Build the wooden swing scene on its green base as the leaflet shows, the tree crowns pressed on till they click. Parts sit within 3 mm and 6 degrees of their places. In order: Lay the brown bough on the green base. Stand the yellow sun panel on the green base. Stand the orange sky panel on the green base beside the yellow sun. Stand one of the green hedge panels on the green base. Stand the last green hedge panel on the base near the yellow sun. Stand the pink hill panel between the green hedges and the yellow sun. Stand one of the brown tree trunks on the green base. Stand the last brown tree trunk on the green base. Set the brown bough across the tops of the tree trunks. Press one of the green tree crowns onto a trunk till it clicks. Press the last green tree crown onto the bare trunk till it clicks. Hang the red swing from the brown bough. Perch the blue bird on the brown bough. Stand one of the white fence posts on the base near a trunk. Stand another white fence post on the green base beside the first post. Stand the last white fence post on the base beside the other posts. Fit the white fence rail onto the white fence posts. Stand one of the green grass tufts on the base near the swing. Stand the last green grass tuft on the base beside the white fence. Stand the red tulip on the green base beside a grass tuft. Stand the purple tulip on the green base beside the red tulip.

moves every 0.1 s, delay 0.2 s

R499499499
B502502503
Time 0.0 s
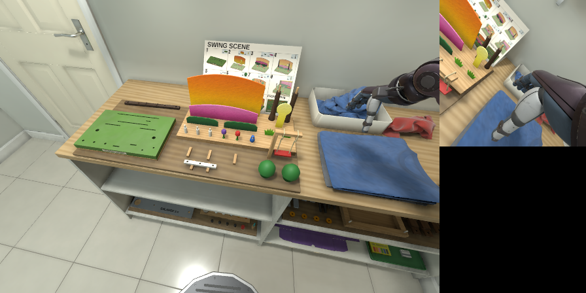C549 R595584350500600500507500600081t513490603i518589604m503590605r489590602l476588586e612553263 E505549

B506507512
B512513525
B518520538
B524527549
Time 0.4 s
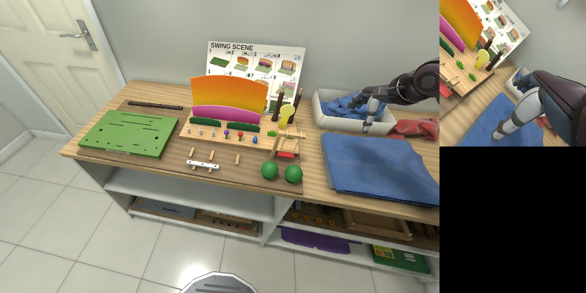C549 R594584350500600500508500600081t513490603i518589604m503590605r489590602l476588586e611553264 E505549

B528533558
B531537566
B534541573
B536543576
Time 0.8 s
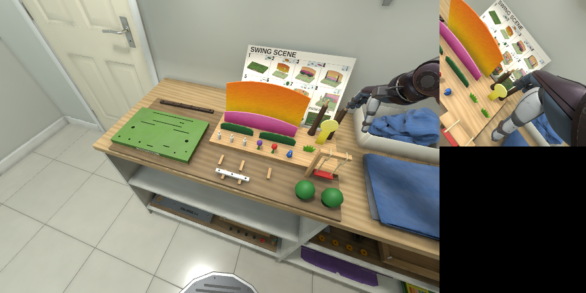C549 R594584350500600500507500600081t513490603i518589604m503590605r489590602l476588586e614553258 E505549

B536545578
B536545579
B536544577
B534541573
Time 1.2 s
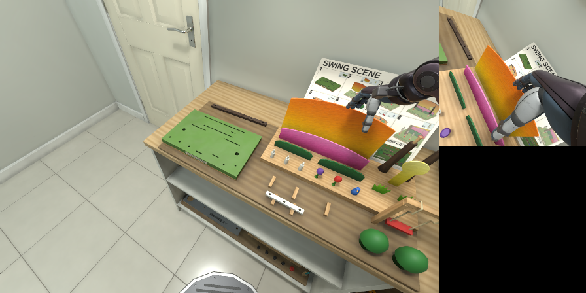C549 R594584350500600500507500600081t513490603i518589604m503590605r489590602l476588586e611553263 E505549

B531537566
B528532559
B523526548
B518520537
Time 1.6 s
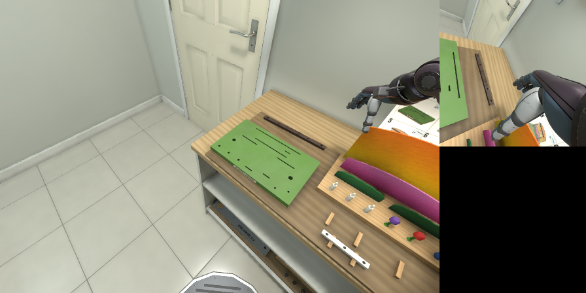C549 R595584350500600500507500600081t513490603i518589604m503590605r489590602l476588586e612553262 E505549

B512514525
B506507512
hold
hold
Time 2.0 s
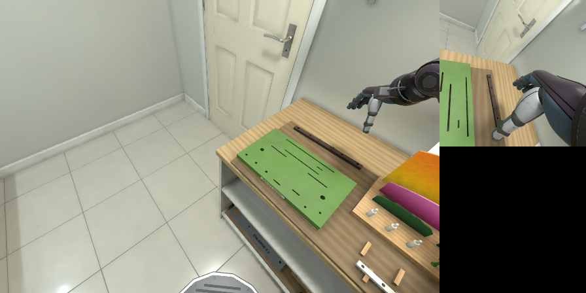C549 R595584349500600500508500600081t513490603i518589604m503590605r489590602l476588586e612553262 E505549

hold
hold
hold
E490499
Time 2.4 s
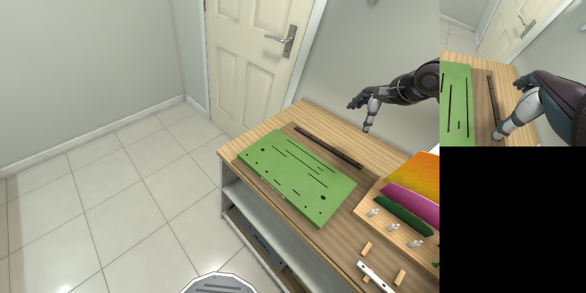C549 R595584350500600500508500600081t513490603i518589604m503590605r489590602l476588586e611553263 E505549

E466497
E434494
E400492
E374490
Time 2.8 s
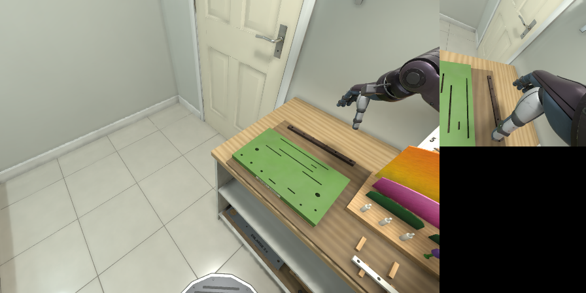C548 R574584363500600500491500600081t513490603i518589604m503590605r489590602l476588586e605553281 E495548

E358488
E354488
E365488
E387490
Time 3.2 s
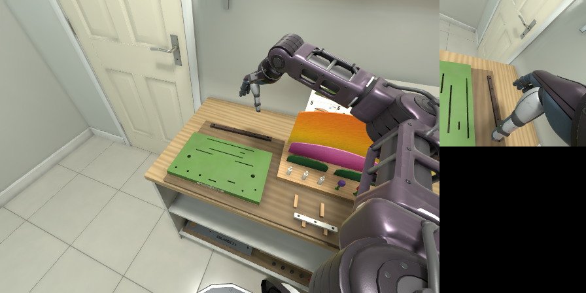C546 R500585382500600500444500583081t513490603i518589604m503590605r489590602l476588586e567554325 E466546

E419493
hold
hold
hold
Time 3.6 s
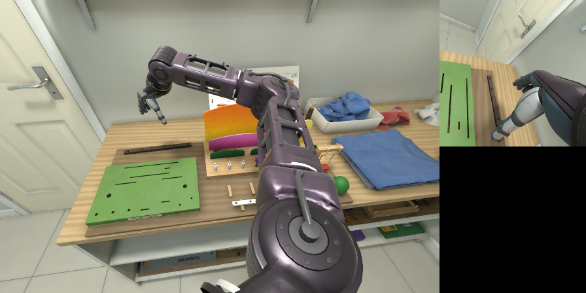C544 R439586369500600500415500553081t513490603i518589604m503590605r489590602l476588586e524554343 E443544

hold
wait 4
Rr500496501
Ri501500500m501500500r500476499l501487505
Ri502500500r501449481l504461502
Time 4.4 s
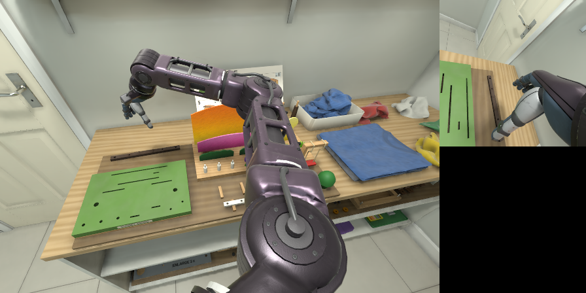C544 R436586367500600500414500551081t513490603i518589604m503590605r489590602l476588586e521555344 E441544

Rm502500500r502451459l506447481
Rr503472456l505461461
Rr502494472l503484465
Rr500500490l501499483
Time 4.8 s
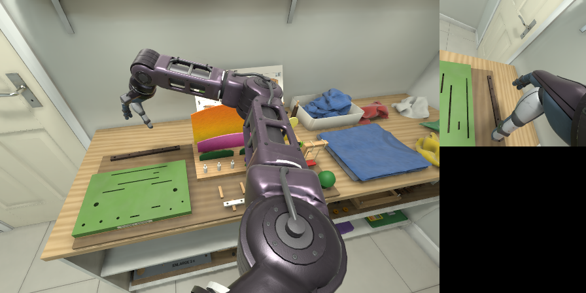C544 R436586367500600500414500551081t513490603i520589604m505590605r491535574l481539579e521555344 E441544

Rr500500498l500502495
R500501500t500509501i500488501m500491500r500500499l500501497
R498506502500502500500t500512501i500485501m500488500
R495513505500505500500t500513501i500487500m500488500
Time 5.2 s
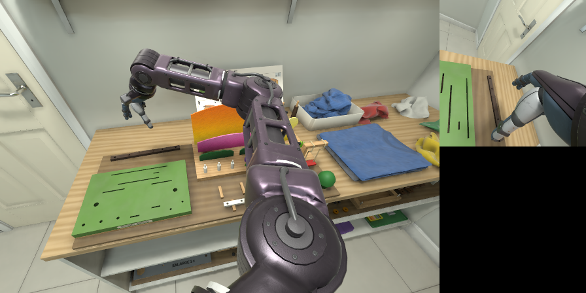C544 R436586367500600500414500551081t513490603i520588604m505589605r492534556l482533552e521555344 E441544

R491522510500509500500t500512500i500489500m500488500
R488529514500513500500t500512500i500488500m500488500
R486533516501517500500t500512500i500488500m500488500
R485533517501519500500t500511500i500495500m500489500
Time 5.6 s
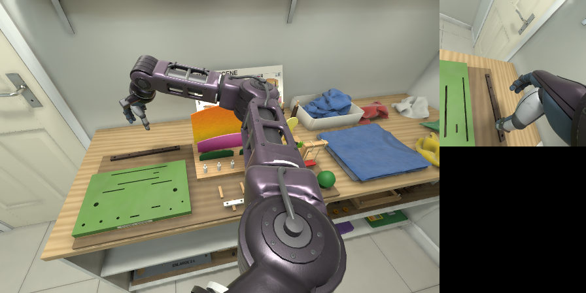C544 R433593371500600499419500559053t513506605i520570605m505573605r492534555l482533550e517557344 E441544

R486532517501519500500t500503500i500496500m500495500
R487532516501519500500t500503500m500496500
R487532515501519500500t500505499i500496499m500497499
R487533515501519500500t500502500i500499500m500499500
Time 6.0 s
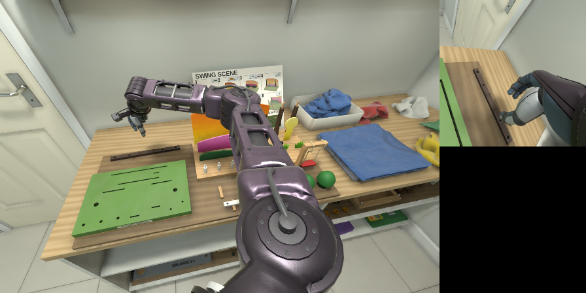C544 R428606378500600499437501578033t513516605i520561605m505562605r492534555l482533550e507563343 E441544

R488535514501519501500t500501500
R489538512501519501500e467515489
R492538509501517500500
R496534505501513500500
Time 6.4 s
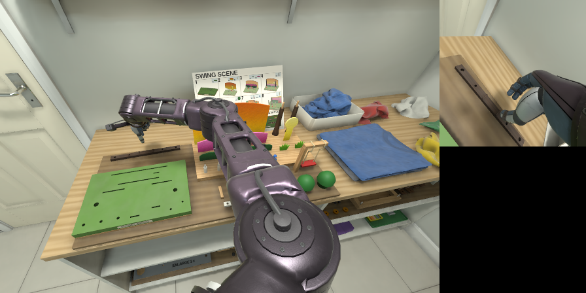C544 R423621385500600499460501592029t513519604i520560605m505560605r492534555l482533550e494569339 E441544

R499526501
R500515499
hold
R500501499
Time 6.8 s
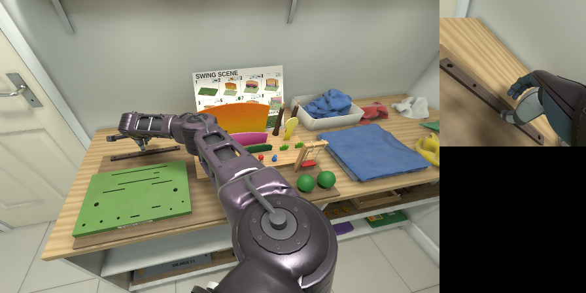C544 R421634387500600500474500597029t513518605i520560605m505560605r492534555l482533550e488574335 E441544

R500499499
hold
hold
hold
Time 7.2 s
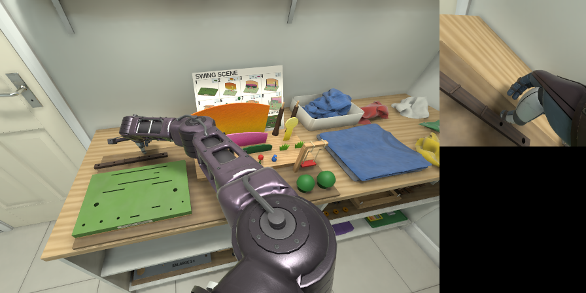C544 R421635387500600500474500597029t513518605i520560605m505560605r492534555l482533550e487575335 E441544

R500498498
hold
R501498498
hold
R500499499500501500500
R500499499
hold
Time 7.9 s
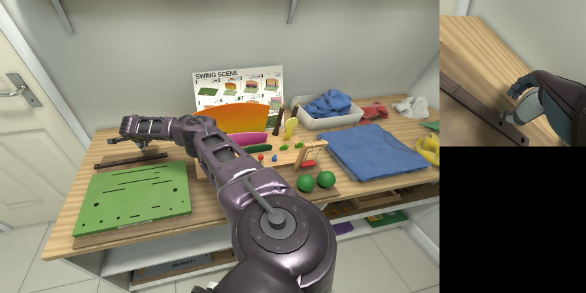C544 R421634387500600500474500597029t513518605i520560605m505560605r492534555l482533550e487575335 E441544

R497498496
R493498492
R484497485
R477497479
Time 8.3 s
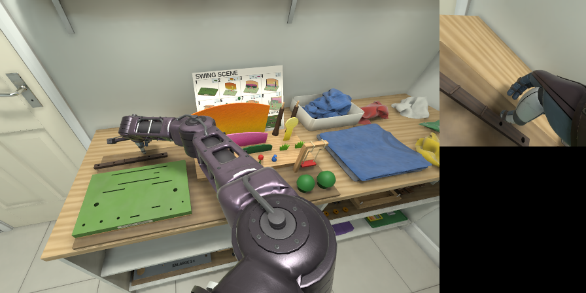C544 R420634386500600500475500597029t513518605i520560605m505560605r492534555l482533550e486575335 E441544

R475498478
R478500480
R487507487
R495514493
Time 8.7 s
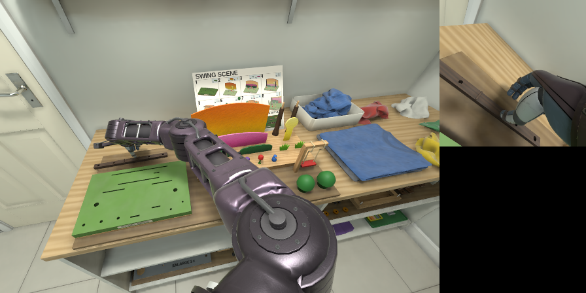C544 R411634378500600500475500597029t513518605i520560605m505560605r492534555l482533550e479575331 E441544

R500517498
R501513499
R501508499
hold
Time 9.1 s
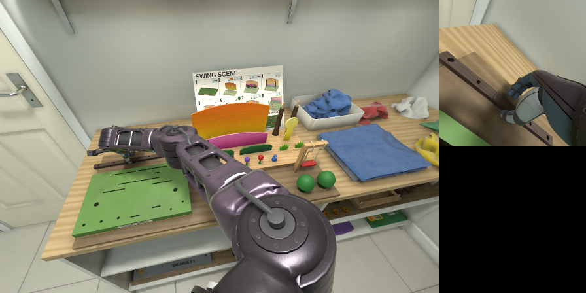C544 R409639376500600500475500597029t513518605i520560605m505560605r492534555l482533550e476578328 E441544

R500499499
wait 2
Rt500505500i500495500m500495500
hold
R500499498t500505500i500495500m500495500
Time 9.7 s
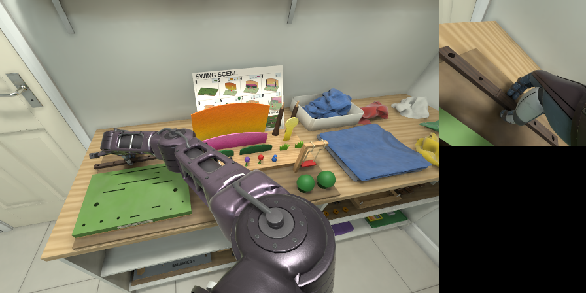C544 R409641376500600500475500597029t513519605i520560605m505560605r492534555l482533550e476579328 E441544

Rt500504500i500495500m500495500
Rt500504500m500495500
Rt500504499i500497499m500497499
Rt502519493i499491496m499492496r500500498l500500498
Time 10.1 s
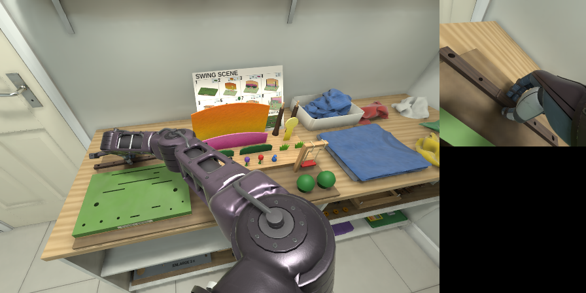C544 R409641376500600500475500597017t513524605i520553606m505554606r492534555l482533550e476579328 E441544

Rt503530486i498485494m499487493
Rt503527488i498486495r500500497l501500498
Ri497485495m500487494l501501498
Rt503525489i497486495r500500498
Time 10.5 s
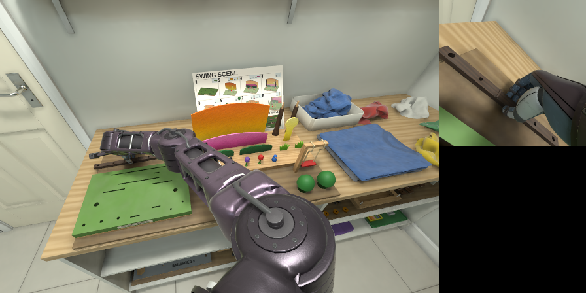C544 R409641376500600500475500597012t513527604i520552605m505552605r492534554l482533548e476579328 E441544

Rt502522491i498487495m499489495r500500498l500500498
Rt502519493i499489496m499491496r500500498l500500498
Rt502516494i499491497m499492497r500500498
Rt501515495i499492497m500493497r500500498l500500498
Rt501513496r500500498
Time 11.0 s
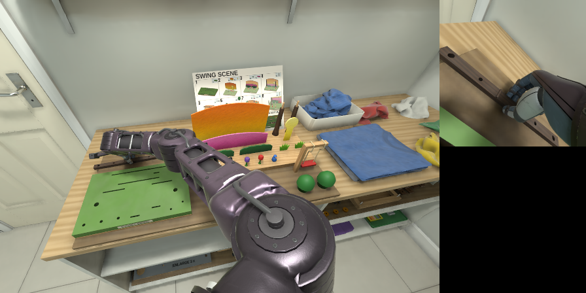C544 R409641376500600500475500597013t513527604i520552605m506552605r492534550l482534545e476579328 E441544

R501497499i499492498r500501498l500501498
R501492499
R502487496t502516494m499493497
R508482489i499492497r499501499e516489515
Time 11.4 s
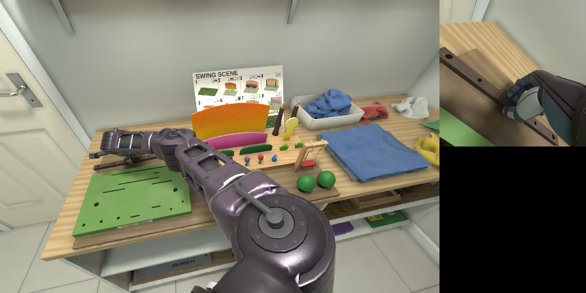C544 R409639376500600500475500597014t513526604i520552605m506552605r492535548l482535543e477578328 E441544

R514478480t502515495
R521474470t502516495
R523472460500501500500t502518494i498491497m499492497r500501500e532481518
R522475453t502519493m499491496e524475514
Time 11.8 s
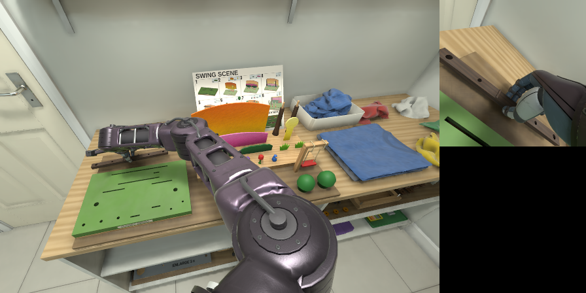C544 R415630367499600501475499597013t513526604i520552605m505552605r491535547l482535543e487573335 E441544

R521483448e515471510
R518492446e502465505
R517499444499501499500e490463500
R517504443
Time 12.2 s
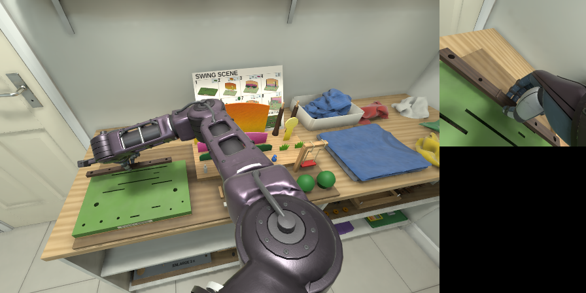C544 R422624349499600501475499597013t513526604i520552605m505552605r492536547l482535543e493562340 E441544

R517507445
R518507450e473468487
R518506457499501499500t502517494m500492497e474472486
R515505470e480483488
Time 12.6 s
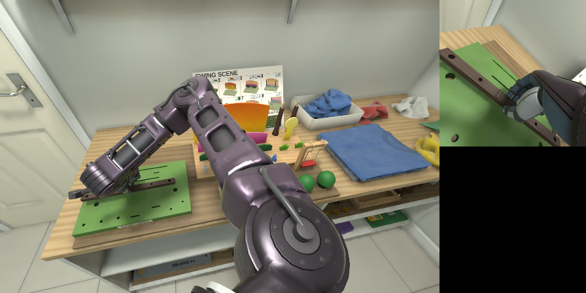C544 R429626327499600501476499597013t513527604i520552605m505552605r492536547l482535543e485549337 E441544

R510507482e488493493
R505509492500500499500e491499495
R502510496e491501495
Re495501497
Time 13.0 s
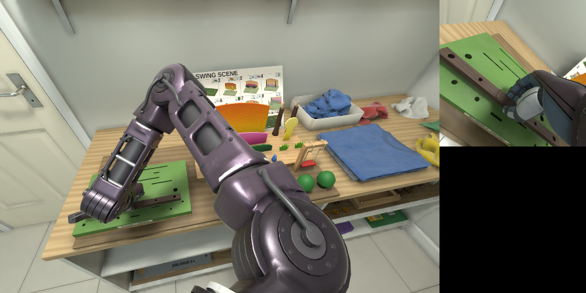C544 R434629319499600500477500597013t513526604i520552605m505552605r492536547l482535543e479545333 E441544

Rt501516495m500493497
hold
hold
R500502499
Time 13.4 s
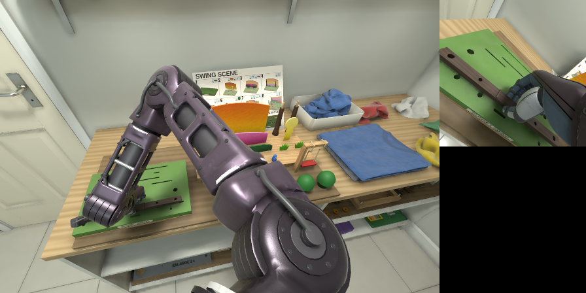C544 R434631319500600500477500597013t513526604i520552605m505552605r492536547l482535543e477545332 E441544

R500504499501500501500t502515495i499492497
R500505498502500502500
R500504498t502514495m500494497
R500502498501500501500
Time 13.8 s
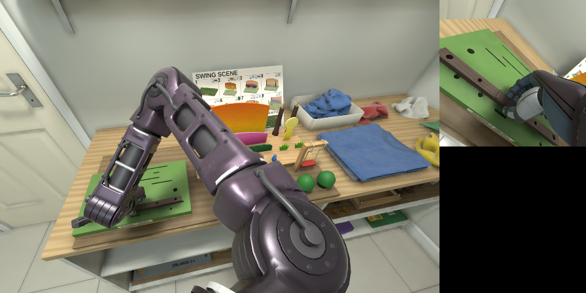C544 R434633319498600502477498597013t513526604i520552605m505552605r492536547l482535543e477547332 E441544

Rt502515495m499493497
Rt502518494i498491497m499492497
Rt502521492i498489496m499491496
hold
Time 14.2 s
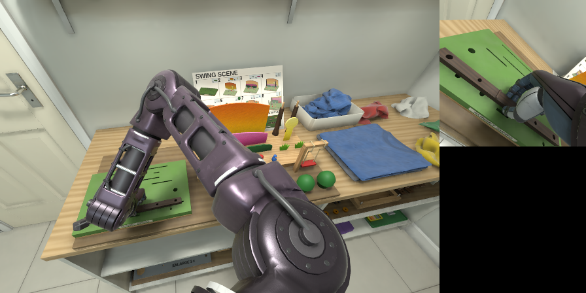C544 R434633319498600502477497597013t513526604i520552605m505552605r492536547l482535543e476547332 E441544

Rt501511497i499494498m500495498
Rt500499500i501500500m501500500
Rt500498500i500502500m500502500
Rt500496500i500504500m500504500
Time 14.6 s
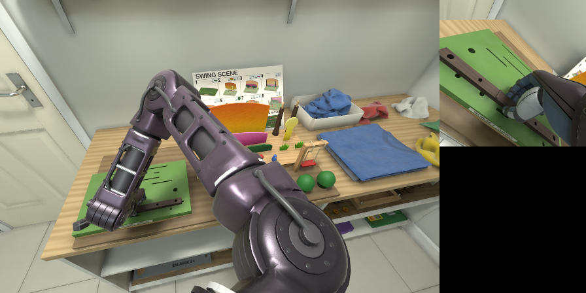C544 R434633319498600502477498597014t513525604i520552605m505552605r492536547l482535543e476547332 E441544

hold
hold
Ri500502500m500502500r500500501l500499501
Rr500498505l500498505
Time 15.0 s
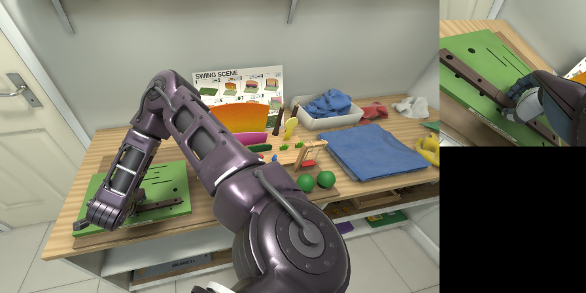C544 R434633319498600502477497597022t512522604i520556605m505556605r492536547l482535543e476547332 E441544

Rr500499504l500499503
hold
Rr500498503l500500501
Rr500498503
R501497499
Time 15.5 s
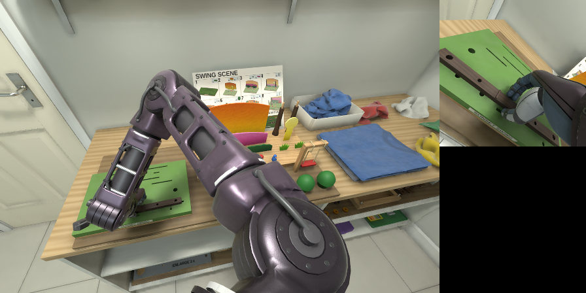C544 R434633319498600502477497597023t512521604i520557605m505557605r492534552l482534546e476547332 E441544

R501491499l501500501
R500486499r500501501l501500501e504488501
R500485499l500500501e501485498
R500488499r500501501l500500501e500486498
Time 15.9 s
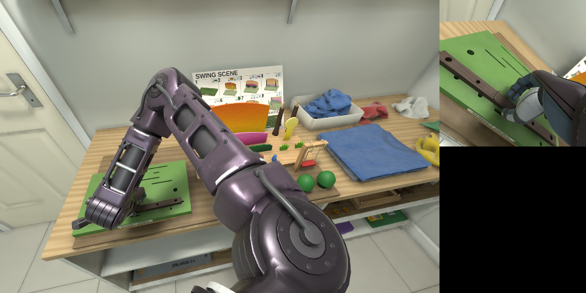C544 R434630319498600502477498597023t512521604i520557605m505557605r492533554l482533548e477545332 E441544

Rl500500501
Rl500500501
hold
R500499499l500500501
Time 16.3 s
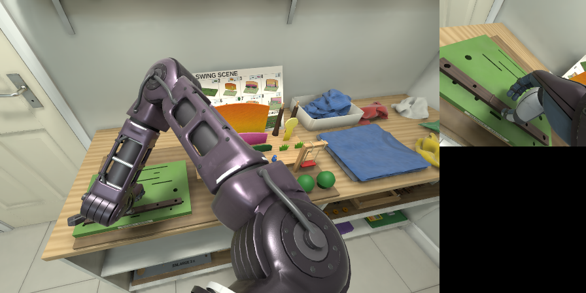C544 R434628319498600502477498597023t512521604i520557605m505557605r492534555l482533549e477542332 E441544

hold
R500494499e501495500
R500486499e500487500
R500478499e500479500
R500474498e501475500
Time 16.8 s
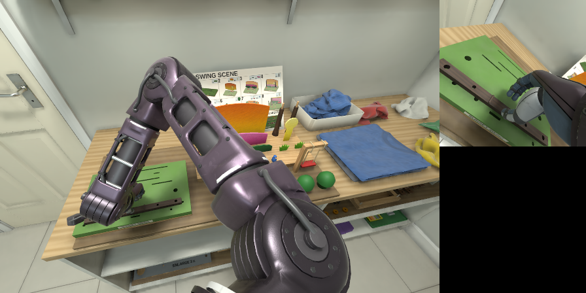C544 R434627319498600502477497597023t512521604i520557605m505557605r492534555l482533550e478542332 E441544

R500474498e502476500
R501478499e502480501
R501482499e500482501
R500488499e498486500
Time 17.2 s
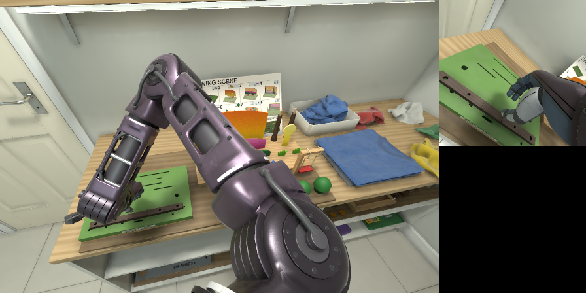C544 R434626319498600502477497597023t512521604i520557605m505557605r492534555l482533550e478541332 E441544

hold
hold
hold
hold
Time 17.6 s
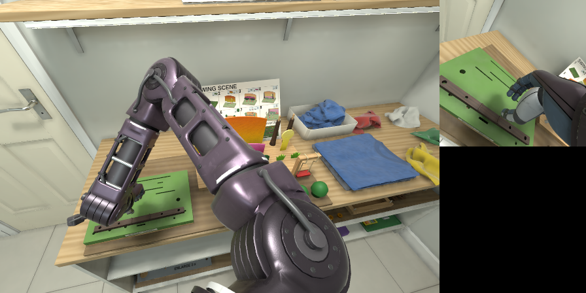C544 R434628319498600502477498597023t512521604i520557605m505557605r492534555l482533550e477542332 E441544

hold
B500499497
B499497485
B499495468
B498492451
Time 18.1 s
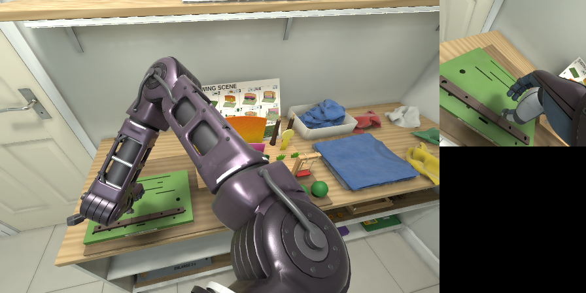C544 R434627319498600502477497597023t512521604i520557605m505557605r492534555l482533550e479541332 E441544

B497490440
B497488434
B497488434
B497489439
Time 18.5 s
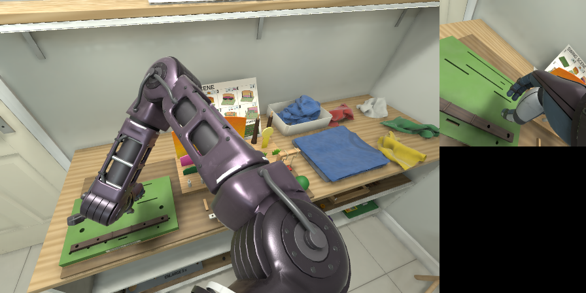C544 R434627319498600502477498597023t512521604i520557605m505557605r492534555l482533550e481541333 E441544

B497491449
B498494462
B499497481
hold
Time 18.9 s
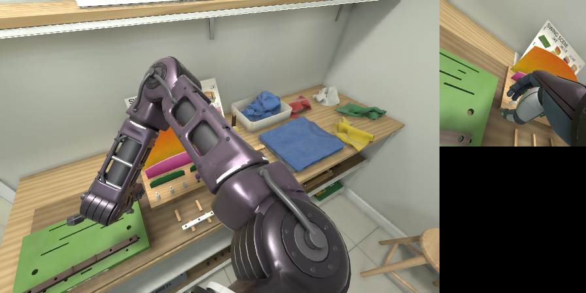C544 R434627319498600502477498597023t512521604i520557605m505557605r492534555l482533550e477541331 E441544

hold
hold
hold
hold
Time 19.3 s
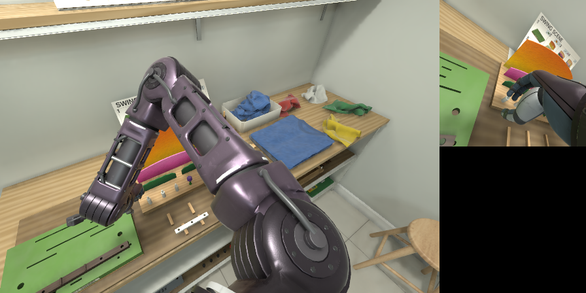C544 R434627319498600502477497597023t512521604i520557605m505557605r492534555l482533550e477541332 E441544

E512502
E538508
E572514
E601520
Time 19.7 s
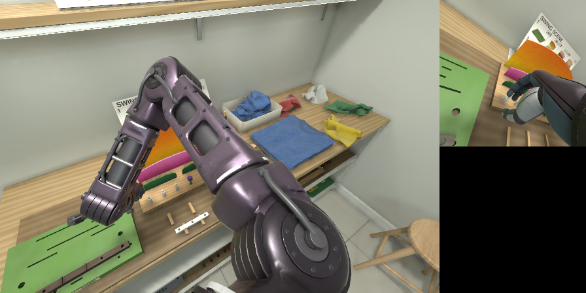C544 R438627322498600502482498598023t512521604i520557605m505557605r492534555l482533550e482541333 E444544

E615523
E609522
E584517
hold
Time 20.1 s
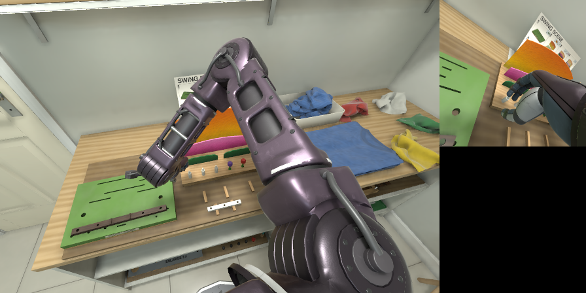C549 R483625340499600503525497597023t512521604i520557605m505557605r492534555l482533550e527539332 E469549

hold
hold
hold
hold
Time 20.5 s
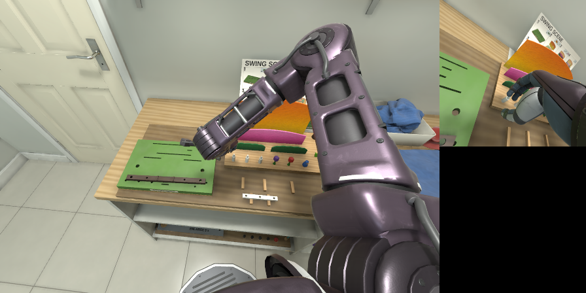C551 R502625342500600503541497591023t512521604i520557605m505557605r492534555l482533550e544539326 E479551

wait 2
R503497500t500502500i500499500m500499500
R510495501500499500500t501511498i500495499m500495499r500500499l501500499
R523494504t501505499i500498499m500498499r500500499l501500500
R536494507501498500500t501513496i499494498m500494498r500500498l500500498
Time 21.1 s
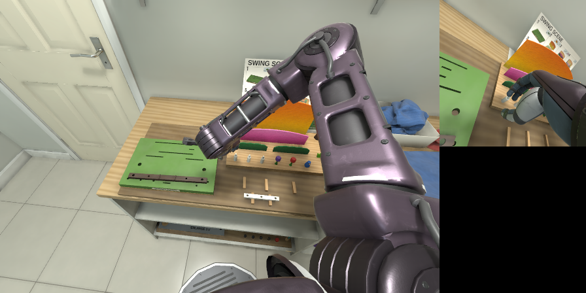C551 R503624343500600503541497591022t512522604i520557605m505557605r492534555l482533550e547538326 E479551

R547493508501497499500t499495501i500502501m500501501r500500501l500500501e551492484
R554492507501496499500e558494477
R556491506501495499500l500500501e567504468
R556490506501495499500t500496501e574514458
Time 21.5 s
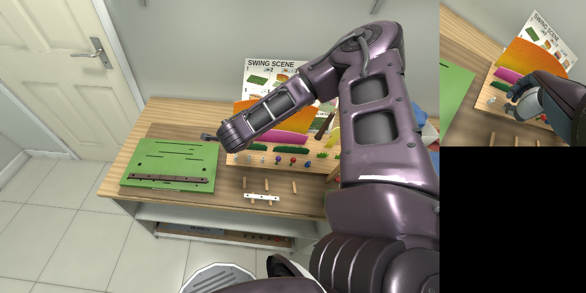C551 R522621346500600504537497593015t513527603i519555605m505554605r492534555l482533550e566536320 E479551

R555490506500495499500m500501500e571527449
R555490506501495500500e563534442
R555491507501495500500e554538440
R556492508501494499500
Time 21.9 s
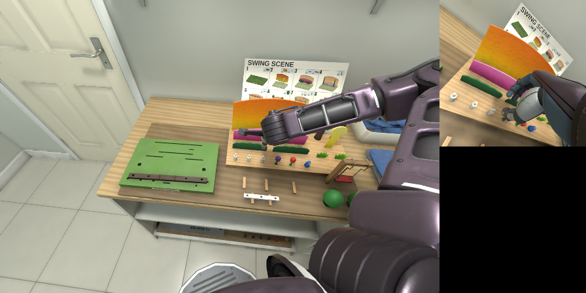C551 R542618349500600504531496595020t512523604i520556605m505555605r492534556l482533550e595545300 E479551

R556493510501494498500
R556494512501494499500e519518458
R556495514501495499500e512507470
R556497515501495498500
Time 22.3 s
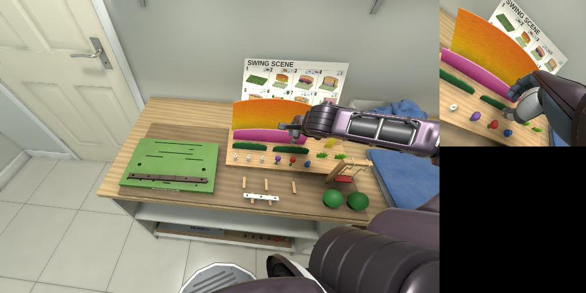C551 R565614354500600505523495597021t512523604i520556605m505556605r492534556l482533550e607557279 E479551

R555499518502495499500
R553500520502495499500
R552503522501495499500
R548505522500496499500
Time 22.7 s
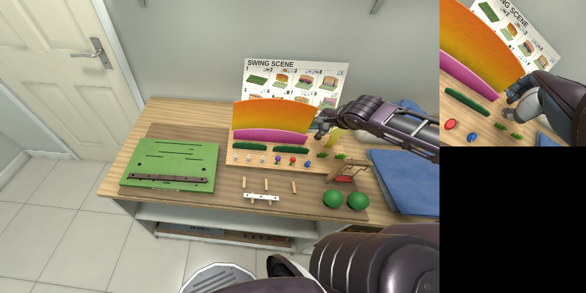C551 R588614361500600507516494599021t512523604i520556605m505556605r492534556l482533550e609557273 E479551

R541506521501497499500
R531508517501498499500
R517513510
R507519504
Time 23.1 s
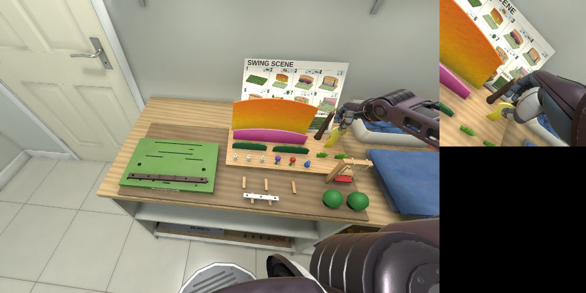C551 R607616369500600507510493599021t512523604i520556605m505556605r492534556l482533550e607556279 E479551

R501519501
R499515500
R498508499
hold
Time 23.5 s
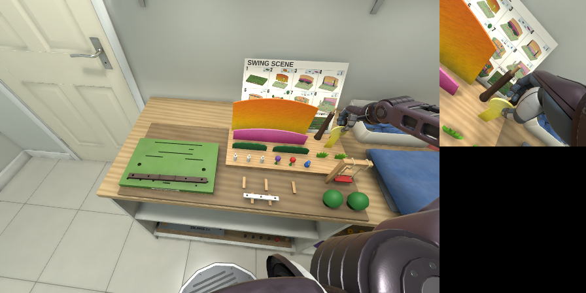C551 R611624372500600507510493599021t512523604i520556605m505556605r492534556l482533550e605556284 E479551

R498500499
hold
hold
hold
R498499499
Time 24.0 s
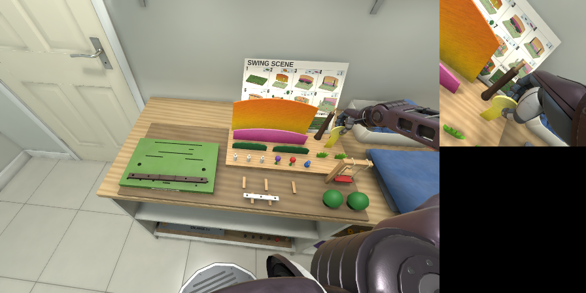C551 R611625372500600507510493599021t512523604i520556605m505556605r492534556l482533550e605556284 E479551

R497500499
hold
hold
R498499500
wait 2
R499498498t500505500i500495500m500495500
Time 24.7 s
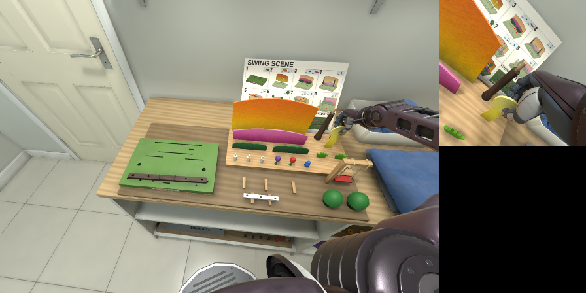C551 R611625372500600507510493599021t512523604i520556605m505556605r492534556l482533550e605556284 E479551

R499498497
R499498497t500505500i500495500m500495500
Rt500505500i500494500m500495500
R499499499t500504500i500495500m500495500
Rt500505500i500494500m500495500
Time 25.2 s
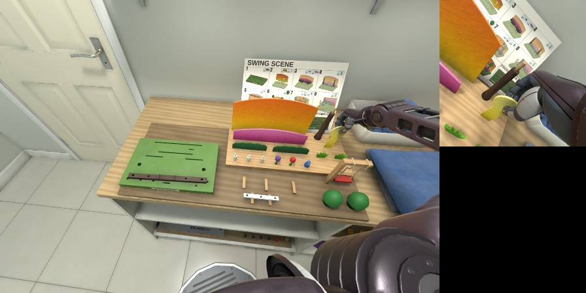C551 R611624371500600507510493599010t512528605i520551606m505551605r492534556l482533550e605556283 E479551

Rt500505500i500494500m500495500
Rm500495500
Rt502516494i498492496m499493496r500500499l500500499
R499499499t504531483i496485492m498487491r500500497l500500498
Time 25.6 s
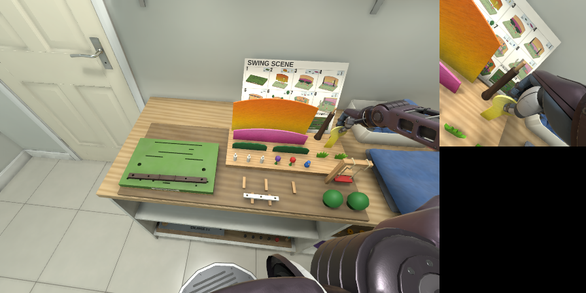C551 R611624371500600507510493599002t512531605i520545606m506545606r492534556l482533550e605556283 E479551

R499495499t507540472i495481488m498482487l501500498
R498489499t507538473i495480488l501500498
R497483499t506538474i495478488m497480487r500500498l501501498
R495481498r500500498
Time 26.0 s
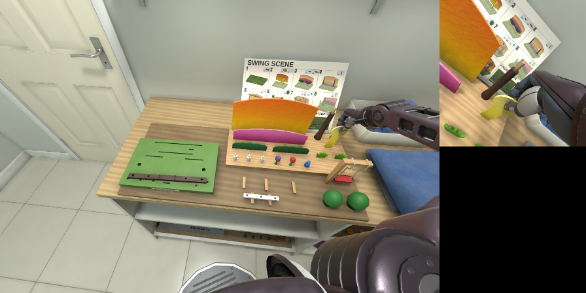C551 R611622371500600507510493599000t513535604i519545605m506545605r492534553l482533548e606556282 E479551

R486480497r500500498l500500498
R474479495
R462477493t507538474r500500498l500500498
R453476493
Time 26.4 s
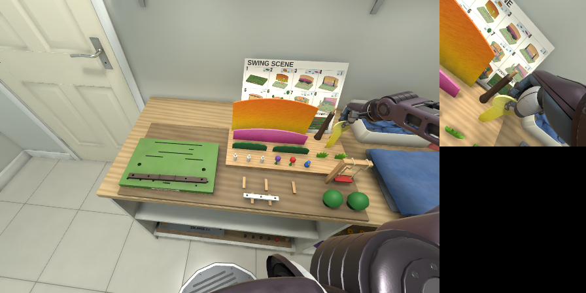C551 R607616370501600507510493599000t512534604i521544605m505545605r492534551l482534546e607555278 E479551

R448480494
R445484495500499500500r500501498l500501499
R444488496
R443490497
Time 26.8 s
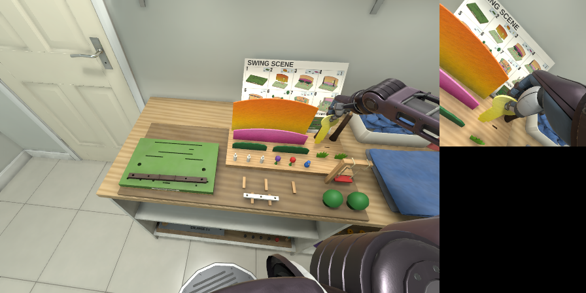C551 R588607368501600508510492599000t512534604i521544605m505545605r492534549l482534544e608555278 E479551

R443493497500500500500
R441495498
R442497498r499501499l500500499
R442499499501499500500
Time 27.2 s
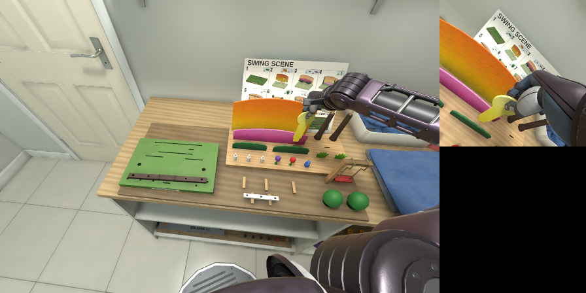C551 R565603366501600508509492599000t512534604i521544605m505545605r492535548l482535544e603553287 E479551

R442500499
R443502499
R443502499
R443503499
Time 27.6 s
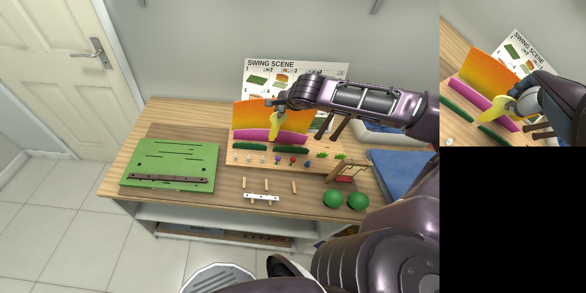C551 R539603366501600509509491599000t512534604i521544605m505545605r491535547l482535543e593552302 E479551

R443504500
R443506500
R443506500
R442506499501499500500
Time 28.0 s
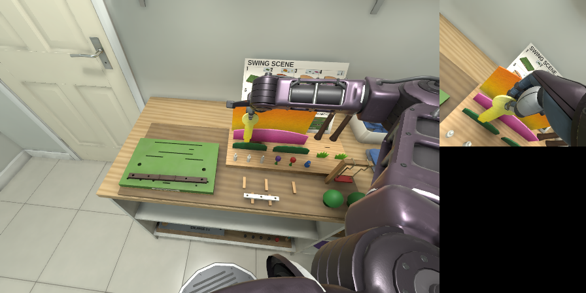C551 R519605365501600509509491599000t512534604i521544605m505545605r491535547l482535543e577552316 E479551

R443507499
R444507499
R444507499501500500500
R445507499
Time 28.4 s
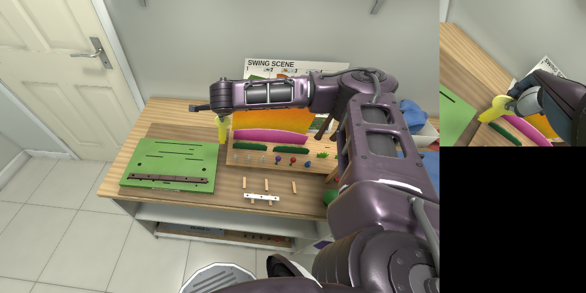C551 R495608365501600510508490599000t512534604i521544605m505545605r491535547l482535543e556553325 E479551

R451506498
R462506498t508538474i493478487m498479486r500501500
R477507498
R489510498
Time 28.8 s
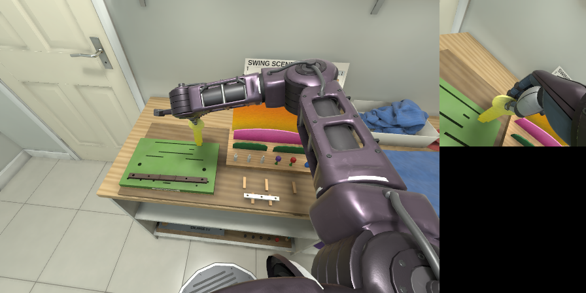C551 R474611365502599510508490599000t512534604i521544605m505545605r491535547l482535543e536553328 E479551

R496510499
R499508499
hold
hold
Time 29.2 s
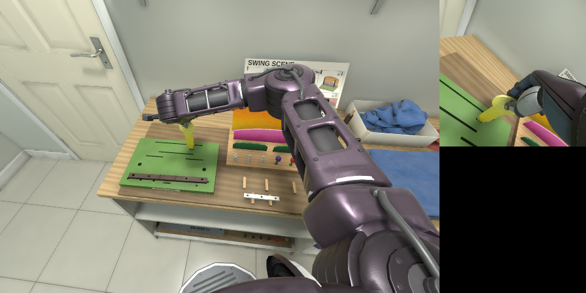C551 R470615365501599510508490599000t513534604i520544605m506545605r491536547l482535543e533556328 E479551

hold
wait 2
R500500499
R501500499
hold
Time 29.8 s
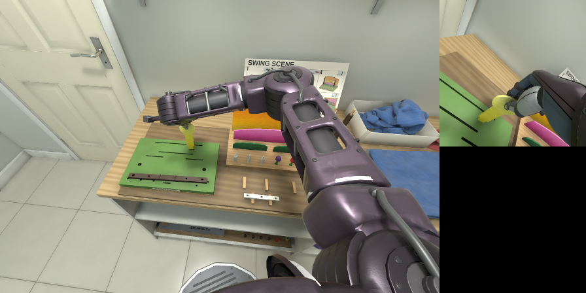C551 R470615365501599510508490599000t513534604i520544605m506545605r491536547l482535543e533556328 E479551

hold
R499499498
hold
Rl502497503
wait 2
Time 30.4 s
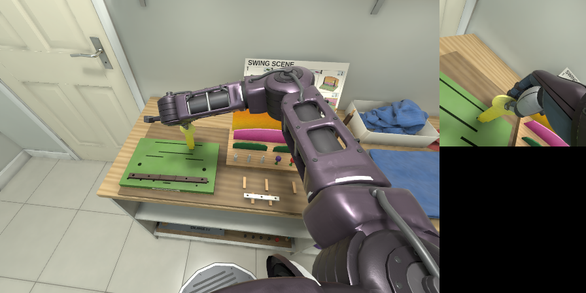C551 R470616365501599510508490599000t513534604i520544605m506545605r491536547l482535543e533556328 E479551

hold
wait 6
R499500500501502500500e497497500
R499502500501503500500e494496500
R499502500500504500500e493497500
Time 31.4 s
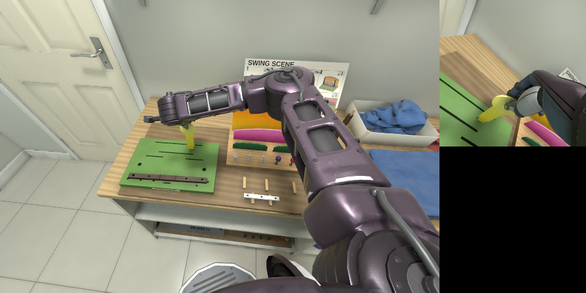C551 R470616365501599510508490599000t513534604i520544605m506545605r491536547l483532545e533556328 E479551

R499502500500503500500e494498500
R499503500500502500500e495498500
R500504499e497497500
R500503498e497497500
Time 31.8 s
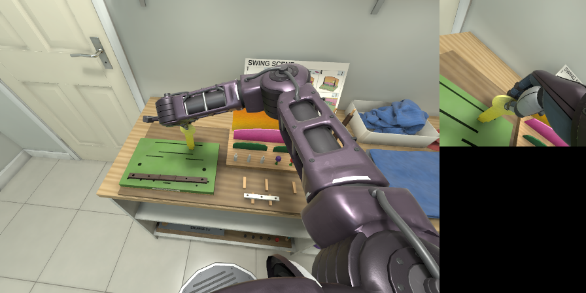C551 R470617366502599511513489599000t513534604i520544605m506545605r491536547l483532545e531554328 E479551

R499502498e496496500
R499501499e497496500
hold
hold
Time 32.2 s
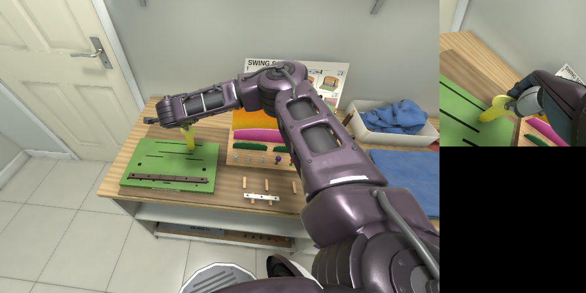C551 R470618365502599510513489599000t513534604i520544605m506545605r491536547l483532545e529553327 E479551

hold
R499501498
R499504498e497498500
R499506499e496497500
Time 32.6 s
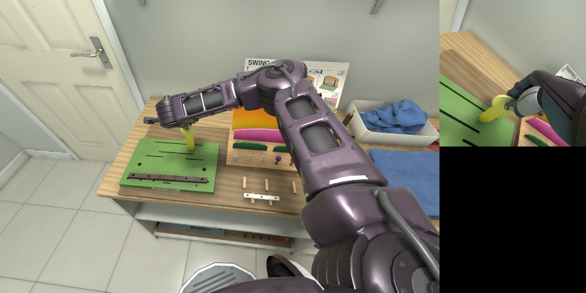C551 R470618366502599511514489599000t513534604i520544605m506545605r491536547l483532545e529553327 E479551

R499507499e496497500
R500507499e497499500
R500505499e497497500
Re498498500
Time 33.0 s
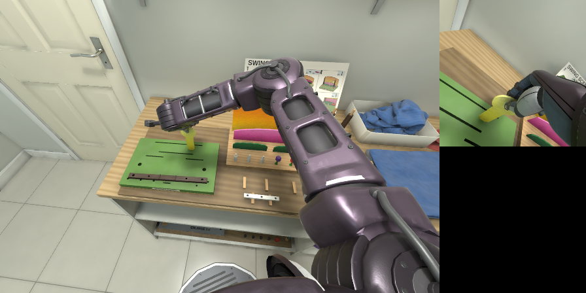C551 R470622366502599511513489599000t513534604i520544605m506545605r491536547l483532545e528552327 E479551

hold
hold
hold
Rt504522490i497488495m499489494l500500501
Rt499500500i500499500m500499500l500500501
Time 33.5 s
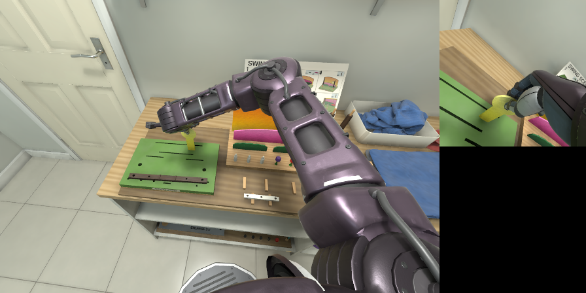C551 R470623366502599511513489599000t513534604i520544605m506545605r491536547l483532545e527552327 E479551

Rt500498500i500502500m500502500l501500500
Rt499497500i499504500m499504500l500500499
Rt500491499i500510499m499510499r500500501l500500501
Rt500489499i499514499m499511499r500497503l500500503
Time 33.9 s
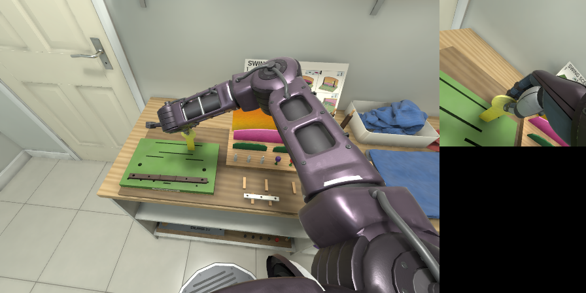C551 R470623366502599510513489599003t513531604i521546606m507547605r491536547l483532545e527552327 E479551

Rt500492500i499509500m499508500r500499503l500500502
Rr500499505l500500501
Rt500500501m500500501r500499504l500500501
Ri500499500r500499504
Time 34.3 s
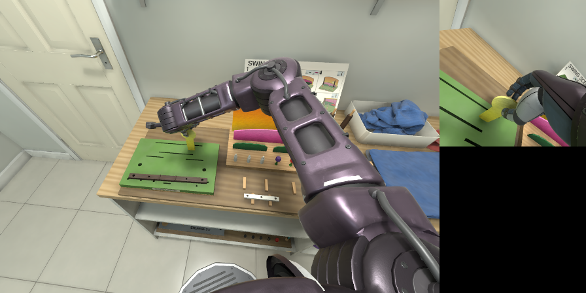C551 R470623366502599511513489599024t513521604i520558605m506557605r491535551l482532547e527552327 E479551

hold
Rr500500502l501501501
R499496498
R499491498
R501485499l500501501e500481499
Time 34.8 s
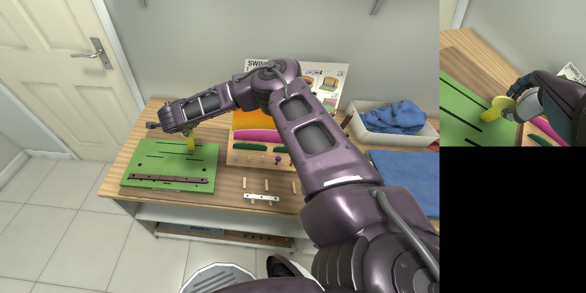C551 R470623366502599510513489599022t513522605i520557605m506557606r491534555l482532549e527552327 E479551

R503480500e499477499
R510480501e509479499
R522483505
R535486509
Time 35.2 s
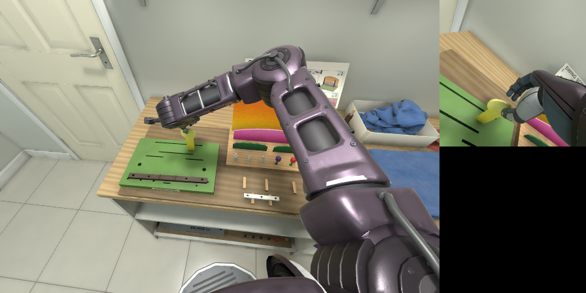C551 R472615366502599511513489598022t513522605i520557605m506557606r491534556l482533550e529544327 E479551

R545484512500499500500
R550483513e548487494
R552482514e550492491
R552483514
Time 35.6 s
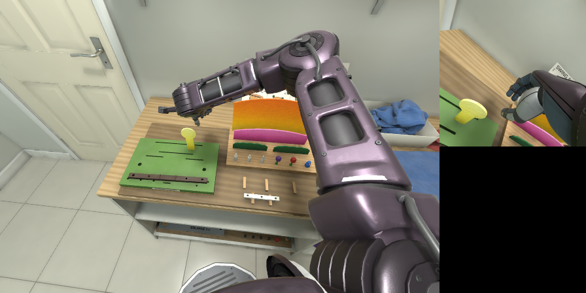C551 R486610370501599511513489599022t513522605i520557605m506557606r491534556l482533550e545539326 E479551

R553483514500499500500
R553485514
R552486514
R553489514500499499500
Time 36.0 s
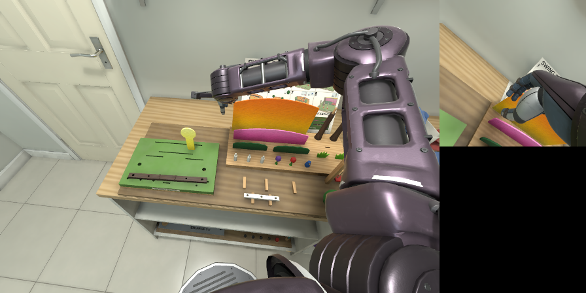C551 R508603377501599511512489599022t513522605i520557605m506557606r491534556l482533550e565538320 E479551

R554491515
R554495515
R553498516500500500500
R548502514
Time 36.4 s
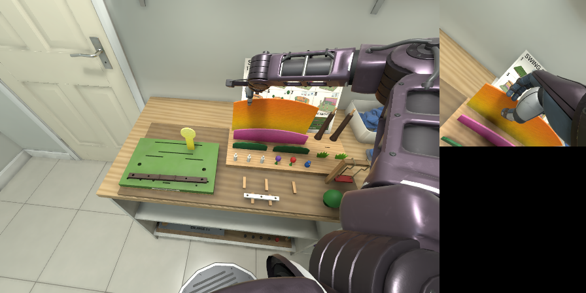C551 R530599384501599510510489599022t513522605i520557605m506557606r491534556l482533550e580540313 E479551

R541505512
R528509508
R515516503
R505519500
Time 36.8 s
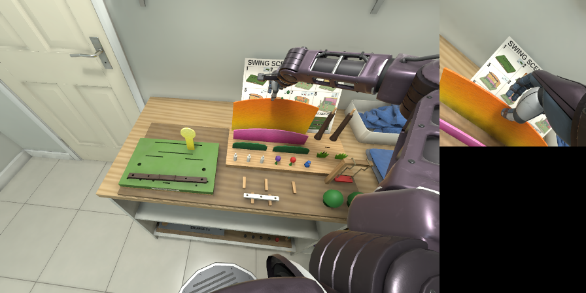C551 R549600390501599510510490599022t513522605i520557605m506557606r491534556l482533550e586544309 E479551

R500517499
R499511500
R499505499
hold
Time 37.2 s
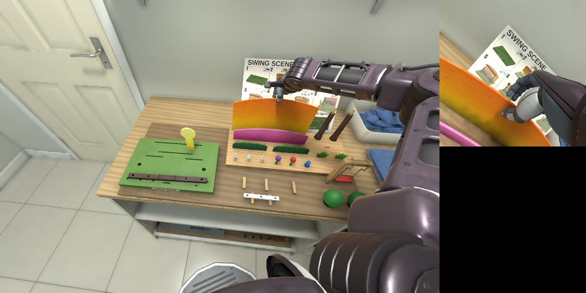C551 R552607390501599510510490599022t513522605i520557605m506557606r491534556l482533550e586547309 E479551

hold
hold
R499500499t500506500i500495500m500494500
hold
Rt500506500i500495500m500494500
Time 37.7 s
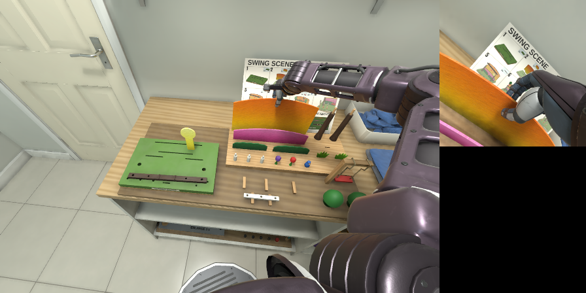C551 R552608390501599510510490599022t513522605i520557605m506556606r491534556l482533550e586547309 E479551

Rt500506500i500495500m500494500
Rt500505500i500495500m500494500
Rt500506500i499494500m500494500
Rt500506500i499494500m500494500
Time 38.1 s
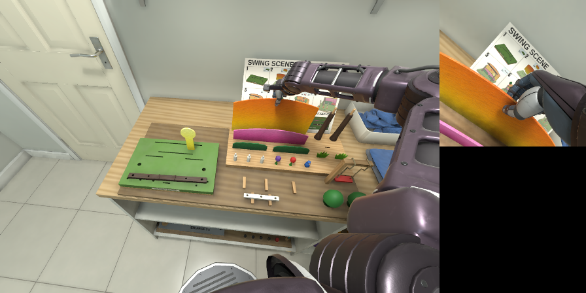C551 R552608390501599510510490599007t513530605i520550605m506548606r491534556l482533550e586547309 E479551

Rt500501499i500494500m499499499
Rt502517493i498493497m499491495r500500499l500500499
R499499500t504533482i496487493m498484490r500500497l500500498
R499495500t507542471i495482488m498480486
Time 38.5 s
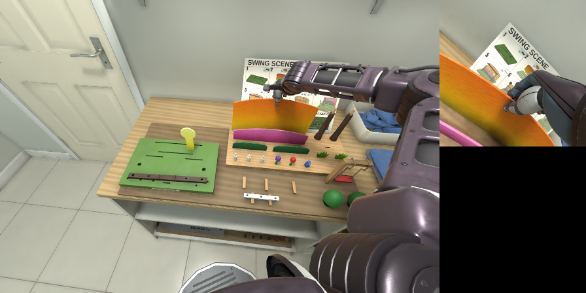C551 R551608391501599510510490599001t513531605i520545606m506545606r491534556l482533550e586547309 E479551

R499489499t507540473i497481489l501500498
R498484499i498480489m498479486r500500498l501501498
R496481499r500500498
R486482502r500500498l500500498
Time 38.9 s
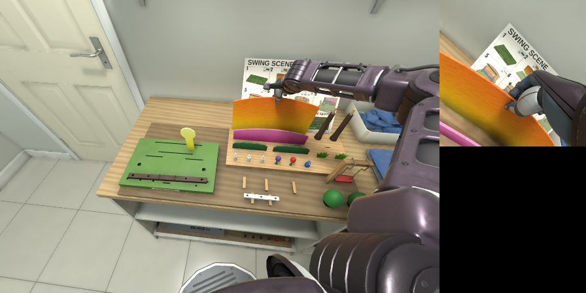C551 R551606391501599510510490599000t513535604i519545605m505545606r492534553l482533548e586546309 E479551

R475483504
R463482505r500500498l500500498
R455479504501499500500e475488517
R450478501e472484516
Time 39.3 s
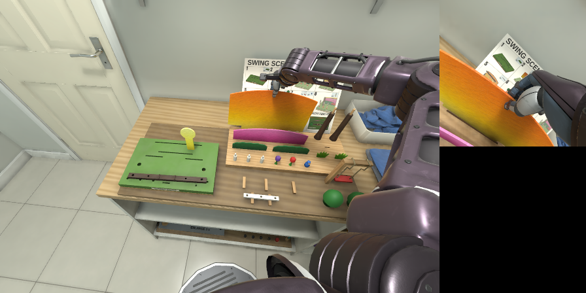C551 R542598392501599510510490599000t513535604i520545605m505545606r492534550l482534545e581543312 E479551

R449479498t506538474r500501498l500501499
R449480496
R448481494
R446483491
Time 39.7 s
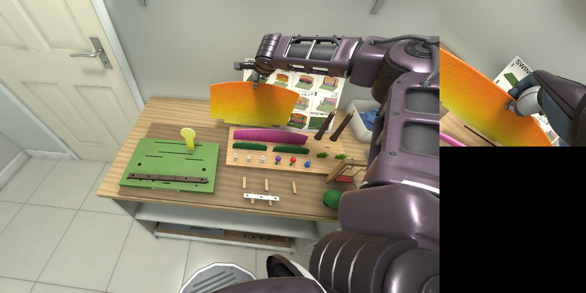C551 R524591393501599511509489599000t513535604i520545605m505545606r492534549l482534544e569537318 E479551

R446485489501499500500e464489511
R446488487e463489509
R447491486e462493508
R446495485e460496507
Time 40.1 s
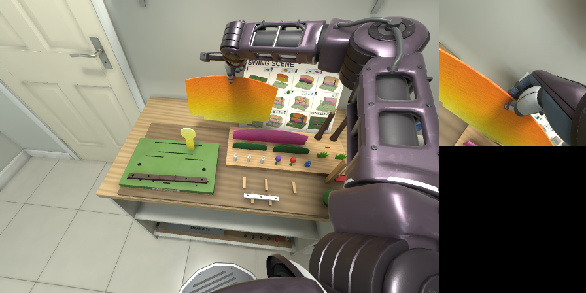C551 R503585389501599512509488599000t513535604i520545605m505545606r492534548l482535544e554533323 E479551

R447499483501500500500e459497505
R447502481e457495502
R448506480e455494499
R451511480e456500498
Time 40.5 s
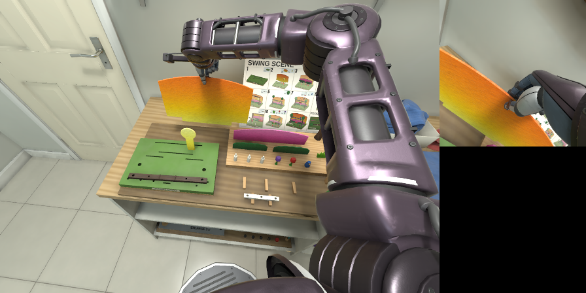C551 R481584383501599513509487599000t513535604i520545605m505545606r492534548l482535544e537531325 E479551

R454516479e459508498
R462519481501499500500e466511498
R471518485
R483516490
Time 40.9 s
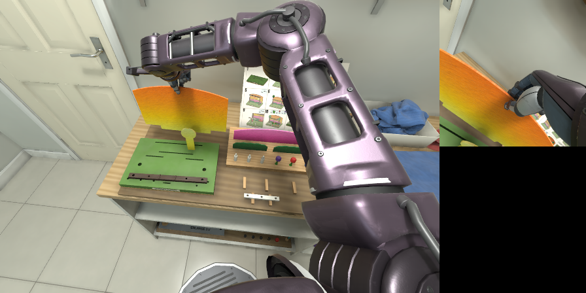C551 R462590375501599513509487599000t513535604i520545605m505545606r492534548l482535544e521533324 E479551

R493513495
R499510498
R500508499
hold
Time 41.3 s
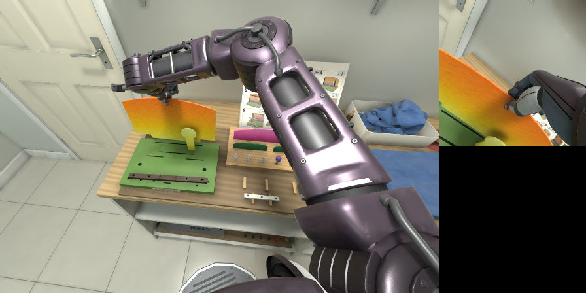C551 R456597372501599514508486599000t513535604i520545605m505545606r492534548l482535544e516537324 E479551

hold
hold
Rt505538474r500501499l502497502
hold
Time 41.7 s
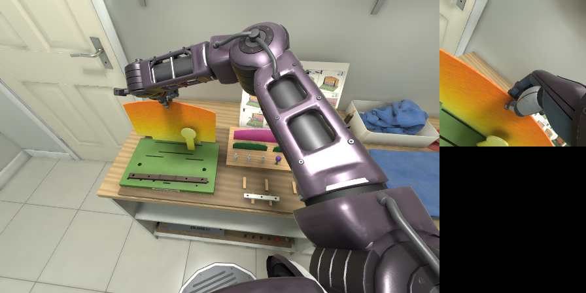C551 R456598372501599513508486599000t513535604i520545605m505545606r492534548l482535544e516538324 E479551

hold
hold
hold
hold
hold
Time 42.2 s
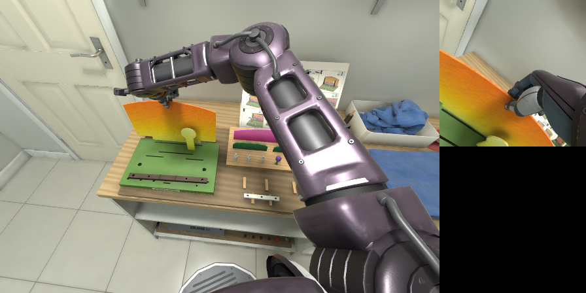C551 R456598372501599514508486599000t513535604i520545605m505545606r492535547l483532545e516538324 E479551

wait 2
R499502498500500499500
R499504498499500499500
R499505498499500498500
R499505499
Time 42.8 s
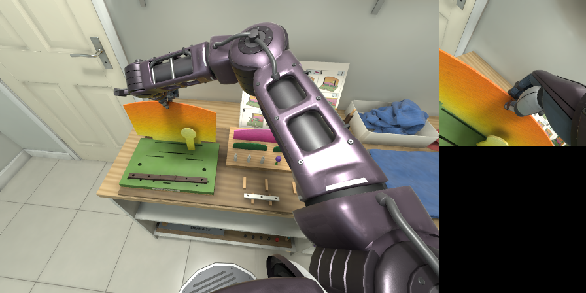C551 R456599372502599513508487599000t513535604i520545605m505545606r492535547l483532545e516538324 E479551

hold
R500500498
hold
hold
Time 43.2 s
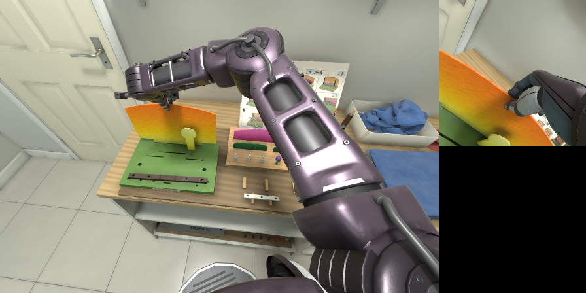C551 R456601372503599512508487599000t513535604i520545605m505545606r492535547l483532545e515539324 E479551

hold
R500500499
R501502498500499500500
R501503498
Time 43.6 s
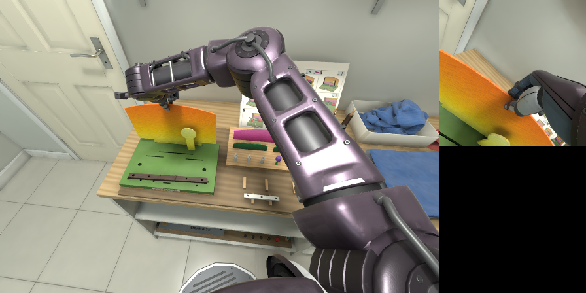C551 R456601372503599512508487599000t513535604i520545605m505545606r492535547l483532545e515539324 E479551

R500502498
R499502498
hold
R499503499
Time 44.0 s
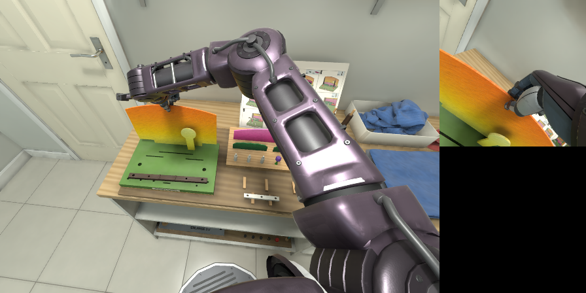C551 R456602372503599513507487599000t513535604i520545605m505545606r492535547l483532545e516540324 E479551

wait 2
R500501499
R500499499
R500497499
R500496499
hold
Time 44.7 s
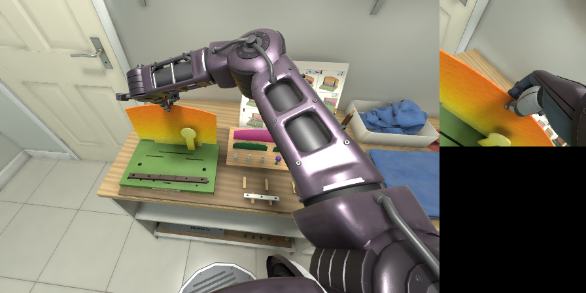C551 R456601372503599512507488599000t513535604i520545605m505545606r492535547l483532545e516540324 E479551

hold
R499498498
hold
hold
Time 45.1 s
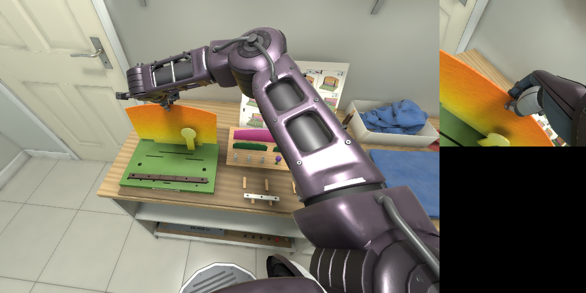C551 R456601372503599512507487599000t513535604i520545605m505545606r492535547l483532545e516539324 E479551

R499500499
R499501500
R499502500500501500500
R499503499
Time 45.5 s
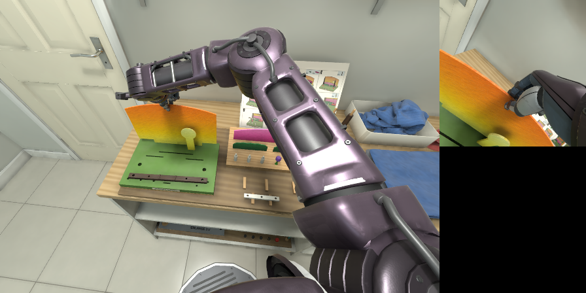C551 R456601372503599512507488599000t513535604i520545605m505545606r492535547l483532545e516540324 E479551

hold
R500501499
hold
hold
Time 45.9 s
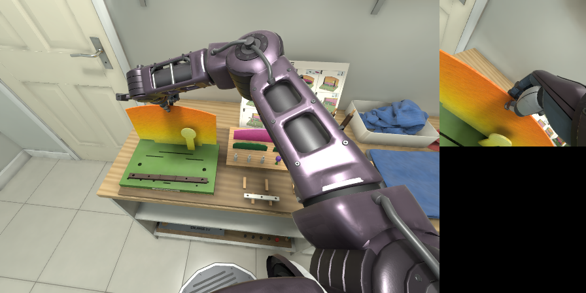C551 R456602372503599512508488599000t513535604i520545605m505545606r492535547l483532545e515541324 E479551

R499500498
hold
hold
hold
R500501499
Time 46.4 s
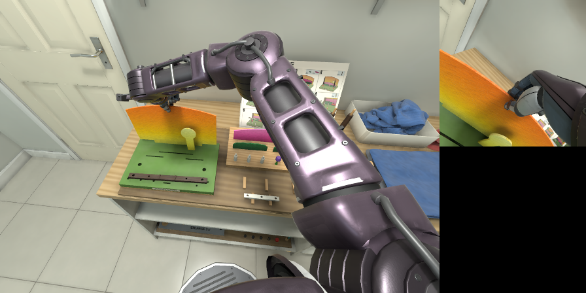C551 R456603372503599512508488599000t513535604i520545605m505545606r492535547l483532545e515541324 E479551

R500503499
R500506498e497502500
R499507498e498501499
R499506498
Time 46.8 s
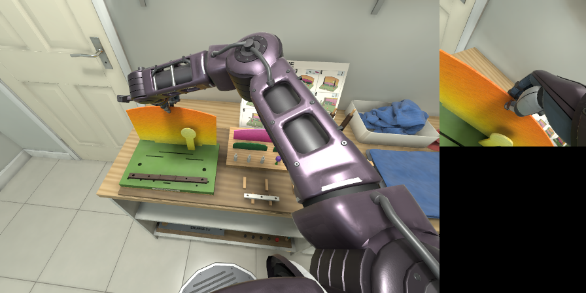C551 R456604372503599512508488599000t513535604i520545605m505545606r492535547l483532545e515541324 E479551

R499504499
R499502499
hold
hold
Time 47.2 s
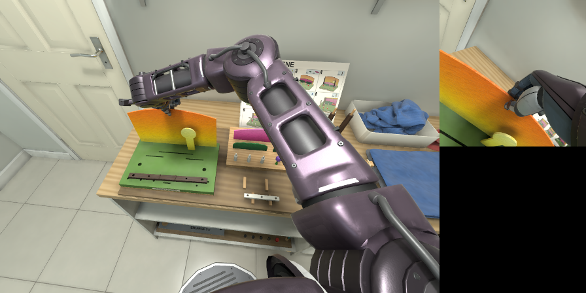C551 R456606372503599512508488599000t513535604i520545605m505545606r492535547l483532545e514542324 E479551

hold
Rt502521490i498489495m499489494l499500500
Rt501500500i500499500m500499500l500500501
Rt500498500i500502500m500502500l501500500
Rt500497500i499504500m500504500l501500500
Rt500492499i499510499m500510499r500500501l500500501
R500500499t500491500i499510500r500498503l500500502
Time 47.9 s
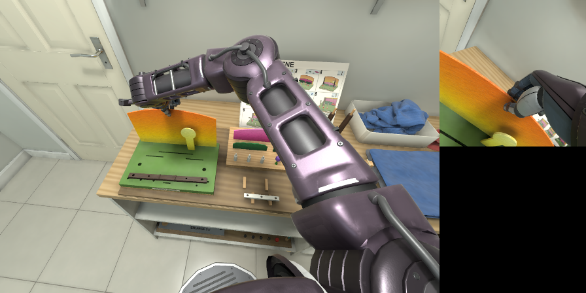C551 R456606372503599512508488599003t513531605i520547605m506547606r492535547l483532545e514542324 E479551

Rt500494500i500505500m500505500r500499505l500500502
Rt500498500r500499503
Rr500500502l500500501
Rr500500502
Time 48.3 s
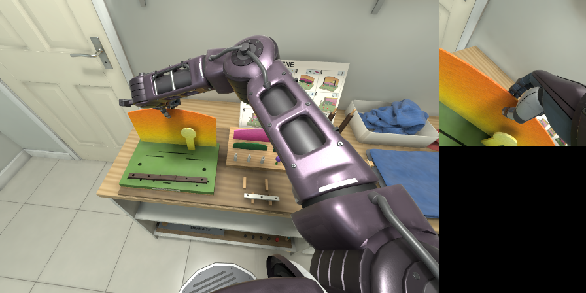C551 R456607372503599512508488599018t513524604i520555605m506555605r492534551l482532547e514542324 E479551

Rl500500501
hold
R499496499r500500502l500501501
R499490499
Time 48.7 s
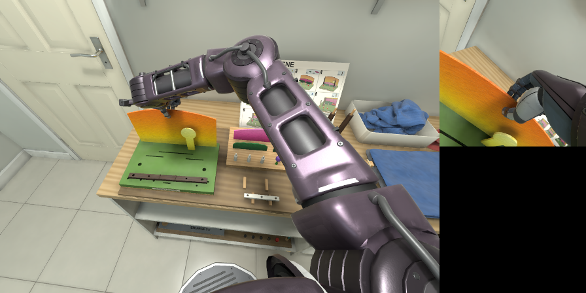C551 R456607372503599512508488599018t513524604i520554605m506555605r492534553l482532548e514542324 E479551

R501484499
R504481500r500500501l500501501
R513481503
R526484506
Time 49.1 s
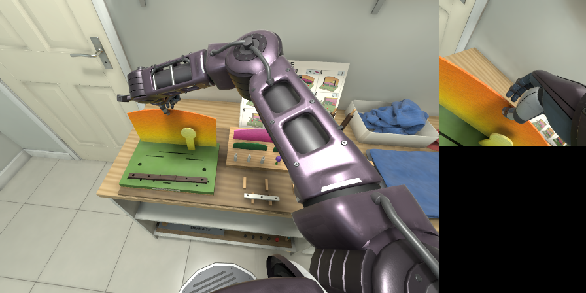C551 R456601373503599512508488599018t513524604i520554605m506555605r492534555l482533549e516540324 E479551

R541489509e537487504
R551494510499500500500e545489503
R555501508e549496502
R556508505499501500500e550502500
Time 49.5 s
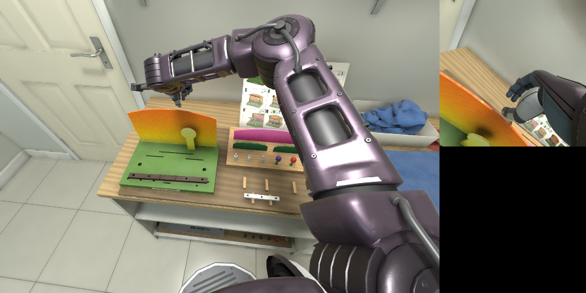C551 R472596376503599512508488599018t513524604i520554605m506555605r492534555l482533550e530534325 E479551

R555515502e549505497
R553522498499501501500e546508495
R550528494
R546533492e540521493
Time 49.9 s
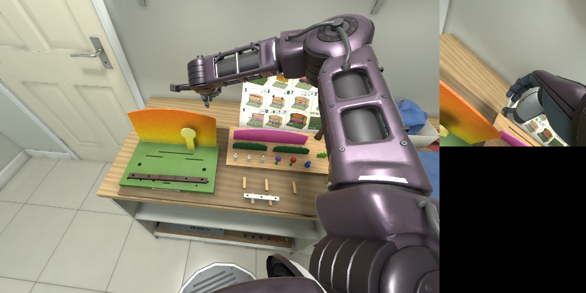C551 R494602378502599511509489599018t513524604i520554605m506555605r492534555l482533550e550536325 E479551

R543537490499500500500e540528491
R540539487e537530489
R539541485499501500500
R536542484
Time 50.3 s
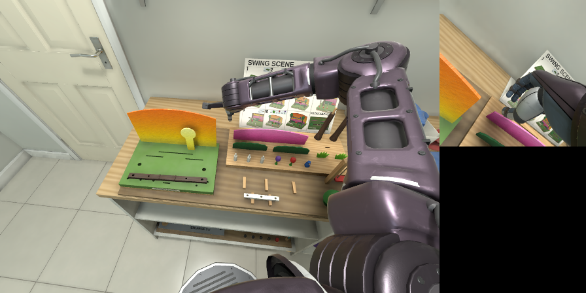C551 R513617375502600510509490599018t513524604i520554605m506555605r492534555l482533550e566546321 E479551

R532539485
R527534486
R519528489500500501500
R510524494
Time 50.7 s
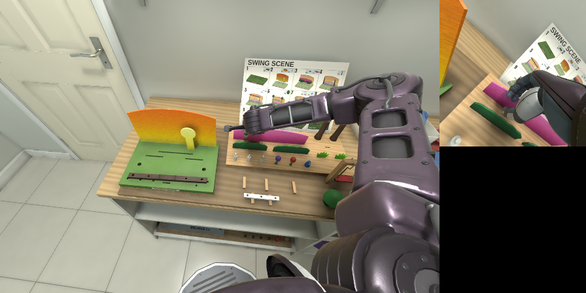C551 R527633369502600509510491599018t513524604i520554605m506555605r492534555l482533550e575555317 E479551

R503521498
R500518499
R499512499
R500505499
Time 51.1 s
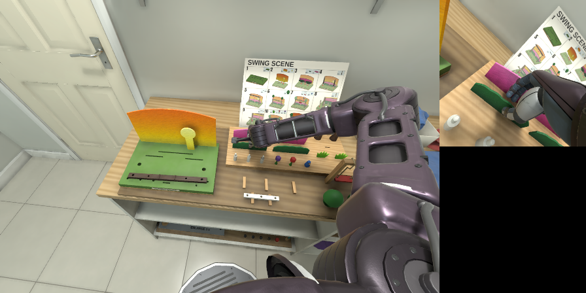C551 R529644368501600509510491599018t513524604i520554605m506555605r492534555l482533550e576560316 E479551

hold
hold
Rt500504501i500496501m500494500
hold
Rt500504500i500495500m500494500
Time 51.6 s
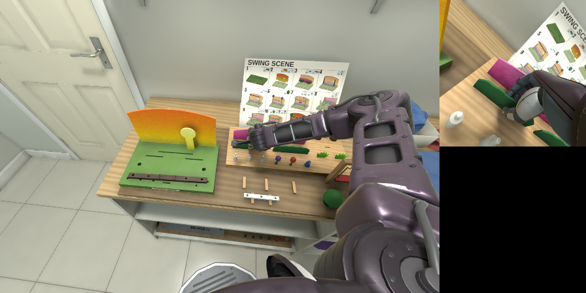C551 R529644368501600509510491599014t513526605i520553606m506552606r492534555l482533550e575561316 E479551

Rt500506500i500493500m500494500
Rt500506500i500493500m500494500
Rt500505500i500493500m500494500
Rt500504499m500498499
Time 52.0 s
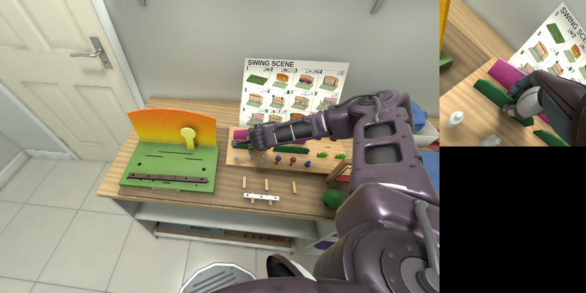C551 R529644368501600509510491599003t513531605i520546606m506546606r492534555l482533550e575561316 E479551

Rt502517493i497491496m499491495r500500499l500500499
Rt504532483i495484492m498485490r500500497l500500498
R499499499t506540473i494479488m497480486l501500498
R499494499l501500498e504501497
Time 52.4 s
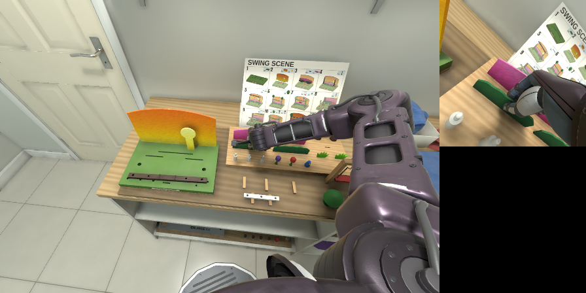C551 R529644368501600509510491599000t513533605i520544606m506544606r492534554l482533549e575561316 E479551

R499488499i494479488m498479486r500500498l501500498e508499495
R499483498i494478488r500500498
R497480496r500500498l500500498
R490476491
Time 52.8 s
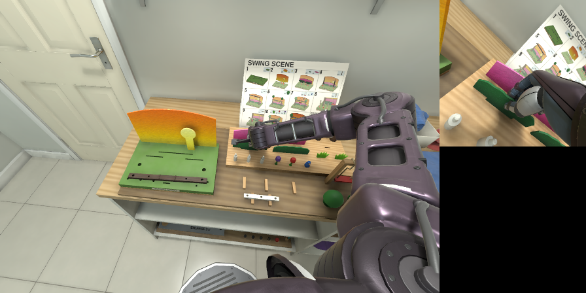C551 R529641368501600509510491599000t512534604i520544606m505544605r492534551l483533547e577561315 E479551

R481474485r500500498l500500498
R469470480
R461470478e482487512
R454473479r499501498l500501499e472486517
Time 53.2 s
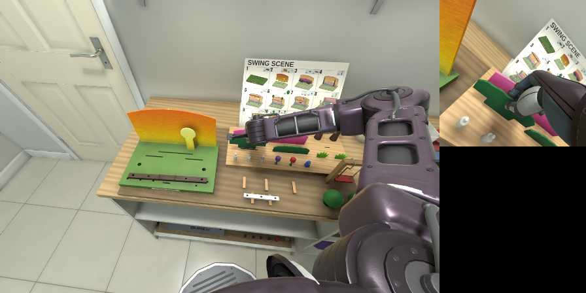C551 R522630362501600509510491599000t512534604i520544606m505544605r492534549l482533545e577557316 E479551

R450478481e461484521
R446483484
R444488487500499500500
R443493491
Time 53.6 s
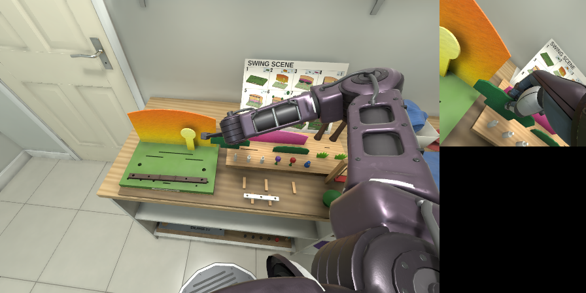C551 R503621354501600509510491599000t512534604i520544606m505544605r491534548l482534544e562552323 E479551

R443497494501499500500r500501499l500501499e432474511
R442501497e431479506
R441504499e439498501
R442507500500500500500e446513497
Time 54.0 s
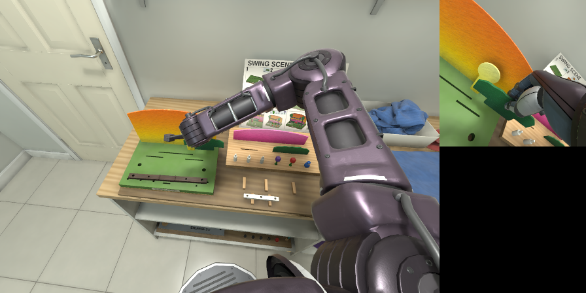C551 R479620352501599510509490599000t512534604i520544606m505544605r491535547l482535543e536546327 E479551

R444509502e447515493
R445513504e448519490
R445514505
R447515506501499500500
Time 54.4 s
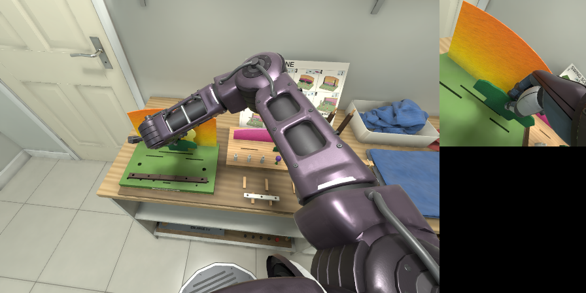C551 R456623353501600510509490599000t512534604i520544606m505544605r491535547l482535543e514551325 E479551

R453515507e459532479
R466514505e471531481
R479515504e482528485
R491514502502500501500e491521491
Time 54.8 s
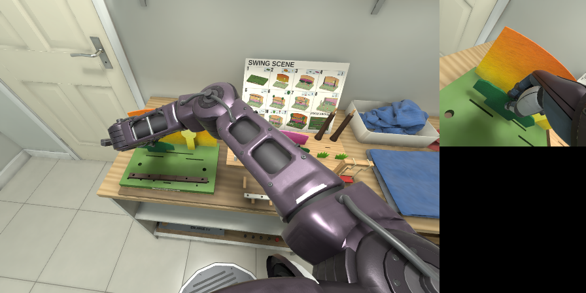C551 R437630355502600510508490599000t512534604i520544606m505544605r491535547l482535543e498563316 E479551

R498513501e498516495
R501508500
hold
hold
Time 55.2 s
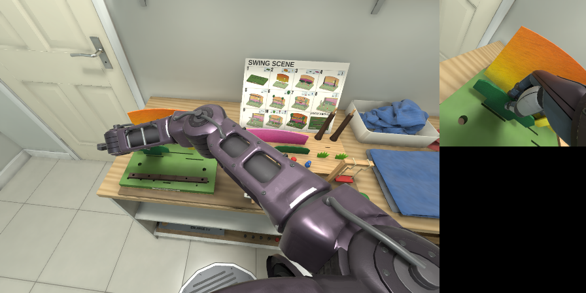C551 R434635356501599511508489599000t512534604i520544606m505544605r491535547l482535543e495570314 E479551

hold
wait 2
R501499500
hold
hold
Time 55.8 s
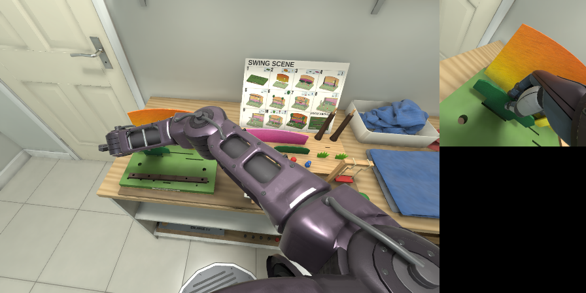C551 R435635356501599511508489599000t512534604i520544606m505544605r491535547l482535543e495570314 E479551

hold
R499502499
R499505499
R500506499e500510497
R500506499e501512497
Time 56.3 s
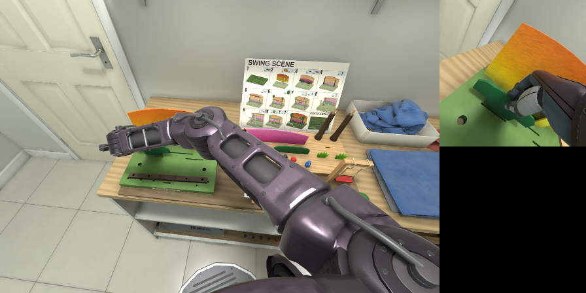C551 R434636356501599511508489599000t512534604i520544606m505544605r491535547l482535543e495570313 E479551

R500506499e500510497
R500504499e500507498
R500501499
hold
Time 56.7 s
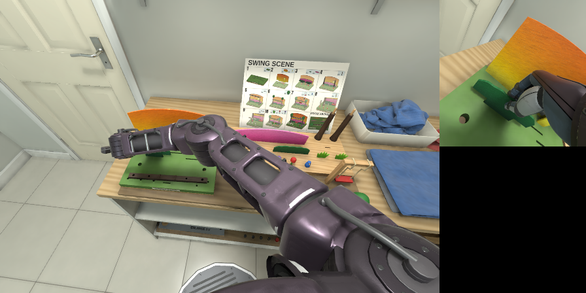C551 R434638356501599511508489599000t512534604i520544606m505544606r491535547l482535543e495575312 E479551

hold
Rt506537475i494477487m498478485r500501500
hold
R500501499
R500502499
R500505498e501506498
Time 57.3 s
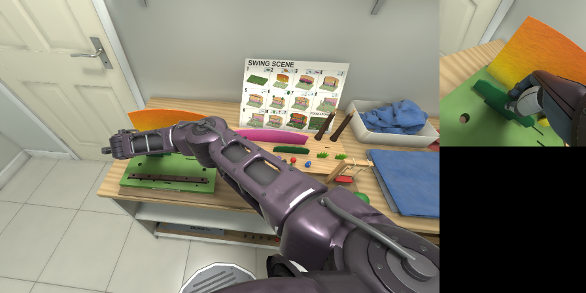C551 R435639356501599511508489599000t512534604i520544606m505544605r492536547l482535543e495575312 E479551

R500507498500500501500e501510497
R500507499e501511497
R500506499e501510496
R500504499e501507497
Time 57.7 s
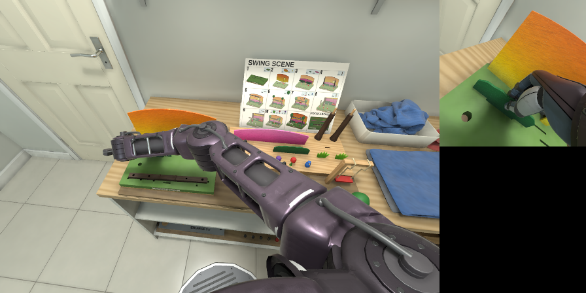C551 R435641356500599511509489599000t512534604i520544606m505544605r492536547l482535543e495578311 E479551

Re501502499
hold
hold
hold
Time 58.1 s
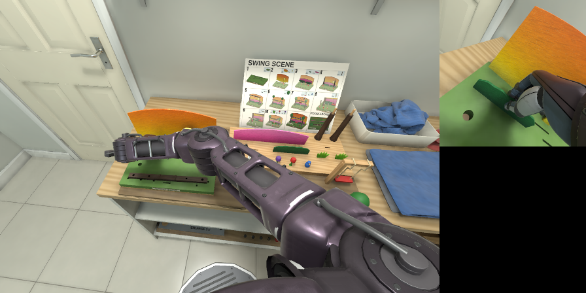C551 R435642356500599511508489599000t512534604i520544606m505544605r492536547l482535543e495580311 E479551

Rt503521491i497488495m499488494
Rt500501500i500499500m500499500
Rt500498500i500502500m500502500
Rt500496500i500505500m501504500
Rt500491499i500512500m500510499r500500501l500500501
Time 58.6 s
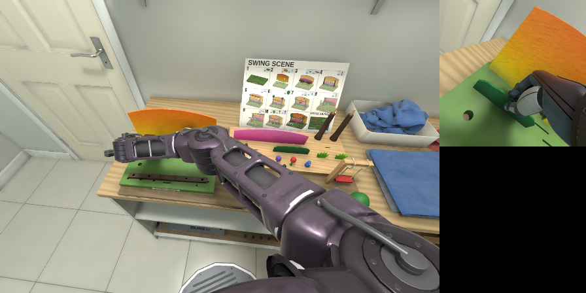C551 R435642356500599511508489599002t512531605i520546606m505546606r492536547l482535543e496580311 E479551

Rt500491499i500510499r500497503l501497503
Rt500495500i500505499m500505499r500499504l500499503
Rm500501500r500499503l501498503
Ri500499500r500501504l500500504
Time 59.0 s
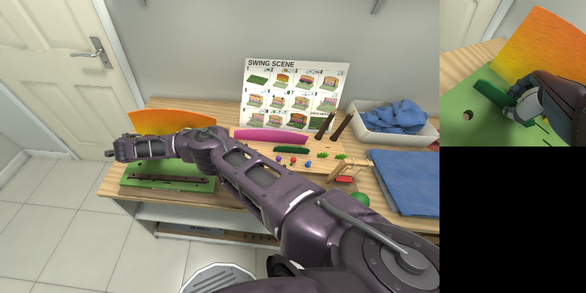C551 R435642356500599511508489599019t512524604i520555605m505555605r492534550l482533545e496580310 E479551

Rr500499504
Rt500501500r500499504
Rr500500502l500500501
R500496499r500500501
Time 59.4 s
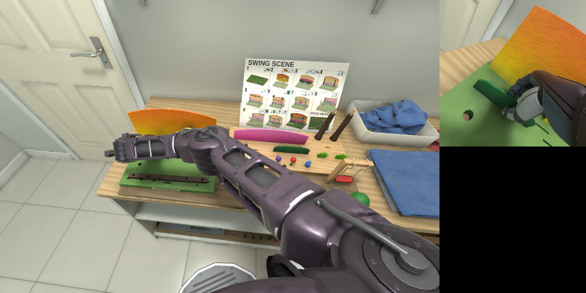C551 R435642356500599511508489599018t512524604i520554605m505554605r492534555l482533549e496580310 E479551

R500490499l500500501
R501485498
R503481496
R511481493e518489514
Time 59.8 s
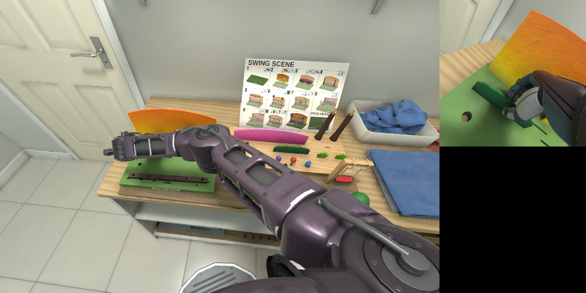C551 R435639356500599511509489599017t512525604i520554605m505554605r492534555l482533550e497578312 E479551

R524484489e526475522
R538489486500500500500e533464526
R550492487e539461524
R556493489e540462519
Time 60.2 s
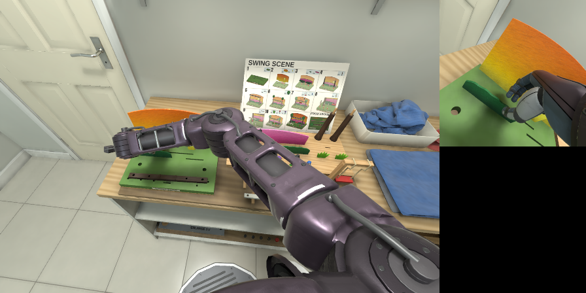C551 R444632353499599512508488599017t512525604i520554605m505554605r492534555l482533550e506569320 E479551

R559494491e541461515
R559496494e537462511
R560497496498501499500
R560497499e545475504
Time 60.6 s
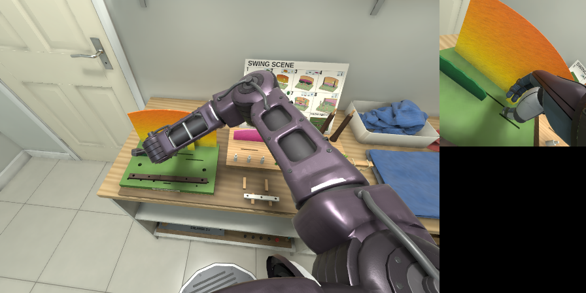C551 R470630349499599512508488599017t512525604i520554605m505554605r492534555l482533550e523554327 E479551

R560500501e547484500
R558500503e552493497
R558501504499501499500
R557500505
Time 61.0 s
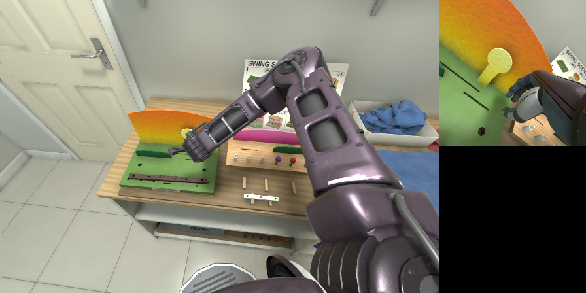C551 R491630350499599511509489599017t512525604i520554605m505554605r492534555l482533550e543547327 E479551

R556503505499500499500e561507483
R556503506e565515476
R557504508
R557504509
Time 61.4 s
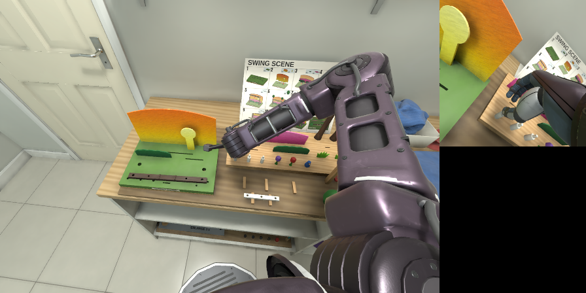C551 R515631353500600509509491599017t512525604i520554605m505554605r492534555l482533550e568550321 E479551

R556504509
R557504510500501499500
R558505510
R557506510
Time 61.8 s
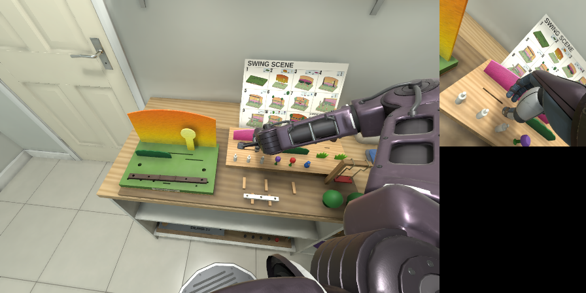C551 R539634358500600509509491599017t512525604i520554605m505554605r492534555l482533550e587553308 E479551

R556506510500500500500
R551505509
R544505507
R531509505
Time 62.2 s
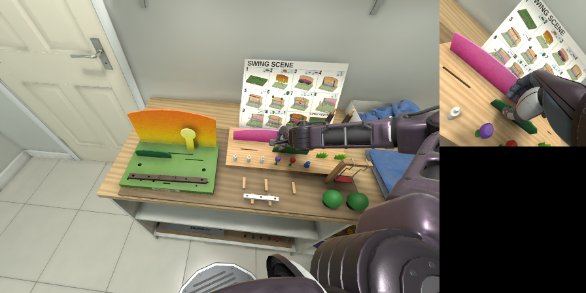C551 R562636362501600509510491599017t512525604i520554605m505554605r492534555l482533550e598555296 E479551

R515515502
R505518500
R500517500e497515501
R499512500e499514500
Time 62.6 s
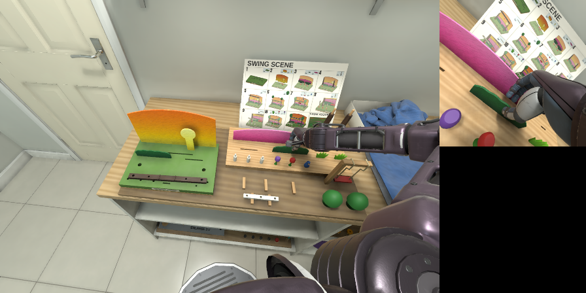C551 R570643364501600509510491599017t512525604i520554605m505554605r492534555l482533550e599556295 E479551

R500506499e500507499
R499500500500500500500
hold
hold
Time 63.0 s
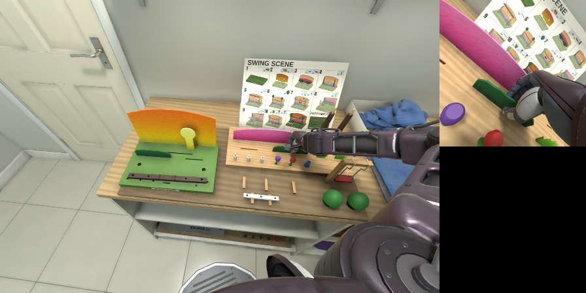C551 R570645364501600509510491599017t512525604i520554605m505554605r492534555l482533550e598559295 E479551

hold
hold
hold
R498499499
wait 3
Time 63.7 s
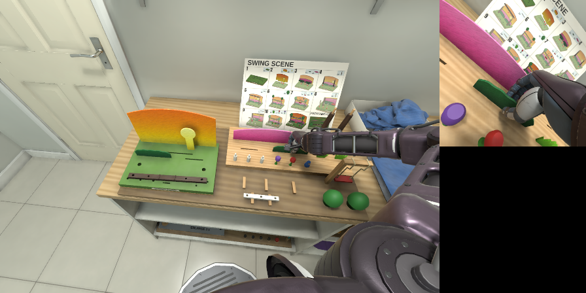C551 R570644364501600509510491599017t512525604i520554605m505554605r492534555l482533550e598559295 E479551

Rt500504500i500495500m500495500
hold
Rt500504500i500495500m500495500
Rt500504500i500495500m500495500
Rt500504500i500495500m500495500
Rt500504500i500495500m500495500
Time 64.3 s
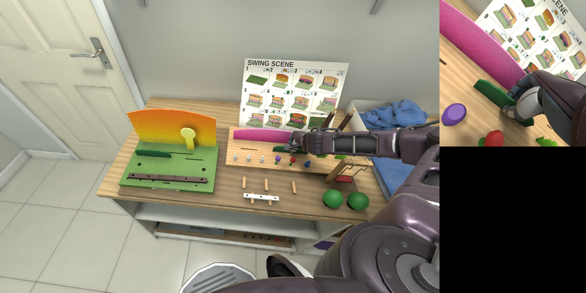C551 R570644364501600509510491599008t512529604i520549605m505549605r492534555l482533550e598559295 E479551

Rt500504500i500495500m500495500
Rt501508497i499496498m500496497
R499500499t503523489i497489494m499489493r500500498l501500498
R499499499t506536478i495482490m498483488
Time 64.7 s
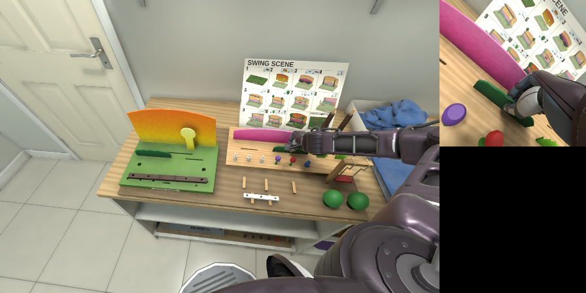C551 R570644364501600509510491599001t512531605i520545606m505545606r492534555l482533550e598559295 E479551

R499494499t506537475i495480489m498481488r500500497
R499489499t506537475m498481487l500500498
R498485499r500500498
R494482499t506536476m498480487r500500498l500500498
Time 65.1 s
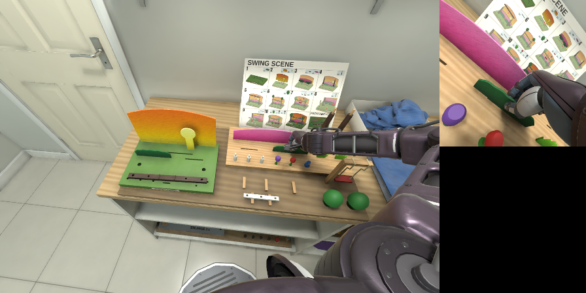C551 R570643363501600509510491599000t513534603i520544605m505544605r492534553l482533548e599559294 E479551

R485481498r500500498l501501498
R474481497
R462481495r500500498l500500498
R453480494
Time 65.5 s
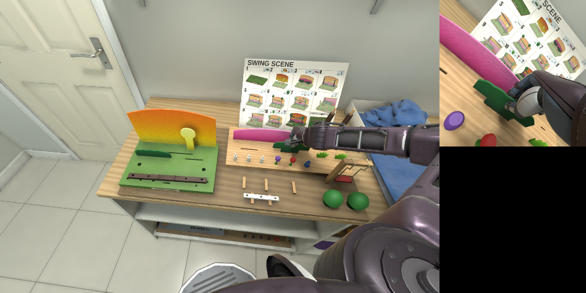C551 R566636363501600509510491599000t513534603i520544605m505544605r492534551l482534546e600557293 E479551

R448481493
R446483492r500501499l500501499
R446486491501499500500e477498527
R446489490e473497529
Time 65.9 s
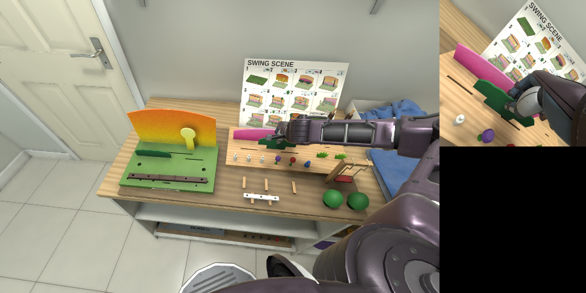C551 R545628360501600509510491599000t513534603i520544605m505544605r492534549l482534544e595557300 E479551

R446491491r499501499l500501499e466500531
R445494491e462501531
R444497491e458503530
R443500490e451499530
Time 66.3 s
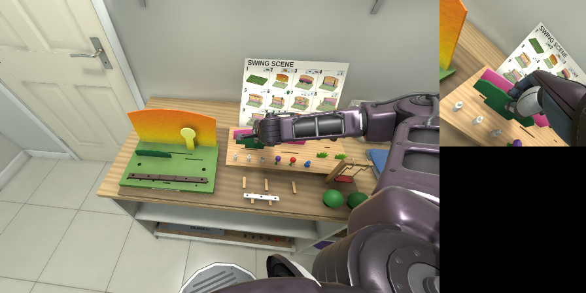C551 R525624357501600510509490599000t513534603i520544605m505544605r492535548l482535543e581556313 E479551

R445503491i494479488r500501499e445492528
R445505493501499500500e439486525
R445507494e434486521
R446509495
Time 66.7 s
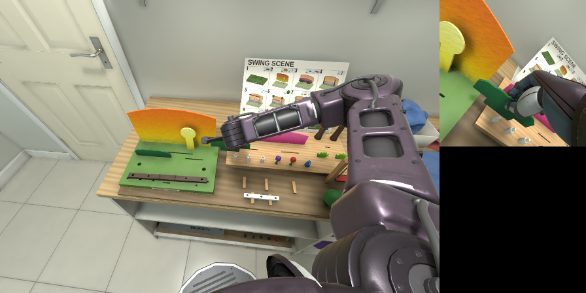C551 R503625353501600510509490599000t512534603i520544605m505544605r491536547l482535543e559554324 E479551

R450509498501500500500
R455511500
R467510502e455493501
R479510501
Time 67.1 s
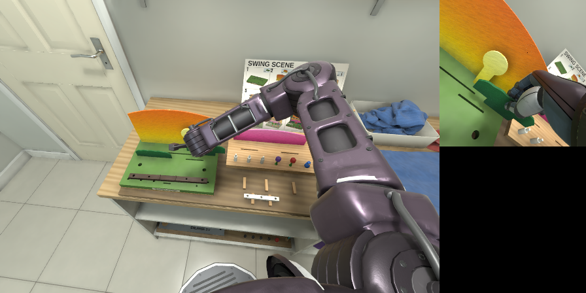C551 R480630352501599511508489599000t512534603i520544605m505544605r491536547l482535543e537556328 E479551

R491509501
R498510499
R501507499
hold
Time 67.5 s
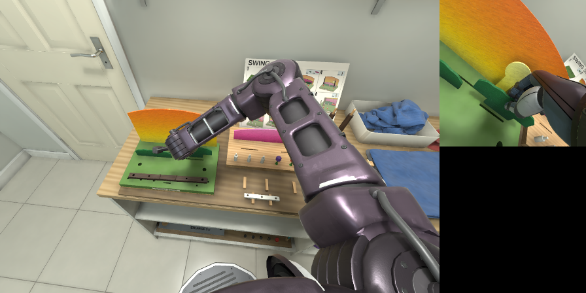C551 R474633353501599511509489599000t512534603i520544605m505544605r491536547l482535543e528555327 E479551

hold
hold
R499501499
R499503499
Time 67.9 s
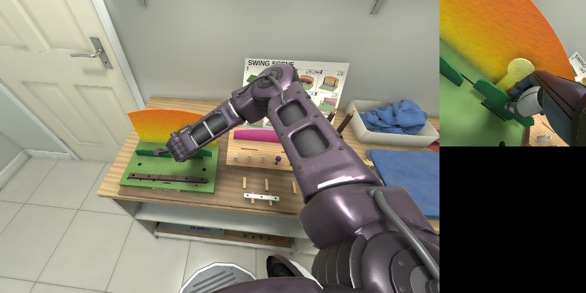C551 R474635353501599511508489599000t512534603i520544605m505544605r491536547l482535543e528555327 E479551

R499505499
R499506499
R499506499
R499504499
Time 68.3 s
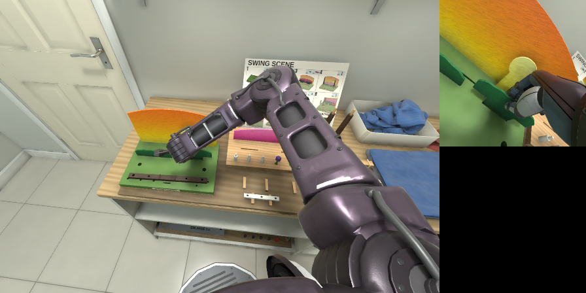C551 R474637353501599511508489599000t512534603i520544605m505544605r491536547l482535543e528557327 E479551

R500503499
R500502498
hold
hold
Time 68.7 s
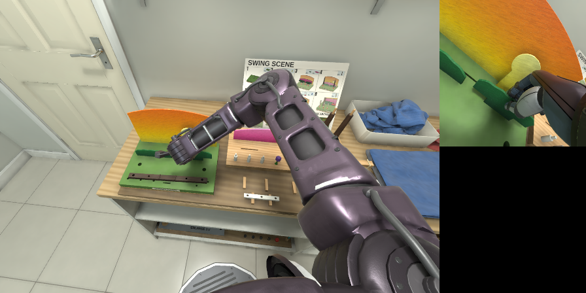C551 R474638353501599511508489599000t512534603i520544605m505544605r491536547l482535543e527558327 E479551

hold
hold
R500500499500500501500
hold
R500500499500501502500
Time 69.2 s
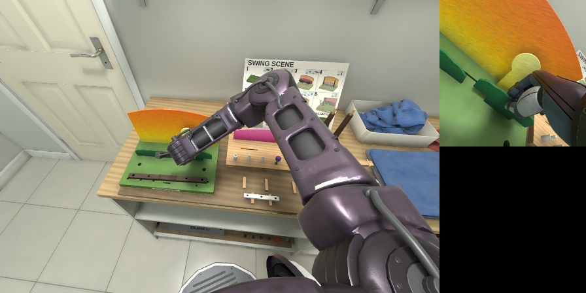C551 R474638353500599511508489599000t512534603i520544605m505544605r491536547l482535543e528558327 E479551

R501499499500501502500
R502498499500501502500
R502497499501500502500
R501498499501500502500
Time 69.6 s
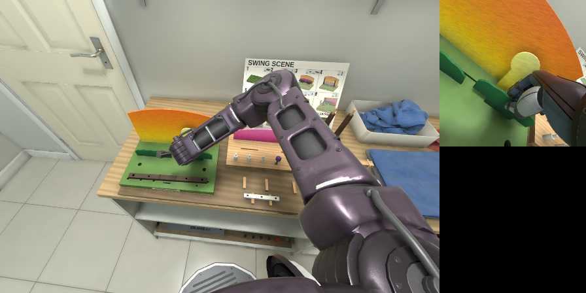C551 R475638353497599511510489599000t512534603i520544605m505544605r491536547l482535543e529559327 E479551

R499499499500500500500
hold
R498500499500500498500
R499500499500500498500
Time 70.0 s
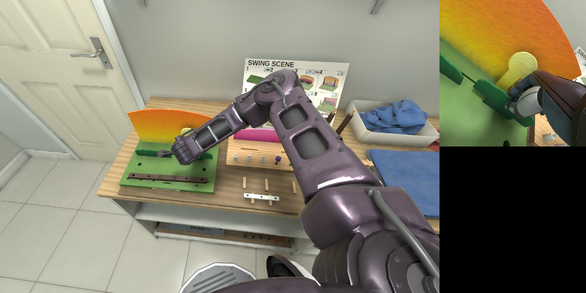C551 R475638353497599511510489599000t512534603i520544605m505544605r491536547l482535543e530558327 E479551

R499500499500500497500
R498500499
R498500499500500498500
R498500498500500498500
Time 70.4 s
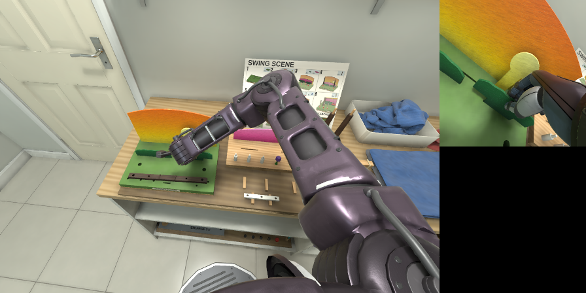C551 R475638353500599511509489599000t512534603i520544605m505544605r491536547l482535543e528559327 E479551

R498500498500500498500
R498500499500500498500e492498499
R499500499500500498500
R499499499500500498500
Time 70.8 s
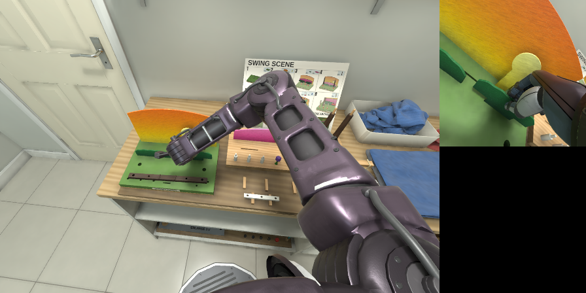C551 R474639353503599511509489599000t512534603i520544605m505544605r491536547l482535543e526559327 E479551

hold
R499499499500500499500
hold
hold
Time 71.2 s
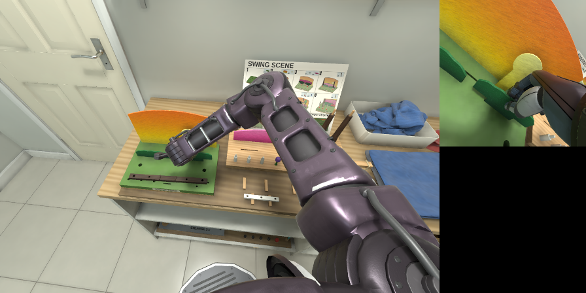C551 R474640353504599511509489599000t512534603i520544605m505544605r491536547l482535543e525559327 E479551

R499501499
R499504499
R499507499
R499508499
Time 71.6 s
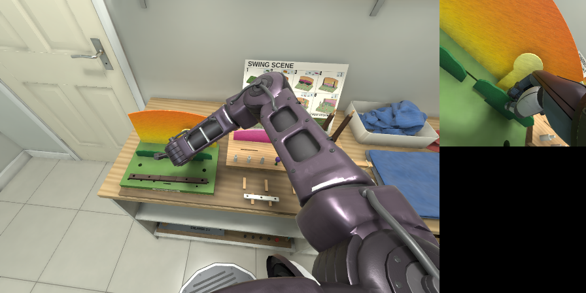C551 R474641353505599511509489599000t512534603i520544605m505544605r491536547l482535543e525560327 E479551

R499506499t507535477m498480486
R500505499
hold
hold
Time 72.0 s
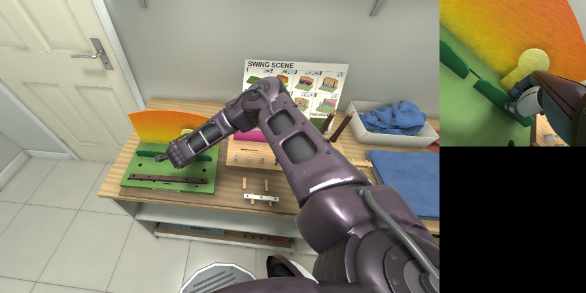C551 R474644353505599511509489599000t513534604i520544605m505544605r491536547l482535543e524562326 E479551

R499501499t505528484i496483491m498484490
Rt501510496i498494497m499494497
Rt500499500i500501500m500501500
Rt500497500i501503500m500503500
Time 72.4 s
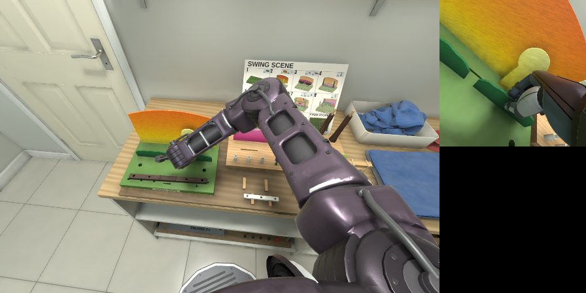C551 R474644353505599511509489599000t512533604i519544605m505544605r491536547l482535543e524562326 E479551

Rt500496500i501505500m500505500
Rt501492500i500509500m500509500r500499503l500499503
hold
Rt500496500i500504500m500504500r500499506l501498505
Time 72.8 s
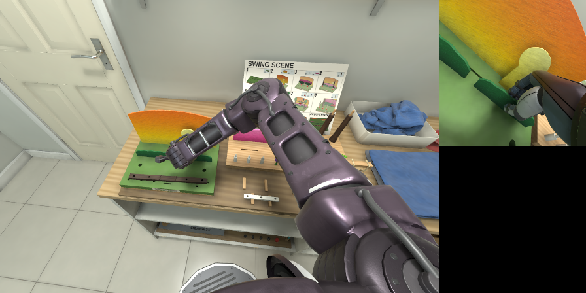C551 R474644353505599511509489599009t512528604i520550605m505550605r491536547l482535543e524562326 E479551

Rt500499501r500499503l500499502
Rr500500502l500500501
Rr500500502l500500501
hold
R499498499
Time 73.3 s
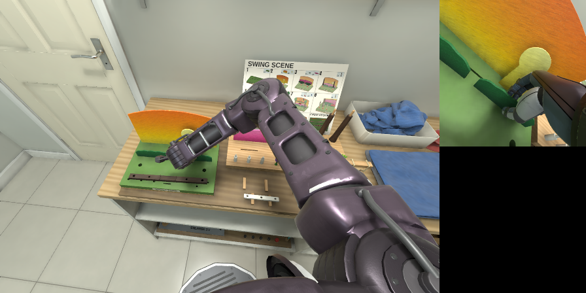C551 R474644353505599511509489599017t513524605i520554605m505554605r492534553l482534547e524562326 E479551

R499493499r500500502l500500501
R500487499l500500501
R503483498
R507482498l501500501
R518484497e519483503
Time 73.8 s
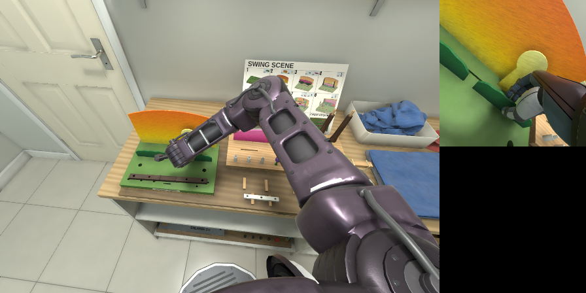C551 R474641353505599511509489599017t513524605i520554605m505554605r492534555l481533549e526559327 E479551

R532488496e529485502
R545487496e543485501
R552484499500501501500
R555485504e556485493
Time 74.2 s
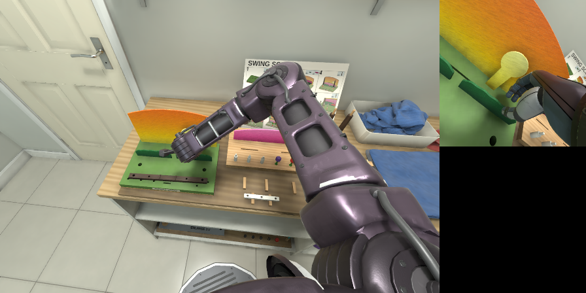C551 R484635352505599511509489599017t513524605i520554605m505554605r492534555l482533549e538554328 E479551

R555485510e554482489
R552490516500500500500e556493484
R552492521500500501500e558504479
R552497525e557516475
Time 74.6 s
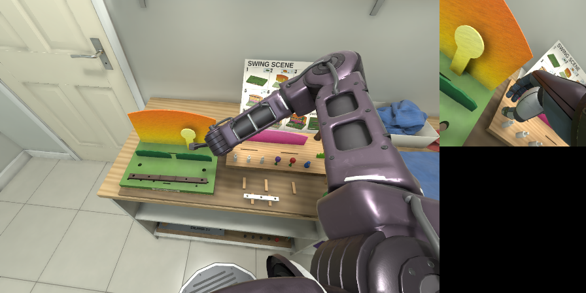C551 R508628356503599511510489599017t513524605i520554605m505554605r492534555l482533550e560548324 E479551

R551498528500500501500
R549502530
R546502531
R541504528
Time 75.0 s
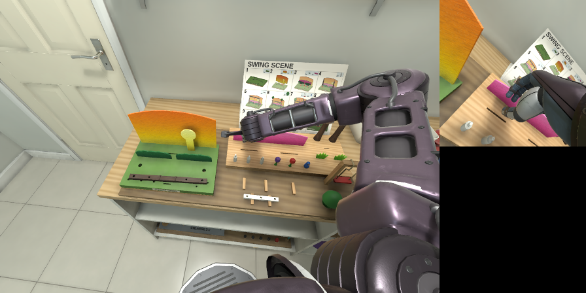C551 R527628366502599510510490599017t513524605i520554605m505554605r492534555l482533550e579552314 E479551

R533506523
R521512514e505512495
R510516506
R503517501
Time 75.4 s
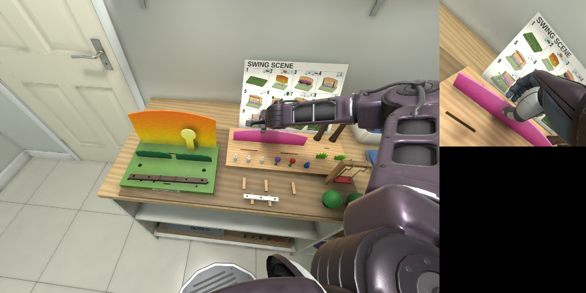C551 R543630378502599510509490599017t513524605i520554605m505554605r492534555l482533550e583555311 E479551

R499514499500500501500
R499508499
hold
hold
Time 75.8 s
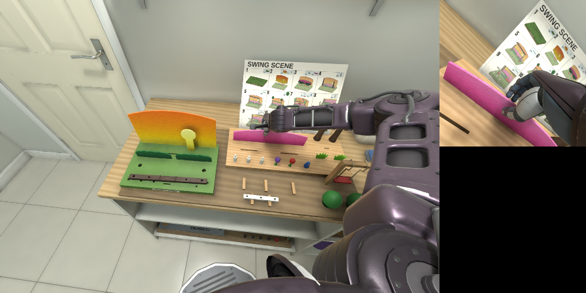C551 R544637378501599510510490599017t513524605i520554605m505554605r492534555l482533550e583558312 E479551

hold
Rt500506500i500496500m500495500
R499499500
Rt500506500i500496500m500495500
Rt500506500i500495500m500495500
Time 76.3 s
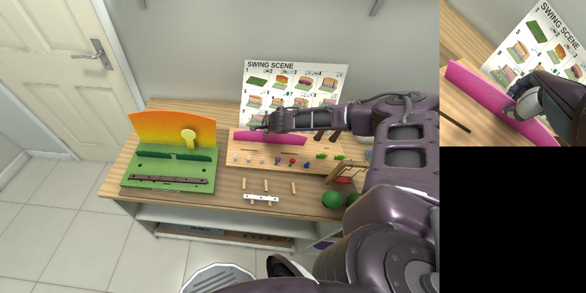C551 R544637379501599510510490599010t513528605i520551605m505551605r492534555l482533550e582558312 E479551

Rt500506500m500495500
Rt500506500i500495500m500495500
Rt500501499i500495500m500500499
Rt501511496i499496498m500495497
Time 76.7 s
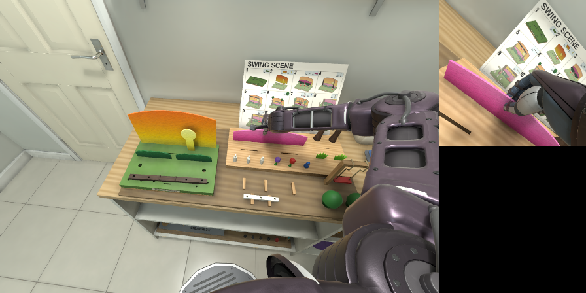C551 R544637379501599510510490599002t513533606i520547606m505547606r492534555l482533550e582558312 E479551

Rt503528487i497489495m499488493r500500498l500500499
R499499499t506540475i495483490m498482489l500500498
R499494499t507541472i495480489m497480488r500500497
R499488499m497480487l501500498
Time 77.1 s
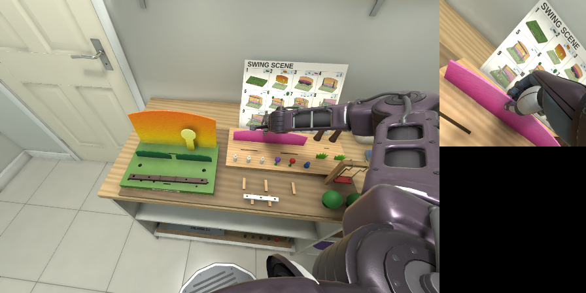C551 R544637379501599510510490599000t513535605i520546605m506546605r492534554l482533549e582558312 E479551

R499484498m497479487r500500498l501500498
R497481495r500500498
R493480485r500500498l500500498
R487478475
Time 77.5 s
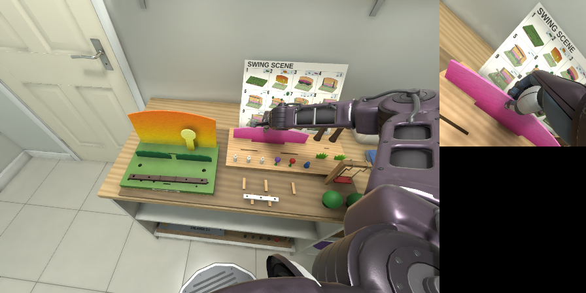C551 R544632378501599510510490599000t513536604i520546605m506546605r492534552l483533546e584556310 E479551

R479476466r500500498l500500498e509490494
R470475462
R461477463500500499500
R456480467r500501498l500501499
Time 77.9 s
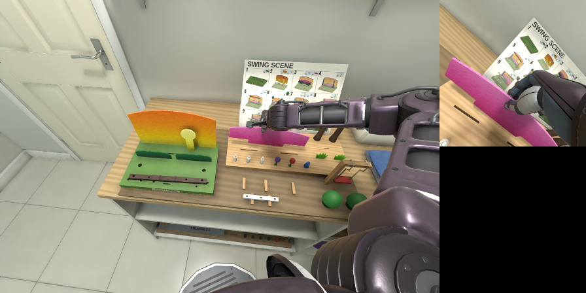C551 R534621364501599511510489599000t513536604i520546605m506546605r492534549l482533544e587552308 E479551

R451483472e474492521
R447486478500499500500e463491526
R444490484e451487529
R443493489e441479528
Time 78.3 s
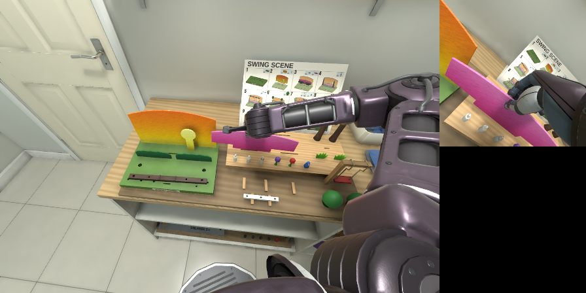C551 R517615354501599511509489599000t513536604i520546605m506546605r492535548l482534543e577549316 E479551

R442495495501500500500e436477524
R441497499e432478518
R442499502e431477510
R442499505e434483504
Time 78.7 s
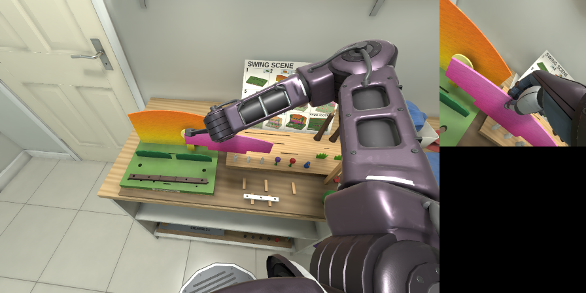C551 R494613352501599512509488599000t513536604i520546605m506546605r492535548l482534543e552541325 E479551

R443500508e444500501
R443501511501499500500
R445504512
R447506513
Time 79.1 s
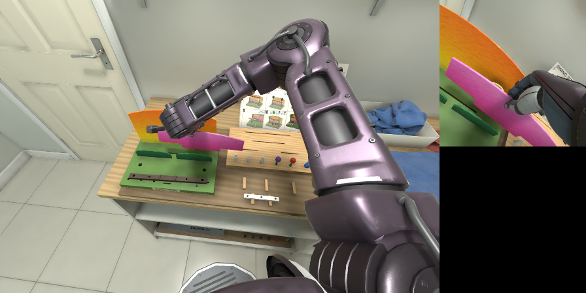C551 R470613355502599512509488599000t513536604i520546605m506546605r492535548l482534543e527539326 E479551

R454510511
R465515508
R478520505
R490523503e485519496
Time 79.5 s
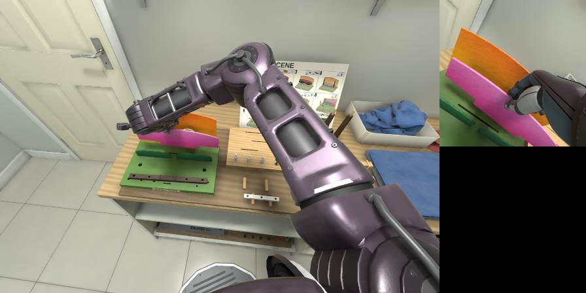C551 R450618360502599512509488599000t513536604i520546605m506546605r492535548l482534543e510547323 E479551

R497521501e493514497
R499516500e497510498
R500508499e498505499
R501502499501500500500
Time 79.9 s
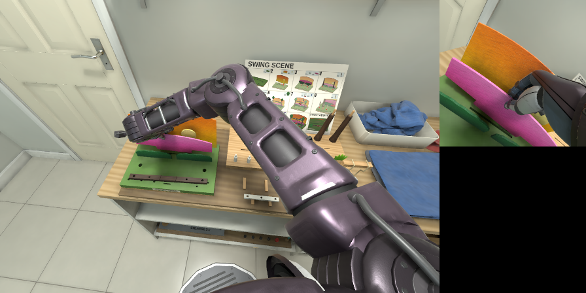C551 R448626361501599512509488599000t513536604i520546605m506546605r492535548l482534543e506554321 E479551

hold
hold
hold
Rt506539473r500501499l500501500
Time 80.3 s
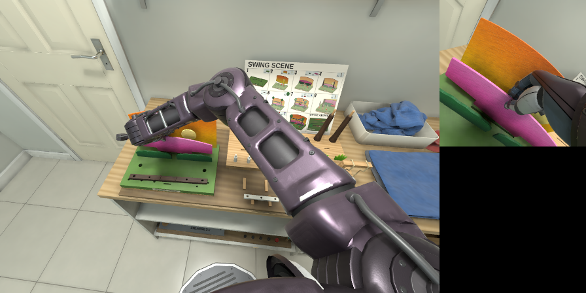C551 R449627361501599513508487599000t513536604i520546605m506546605r492535548l482535543e505554321 E479551

Rl501498503
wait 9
R499501498
R499502498500499499500
R499504498500498498500
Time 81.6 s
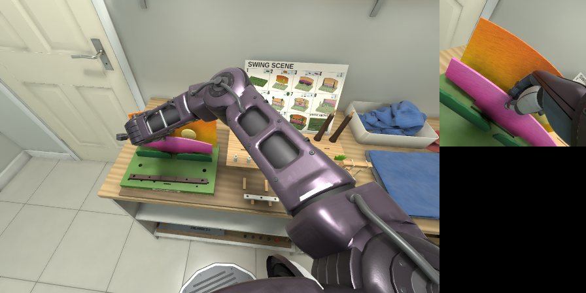C551 R448628361501599513508487599000t513536604i520546605m506546605r492536547l483532546e505555321 E479551

R499504497500498498500
R499505497500499498500
R500505498
R500505498
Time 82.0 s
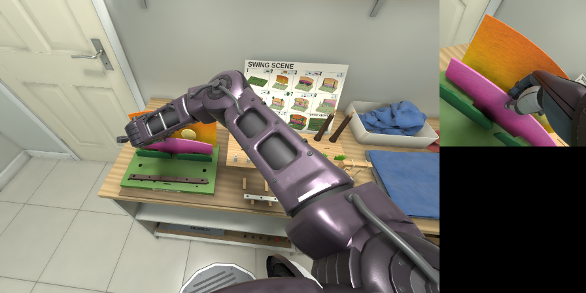C551 R448629360503599513506487599000t513536604i520546605m506546605r492536547l483532546e504556321 E479551

R500503499
hold
hold
hold
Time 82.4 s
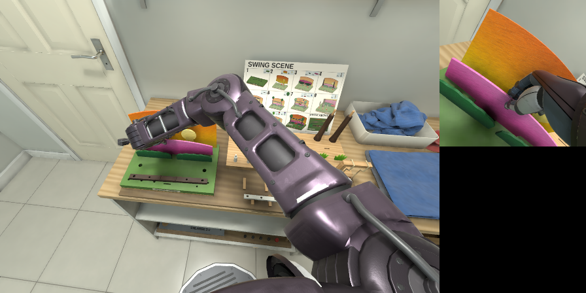C551 R449631360504599513506487599000t513536604i520546605m506546605r492536547l483532546e504557321 E479551

R499501499
R499504499
R500506499
R500508499
R500507499
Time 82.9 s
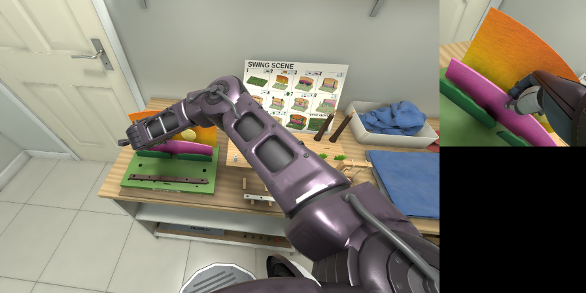C551 R448633360504599513506487599000t513536604i520546605m506546605r492536547l483532546e504558320 E479551

R500505499
R500502499
hold
hold
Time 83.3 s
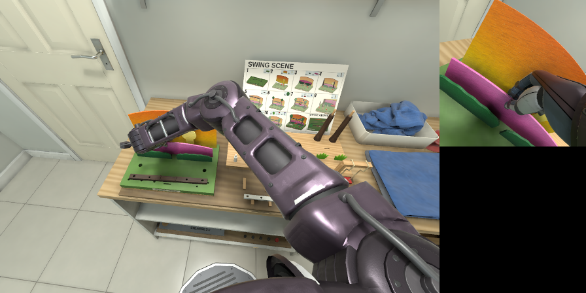C551 R448635360504599513506487599000t513536604i520546605m506546605r492536547l483532546e503560320 E479551

Rt503522489i498489495m499489494
Rt501500500i500499500m500499500
Rt500498500i500502500m500502500
Rt499497500i500504500m499504500
Rt499490499i499510499m500510499r500500501l500500501
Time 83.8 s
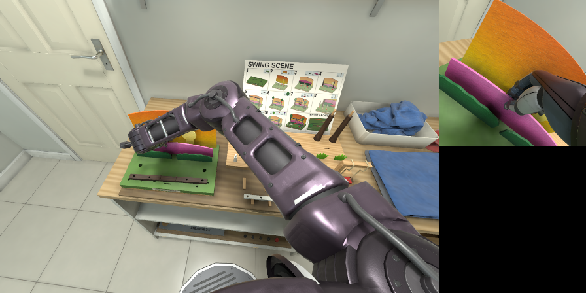C551 R448635360504599513506487599000t513534605i521547606m507546606r492536547l483532546e503560320 E479551

Rt500480498i499518499m499517499r500497503l500500502
Rt500485500i500512500m499512500r500498505l500500503
Rt500492500r500499503
Rr500500502l500500502
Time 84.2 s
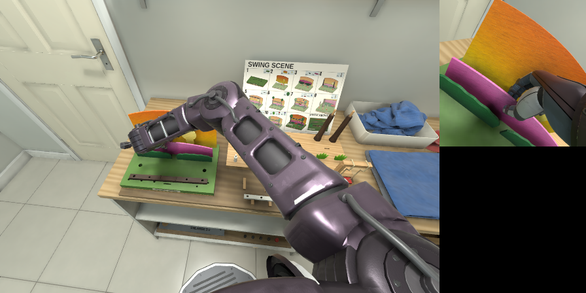C551 R448635360504599513506487599027t513520604i520560605m506560605r492534549l482532547e503560320 E479551

Ri500499500r500499502
Rr500500502
Rr500500502
hold
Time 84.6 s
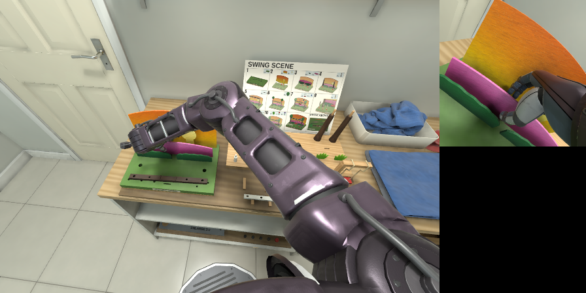C551 R448635360504599513506487599034t513516604i520562605m505562605r492533553l482532550e503560320 E479551

Rr500500502
R500496499
R500491499
R500484498
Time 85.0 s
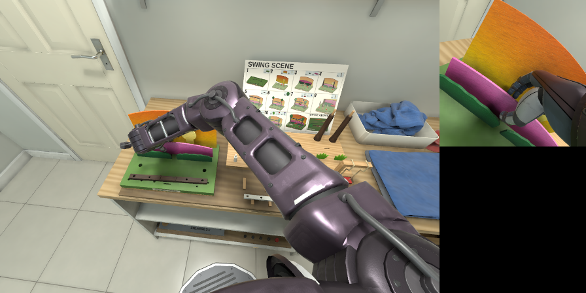C551 R448635360504599513506487599034t513516604i520562605m505562605r492533555l482532550e504560320 E479551

R502479497
R507475493e511478506
R515470489e518472507
R525466487499501500500e527467508
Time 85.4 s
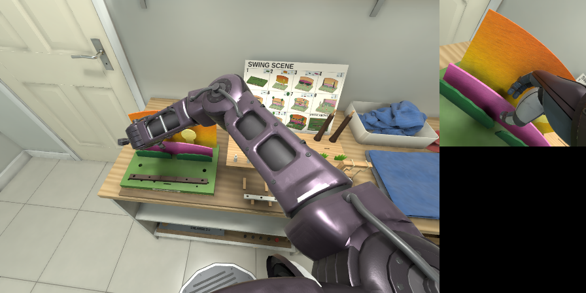C551 R449628360504599513506487599033t513516604i520562605m505562605r492533555l482532550e506554322 E479551

R534463487e534463507
R542465490499502500500e537457503
R549468494498502500500e538452498
R552474499498502500500e543460496
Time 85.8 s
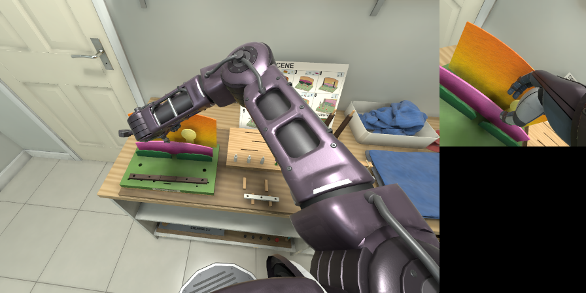C551 R460614355503599513507487599033t513516604i520562605m505562605r492533555l482532550e519538325 E479551

R555479504498502500500e549474496
R556485508498502500500
R556490511498502500500
R556494513499502500500
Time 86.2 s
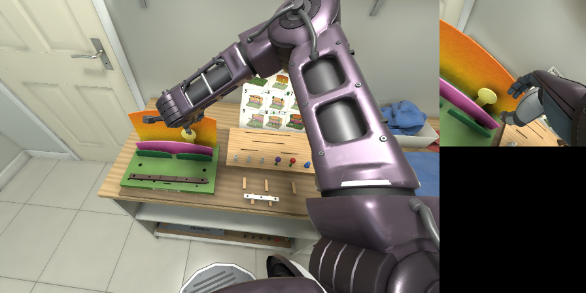C551 R482604356502599511510489599033t513516604i520562605m505562605r492533555l482532550e539526323 E479551

R556496514499502500500
R555498515498502500500e557516487
R555500515498502500500e555524485
R555502516499503500500e554528481
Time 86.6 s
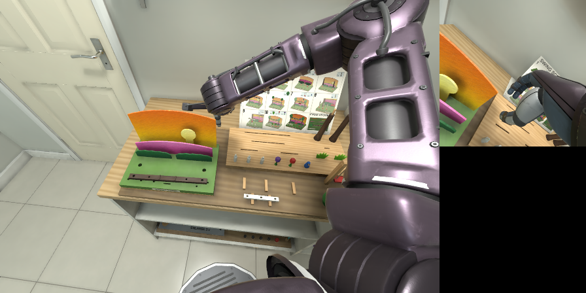C551 R505602362502600508512491599033t513516604i520562605m505562605r492533555l482532550e562529319 E479551

R555503516e547529479
R555504515499502500500e542529477
R555504515499502500500e536524476
R555504515499502500500e529519477
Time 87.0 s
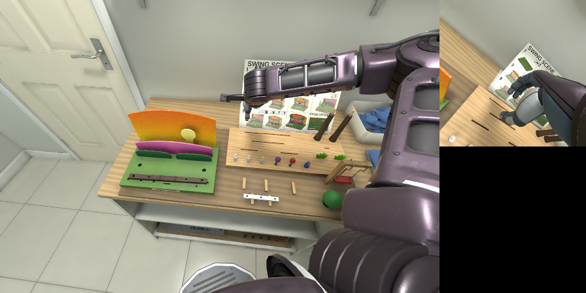C551 R531603370502600506515494599033t513516604i520562605m505562605r492533555l482532550e582540311 E479551

R555504515499502500500e525517478
R555504514499502500500
R556504513499502500500
R556504512499502501500
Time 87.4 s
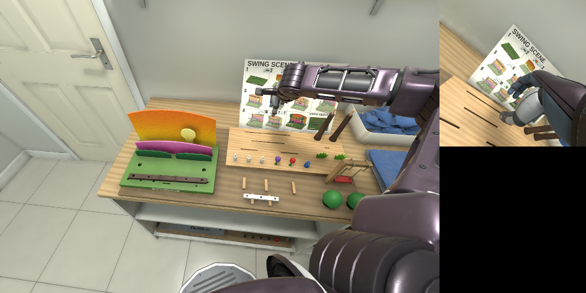C551 R551605376502600504518496598033t513516604i520562605m505562605r492533555l482532550e593547302 E479551

R555503511500502501500
R556502510500502500500
R556501508499502500500
R555500506
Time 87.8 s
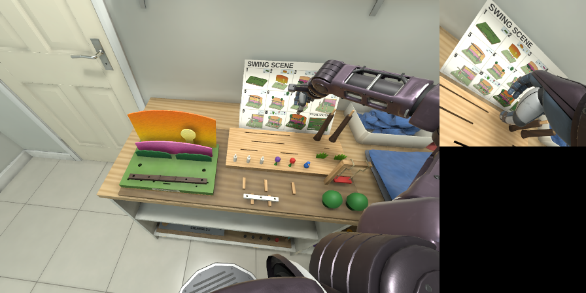C551 R574607381500600502520498598033t513516604i520562605m505562605r492533555l482532550e598550296 E479551

R554500504500501500500
R547500502500501499500
R535501500500501499500
R520508499
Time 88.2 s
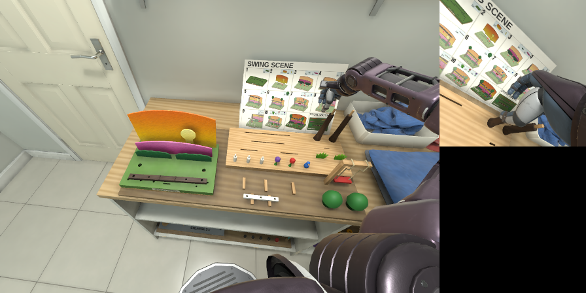C551 R597607384500600501522499597033t513516604i520562605m505562605r492533555l482532550e599551294 E479551

R508520498
R501530499
R498534500
R498531500
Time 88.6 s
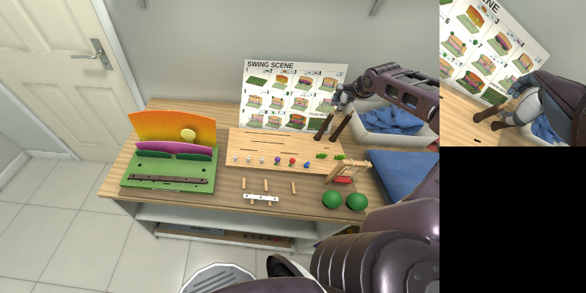C551 R605615384500600501523499597033t513516604i520562605m505562605r492533555l482532550e598553296 E479551

R499523499
R499513498
R499505498
hold
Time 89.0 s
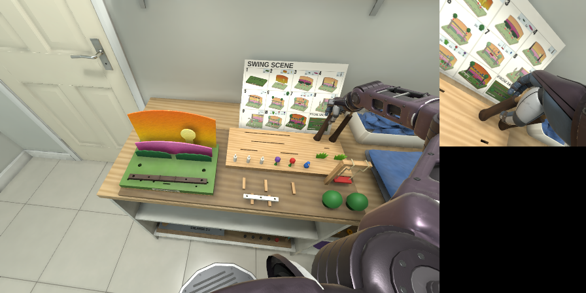C551 R605625384500600501523499597033t513516604i520562605m505562605r492533555l482532550e596556298 E479551

hold
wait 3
R498498499
hold
hold
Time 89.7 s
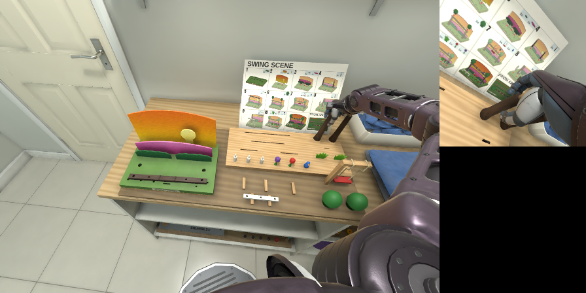C551 R605625384500600501523499597033t513516604i520562605m505562605r492533555l482532550e596556299 E479551

hold
R498499499t500505500i500496500m500495500
hold
Ri500496500m500495500
Rt500504500i500496500m500495500
Ri500496500m500495500
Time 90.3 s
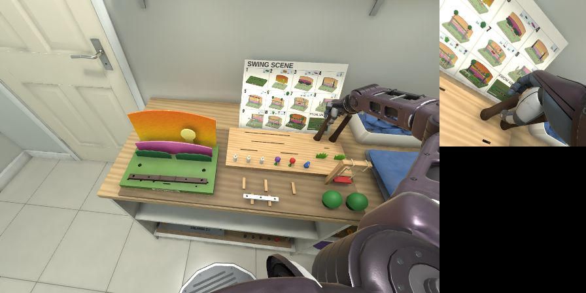C551 R605625384500600501523499597026t513520604i520559605m505558605r492533555l482532550e596556299 E479551

Rt500504500i500496500m500495500
Rt500504500i500496500m500495500
Rt500504500i500496500m500495500
Rt500499500i500496500m500500499
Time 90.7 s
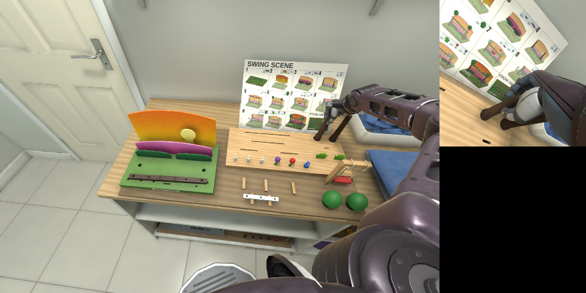C551 R605625384500600501523499597017t513524604i520554605m505553605r492533555l482532550e596556299 E479551

Ri500496500m500501499
Ri500495500
Rt500505499i499500500m500498500
Rt501511498i499499499m500495499r500501498l500501499
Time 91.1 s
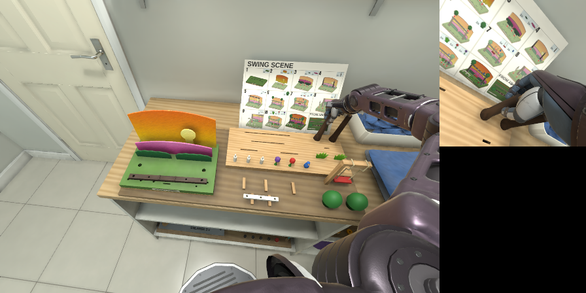C551 R605625384500600501523499597016t513523605i520549606m506552605r492533555l482532550e596556299 E479551

Rt500508498m500496499r500500497l501500498
Rt500507498i499497498m499495498l501500498
hold
Ri500497499l500499498
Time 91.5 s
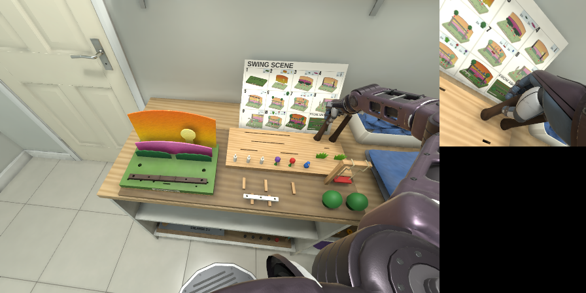C551 R605625384500600501523499597013t513526604i520550605m506552605r492534553l482533548e596556299 E479551

Ri500498500
hold
hold
hold
hold
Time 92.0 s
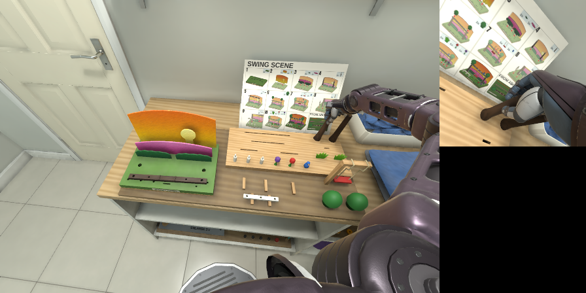C551 R605625384500600501523499597012t513526604i520549605m505552605r492533552l482532546e596556299 E479551

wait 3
R499493499
R498488498
R496484497
R491484495
R479486491
R466488485500499500500
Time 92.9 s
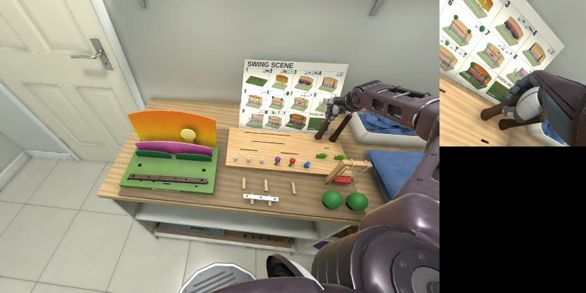C551 R604621384500600501523499597012t513526604i520549605m505552605r492533552l482532546e598554296 E479551

R455488481500498500500
R449487478500497500500
R446487477500497501500
R444489477499497501500
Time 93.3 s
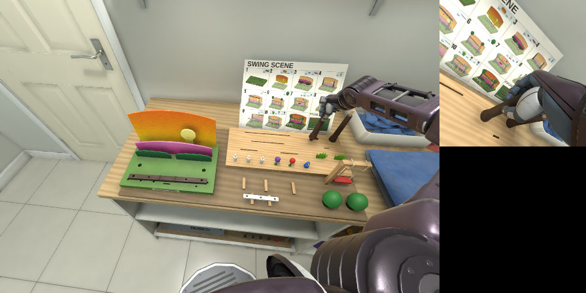C551 R590616378501600502521498598012t513526604i520549605m505552605r492533552l482532546e602554290 E479551

R444490478499496500500
R444490479499496500500
R443490479499496500500
R443491480499496500500
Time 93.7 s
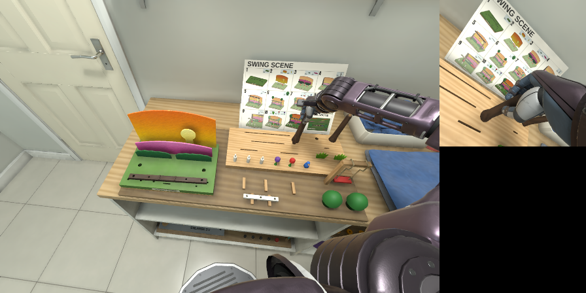C551 R565610367501600502516498599012t513526604i520549605m505552605r492533552l482532546e602553290 E479551

R443492480499496500500
R443492482499496501500
R443493483499495501500
R442493484499495500500
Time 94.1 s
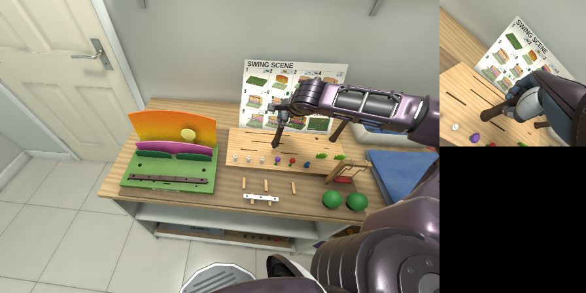C551 R545607360501600502512498599012t513526604i520549605m505552605r492533552l482532546e596552299 E479551

R442494484500496500500
R442494485500496500500
R442496487500495500500e453468532
R441497488499495500500e442445530
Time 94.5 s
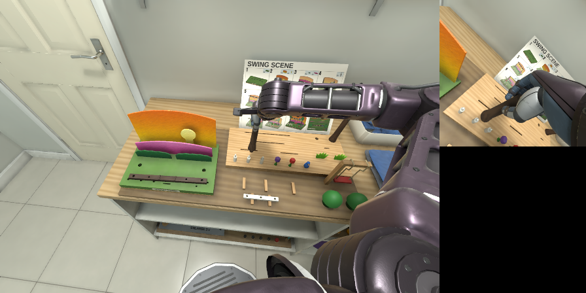C551 R522604354500600501506499600012t513526604i520549605m505552605r492533552l482532546e583551311 E479551

R443496490500496500500e438454524
R442498490500496500500e444484520
R442500491500496500500e447500517
R442501493500496501500e448503513
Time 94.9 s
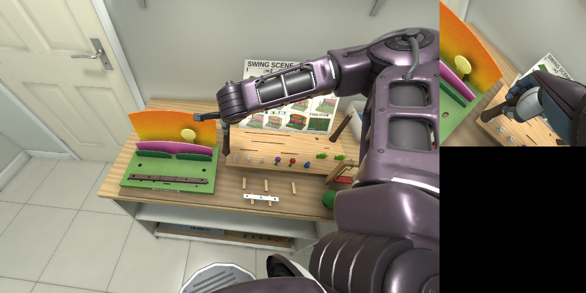C551 R498604349500600501499499600012t513526604i520549605m505552605r492533552l482532546e559536322 E479551

R441502494500496501500e447504509
R440502495500496500500e445504505
R440504496500496500500e444505501
R441505497501496501500
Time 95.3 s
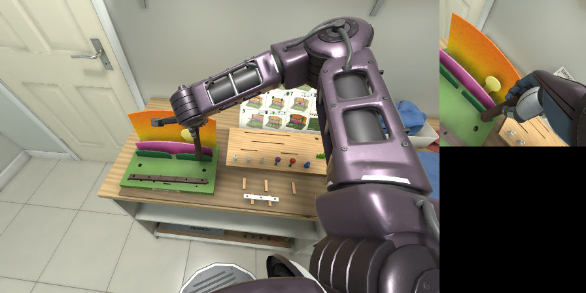C551 R474604346500600501493499600012t513526604i520549605m505552605r492533552l482532546e536537326 E479551

R442507498501496501500
R442507499500497501500
R442509500500497500500
R442510501501497500500
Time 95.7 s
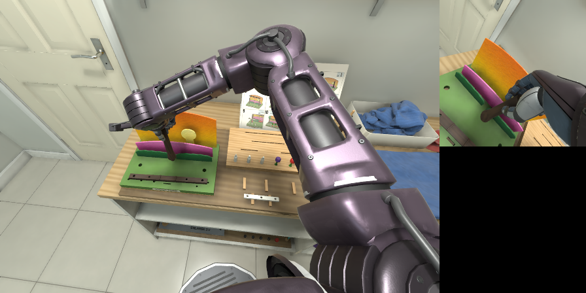C551 R450607346500600501488499599012t513526604i520549605m505552605r492533552l482532546e515542324 E479551

R449510502501497501500
R457509502501498501500e463527482
R474510502
R487512501e489521492
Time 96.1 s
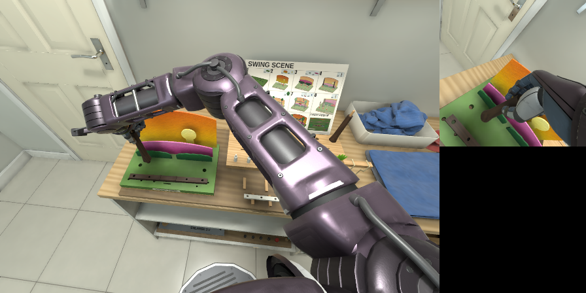C551 R428611346500600500485500599012t513526604i520549605m505552605r492533552l482532546e496551316 E479551

R496510501e497515497
R500509500e500512499
R501505500
hold
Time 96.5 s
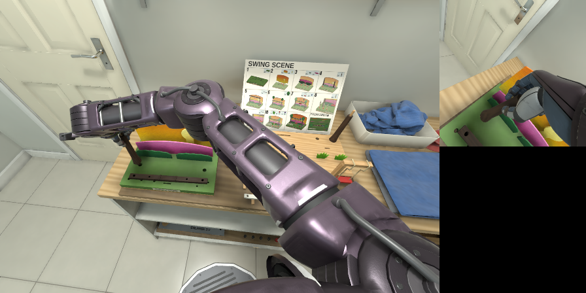C551 R422615346500600500484500599012t513526604i520549605m505552605r492533552l482532546e492558314 E479551

hold
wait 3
R501500499
hold
R501500499
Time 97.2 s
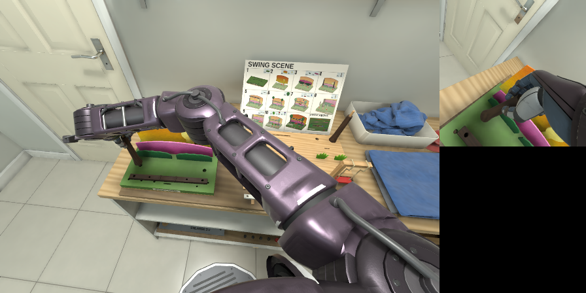C551 R422617347500600501484499599012t513526604i520549605m505552605r492533552l482532546e493558314 E479551

hold
hold
R499501501e501507500
R498503502e499510499
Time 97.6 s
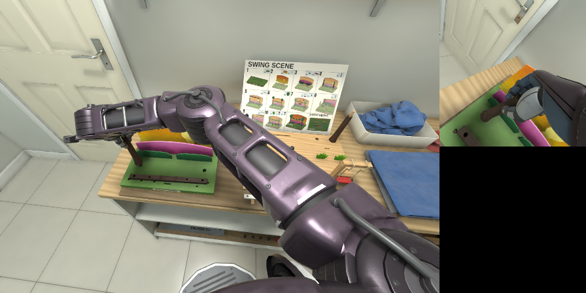C551 R423617347500600501484499599012t513526604i520549605m505552605r492533552l482532546e493558314 E479551

R498504501e498509498
R498504500e499506498
R500504499e500506499
R500503499
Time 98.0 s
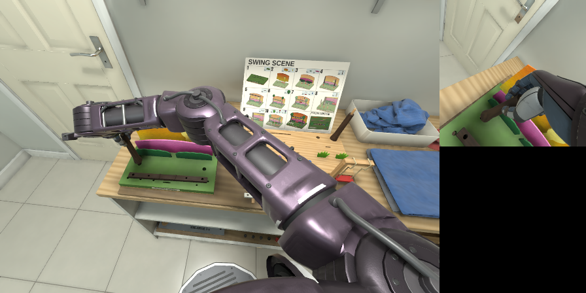C551 R422617347500600501484499599012t513526604i520549605m505552605r492533552l482532546e492560314 E479551

R500501499
hold
hold
hold
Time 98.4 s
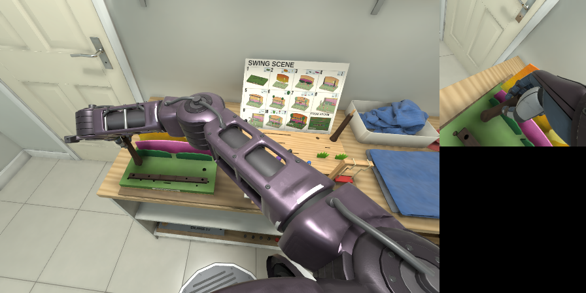C551 R422618348500600501484499599012t513526604i520549605m505552605r492533552l482532546e492562314 E479551

R500501499
R500503499
R500505499
R500507499
R500506499
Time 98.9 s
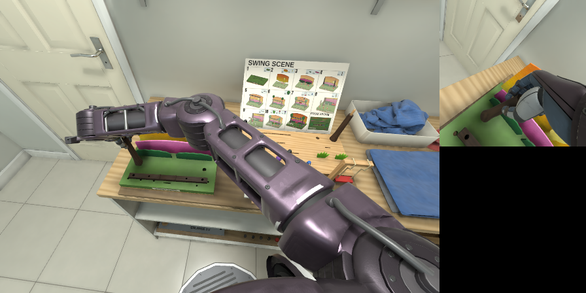C551 R422619348500600501484499599012t513526604i520549605m505552605r492533552l482532546e492562313 E479551

R500505499
hold
hold
hold
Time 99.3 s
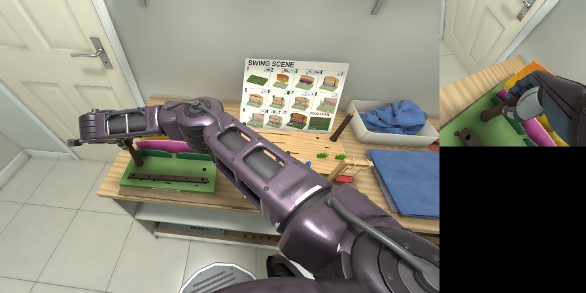C551 R422621348500600501484499599012t513526604i520549605m505552605r492533552l482532546e492564313 E479551

Rt500503499i500499500m500498499
Rt500500501i500500501m500499500
Rt500498500i500502500m500502500
Rt500496500i500505500m500505500
Rt500491500i500512500m500510500r500500501l500500501
Rr500500502l500501502
Rt500496500i500508500
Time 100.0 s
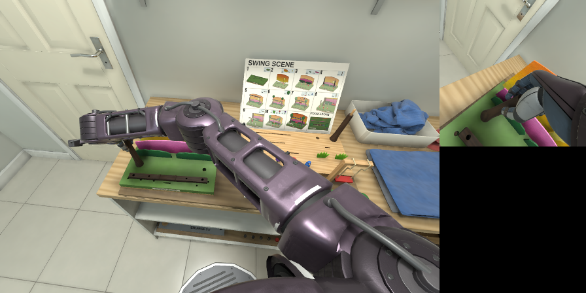C551 R422622348500600501484499599022t513521604i520554605m505557605r492533552l482532546e492564313 E479551

Rl500501502
Rm501500500r500500501l500500502
hold
Rt499500500l500500501
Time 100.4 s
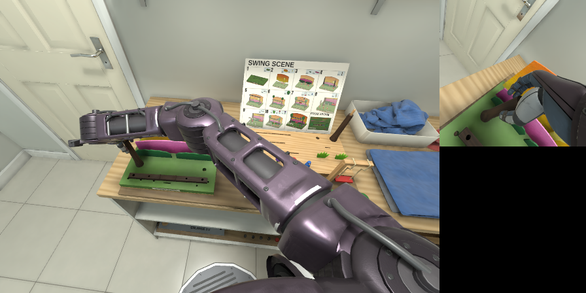C551 R422622348500600501484499599033t513517604i520562605m505562605r492533555l482532549e492564313 E479551

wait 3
R500496499
R500490499
R501481499
R501473498
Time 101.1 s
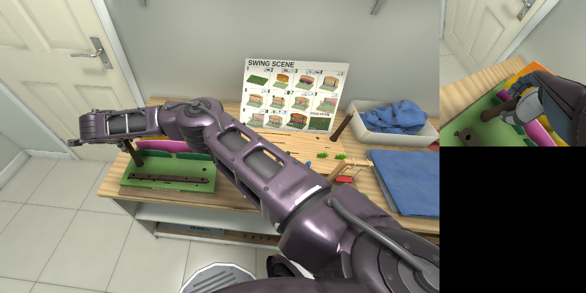C551 R422620348500600501484499599033t512517604i520562605m506562605r492533555l482532550e492563313 E479551

R500469499
R499468499
R505473499e505481505
R515483500500501500500
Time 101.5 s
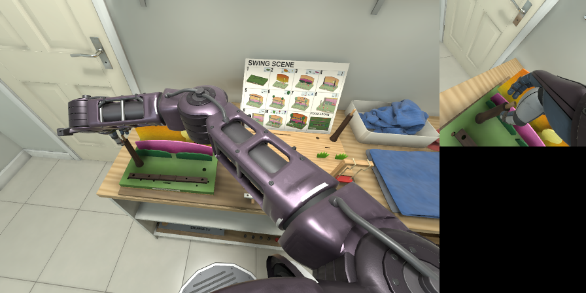C551 R422608348500600501484499599033t512517604i520562605m506562605r492533555l482532550e493557315 E479551

R529491503500502500500
R543494505500503500500
R553493507500504500500
R557494508500504500500e545454512
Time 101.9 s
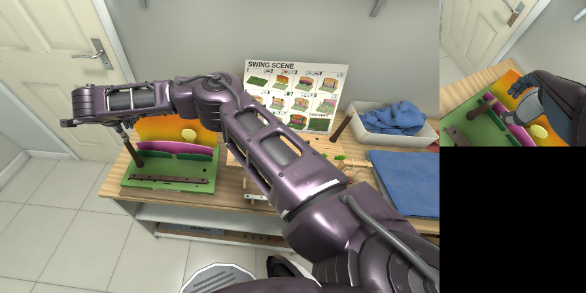C551 R433604349500600501487499599033t512517604i520562605m506562605r492533555l482532550e504553321 E479551

R558495508500505499500e541444504
R559494508499506499500e539451499
R559493508499506499500e543467499
R559494510499506500500e547479499
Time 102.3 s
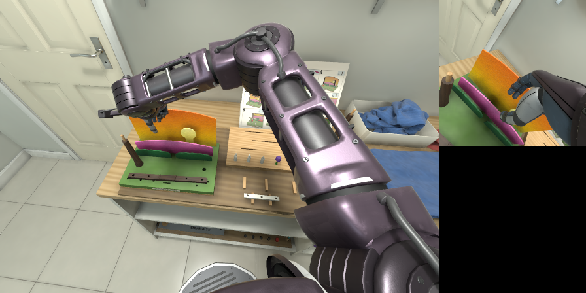C551 R456601353500600502493498600033t512517604i520562605m506562605r492533555l482532550e522534324 E479551

R559495510499506500500
R559495509499506499500
R557495509500506499500
R557495509500507499500
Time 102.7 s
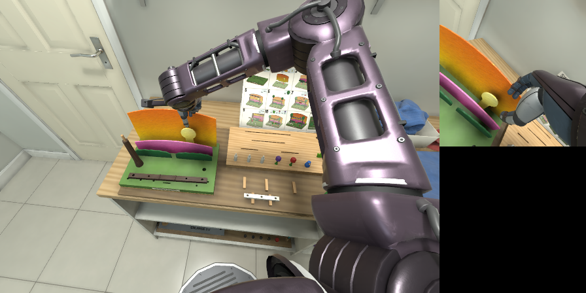C551 R483599358499600501503499600033t512517604i520562605m506562605r492533555l482532550e542528324 E479551

R557496509500507499500
R557495510500507499500
R558496510500507500500
R557497509500507500500e544506480
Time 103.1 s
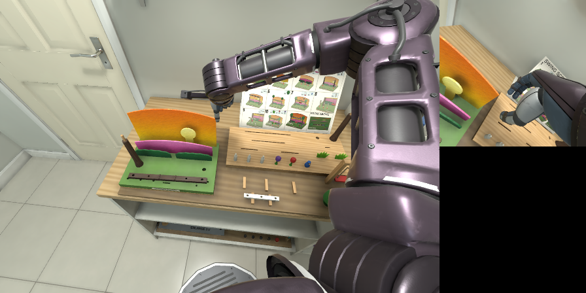C551 R504597362500600501511499599033t512517604i520562605m506562605r492533555l482532550e563530319 E479551

R557497509500507499500e541506478
R556497510500507499500e537510478
R557498510500507499500e538517476
R557499510500507500500e533520477
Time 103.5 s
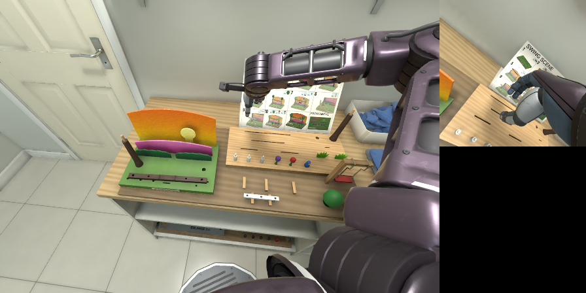C551 R531596367500600501522499598033t512517604i520562605m506562605r492533555l482532550e580533311 E479551

R558499510500507500500e530519476
R557500509500507499500e526520477
R556501509500506499500
R557502509501506499500
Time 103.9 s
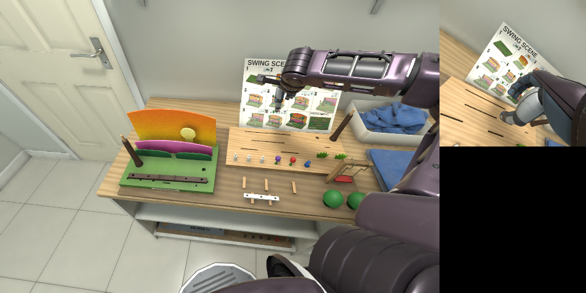C551 R552596371500600500530500595033t512517604i520562605m506562605r492533555l482532550e593541301 E479551

R558502509501506500500
R558503509500507500500
R557504509500506499500
R556505509501506499500
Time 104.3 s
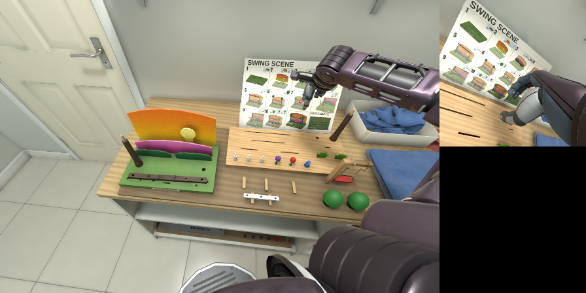C551 R579597376499600500540500592033t512517604i520562605m506562605r492533555l482532550e599547294 E479551

R556506508501506499500
R556508508500505499500
R555509507500504500500
R553510507501504500500
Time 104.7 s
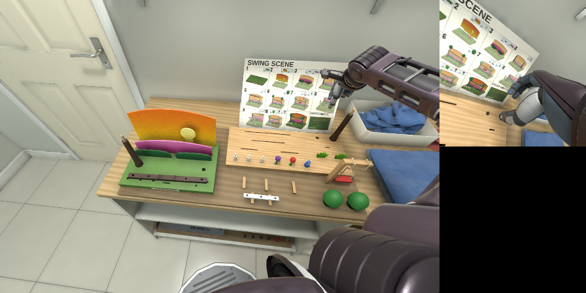C551 R600600379500600500546500589033t512517604i520562605m506562605r492533555l482532550e601550291 E479551

R546511506501504499500
R535512504501503499500
R520516502
R507523501
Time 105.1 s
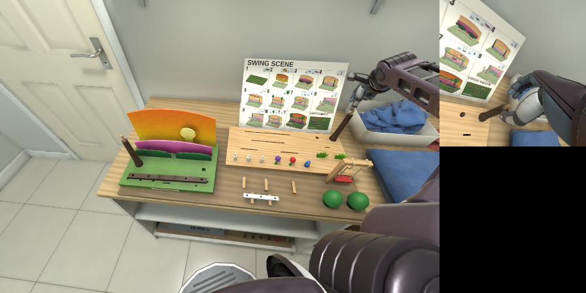C551 R619605382500600500550500587033t512517604i520562605m506562605r492533555l482532550e599550295 E479551

R500530500
R499535500
R498531499
R498523499
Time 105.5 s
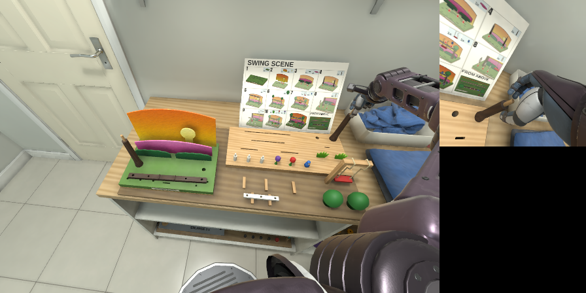C551 R622617382500600501550499587033t512517604i520562605m506562605r492533555l482532550e596553298 E479551

R498513499
hold
hold
hold
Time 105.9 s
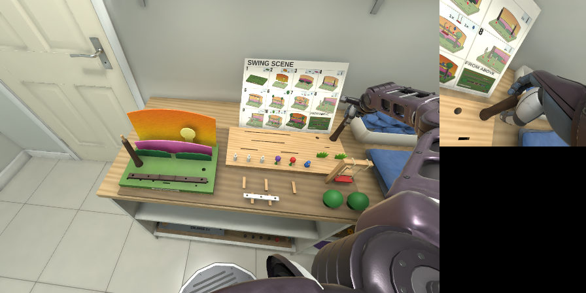C551 R622624382500600501550499587033t512517604i520562605m506562605r492533555l482532550e594556300 E479551

hold
hold
R497499498
hold
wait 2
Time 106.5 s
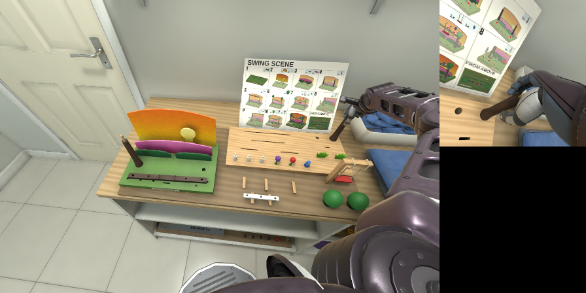C551 R621624382500600501550499587033t512517604i520562605m506562605r492533555l482532550e595556300 E479551

Rt500505500i500495500m500495500
R498500499
Rt500505500i500495500m500495500
Rt500504500i500495500m500495500
Rt500504500i500495500m500495500
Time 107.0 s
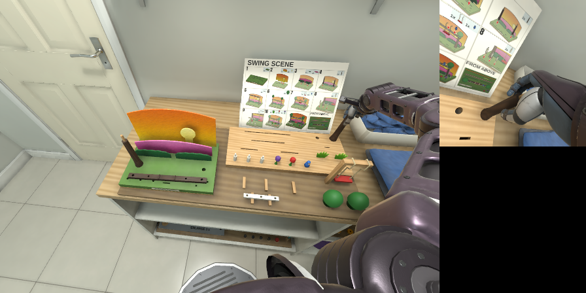C551 R621624382500600501550499587022t512522604i520557605m506556605r492533555l482532550e594556300 E479551

Rt500504500i500495500m500495500
Rt500504500i500495500m500495500
Rt500499500i500495500m500499500
hold
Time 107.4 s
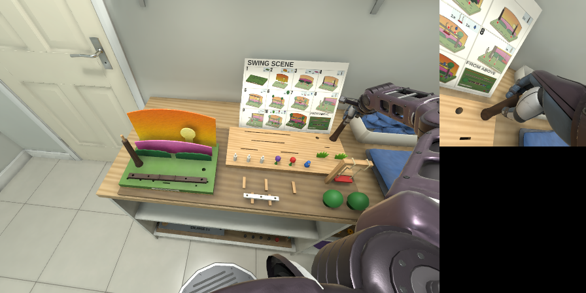C551 R621624382500600501550499587015t513524605i520552606m506552606r492533555l482532550e594556300 E479551

Rt501507498i500498499m499497498
Rt501514496i499497498m499494497r499501498l500501498
Rt501511498i499499499m500496499r500500497l501500498
Rt501510498i499497499m500495499l501500498
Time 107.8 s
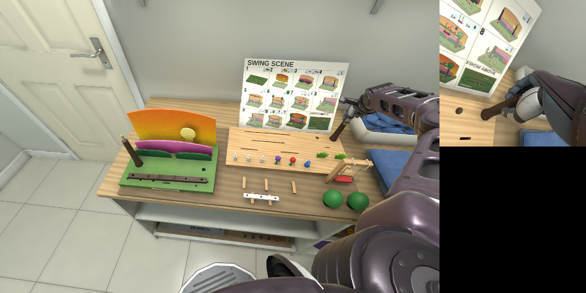C551 R621624382500600501550499587013t513525604i520550605m505551605r492533554l482533549e594556300 E479551

Ri499495498m500494498r500500498l501500498
Rr500500498
Rl501499498
Rt500510497
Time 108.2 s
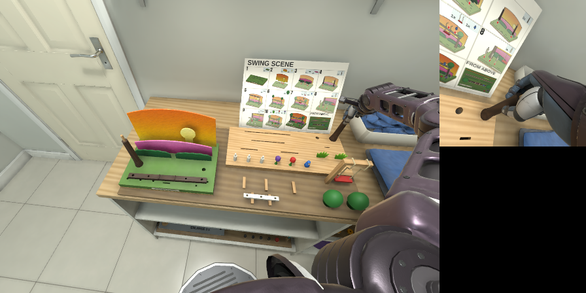C551 R621624382500600501550499587012t513526605i520550605m505551605r492534551l483533547e594556300 E479551

Rm500495498
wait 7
R499493498
R498488498
R496485498
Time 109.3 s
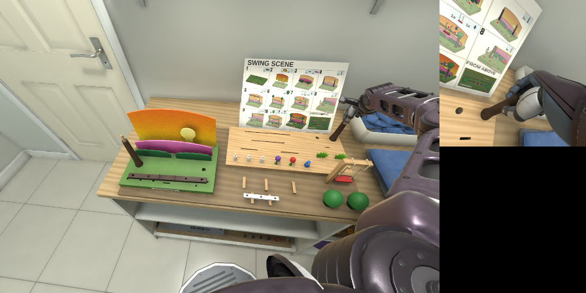C551 R621624382500600501550499587012t513526605i520550605m505551605r492533551l483532545e595555300 E479551

R493485497
R481488494500499500500
R469492491500497500500
R457492487500495500500
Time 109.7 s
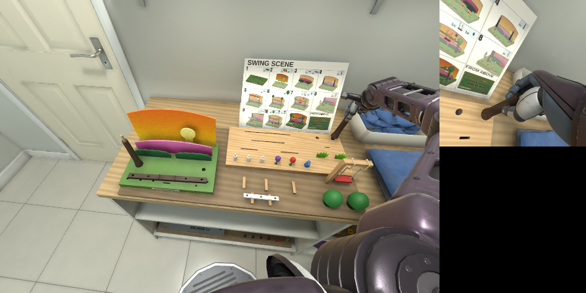C551 R619618382500600501550499587012t513526605i520550605m505551605r492533551l483532545e598553296 E479551

R450490484500494500500
R447489483499494500500
R446489483499494500500
R447489482499493501500
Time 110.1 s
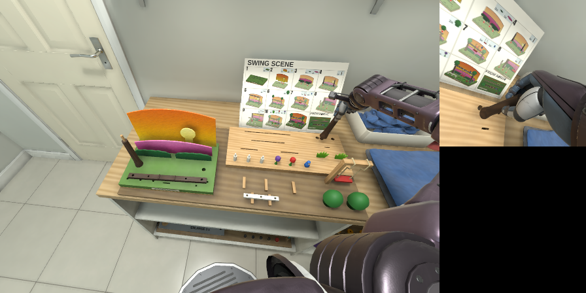C551 R599614376501600501543498590012t513526605i520550605m505551605r492533551l483532545e602553289 E479551

R447488482500492501500
R447489482499492500500
R446489482499492500500
R445490482499491501500
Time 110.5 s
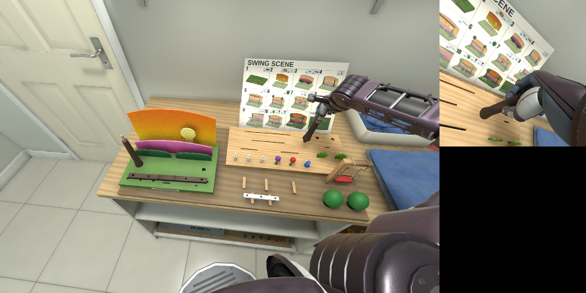C551 R580610369501600502535498594012t513526605i520550605m505551605r492533551l483532545e603553288 E479551

R445491482499491501500
R445492482499491500500
R445493483499491500500
R446495484499491500500e484491522
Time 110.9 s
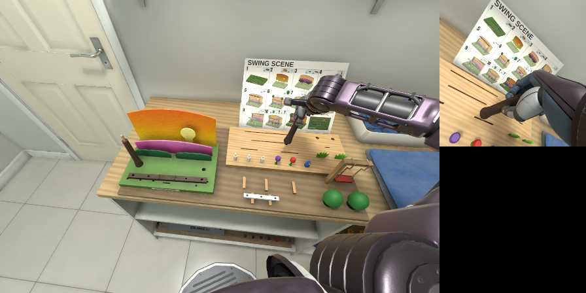C551 R558606362500600502524498597012t513526605i520550605m505551605r492533551l483532545e601552292 E479551

R446496483499492500500e481489525
R446497483500492500500e477490527
R445499484500492501500
R445501484499492501500e467490530
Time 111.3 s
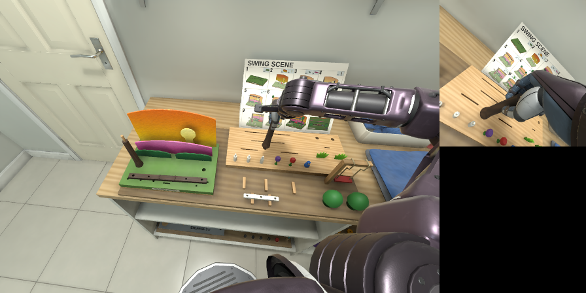C551 R536604355501600501512499599012t513526605i520550605m505551605r492533551l483532545e592548303 E479551

R444502484499492500500e461485531
R446504485500492500500e456481529
R445506486500493500500e450481528
R446508486500494500500e446485525
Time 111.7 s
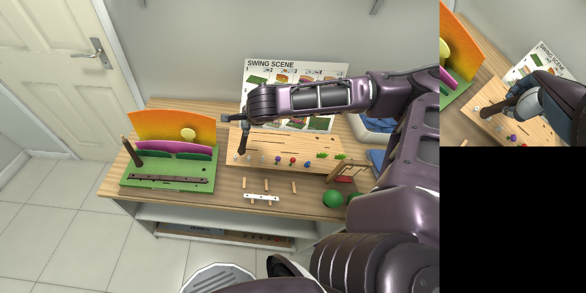C551 R514605348500600501501499600012t513526605i520550605m505551605r492533551l483532545e576542315 E479551

R448510487500494500500e446489520
R455511489500495501500e452492514
R463510491500496501500e458496509
R477511494
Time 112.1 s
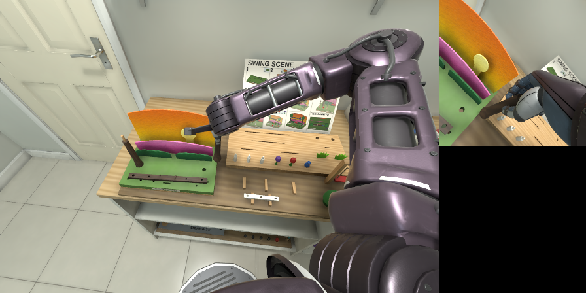C551 R492609343500600501491499600012t513526605i520550605m505551605r492533551l483532545e554537324 E479551

R489511497500499500500
R497510498
R499508499
R499504499
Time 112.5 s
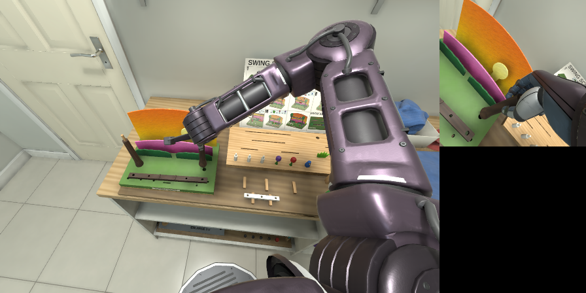C551 R484613341500600501489499599012t513526605i520550605m505551605r492533551l483532545e547539326 E479551

hold
hold
hold
hold
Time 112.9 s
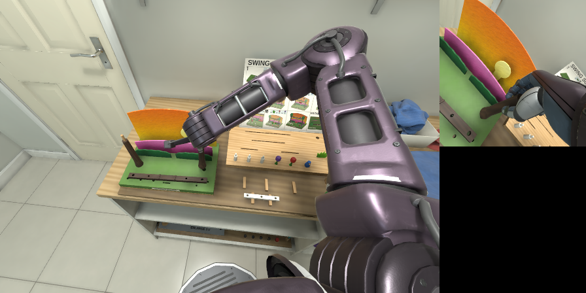C551 R484615341500600501489499599012t513526605i520550605m505551605r492533551l483532545e546540326 E479551

hold
R501500499
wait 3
R499501499500500499500
R499502499500500498500
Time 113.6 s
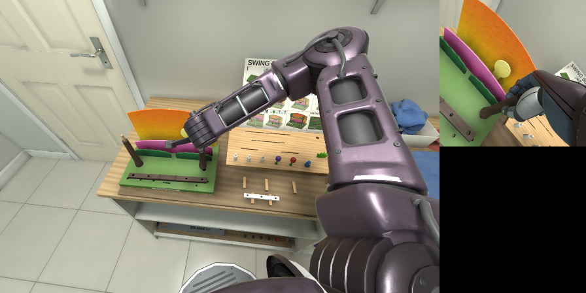C551 R485615341500600501489499599012t513526605i520550605m505551605r492533551l483532545e547540326 E479551

R499502499499500497500
R499502499
R499501499500500499500
R499500499
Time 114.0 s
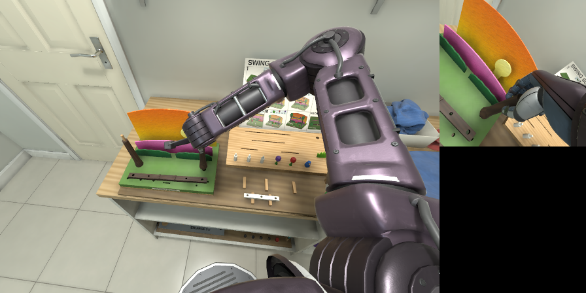C551 R485616341503600500489500599012t513526605i520550605m505551605r492533551l483532545e545540326 E479551

hold
R499499499
hold
R499500499
R499503499
R499504499
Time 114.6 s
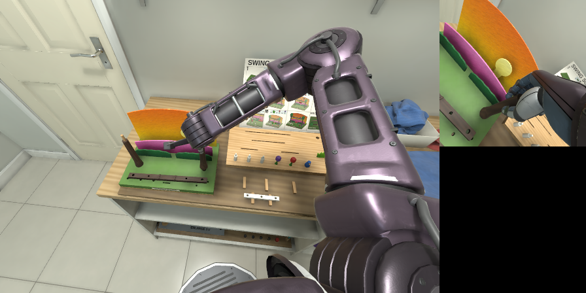C551 R484616341503600500489500599012t513526605i520550605m505551605r492533551l483532545e545540326 E479551

R500504499
hold
R500501498
R499500498
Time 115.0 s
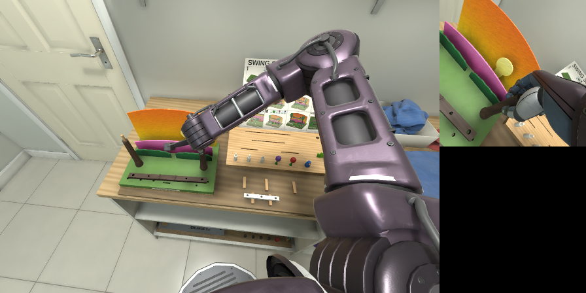C551 R484618342503600500489500599012t513526605i520550605m505551605r492533551l483532545e545541326 E479551

hold
hold
R499501499
R499503499
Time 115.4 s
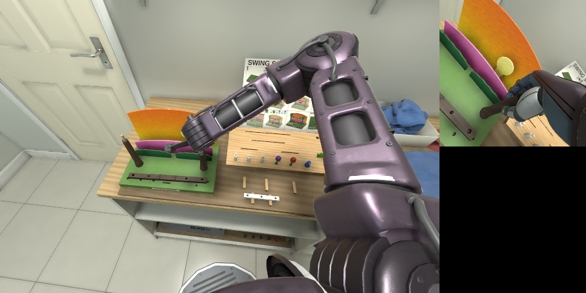C551 R484618341503600500489500599012t513526605i520550605m505551605r492533551l483532545e545541326 E479551

R499506499
R500507499
R500506499
R500504498
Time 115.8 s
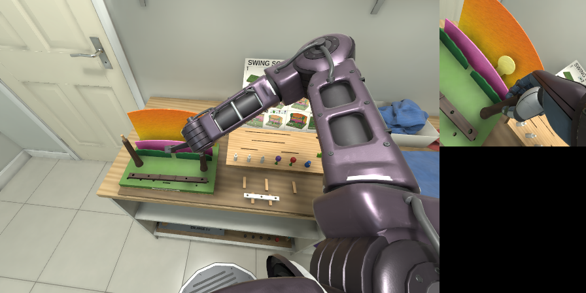C551 R484621341503600500489500599012t513526605i520550605m505551605r492533551l483532545e544543327 E479551

R499502498
hold
hold
hold
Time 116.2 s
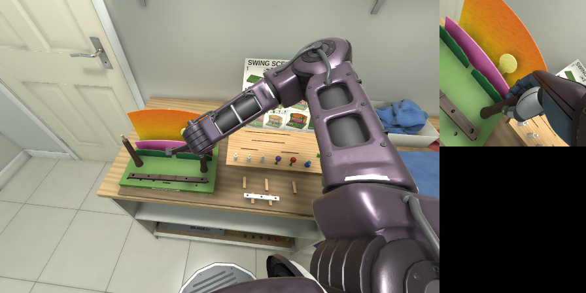C551 R484622341503600500489500599013t513525605i520550605m505551605r492533551l483532545e544544327 E479551

Rt500505499i500498499m500497499l499500500
Rt500499500i500500501m500499500l500500501
Rt500498500i500502500m500502500l501500500
Rt500496500i500504500m500504500l501500500
Rt500493500i500509500m500510500r500500501l500500501
Rt500494500r500500502l500500502
Rt500497500i500505500m500505500l500500502
Rr500500502
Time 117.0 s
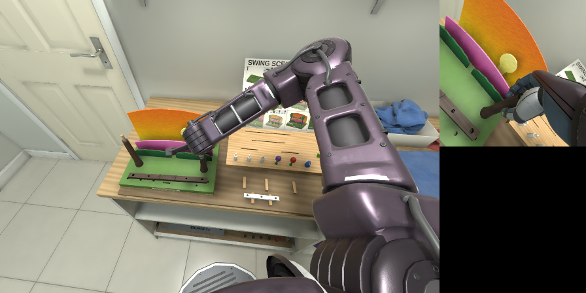C551 R484622341503600500489500599025t513520605i520557605m505558606r492533551l483532546e544544327 E479551

Rm500499500l500500501
Rr500500502
Rl500500501
hold
Rr499501501l500501501
hold
R500496499
R500490499l500500501
R499482499e502486498
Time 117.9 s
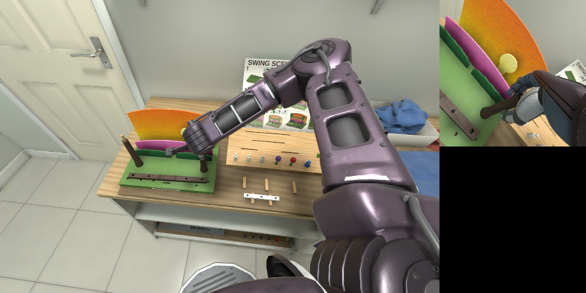C551 R484622341503600500489500599029t513518605i520560605m505560606r491534555l482533549e544544327 E479551

R499474499e505481497
R499468499e502473494
R500467499e501468492
R495475498e496475494
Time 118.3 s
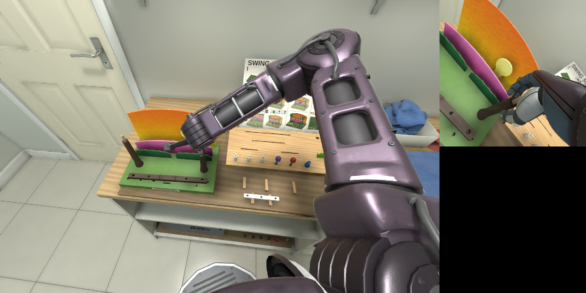C551 R484614341503600500489500599029t513518605i520560605m505560606r491534555l482532550e546537325 E479551

R487489498500501500500
R475504497500503500500
R462515495500504500500e452502502
R455523491500506501500e441507500
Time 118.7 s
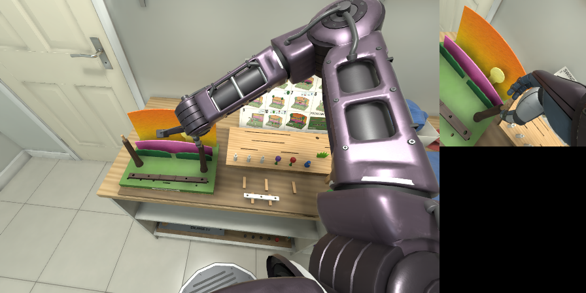C551 R481606341503600500490500599029t513518605i520560605m505560606r491534555l482532550e540531325 E479551

R453529487500507501500e443519499
R458536484500507502500e450531498
R464542483501507502500e454537495
R473545484501507501500e462538493
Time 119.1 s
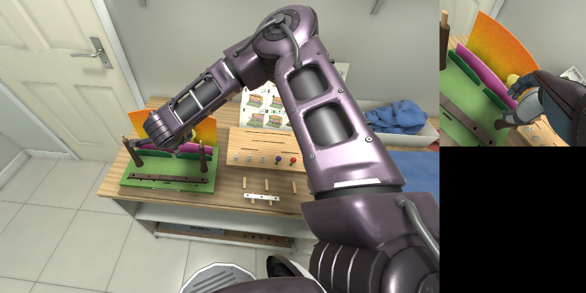C551 R462619336502600499500501600029t513518605i520560605m505560606r491534555l482532550e517538324 E479551

R482545487501506501500e472538493
R490537491
R496526495500501501500
R499515498
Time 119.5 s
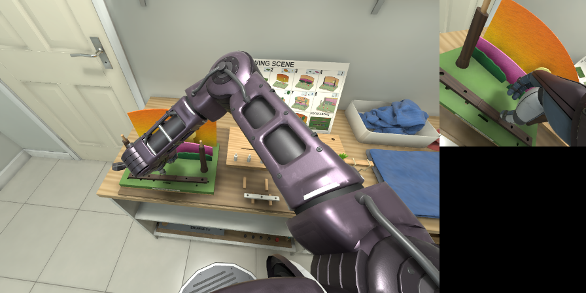C551 R453637331501600500508500600029t513518605i520560605m505560606r491534555l482532550e505553321 E479551

hold
hold
hold
R500503499
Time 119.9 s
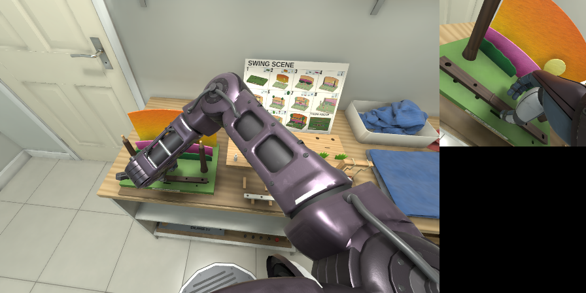C551 R453640331500600500508500600029t513518605i520560605m505560606r491534555l482532550e504556321 E479551

R499507499501499500500
R499511499501498500500
R499513499
R500512499500499500500e497507498
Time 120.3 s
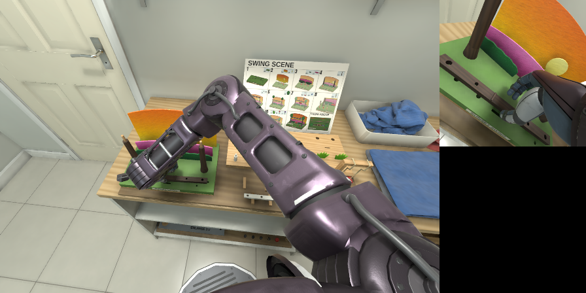C551 R453643331500600500507500600029t513518605i520560605m505560606r491534555l482532550e504559320 E479551

R500509499e496504498
R500504499
hold
hold
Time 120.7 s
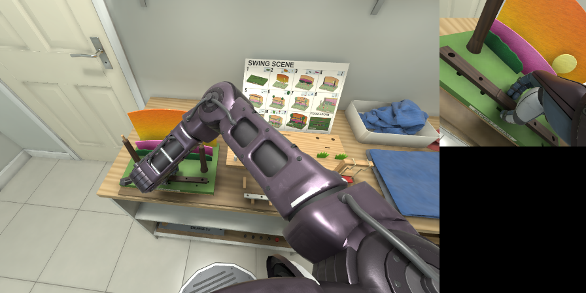C551 R453647331500600500506500600029t513518605i520560605m505560606r491534555l482532550e503560320 E479551

Rt500506500i500496500m500494500
hold
Rt500506499i500495500m500494499
R499500499t500506499i500495500m500495499
Ri500495500m500497500
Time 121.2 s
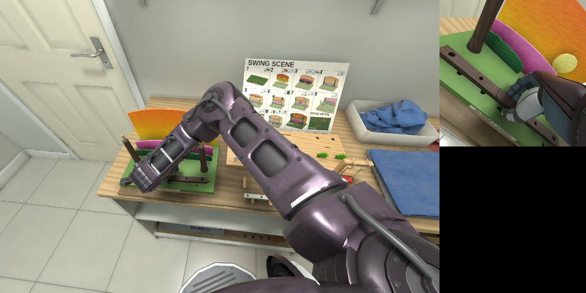C551 R453647331500600500506500600020t513523605i520556605m505554606r491534555l482532550e503560320 E479551

Rt500507498i499497499m500496499
Rt502522491i498491496m499489495r500500498l500501498
Rt505534482i497484493m499483490l501500498
Rr500500497l501500498
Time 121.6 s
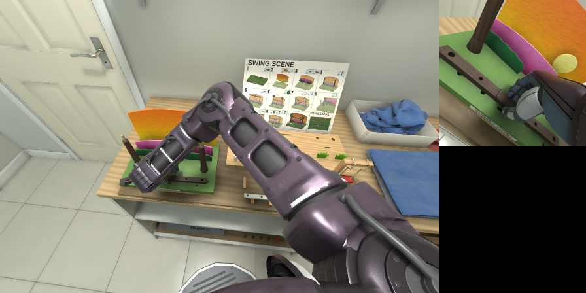C551 R453647331500600500506500600014t513527604i519553605m505552605r491534555l482533550e502560320 E479551

R500498499t504532483i498483493m498482490l501500498
R500494499t503531484m496483491r500500498
R500489498t502529486i499485494m496484492r500500498l500500498
R499481496t501526488i499486495m497485493r500500498l500500498
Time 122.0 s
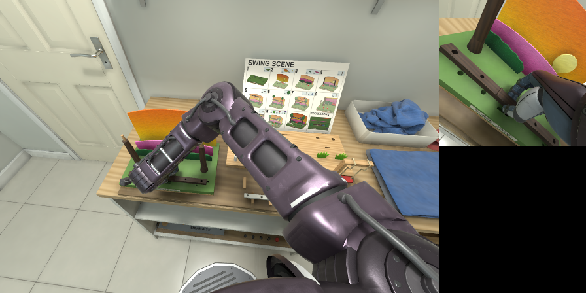C551 R453646331500600500506500600012t514528603i518553605m507552605r491534552l482533547e503560320 E479551

R498473494t501524490i500488496m499487494r500500498
R497462493t500522491i499489496m501489495r500500498l500501498
R497453493500501500500t500521491r500501498e501458499
R498447497t500520492i499491497m500490495r500501498e500450496
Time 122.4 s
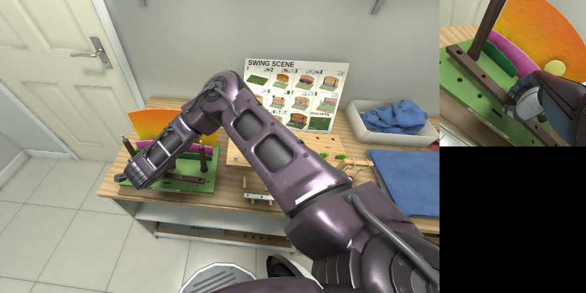C551 R452635329500600500506500600013t514527604i519553605m505552605r492534550l482533545e504553321 E479551

R499445502t500518493l500501499e502448493
R502447512500501499500r500501499e508451492
R503450520r500501499e514460494
R504457527499501500500t500520492e518473498
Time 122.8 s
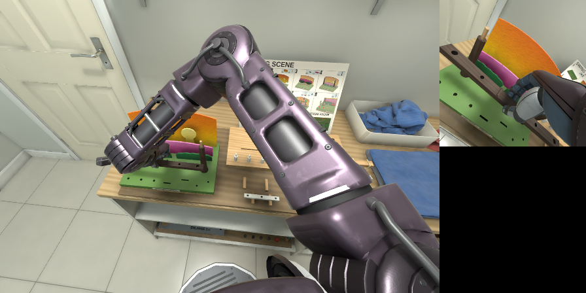C551 R452614331500600501507499600013t513527604i519553605m506552605r492535548l482534543e506532319 E479551

R504467529499501500500t500521492i499490497m499489495r500501499
R504481524500501500500t501522491m499488495
R502493515
R500503507
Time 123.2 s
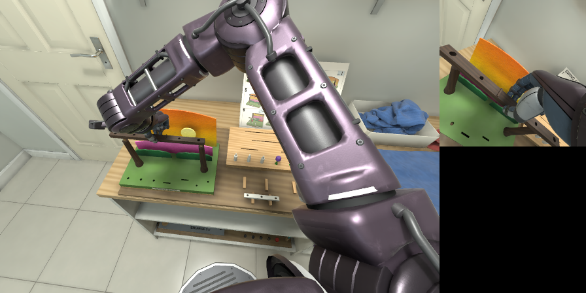C551 R453600342500600500508500600013t513527604i519552605m506552605r492536547l482535543e512524318 E479551

R499509502t501521492i499491497
R500508499
Rt501519493i499492497m499489495
hold
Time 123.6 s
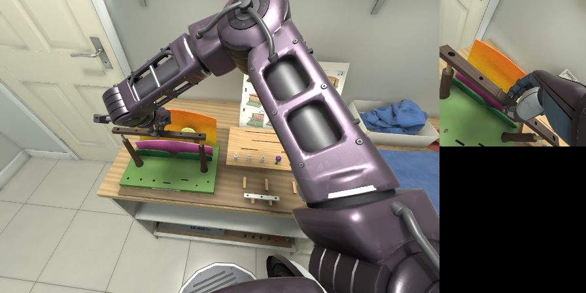C551 R454602344500600500508500600013t513527604i520552605m506552605r492536547l482535543e512526319 E479551

hold
Rt501519493l502497503
hold
hold
Ri499493498
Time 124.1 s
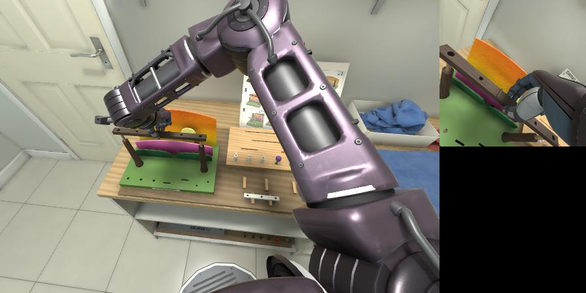C551 R454603344500600500508500600013t512527604i520552605m506552605r492536547l483533544e512527319 E479551

hold
hold
hold
hold
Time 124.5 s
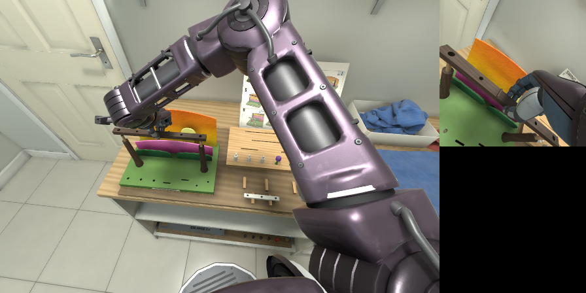C551 R454602344500600500508500600013t512527604i520552605m506552605r492536547l483532546e512526319 E479551

hold
R499501499
R499503499
R499505499
R499506499
R500506499
R500505499
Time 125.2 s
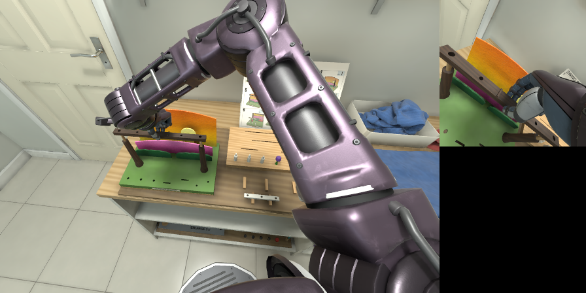C551 R453604344500600500508500600013t512527604i520552605m506552605r492536547l483532546e511528320 E479551

R500503498
R499502498
hold
hold
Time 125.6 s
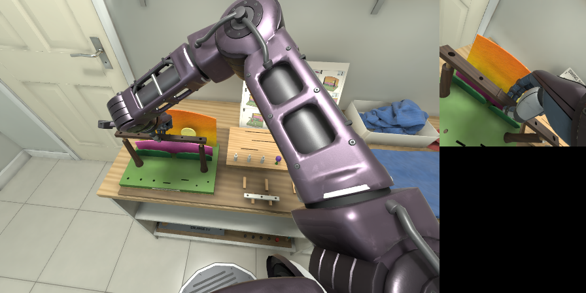C551 R454606344500600500508500600013t512527604i520552605m506552605r492536547l483532546e511529320 E479551

R500499499
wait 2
R500502499
R499505499
R499509499
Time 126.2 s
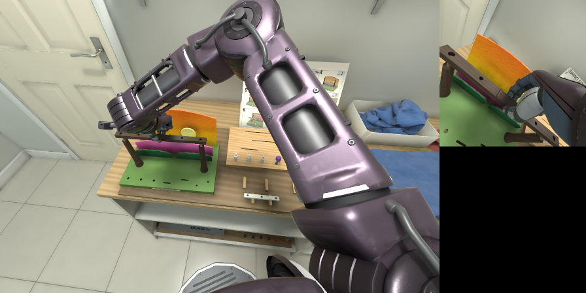C551 R454607344500600500508500600013t512527604i520552605m506552605r492536547l483532546e511529320 E479551

R500511499
R500510498
R500507498
R500504498
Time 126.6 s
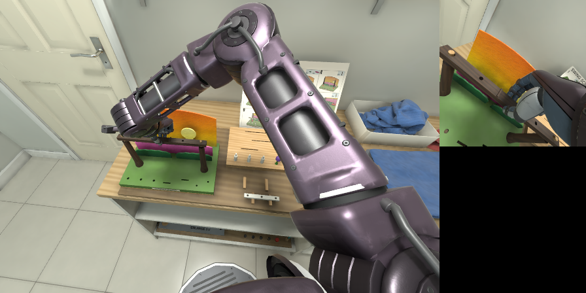C551 R454611344500600500509500600013t512527604i520552605m506552605r492536547l483532546e510532321 E479551

hold
R499500499
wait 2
Rt500510497i500496499m500494498l499500500
Rt501500500i500499500m500499500l500500501
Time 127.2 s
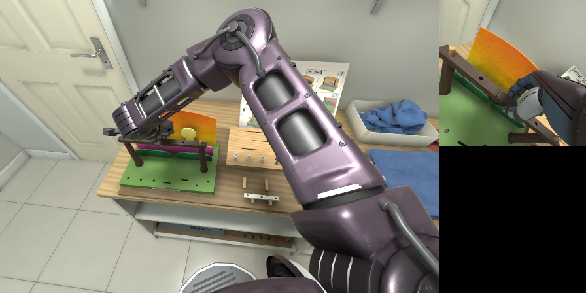C551 R453612344500600500509500600013t512527604i520552605m506552605r492536547l483532546e510533321 E479551

Rt500498500i500502500m500502500l501500500
Rt500496500i500504500m500504500l501500500
Rt500490500i500511500m500512500r500500501l500500501
Rt500478500i500523500m500523500r500497503l500501502
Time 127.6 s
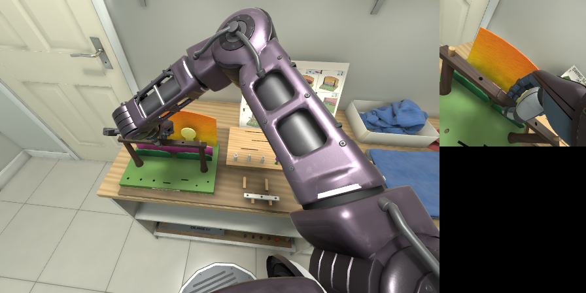C551 R453612344500600500508500600020t513523604i520555605m506555605r492536547l483532546e510533321 E479551

Rt500475500i500524500m499525500r500499504l500500502
Rt500482500m499517500r500498504
Rr500499505l500500501
hold
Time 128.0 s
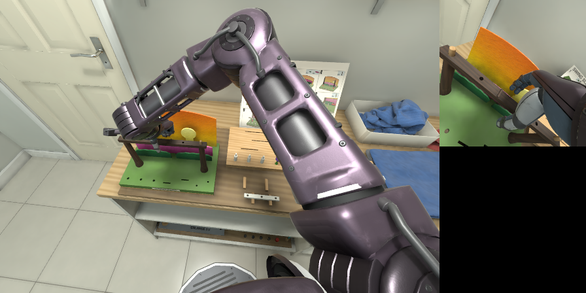C551 R453612344500600500508500600068t513500605i520580605m506580606r492534551l483532548e510533321 E479551

Rr500500503
Rl500501501
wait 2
R500497499l500500501e499495498
R500492499
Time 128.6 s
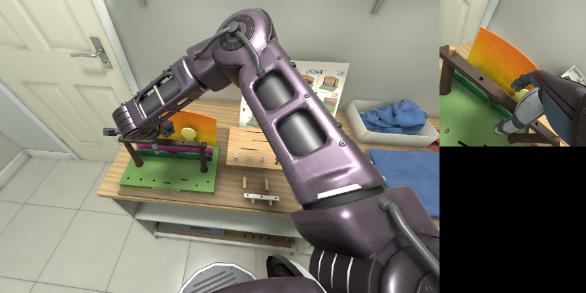C551 R453612344500600500508500600072t513497604i520581605m505582606r492534555l482533549e510533321 E479551

R502486501
R505482506
R513478513500501500500
R523475521
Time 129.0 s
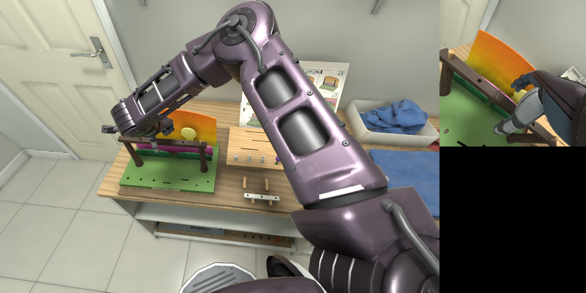C551 R454608345500600500508500600072t513497604i520581605m505582606r492534555l482532550e512529320 E479551

R533474524500502500500
R541476523e540483501
R547480519500502500500e543484499
R551484516e547488498
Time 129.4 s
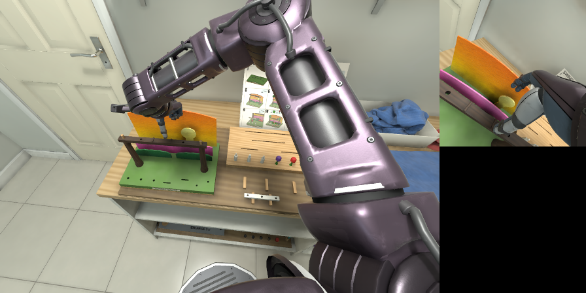C551 R467597355500600500511500599072t513497604i520581605m505582606r492534555l482532550e525523321 E479551

R553490511500502499500
R554493507500502499500
R554497503500502500500
R555500499500502500500
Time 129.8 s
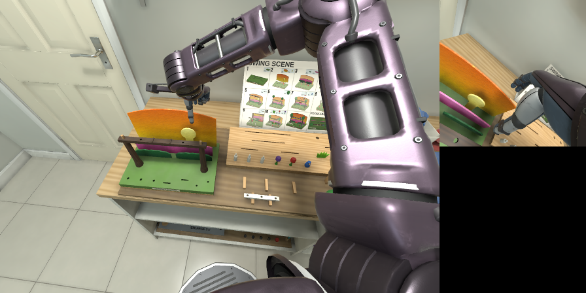C551 R486593360500600500513500599072t513497604i520581605m505582606r492534555l482532550e545520320 E479551

R556502496500503499500e556512487
R555503493500503499500e554515484
R555506491500503500500
R553507489500502500500e552524476
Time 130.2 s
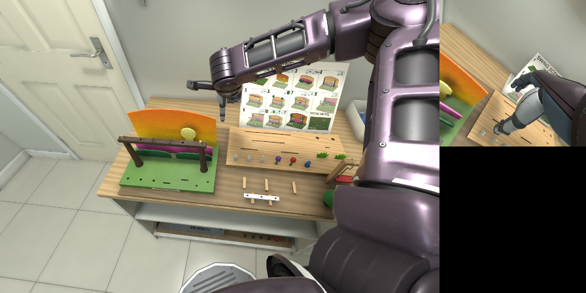C551 R512593360500600500517500599072t513497604i520581605m505582606r492534555l482532550e568524315 E479551

R553508486500503499500e554531471
R553509484500503499500e552538466
R552510483e547541461
R551511482500502500500e541543457
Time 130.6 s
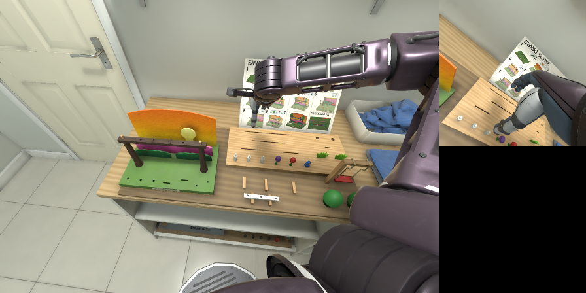C551 R531596356499600500520500598072t513497604i520581605m505582606r492534555l482532550e590537304 E479551

R550511479500503500500e536542452
R549510477500503499500e530538449
R549510476500503499500e525531446
R549510474e519521443
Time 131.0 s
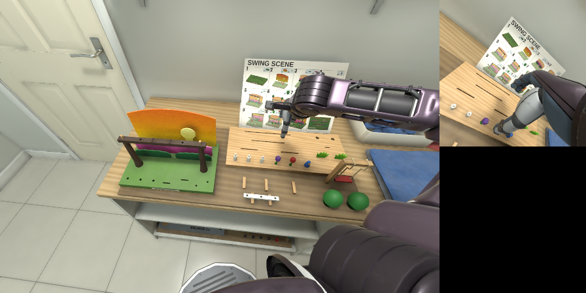C551 R552601349499600500523500597072t513497604i520581605m505582606r492534555l482532550e605553284 E479551

R549509472499503499500e516511441
R547507471500503500500e509508443
R545508469e505510440
R543507466500502500500
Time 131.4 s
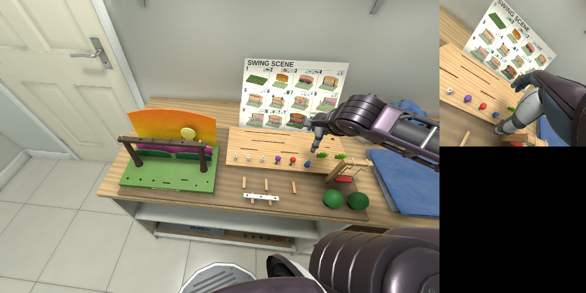C551 R573605338500600500526500596072t513497604i520581605m505582606r492534555l482532550e612560261 E479551

R537507464
R530507464500502499500
R521510468500502499500e491504458
R511514475e491507470
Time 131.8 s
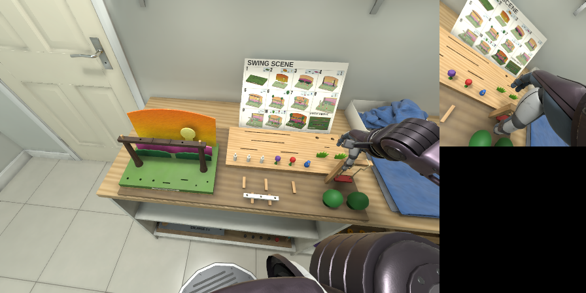C551 R590608324499600500529500596072t513497604i520581605m505582606r492534555l482532550e611562237 E479551

R502524483499501500500
R497536489499502500500
R496542494
R496544497500501500500e499511504
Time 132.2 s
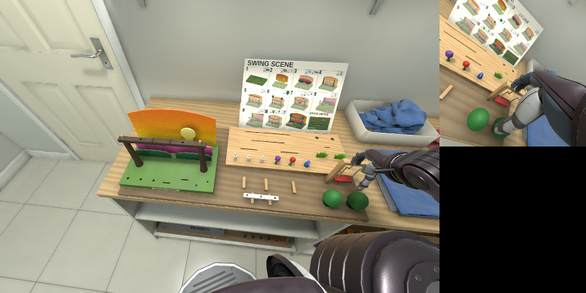C551 R595618314500600500531500595072t513497604i520581605m505582606r492534555l482532550e608566228 E479551

R497536499e500508506
R498525500
R498514500
hold
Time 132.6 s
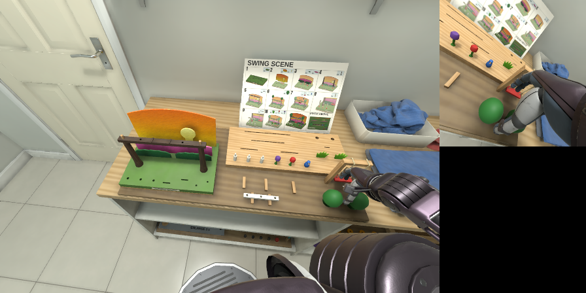C551 R594632313500600500532500595072t513497604i520581605m505582606r492534555l482532550e608570229 E479551

hold
hold
hold
hold
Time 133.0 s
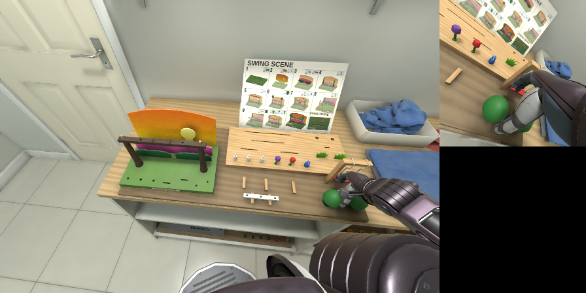C551 R594634313500600500532500595072t513497604i520581605m505582606r492534555l482532550e608571229 E479551

R499500502
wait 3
R499503501
R499508501
R499514502
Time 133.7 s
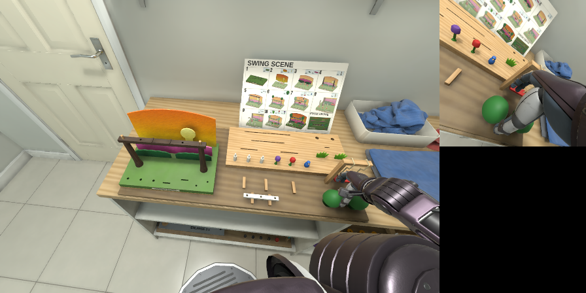C551 R594635314500600500532500595072t513497604i520581605m505582606r492534555l482532550e608571230 E479551

R498518502
R498520501
R499519500
R499515500
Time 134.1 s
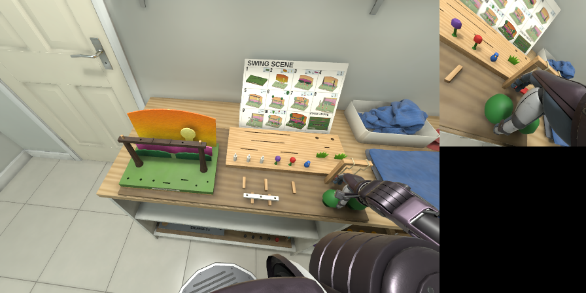C551 R594642314500600500532500595072t513497604i520581605m505582606r492534555l482532550e607575231 E479551

R499511500
R499506500
hold
hold
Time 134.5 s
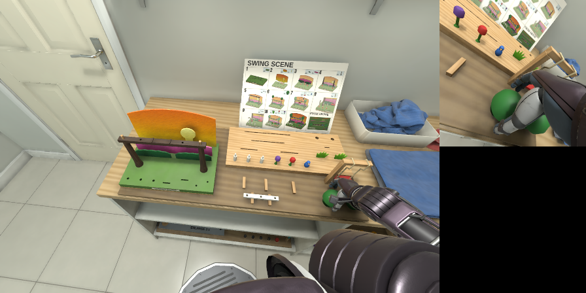C551 R594647314500600500532500595072t513497604i520581605m505582606r492534555l482532550e606578232 E479551

hold
Rt500505500i500494500m500496499
hold
Rt500505500i500494500m500495500
R498500500t500505500i500494500m500495500
Rt500505500i500494500m500495500
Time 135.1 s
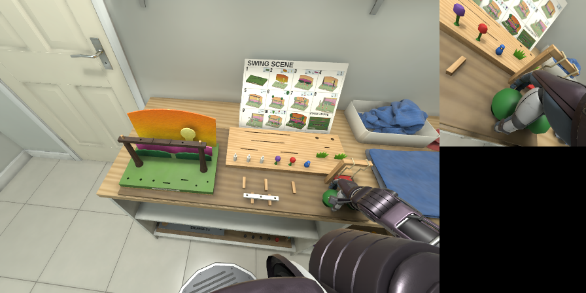C551 R594647314500600500532500595062t513502605i520575605m505578605r492534555l482532550e606578232 E479551

Rt500505500i500494500m500495500
R499499500t500505500i500495500m500495500
Rt500499500i500499500m500495500
Rt500499500m500495500
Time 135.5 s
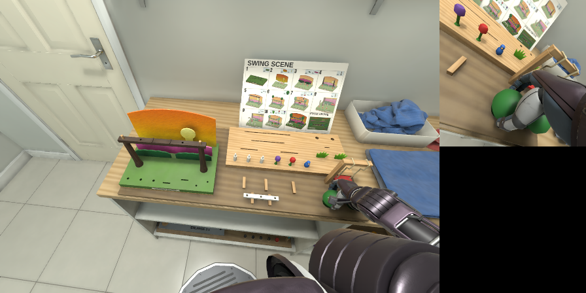C551 R594647314500600500532500595053t513506604i520570605m505572605r492534555l482532550e606578232 E479551

R499499500t500508500i500496500m500497500
R499495500t501528496i499487499m500491498r500500498l500501498
R497489502t503543489i498480497m500483496l501500498
R490484507500499500500t504545485i498477495m500479493r500500497l501500498
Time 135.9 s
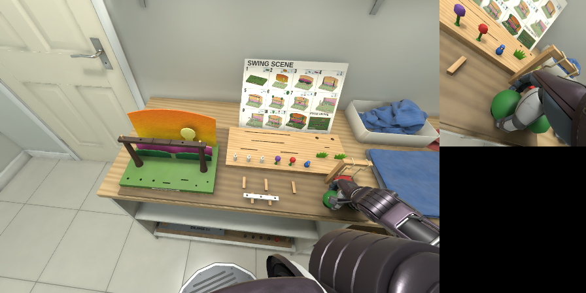C551 R594647314500600500532500595051t513506605i520569605m505569605r492534555l482532550e606577232 E479551

R481480513500498500500t504545484i498475494m499477492l501500498
R472474520500498500500m499476492r500500498
R464470524500497500500i497475494r500500498l500500498e506500531
R458468526500497500500r500500498l500500498e508493543
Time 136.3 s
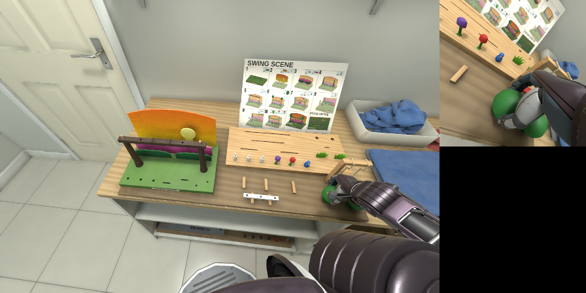C551 R589640317500600500530500595048t513509605i521568605m505570605r492534552l483533547e608575237 E479551

R456469526500496500500e509477555
R454470525500496499500r500500498l500500498e507464565
R453472524499496500500e500462567
R451473523500496500500e492467566
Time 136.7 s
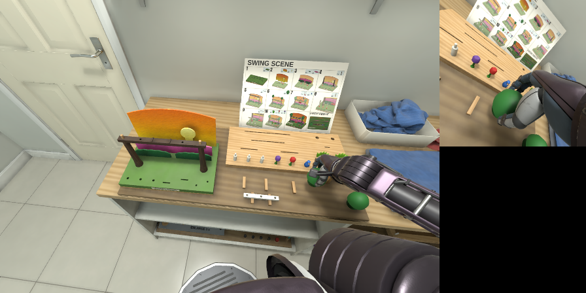C551 R572627327500600501526500597047t513509605i520568605m504569605r492533550l482533545e611567258 E479551

R451474521500495500500r499501499l500501499e485473562
R449476519500495500500
R448477519500495501500
R448478518500495500500
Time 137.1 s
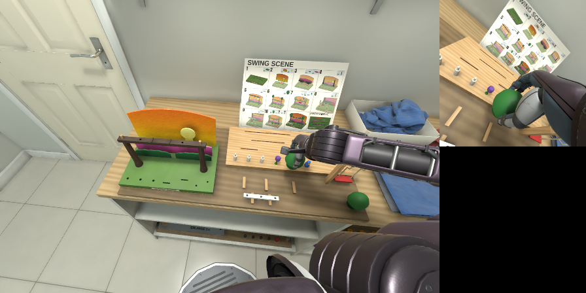C551 R550615337500600500519500598047t513509605i520568605m504569605r492534548l482534544e605555284 E479551

R446478517500495500500r500501499l500501499
R445480515500495500500
R444482513500494501500e456473540
R444483512500494500500e450467536
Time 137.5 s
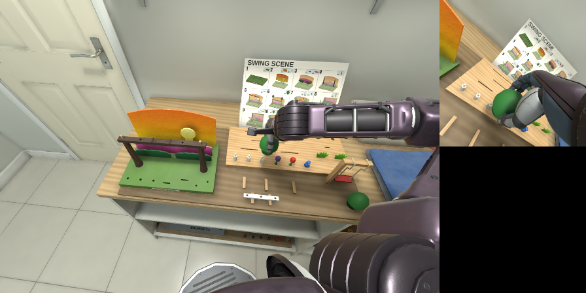C551 R528606344500600500512500599047t513509605i520568605m504569605r491535547l482535543e590547305 E479551

R444483511500495500500e447464530
R444485509500495500500e445470524
R444487507501495500500e447476519
R443488506501495501500e446476513
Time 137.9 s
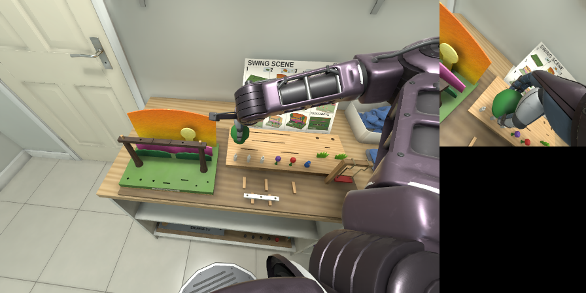C551 R505600348500600499505501600047t513509605i520568605m504569605r491535547l482535543e568533318 E479551

R443489505500495501500e446483510
R442490503500495500500e448489507
R441491501500495500500e449497506
R442493500501495500500e450500503
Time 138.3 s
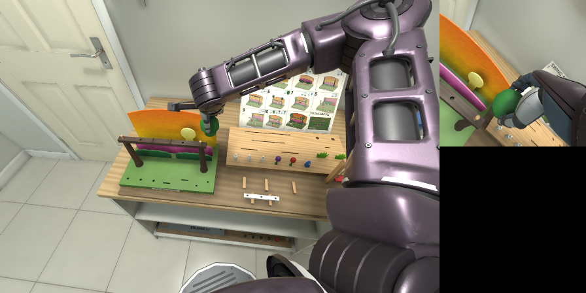C551 R482596351500600499498501600047t513509605i520568605m504569605r491535547l482535543e546526322 E479551

R442494499501495501500e450502500
R441494497501496501500
R441495496500496501500
R441496495500496500500
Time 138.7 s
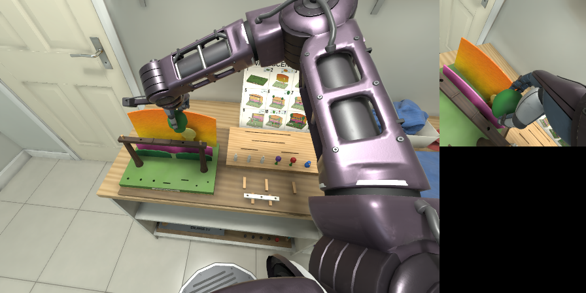C551 R461593351500600500492500600047t513509605i520568605m504569605r491535547l482535543e525526322 E479551

R443497495501496500500e449509487
R445497494501497501500e452515486
R449497493501497501500e458526488
R461501494e467528490
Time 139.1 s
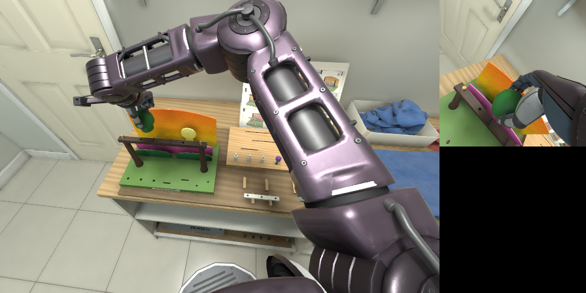C551 R434592349500600499486501599047t513509605i520568605m504569605r491535547l482535543e504531318 E479551

R475505497501499500500e478522492
R489508498e490516497
R497510499e498514501
R501508500
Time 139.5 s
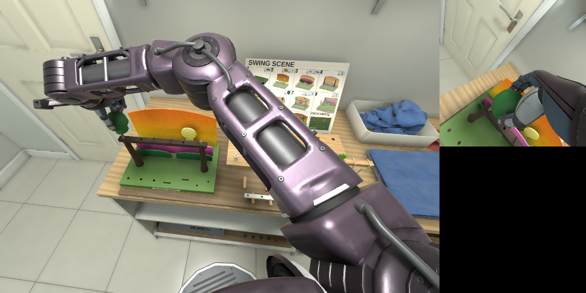C551 R423593347500600499484501599047t513509605i520568605m504569605r491535547l482535543e494541314 E479551

R501503500
hold
hold
hold
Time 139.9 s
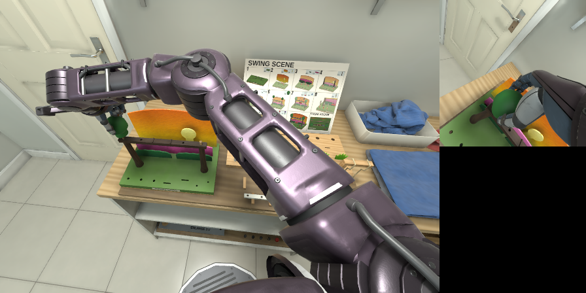C551 R422596347500600500484500599047t513509605i520568605m504569605r491535547l482535543e494543315 E479551

hold
R501499498
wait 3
Rt503544484i497475494m501476493r500501499l502497503
hold
hold
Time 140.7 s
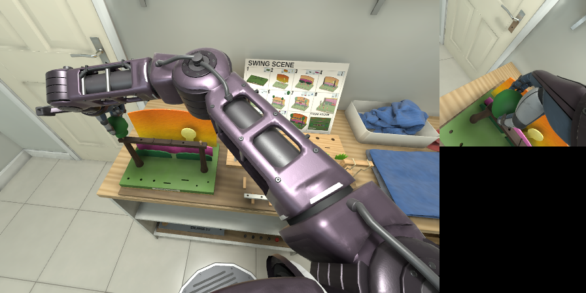C551 R423596347500600500484500599047t513509605i520568605m504569605r491535547l482534543e494543315 E479551

hold
Rm500476492
Rt505544484
hold
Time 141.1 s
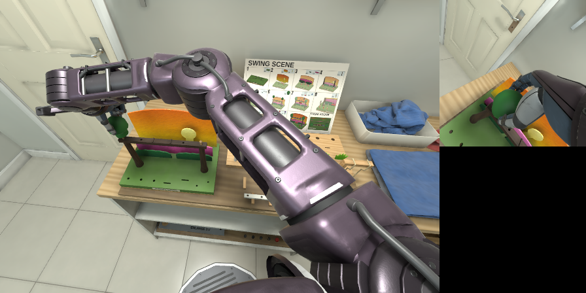C551 R423596347500600500484500599048t512509605i520568605m505570605r492536547l483532545e494543315 E479551

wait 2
R499502499
R497504499
R497505499
R498506499
R499505498
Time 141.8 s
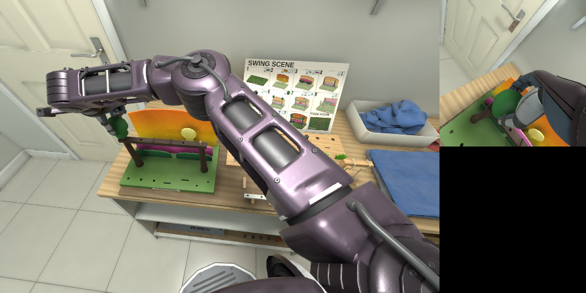C551 R422597347500600500484500599048t512509605i520568605m505570605r492536547l483532545e493544314 E479551

R500503498
R500501499
hold
hold
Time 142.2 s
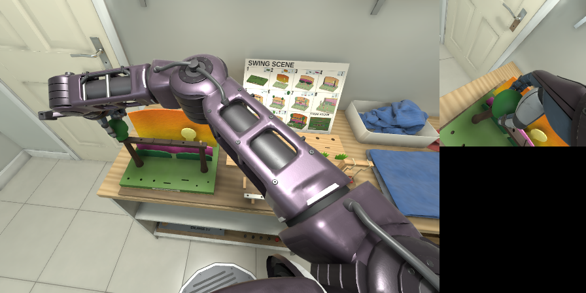C551 R422599347500600500484500599048t512509605i520568605m505570605r492536547l483532545e493545314 E479551

hold
R500501498500500501500
R501504499
R501507499500500502500e506511504
R501508499500500502500
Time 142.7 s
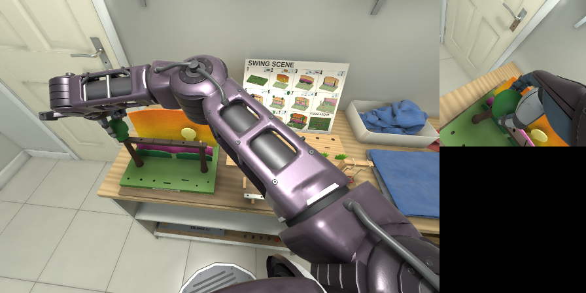C551 R422600347499600500484500599048t512509605i520568605m505570605r492536547l483532545e493546315 E479551

R501507499
R501508499
R500508499500500500500
R500509499
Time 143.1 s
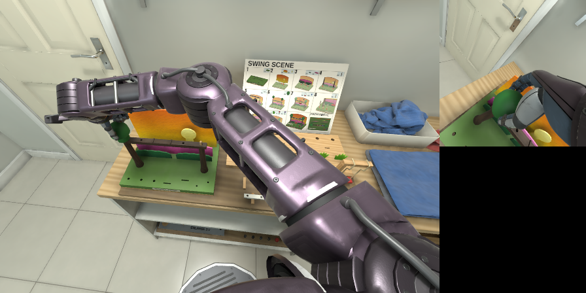C551 R422602347497600500484499599048t512509605i520568605m505569605r492536547l483532545e494549316 E479551

hold
hold
R499507499
R499504499
R499501499
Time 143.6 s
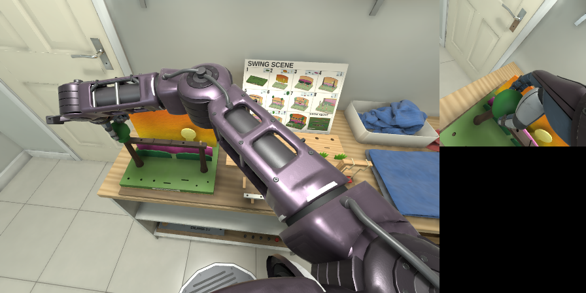C551 R422602347497600501484499599048t512508604i520568605m505569605r492536547l483532545e494549316 E479551

R500499499
R500497499
R500495499
hold
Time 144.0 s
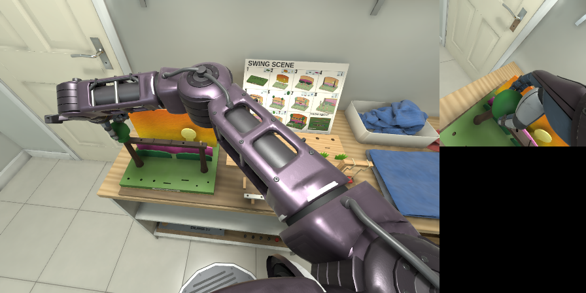C551 R422601347497600500484500599048t512508604i520568605m505569605r492536547l483532545e495549316 E479551

hold
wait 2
R500501499
R500502499
R500503499
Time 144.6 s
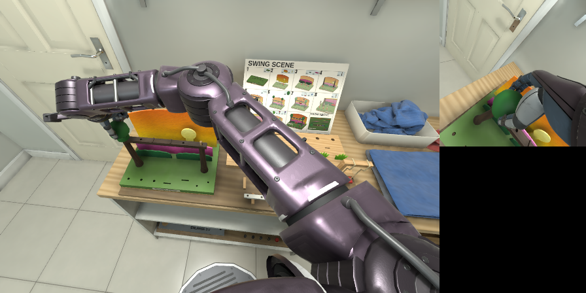C551 R422601347497600500484500599048t512508604i520568605m505569605r492536547l483532545e495548316 E479551

R500503499
hold
hold
Rt502524496i498487498m500488497l499500500
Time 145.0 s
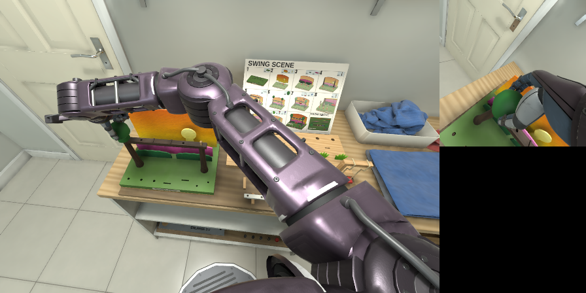C551 R422602347497600500484500599048t512508604i520568605m505569605r492536547l483532545e495549316 E479551

Rt500499500i500499500m500499500l500500501
R500501498t500498500i500502500m500502500l501500500
Rt500497499i500504500m500504500l501500500
Rt501490499i500511500m500511500r500500501l500500501
Rt501486499i499514500m500517500r500498505
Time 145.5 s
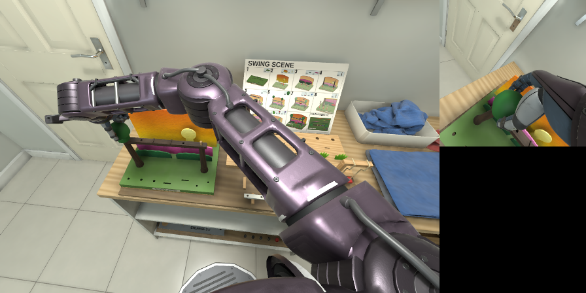C551 R422602347497600500484500599053t512505604i520570605m505571605r492536547l483532545e495549316 E479551

Rt501492500i500510500m500510500r500499504l500501503
Rt500499501i500503500m500501500r500498504
Rt500503501r500499504l500500502
Rr500499504
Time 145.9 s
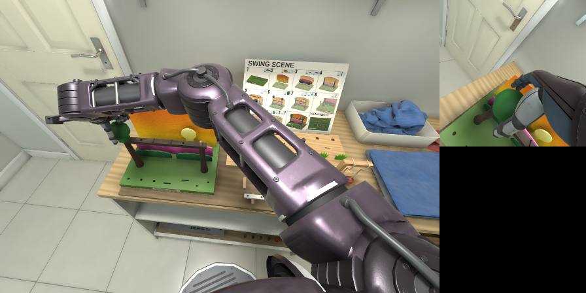C551 R422602347497600500484500599076t513495604i520583605m505583605r492534552l482532548e495549316 E479551

Rr500500503l500500501
hold
R500496499
R500491499l500501501
R500483499
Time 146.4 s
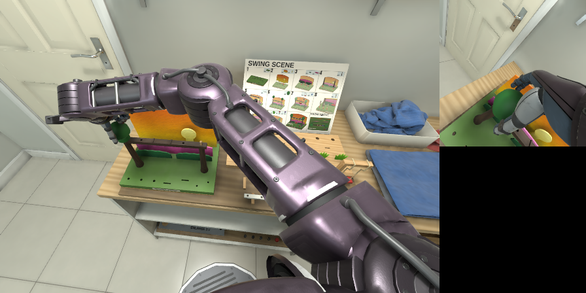C551 R422602347497600500484500599073t513496605i520582605m505582605r492534555l482532549e495549316 E479551

R500476499
R504475500
R511483504
R523492508500501500500e521488510
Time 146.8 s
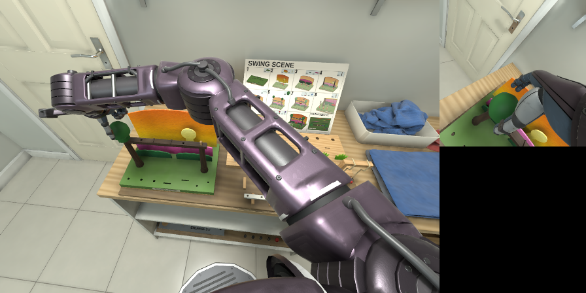C551 R422595347497600500484500599073t513497605i520582605m505582605r492534555l482533550e496545316 E479551

R536499511500502500500e532479512
R547502512500503500500e540470511
R553504510500503500500e544473510
R556506507500503499500e546480509
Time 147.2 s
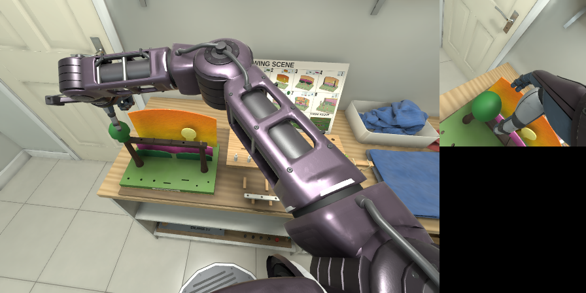C551 R433591351497600501486499599073t513497605i520582605m505582605r492534555l482533550e508536320 E479551

R557507505499503499500e546483506
R556507503499504499500e547488504
R557507501499504499500e549494503
R556507498500504499500e549498501
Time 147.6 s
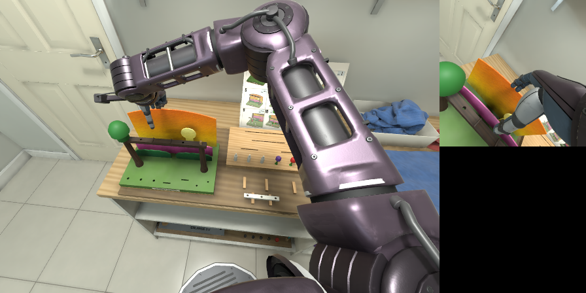C551 R456594354497600500490499600073t513497605i520582605m505582605r492534555l482533550e527529324 E479551

R555507497500504499500e549500498
R555508495500504499500e549502495
R555507494500504499500e549503492
R556507492500504499500e549506489
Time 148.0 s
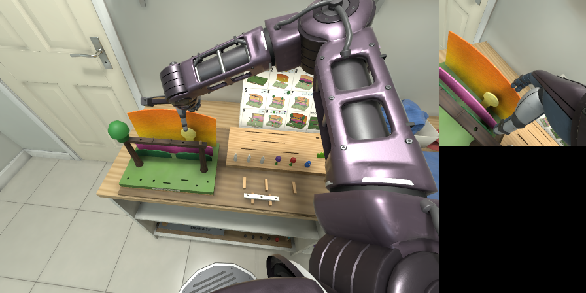C551 R479597354497600500496499600073t513497605i520582605m505582605r492534555l482533550e547529323 E479551

R555507491499505499500
R555508490499505499500
R554507489500504499500
R555507487500504500500
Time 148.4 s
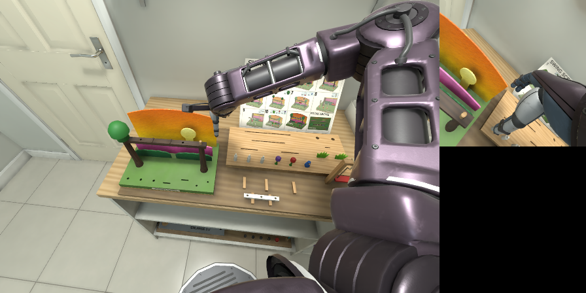C551 R503601352498600500502500600073t513497605i520582605m505582605r492534555l482533550e568532318 E479551

R555507486500505500500
R554507485500505499500
R553506485500505499500
R553507484499505499500
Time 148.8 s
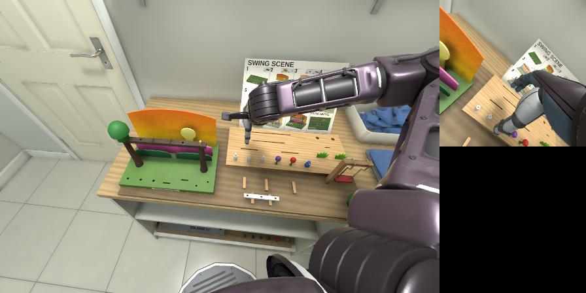C551 R525604347497600501508499600073t513497605i520582605m505582605r492534555l482533550e590541304 E479551

R553506483499504499500
R553507482500504499500
R553506482500505499500e525528439
R553505481500505499500e518511440
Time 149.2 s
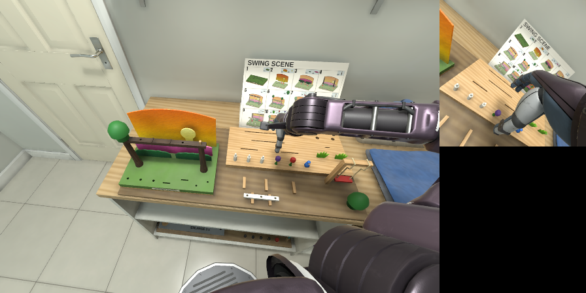C551 R548606341498600500515500599073t513497605i520582605m505582605r492534555l482533550e606556282 E479551

R553505480500505499500e513507439
R552504479500505499500e507510441
R552505478500505499500e502511443
R552505477499504499500e498508447
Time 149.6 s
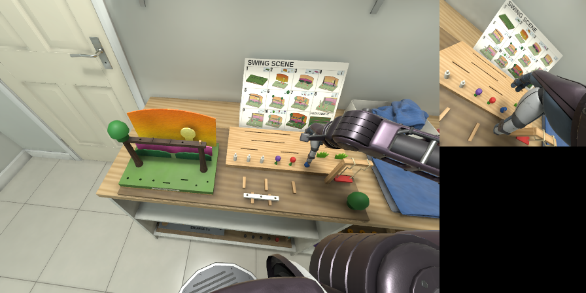C551 R570609333499600501521500598073t513497605i520582605m505582605r492534555l482533550e612561257 E479551

R550504477500504500500
R550504476500504500500
R550504475500504499500
R548504475500504499500e491498466
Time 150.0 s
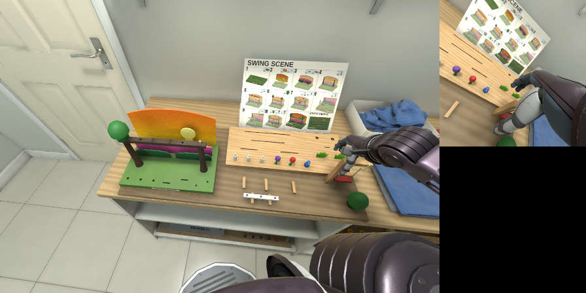C551 R592611324499600500527500596073t513497605i520582605m505582605r492534555l482533550e611563236 E479551

R544505476500503499500e491499470
R534507480500502499500
R523510485499502500500
R510516491499502500500
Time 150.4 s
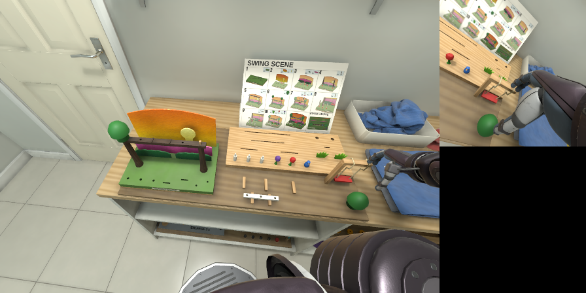C551 R611613314500600500531500595073t513497605i520582605m505582605r492534555l482533550e607562224 E479551

R500525497500502499500
R495533502500502499500
R494538503500502500500e502511510
R494535503
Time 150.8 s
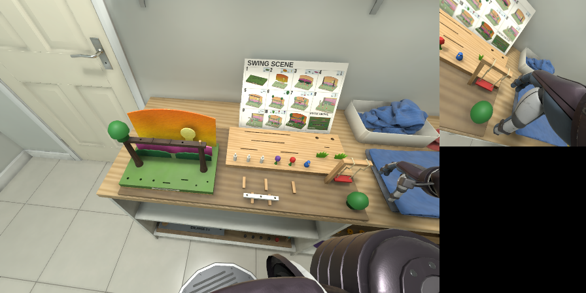C551 R615623311500600500534500594073t513497605i520582605m505582605r492534555l482533550e607565223 E479551

R496525501
R497514501
hold
hold
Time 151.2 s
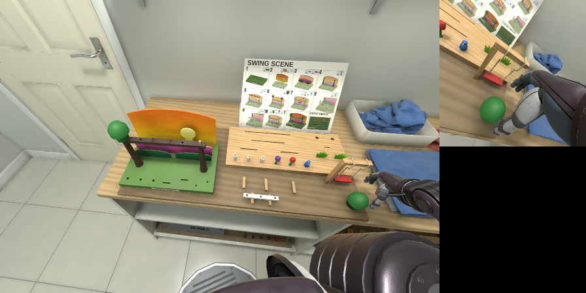C551 R614634311500600500535500594073t513497605i520582605m505582605r492534555l482533550e607569225 E479551

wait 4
R498500501
hold
hold
hold
R499504501
R499509502
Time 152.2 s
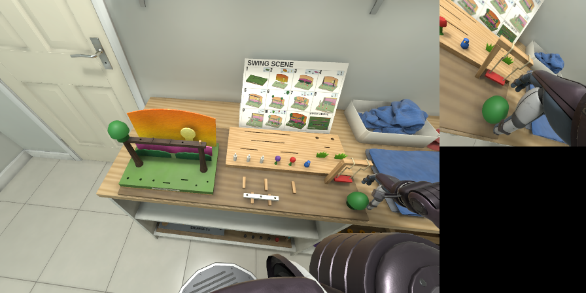C551 R614634312500600500535500594073t513497605i520582605m505582605r492534555l482533550e607569226 E479551

R499514502
R498518501
R498520500
R499519500
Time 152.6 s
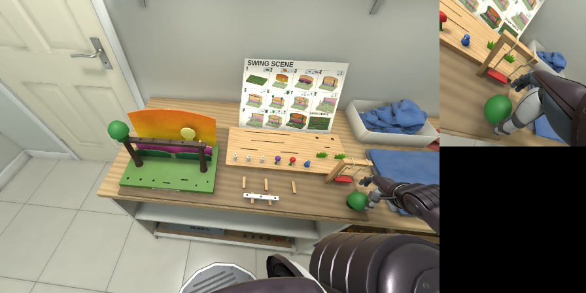C551 R614641312500600500535500594073t513497605i520582605m505582605r492534555l482533550e606572227 E479551

R499515500
R498511501
R499506500
hold
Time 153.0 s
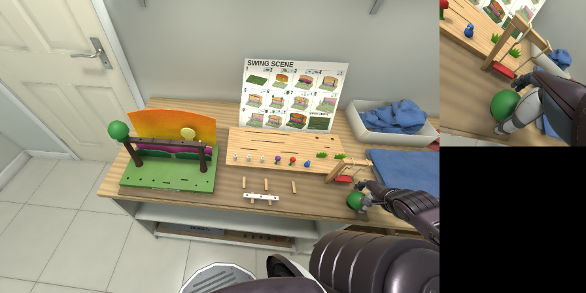C551 R614646312500600500535500594073t513497605i520582605m505582605r492534555l482533550e606576228 E479551

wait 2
Rt500505500i500495500m500495500
hold
Ri500495500m500495500
R500500500t500504500i500495500m500495500
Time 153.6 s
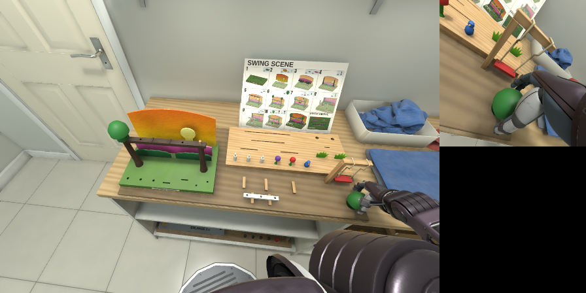C551 R614647312500600500535500594068t513499605i520579605m505579605r492534555l482533550e606576228 E479551

Rt500504500i500495500m500495500
Rt500504500i500495500m500495500
Rt500504500i500495500m500495500
R498499501t500504500i500495500m500495500
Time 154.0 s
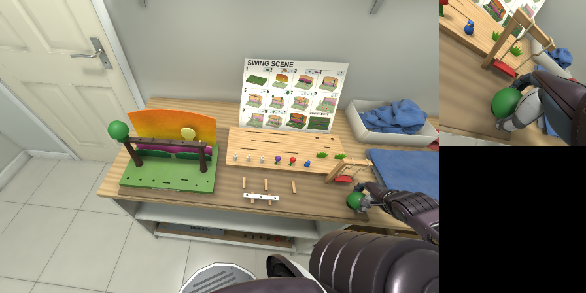C551 R614647312500600500535500594057t513504605i520573605m505573605r492534555l482533550e606576228 E479551

Rt500499500i500499500m500499500
R499498501t501516499i499493500m500493499r500500499l501500499
R499494500t502534493i499485498m500486496r500500498l501500498
R498487500t504546486i498478496m499479494r500500497
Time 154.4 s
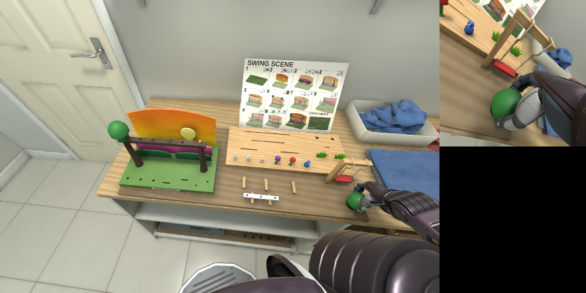C551 R614647312500600500535500594053t513505605i520570605m505570605r492534555l482533550e606576228 E479551

R495477501500499500500t504543486m499479493l500500498e502489497
R491467503500498500500t504544484i498475494m500476492r500500498l500500498e503485497
R481459507500497500500r500500498
R471456510500496500500r500500498l501500498
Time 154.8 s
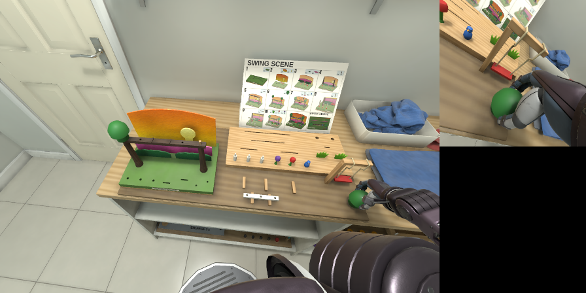C551 R612638312500600500534500594048t513509605i521570605m504569605r492534552l482533547e606572227 E479551

R463458514499496500500
R459462517499495500500m499477493r500500498l500500498e507492517
R455467520500495500500e507498525
R453471522500494500500e508498532
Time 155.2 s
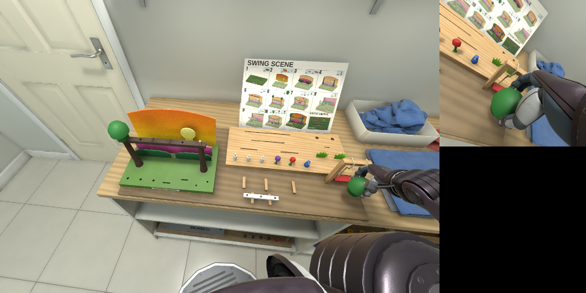C551 R601623316500600500529500596048t511508604i522569605m506569605r492533550l483533546e609566230 E479551

R451474523500494500500t507545485r500501498l500501499e508496541
R451477524500494500500e507492547
R450478524500494500500e505484553
R450481524500494500500
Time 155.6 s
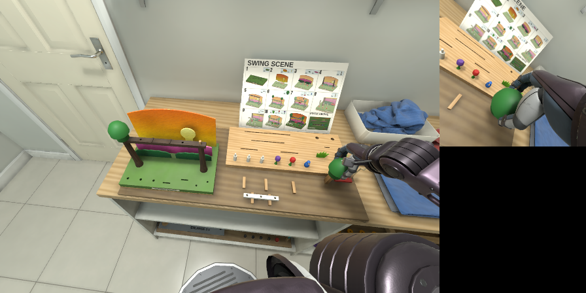C551 R582611325500600500522500598048t512508604i522569605m505568605r492534548l482534544e612564246 E479551

R448483524500494500500t505545484i496476494r499501499l500501499
R447484524500494500500
R446486522500494500500
R446487520500494501500
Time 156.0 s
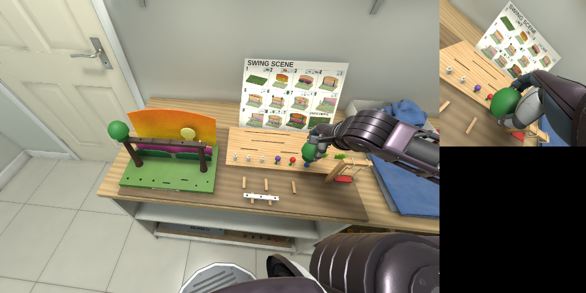C551 R562603334500600500514500599048t513508605i521569605m505568605r492535547l482535543e610557271 E479551

R446488518500494501500
R444489517500493500500
R444490513500494500500e464479549
R442491510500494500500e458473546
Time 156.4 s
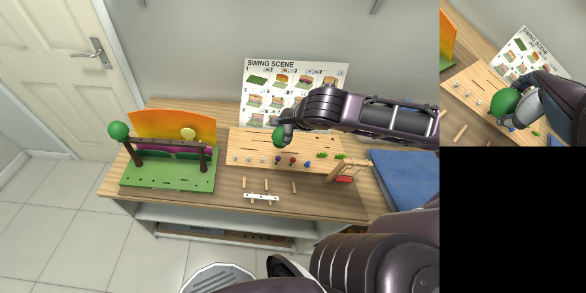C551 R539598342500600500505500600048t514508605i521569605m505568605r491535547l482535543e599550295 E479551

R442491507501495500500e456466540
R442492504501495501500e450464534
R442492499500495501500e445462528
R442492496500495500500e444466523
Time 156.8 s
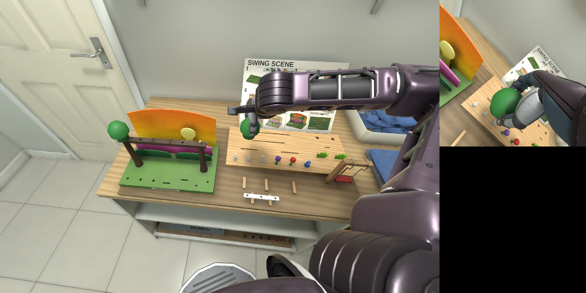C551 R513595346500600500496500600048t514508605i521569605m505568605r491535547l482535543e580537312 E479551

R445493492500496500500e446475518
R450495489501496500500e449478511
R463499489e461484506
R476503491500498501500
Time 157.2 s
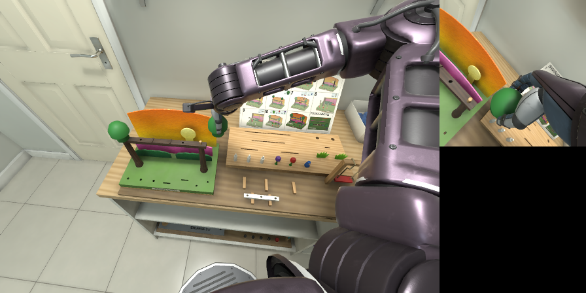C551 R491592344500600500490500600048t514508605i521569605m505568605r491535547l482535543e557525319 E479551

R488507495
R496510497t502538489i497479496m500482495r500501500
R499507498t501533492i497482497m501485496
hold
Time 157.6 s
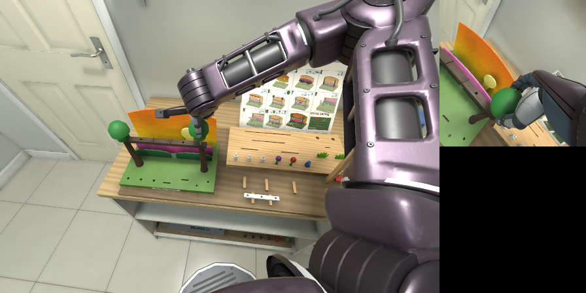C551 R484594342499600500488500599048t514508605i520569605m505568605r491535547l482535543e550524321 E479551

Rt502534492i498482497
R500500499
hold
Rl502497502
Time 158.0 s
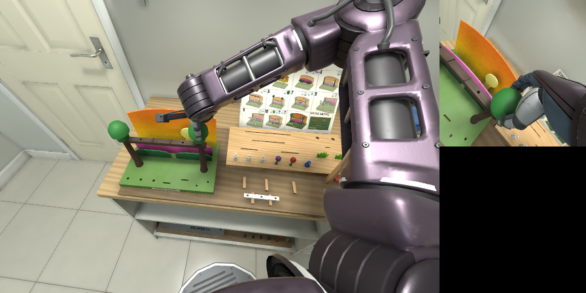C551 R484596342499600500488500599049t513507604i520569605m505568605r491536547l482535543e550525321 E479551

hold
Rl501498502
hold
hold
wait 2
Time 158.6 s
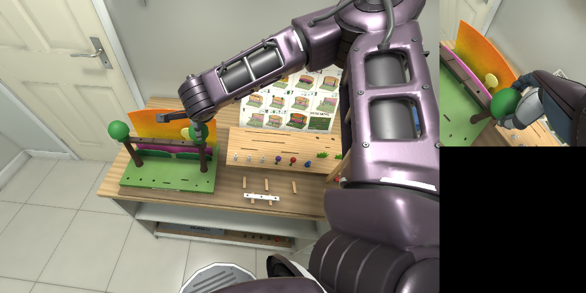C551 R484596341499600500488500599049t513507604i520569605m505568605r491536547l482532545e550525321 E479551

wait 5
R499499498
hold
hold
hold
R500502499
R501504499
R501506499
R501506499
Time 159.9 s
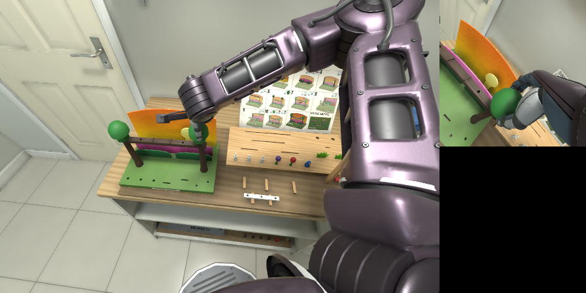C551 R485597342499600500488500599049t513507604i520569605m505568605r491536547l482532545e550525322 E479551

R500505499
R500503499
hold
hold
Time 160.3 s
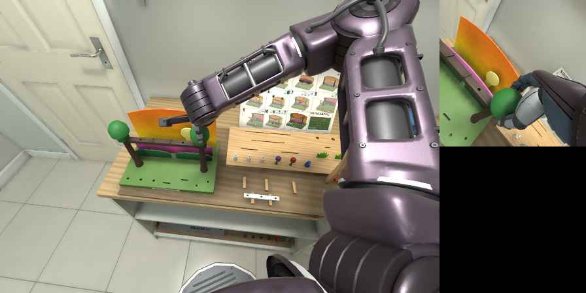C551 R485599342499600500488500599049t513507604i520569605m505568605r491536547l482532545e550527322 E479551

R499500499
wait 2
R499501498
R500504498
R500506499
R500508499
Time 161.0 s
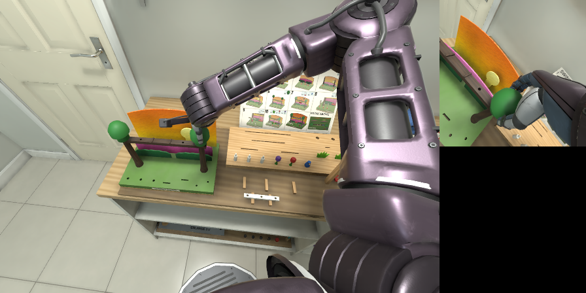C551 R485600341499600500488500599049t513507604i520569605m505568605r491536547l482532545e550528322 E479551

R499507499
R500507498
R500507499
R500508499
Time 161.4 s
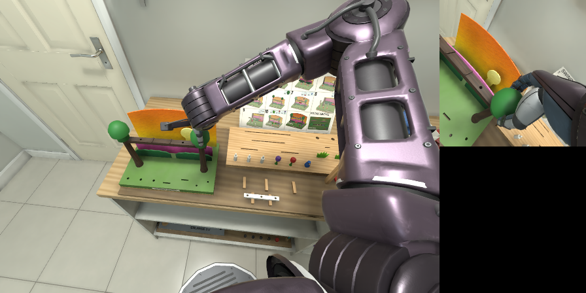C551 R485602342499600500488500599049t513508604i520569605m505568605r491536547l482532545e550529323 E479551

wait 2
R500506499
R500504499e498498500
R500501500
R500498499
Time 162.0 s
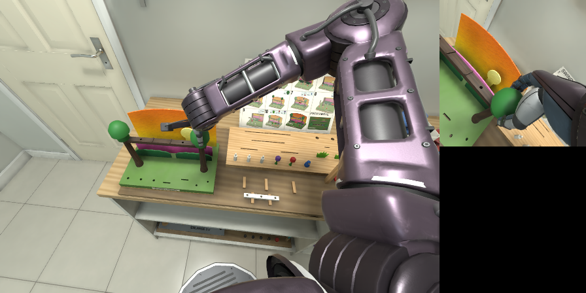C551 R485602342499600500488500599049t512508604i520569605m505568605r491536547l482532545e549529323 E479551

R499496499
R499495499
hold
hold
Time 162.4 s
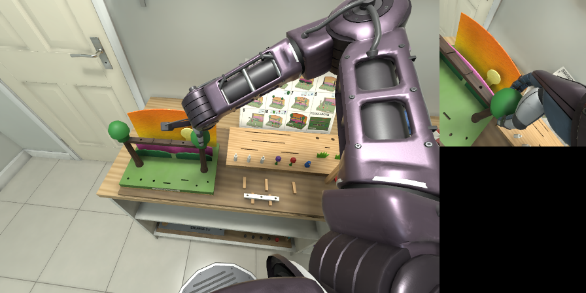C551 R485601341499600500488500599049t512508604i520569605m505568605r491536547l482532545e550528322 E479551

hold
R500500499
R500502499
R499503498
R499503499
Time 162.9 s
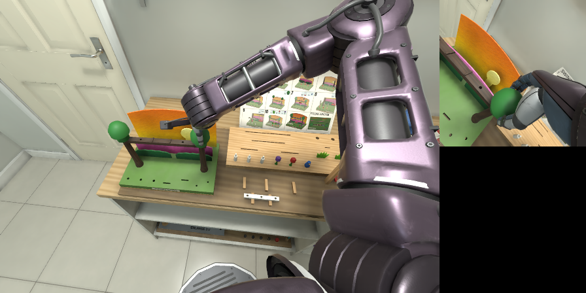C551 R485601342499600500488500599049t512508604i520569605m505568605r491536547l482532545e550528322 E479551

hold
hold
hold
Rt501518498i499491499m500492498
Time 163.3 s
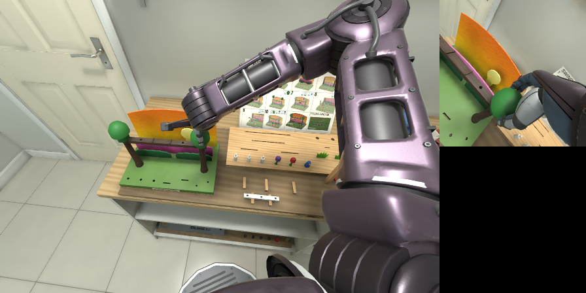C551 R485602342499600500488500599049t512507604i520569605m505568605r491536547l482532545e550528323 E479551

Rt501500500i500499500m500499500
Rt500498500i500502500m500502500
Rt500496500i500504500m500504500
Rt500491499i500511500m500511500r500500501l500500501
R499500498i500511500m500511500r500499504
Rt500496500i499505500m500506500r500499503l500501503
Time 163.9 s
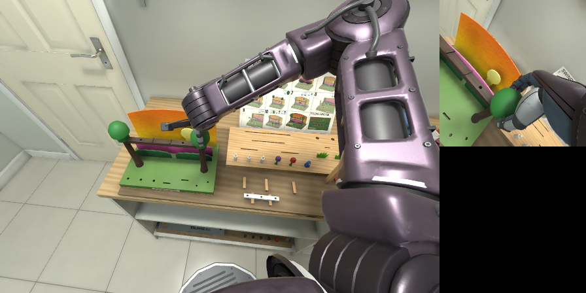C551 R485602342499600500488500599056t513503604i520572605m505572605r491536547l482532545e550528323 E479551

Rt500501501m500501500r500499505
Rr500499504l500500502
Ri500499500r500499504
Rt500501500r500500502l500500501
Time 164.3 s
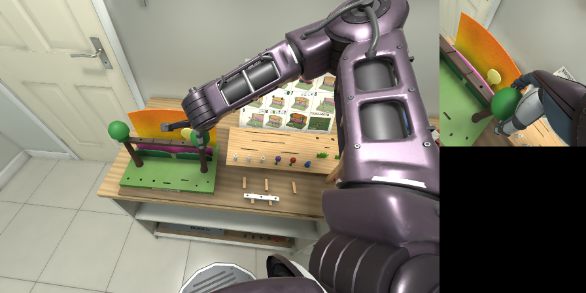C551 R485602341499600500488500599069t512498604i520580605m505580605r492534552l482533548e550528323 E479551

Rl500500501
R499497499r500500501l501500501
R499492499
R500484499
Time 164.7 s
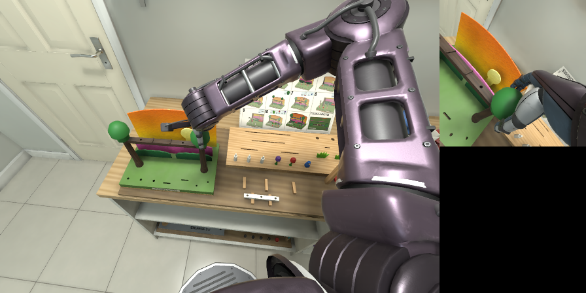C551 R485602341499600500488500599068t513499605i520579605m505580605r492534555l482533549e550528323 E479551

R500476499l500500501
R500475499
R499479499
R499487499e501490495
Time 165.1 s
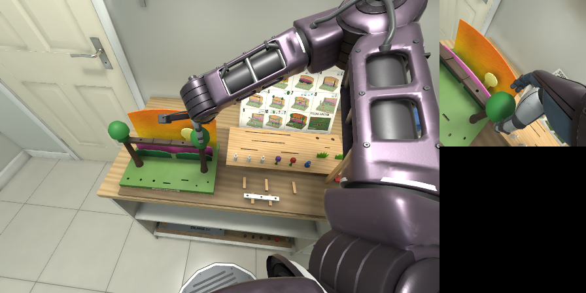C551 R485593342499600500488500599068t513499605i520579605m505580605r492534556l482533550e552524321 E479551

hold
hold
hold
hold
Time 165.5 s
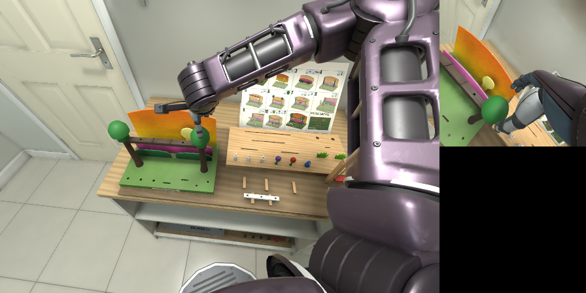C551 R485590342499600500488500599068t513499605i520579605m505580605r492534556l482533550e552521319 E479551

Rt500499500i499502500m500495499
Rt500496500i497505500m499478493
Rt500493499i495508499m499465478
Rt500492499i494507499m500467465
Rt500494499i496505499m500480467
Rm500492483
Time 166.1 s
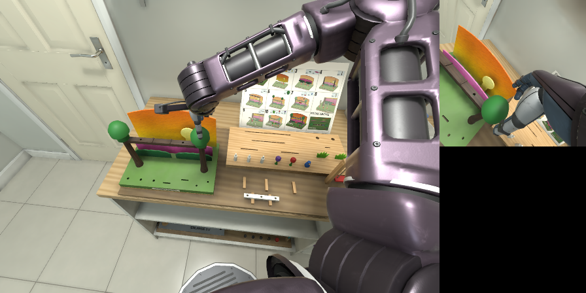C551 R485590342499600500488500599061t512493604i515587605m504545583r492534556l482533550e552521320 E479551

Rm500498494
Rm500499496
Rt500505501i499491501
R503500499t500511501i499483501
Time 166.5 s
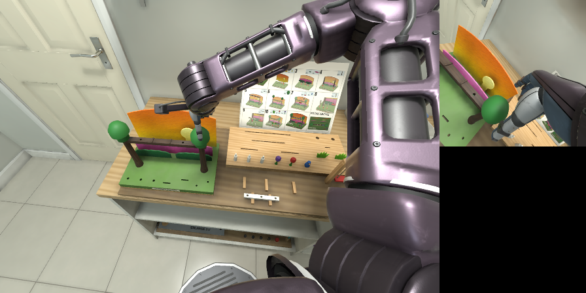C551 R485590342499600500488500599061t512490603i513589604m505537565r492534556l482533550e552521320 E479551

R509501500500501501500t500514501i500484501
R522507502500501502500t500512500i500487500
R534514503501502503500t500511500i500494500
R545521501501503504500t500512500i500495500
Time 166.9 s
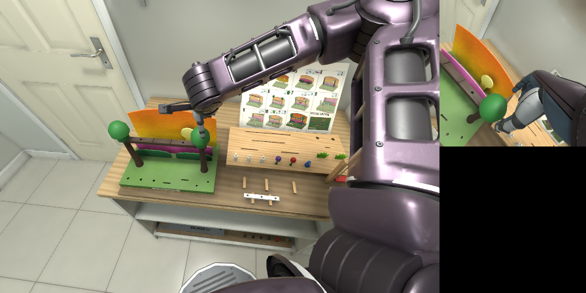C551 R492592343498600500489500599036t513505605i512569605m505537562r492534556l482533550e557523319 E479551

R550524499500503505500t500505500i500495500e554525482
R551524497500503505500t500503500e559531475
R551523495501504505500t500502500e560544468
R553523491501504506500t501508499i501491499m500500499r500500499l500500499e561550456
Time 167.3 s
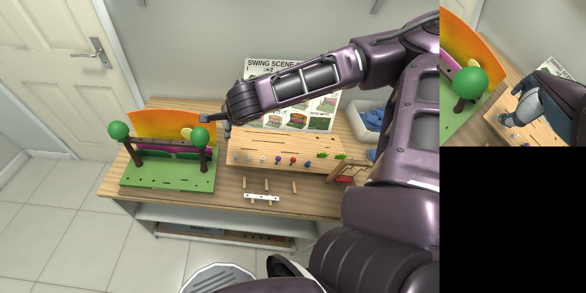C551 R509600343491600500493499600026t513512605i512565605m505536562r492534556l482533550e578534312 E479551

R553521489501504506500t500502500i500499500m501500500r500500499l501500500e555545447
R553519486501504506500r500500499l501500500e548536438
R552517483501505506500m500500501r500500501e540529431
R551516481500505507500e533523427
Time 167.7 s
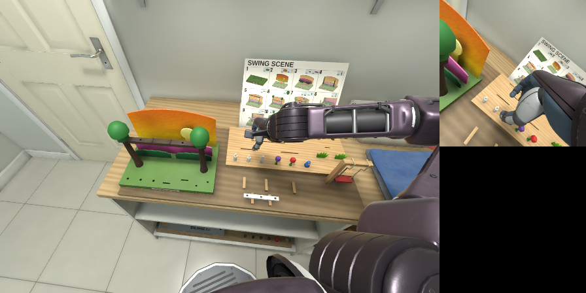C551 R531610339483598502499497600021t513516604i513562605m506536562r492534555l483533550e601552292 E479551

R552515479500505507500i500501500
R552514478501505507500
R551512477501505507500
R551512477500505507500
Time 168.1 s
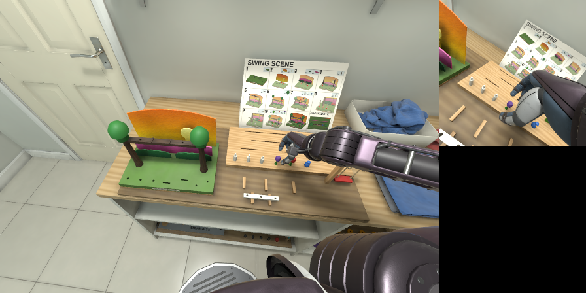C551 R555616330471596505507497600023t513515605i513564605m505536562r492534556l483533550e612560261 E479551

R551511477500504507500
R552511478500504508500
R550510480501505507500
R539507486501504505500
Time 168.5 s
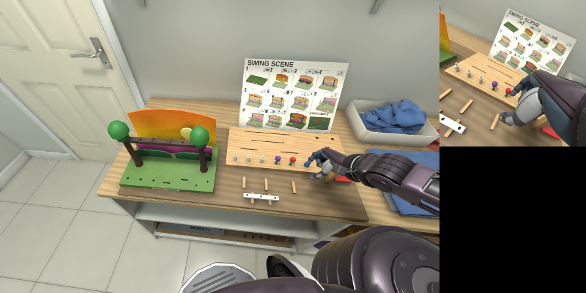C551 R576621321461592507513498599023t513515605i513564605m505536562r492534556l483533550e612553240 E479551

R527504491501503503500
R520504495500502502500
R518505495500502502500
R517505494500501502500
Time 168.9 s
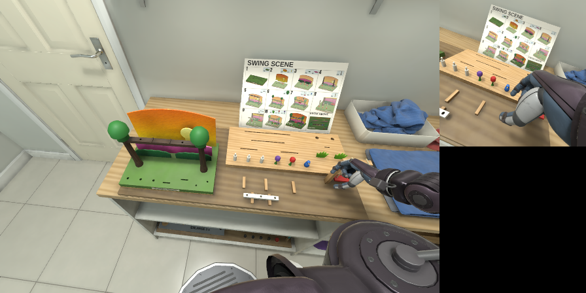C551 R587622318458590510517497599023t513515605i513564605m505536562r492534556l483533550e611536246 E479551

R524506493500502503500
R538509490500503505500
R549513490501504506500
R554516493501504506500
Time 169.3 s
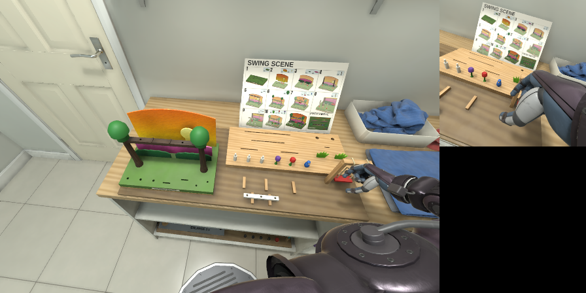C551 R599625315454588511520498598023t513515605i513564605m505536562r492534556l483533550e609529257 E479551

R551518500500503505500
R542519507500503504500
R530518514500503503500
R517517521500502502500
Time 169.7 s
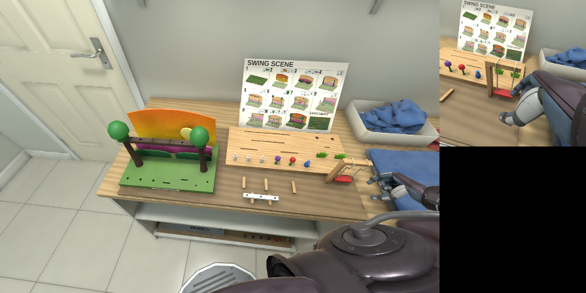C551 R621633315447583514525500597023t513515605i513564605m505536562r492534556l483533550e610540268 E479551

R506516525501501502500
R496515528501498501500
R489513528500495500500
R486512525500492500500
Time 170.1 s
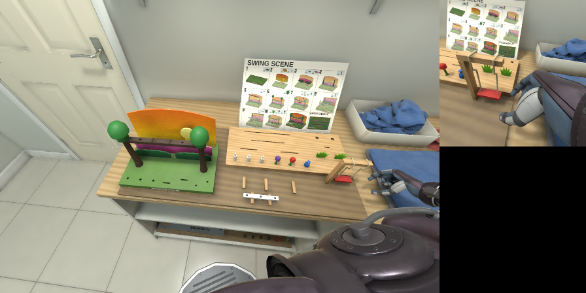C551 R623640325444582513523500597023t513515605i513564605m505536562r492534556l483533550e609552275 E479551

R485512520501491500500
R483514512501493499500
R483513505500495499500
R485511501500497500500
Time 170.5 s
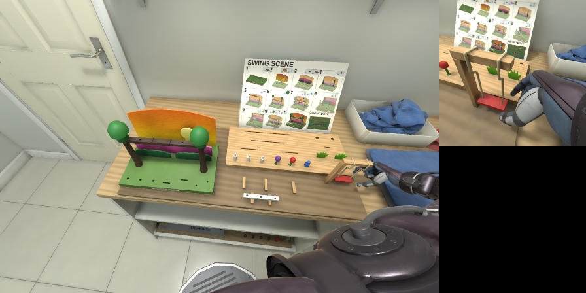C551 R618645331443582508513500599023t513515605i513564605m505536562r492534556l483533550e607559280 E479551

R489508500500498500500
R494504500
hold
hold
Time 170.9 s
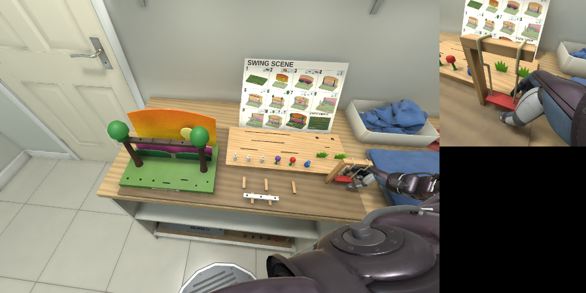C551 R613648331443582506510500600023t513515605i513564605m505536562r492534556l483533550e606561281 E479551

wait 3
R498499501
hold
R499499500
hold
hold
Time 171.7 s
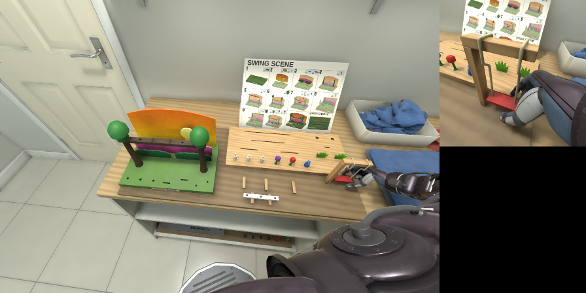C551 R613648332443582506510500600023t513515605i513564605m505536562r492534556l483533550e606561281 E479551

R499499499t500505500i500496500
R499498499t500506500
Ri500496500
Rt500505500i500496500
Rt500505500i500496500
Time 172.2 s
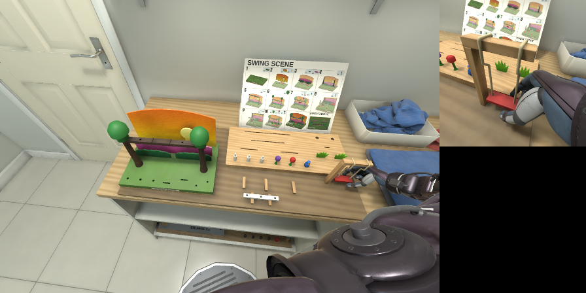C551 R613648331443582506510500600017t513519605i513561605m505536562r492534556l483533550e606561281 E479551

Ri500496500
Rt500504500i500495500
Rt500503499i500496499r500500499
Rt500508498i501492498m500500498r500500498l500500498
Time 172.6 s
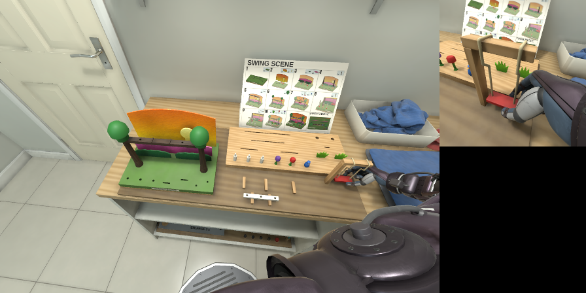C551 R613648331443582506510500600011t513523605i513557606m505536562r492534556l483533550e606561281 E479551

Rt501512496i502489497m500500497r500500497
Rl500500498
Rt501512497i501488497m500500497r500500498l501500498
Rm500500497r500500498
hold
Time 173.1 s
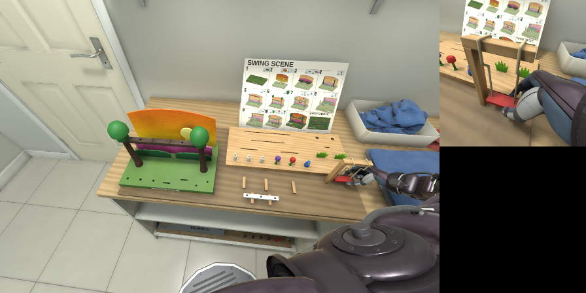C551 R613648331443582506510500600009t513525604i513557605m505536560r492534553l482533548e606561281 E479551

Rl501499499
hold
hold
hold
hold
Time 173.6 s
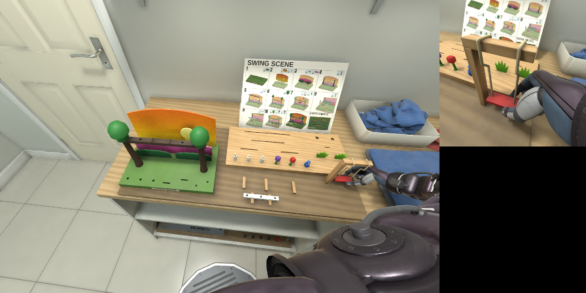C551 R614648331443582506510500600009t513524605i512556605m505536557r492533551l483532546e606561281 E479551

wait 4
R499497500
R499494500
R499492500
R499492500
R499494500
hold
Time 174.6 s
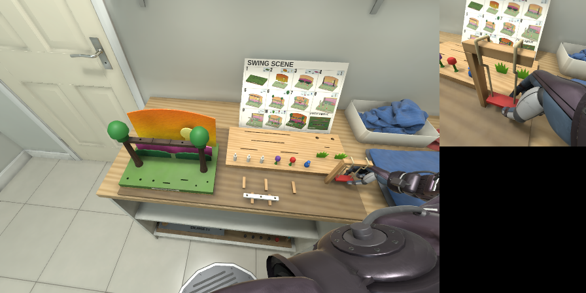C551 R614646331443582506510500600009t513524605i512556605m505536557r492533551l483532546e607559280 E479551

hold
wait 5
R498500494
R497499487
R497498480
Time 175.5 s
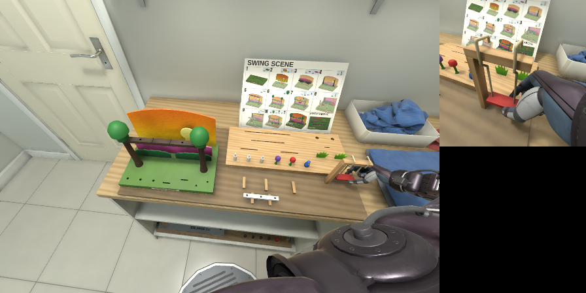C551 R614645331443582506510500600009t513524605i512556605m505536557r492533551l483532546e607558279 E479551

R496498475
R493496472
R489492471e507484481
R483486477e508480471
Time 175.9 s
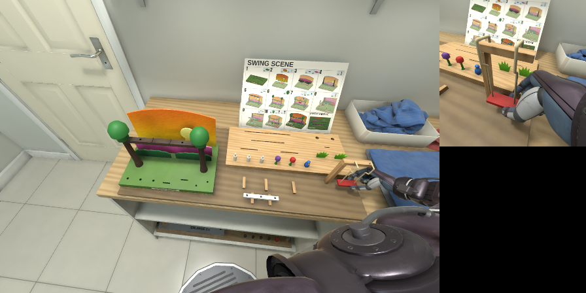C551 R613644323443582506510500599009t513525605i512556605m505536557r492533551l483532546e608553276 E479551

R476481484e506478473
R468475494e503475477
R460472504
R455471512500500501500
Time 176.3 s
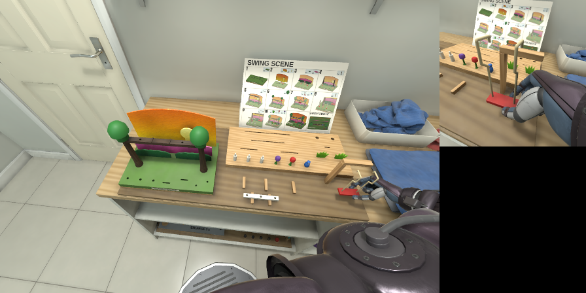C551 R603637314443582506510500599009t513525605i512556605m505536557r492533551l483532546e611543265 E479551

R452473515
R450477517
R449481518501499501500
R448485517
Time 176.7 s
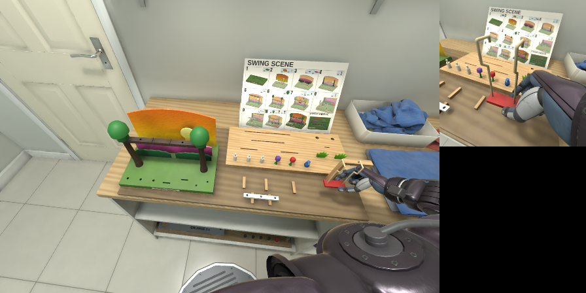C551 R587627319443582506510500599009t513525605i512556605m505536557r492533551l483532546e611536258 E479551

R447489514
R449494510500500501500e506546483
R450497509
R450499509
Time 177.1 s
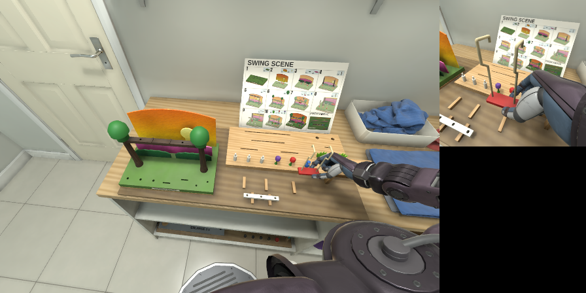C551 R566622325442581506510500600009t513525605i512556605m505536557r492533551l483532546e613549251 E479551

R446502508500499501500
R447503506e495527531
R453504504500500500500e494507544
R458505502e492483559
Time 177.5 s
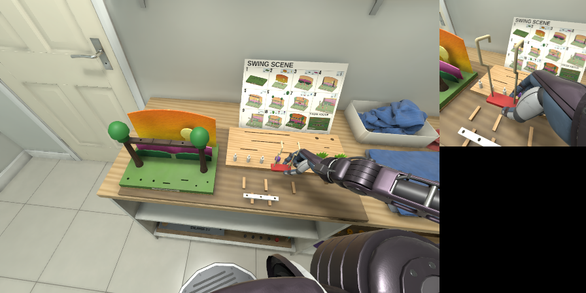C551 R545623328441581506509500600009t513525605i512556605m505536557r492533551l483532546e611565258 E479551

R455507500
R448510499501500501500
R444511499e456494580
R442512497e452514565
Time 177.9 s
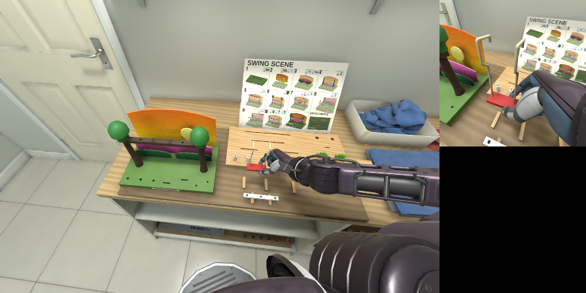C551 R524625328442581506510499600009t513525605i512556605m505536557r492533551l483532546e603556288 E479551

R442512494500500501500e453528549
R443511494e453532539
R444512495500500501500e453538528
R444511496e455540519
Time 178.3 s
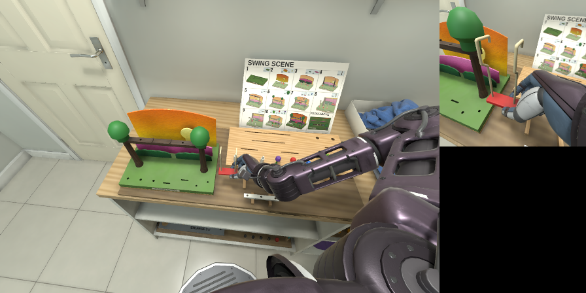C551 R501630326440580507509499600009t513525605i512556605m505536557r492533551l483532546e583565310 E479551

R445510497e453536515
R444508497e448526516
R445506500501500501500e447518514
R447503503e450511511
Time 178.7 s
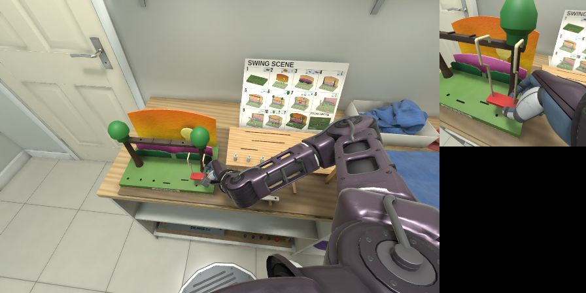C551 R481634325440580506510499600009t513525605i512556605m505536557r492533551l483532546e562580318 E479551

R456501506
R468499509
R481498514
R490498519
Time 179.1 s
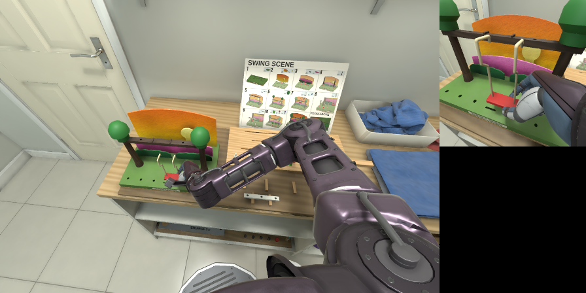C551 R461636326439579507510499600009t513525605i512556605m505536557r492533551l483532546e546583321 E479551

R494499519e498492504
R496499517
R497499510
hold
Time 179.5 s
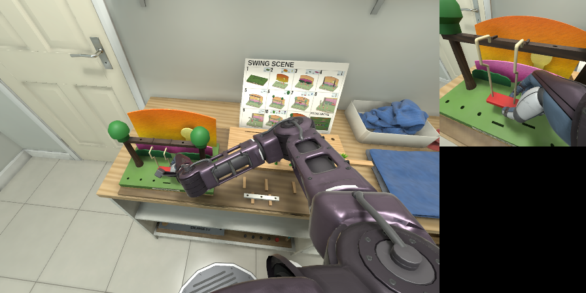C551 R457636334439579507509499600009t513525605i512556605m505536557r492533551l483532546e543581322 E479551

hold
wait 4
R500501498
hold
hold
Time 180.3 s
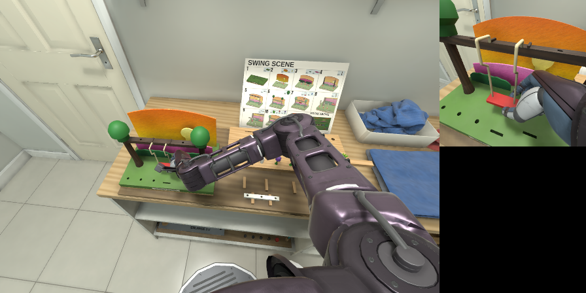C551 R457635336439579507510499600009t513525605i512556605m505536557r492533551l483532546e543581322 E479551

hold
R500499504500499500500
R501499510500498500500
R501499514
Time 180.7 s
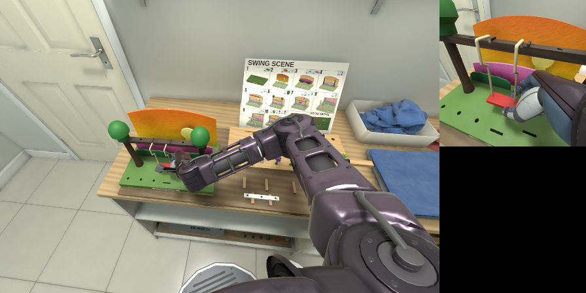C551 R457636336439579506509499600009t513525605i512556605m505536557r492533551l483532546e544581322 E479551

R501499515
R501500513
R501500510
R500499506
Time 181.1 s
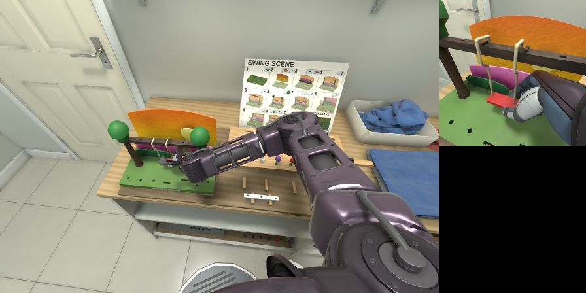C551 R457636342439579506508499600009t513525605i512556605m505536557r492533551l483532546e545579322 E479551

hold
hold
hold
R500501499
R500502499
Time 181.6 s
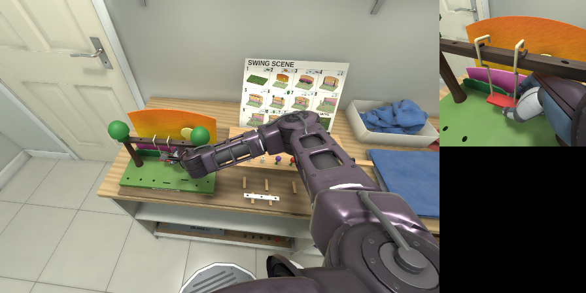C551 R457635344439579506508499600009t513524605i512556605m505536557r492533551l483532546e545579323 E479551

R500503499e499500500
R499504499e497499501
R499503499e498500500
R499502499
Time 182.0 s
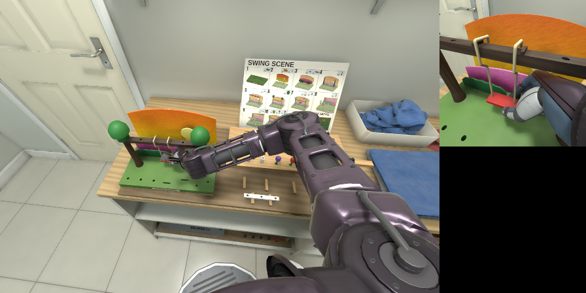C551 R457637344439579506508499600009t513524605i512556605m505536557r492533551l483532546e545579323 E479551

hold
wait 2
R500500499
R500501499
R500501499500501500500
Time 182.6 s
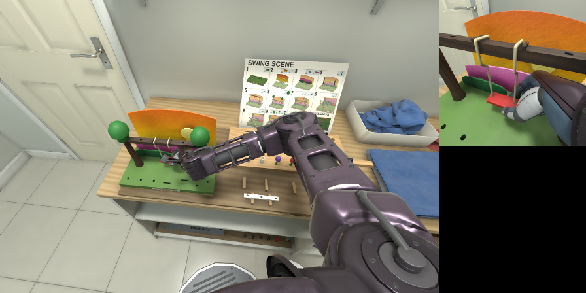C551 R457638344439579506508499600009t513524605i512556605m505536557r492533551l483532546e545580322 E479551

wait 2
Rt501509498i502491498l500500499
Rt500503499i500497499l499500500
Rt500499500i500501500l500500501
Rt500497500i500503500l501500500
Rt500495500i500505500l501500500
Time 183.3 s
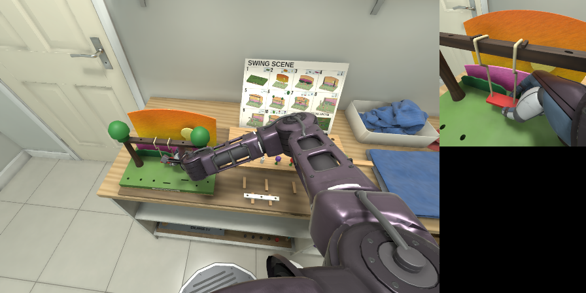C551 R457638344439579506509499600011t513523605i512557605m505536557r492534551l482532546e545580322 E479551

Rt500485500i500514500m500500502r500500502l500500501
Rt500488500i500510500m500500504l500501502
Rm500500504r500500503
Rm500500503l500501502
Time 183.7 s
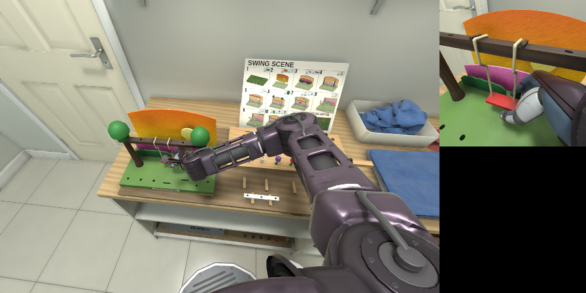C551 R457638344439579506509499600030t513511605i513569605m505536560r492534553l483532548e545580322 E479551

Rl500500501
Rr500500501l500500501
Rl500500501
Rm500500501
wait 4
R500499498501501499500
R500499497501503498500
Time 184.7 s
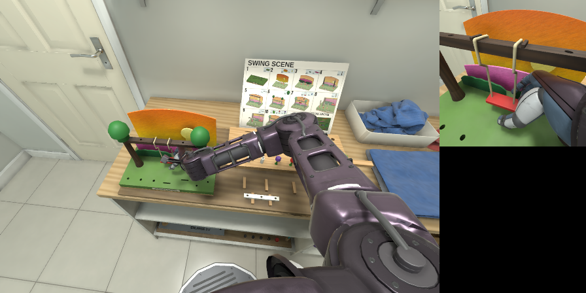C551 R457638344439579506509499600031t513509605i513569605m505536563r492534555l482533550e545580322 E479551

R501498496502506497500
R501498496503508497500
R501498496503508497500
R502498496503508496500
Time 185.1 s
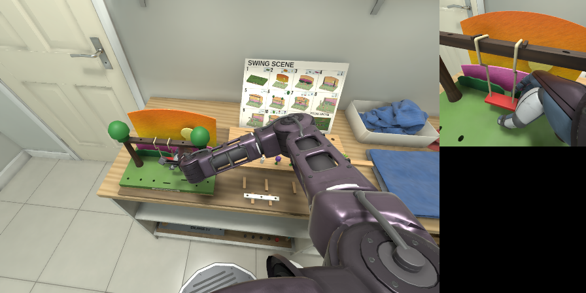C551 R458638343442581513516496599031t513509605i513569605m505536563r492534555l482533550e542581322 E479551

R503498494502508497500e488495503
R504497491501507498500e487487506
R508494484499504499500e490476509
R511494477496499499500e495472509
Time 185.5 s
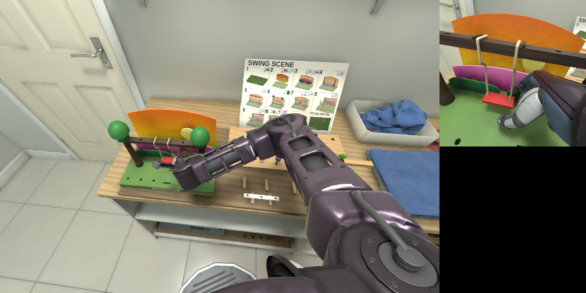C551 R460636341448583521527492596031t513509605i513569605m505536563r492534555l482533550e538579323 E479551

R512496471494494498500e502478506
R511499468494491497500e507488503
R508500473496492497500
R504500482497494498500
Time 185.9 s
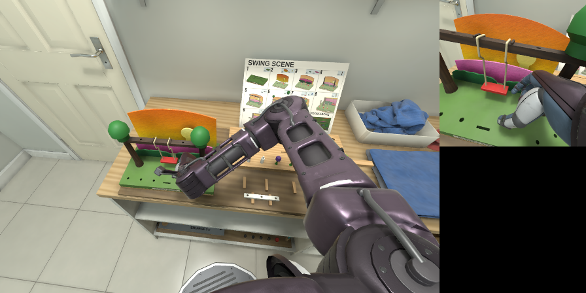C551 R465635330448585513520498598031t513509605i513569605m505536563r492534555l482533550e538571326 E479551

R501500491
R500500496499499499500
hold
hold
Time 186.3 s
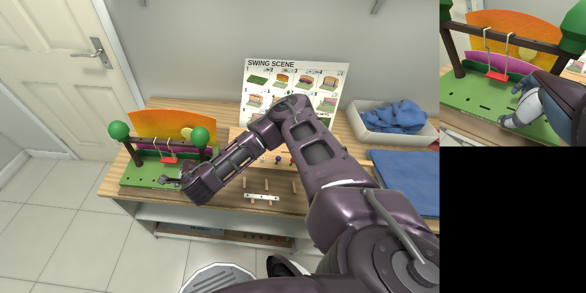C551 R466635326449586507515500599031t513509605i513569605m505536563r492534555l482533550e539571326 E479551

R503499498t500505500i500495500e499494501
R509499496500500499500e499489502
R521502492500500497500i500495500e502482504
R534506490499500494500t500501500i500499500e505480503
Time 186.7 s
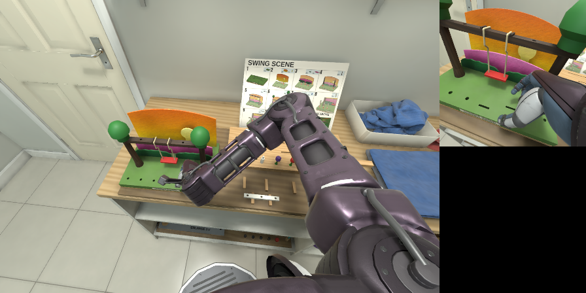C551 R468635325450586507515500599026t513512605i513566605m505536563r492534555l482533550e539569326 E479551

R545507493499500491500t500505499i500495499m500500499e519482502
R552506497499499490500t500503500i500498500m500501500e536492496
R554504502498499489500t500503500i500496500e553499490
R554500508498499488500t500499500i500501500e562501483
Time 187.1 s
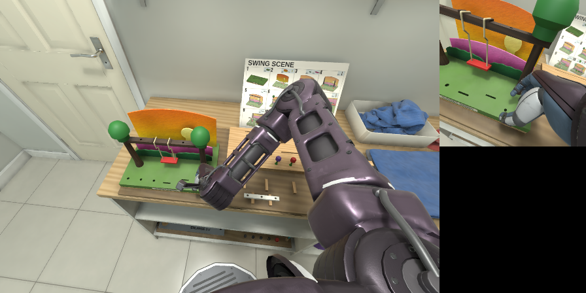C551 R486638323459591506515500599020t513516604i513562605m505536562r492534555l482533550e547562326 E479551

R553497513498500487500t499500500e564501477
R552495517498499487500i500501500e557495474
R551493520498499486500e548490474
R550492523499499486500m500499500e543489473
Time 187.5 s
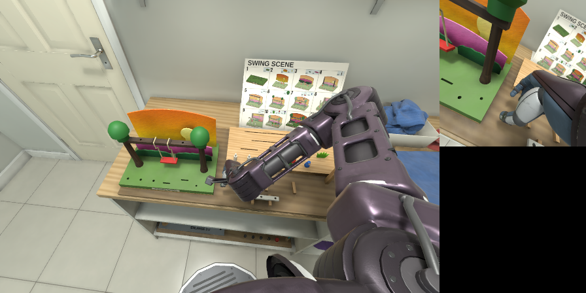C551 R508638328476597503514500599021t512516604i513562605m505537563r492534555l482533550e572562318 E479551

R549492523499499486500e535490474
R550493523498499485500t501500500e531493474
R550494522498500485500
R551495521498500486500
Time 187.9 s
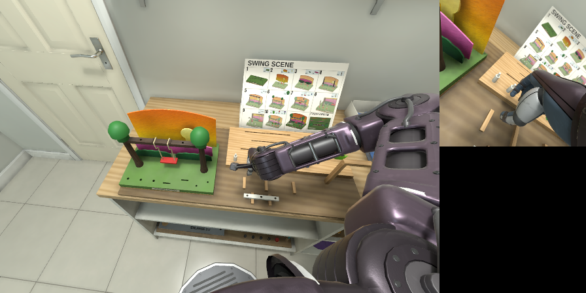C551 R529635338496600501512500599020t512517604i513562605m505536563r492534555l482533550e588558308 E479551

R552497519499499487500
R553499516499499487500
R553502512499499487500
R553504509499499488500
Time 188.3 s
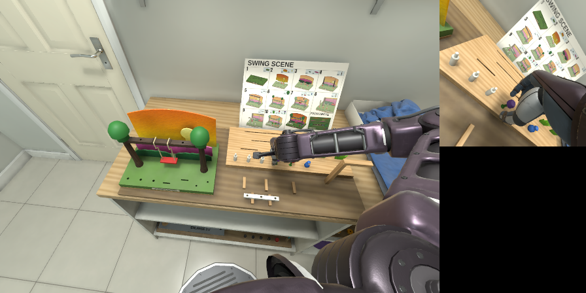C551 R552634346514599498511500599020t513517605i513562605m505536563r492534555l482533550e596556298 E479551

R552508504499500489500
R550510500499500490500
R541511496499500492500
R530512495500499495500
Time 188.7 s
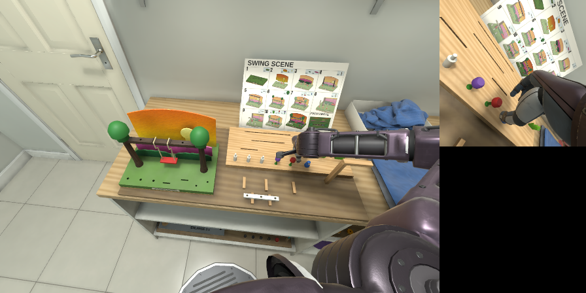C551 R574637348529596497511500599020t513517605i513562605m505536563r492534555l482533550e602557290 E479551

R515518497500500497500
R505523499500500499500
R499522500e492508511
R498516500e495509506
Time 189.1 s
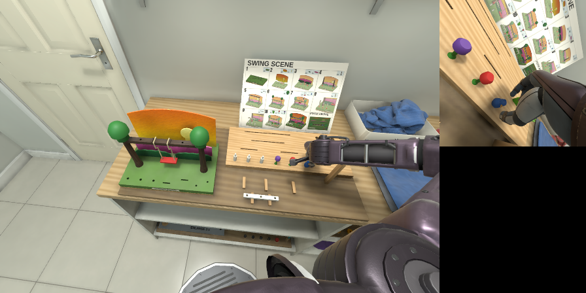C551 R583644348534594497510500599020t513517605i513562605m505536563r492534555l482533550e602558290 E479551

R499509499e498505503
R499502499
hold
hold
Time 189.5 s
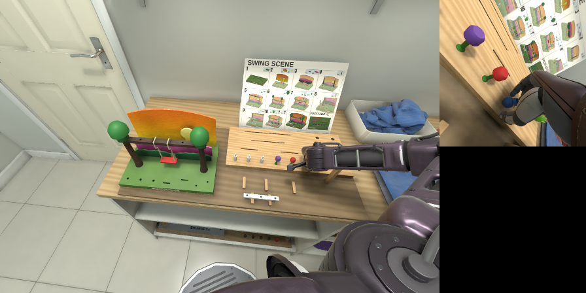C551 R583648347534594497510500600020t513517605i513562605m505536563r492534555l482533550e601560291 E479551

hold
hold
hold
R499499501
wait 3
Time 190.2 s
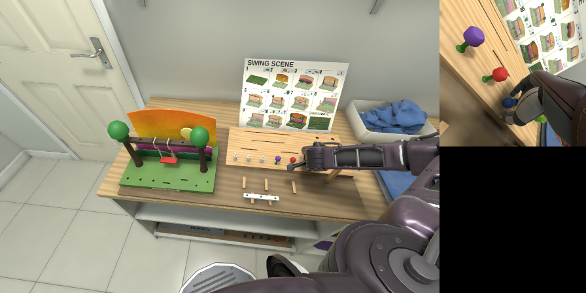C551 R582648348534594497510500600020t513517605i513562605m505536563r492534555l482533550e601560291 E479551

Rt500505500i500496500
hold
Rt500505500i500496500
Rt500504500i500496500
Rt500504500i500496500
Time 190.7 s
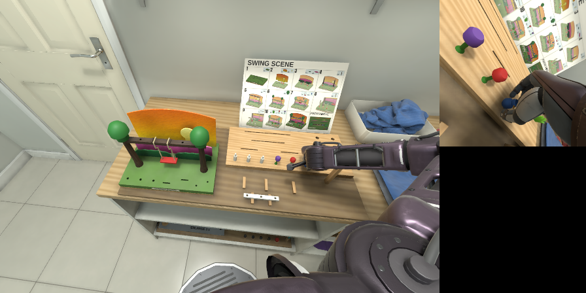C551 R582648348534594497510500600014t513521605i513559605m505536562r492534555l482533550e601560291 E479551

Rt500504500i500496500
Rt500504500i500495500
Rt499504500i500495500
Rt500502499i500498499
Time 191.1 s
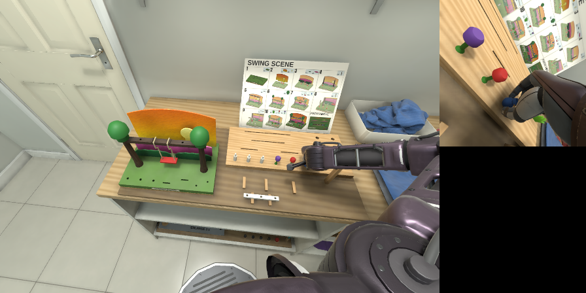C551 R582648348534594497510500600008t513525605i513555605m505536562r492534555l482533550e601560291 E479551

Rt501507498i501494498m500500499r500500499l500500499
Rt501511497i501490497m500500497r500500497l500500498
Rl501500498
Rt501511497i502490497m500500497l501500498
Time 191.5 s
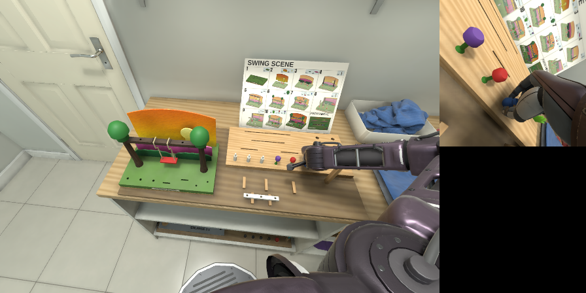C551 R582648348534594497510500600006t513526604i513553605m505536561r492534554l482533549e601560291 E479551

Ri502489497m500500497r500500498l501500498
Rr500500498l500500498
Rl501499499
hold
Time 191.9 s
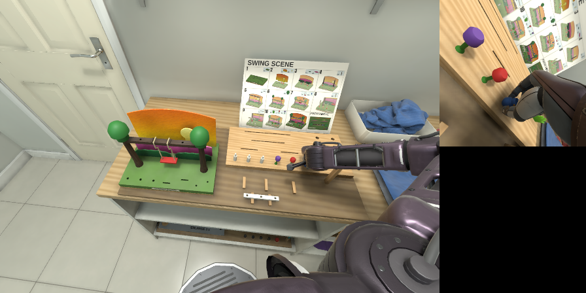C551 R582648348534594497510500600006t513526604i513553605m505536557r492533551l483532546e601560291 E479551

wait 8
R499494500
R499488500
R497480499
R494474497
R485470496
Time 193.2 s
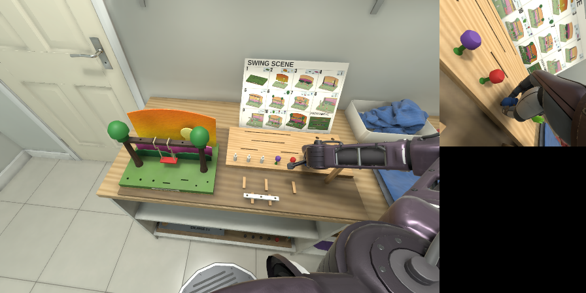C551 R582644348534594497510500600006t513526604i513553605m505536557r492533551l483532546e602559289 E479551

R474468496
R462469497
R455471500
R461477502
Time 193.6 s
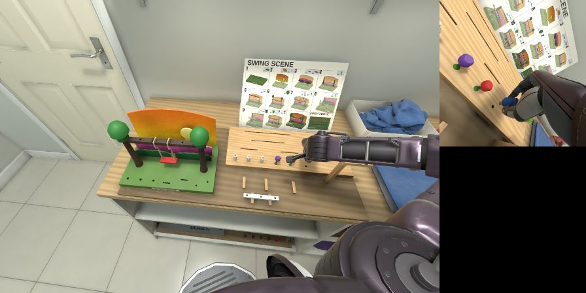C551 R575633346534594497510500600006t513526604i513553605m505536557r492533551l483532546e603557288 E479551

R469483502
R474488502
R473488502500499500500
R466483504
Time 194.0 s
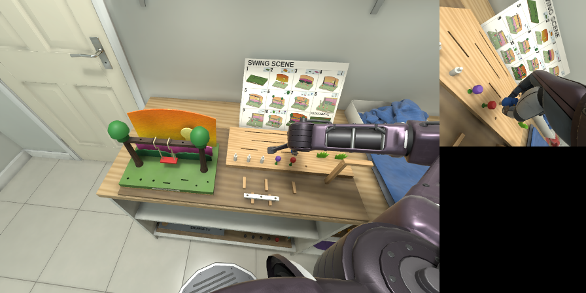C551 R560624347534594497510500600006t513526604i513553605m505536557r492533551l483532546e598557296 E479551

R457476507e460448541
R452472509e450447540
R449473508e449456532
R448475508e449464525
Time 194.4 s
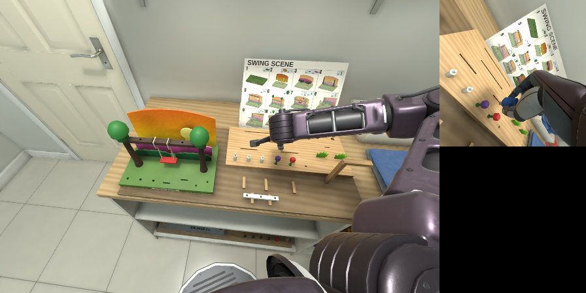C551 R545617349534594497509500600006t513526604i513553605m505536557r492533551l483532546e583540310 E479551

R449475508499499500500e450471519
R448475508e448471514
R448475507e447469508
R448476507e446470503
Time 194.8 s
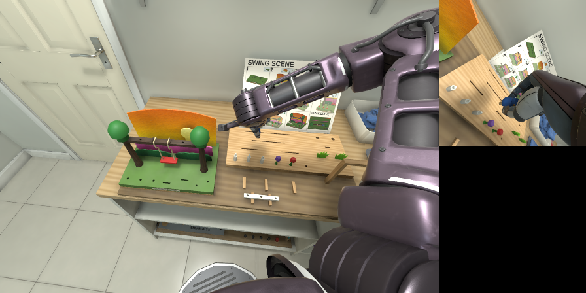C551 R524606352534594497508500600006t513526604i513553605m505536557r492533551l483532546e562527319 E479551

R447476506e447476500
R447477504500499500500e448481497
R447479501e452487495
R446483497e450488491
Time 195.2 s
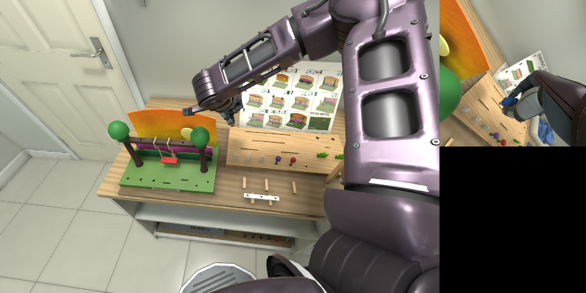C551 R503597355534594497508501600006t513526604i513553605m505536557r492533551l483532546e539517319 E479551

R447487493e451492490
R453493488501499500500e458498492
R462500484e467503494
R474510480
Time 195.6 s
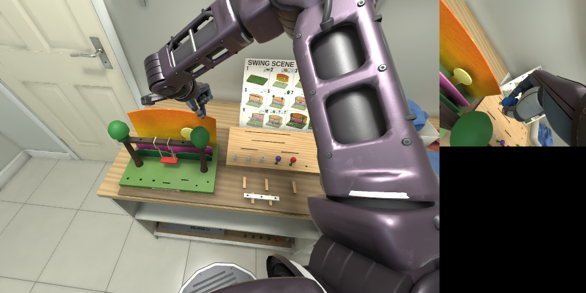C551 R479590353534594497507500600006t513526604i513553605m505536557r492533551l483532546e520513315 E479551

R481517476
R489522479
R495524485
R499522491
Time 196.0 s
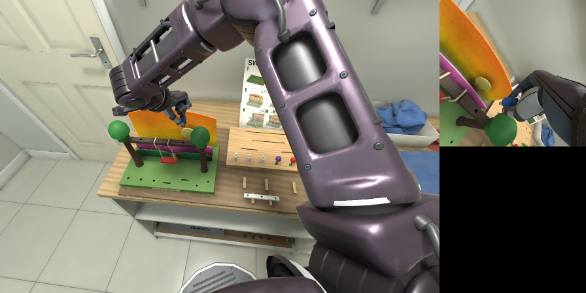C551 R471596345534594498507500600006t513526604i513553605m505536557r492533551l483532546e511517314 E479551

R500517496
R500509498
R499503499
hold
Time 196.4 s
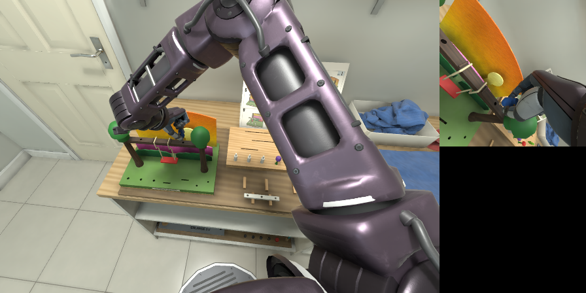C551 R471603343534594497507500600006t513526604i513553605m505536557r492533551l483532546e508521315 E479551

hold
R500500499501501500500
R500501499502503500500
R500501498503503500500
R499502498502503500500
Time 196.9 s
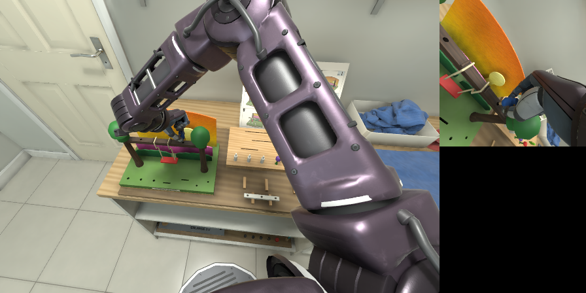C551 R470604343534594498508499600006t513526604i513553605m505536557r492533551l483532546e508521315 E479551

R499503498
R500504499501501500500
R500504499
R500503499
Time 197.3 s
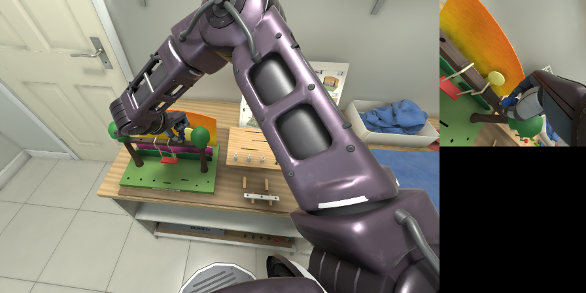C551 R470605343534594499511497599006t513526604i513553605m505536557r492533551l483532546e506522315 E479551

hold
hold
hold
hold
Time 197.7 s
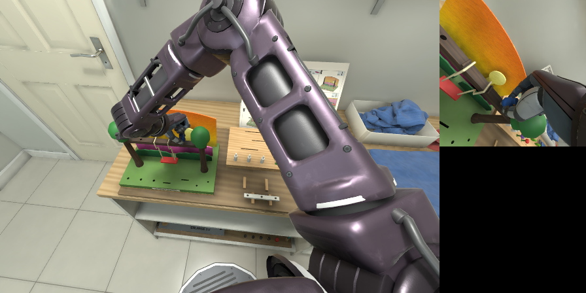C551 R470606343534594499511497599006t513526604i513553605m505536557r492533551l483532546e506523315 E479551

hold
R500499498
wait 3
R500501499
R500503498
R500504498
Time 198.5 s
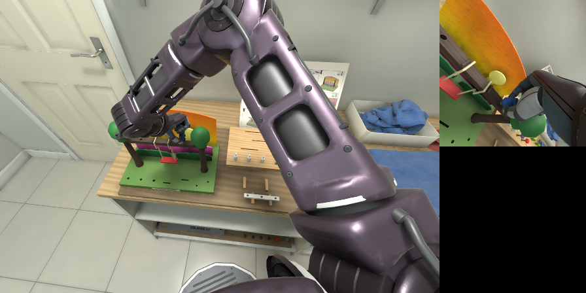C551 R471606343534594499511496599006t513526604i513553605m505536557r492533551l483532546e506523315 E479551

R500503499
R500502499
hold
hold
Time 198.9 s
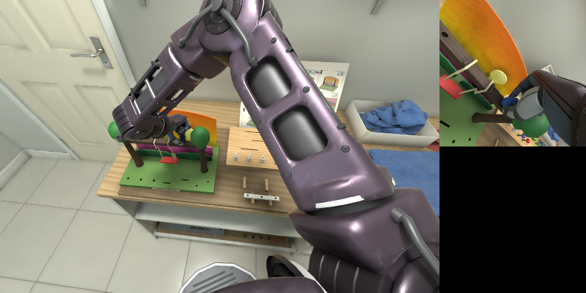C551 R471608342534594499511497599006t513526604i513553605m505536557r492533551l483532546e506524316 E479551

Rt501508498i501492498l499500500
Rt500503499i500497499l499500500
Rt500499500i500501500l501500500
Rt500497500i500503500l501500500
Rt500495500i500505500
Rt500493500i500506500m500500502r500500502l500500501
Rt500495500i500504500m500501503
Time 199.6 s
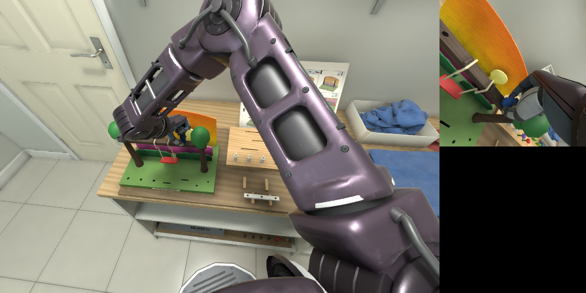C551 R471608342534594499511497599009t513524605i513555606m505536557r492533551l483532546e506524316 E479551

Rt500498500m500501503l500501503
Rm500500503r500500502
Rm500500502
Rr500500502l500500501
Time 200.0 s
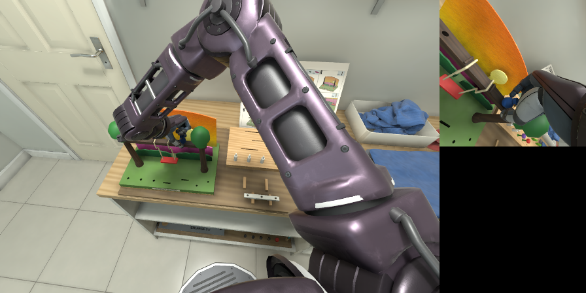C551 R471608342534594499511497599017t513519605i513560606m505537561r492533553l483533549e506524316 E479551

Rm500500501l500500501
hold
R499494499e499494497
R499487499
R500480498
R501476498
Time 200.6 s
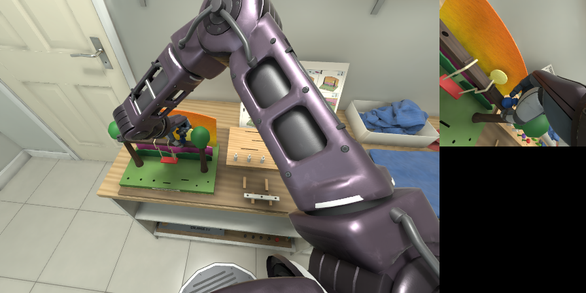C551 R471606342534594499511496599017t513519605i513560606m505537562r492533555l482533550e506522315 E479551

R506473498500500501500
R512473497500499502500
R522473497500499503500
R530476497500499503500e537477496
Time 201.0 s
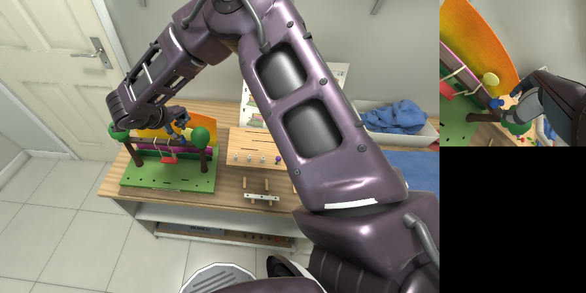C551 R472597342533594500511497599017t513519605i513560606m505537562r492533555l482533550e512515314 E479551

R535484498500499504500e538479495
R538494500499498505500e539484495
R540507502499498505500
R541518503500498506500
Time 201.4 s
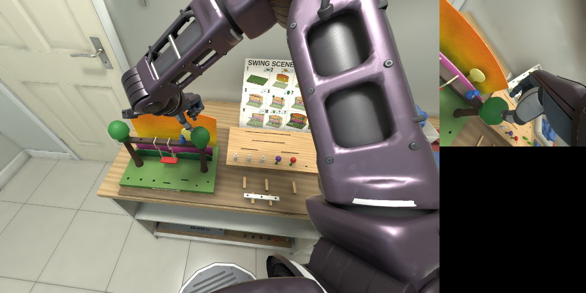C551 R485589342527596500509497600017t513519605i513560606m505537562r492533555l482533550e528506312 E479551

R540529505500498507500
R537538507499497508500e551535516
R532544508499497508500e554551518
R528546510500497507500e553560514
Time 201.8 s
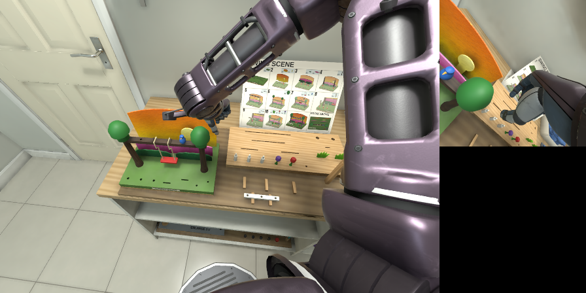C551 R501598344518598500506499600017t513519605i513560606m505537562r492533555l482533550e547513317 E479551

R522548511501497507500e545562508
R518550511501498507500e540563502
R513549512500498507500e529557498
R509547512500498506500
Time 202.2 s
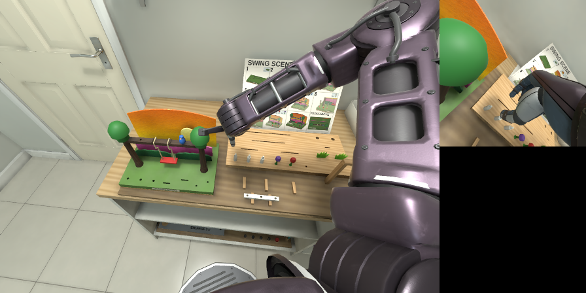C551 R511617348508600500502500600017t513519605i513560606m505537562r492533555l482533550e565538320 E479551

R505539510
R501531507501499503500
R498526504e507536495
R498526501e505537495
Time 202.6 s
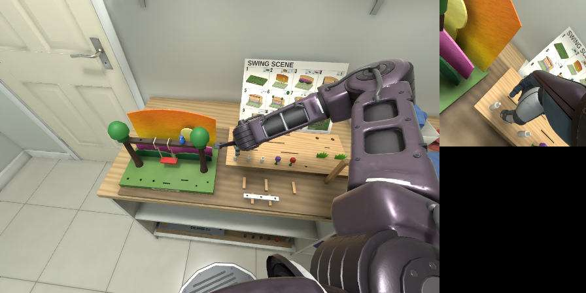C551 R515636353501600500500500600017t513519605i513560606m505537562r492533555l482533550e568552320 E479551

R501522499
R499515499
R498508499
hold
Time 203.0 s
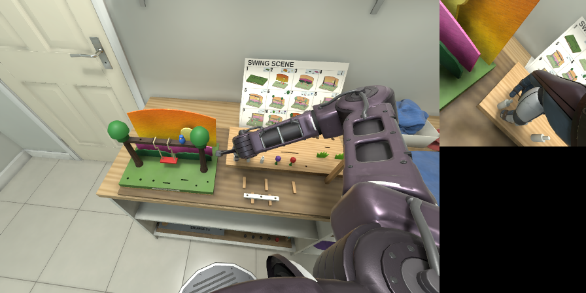C551 R515646354500600500499500600017t513519605i513560606m505537562r492533555l482533550e569562319 E479551

hold
R500499499
hold
Rt500505500i500495500
R499498499
Rt500505500i500494500
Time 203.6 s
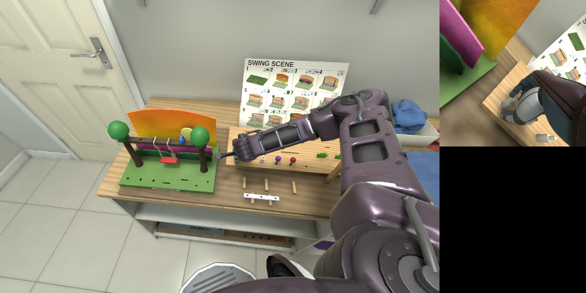C551 R515646354500600500499500600017t513519605i513560606m505537562r492533555l482533550e569563319 E479551

Rt500504500i500494500
Rt500504500i500494500
Rt500504500i500494500
Rt500505500i501494500
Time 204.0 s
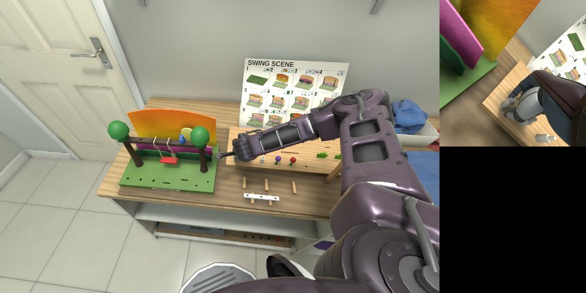C551 R515646354500600500499500600007t513525605i513553606m505537562r492533555l482533550e569563319 E479551

Rt500502500i500498500
Rt500505498i501494497m500500499
Rt501509497i502489496m500500497r499501498l500500498
Rt501512496i502487495r500500497
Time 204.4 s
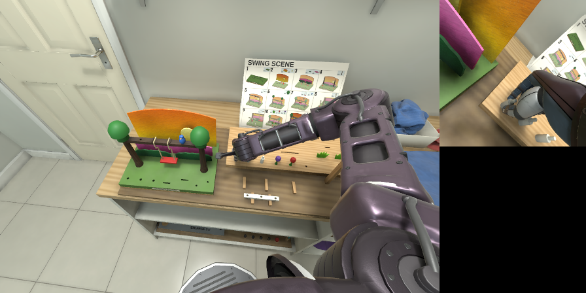C551 R515646354500600500499500600003t513527605i513550606m505537562r492533555l482533550e569563319 E479551

Rt501512496m500500497l501500498
Rt501512496m500500497r500500498l501500498
Rr500500498
Rl501499498
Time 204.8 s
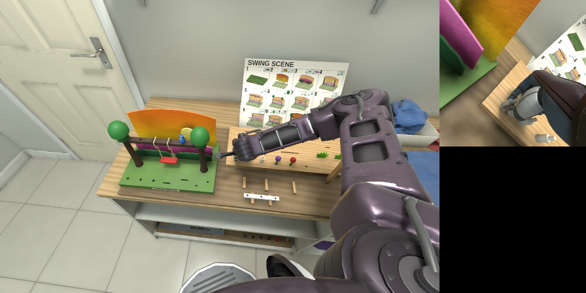C551 R515646354500600500499500600002t513528604i513549605m505537558r492534552l483533547e569563319 E479551

hold
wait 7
R500494499
R499489498
R497487494
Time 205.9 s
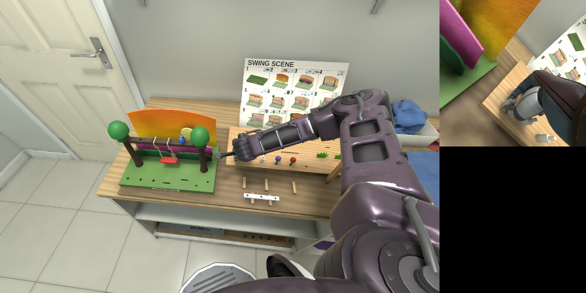C551 R515646354500600500499500600002t513528604i513549605m505537557r492533551l483532546e570563319 E479551

R493488487
R487488476500499500500
R480488466500498500500e493498504
R473487459500497500500e482499508
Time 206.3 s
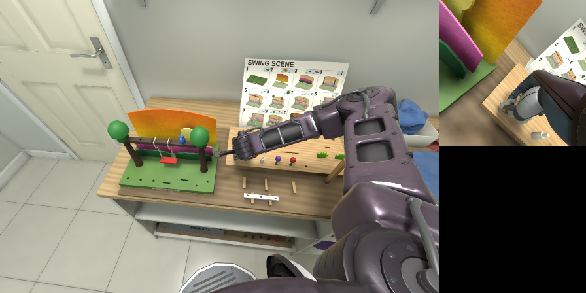C551 R512641349500600500499500600002t513528604i513548605m505537557r492533551l483532546e570561319 E479551

R468486458500497499500
R462486460499497500500e458491516
R458486462499496500500e436471520
R455486468500496499500
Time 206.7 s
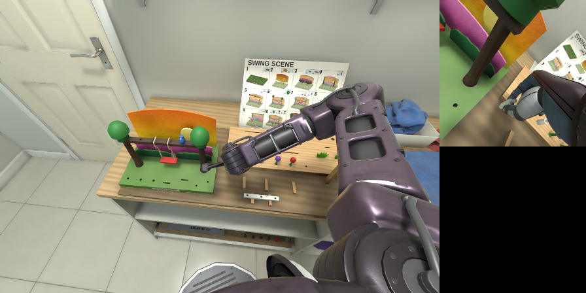C551 R502636334500600500495500600002t513528604i513548605m505537557r492533551l483532546e559560324 E479551

R453486473500497499500e422464507
R450489479499497500500e425466498
R448490485500496500500e433473491
R445492491500496500500e446486489
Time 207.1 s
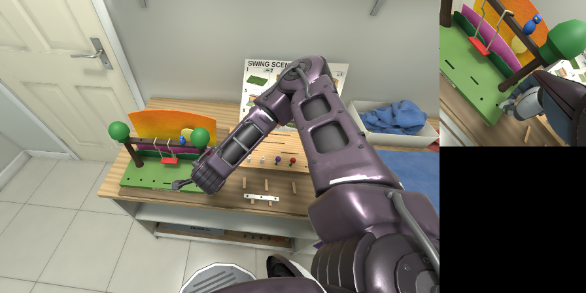C551 R484630322500600500490500600002t513528604i513548605m505537557r492533551l483532546e528546327 E479551

R445495496500496500500
R444498501500496500500
R445500505500496500500
R444502509500496500500
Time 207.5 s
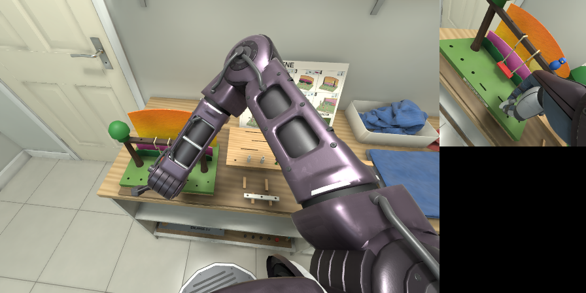C551 R462628319500600500485500599002t513528604i513548605m505537557r492533551l483532546e509543323 E479551

R444505512500496501500e473524489
R445507515500496501500
R448510517500496501500
R452511518501497501500e482550485
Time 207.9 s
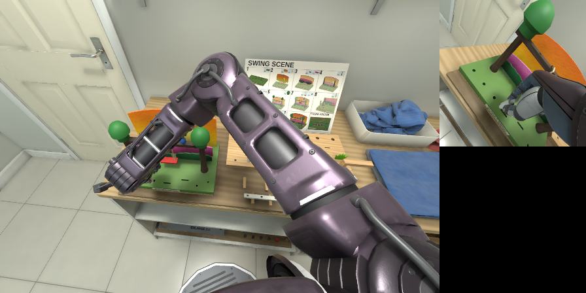C551 R436630324500600499479501598002t513528604i513548605m505537557r492533551l483532546e497551317 E479551

R458512518501498501500e485557483
R473515516501499500500e487544482
R483514510e489527484
R492514504e496518490
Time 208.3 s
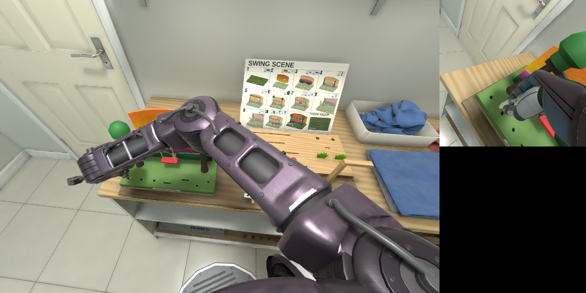C551 R420634329501600499476501597002t513528604i513548605m505537557r492533551l483532546e489569310 E479551

R499512502e499514495
R501508501
hold
hold
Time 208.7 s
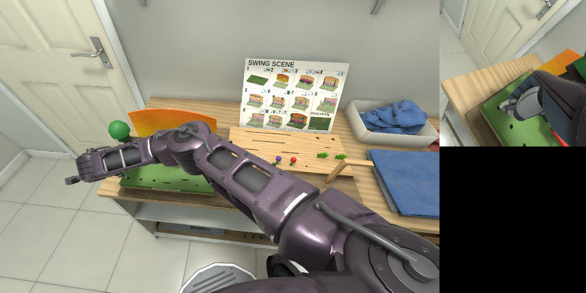C551 R416639331500600500475501597002t513528604i513548605m505537557r492533551l483532546e488575307 E479551

hold
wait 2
R501500500
hold
hold
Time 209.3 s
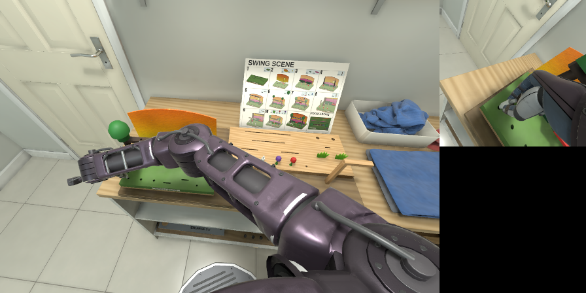C551 R417640332500600500475500597002t513528604i513548605m505537557r492533551l483532546e488575307 E479551

hold
R500501499
R499503499e500506497
R499504499e501510496
R500504499
R501504499
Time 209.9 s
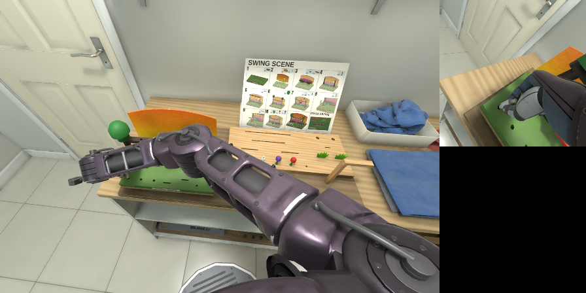C551 R416641332500600500475500597002t513528604i513548605m505537557r492533551l483532546e488577306 E479551

Re501504499
R500501499
hold
hold
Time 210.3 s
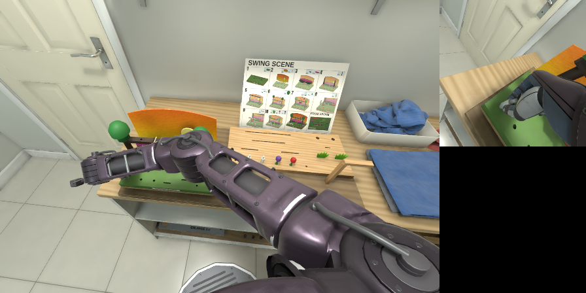C551 R416642332500600500475500597002t513528604i513548605m505537557r492533551l483532546e488579305 E479551

hold
R500501499
R500503499e501507497
R500504499e501510496
R500504499e501508496
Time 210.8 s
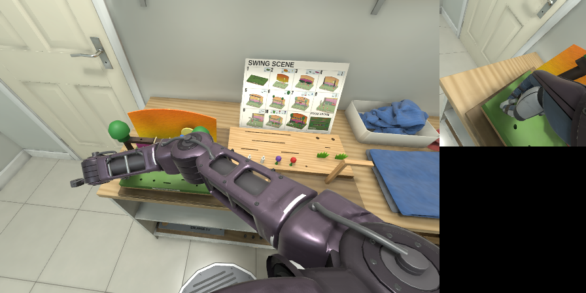C551 R416643332500600500475500597002t513528604i513548605m505537557r492533551l483532546e488580305 E479551

R500503499
hold
hold
Rt501509497i502491497l499500500
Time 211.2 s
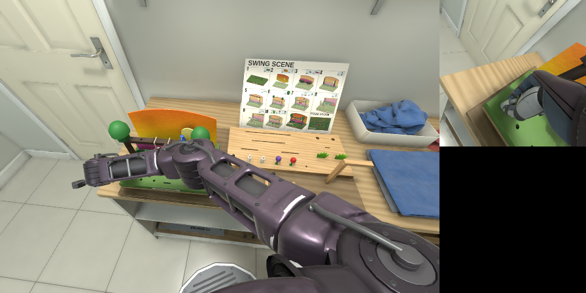C551 R416644332500600500476500597002t513528604i513549605m505537557r492533551l483532546e488582304 E479551

Rt500503499i500497499l499500500
Rt500499500i500501500l501500500
Rt500497500i499503500l501500500
Rt500495500i499505500
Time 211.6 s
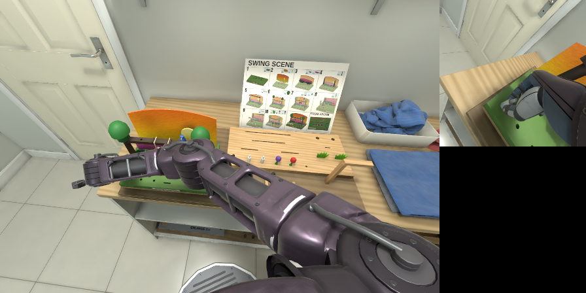C551 R416644332500600500475500597003t513528604i513550606m505537557r492533551l482532546e488582304 E479551

Rt500492500i500509499m500500502r500500502l500500502
Rt500495500i500507500r500500503
Ri500504500
Rm500500502r499500503l500500501
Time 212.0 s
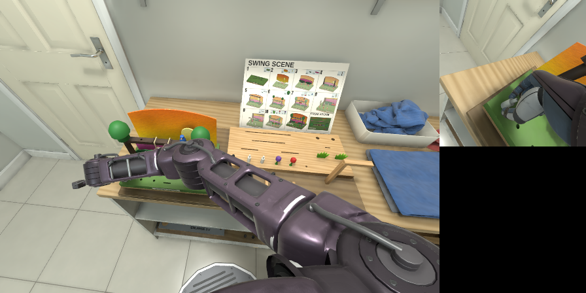C551 R416644332500600500475500597014t513521604i513558605m506537559r492533552l483532547e488582304 E479551

hold
Rm500500502l500500501
Rm500500502
R500498499l500501501
R500494499
R500488500
R501480500l500501501
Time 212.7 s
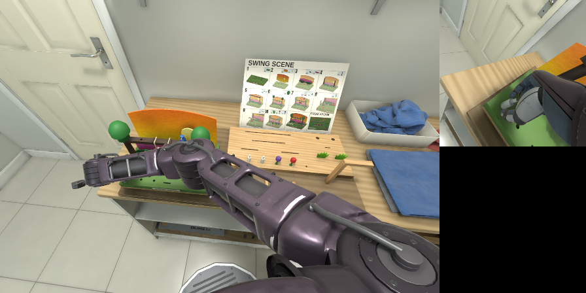C551 R416643331500600500475500597015t513520604i513559605m506536562r491533555l482532549e488582304 E479551

R502476498
R510480494
R520486490500501500500e519490519
R533488485500502500500e523474526
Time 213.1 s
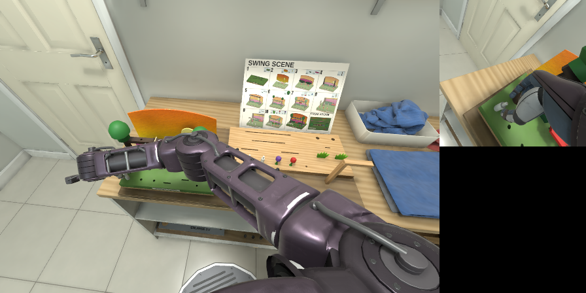C551 R418635331500600500475500597015t513520604i513559605m506536562r491533555l482533550e491578308 E479551

R544489482500502500500e526458529
R552491482500503499500e528453526
R555493483499504499500e527458520
R556494486499505499500e526464515
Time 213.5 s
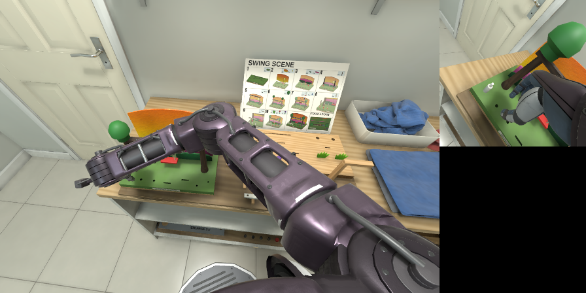C551 R434631325499600501478499598015t513520604i513559605m506536562r491533555l482533550e502565319 E479551

R556495489499505499500e526468512
R556497492499504499500
R557499495499504499500e530477508
R557500499499505499500e526469505
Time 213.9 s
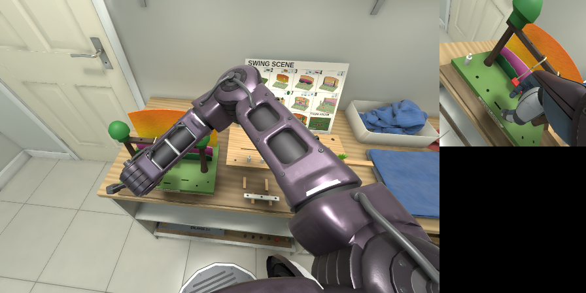C551 R457629320499600501484499599015t513520604i513559605m506536562r491533555l482533550e514552325 E479551

R557501503499505499500e524468502
R556502507500505499500e533480503
R556503511500505499500e544493503
R555504516500505499500e555500502
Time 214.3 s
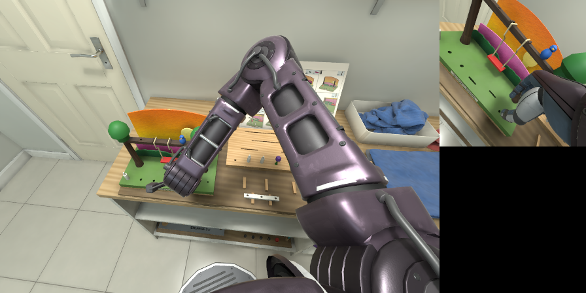C551 R483629323499600501491499600015t513520604i513559605m506536562r491533555l482533550e526542327 E479551

R552505519499504499500
R550506523500504499500e564509493
R548506526500504500500e570516486
R546507530500504500500e568520480
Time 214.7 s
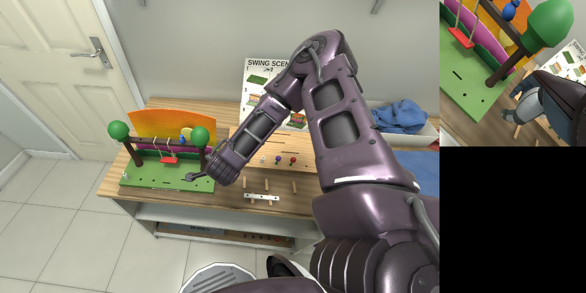C551 R505631331500600500497500600015t513520604i513559605m506536562r491533555l482533550e550543326 E479551

R543507533500503500500e560520476
R539507535501503499500e551522475
R534507534501503499500
R525508528
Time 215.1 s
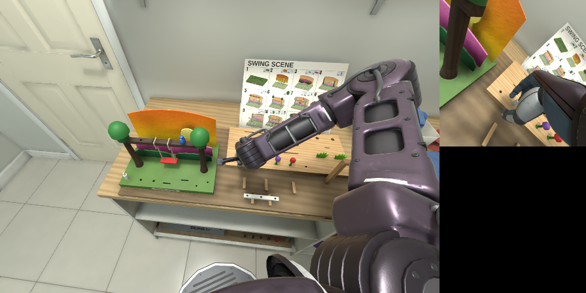C551 R520635344500600500501500600015t513520604i513559605m506536562r491533555l482533550e574551317 E479551

R515509520
R507517509500501500500
R502523503e506529494
R499522499e506532493
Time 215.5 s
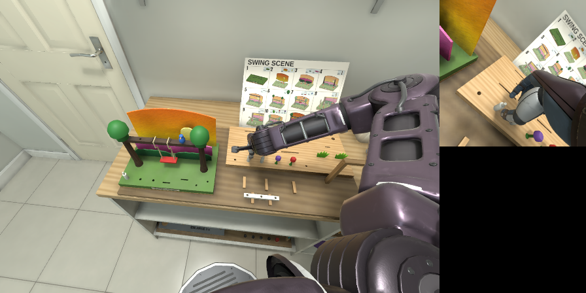C551 R528639353500600500503500600015t513520604i513559605m506536562r491533555l482533550e579553315 E479551

R501517499e503521495
R499508499
hold
hold
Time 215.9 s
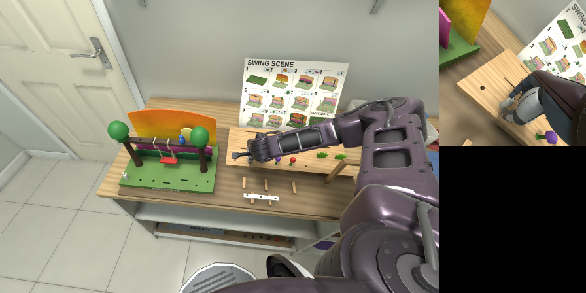C551 R528647353500600499504501600015t513520604i513559605m506536562r491533555l482533550e580563313 E479551

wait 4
R498499500
hold
hold
hold
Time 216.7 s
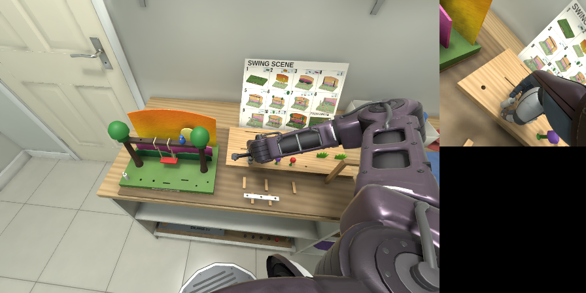C551 R527647353500600500504500600015t513520604i513559605m506536562r491533555l482533550e580563313 E479551

Rt500504500i500495500
R499499499
Rt500504500i500494500
Rt500504500i501494500
Ri501494500
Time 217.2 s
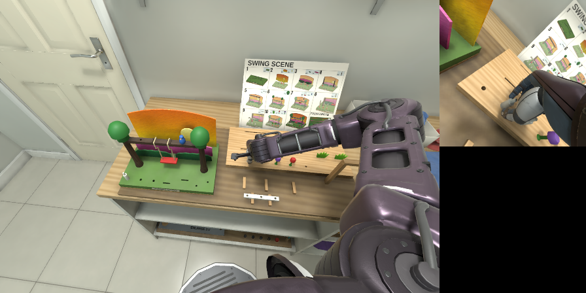C551 R527646353500600500504500600010t513524604i513554606m506536562r491533555l482533550e580563313 E479551

Rt500503500i501494500
Rt499504500i500494500
Rt500503499i500496498
Rt501507497i501492496m500500498r500501498l500500499
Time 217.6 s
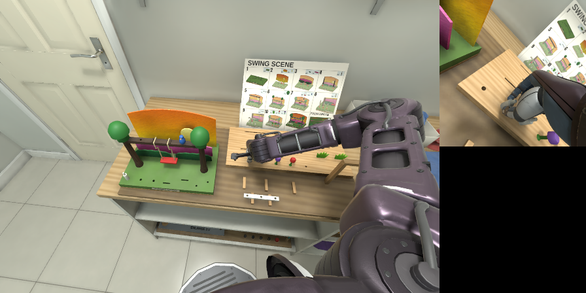C551 R527646353500600500504500600004t513526604i514549606m506537562r491533555l482533550e580563313 E479551

Rt501512496i502488494m500500497r500500497l501500498
Ri502489496
Rt501511497m500500497r500500498l501500498
Rr500500498l501500498
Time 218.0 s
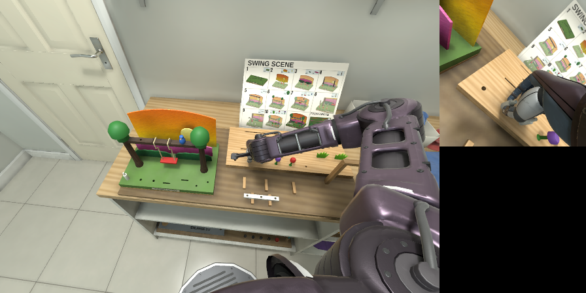C551 R527646353500600500504500600003t513527604i513548605m506537560r491534553l482533549e580563313 E479551

Rm500500498l501499499
Rl501499499
Rl501499499
hold
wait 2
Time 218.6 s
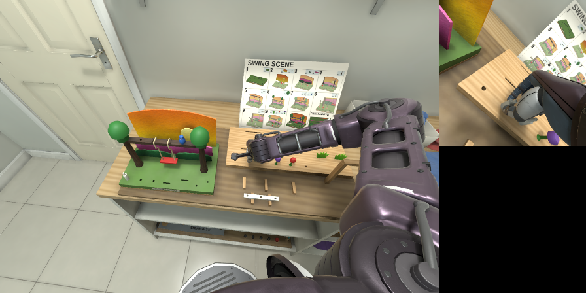C551 R527646353500600500504500600002t513527604i514548605m506537557r492533551l483532546e580563313 E479551

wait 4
R499494499
R498489498
R495488494
R490491486500499500500
R480493476
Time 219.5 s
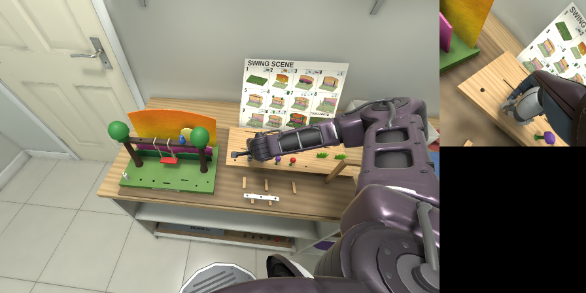C551 R526643351500600500504500600002t513527604i514548605m506537557r492533551l483532546e580562313 E479551

R470494468500498500500e484504510
R461493464500498500500e476505515
R456491465500497500500e469507517
R451490466499497500500e453496524
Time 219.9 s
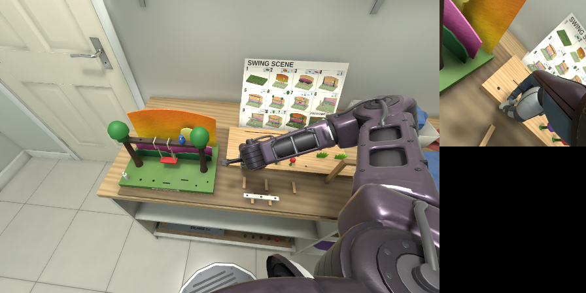C551 R516640341500600500501500600002t513527604i514548605m506537557r492533551l483532546e575563316 E479551

R449489469499497500500e430474530
R448488475500497500500e419460527
R447487480501497499500
R446488484500496499500e431477505
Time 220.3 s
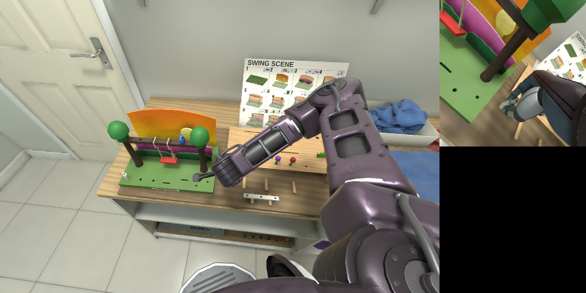C551 R493635327500600500496500600002t513527604i514548605m506537557r492533551l483532546e549555326 E479551

R445489488499496500500e432475497
R443490493500497500500e436477492
R442492496500497500500e446487489
R441495500500496500500
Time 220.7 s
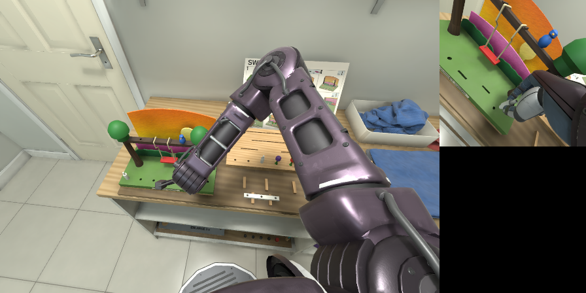C551 R471631323500600500492500600002t513527604i514548605m506537557r492533551l483532546e521546326 E479551

R442496504500496500500
R443500508500497501500
R444504511500497501500
R447508513500497501500
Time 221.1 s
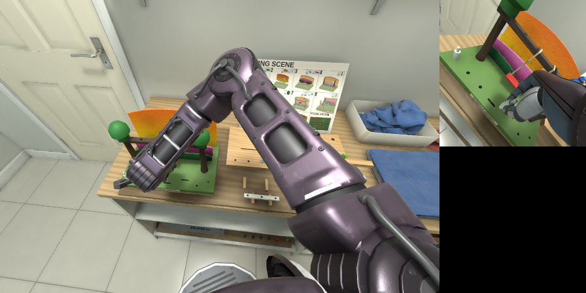C551 R450630324501600500488500599002t513527604i514548605m506537557r492533551l483532546e504548321 E479551

R454511513
R467513511501498501500e492545492
R480513507e499545495
R493515506e502532496
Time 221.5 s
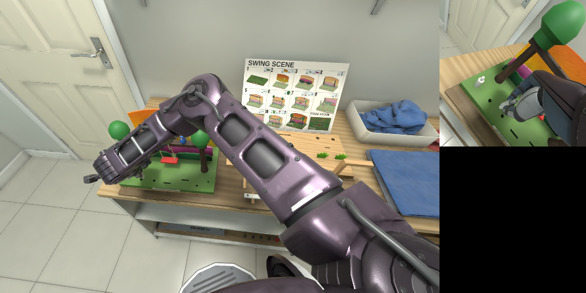C551 R430634329500600499484501599002t513527604i514548605m506537557r492533551l483532546e495559315 E479551

R499513502e501518497
R501509499501500500500
hold
hold
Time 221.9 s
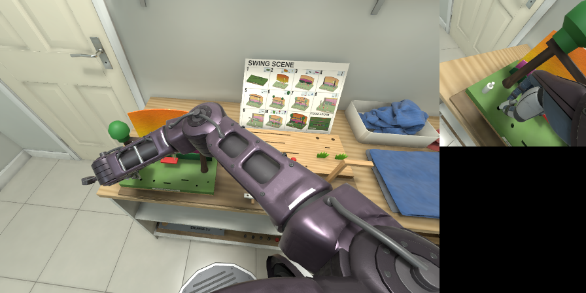C551 R428640330500600500484500599002t513527604i514548605m506537557r492533551l483532546e495569314 E479551

hold
hold
hold
R501500499
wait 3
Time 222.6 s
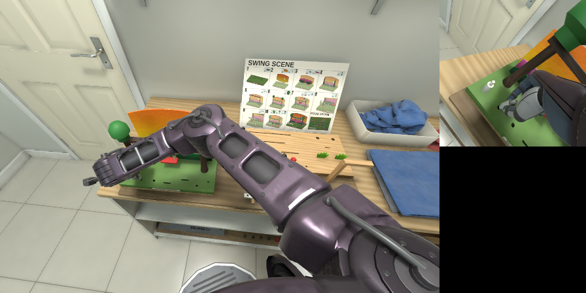C551 R429640330500600500484500599002t513527604i514548605m506537557r492533551l483532546e495569314 E479551

R499502500
R499504500e500508498
R499505499e502511498
R500504499e503510499
R500503499e503508499
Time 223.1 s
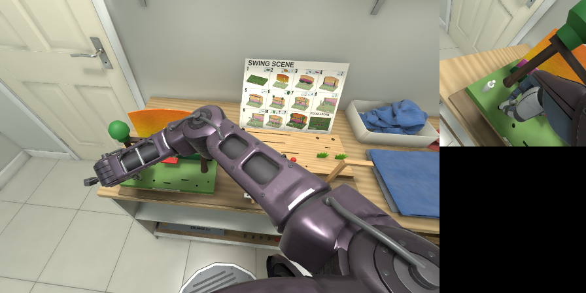C551 R428641331500600500484500599002t513527604i514548605m506537557r492533551l483532546e495571313 E479551

R500502499e502507499
Re502505499
hold
hold
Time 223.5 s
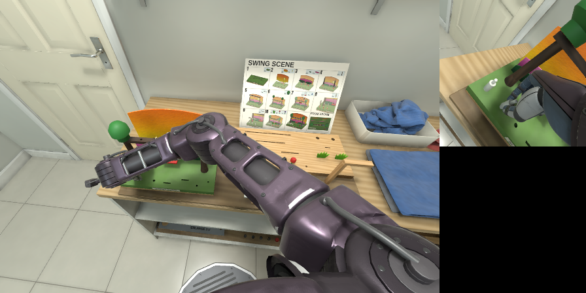C551 R428642331500600500484500599002t513527604i514548605m506537557r492533551l483532546e496574313 E479551

hold
R499501499
R499503499500500499500e500505498
R499504499e499509497
R499504499500500499500e498510496
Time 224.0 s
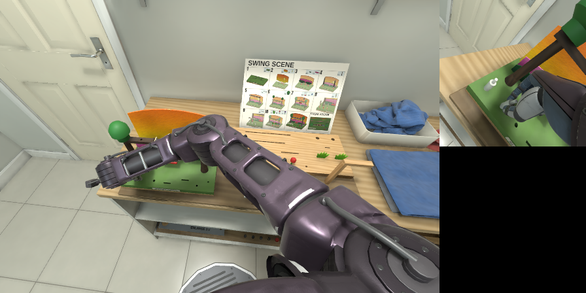C551 R428643331500600500484500599002t513527604i514548605m506537557r492533551l483532546e496575313 E479551

R500502500500500499500
R500501500
hold
hold
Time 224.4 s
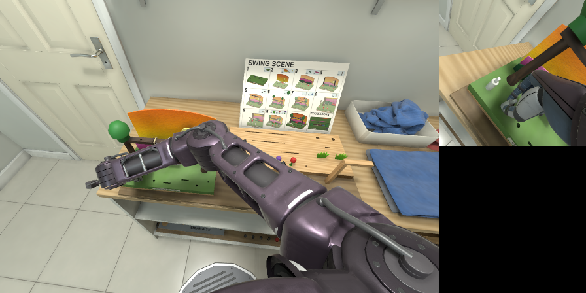C551 R428644331502600500484500599002t513527604i514548605m506537557r492533551l483532546e496577312 E479551

hold
R500500499t501505498i501494498l499500500
Rt500499500i500499500l500500499
Rt500498500i500502500l501500500
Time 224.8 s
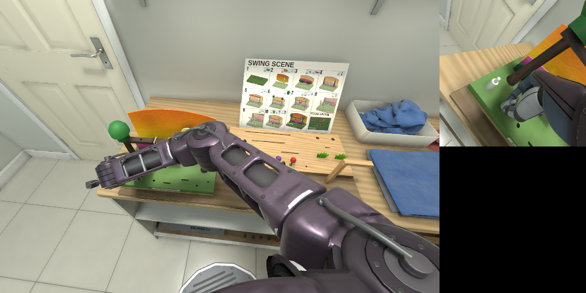C551 R428644331502600500484500599003t513527604i514548605m506537557r492533551l483532546e496577312 E479551

Rt500496500i500504500l501500500
Rt500493500i499509499m500500501r500500501l500500501
Ri499509500m500500502r500500502l500500501
Rt500498500i499506500m500501503l500500501
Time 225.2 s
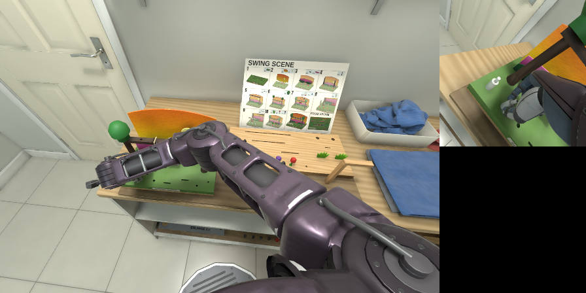C551 R428644331502600500484500599009t513523604i513552605m506537557r492533551l483532546e496577312 E479551

Rm500500502r500500502l500500501
Rm500500502r500500502l500500501
Rl501500501
Rm499500502r500500502l501500501
Rl500500501
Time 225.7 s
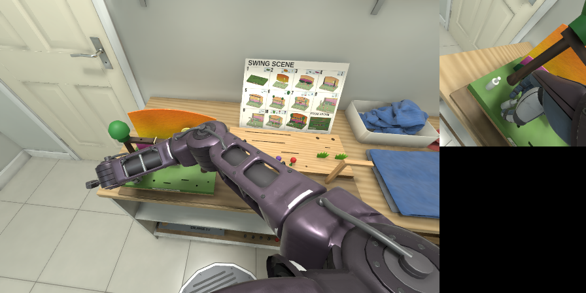C551 R428644331502600500484500599014t513521604i513558605m505537561r492533555l483532548e496577311 E479551

R500496499
R500490499m500500501e504502502
R501483499l500501501
R501478498e503489506
R507479496e503477510
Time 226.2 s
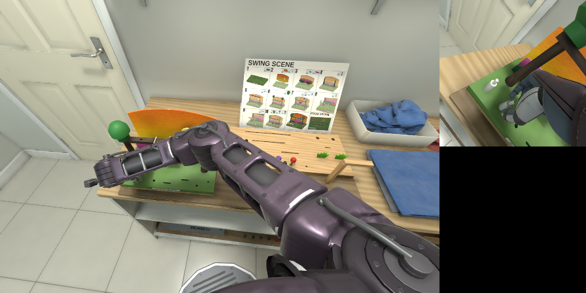C551 R428640331502600500484500599014t513521604i513559605m505537562r492533555l482532549e497577312 E479551

R518487491500501500500e510472514
R533493487500502500500e517469517
R545495484500502500500e523466518
R554495483500503500500e527466517
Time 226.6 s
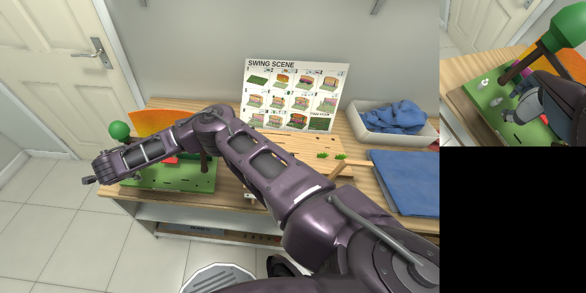C551 R438634327501600501485500599014t513521604i513559605m505537562r492533555l482533550e501567318 E479551

R558496485499503499500e527467514
R559496488499504499500e529471512
R559495492499504499500
R560495496500504499500e530471507
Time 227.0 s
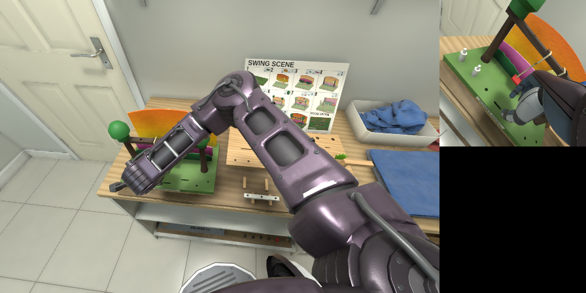C551 R461632322501600500490500599014t513521604i513559605m505537562r492533555l482533550e512554324 E479551

R560496500500504500500e525464503
R559497504499504500500e533473502
R559498508499505499500e547488503
R559499513500505499500e560496502
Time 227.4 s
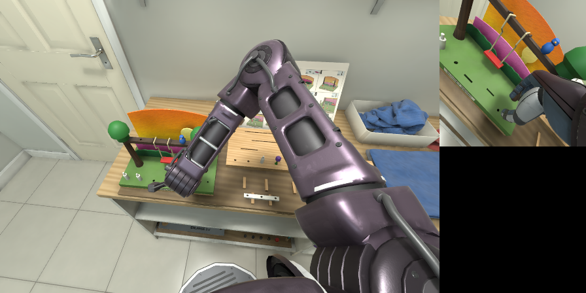C551 R482631323500600500494500600014t513521604i513559605m505537562r492533555l482533550e526543327 E479551

R557500517500504500500
R555502519500504500500e572504491
R552502522500504500500e576513482
R552504524500504499500e576519474
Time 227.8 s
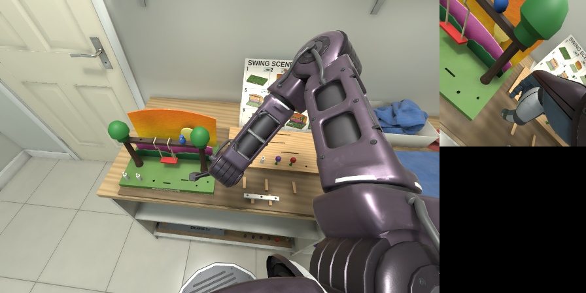C551 R508632331500600500501500600014t513521604i513559605m505537562r492533555l482533550e552543325 E479551

R551505527500503500500e570520467
R549507530501503500500e560521465
R547508531501503500500e549520466
R541509528
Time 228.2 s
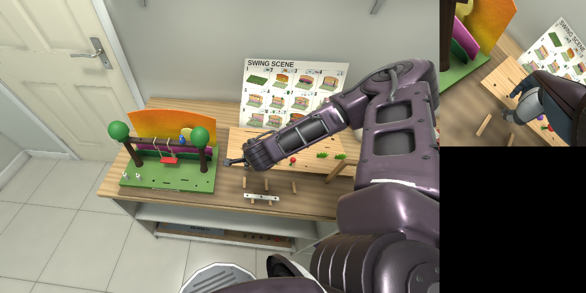C551 R526633341500600500505500600014t513521604i513559605m505537562r492533555l482533550e580550314 E479551

R531508523500502500500
R518512515
R508520507e503519495
R501524501501500500500e501524497
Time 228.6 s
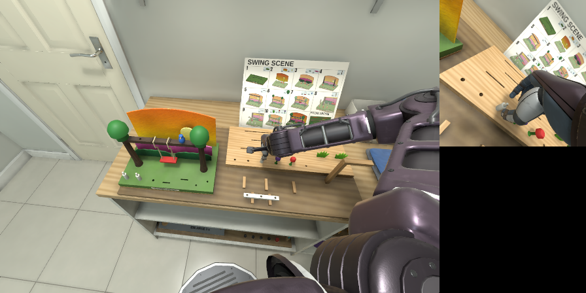C551 R540637351500600499508501600014t513521604i513559605m505537562r492533555l482533550e589553307 E479551

R501521499e499521498
R499513499
hold
hold
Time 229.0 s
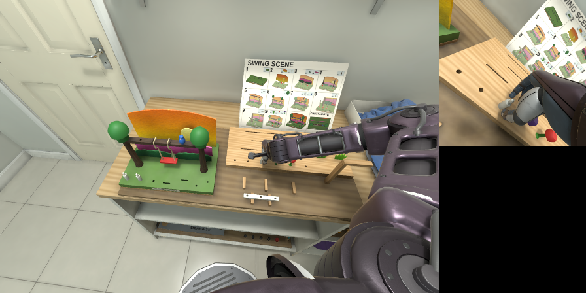C551 R541646352500600500508500600014t513521604i513559605m505537562r492533555l482533550e589562306 E479551

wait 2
R499500500
R498500500
hold
R499499499
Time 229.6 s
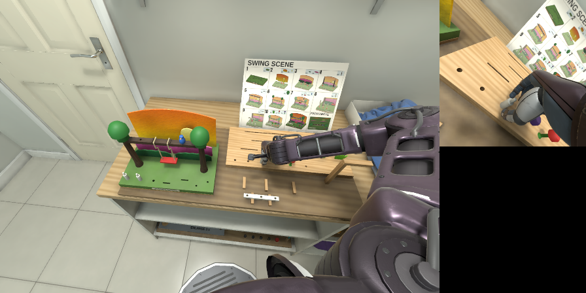C551 R540646352500600500508500600014t513521604i513559605m505537562r492533555l482533550e588562306 E479551

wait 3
Rt500503500i500495500
hold
Rt500503501i500495500
Rt500503501i500495500
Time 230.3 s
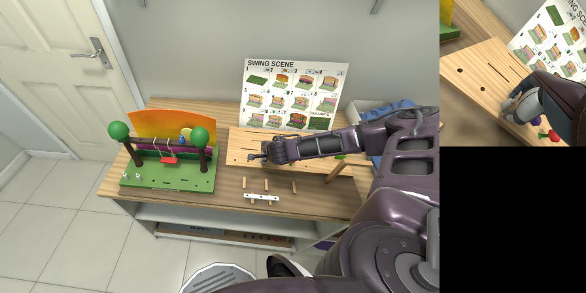C551 R540646352500600500508500600011t513523604i513555605m505537562r492533555l482533550e589562306 E479551

Rt500503500i501495500
Rt500505500i501495500
Rt500506500i501495500
Rt500503500i500497500
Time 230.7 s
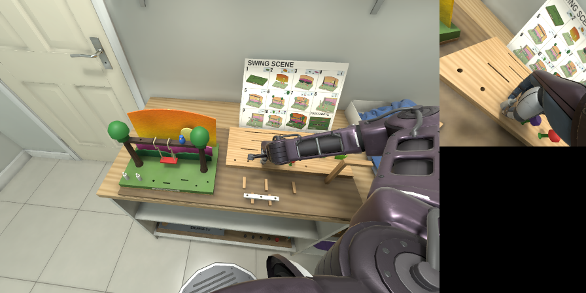C551 R540646352500600500508500600005t513526605i513550606m505537562r492533555l482533550e589562306 E479551

Rt500504498i500495498
Rt501508497i501490496m500500498r500501498l501500499
Rt501512496i502487495m500500497r500500497l501500498
Ri502489496
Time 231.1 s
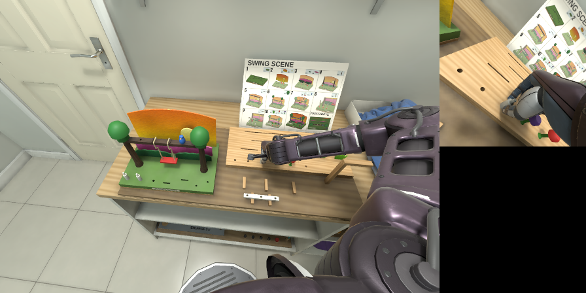C551 R540646352500600500508500600003t513527604i513548605m505537562r492534555l482533549e589562306 E479551

Rt501512496i502489496m500500497r500500498l501500498
Rr500500498l501500498
Rm500500497r500500498
Ri502488496r500500498l500500498
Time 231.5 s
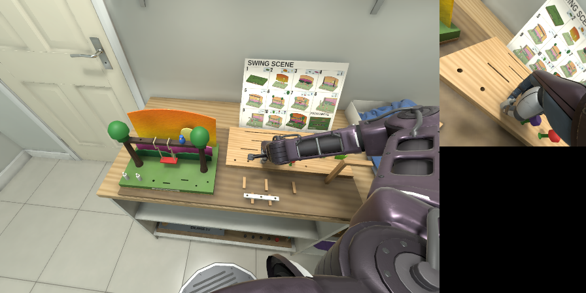C551 R540646352500600500508500600002t513528604i514548605m505537558r492533552l483533547e588562306 E479551

hold
Rm500500498r500500498l500500498
hold
hold
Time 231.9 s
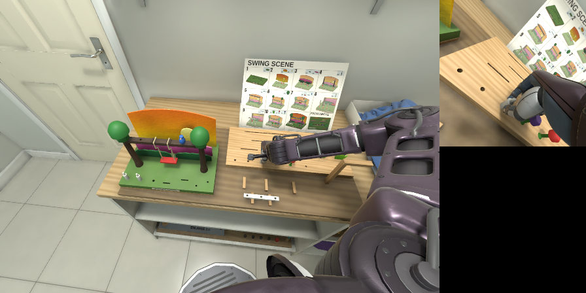C551 R540646352500600500508500600002t512528604i514548606m505537556r492533550l482533544e588562306 E479551

Rm500500498r500501499l501499501
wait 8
R499494499
R498489498
R494487495
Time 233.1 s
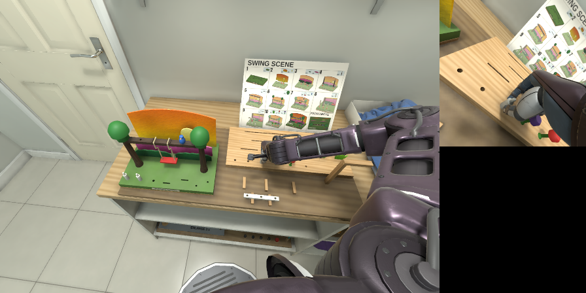C551 R540646352500600500508500600002t512528604i514548606m505537554r492534549l483532545e589562306 E479551

R487489490
R476490483500499500500
R465491477500498500500
R457492473500497500500
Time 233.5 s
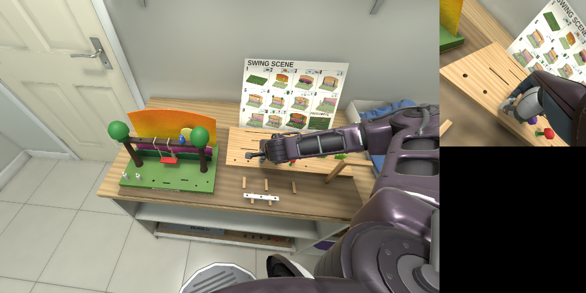C551 R535641348500600500507500600002t512528604i514548606m505537554r492534549l483532545e588561306 E479551

R453492471500496500500e471505522
R450491471500496500500
R448491473499496500500e452496530
R446493474499496500500e433479536
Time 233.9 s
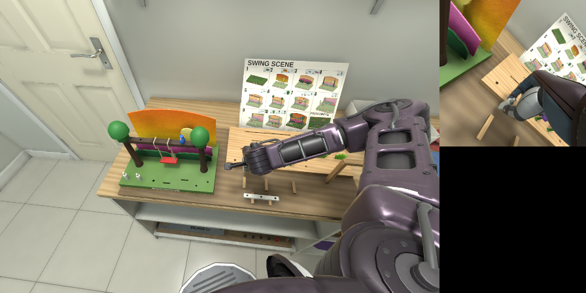C551 R517637337500600501503499600002t512528604i514548606m505537554r492534549l483532545e577563315 E479551

R447492478500496499500e421467533
R448492481500496499500e421469522
R447493483500496499500
R445495486500496500500e431484503
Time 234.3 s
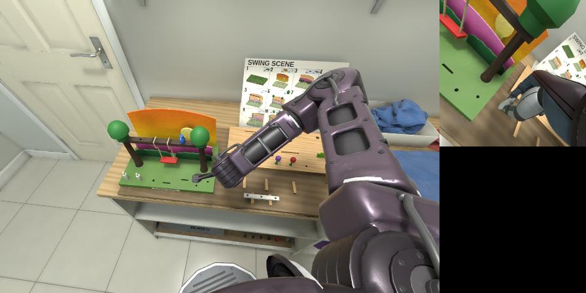C551 R496634327500600500497500600002t512528604i514548606m505537554r492534549l483532545e548553327 E479551

R444496489499495500500e431479496
R443496494500495500500e441486492
R443497498500496500500e452496490
R443500503500496500500
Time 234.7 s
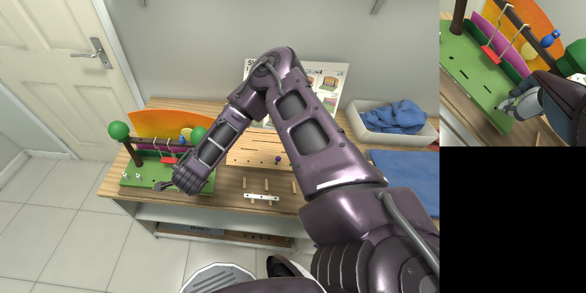C551 R470632323500600500490500599002t512528604i514548606m505537554r492534549l483532545e521546326 E479551

R444502508500496501500
R449505511500497501500
R455506513500497501500
R467507512
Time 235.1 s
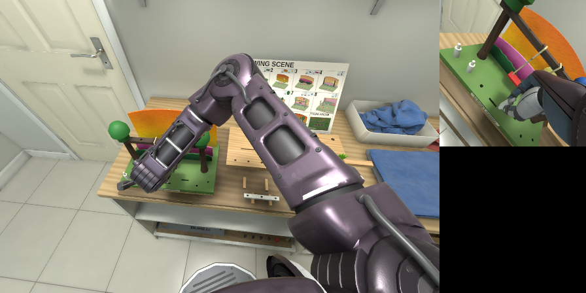C551 R450634326500600500486500599002t512528604i514548606m505537554r492534549l483532545e505550321 E479551

R480509509e490518495
R491511505e500521499
R498512501e502520500
R501508500e501512500
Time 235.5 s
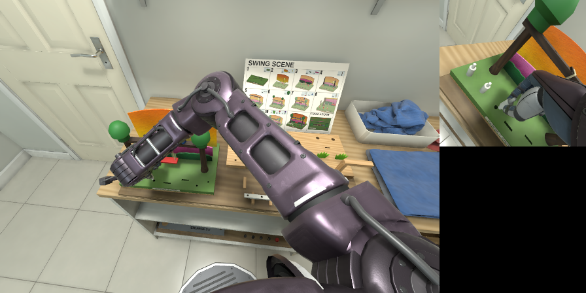C551 R440637329500600500484500599002t512528604i514548606m505537554r492534549l483532545e500557319 E479551

hold
hold
hold
R500499499
hold
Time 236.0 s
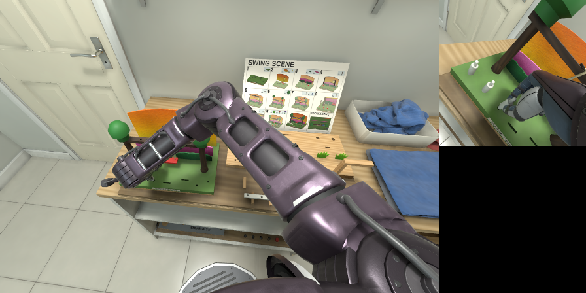C551 R440639329500600500484500599002t512528604i514548606m505537554r492534549l483532545e501560319 E479551

R500500499500500501500
R501502500500500502500
R501502500501500503500
R501502500
R500503499500500501500
R500504499
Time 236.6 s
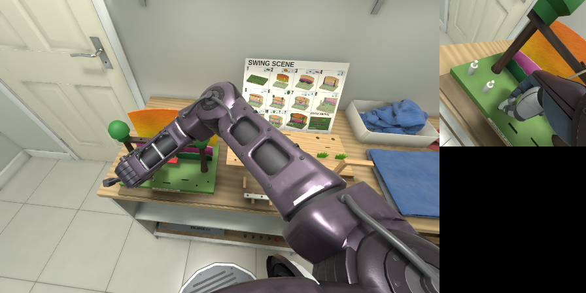C551 R441640330497600500484499599002t512528604i514548606m505537554r492534549l483532545e502560319 E479551

R500504499
R500503499
hold
hold
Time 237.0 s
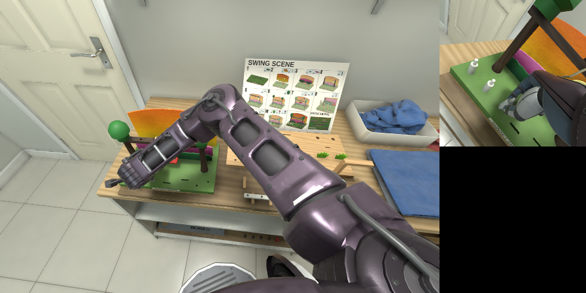C551 R441642330496600500484499599002t512528604i514548606m505537554r492534549l483532545e502562319 E479551

hold
R500501499
R500503500
R500505500
R499504499
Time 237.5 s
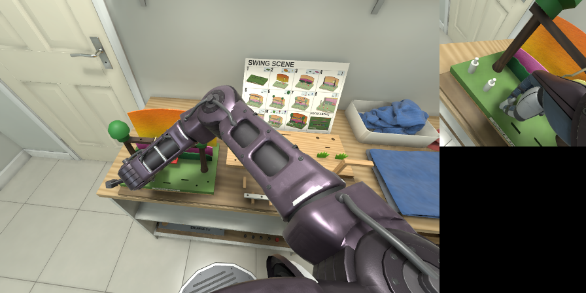C551 R441643330496600500484499599002t512528604i514548606m505537554r492534549l483532545e502562319 E479551

R499503498
hold
hold
Rt501509497i501491497l500500501
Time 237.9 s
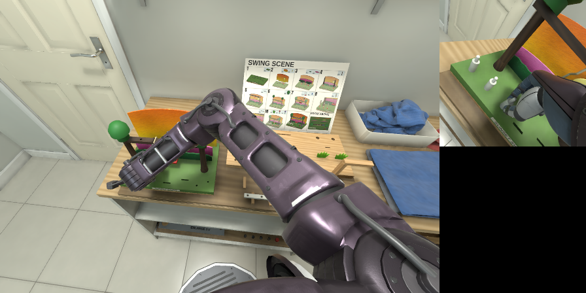C551 R440644330496600500484499599002t512528604i514548606m505537554r492534549l483532545e502563319 E479551

Rt500503499i500497499l500500501
Rt500499500i500501500l500500499
Rt500497500i500503500l500500499
Rt500495500i500505500
Rt501490500i500512499m500500502r500500502l500500503
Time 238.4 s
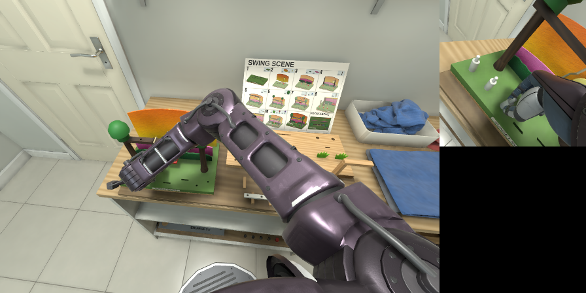C551 R440644330496600500484499599004t512527604i513550606m505537554r492534549l483532545e502563319 E479551

Rt501494500i500509499m500499506r500500505l500500502
Ri499505500l500501504
Rm500500505
Rm500500504r500500502
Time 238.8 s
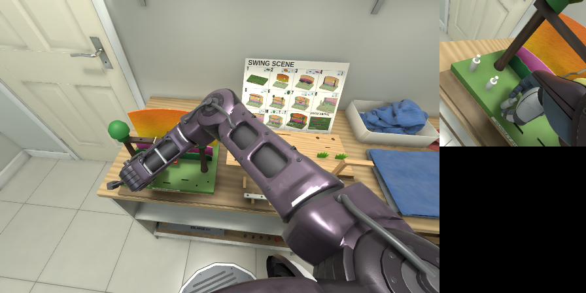C551 R440644330496600500484499599016t513519604i513559605m505536557r492534552l482532547e502564319 E479551

Rm500500502l500500501
Rm500500502r500500502l500500501
R500498500
R500493499
R500487499
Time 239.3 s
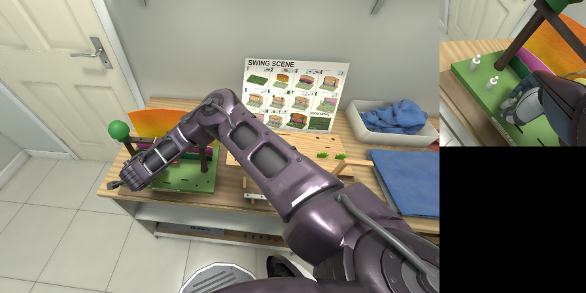C551 R440644330496600500484499599017t513519604i513560606m505536562r492534555l482533550e502563319 E479551

R500480498
R503476498
R512482492500500501500e510483506
R523490486500501502500
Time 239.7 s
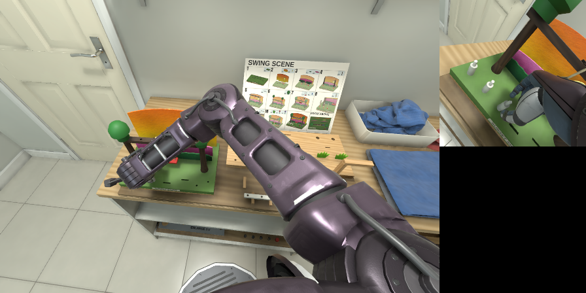C551 R441638330496600500484499599017t513519604i513560606m505536562r492534555l482533550e504559320 E479551

R537497482500503503500
R549500482500504504500
R556504486500504504500e539497511
R558508491499504505500e542497509
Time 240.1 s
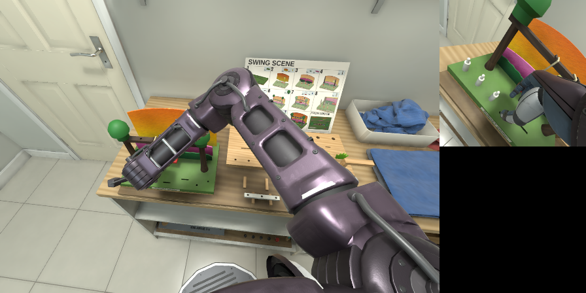C551 R452634325493600501487498599017t513519604i513560606m505536562r492534555l482533550e514555325 E479551

R558510496499505505500e547501507
R559512499499505506500e556508504
R558511500500505506500e564515499
R559511500499506506500e576523490
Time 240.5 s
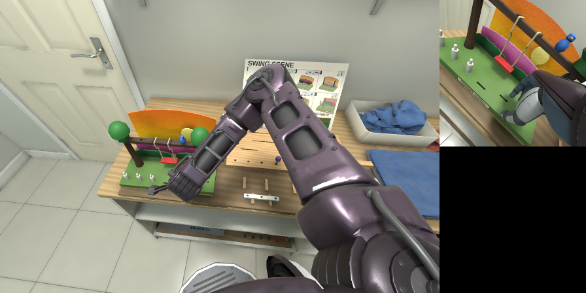C551 R475638322485599501493498600017t513519604i513560606m505536562r492534555l482533550e533557328 E479551

R558510499499506506500e584526479
R558508498500505506500e586521468
R559506495500505506500e583516456
R558504492500505505500e578510447
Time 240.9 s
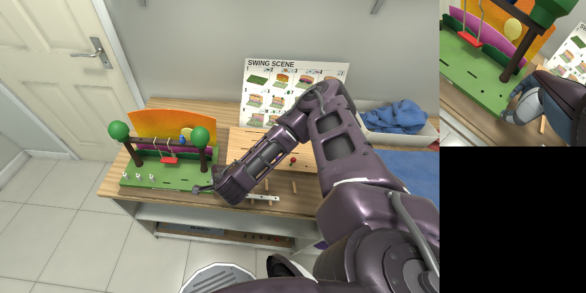C551 R499642322476597501501499600017t513519604i513560606m505536562r492534555l482533550e566566320 E479551

R557502489500504505500e569501441
R555500487500504504500e560492440
R547499487501503504500e543485450
R534500489
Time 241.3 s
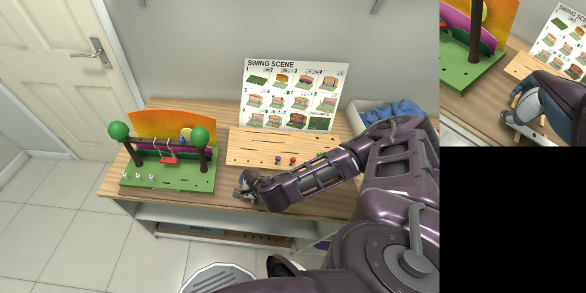C551 R526643319468595502508500600017t513519604i513560606m505536562r492534555l482533550e595567298 E479551

R519505493500501501500
R507509497
R500507500
hold
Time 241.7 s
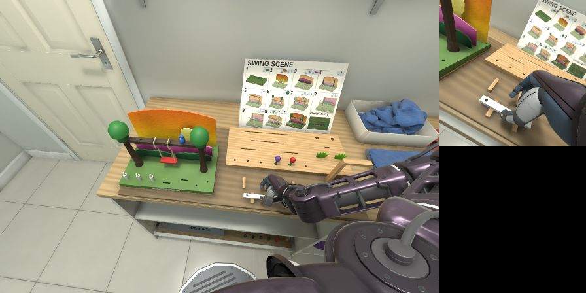C551 R536645316466594504510500600017t513519604i513560606m505536562r492534555l482533550e602563290 E479551

hold
hold
R499503500
R498507501
R498512501
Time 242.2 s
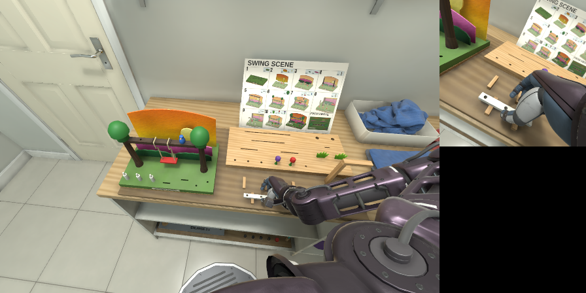C551 R535646316466594504510500600017t513519604i513560606m505536562r492534555l482533550e601564290 E479551

R499514501
R499512500
R499509500
R499505499
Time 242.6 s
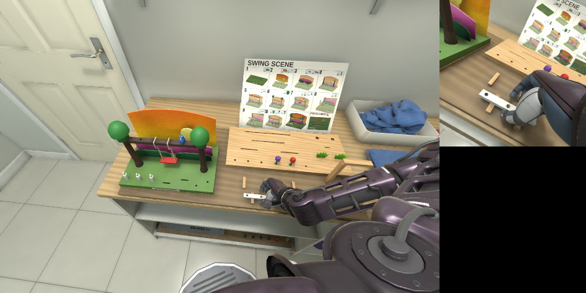C551 R535651316466594504510500600017t513519604i513560606m505536562r492534555l482533550e599567292 E479551

R499502499500500500500
hold
hold
R500499500t500504501i500494500
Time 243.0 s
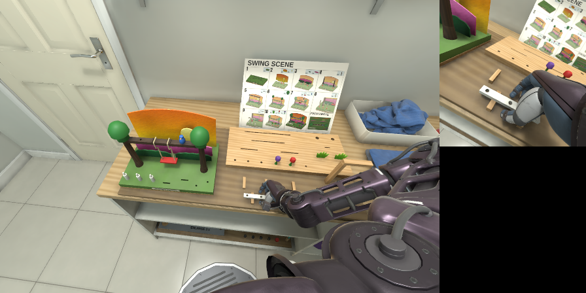C551 R535652316466594503510500600017t513519604i513560606m505536562r492534555l482533550e598568293 E479551

R500498500
Rt500504500i500494500
Rt500506500i501494500
Rt500506500i501494500
Rt500505500i501494500
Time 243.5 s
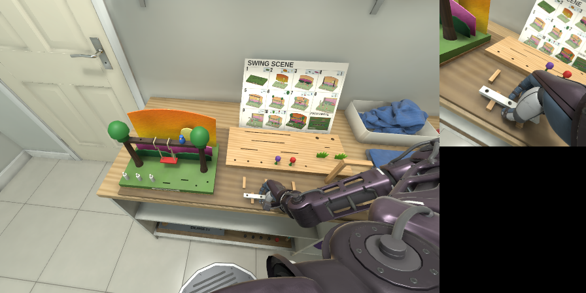C551 R535652316466594503510500600008t513524605i513553606m505536562r492534555l482533550e599567293 E479551

Rt500502500
Rt500506498i501493498m500500499r499500499
Rt501511496i502489495m500500498r499500497l500500498
R499499499t501515495i502486494m500500497l501500498
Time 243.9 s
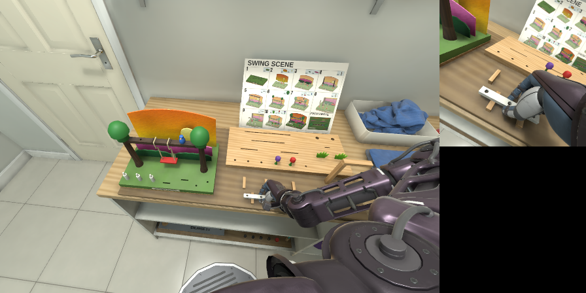C551 R535652316466594503510500600004t513526605i514549606m505536562r492534555l482533550e599567293 E479551

R499495499m500500497
R497491500t502515495m500500497r500500498l501501498
R488490502m500500497r500500498
R476491504r500500498l500500498
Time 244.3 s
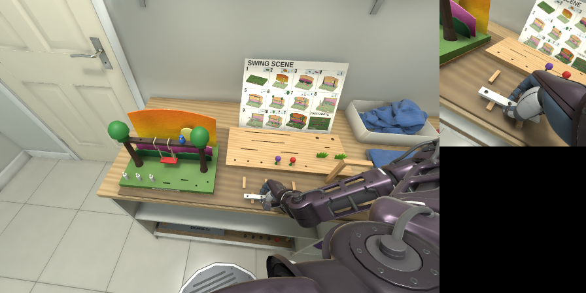C551 R535650316466594504510500600003t512527605i513548605m505536559r491534552l482533547e599567292 E479551

R462490505m500500497r500500498l500500498
R452489505
R447487505m500500497r500501498l500501498
R448486504
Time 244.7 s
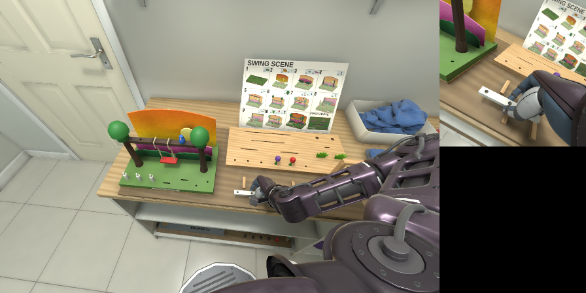C551 R519646318466594503510500600003t513527604i513549605m505537555r491534550l482533545e592571300 E479551

R458488502
R469491501m500501499r500501498l500501499
R475494500e471496522
R474495498499499501500e454475535
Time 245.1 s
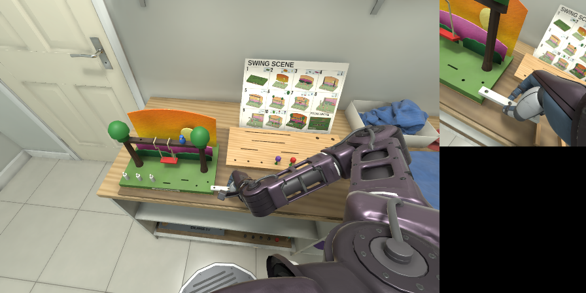C551 R504641319466594503510500600003t513527604i513549605m506537554r492535548l482534544e578577310 E479551

R472493500e428449545
R464489504501500499500e416445539
R455486507e422458523
R447486504e438477510
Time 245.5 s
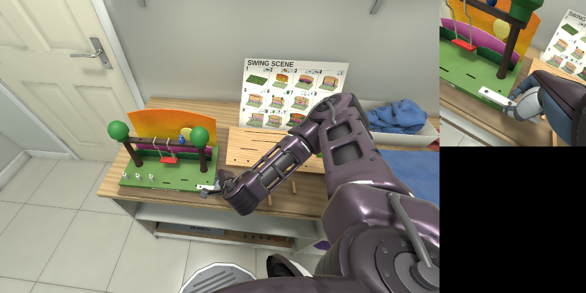C551 R492638319465594503509500600003t513527604i513549605m506537553r492535547l482535543e552562325 E479551

R445486503e449487503
R445487504e456494499
R445489506e458496496
R444491507e458495494
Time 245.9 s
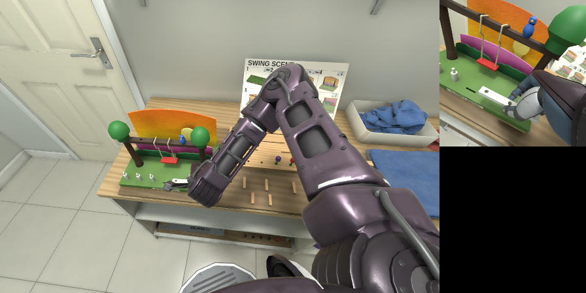C551 R471633321466594503509500600003t513527604i513549605m506537553r492535547l482535543e529555328 E479551

R444493508
R445494510
R447497511e463503488
R450500513500499500500
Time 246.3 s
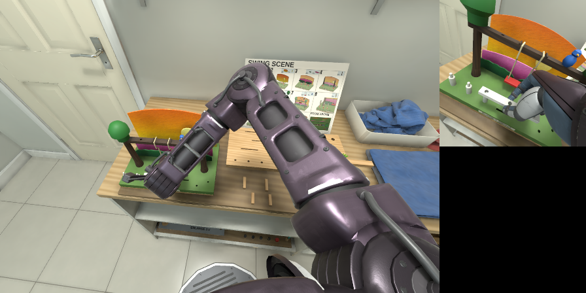C551 R448630325466594503509500600003t513527604i513549605m506537553r492535547l482535543e513555324 E479551

R457503512
R470505509
R483508506e491515494
R493511503e498518497
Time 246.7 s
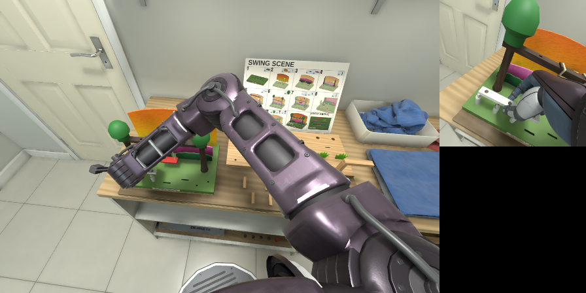C551 R430631330467594502509500600003t513527604i513549605m506537553r492535547l482535543e501557319 E479551

R499511500e502516499
R501507499
hold
hold
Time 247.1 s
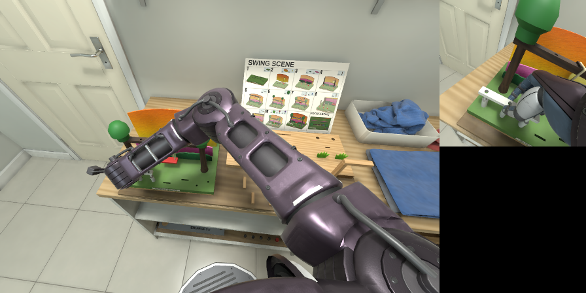C551 R428635331466594503508500600003t513527604i513549605m506537553r492535547l482535543e500563318 E479551

hold
R500501499500501500500
R500503500500502500500e501508499
R499505499e503511499
R500506500e502512499
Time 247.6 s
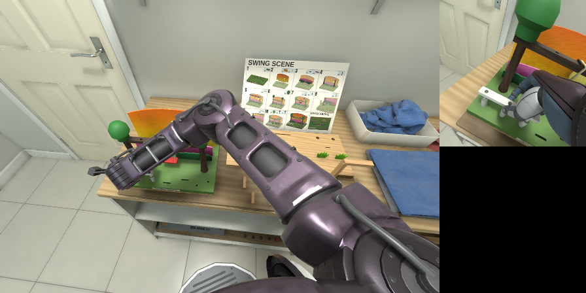C551 R428636331466594503510500600003t513527604i513549605m506537553r492535547l482535543e500565318 E479551

R500505500e501509499
R500503499
hold
hold
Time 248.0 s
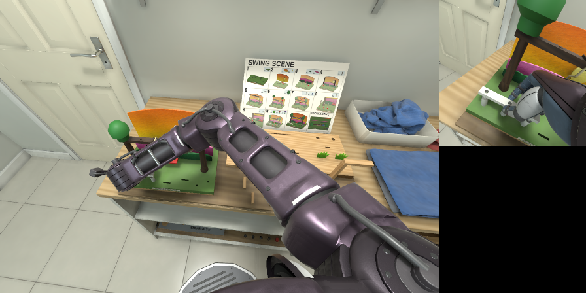C551 R428638331466594503510500599003t513527604i513549605m506537553r492535547l482535543e501568317 E479551

hold
R500502499
R500505499
R500507499
R500506499e500509498
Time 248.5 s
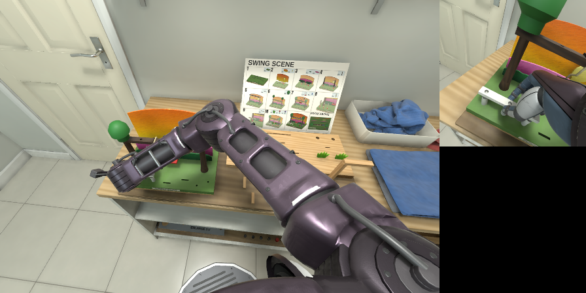C551 R428639331466594503510500599003t513527604i513549605m506537553r492535547l482535543e501569317 E479551

hold
hold
hold
hold
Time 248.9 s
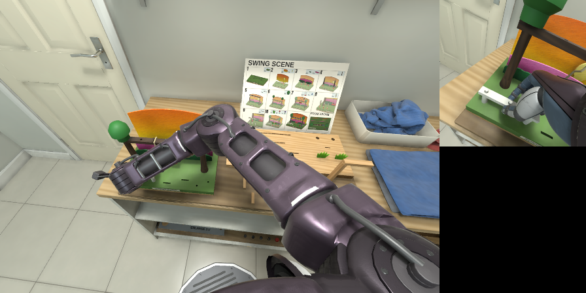C551 R428641331466594503510500599006t513526605i513550606m506537553r492535547l482535543e501571317 E479551

hold
Rt501507498i501493498
Rt499500500i500499500
Rt500498500i500502500
Rt500496500i500504500
Rt500494500i499507500m500500502r500500501l500500501
R500500499i499507500m500499504r500498503l500500503
Rt500498500i500504500m500500503r500499505l501498504
Rm500499506r500499503l500499503
Rt500501500r500500502l501498503
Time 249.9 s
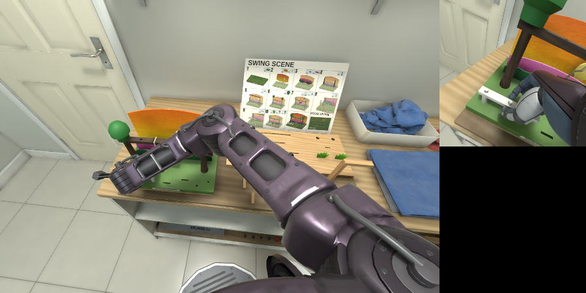C551 R428641331466594503510500599014t513521605i512557606m506537556r492534549l481535545e501571317 E479551

Rm500500504r500500502
Rl501499502
Rm500500502r500500502
R500497499r500500502l500500501
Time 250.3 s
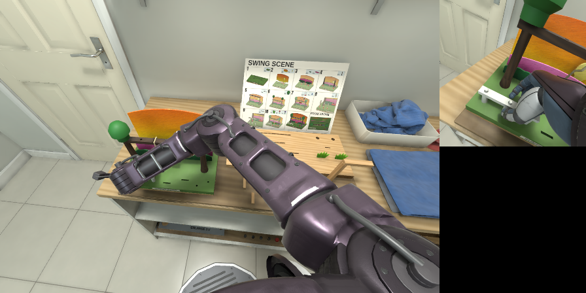C551 R428641331466594503510500599013t513521605i513557606m506537561r492534553l482532549e501571317 E479551

R500492499
R500487499l500500501
R499485500r500500501
R499489499
R500495499
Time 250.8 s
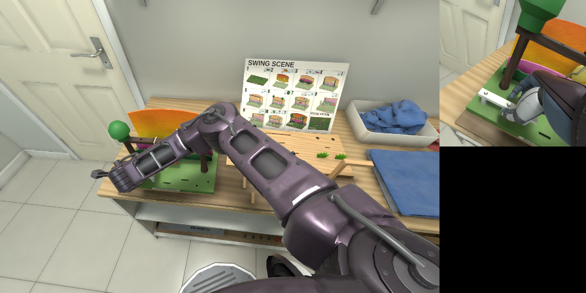C551 R428637331466594503510500599013t513522605i513557606m506536563r492534555l482532550e502569318 E479551

hold
hold
hold
Rt500499500i500501500
Rt500492501i500509501m499501509
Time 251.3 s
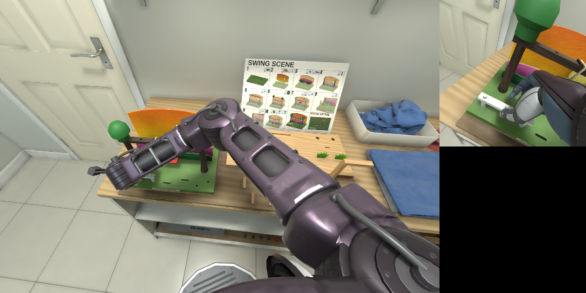C551 R428635331466594503510500599013t513521605i513557606m506536563r492534556l482532550e502568318 E479551

Rt500481501i501519501m498509526
Rt500473499i504524500m498535539
Rt500476498i504522498m499546533
Ri506514497m502542515
Ri504506498m502525502
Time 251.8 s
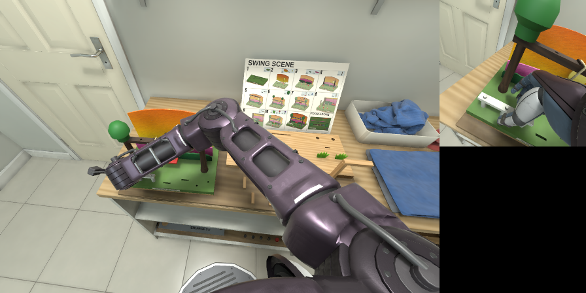C551 R428635331466594503510500599055t513500605i515580607m503555598r492534556l482532550e502568318 E479551

hold
hold
Rt500499500
R501497498t500516501i500490500m500488500
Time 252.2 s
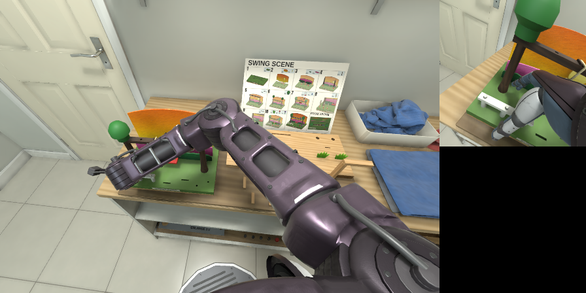C551 R428635331466594503510500599081t513490603i520586605m505590605r492534556l482532550e502568318 E479551

R504494496t500516501
R513494491t500511501m500488500
R524496485500500499500t501505500i500492499m500488500
R537498481500500498500t500507499i500489500m500488500e521487511
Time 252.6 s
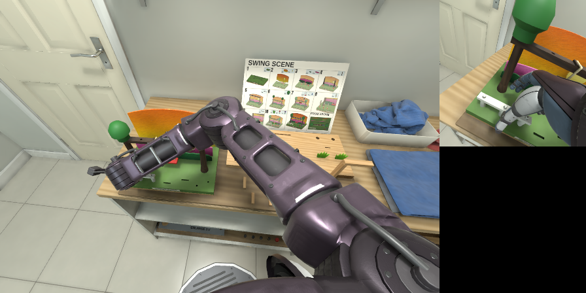C551 R431634329466594503510500599061t512504606i520576606m505578605r492534556l482532550e504567319 E479551

R548499480500500498500t500501498i500489500m500488500e523480512
R555500483499500497500t500507499i500488500m500488500e527478512
R558501486499500497500t500509500i500489500m500488500e529477511
R558500491499500497500t500511500i500494500m500495500e530478509
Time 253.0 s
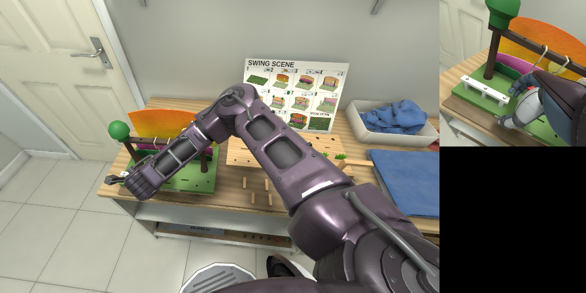C551 R449633322468595503510500600042t513509605i520563606m505563605r492534556l482532550e514561324 E479551

R558500495499500496500t500511500i500496500m500496500e532481507
R559500499499500496500t500502499i500497499m500497499e538484506
R559499502499500496500t500505499i500495499m500495499r500500499l500501499e543487503
R559499504499501496500t500502500i500499500m500499500r499500500l500501500e556496501
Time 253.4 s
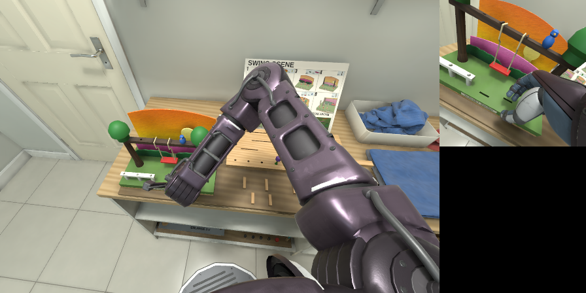C551 R473634320472596502510500600022t513520605i520555605m505555605r492534556l482532550e527553327 E479551

R557499505499501496500t500507499i500498500m500498500r500500499l500500499e568506495
R557499507499500496500t500502500i500502500m500502500r500500501l500500501e578510487
R557499510499500496500e583510477
R557498512499500496500e581510466
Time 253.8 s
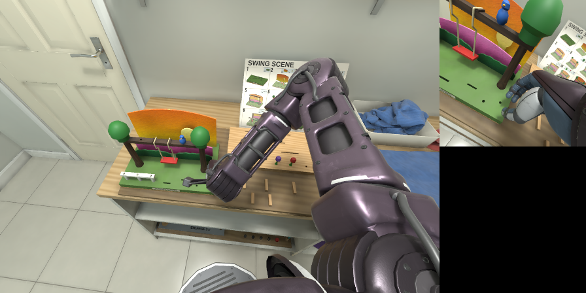C551 R497633323477597501510501599016t513525604i520553605m505553605r492534555l482533550e554553326 E479551

R555498513500500496500e577508458
R555498514500500496500e571508450
R556498516500500496500e561504446
R555499516499500497500e550503445
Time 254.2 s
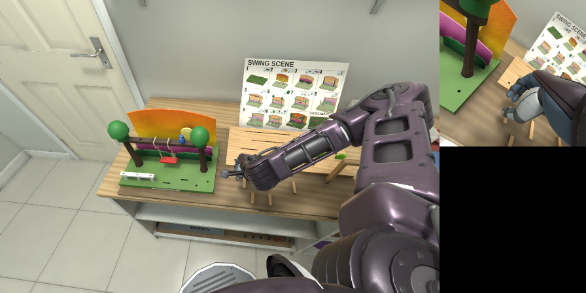C551 R520632329482598500510502599018t513524604i520555605m505555605r492534556l482533551e585557310 E479551

R555499517499500497500e539499449
R555499518500500496500
R555498519500500496500
R553499519500500496500
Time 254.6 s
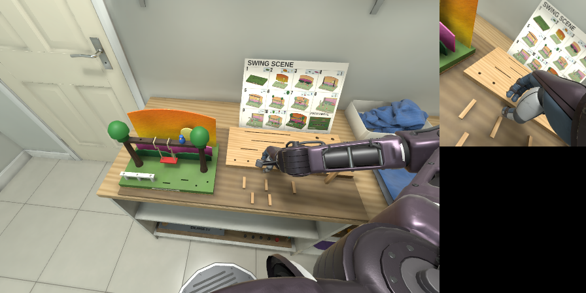C551 R543632336487599499510502599018t513524604i520555605m505555605r492534556l482533551e602557289 E479551

R554499520499500497500
R554500520499500497500
R554500519500500497500
R553501518500500496500
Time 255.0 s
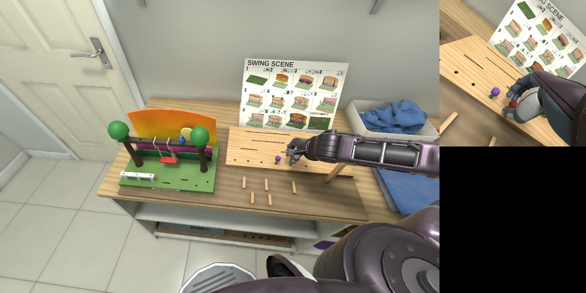C551 R566632345491600498510503599018t513524604i520555605m505555605r492534556l482533551e608555278 E479551

R554502518500500496500
R555503517500500497500
R554504516500500497500
R554506513500500497500
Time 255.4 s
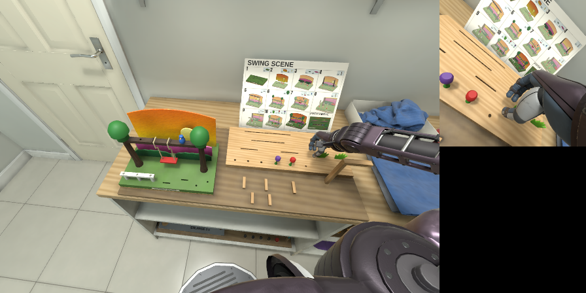C551 R592633353495600497510503599018t513524604i520555605m505555605r492534556l482533551e609554276 E479551

R553508510499500497500
R547509505500500497500
R537510501
R523514498
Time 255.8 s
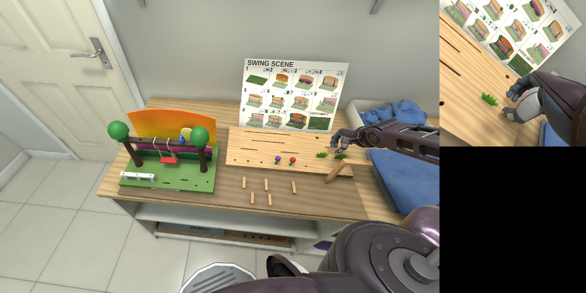C551 R611636357498600496510504599018t513524604i520555605m505555605r492534556l482533551e607555279 E479551

R510520498
R501523499
R498520499
R498513499
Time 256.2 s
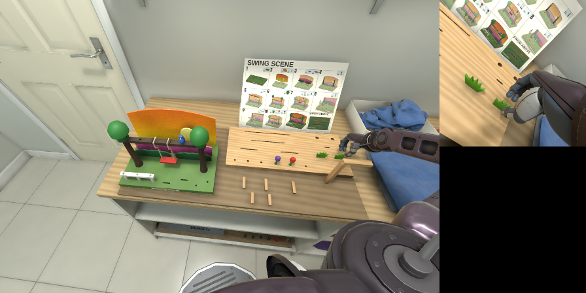C551 R617645357499600497510503599018t513524604i520555605m505555605r492534556l482533551e605558284 E479551

R498505499500500499500
hold
R498498500
hold
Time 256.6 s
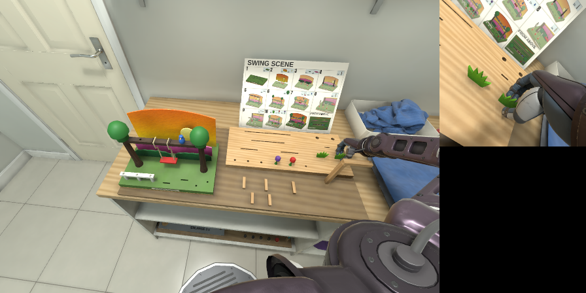C551 R618648357500600497510503599018t513524604i520555605m505555605r492534556l482533551e604559286 E479551

hold
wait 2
R497498499
hold
R497498499
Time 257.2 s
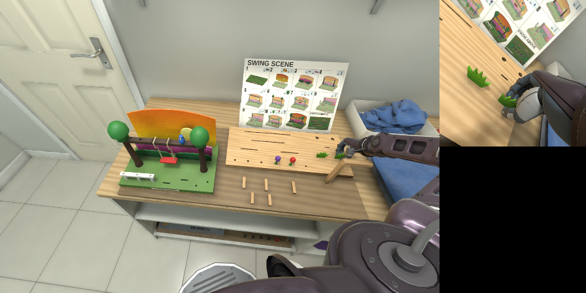C551 R618648357500600497510503599018t513524604i520555605m505555605r492534556l482533551e604559286 E479551

hold
hold
R497499499t500504500i500497500m500496500
hold
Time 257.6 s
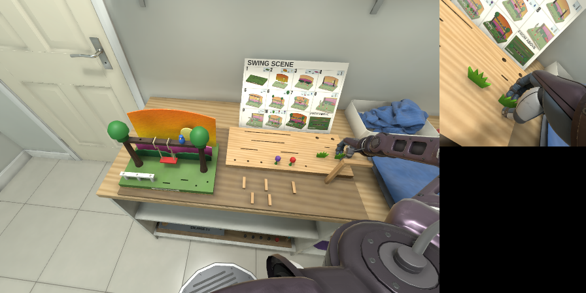C551 R617647357500600497510503599018t513524604i520555605m505555605r492534556l482533551e604559286 E479551

Ri500496500m500496500
R497498499t500503500i500496500m500496500
Rt500503500m500496500
Rt500503500i500496500m500496500
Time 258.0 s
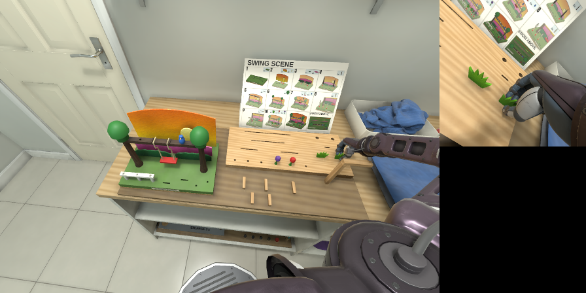C551 R617648357500600497510503599011t513528604i520551605m505551605r492534556l482533551e604559286 E479551

R498499499t500503500i500496500m500496500
Rt500503500i500496500m500496500
Rt500503500i500496500m500498500
R498498499t500499500i500495500m500501500
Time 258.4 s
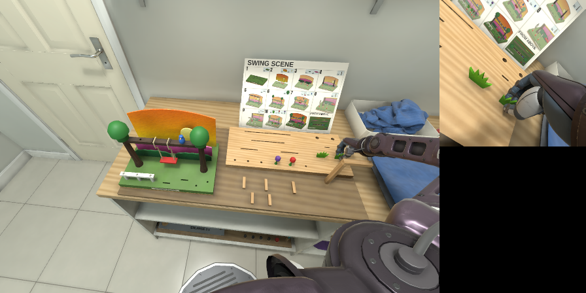C551 R617647357500600497510503599003t513531604i520547605m505546605r492534556l482533551e604559286 E479551

R497493499t500505498i499498499m500497498r500500499l500500499
R497488499t501512495i498495497m500493496r500500497l500500498
R498481499t502518493i498492496m499491496l501500498
R497477498l501500498
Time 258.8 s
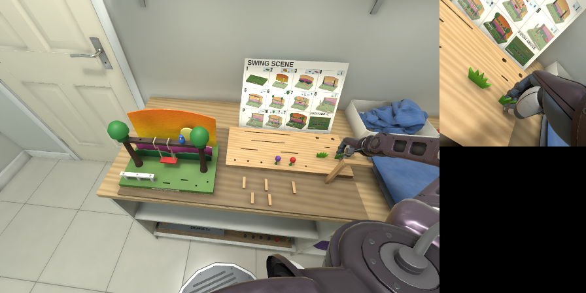C551 R617646356500600497510503599001t513532604i520545606m505545605r492534555l482533550e605558284 E479551

R492471499t502516494m499493497r500500498l501501498
R486467500r500500498
R476468500i497492496r500500498l500500498
R465473499
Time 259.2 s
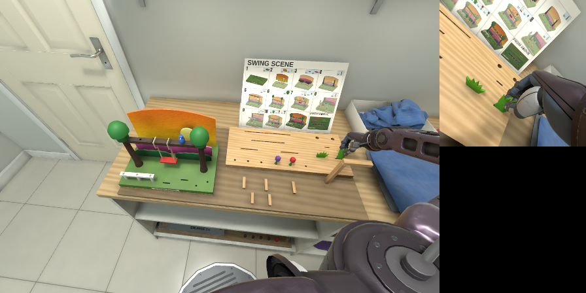C551 R615636356500600497510503599000t513533604i521545605m504545605r492534552l482534547e608555278 E479551

R454480496t502515494r500500498l500500498
R447487492501499500500
R443493488
R443497486t501514494r500501498l500501498
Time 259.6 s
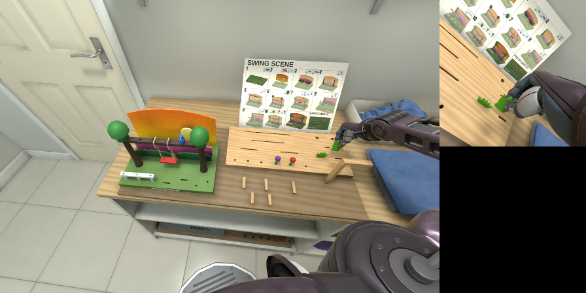C551 R600626355500600497510503599000t513534604i519546605m505545605r492534550l482534545e609552273 E479551

R442500484501500501500
R442502483
R443504482
R444505482500500500500r500501499
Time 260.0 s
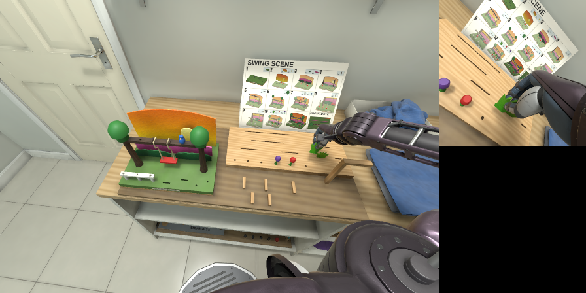C551 R577625349500600499509501600000t513534604i519546605m505545605r492534548l482535543e609553275 E479551

R444505482
R444505481501500500500
R444506480e479509539
R444506481e471509544
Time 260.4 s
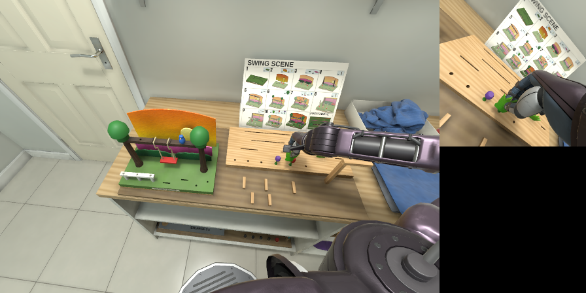C551 R555627342500600500510500600000t513534604i519546605m505545605r492535547l482535543e604556286 E479551

R444506482501499500500e464509547
R443508481e454506551
R450506483e446484554
R461503487e438468550
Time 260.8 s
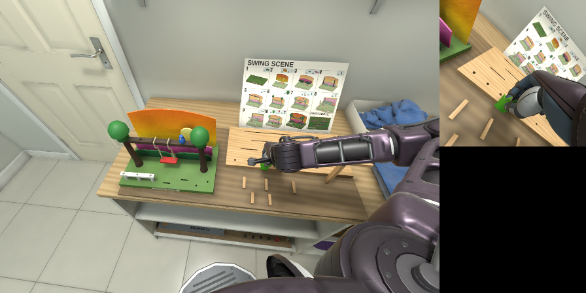C551 R532630334500600502509498600000t513534604i519546605m505545605r492535547l482535543e589560306 E479551

R468502490
R463503489501500500500e422470534
R454505487e405471529
R445504488501500499500e402479518
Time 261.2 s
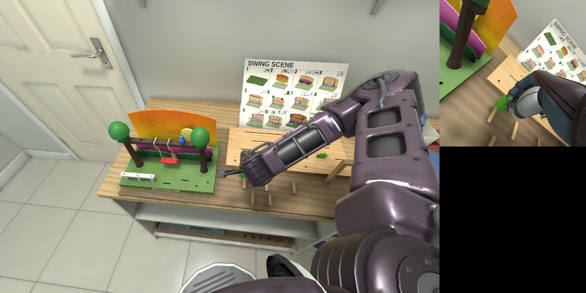C551 R516632328500600502509498600000t513534604i519546605m505545605r492535547l482535543e563550323 E479551

R441505488e418494506
R442504492e434501498
R442503496501500500500e445504495
R445502503e456505493
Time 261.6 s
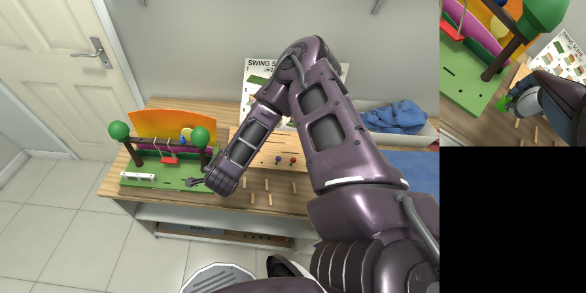C551 R494634324500600503509497600000t513534604i519546605m505545605r492535547l482535543e528544327 E479551

R449501511
R461501515
R475503515
R488506511
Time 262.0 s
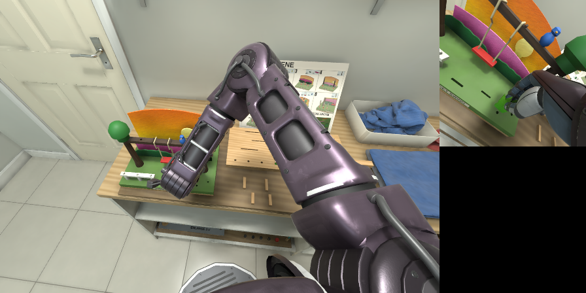C551 R472635326501600504509496600000t513534604i519546605m505545605r492535547l482535543e513546324 E479551

R496510504
R500509500
hold
R500501499
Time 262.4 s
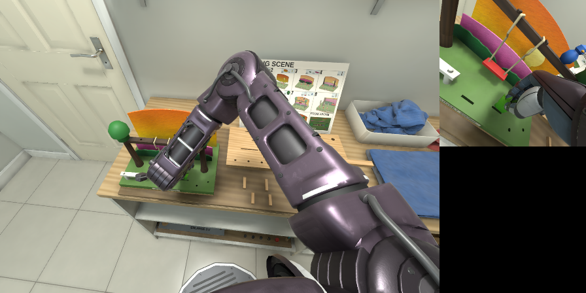C551 R467638330501600504509496600000t513534604i519546605m505545605r492535547l482535543e511550324 E479551

hold
hold
Rt500513495m500492496r499501499
hold
R501500499
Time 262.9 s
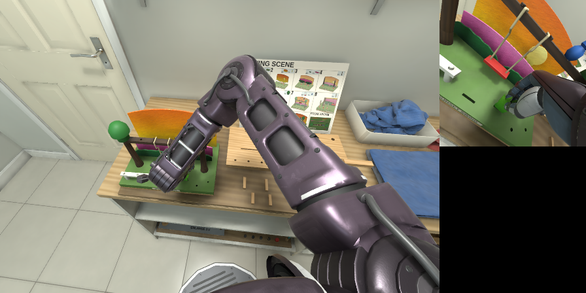C551 R468639330500600504509496600000t512534604i519546605m505545605r491536547l482535543e511550324 E479551

hold
hold
hold
R499500499500499498500
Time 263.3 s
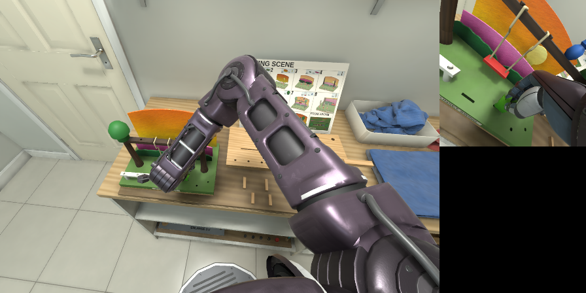C551 R468639330500600504509496600000t512533604i519545605m505545605r491536547l482535543e511550324 E479551

R499501500500498497500
R499502501500497496500
R499502500500497496500
R499503500
R499504499
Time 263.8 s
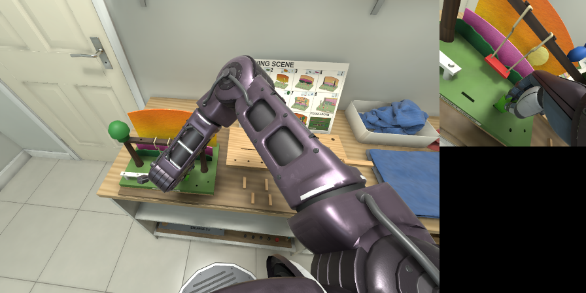C551 R468639331505600504505496600000t512533604i519545605m505545605r491536547l482535543e510550323 E479551

R500504499500500499500
R500503499
hold
hold
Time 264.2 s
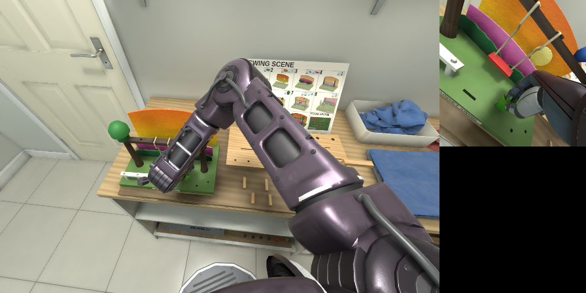C551 R468641331507600504505496600000t512533604i519545605m505545605r491536547l482535543e509552323 E479551

hold
R500501499e497498499
R499504499
R499507500
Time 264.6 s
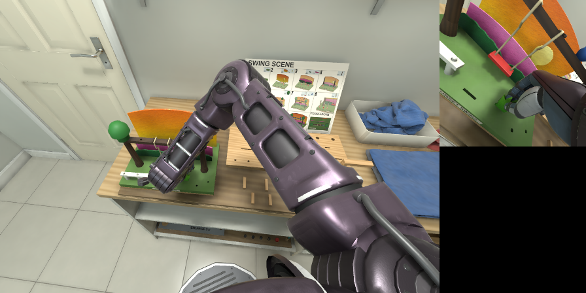C551 R468642331507600504505496600000t512533604i519545605m505545605r491536547l482535543e509552323 E479551

R499509500500500499500
R500507499
R500506500500500499500
hold
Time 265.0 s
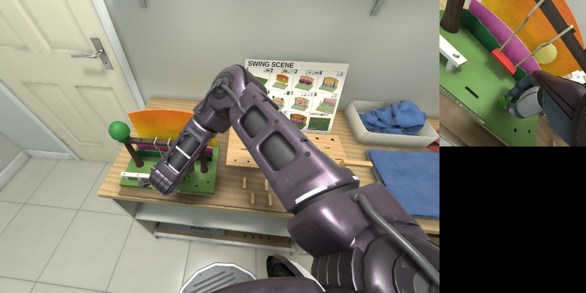C551 R468645331507600504504496600000t512533604i519545605m505544605r491536547l482535543e508554323 E479551

R500503500t502515494i500493498
hold
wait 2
Rt501508497i499497498m500496498
Rt499500500i499500500m500499500
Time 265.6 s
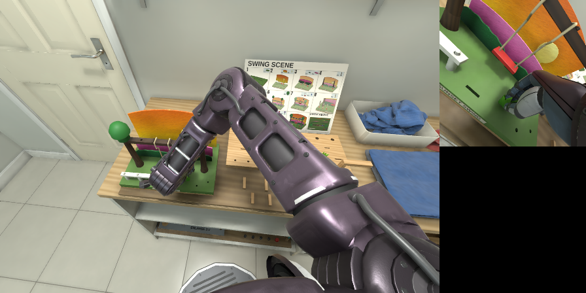C551 R468645331508600504504496600000t512532604i521544605m505544605r491536547l482535543e507555323 E479551

Rt500498500i500502500m500502500
Rt500497500i500505500m500505500
Rt500493500i500509500m500510500r500500501l500500501
Rt501492500r501497503l500499503
Rt500496500r500499504
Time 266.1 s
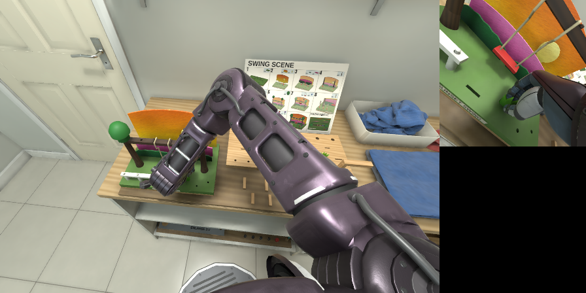C551 R468646331508600504504496600009t512528604i520549605m506549605r491536547l482535543e508555322 E479551

Rr500499503l501499504
Rt500501500r500500505l500500503
hold
Rr500500504
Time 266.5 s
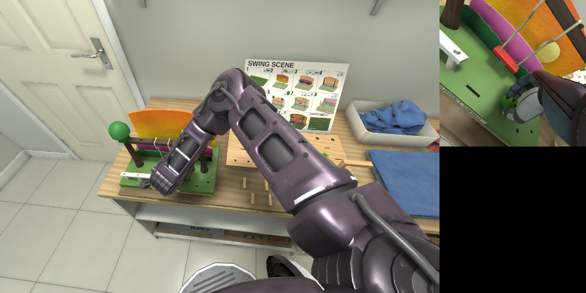C551 R468646331508600504504496600018t512524604i520554605m506554605r491534552l482534547e508555322 E479551

Rr500500502l501500501
R499496499
R500490499
R500484498l500499501
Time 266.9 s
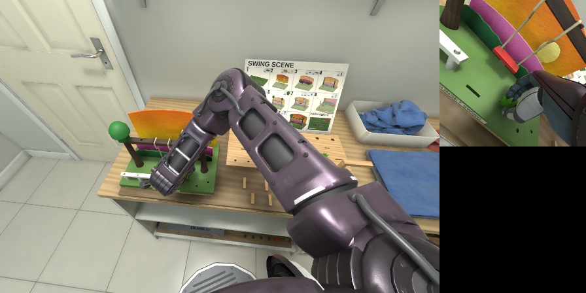C551 R468646331508600504504496600018t512524604i520554605m506554605r492534555l482534549e508555322 E479551

R500478498
R505478494e505481501
R514484486e506484501
R526490480
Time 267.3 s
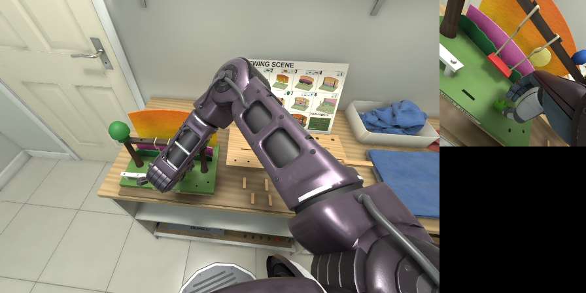C551 R469638330508600504504496600018t512524604i520554605m506555605r492534555l482533550e510548323 E479551

R539490479
R549490484499501501500
R555491492e542487507
R557492501499501501500e547486504
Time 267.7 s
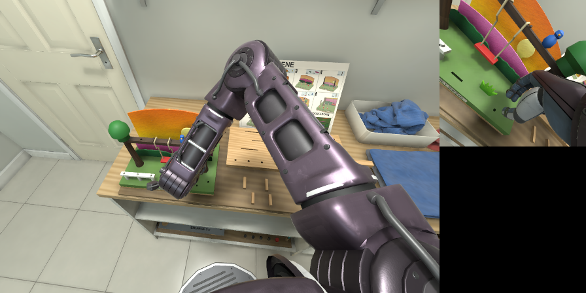C551 R483633323507600504505496600018t512524604i520554605m506555605r492534555l482533550e519544325 E479551

R556493507e558490502
R554494512499501500500e577500498
R555496516498501500500e592510488
R555497519499501501500e595513476
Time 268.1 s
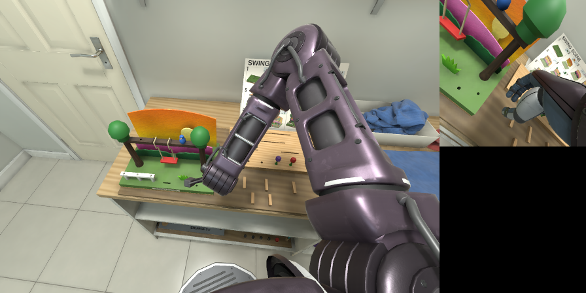C551 R506630326505600502506498600018t512524604i520554605m506555605r492534555l482533550e544540327 E479551

R553497521e588514465
R552497522500501501500e580514456
R551499523499501501500e571516450
R552500523499501501500e559521447
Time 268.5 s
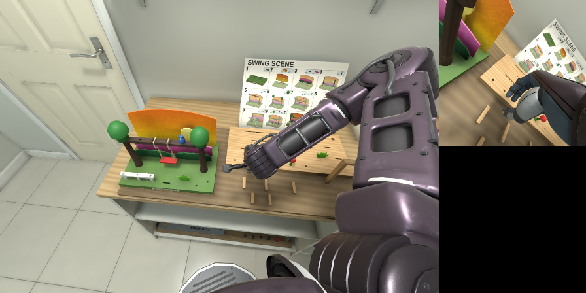C551 R528629335504600501507499600018t512524604i520554605m505555605r492534555l482533550e580545314 E479551

R552501524e547521449
R553502524500501501500e534518453
R552503523500501501500e524514461
R552504522499501501500
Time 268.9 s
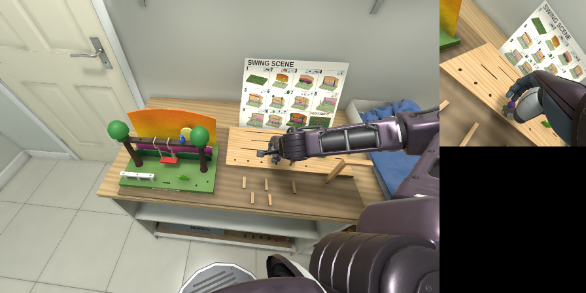C551 R552629346502600499508501600018t512524604i520554605m505555605r492534555l482533550e600553294 E479551

R553505521
R553506519e509503483
R554507517500501500500e506501489
R554509514e504500493
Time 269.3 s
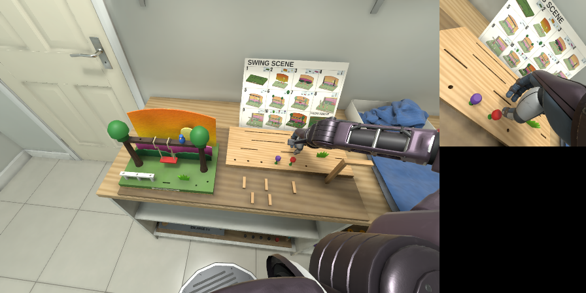C551 R572632354501600497509502600018t512524604i520554605m505555605r492534555l482533550e605556283 E479551

R554511510500501501500e503501496
R548511505e502501499
R537510500
R523514498500500499500
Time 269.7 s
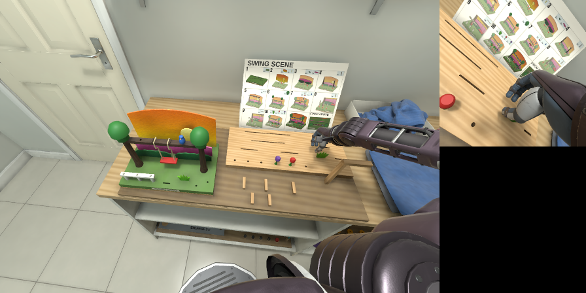C551 R594637359499600497510503599018t512524604i520554605m505555605r492534555l482533550e606557281 E479551

R509520498
R501523499
R499520500e492504513
R499513500e495504508
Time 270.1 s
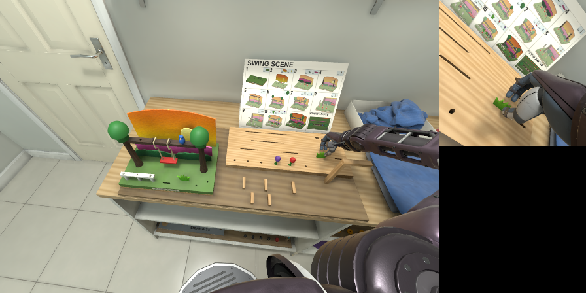C551 R600644358500600497510503599018t512524604i520554605m505555605r492534555l482533550e605557285 E479551

Re497503504
hold
hold
hold
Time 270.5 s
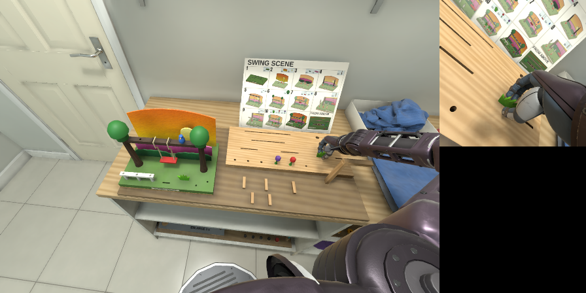C551 R600647358500600497510503599018t512524604i520554605m505555605r492534555l482533550e604558287 E479551

hold
hold
R498500499
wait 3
R498499499t500504500i500496500m500496500
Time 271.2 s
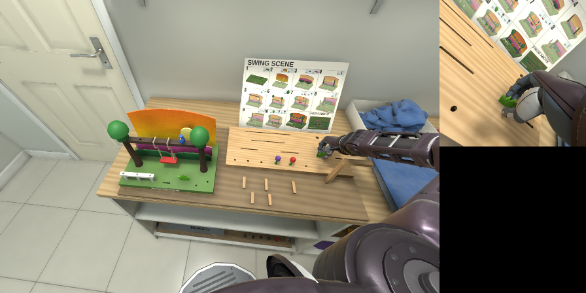C551 R600647358500600497510503599018t512524604i520554605m505555605r492534555l482533550e603558287 E479551

hold
Rt500504500i500496500m500496500
R498500500t500504500i500496500m500495500
Rt500504500i500496500
Rt500504500i500495500m500495500
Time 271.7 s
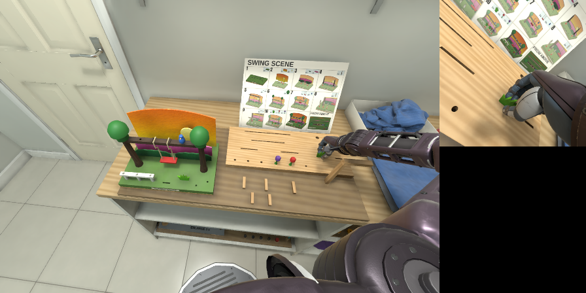C551 R600647358500600497510503599008t513529604i520550605m506550605r492534555l482533550e603558287 E479551

Rt500504500i500495500m500495500
Rt500504500i500495500m500495500
Rt500504498i499499499m500499499
R499499499t501511496i498496498m499496497r500500498l501500498
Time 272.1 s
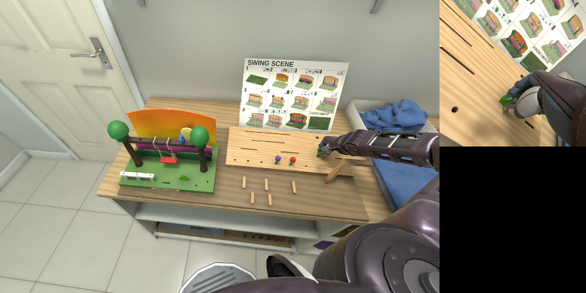C551 R599647358500600497510503599002t513531605i521545606m506545606r492534555l482533550e603558287 E479551

R499495499t502518492i498493496m499493495
R499489499r500500497
R499483498i498492496m499492496l501500498
R497479499r500500498
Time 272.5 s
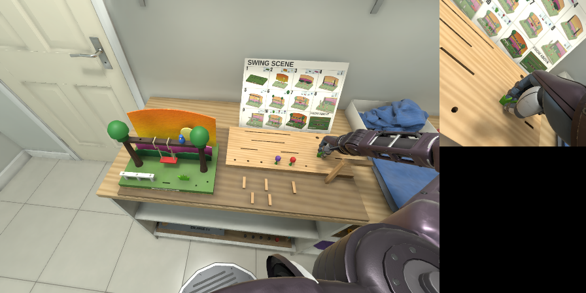C551 R599646358500600497510503599000t513533604i520545605m505545605r492534554l482533548e604557285 E479551

R491475498r500500498l500500498
R482473498r500500498l500500498
R470474494
R459477491i498491497r500500498l500500498
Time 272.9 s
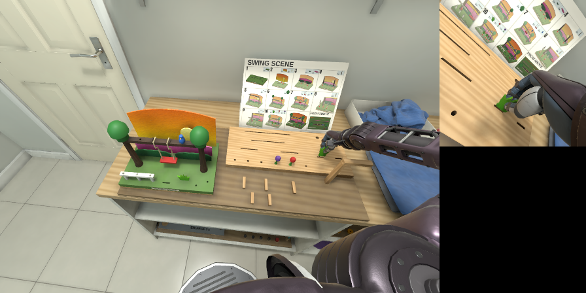C551 R596636358500600497510503599000t512534604i520545605m505545605r492534551l482533546e607556279 E479551

R451481487501500500500
R447486485
R446491483t502515494r500501498l500501499
R446494482
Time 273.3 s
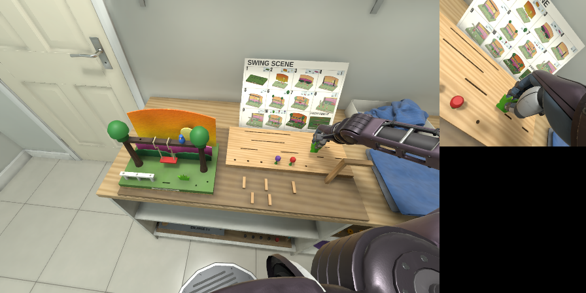C551 R578628353500600498510502599000t512534604i519545605m505545605r492534549l482533544e608556277 E479551

R446497481
R446499480501499500500
R446500480
R445501480r499501499l500501500
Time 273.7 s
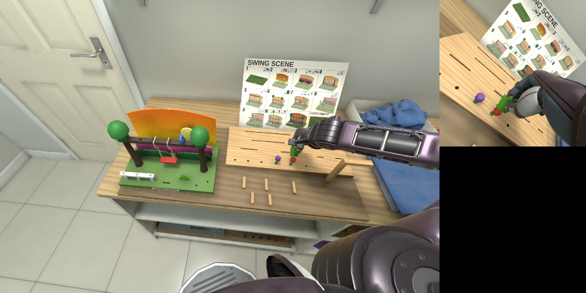C551 R556626345500600499510501600000t512534604i519545605m505545605r492535548l482534543e605556285 E479551

R446502481500500500500
R446503481501500500500
R447503482e461504544
R446504482500500501500e444487552
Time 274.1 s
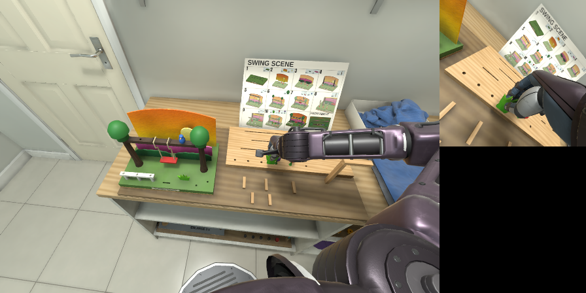C551 R537626338500600500509500600000t512534604i519545605m505545605r491535547l482535543e594558301 E479551

R446504483
R448504485501500499500e407457550
R448505485501500499500e400462537
R447504486e405474521
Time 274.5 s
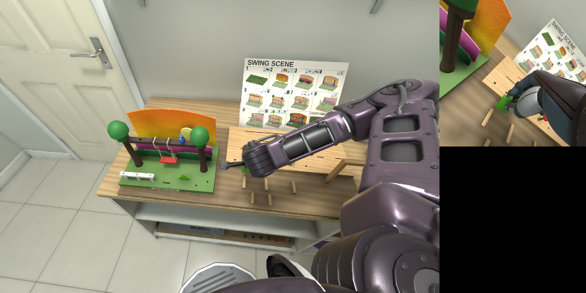C551 R515628330499600501509499600000t512534604i519545605m505545605r491535547l482535543e565549322 E479551

R445505486501500500500e417490508
R444505487e426498500
R444505490e440503496
R444505492500499500500t501515494r500501500e450508493
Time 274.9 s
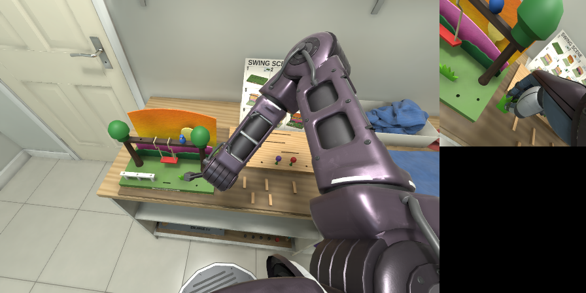C551 R491631325500600503509497600000t512534604i519545605m505545605r491535547l482535543e529542327 E479551

R443505496e454512490
R444505499e458513488
R448504504501500500500e464511488
R452503509e469511488
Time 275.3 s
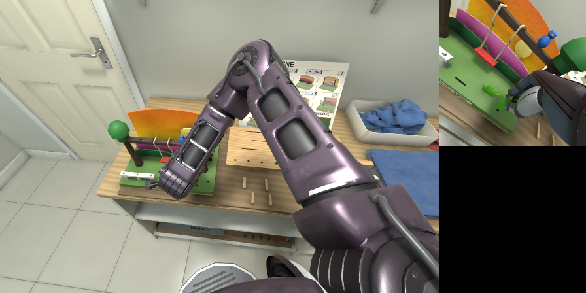C551 R471633323501600503509497600000t512533604i519545605m505545605r491536547l482535543e510546323 E479551

R465504510
R478505509
R491508506
R497510502
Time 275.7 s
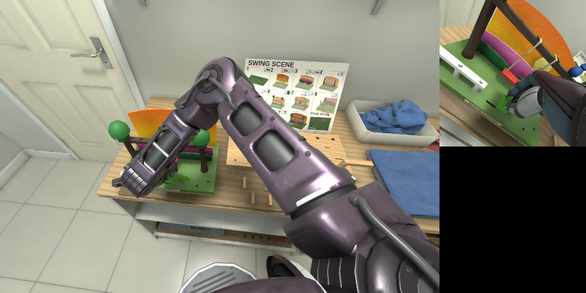C551 R453636327501600504509496600000t512533604i519545605m505545605r491536547l482535543e500551319 E479551

R500508499e507516503
Re506513503
R501500500501500501500
hold
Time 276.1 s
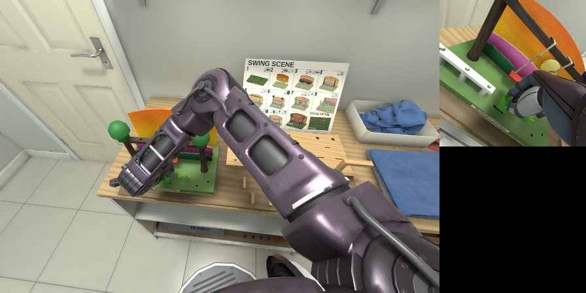C551 R452639327501600504509496600000t512533604i519545605m505545605r491536547l482535543e501556319 E479551

hold
R499501499500499500500
R499502500
R499503500500498500500
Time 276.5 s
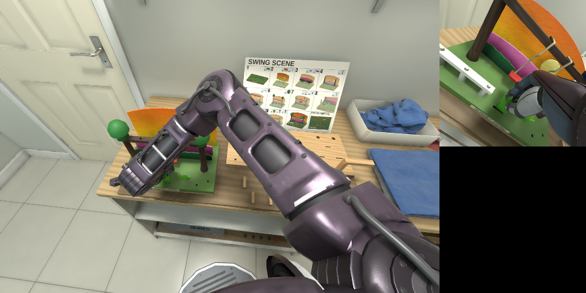C551 R452637327500600505509495600000t512533604i519545605m505545605r491536547l482535543e501555320 E479551

R498504500
R499504500
R499504499
R500503499
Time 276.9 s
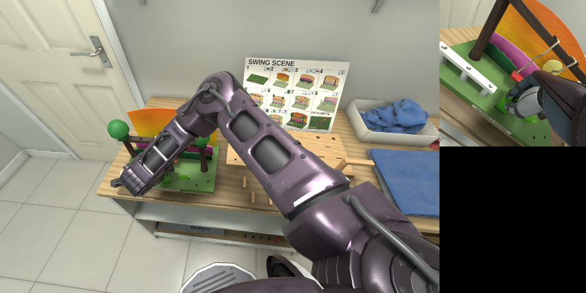C551 R451639328500600504507496600000t512533604i519545605m505545605r491536547l482535543e501556319 E479551

R500502499
R500502499
hold
hold
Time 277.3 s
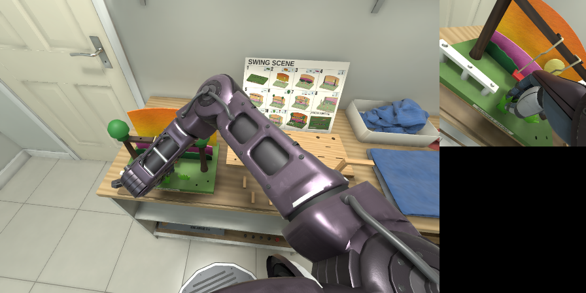C551 R451640328500600505507495600000t512533604i519545605m505545605r491536547l482535543e501557320 E479551

hold
hold
hold
R500499499
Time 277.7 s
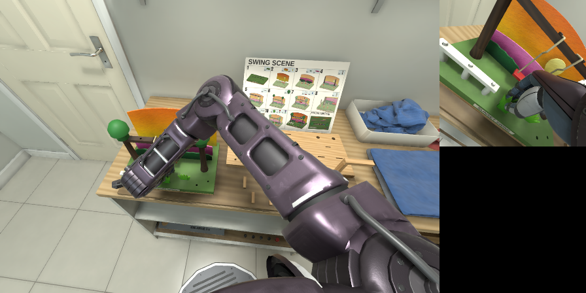C551 R451640328500600504507496600000t512533604i519545605m505545605r491536547l482535543e501557319 E479551

R501499499
hold
hold
hold
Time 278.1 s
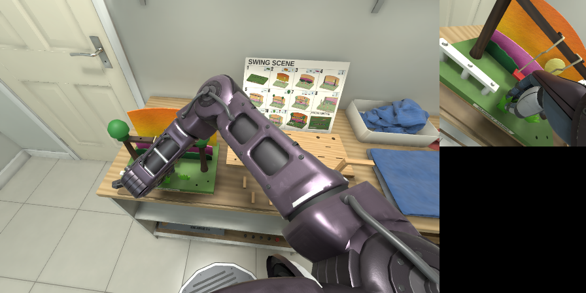C551 R452640328500600504506496600000t512533604i519545605m505545605r491536547l482535543e501557319 E479551

R500502499
R500504499501500500500t501514495
R500506498502500500500
R500507498
R500506499502500500500e501512499
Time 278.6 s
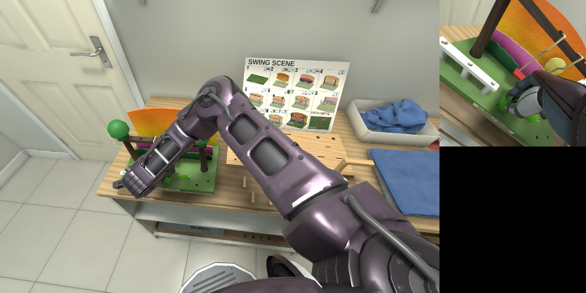C551 R452641328500600505506495600000t512533604i519545605m505545605r491536547l482535543e501558319 E479551

R500505499e504513500
R500503499
hold
hold
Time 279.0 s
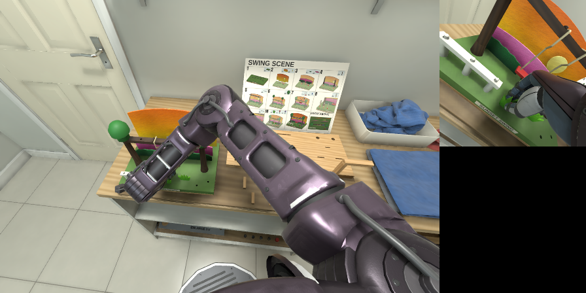C551 R452645327500600507507493600000t512533604i519545605m505545605r491536547l482535543e502563319 E479551

Rt500512496i499493497m500494497
Rt500504499i500498499m500498499
Rt500499500i500501500m500501500
Rt500497500i500503500m500503500
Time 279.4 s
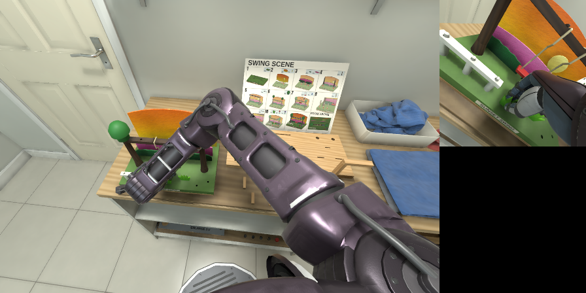C551 R452645327500600507507493600000t512533604i519545605m505545605r491536547l482535543e502563319 E479551

Rt500495500i499505500m500505500
Rt501484500i500517500m500516500r500498502l500500501
Rt501486500i500515500r500499503l500498505
Rt501491500i501510500r500498506l500499503
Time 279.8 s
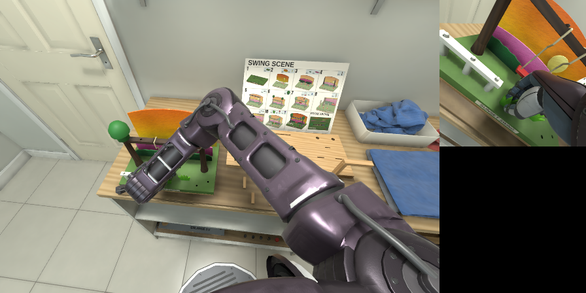C551 R452645327500600507507493600014t512526605i519552605m505552605r491536548l482535543e502563319 E479551

hold
Rr500500503l501499502
Rr500500502l501499503
Rr500500502
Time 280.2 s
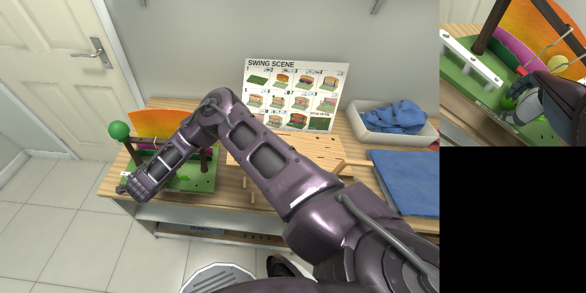C551 R452645327500600507507493600033t513517605i520562605m505562605r491534553l481534546e502563319 E479551

hold
Rl500500501
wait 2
R500499499
R500494499
R500487499e498487501
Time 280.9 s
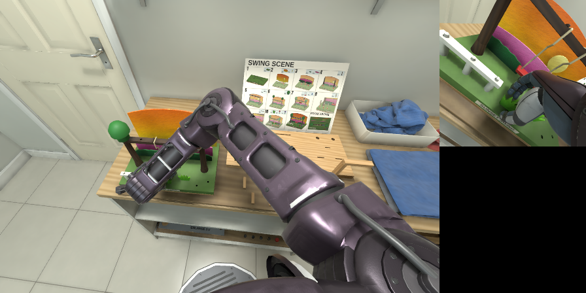C551 R452645327500600507506493600033t513517605i520562605m505562605r491534555l482533550e502563319 E479551

R501480499e497480501
R503476497e500476502
R512478494e505475504
R524482490
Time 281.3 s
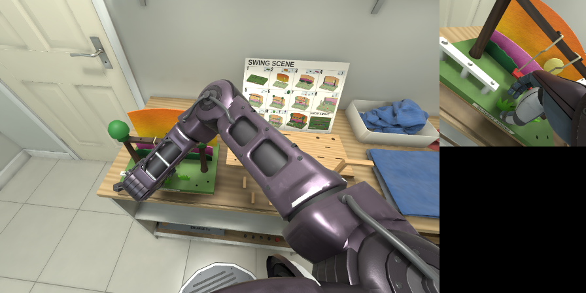C551 R452639327500600507507493600033t513517605i520562605m505562605r491534555l482533550e502555320 E479551

R538484488500501500500e515470505
R548485487499502499500e519467505
R554485490e528471507
R555487494499501499500e535478508
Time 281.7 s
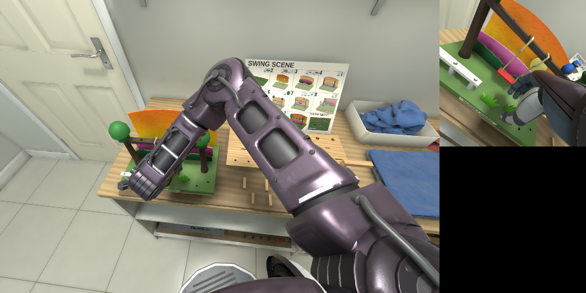C551 R464631324499600508507493599033t513517605i520562605m505562605r491534555l482533550e508543322 E479551

R558491499498502500500e543482508
R557495503e548488507
R558497507499502499500e554492505
R557499510499502499500e567502502
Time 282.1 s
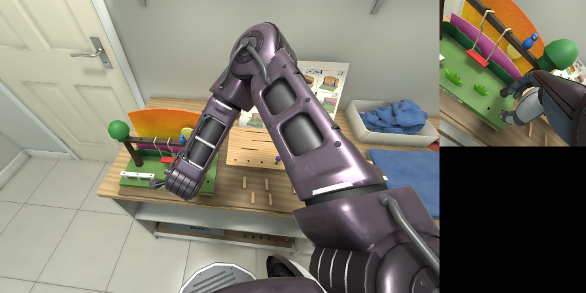C551 R487627323499600506509495599033t513517605i520562605m505562605r491534555l482533550e525536325 E479551

R555502514499502500500e583512497
R555504516499502500500e591522486
R554505519499502499500e589523475
R553506520499502499500e579520466
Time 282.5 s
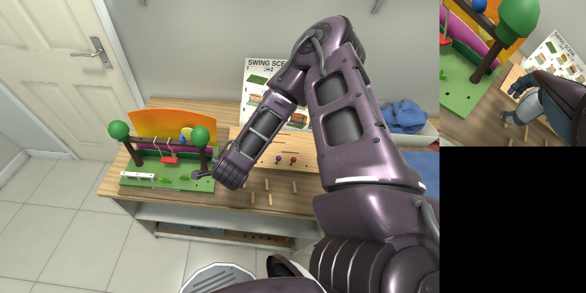C551 R510627328500600504512496599033t513517605i520562605m505562605r491534555l482533550e557540324 E479551

R552507521499502500500e571518459
R551508521499502500500e562519455
R551508522e554523452
R553508522499502500500e544521453
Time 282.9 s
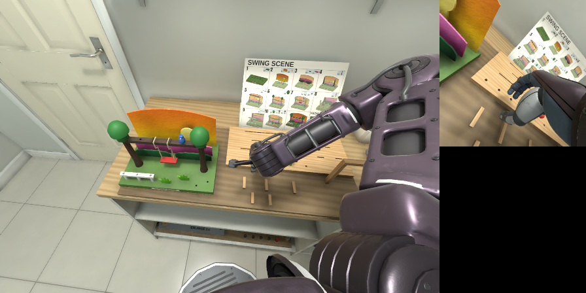C551 R532630337500600502514498599033t513517605i520562605m505562605r491534555l482533550e587548309 E479551

R554507520
R552506517500501500500
R546506511500501500500
R537507507
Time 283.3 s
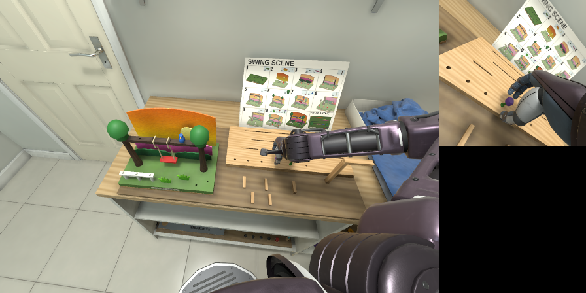C551 R554632346500600500516500599033t513517605i520562605m505562605r491534555l482533550e602554291 E479551

R523511503
R510515501
R502516500
R500514500
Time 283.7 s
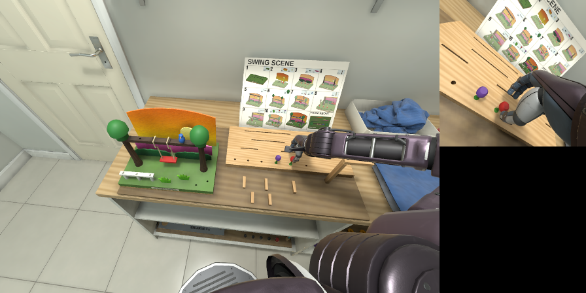C551 R567636349500600500517500599033t513517605i520562605m505562605r491534555l482533550e604556286 E479551

R499508499
R499503499
hold
hold
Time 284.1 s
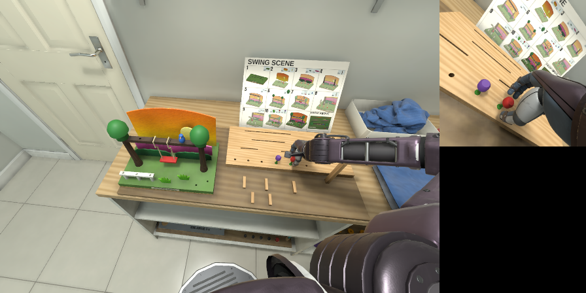C551 R568641348500600500517500599033t513517605i520562605m505562605r491534555l482533550e603556288 E479551

hold
hold
Re499500499
R499499500e499501499
R499500500e500503499
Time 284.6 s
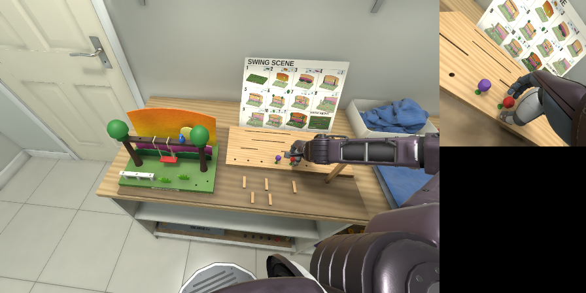C551 R568641349500600500517500599033t513517605i520562605m505562605r491534555l482533550e603556288 E479551

Re500502499
hold
R499499500
Rt500505500i500495500m501495500
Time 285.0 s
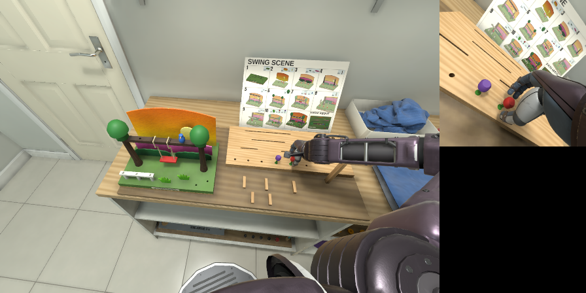C551 R568641349500600500517500599033t513517605i520562605m505562605r491534555l482533550e603557288 E479551

hold
Rt500505500i500495500m500495500
Rt500505500i500495500m500495500
Rt500505500i500495500m500495500
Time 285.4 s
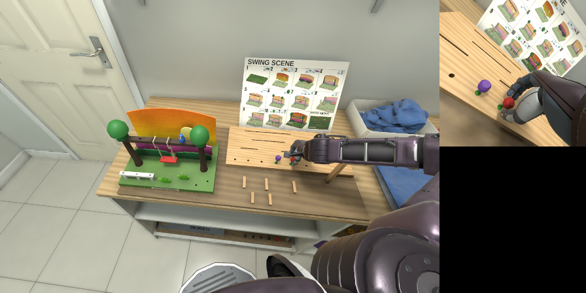C551 R568641349500600500517500599024t513521605i520557605m506558605r491534555l482533550e603557288 E479551

Rt500504500i500495500m500495500
Rt500505500i500494500m500495500
Rt500502500i500499500m500499500
Rt500507498i499498499m500498499r500500499
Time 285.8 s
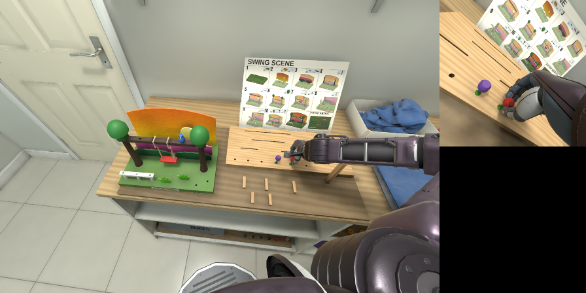C551 R567641349500600500517500599015t513525605i520552606m505552606r491534555l482533550e603557288 E479551

Rt501512496i499496498m500497498r500500497l501500498
Rt501513496i499494498m499495498
Rm499494497
Ri499492498m500493498r500500498l501500498
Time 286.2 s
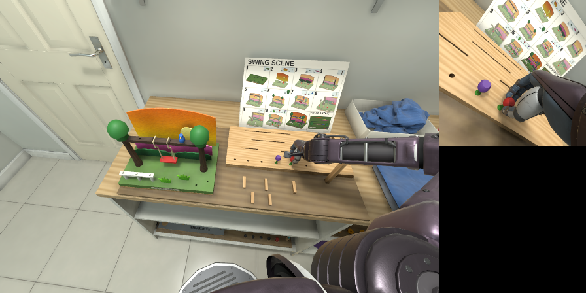C551 R568641349500600500517500599013t512527604i520552606m505553605r491534553l482533548e603557288 E479551

Rr500500498
Rm500494498r500500498l500500498
hold
Rt502512496r500500498l501499499
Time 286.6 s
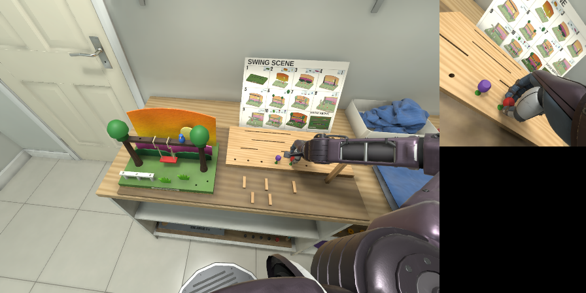C551 R568641349500600500517500599013t512527604i521552606m505552605r492534551l483533546e603557288 E479551

hold
hold
hold
hold
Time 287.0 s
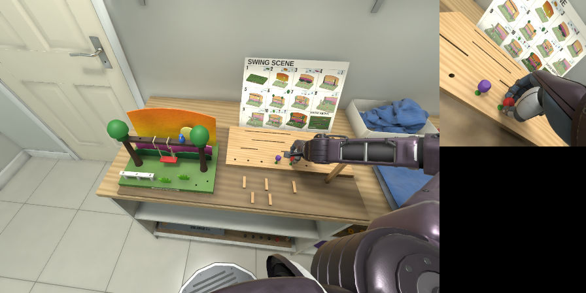C551 R567641349500600500517500599013t512527604i521552606m505552605r492533549l483532545e603557288 E479551

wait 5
R499494499
R499488499
R498481499
R496476499
R490472499500499500500
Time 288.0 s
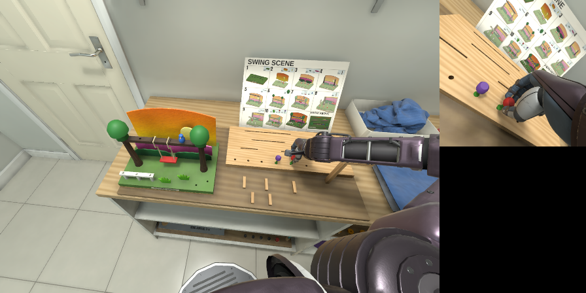C551 R567637349500600500517500599013t512527604i521552606m505552605r492533549l483532545e604556285 E479551

R482471498500498500500
R471475495500497500500
R461480492500497500500
R454487489500497500500
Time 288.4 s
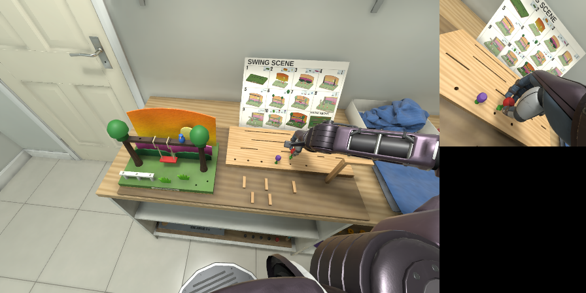C551 R560626348500600500515500599013t512527604i521552606m505552605r492533549l483532545e605556284 E479551

R449493486500496500500
R447498483500496500500
R446502481499495500500
R447504480499495500500
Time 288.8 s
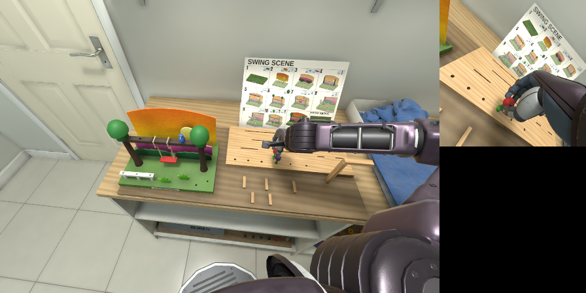C551 R541622342500600501510499600013t512527604i521552606m505552605r492533549l483532545e598554296 E479551

R447505479500495500500
R447506478500495500500e452501541
R447507478499495500500
R448506480499496500500
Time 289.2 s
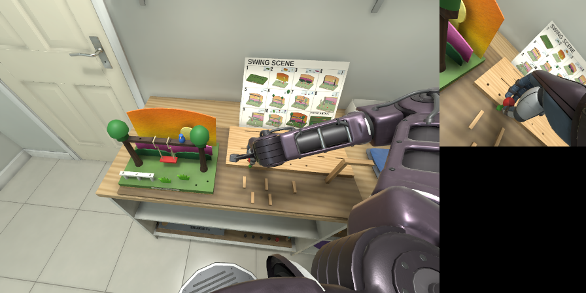C551 R519625333500600500503500600013t512527604i521552606m505552605r492533549l483532545e582554313 E479551

R449506481500496500500e415467535
R449506484501496500500e414473524
R448506486500496500500e423487512
R449506491499497500500e435491505
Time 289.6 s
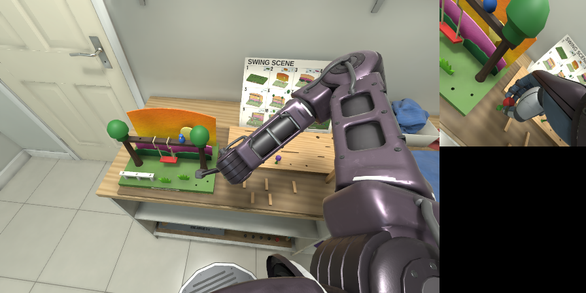C551 R499628326500600501497499600013t512527604i521552606m505552605r492533549l483532545e550546326 E479551

R456506497500497500500e449496500
R468507501e468502499
R480509503e482508499
R490510502e491508500
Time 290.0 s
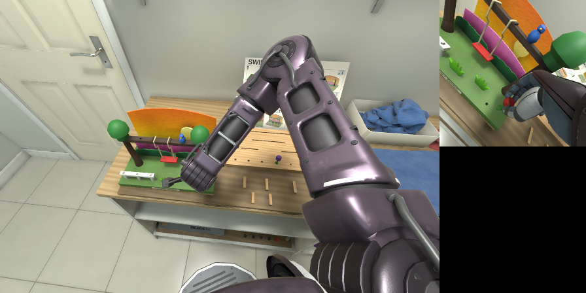C551 R481630324500600500493500600013t512527604i521552606m505552605r492533549l483532545e528544327 E479551

R497511500e495509500
R500507499
hold
hold
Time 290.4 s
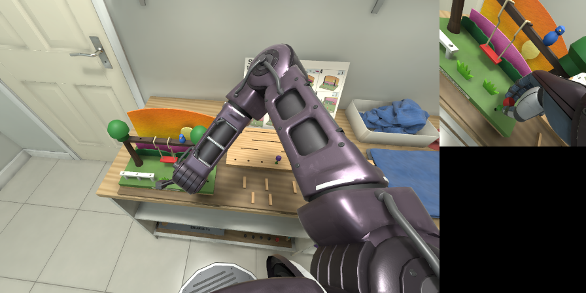C551 R479635325500600500493500600013t512527604i521552606m505552605r492533549l483532545e525547327 E479551

hold
hold
hold
R499500498
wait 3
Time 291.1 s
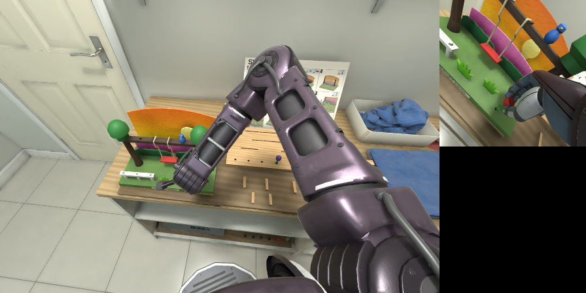C551 R479635324500600500493500600013t512527604i521552606m505552605r492533549l483532545e525547327 E479551

R500501500
R500504501
R500505501
R499504500
R499503499
R499503498
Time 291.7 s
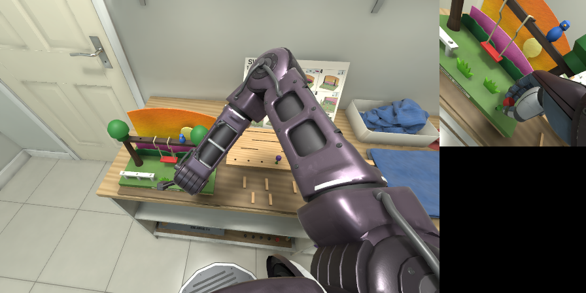C551 R479636325500600500493500600013t512527604i521552606m505552605r492533549l483532545e525549327 E479551

hold
hold
hold
R500501499
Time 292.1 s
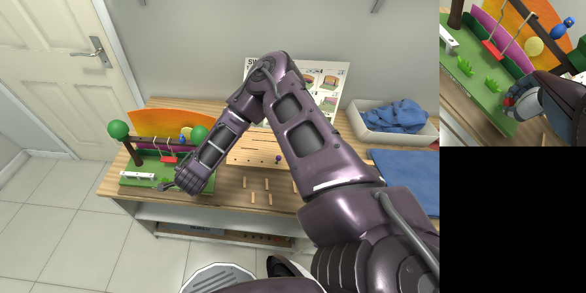C551 R479637325500600500493500600013t512527604i521552606m505552605r492533549l483532545e525550327 E479551

R500503499500500501500
R500505499
R500505499500500501500
hold
hold
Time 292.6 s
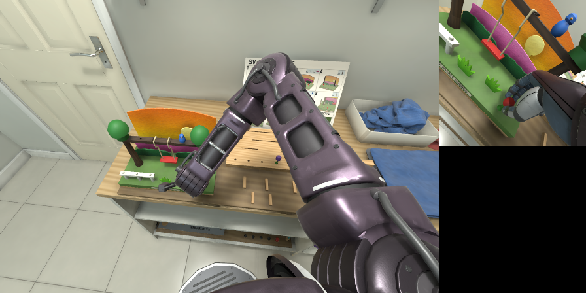C551 R479639325499600500493500600013t512527604i521552606m505552605r492533549l483532545e525551327 E479551

Rt501509497i499495498m500496498l500500501
Rt500503499i500498499m500499499l500500501
Rt500499500i500501500m500501500l501500500
Rt500497500i500504500m500503500l500500499
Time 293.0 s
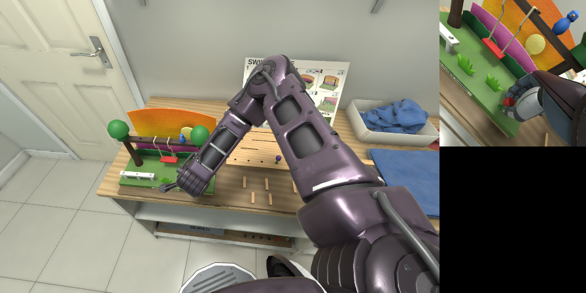C551 R479639325498600500493500600013t512526604i521551605m505552605r492533549l483532545e526551327 E479551

Rt500495500i500505500m500505500
Rt500490500i499510500m500510500r500500503l500500502
Rt500493500i499508500m500508500
Ri499505500
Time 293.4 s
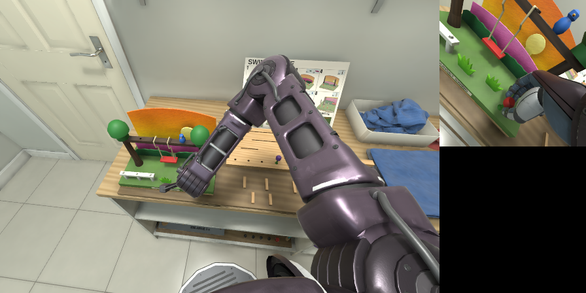C551 R479639325498600500493500600021t512522604i521556605m505556605r492533549l482532545e526552327 E479551

Rm500501500r500500502l500501503
hold
Rr500500502
hold
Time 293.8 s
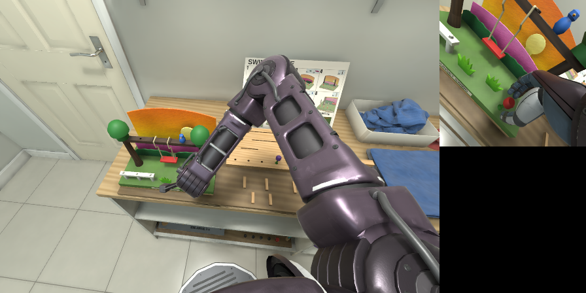C551 R479639325498600500493500600034t512516604i520562605m505562605r492533553l482532548e526552327 E479551

Rr500500502
hold
R500499499
R500494499
R500488499
R503485497
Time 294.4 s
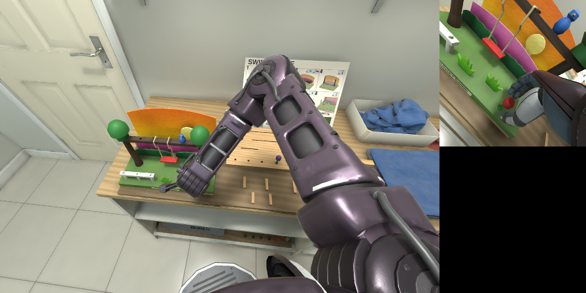C551 R479638325498600500493500600034t512516604i520562605m505562605r492533555l482533550e526551327 E479551

R509486495e507486500
R522488494500501500500
R535490496500502500500
R546493504500503500500e545490499
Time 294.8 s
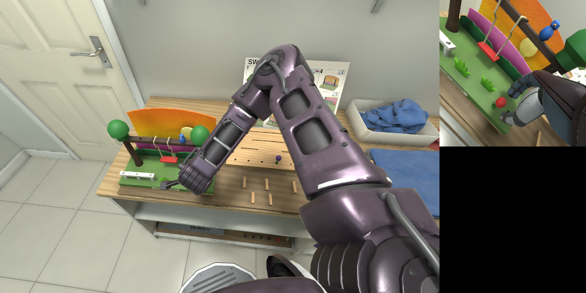C551 R484633324498600500493500600034t512516604i520562605m505562605r492533555l482533550e530546327 E479551

R552495512500504499500e552490495
R553497517500505499500e561496490
R552498520500505499500e572504483
R551499522500505499500e577514474
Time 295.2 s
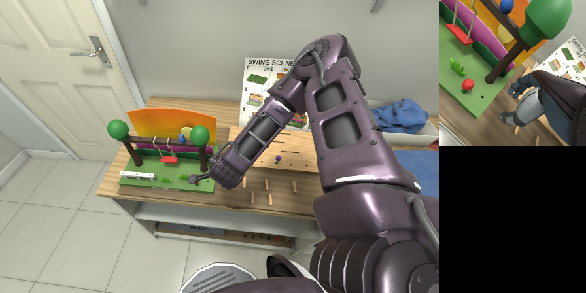C551 R504631328499600500499500600034t512516604i520562605m505562605r492533555l482533550e552543326 E479551

R552500524500505500500e573517466
R551502524500505500500e566518461
R551504524501504499500e556520459
R551505522501504499500
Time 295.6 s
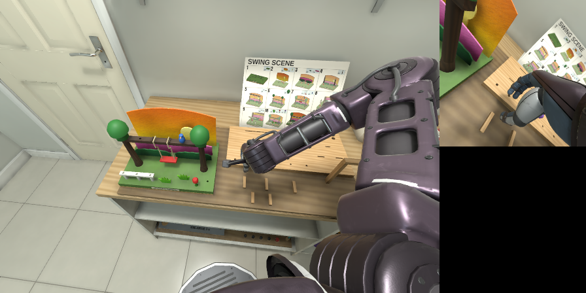C551 R525631338499600499506501600034t512516604i520562605m505562605r492533555l482533550e581549313 E479551

R551506521500504499500
R546507518500504500500
R539509514501503500500
R526512508
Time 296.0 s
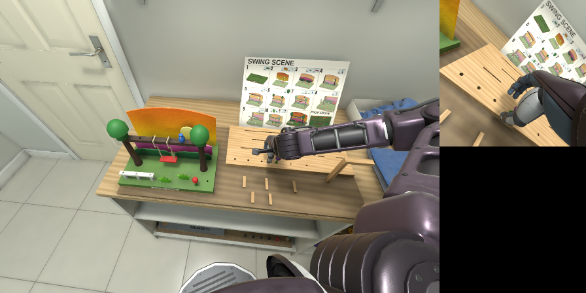C551 R548633348499600500512501599034t512516604i520562605m505562605r492533555l482533550e596553299 E479551

R514514503500501499500
R504515500
R500514500
R499508500
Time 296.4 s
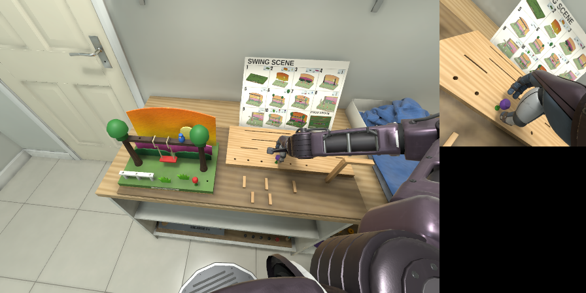C551 R554639350500600500513500599034t512516604i520562605m505562605r492533555l482533550e597555297 E479551

hold
R499500499e504509492
Re505510492
hold
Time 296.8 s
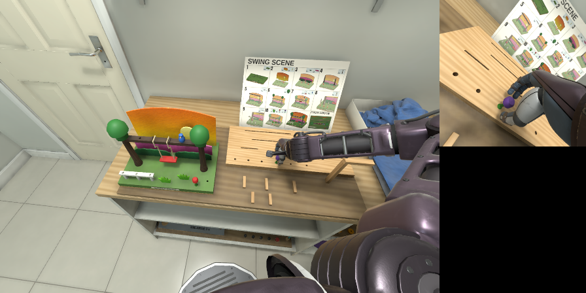C551 R554641350500600500513500599034t512516604i520562605m505562605r492533555l482533550e597557297 E479551

hold
hold
hold
hold
R499499500
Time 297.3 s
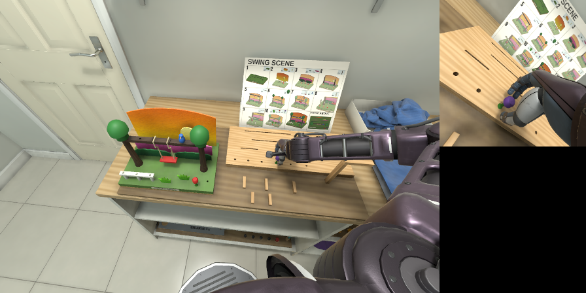C551 R554641350500600500513500599034t512516604i520562605m505562605r492533555l482533550e598558296 E479551

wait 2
R498499500t501505500i500495500m500496500
hold
Ri500495500m500495500
R499500500t500504500i500495500m500496500
Ri500495500m500496500
Rt500504500i500494500m500496500
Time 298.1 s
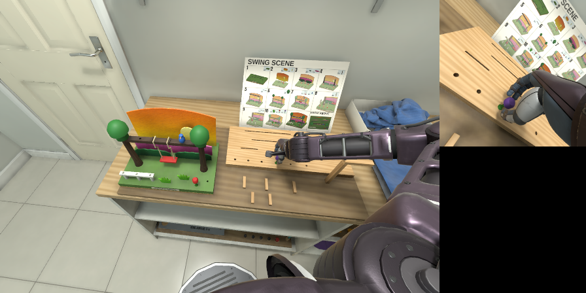C551 R554641350500600500513500599023t513521604i520556605m505557605r492533555l482533550e598558296 E479551

Rt500504500i500494500m500496500
Rt500504500i500494500m500495500
Rt500499500i500494500m500498500
Rt500504499i499498499m500499499
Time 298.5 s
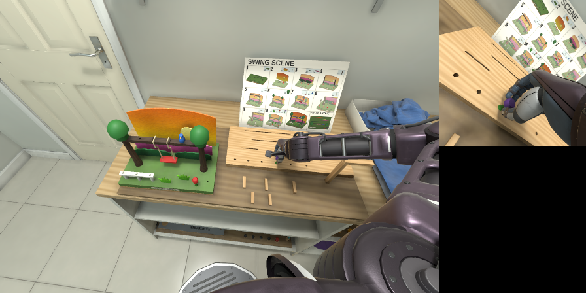C551 R554641350500600500513500599015t513524605i520551606m505553605r492533555l482533550e597558297 E479551

Rt501510497i499498498m500498498r500501498l500501499
Rt501513496i499498498m500497498r500500497l501500498
Rt501511497i499496498l501500498
Ri499494498m500494498r500500498l501500498
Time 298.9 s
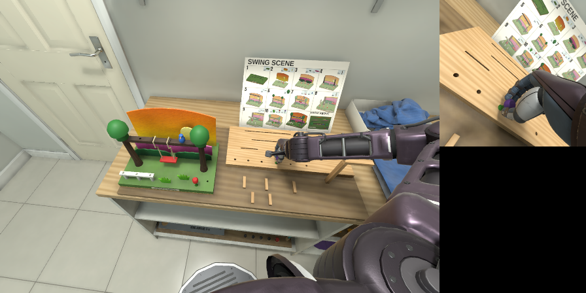C551 R554641350500600500513500599013t513525604i520549605m505553605r492534554l482533549e597558296 E479551

Rr500500498l500500498
Rr500500498l500500498
Rt501510497r500500498l500500498
Rt501511497r500500498l500500498
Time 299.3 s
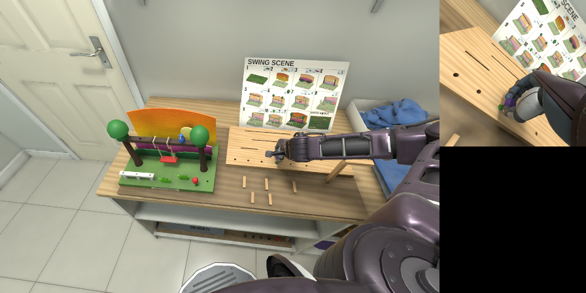C551 R554641350500600500513500599012t513526604i520549605m505553605r492533551l483533546e597558297 E479551

Rr500500498
Rr500501498l500501498
hold
hold
Rl501499501
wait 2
Rl501499501
hold
Rl501499501
hold
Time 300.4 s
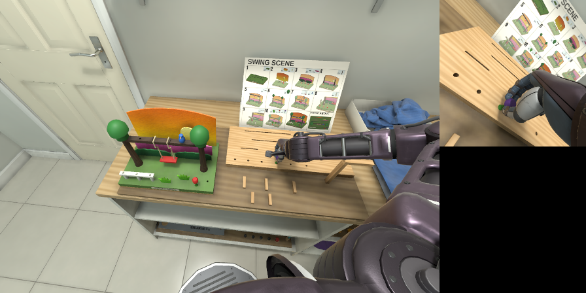C551 R554641350500600500513500599012t513526604i520549605m505553605r492534548l483532545e597558297 E479551

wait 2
R499494500
R499490499
R494488498
R487488495500501500500
R474488492
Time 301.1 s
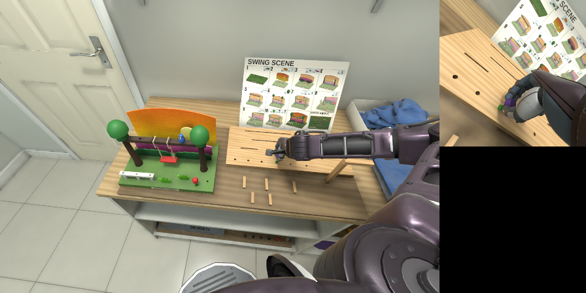C551 R553638350500600500513500599012t513526604i520549605m505553605r492534548l483532545e598558296 E479551

R463489488500502500500
R454490485500504500500
R450490483500504500500
R451492482500504500500e467503532
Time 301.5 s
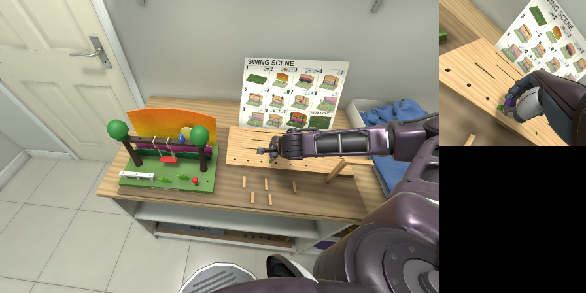C551 R542634346500600500515500599012t513526604i520549605m505553605r492534548l483532545e593558302 E479551

R452495482500504500500e457493537
R451497482499504500500e438473545
R450498482499505500500
R450498483500505499500e413465533
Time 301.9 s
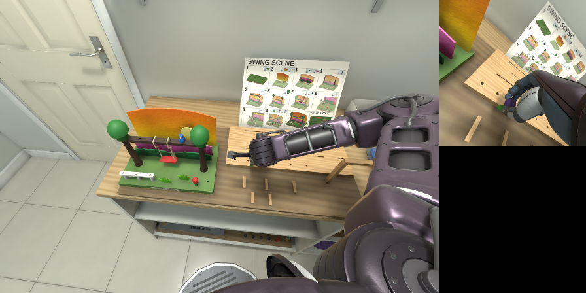C551 R522632339499600500521500598012t513526604i520549605m505553605r492534548l483532545e574555318 E479551

R449500483500505499500e412472522
R451498485500504499500e424480511
R454498487500503500500e436486502
R464499490500502501500e447487497
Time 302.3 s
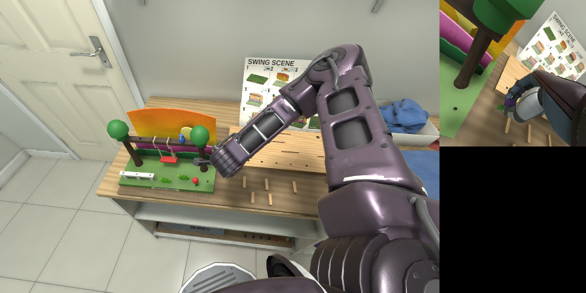C551 R502631332500600500528500596012t513526604i520549605m505553605r492534548l483532545e540544327 E479551

R475503493e466494497
R487507496e484502499
R495510498
R499507499
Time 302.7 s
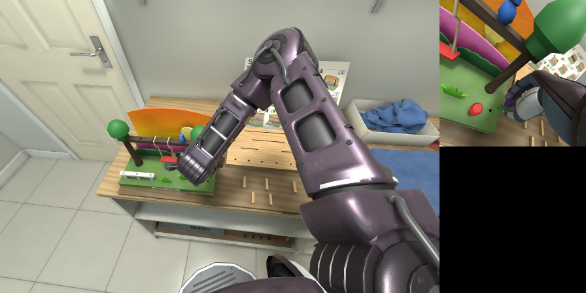C551 R489632328500600500530500595012t513526604i520549605m505553605r492534548l483532545e525542326 E479551

hold
hold
R500500499
hold
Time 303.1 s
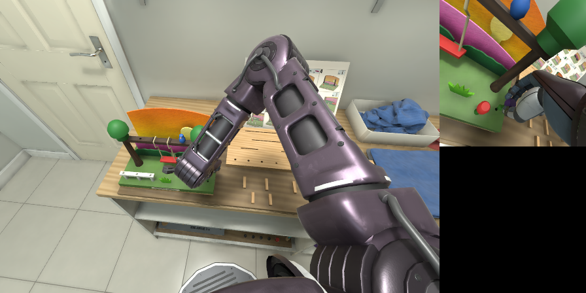C551 R489635328499600500530500595012t513526604i520549605m505553605r492534548l483532545e524543326 E479551

R499500499500500499500
R498501499499500498500
R498502500498500498500
R498502501497500497500
R498502501
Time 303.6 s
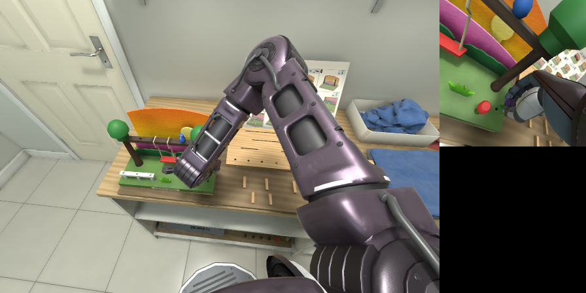C551 R488635329501600499530501595012t513526604i520549605m505553605r492534548l483532545e523544326 E479551

R499504500499500498500
R499505499
hold
R499502499500500500500
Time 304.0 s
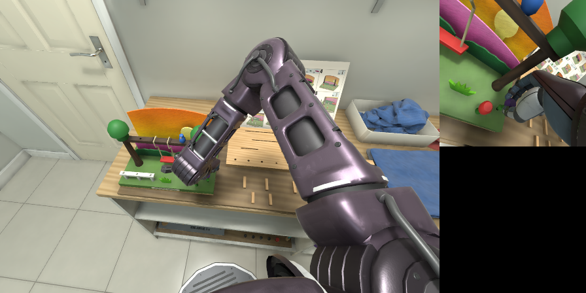C551 R488637329504600496530502595012t513526604i520549605m505553605r492534548l483532545e522545326 E479551

hold
hold
hold
hold
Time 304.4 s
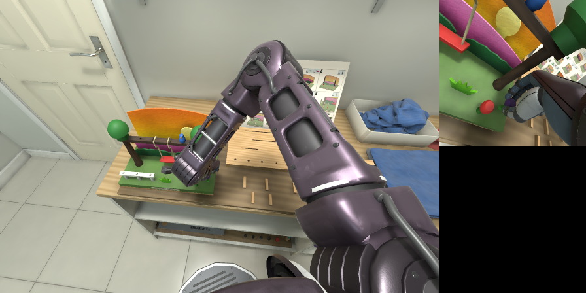C551 R488637329504600496530502595012t513526604i520549605m505553605r492534548l483532545e522545326 E479551

hold
R500499498
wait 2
R500502499
R500504499
R499504498
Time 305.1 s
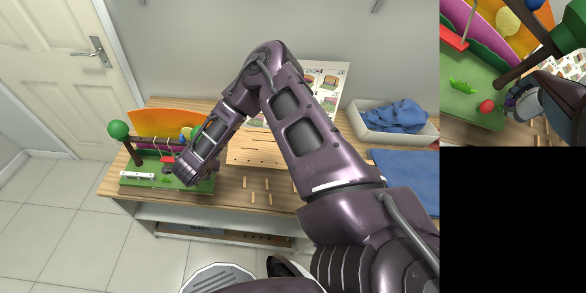C551 R488638329504600496530502595012t513526604i520549605m505553605r492534548l483532545e522545326 E479551

R499504498
hold
hold
hold
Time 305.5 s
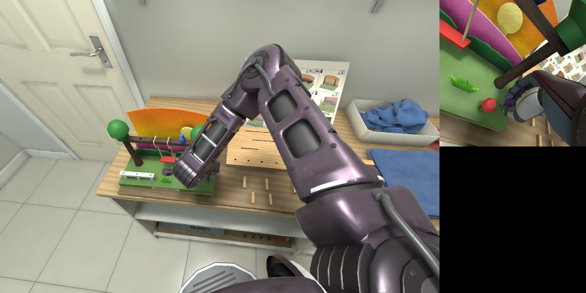C551 R488639329504600496530502595012t513526604i520549605m505553605r492534548l483532545e522547326 E479551

Rt500505499i499497499m500497499l499500500
Rt499500500i500499500m500499500l500500501
Rt500498500i500502500m500502500l501500500
Rt500496500i500505500m500505500l501500500
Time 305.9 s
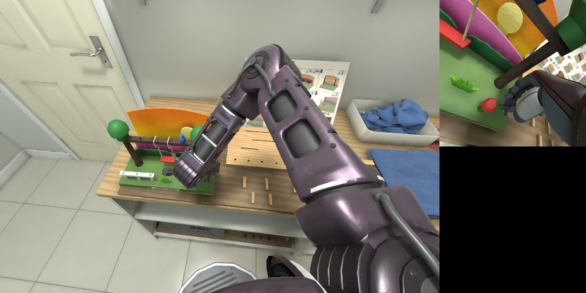C551 R488639328504600496530502595013t513525604i520549605m505553605r492534548l483532545e522547326 E479551

Rt500490500i501514500m500511500r500500502l500500501
Rt500489500i500515500m500511500r500500503
Rt500492500r500499503l500501503
Rr500498503l500500502
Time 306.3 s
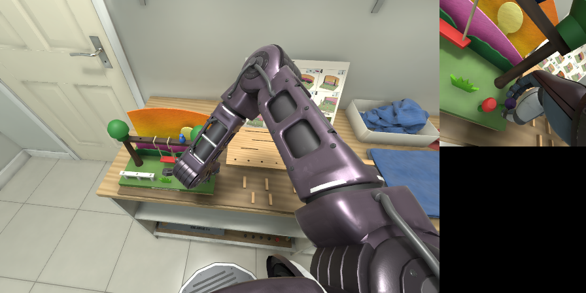C551 R488639328504600496530502595036t513515604i520563605m505564605r492534551l483532546e522547326 E479551

Rl500500502
Rr499500502
hold
Rl500501501
Rr500501501
hold
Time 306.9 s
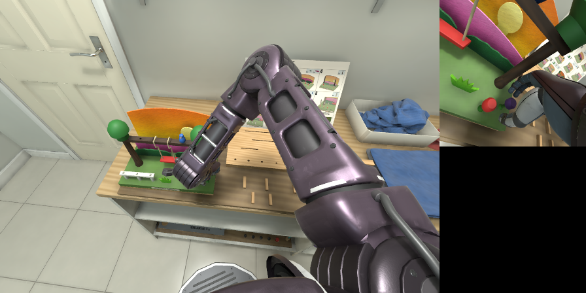C551 R488639328504600496530502595040t512513604i520566605m505566605r492533554l482533549e522547326 E479551

R499497499r500501501l500500501
R499492499r500500501
R502488499r500500501
R505486499500500501500
R515487500501498503500e519485501
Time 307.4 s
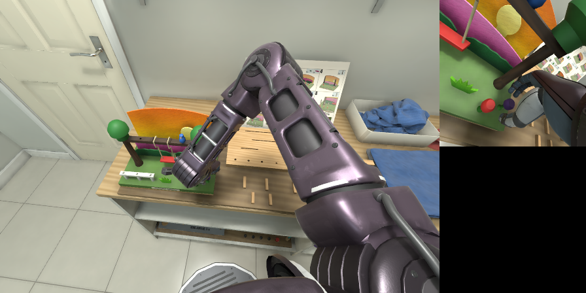C551 R488637328504600496530502595040t513513604i520566605m505566605r492534555l482532550e523545326 E479551

R527490503502496505500
R538493507502495508500
R546493512503493511500e582500495
R550491517504492513500e603512482
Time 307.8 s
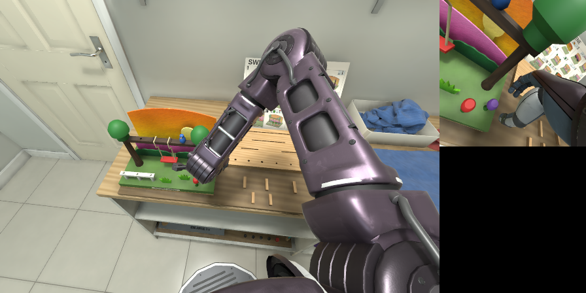C551 R498633330497600498526503597040t513513604i520566605m505566605r492534555l482532550e536540327 E479551

R551491519504491513500e611519465
R547492518504492511500e596519454
R542493513504494509500e580521448
R532496508502496506500e554518456
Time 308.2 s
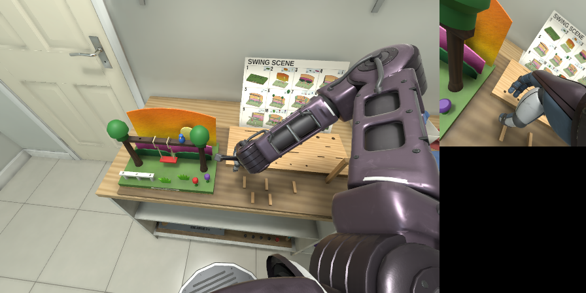C551 R517629338479598501513501599040t513513604i520566605m505566605r492534555l482532550e577546315 E479551

R522498505e532512470
R512500503
R505501501
R501500500501501500500
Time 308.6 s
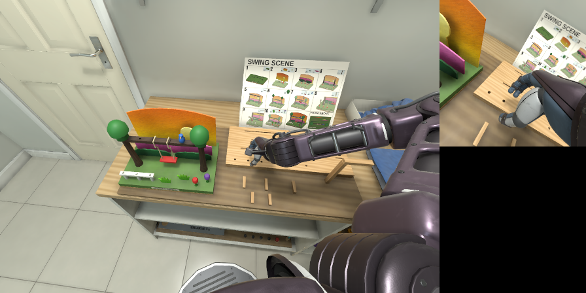C551 R528628341474597502510500600040t513513604i520566605m505566605r492534555l482532550e593551302 E479551

hold
hold
hold
hold
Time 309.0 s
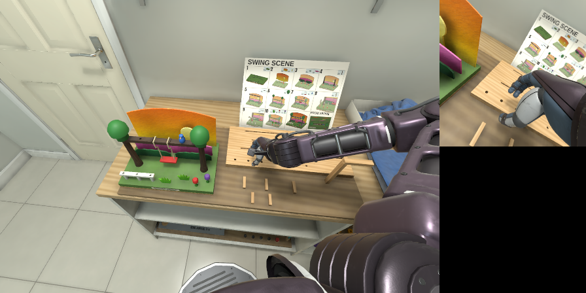C551 R528628341474597503510500599040t513513604i520566605m505566605r492534555l482532550e593552302 E479551

hold
hold
hold
hold
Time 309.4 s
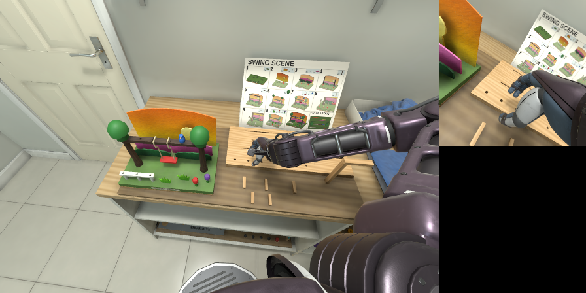C551 R528628341474597503510500599040t513513604i520566605m505566605r492534555l482532550e593552302 E479551

hold
hold
hold
hold
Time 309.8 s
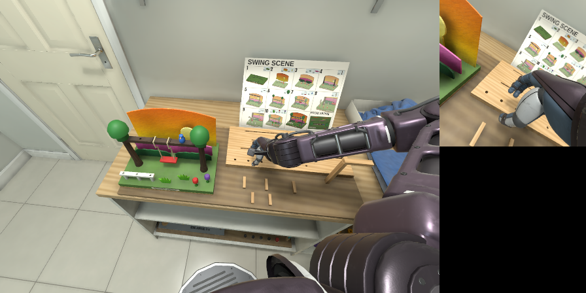C551 R528628341474597503510500599040t513513604i520566605m505566605r492534555l482532550e593552302 E479551

done
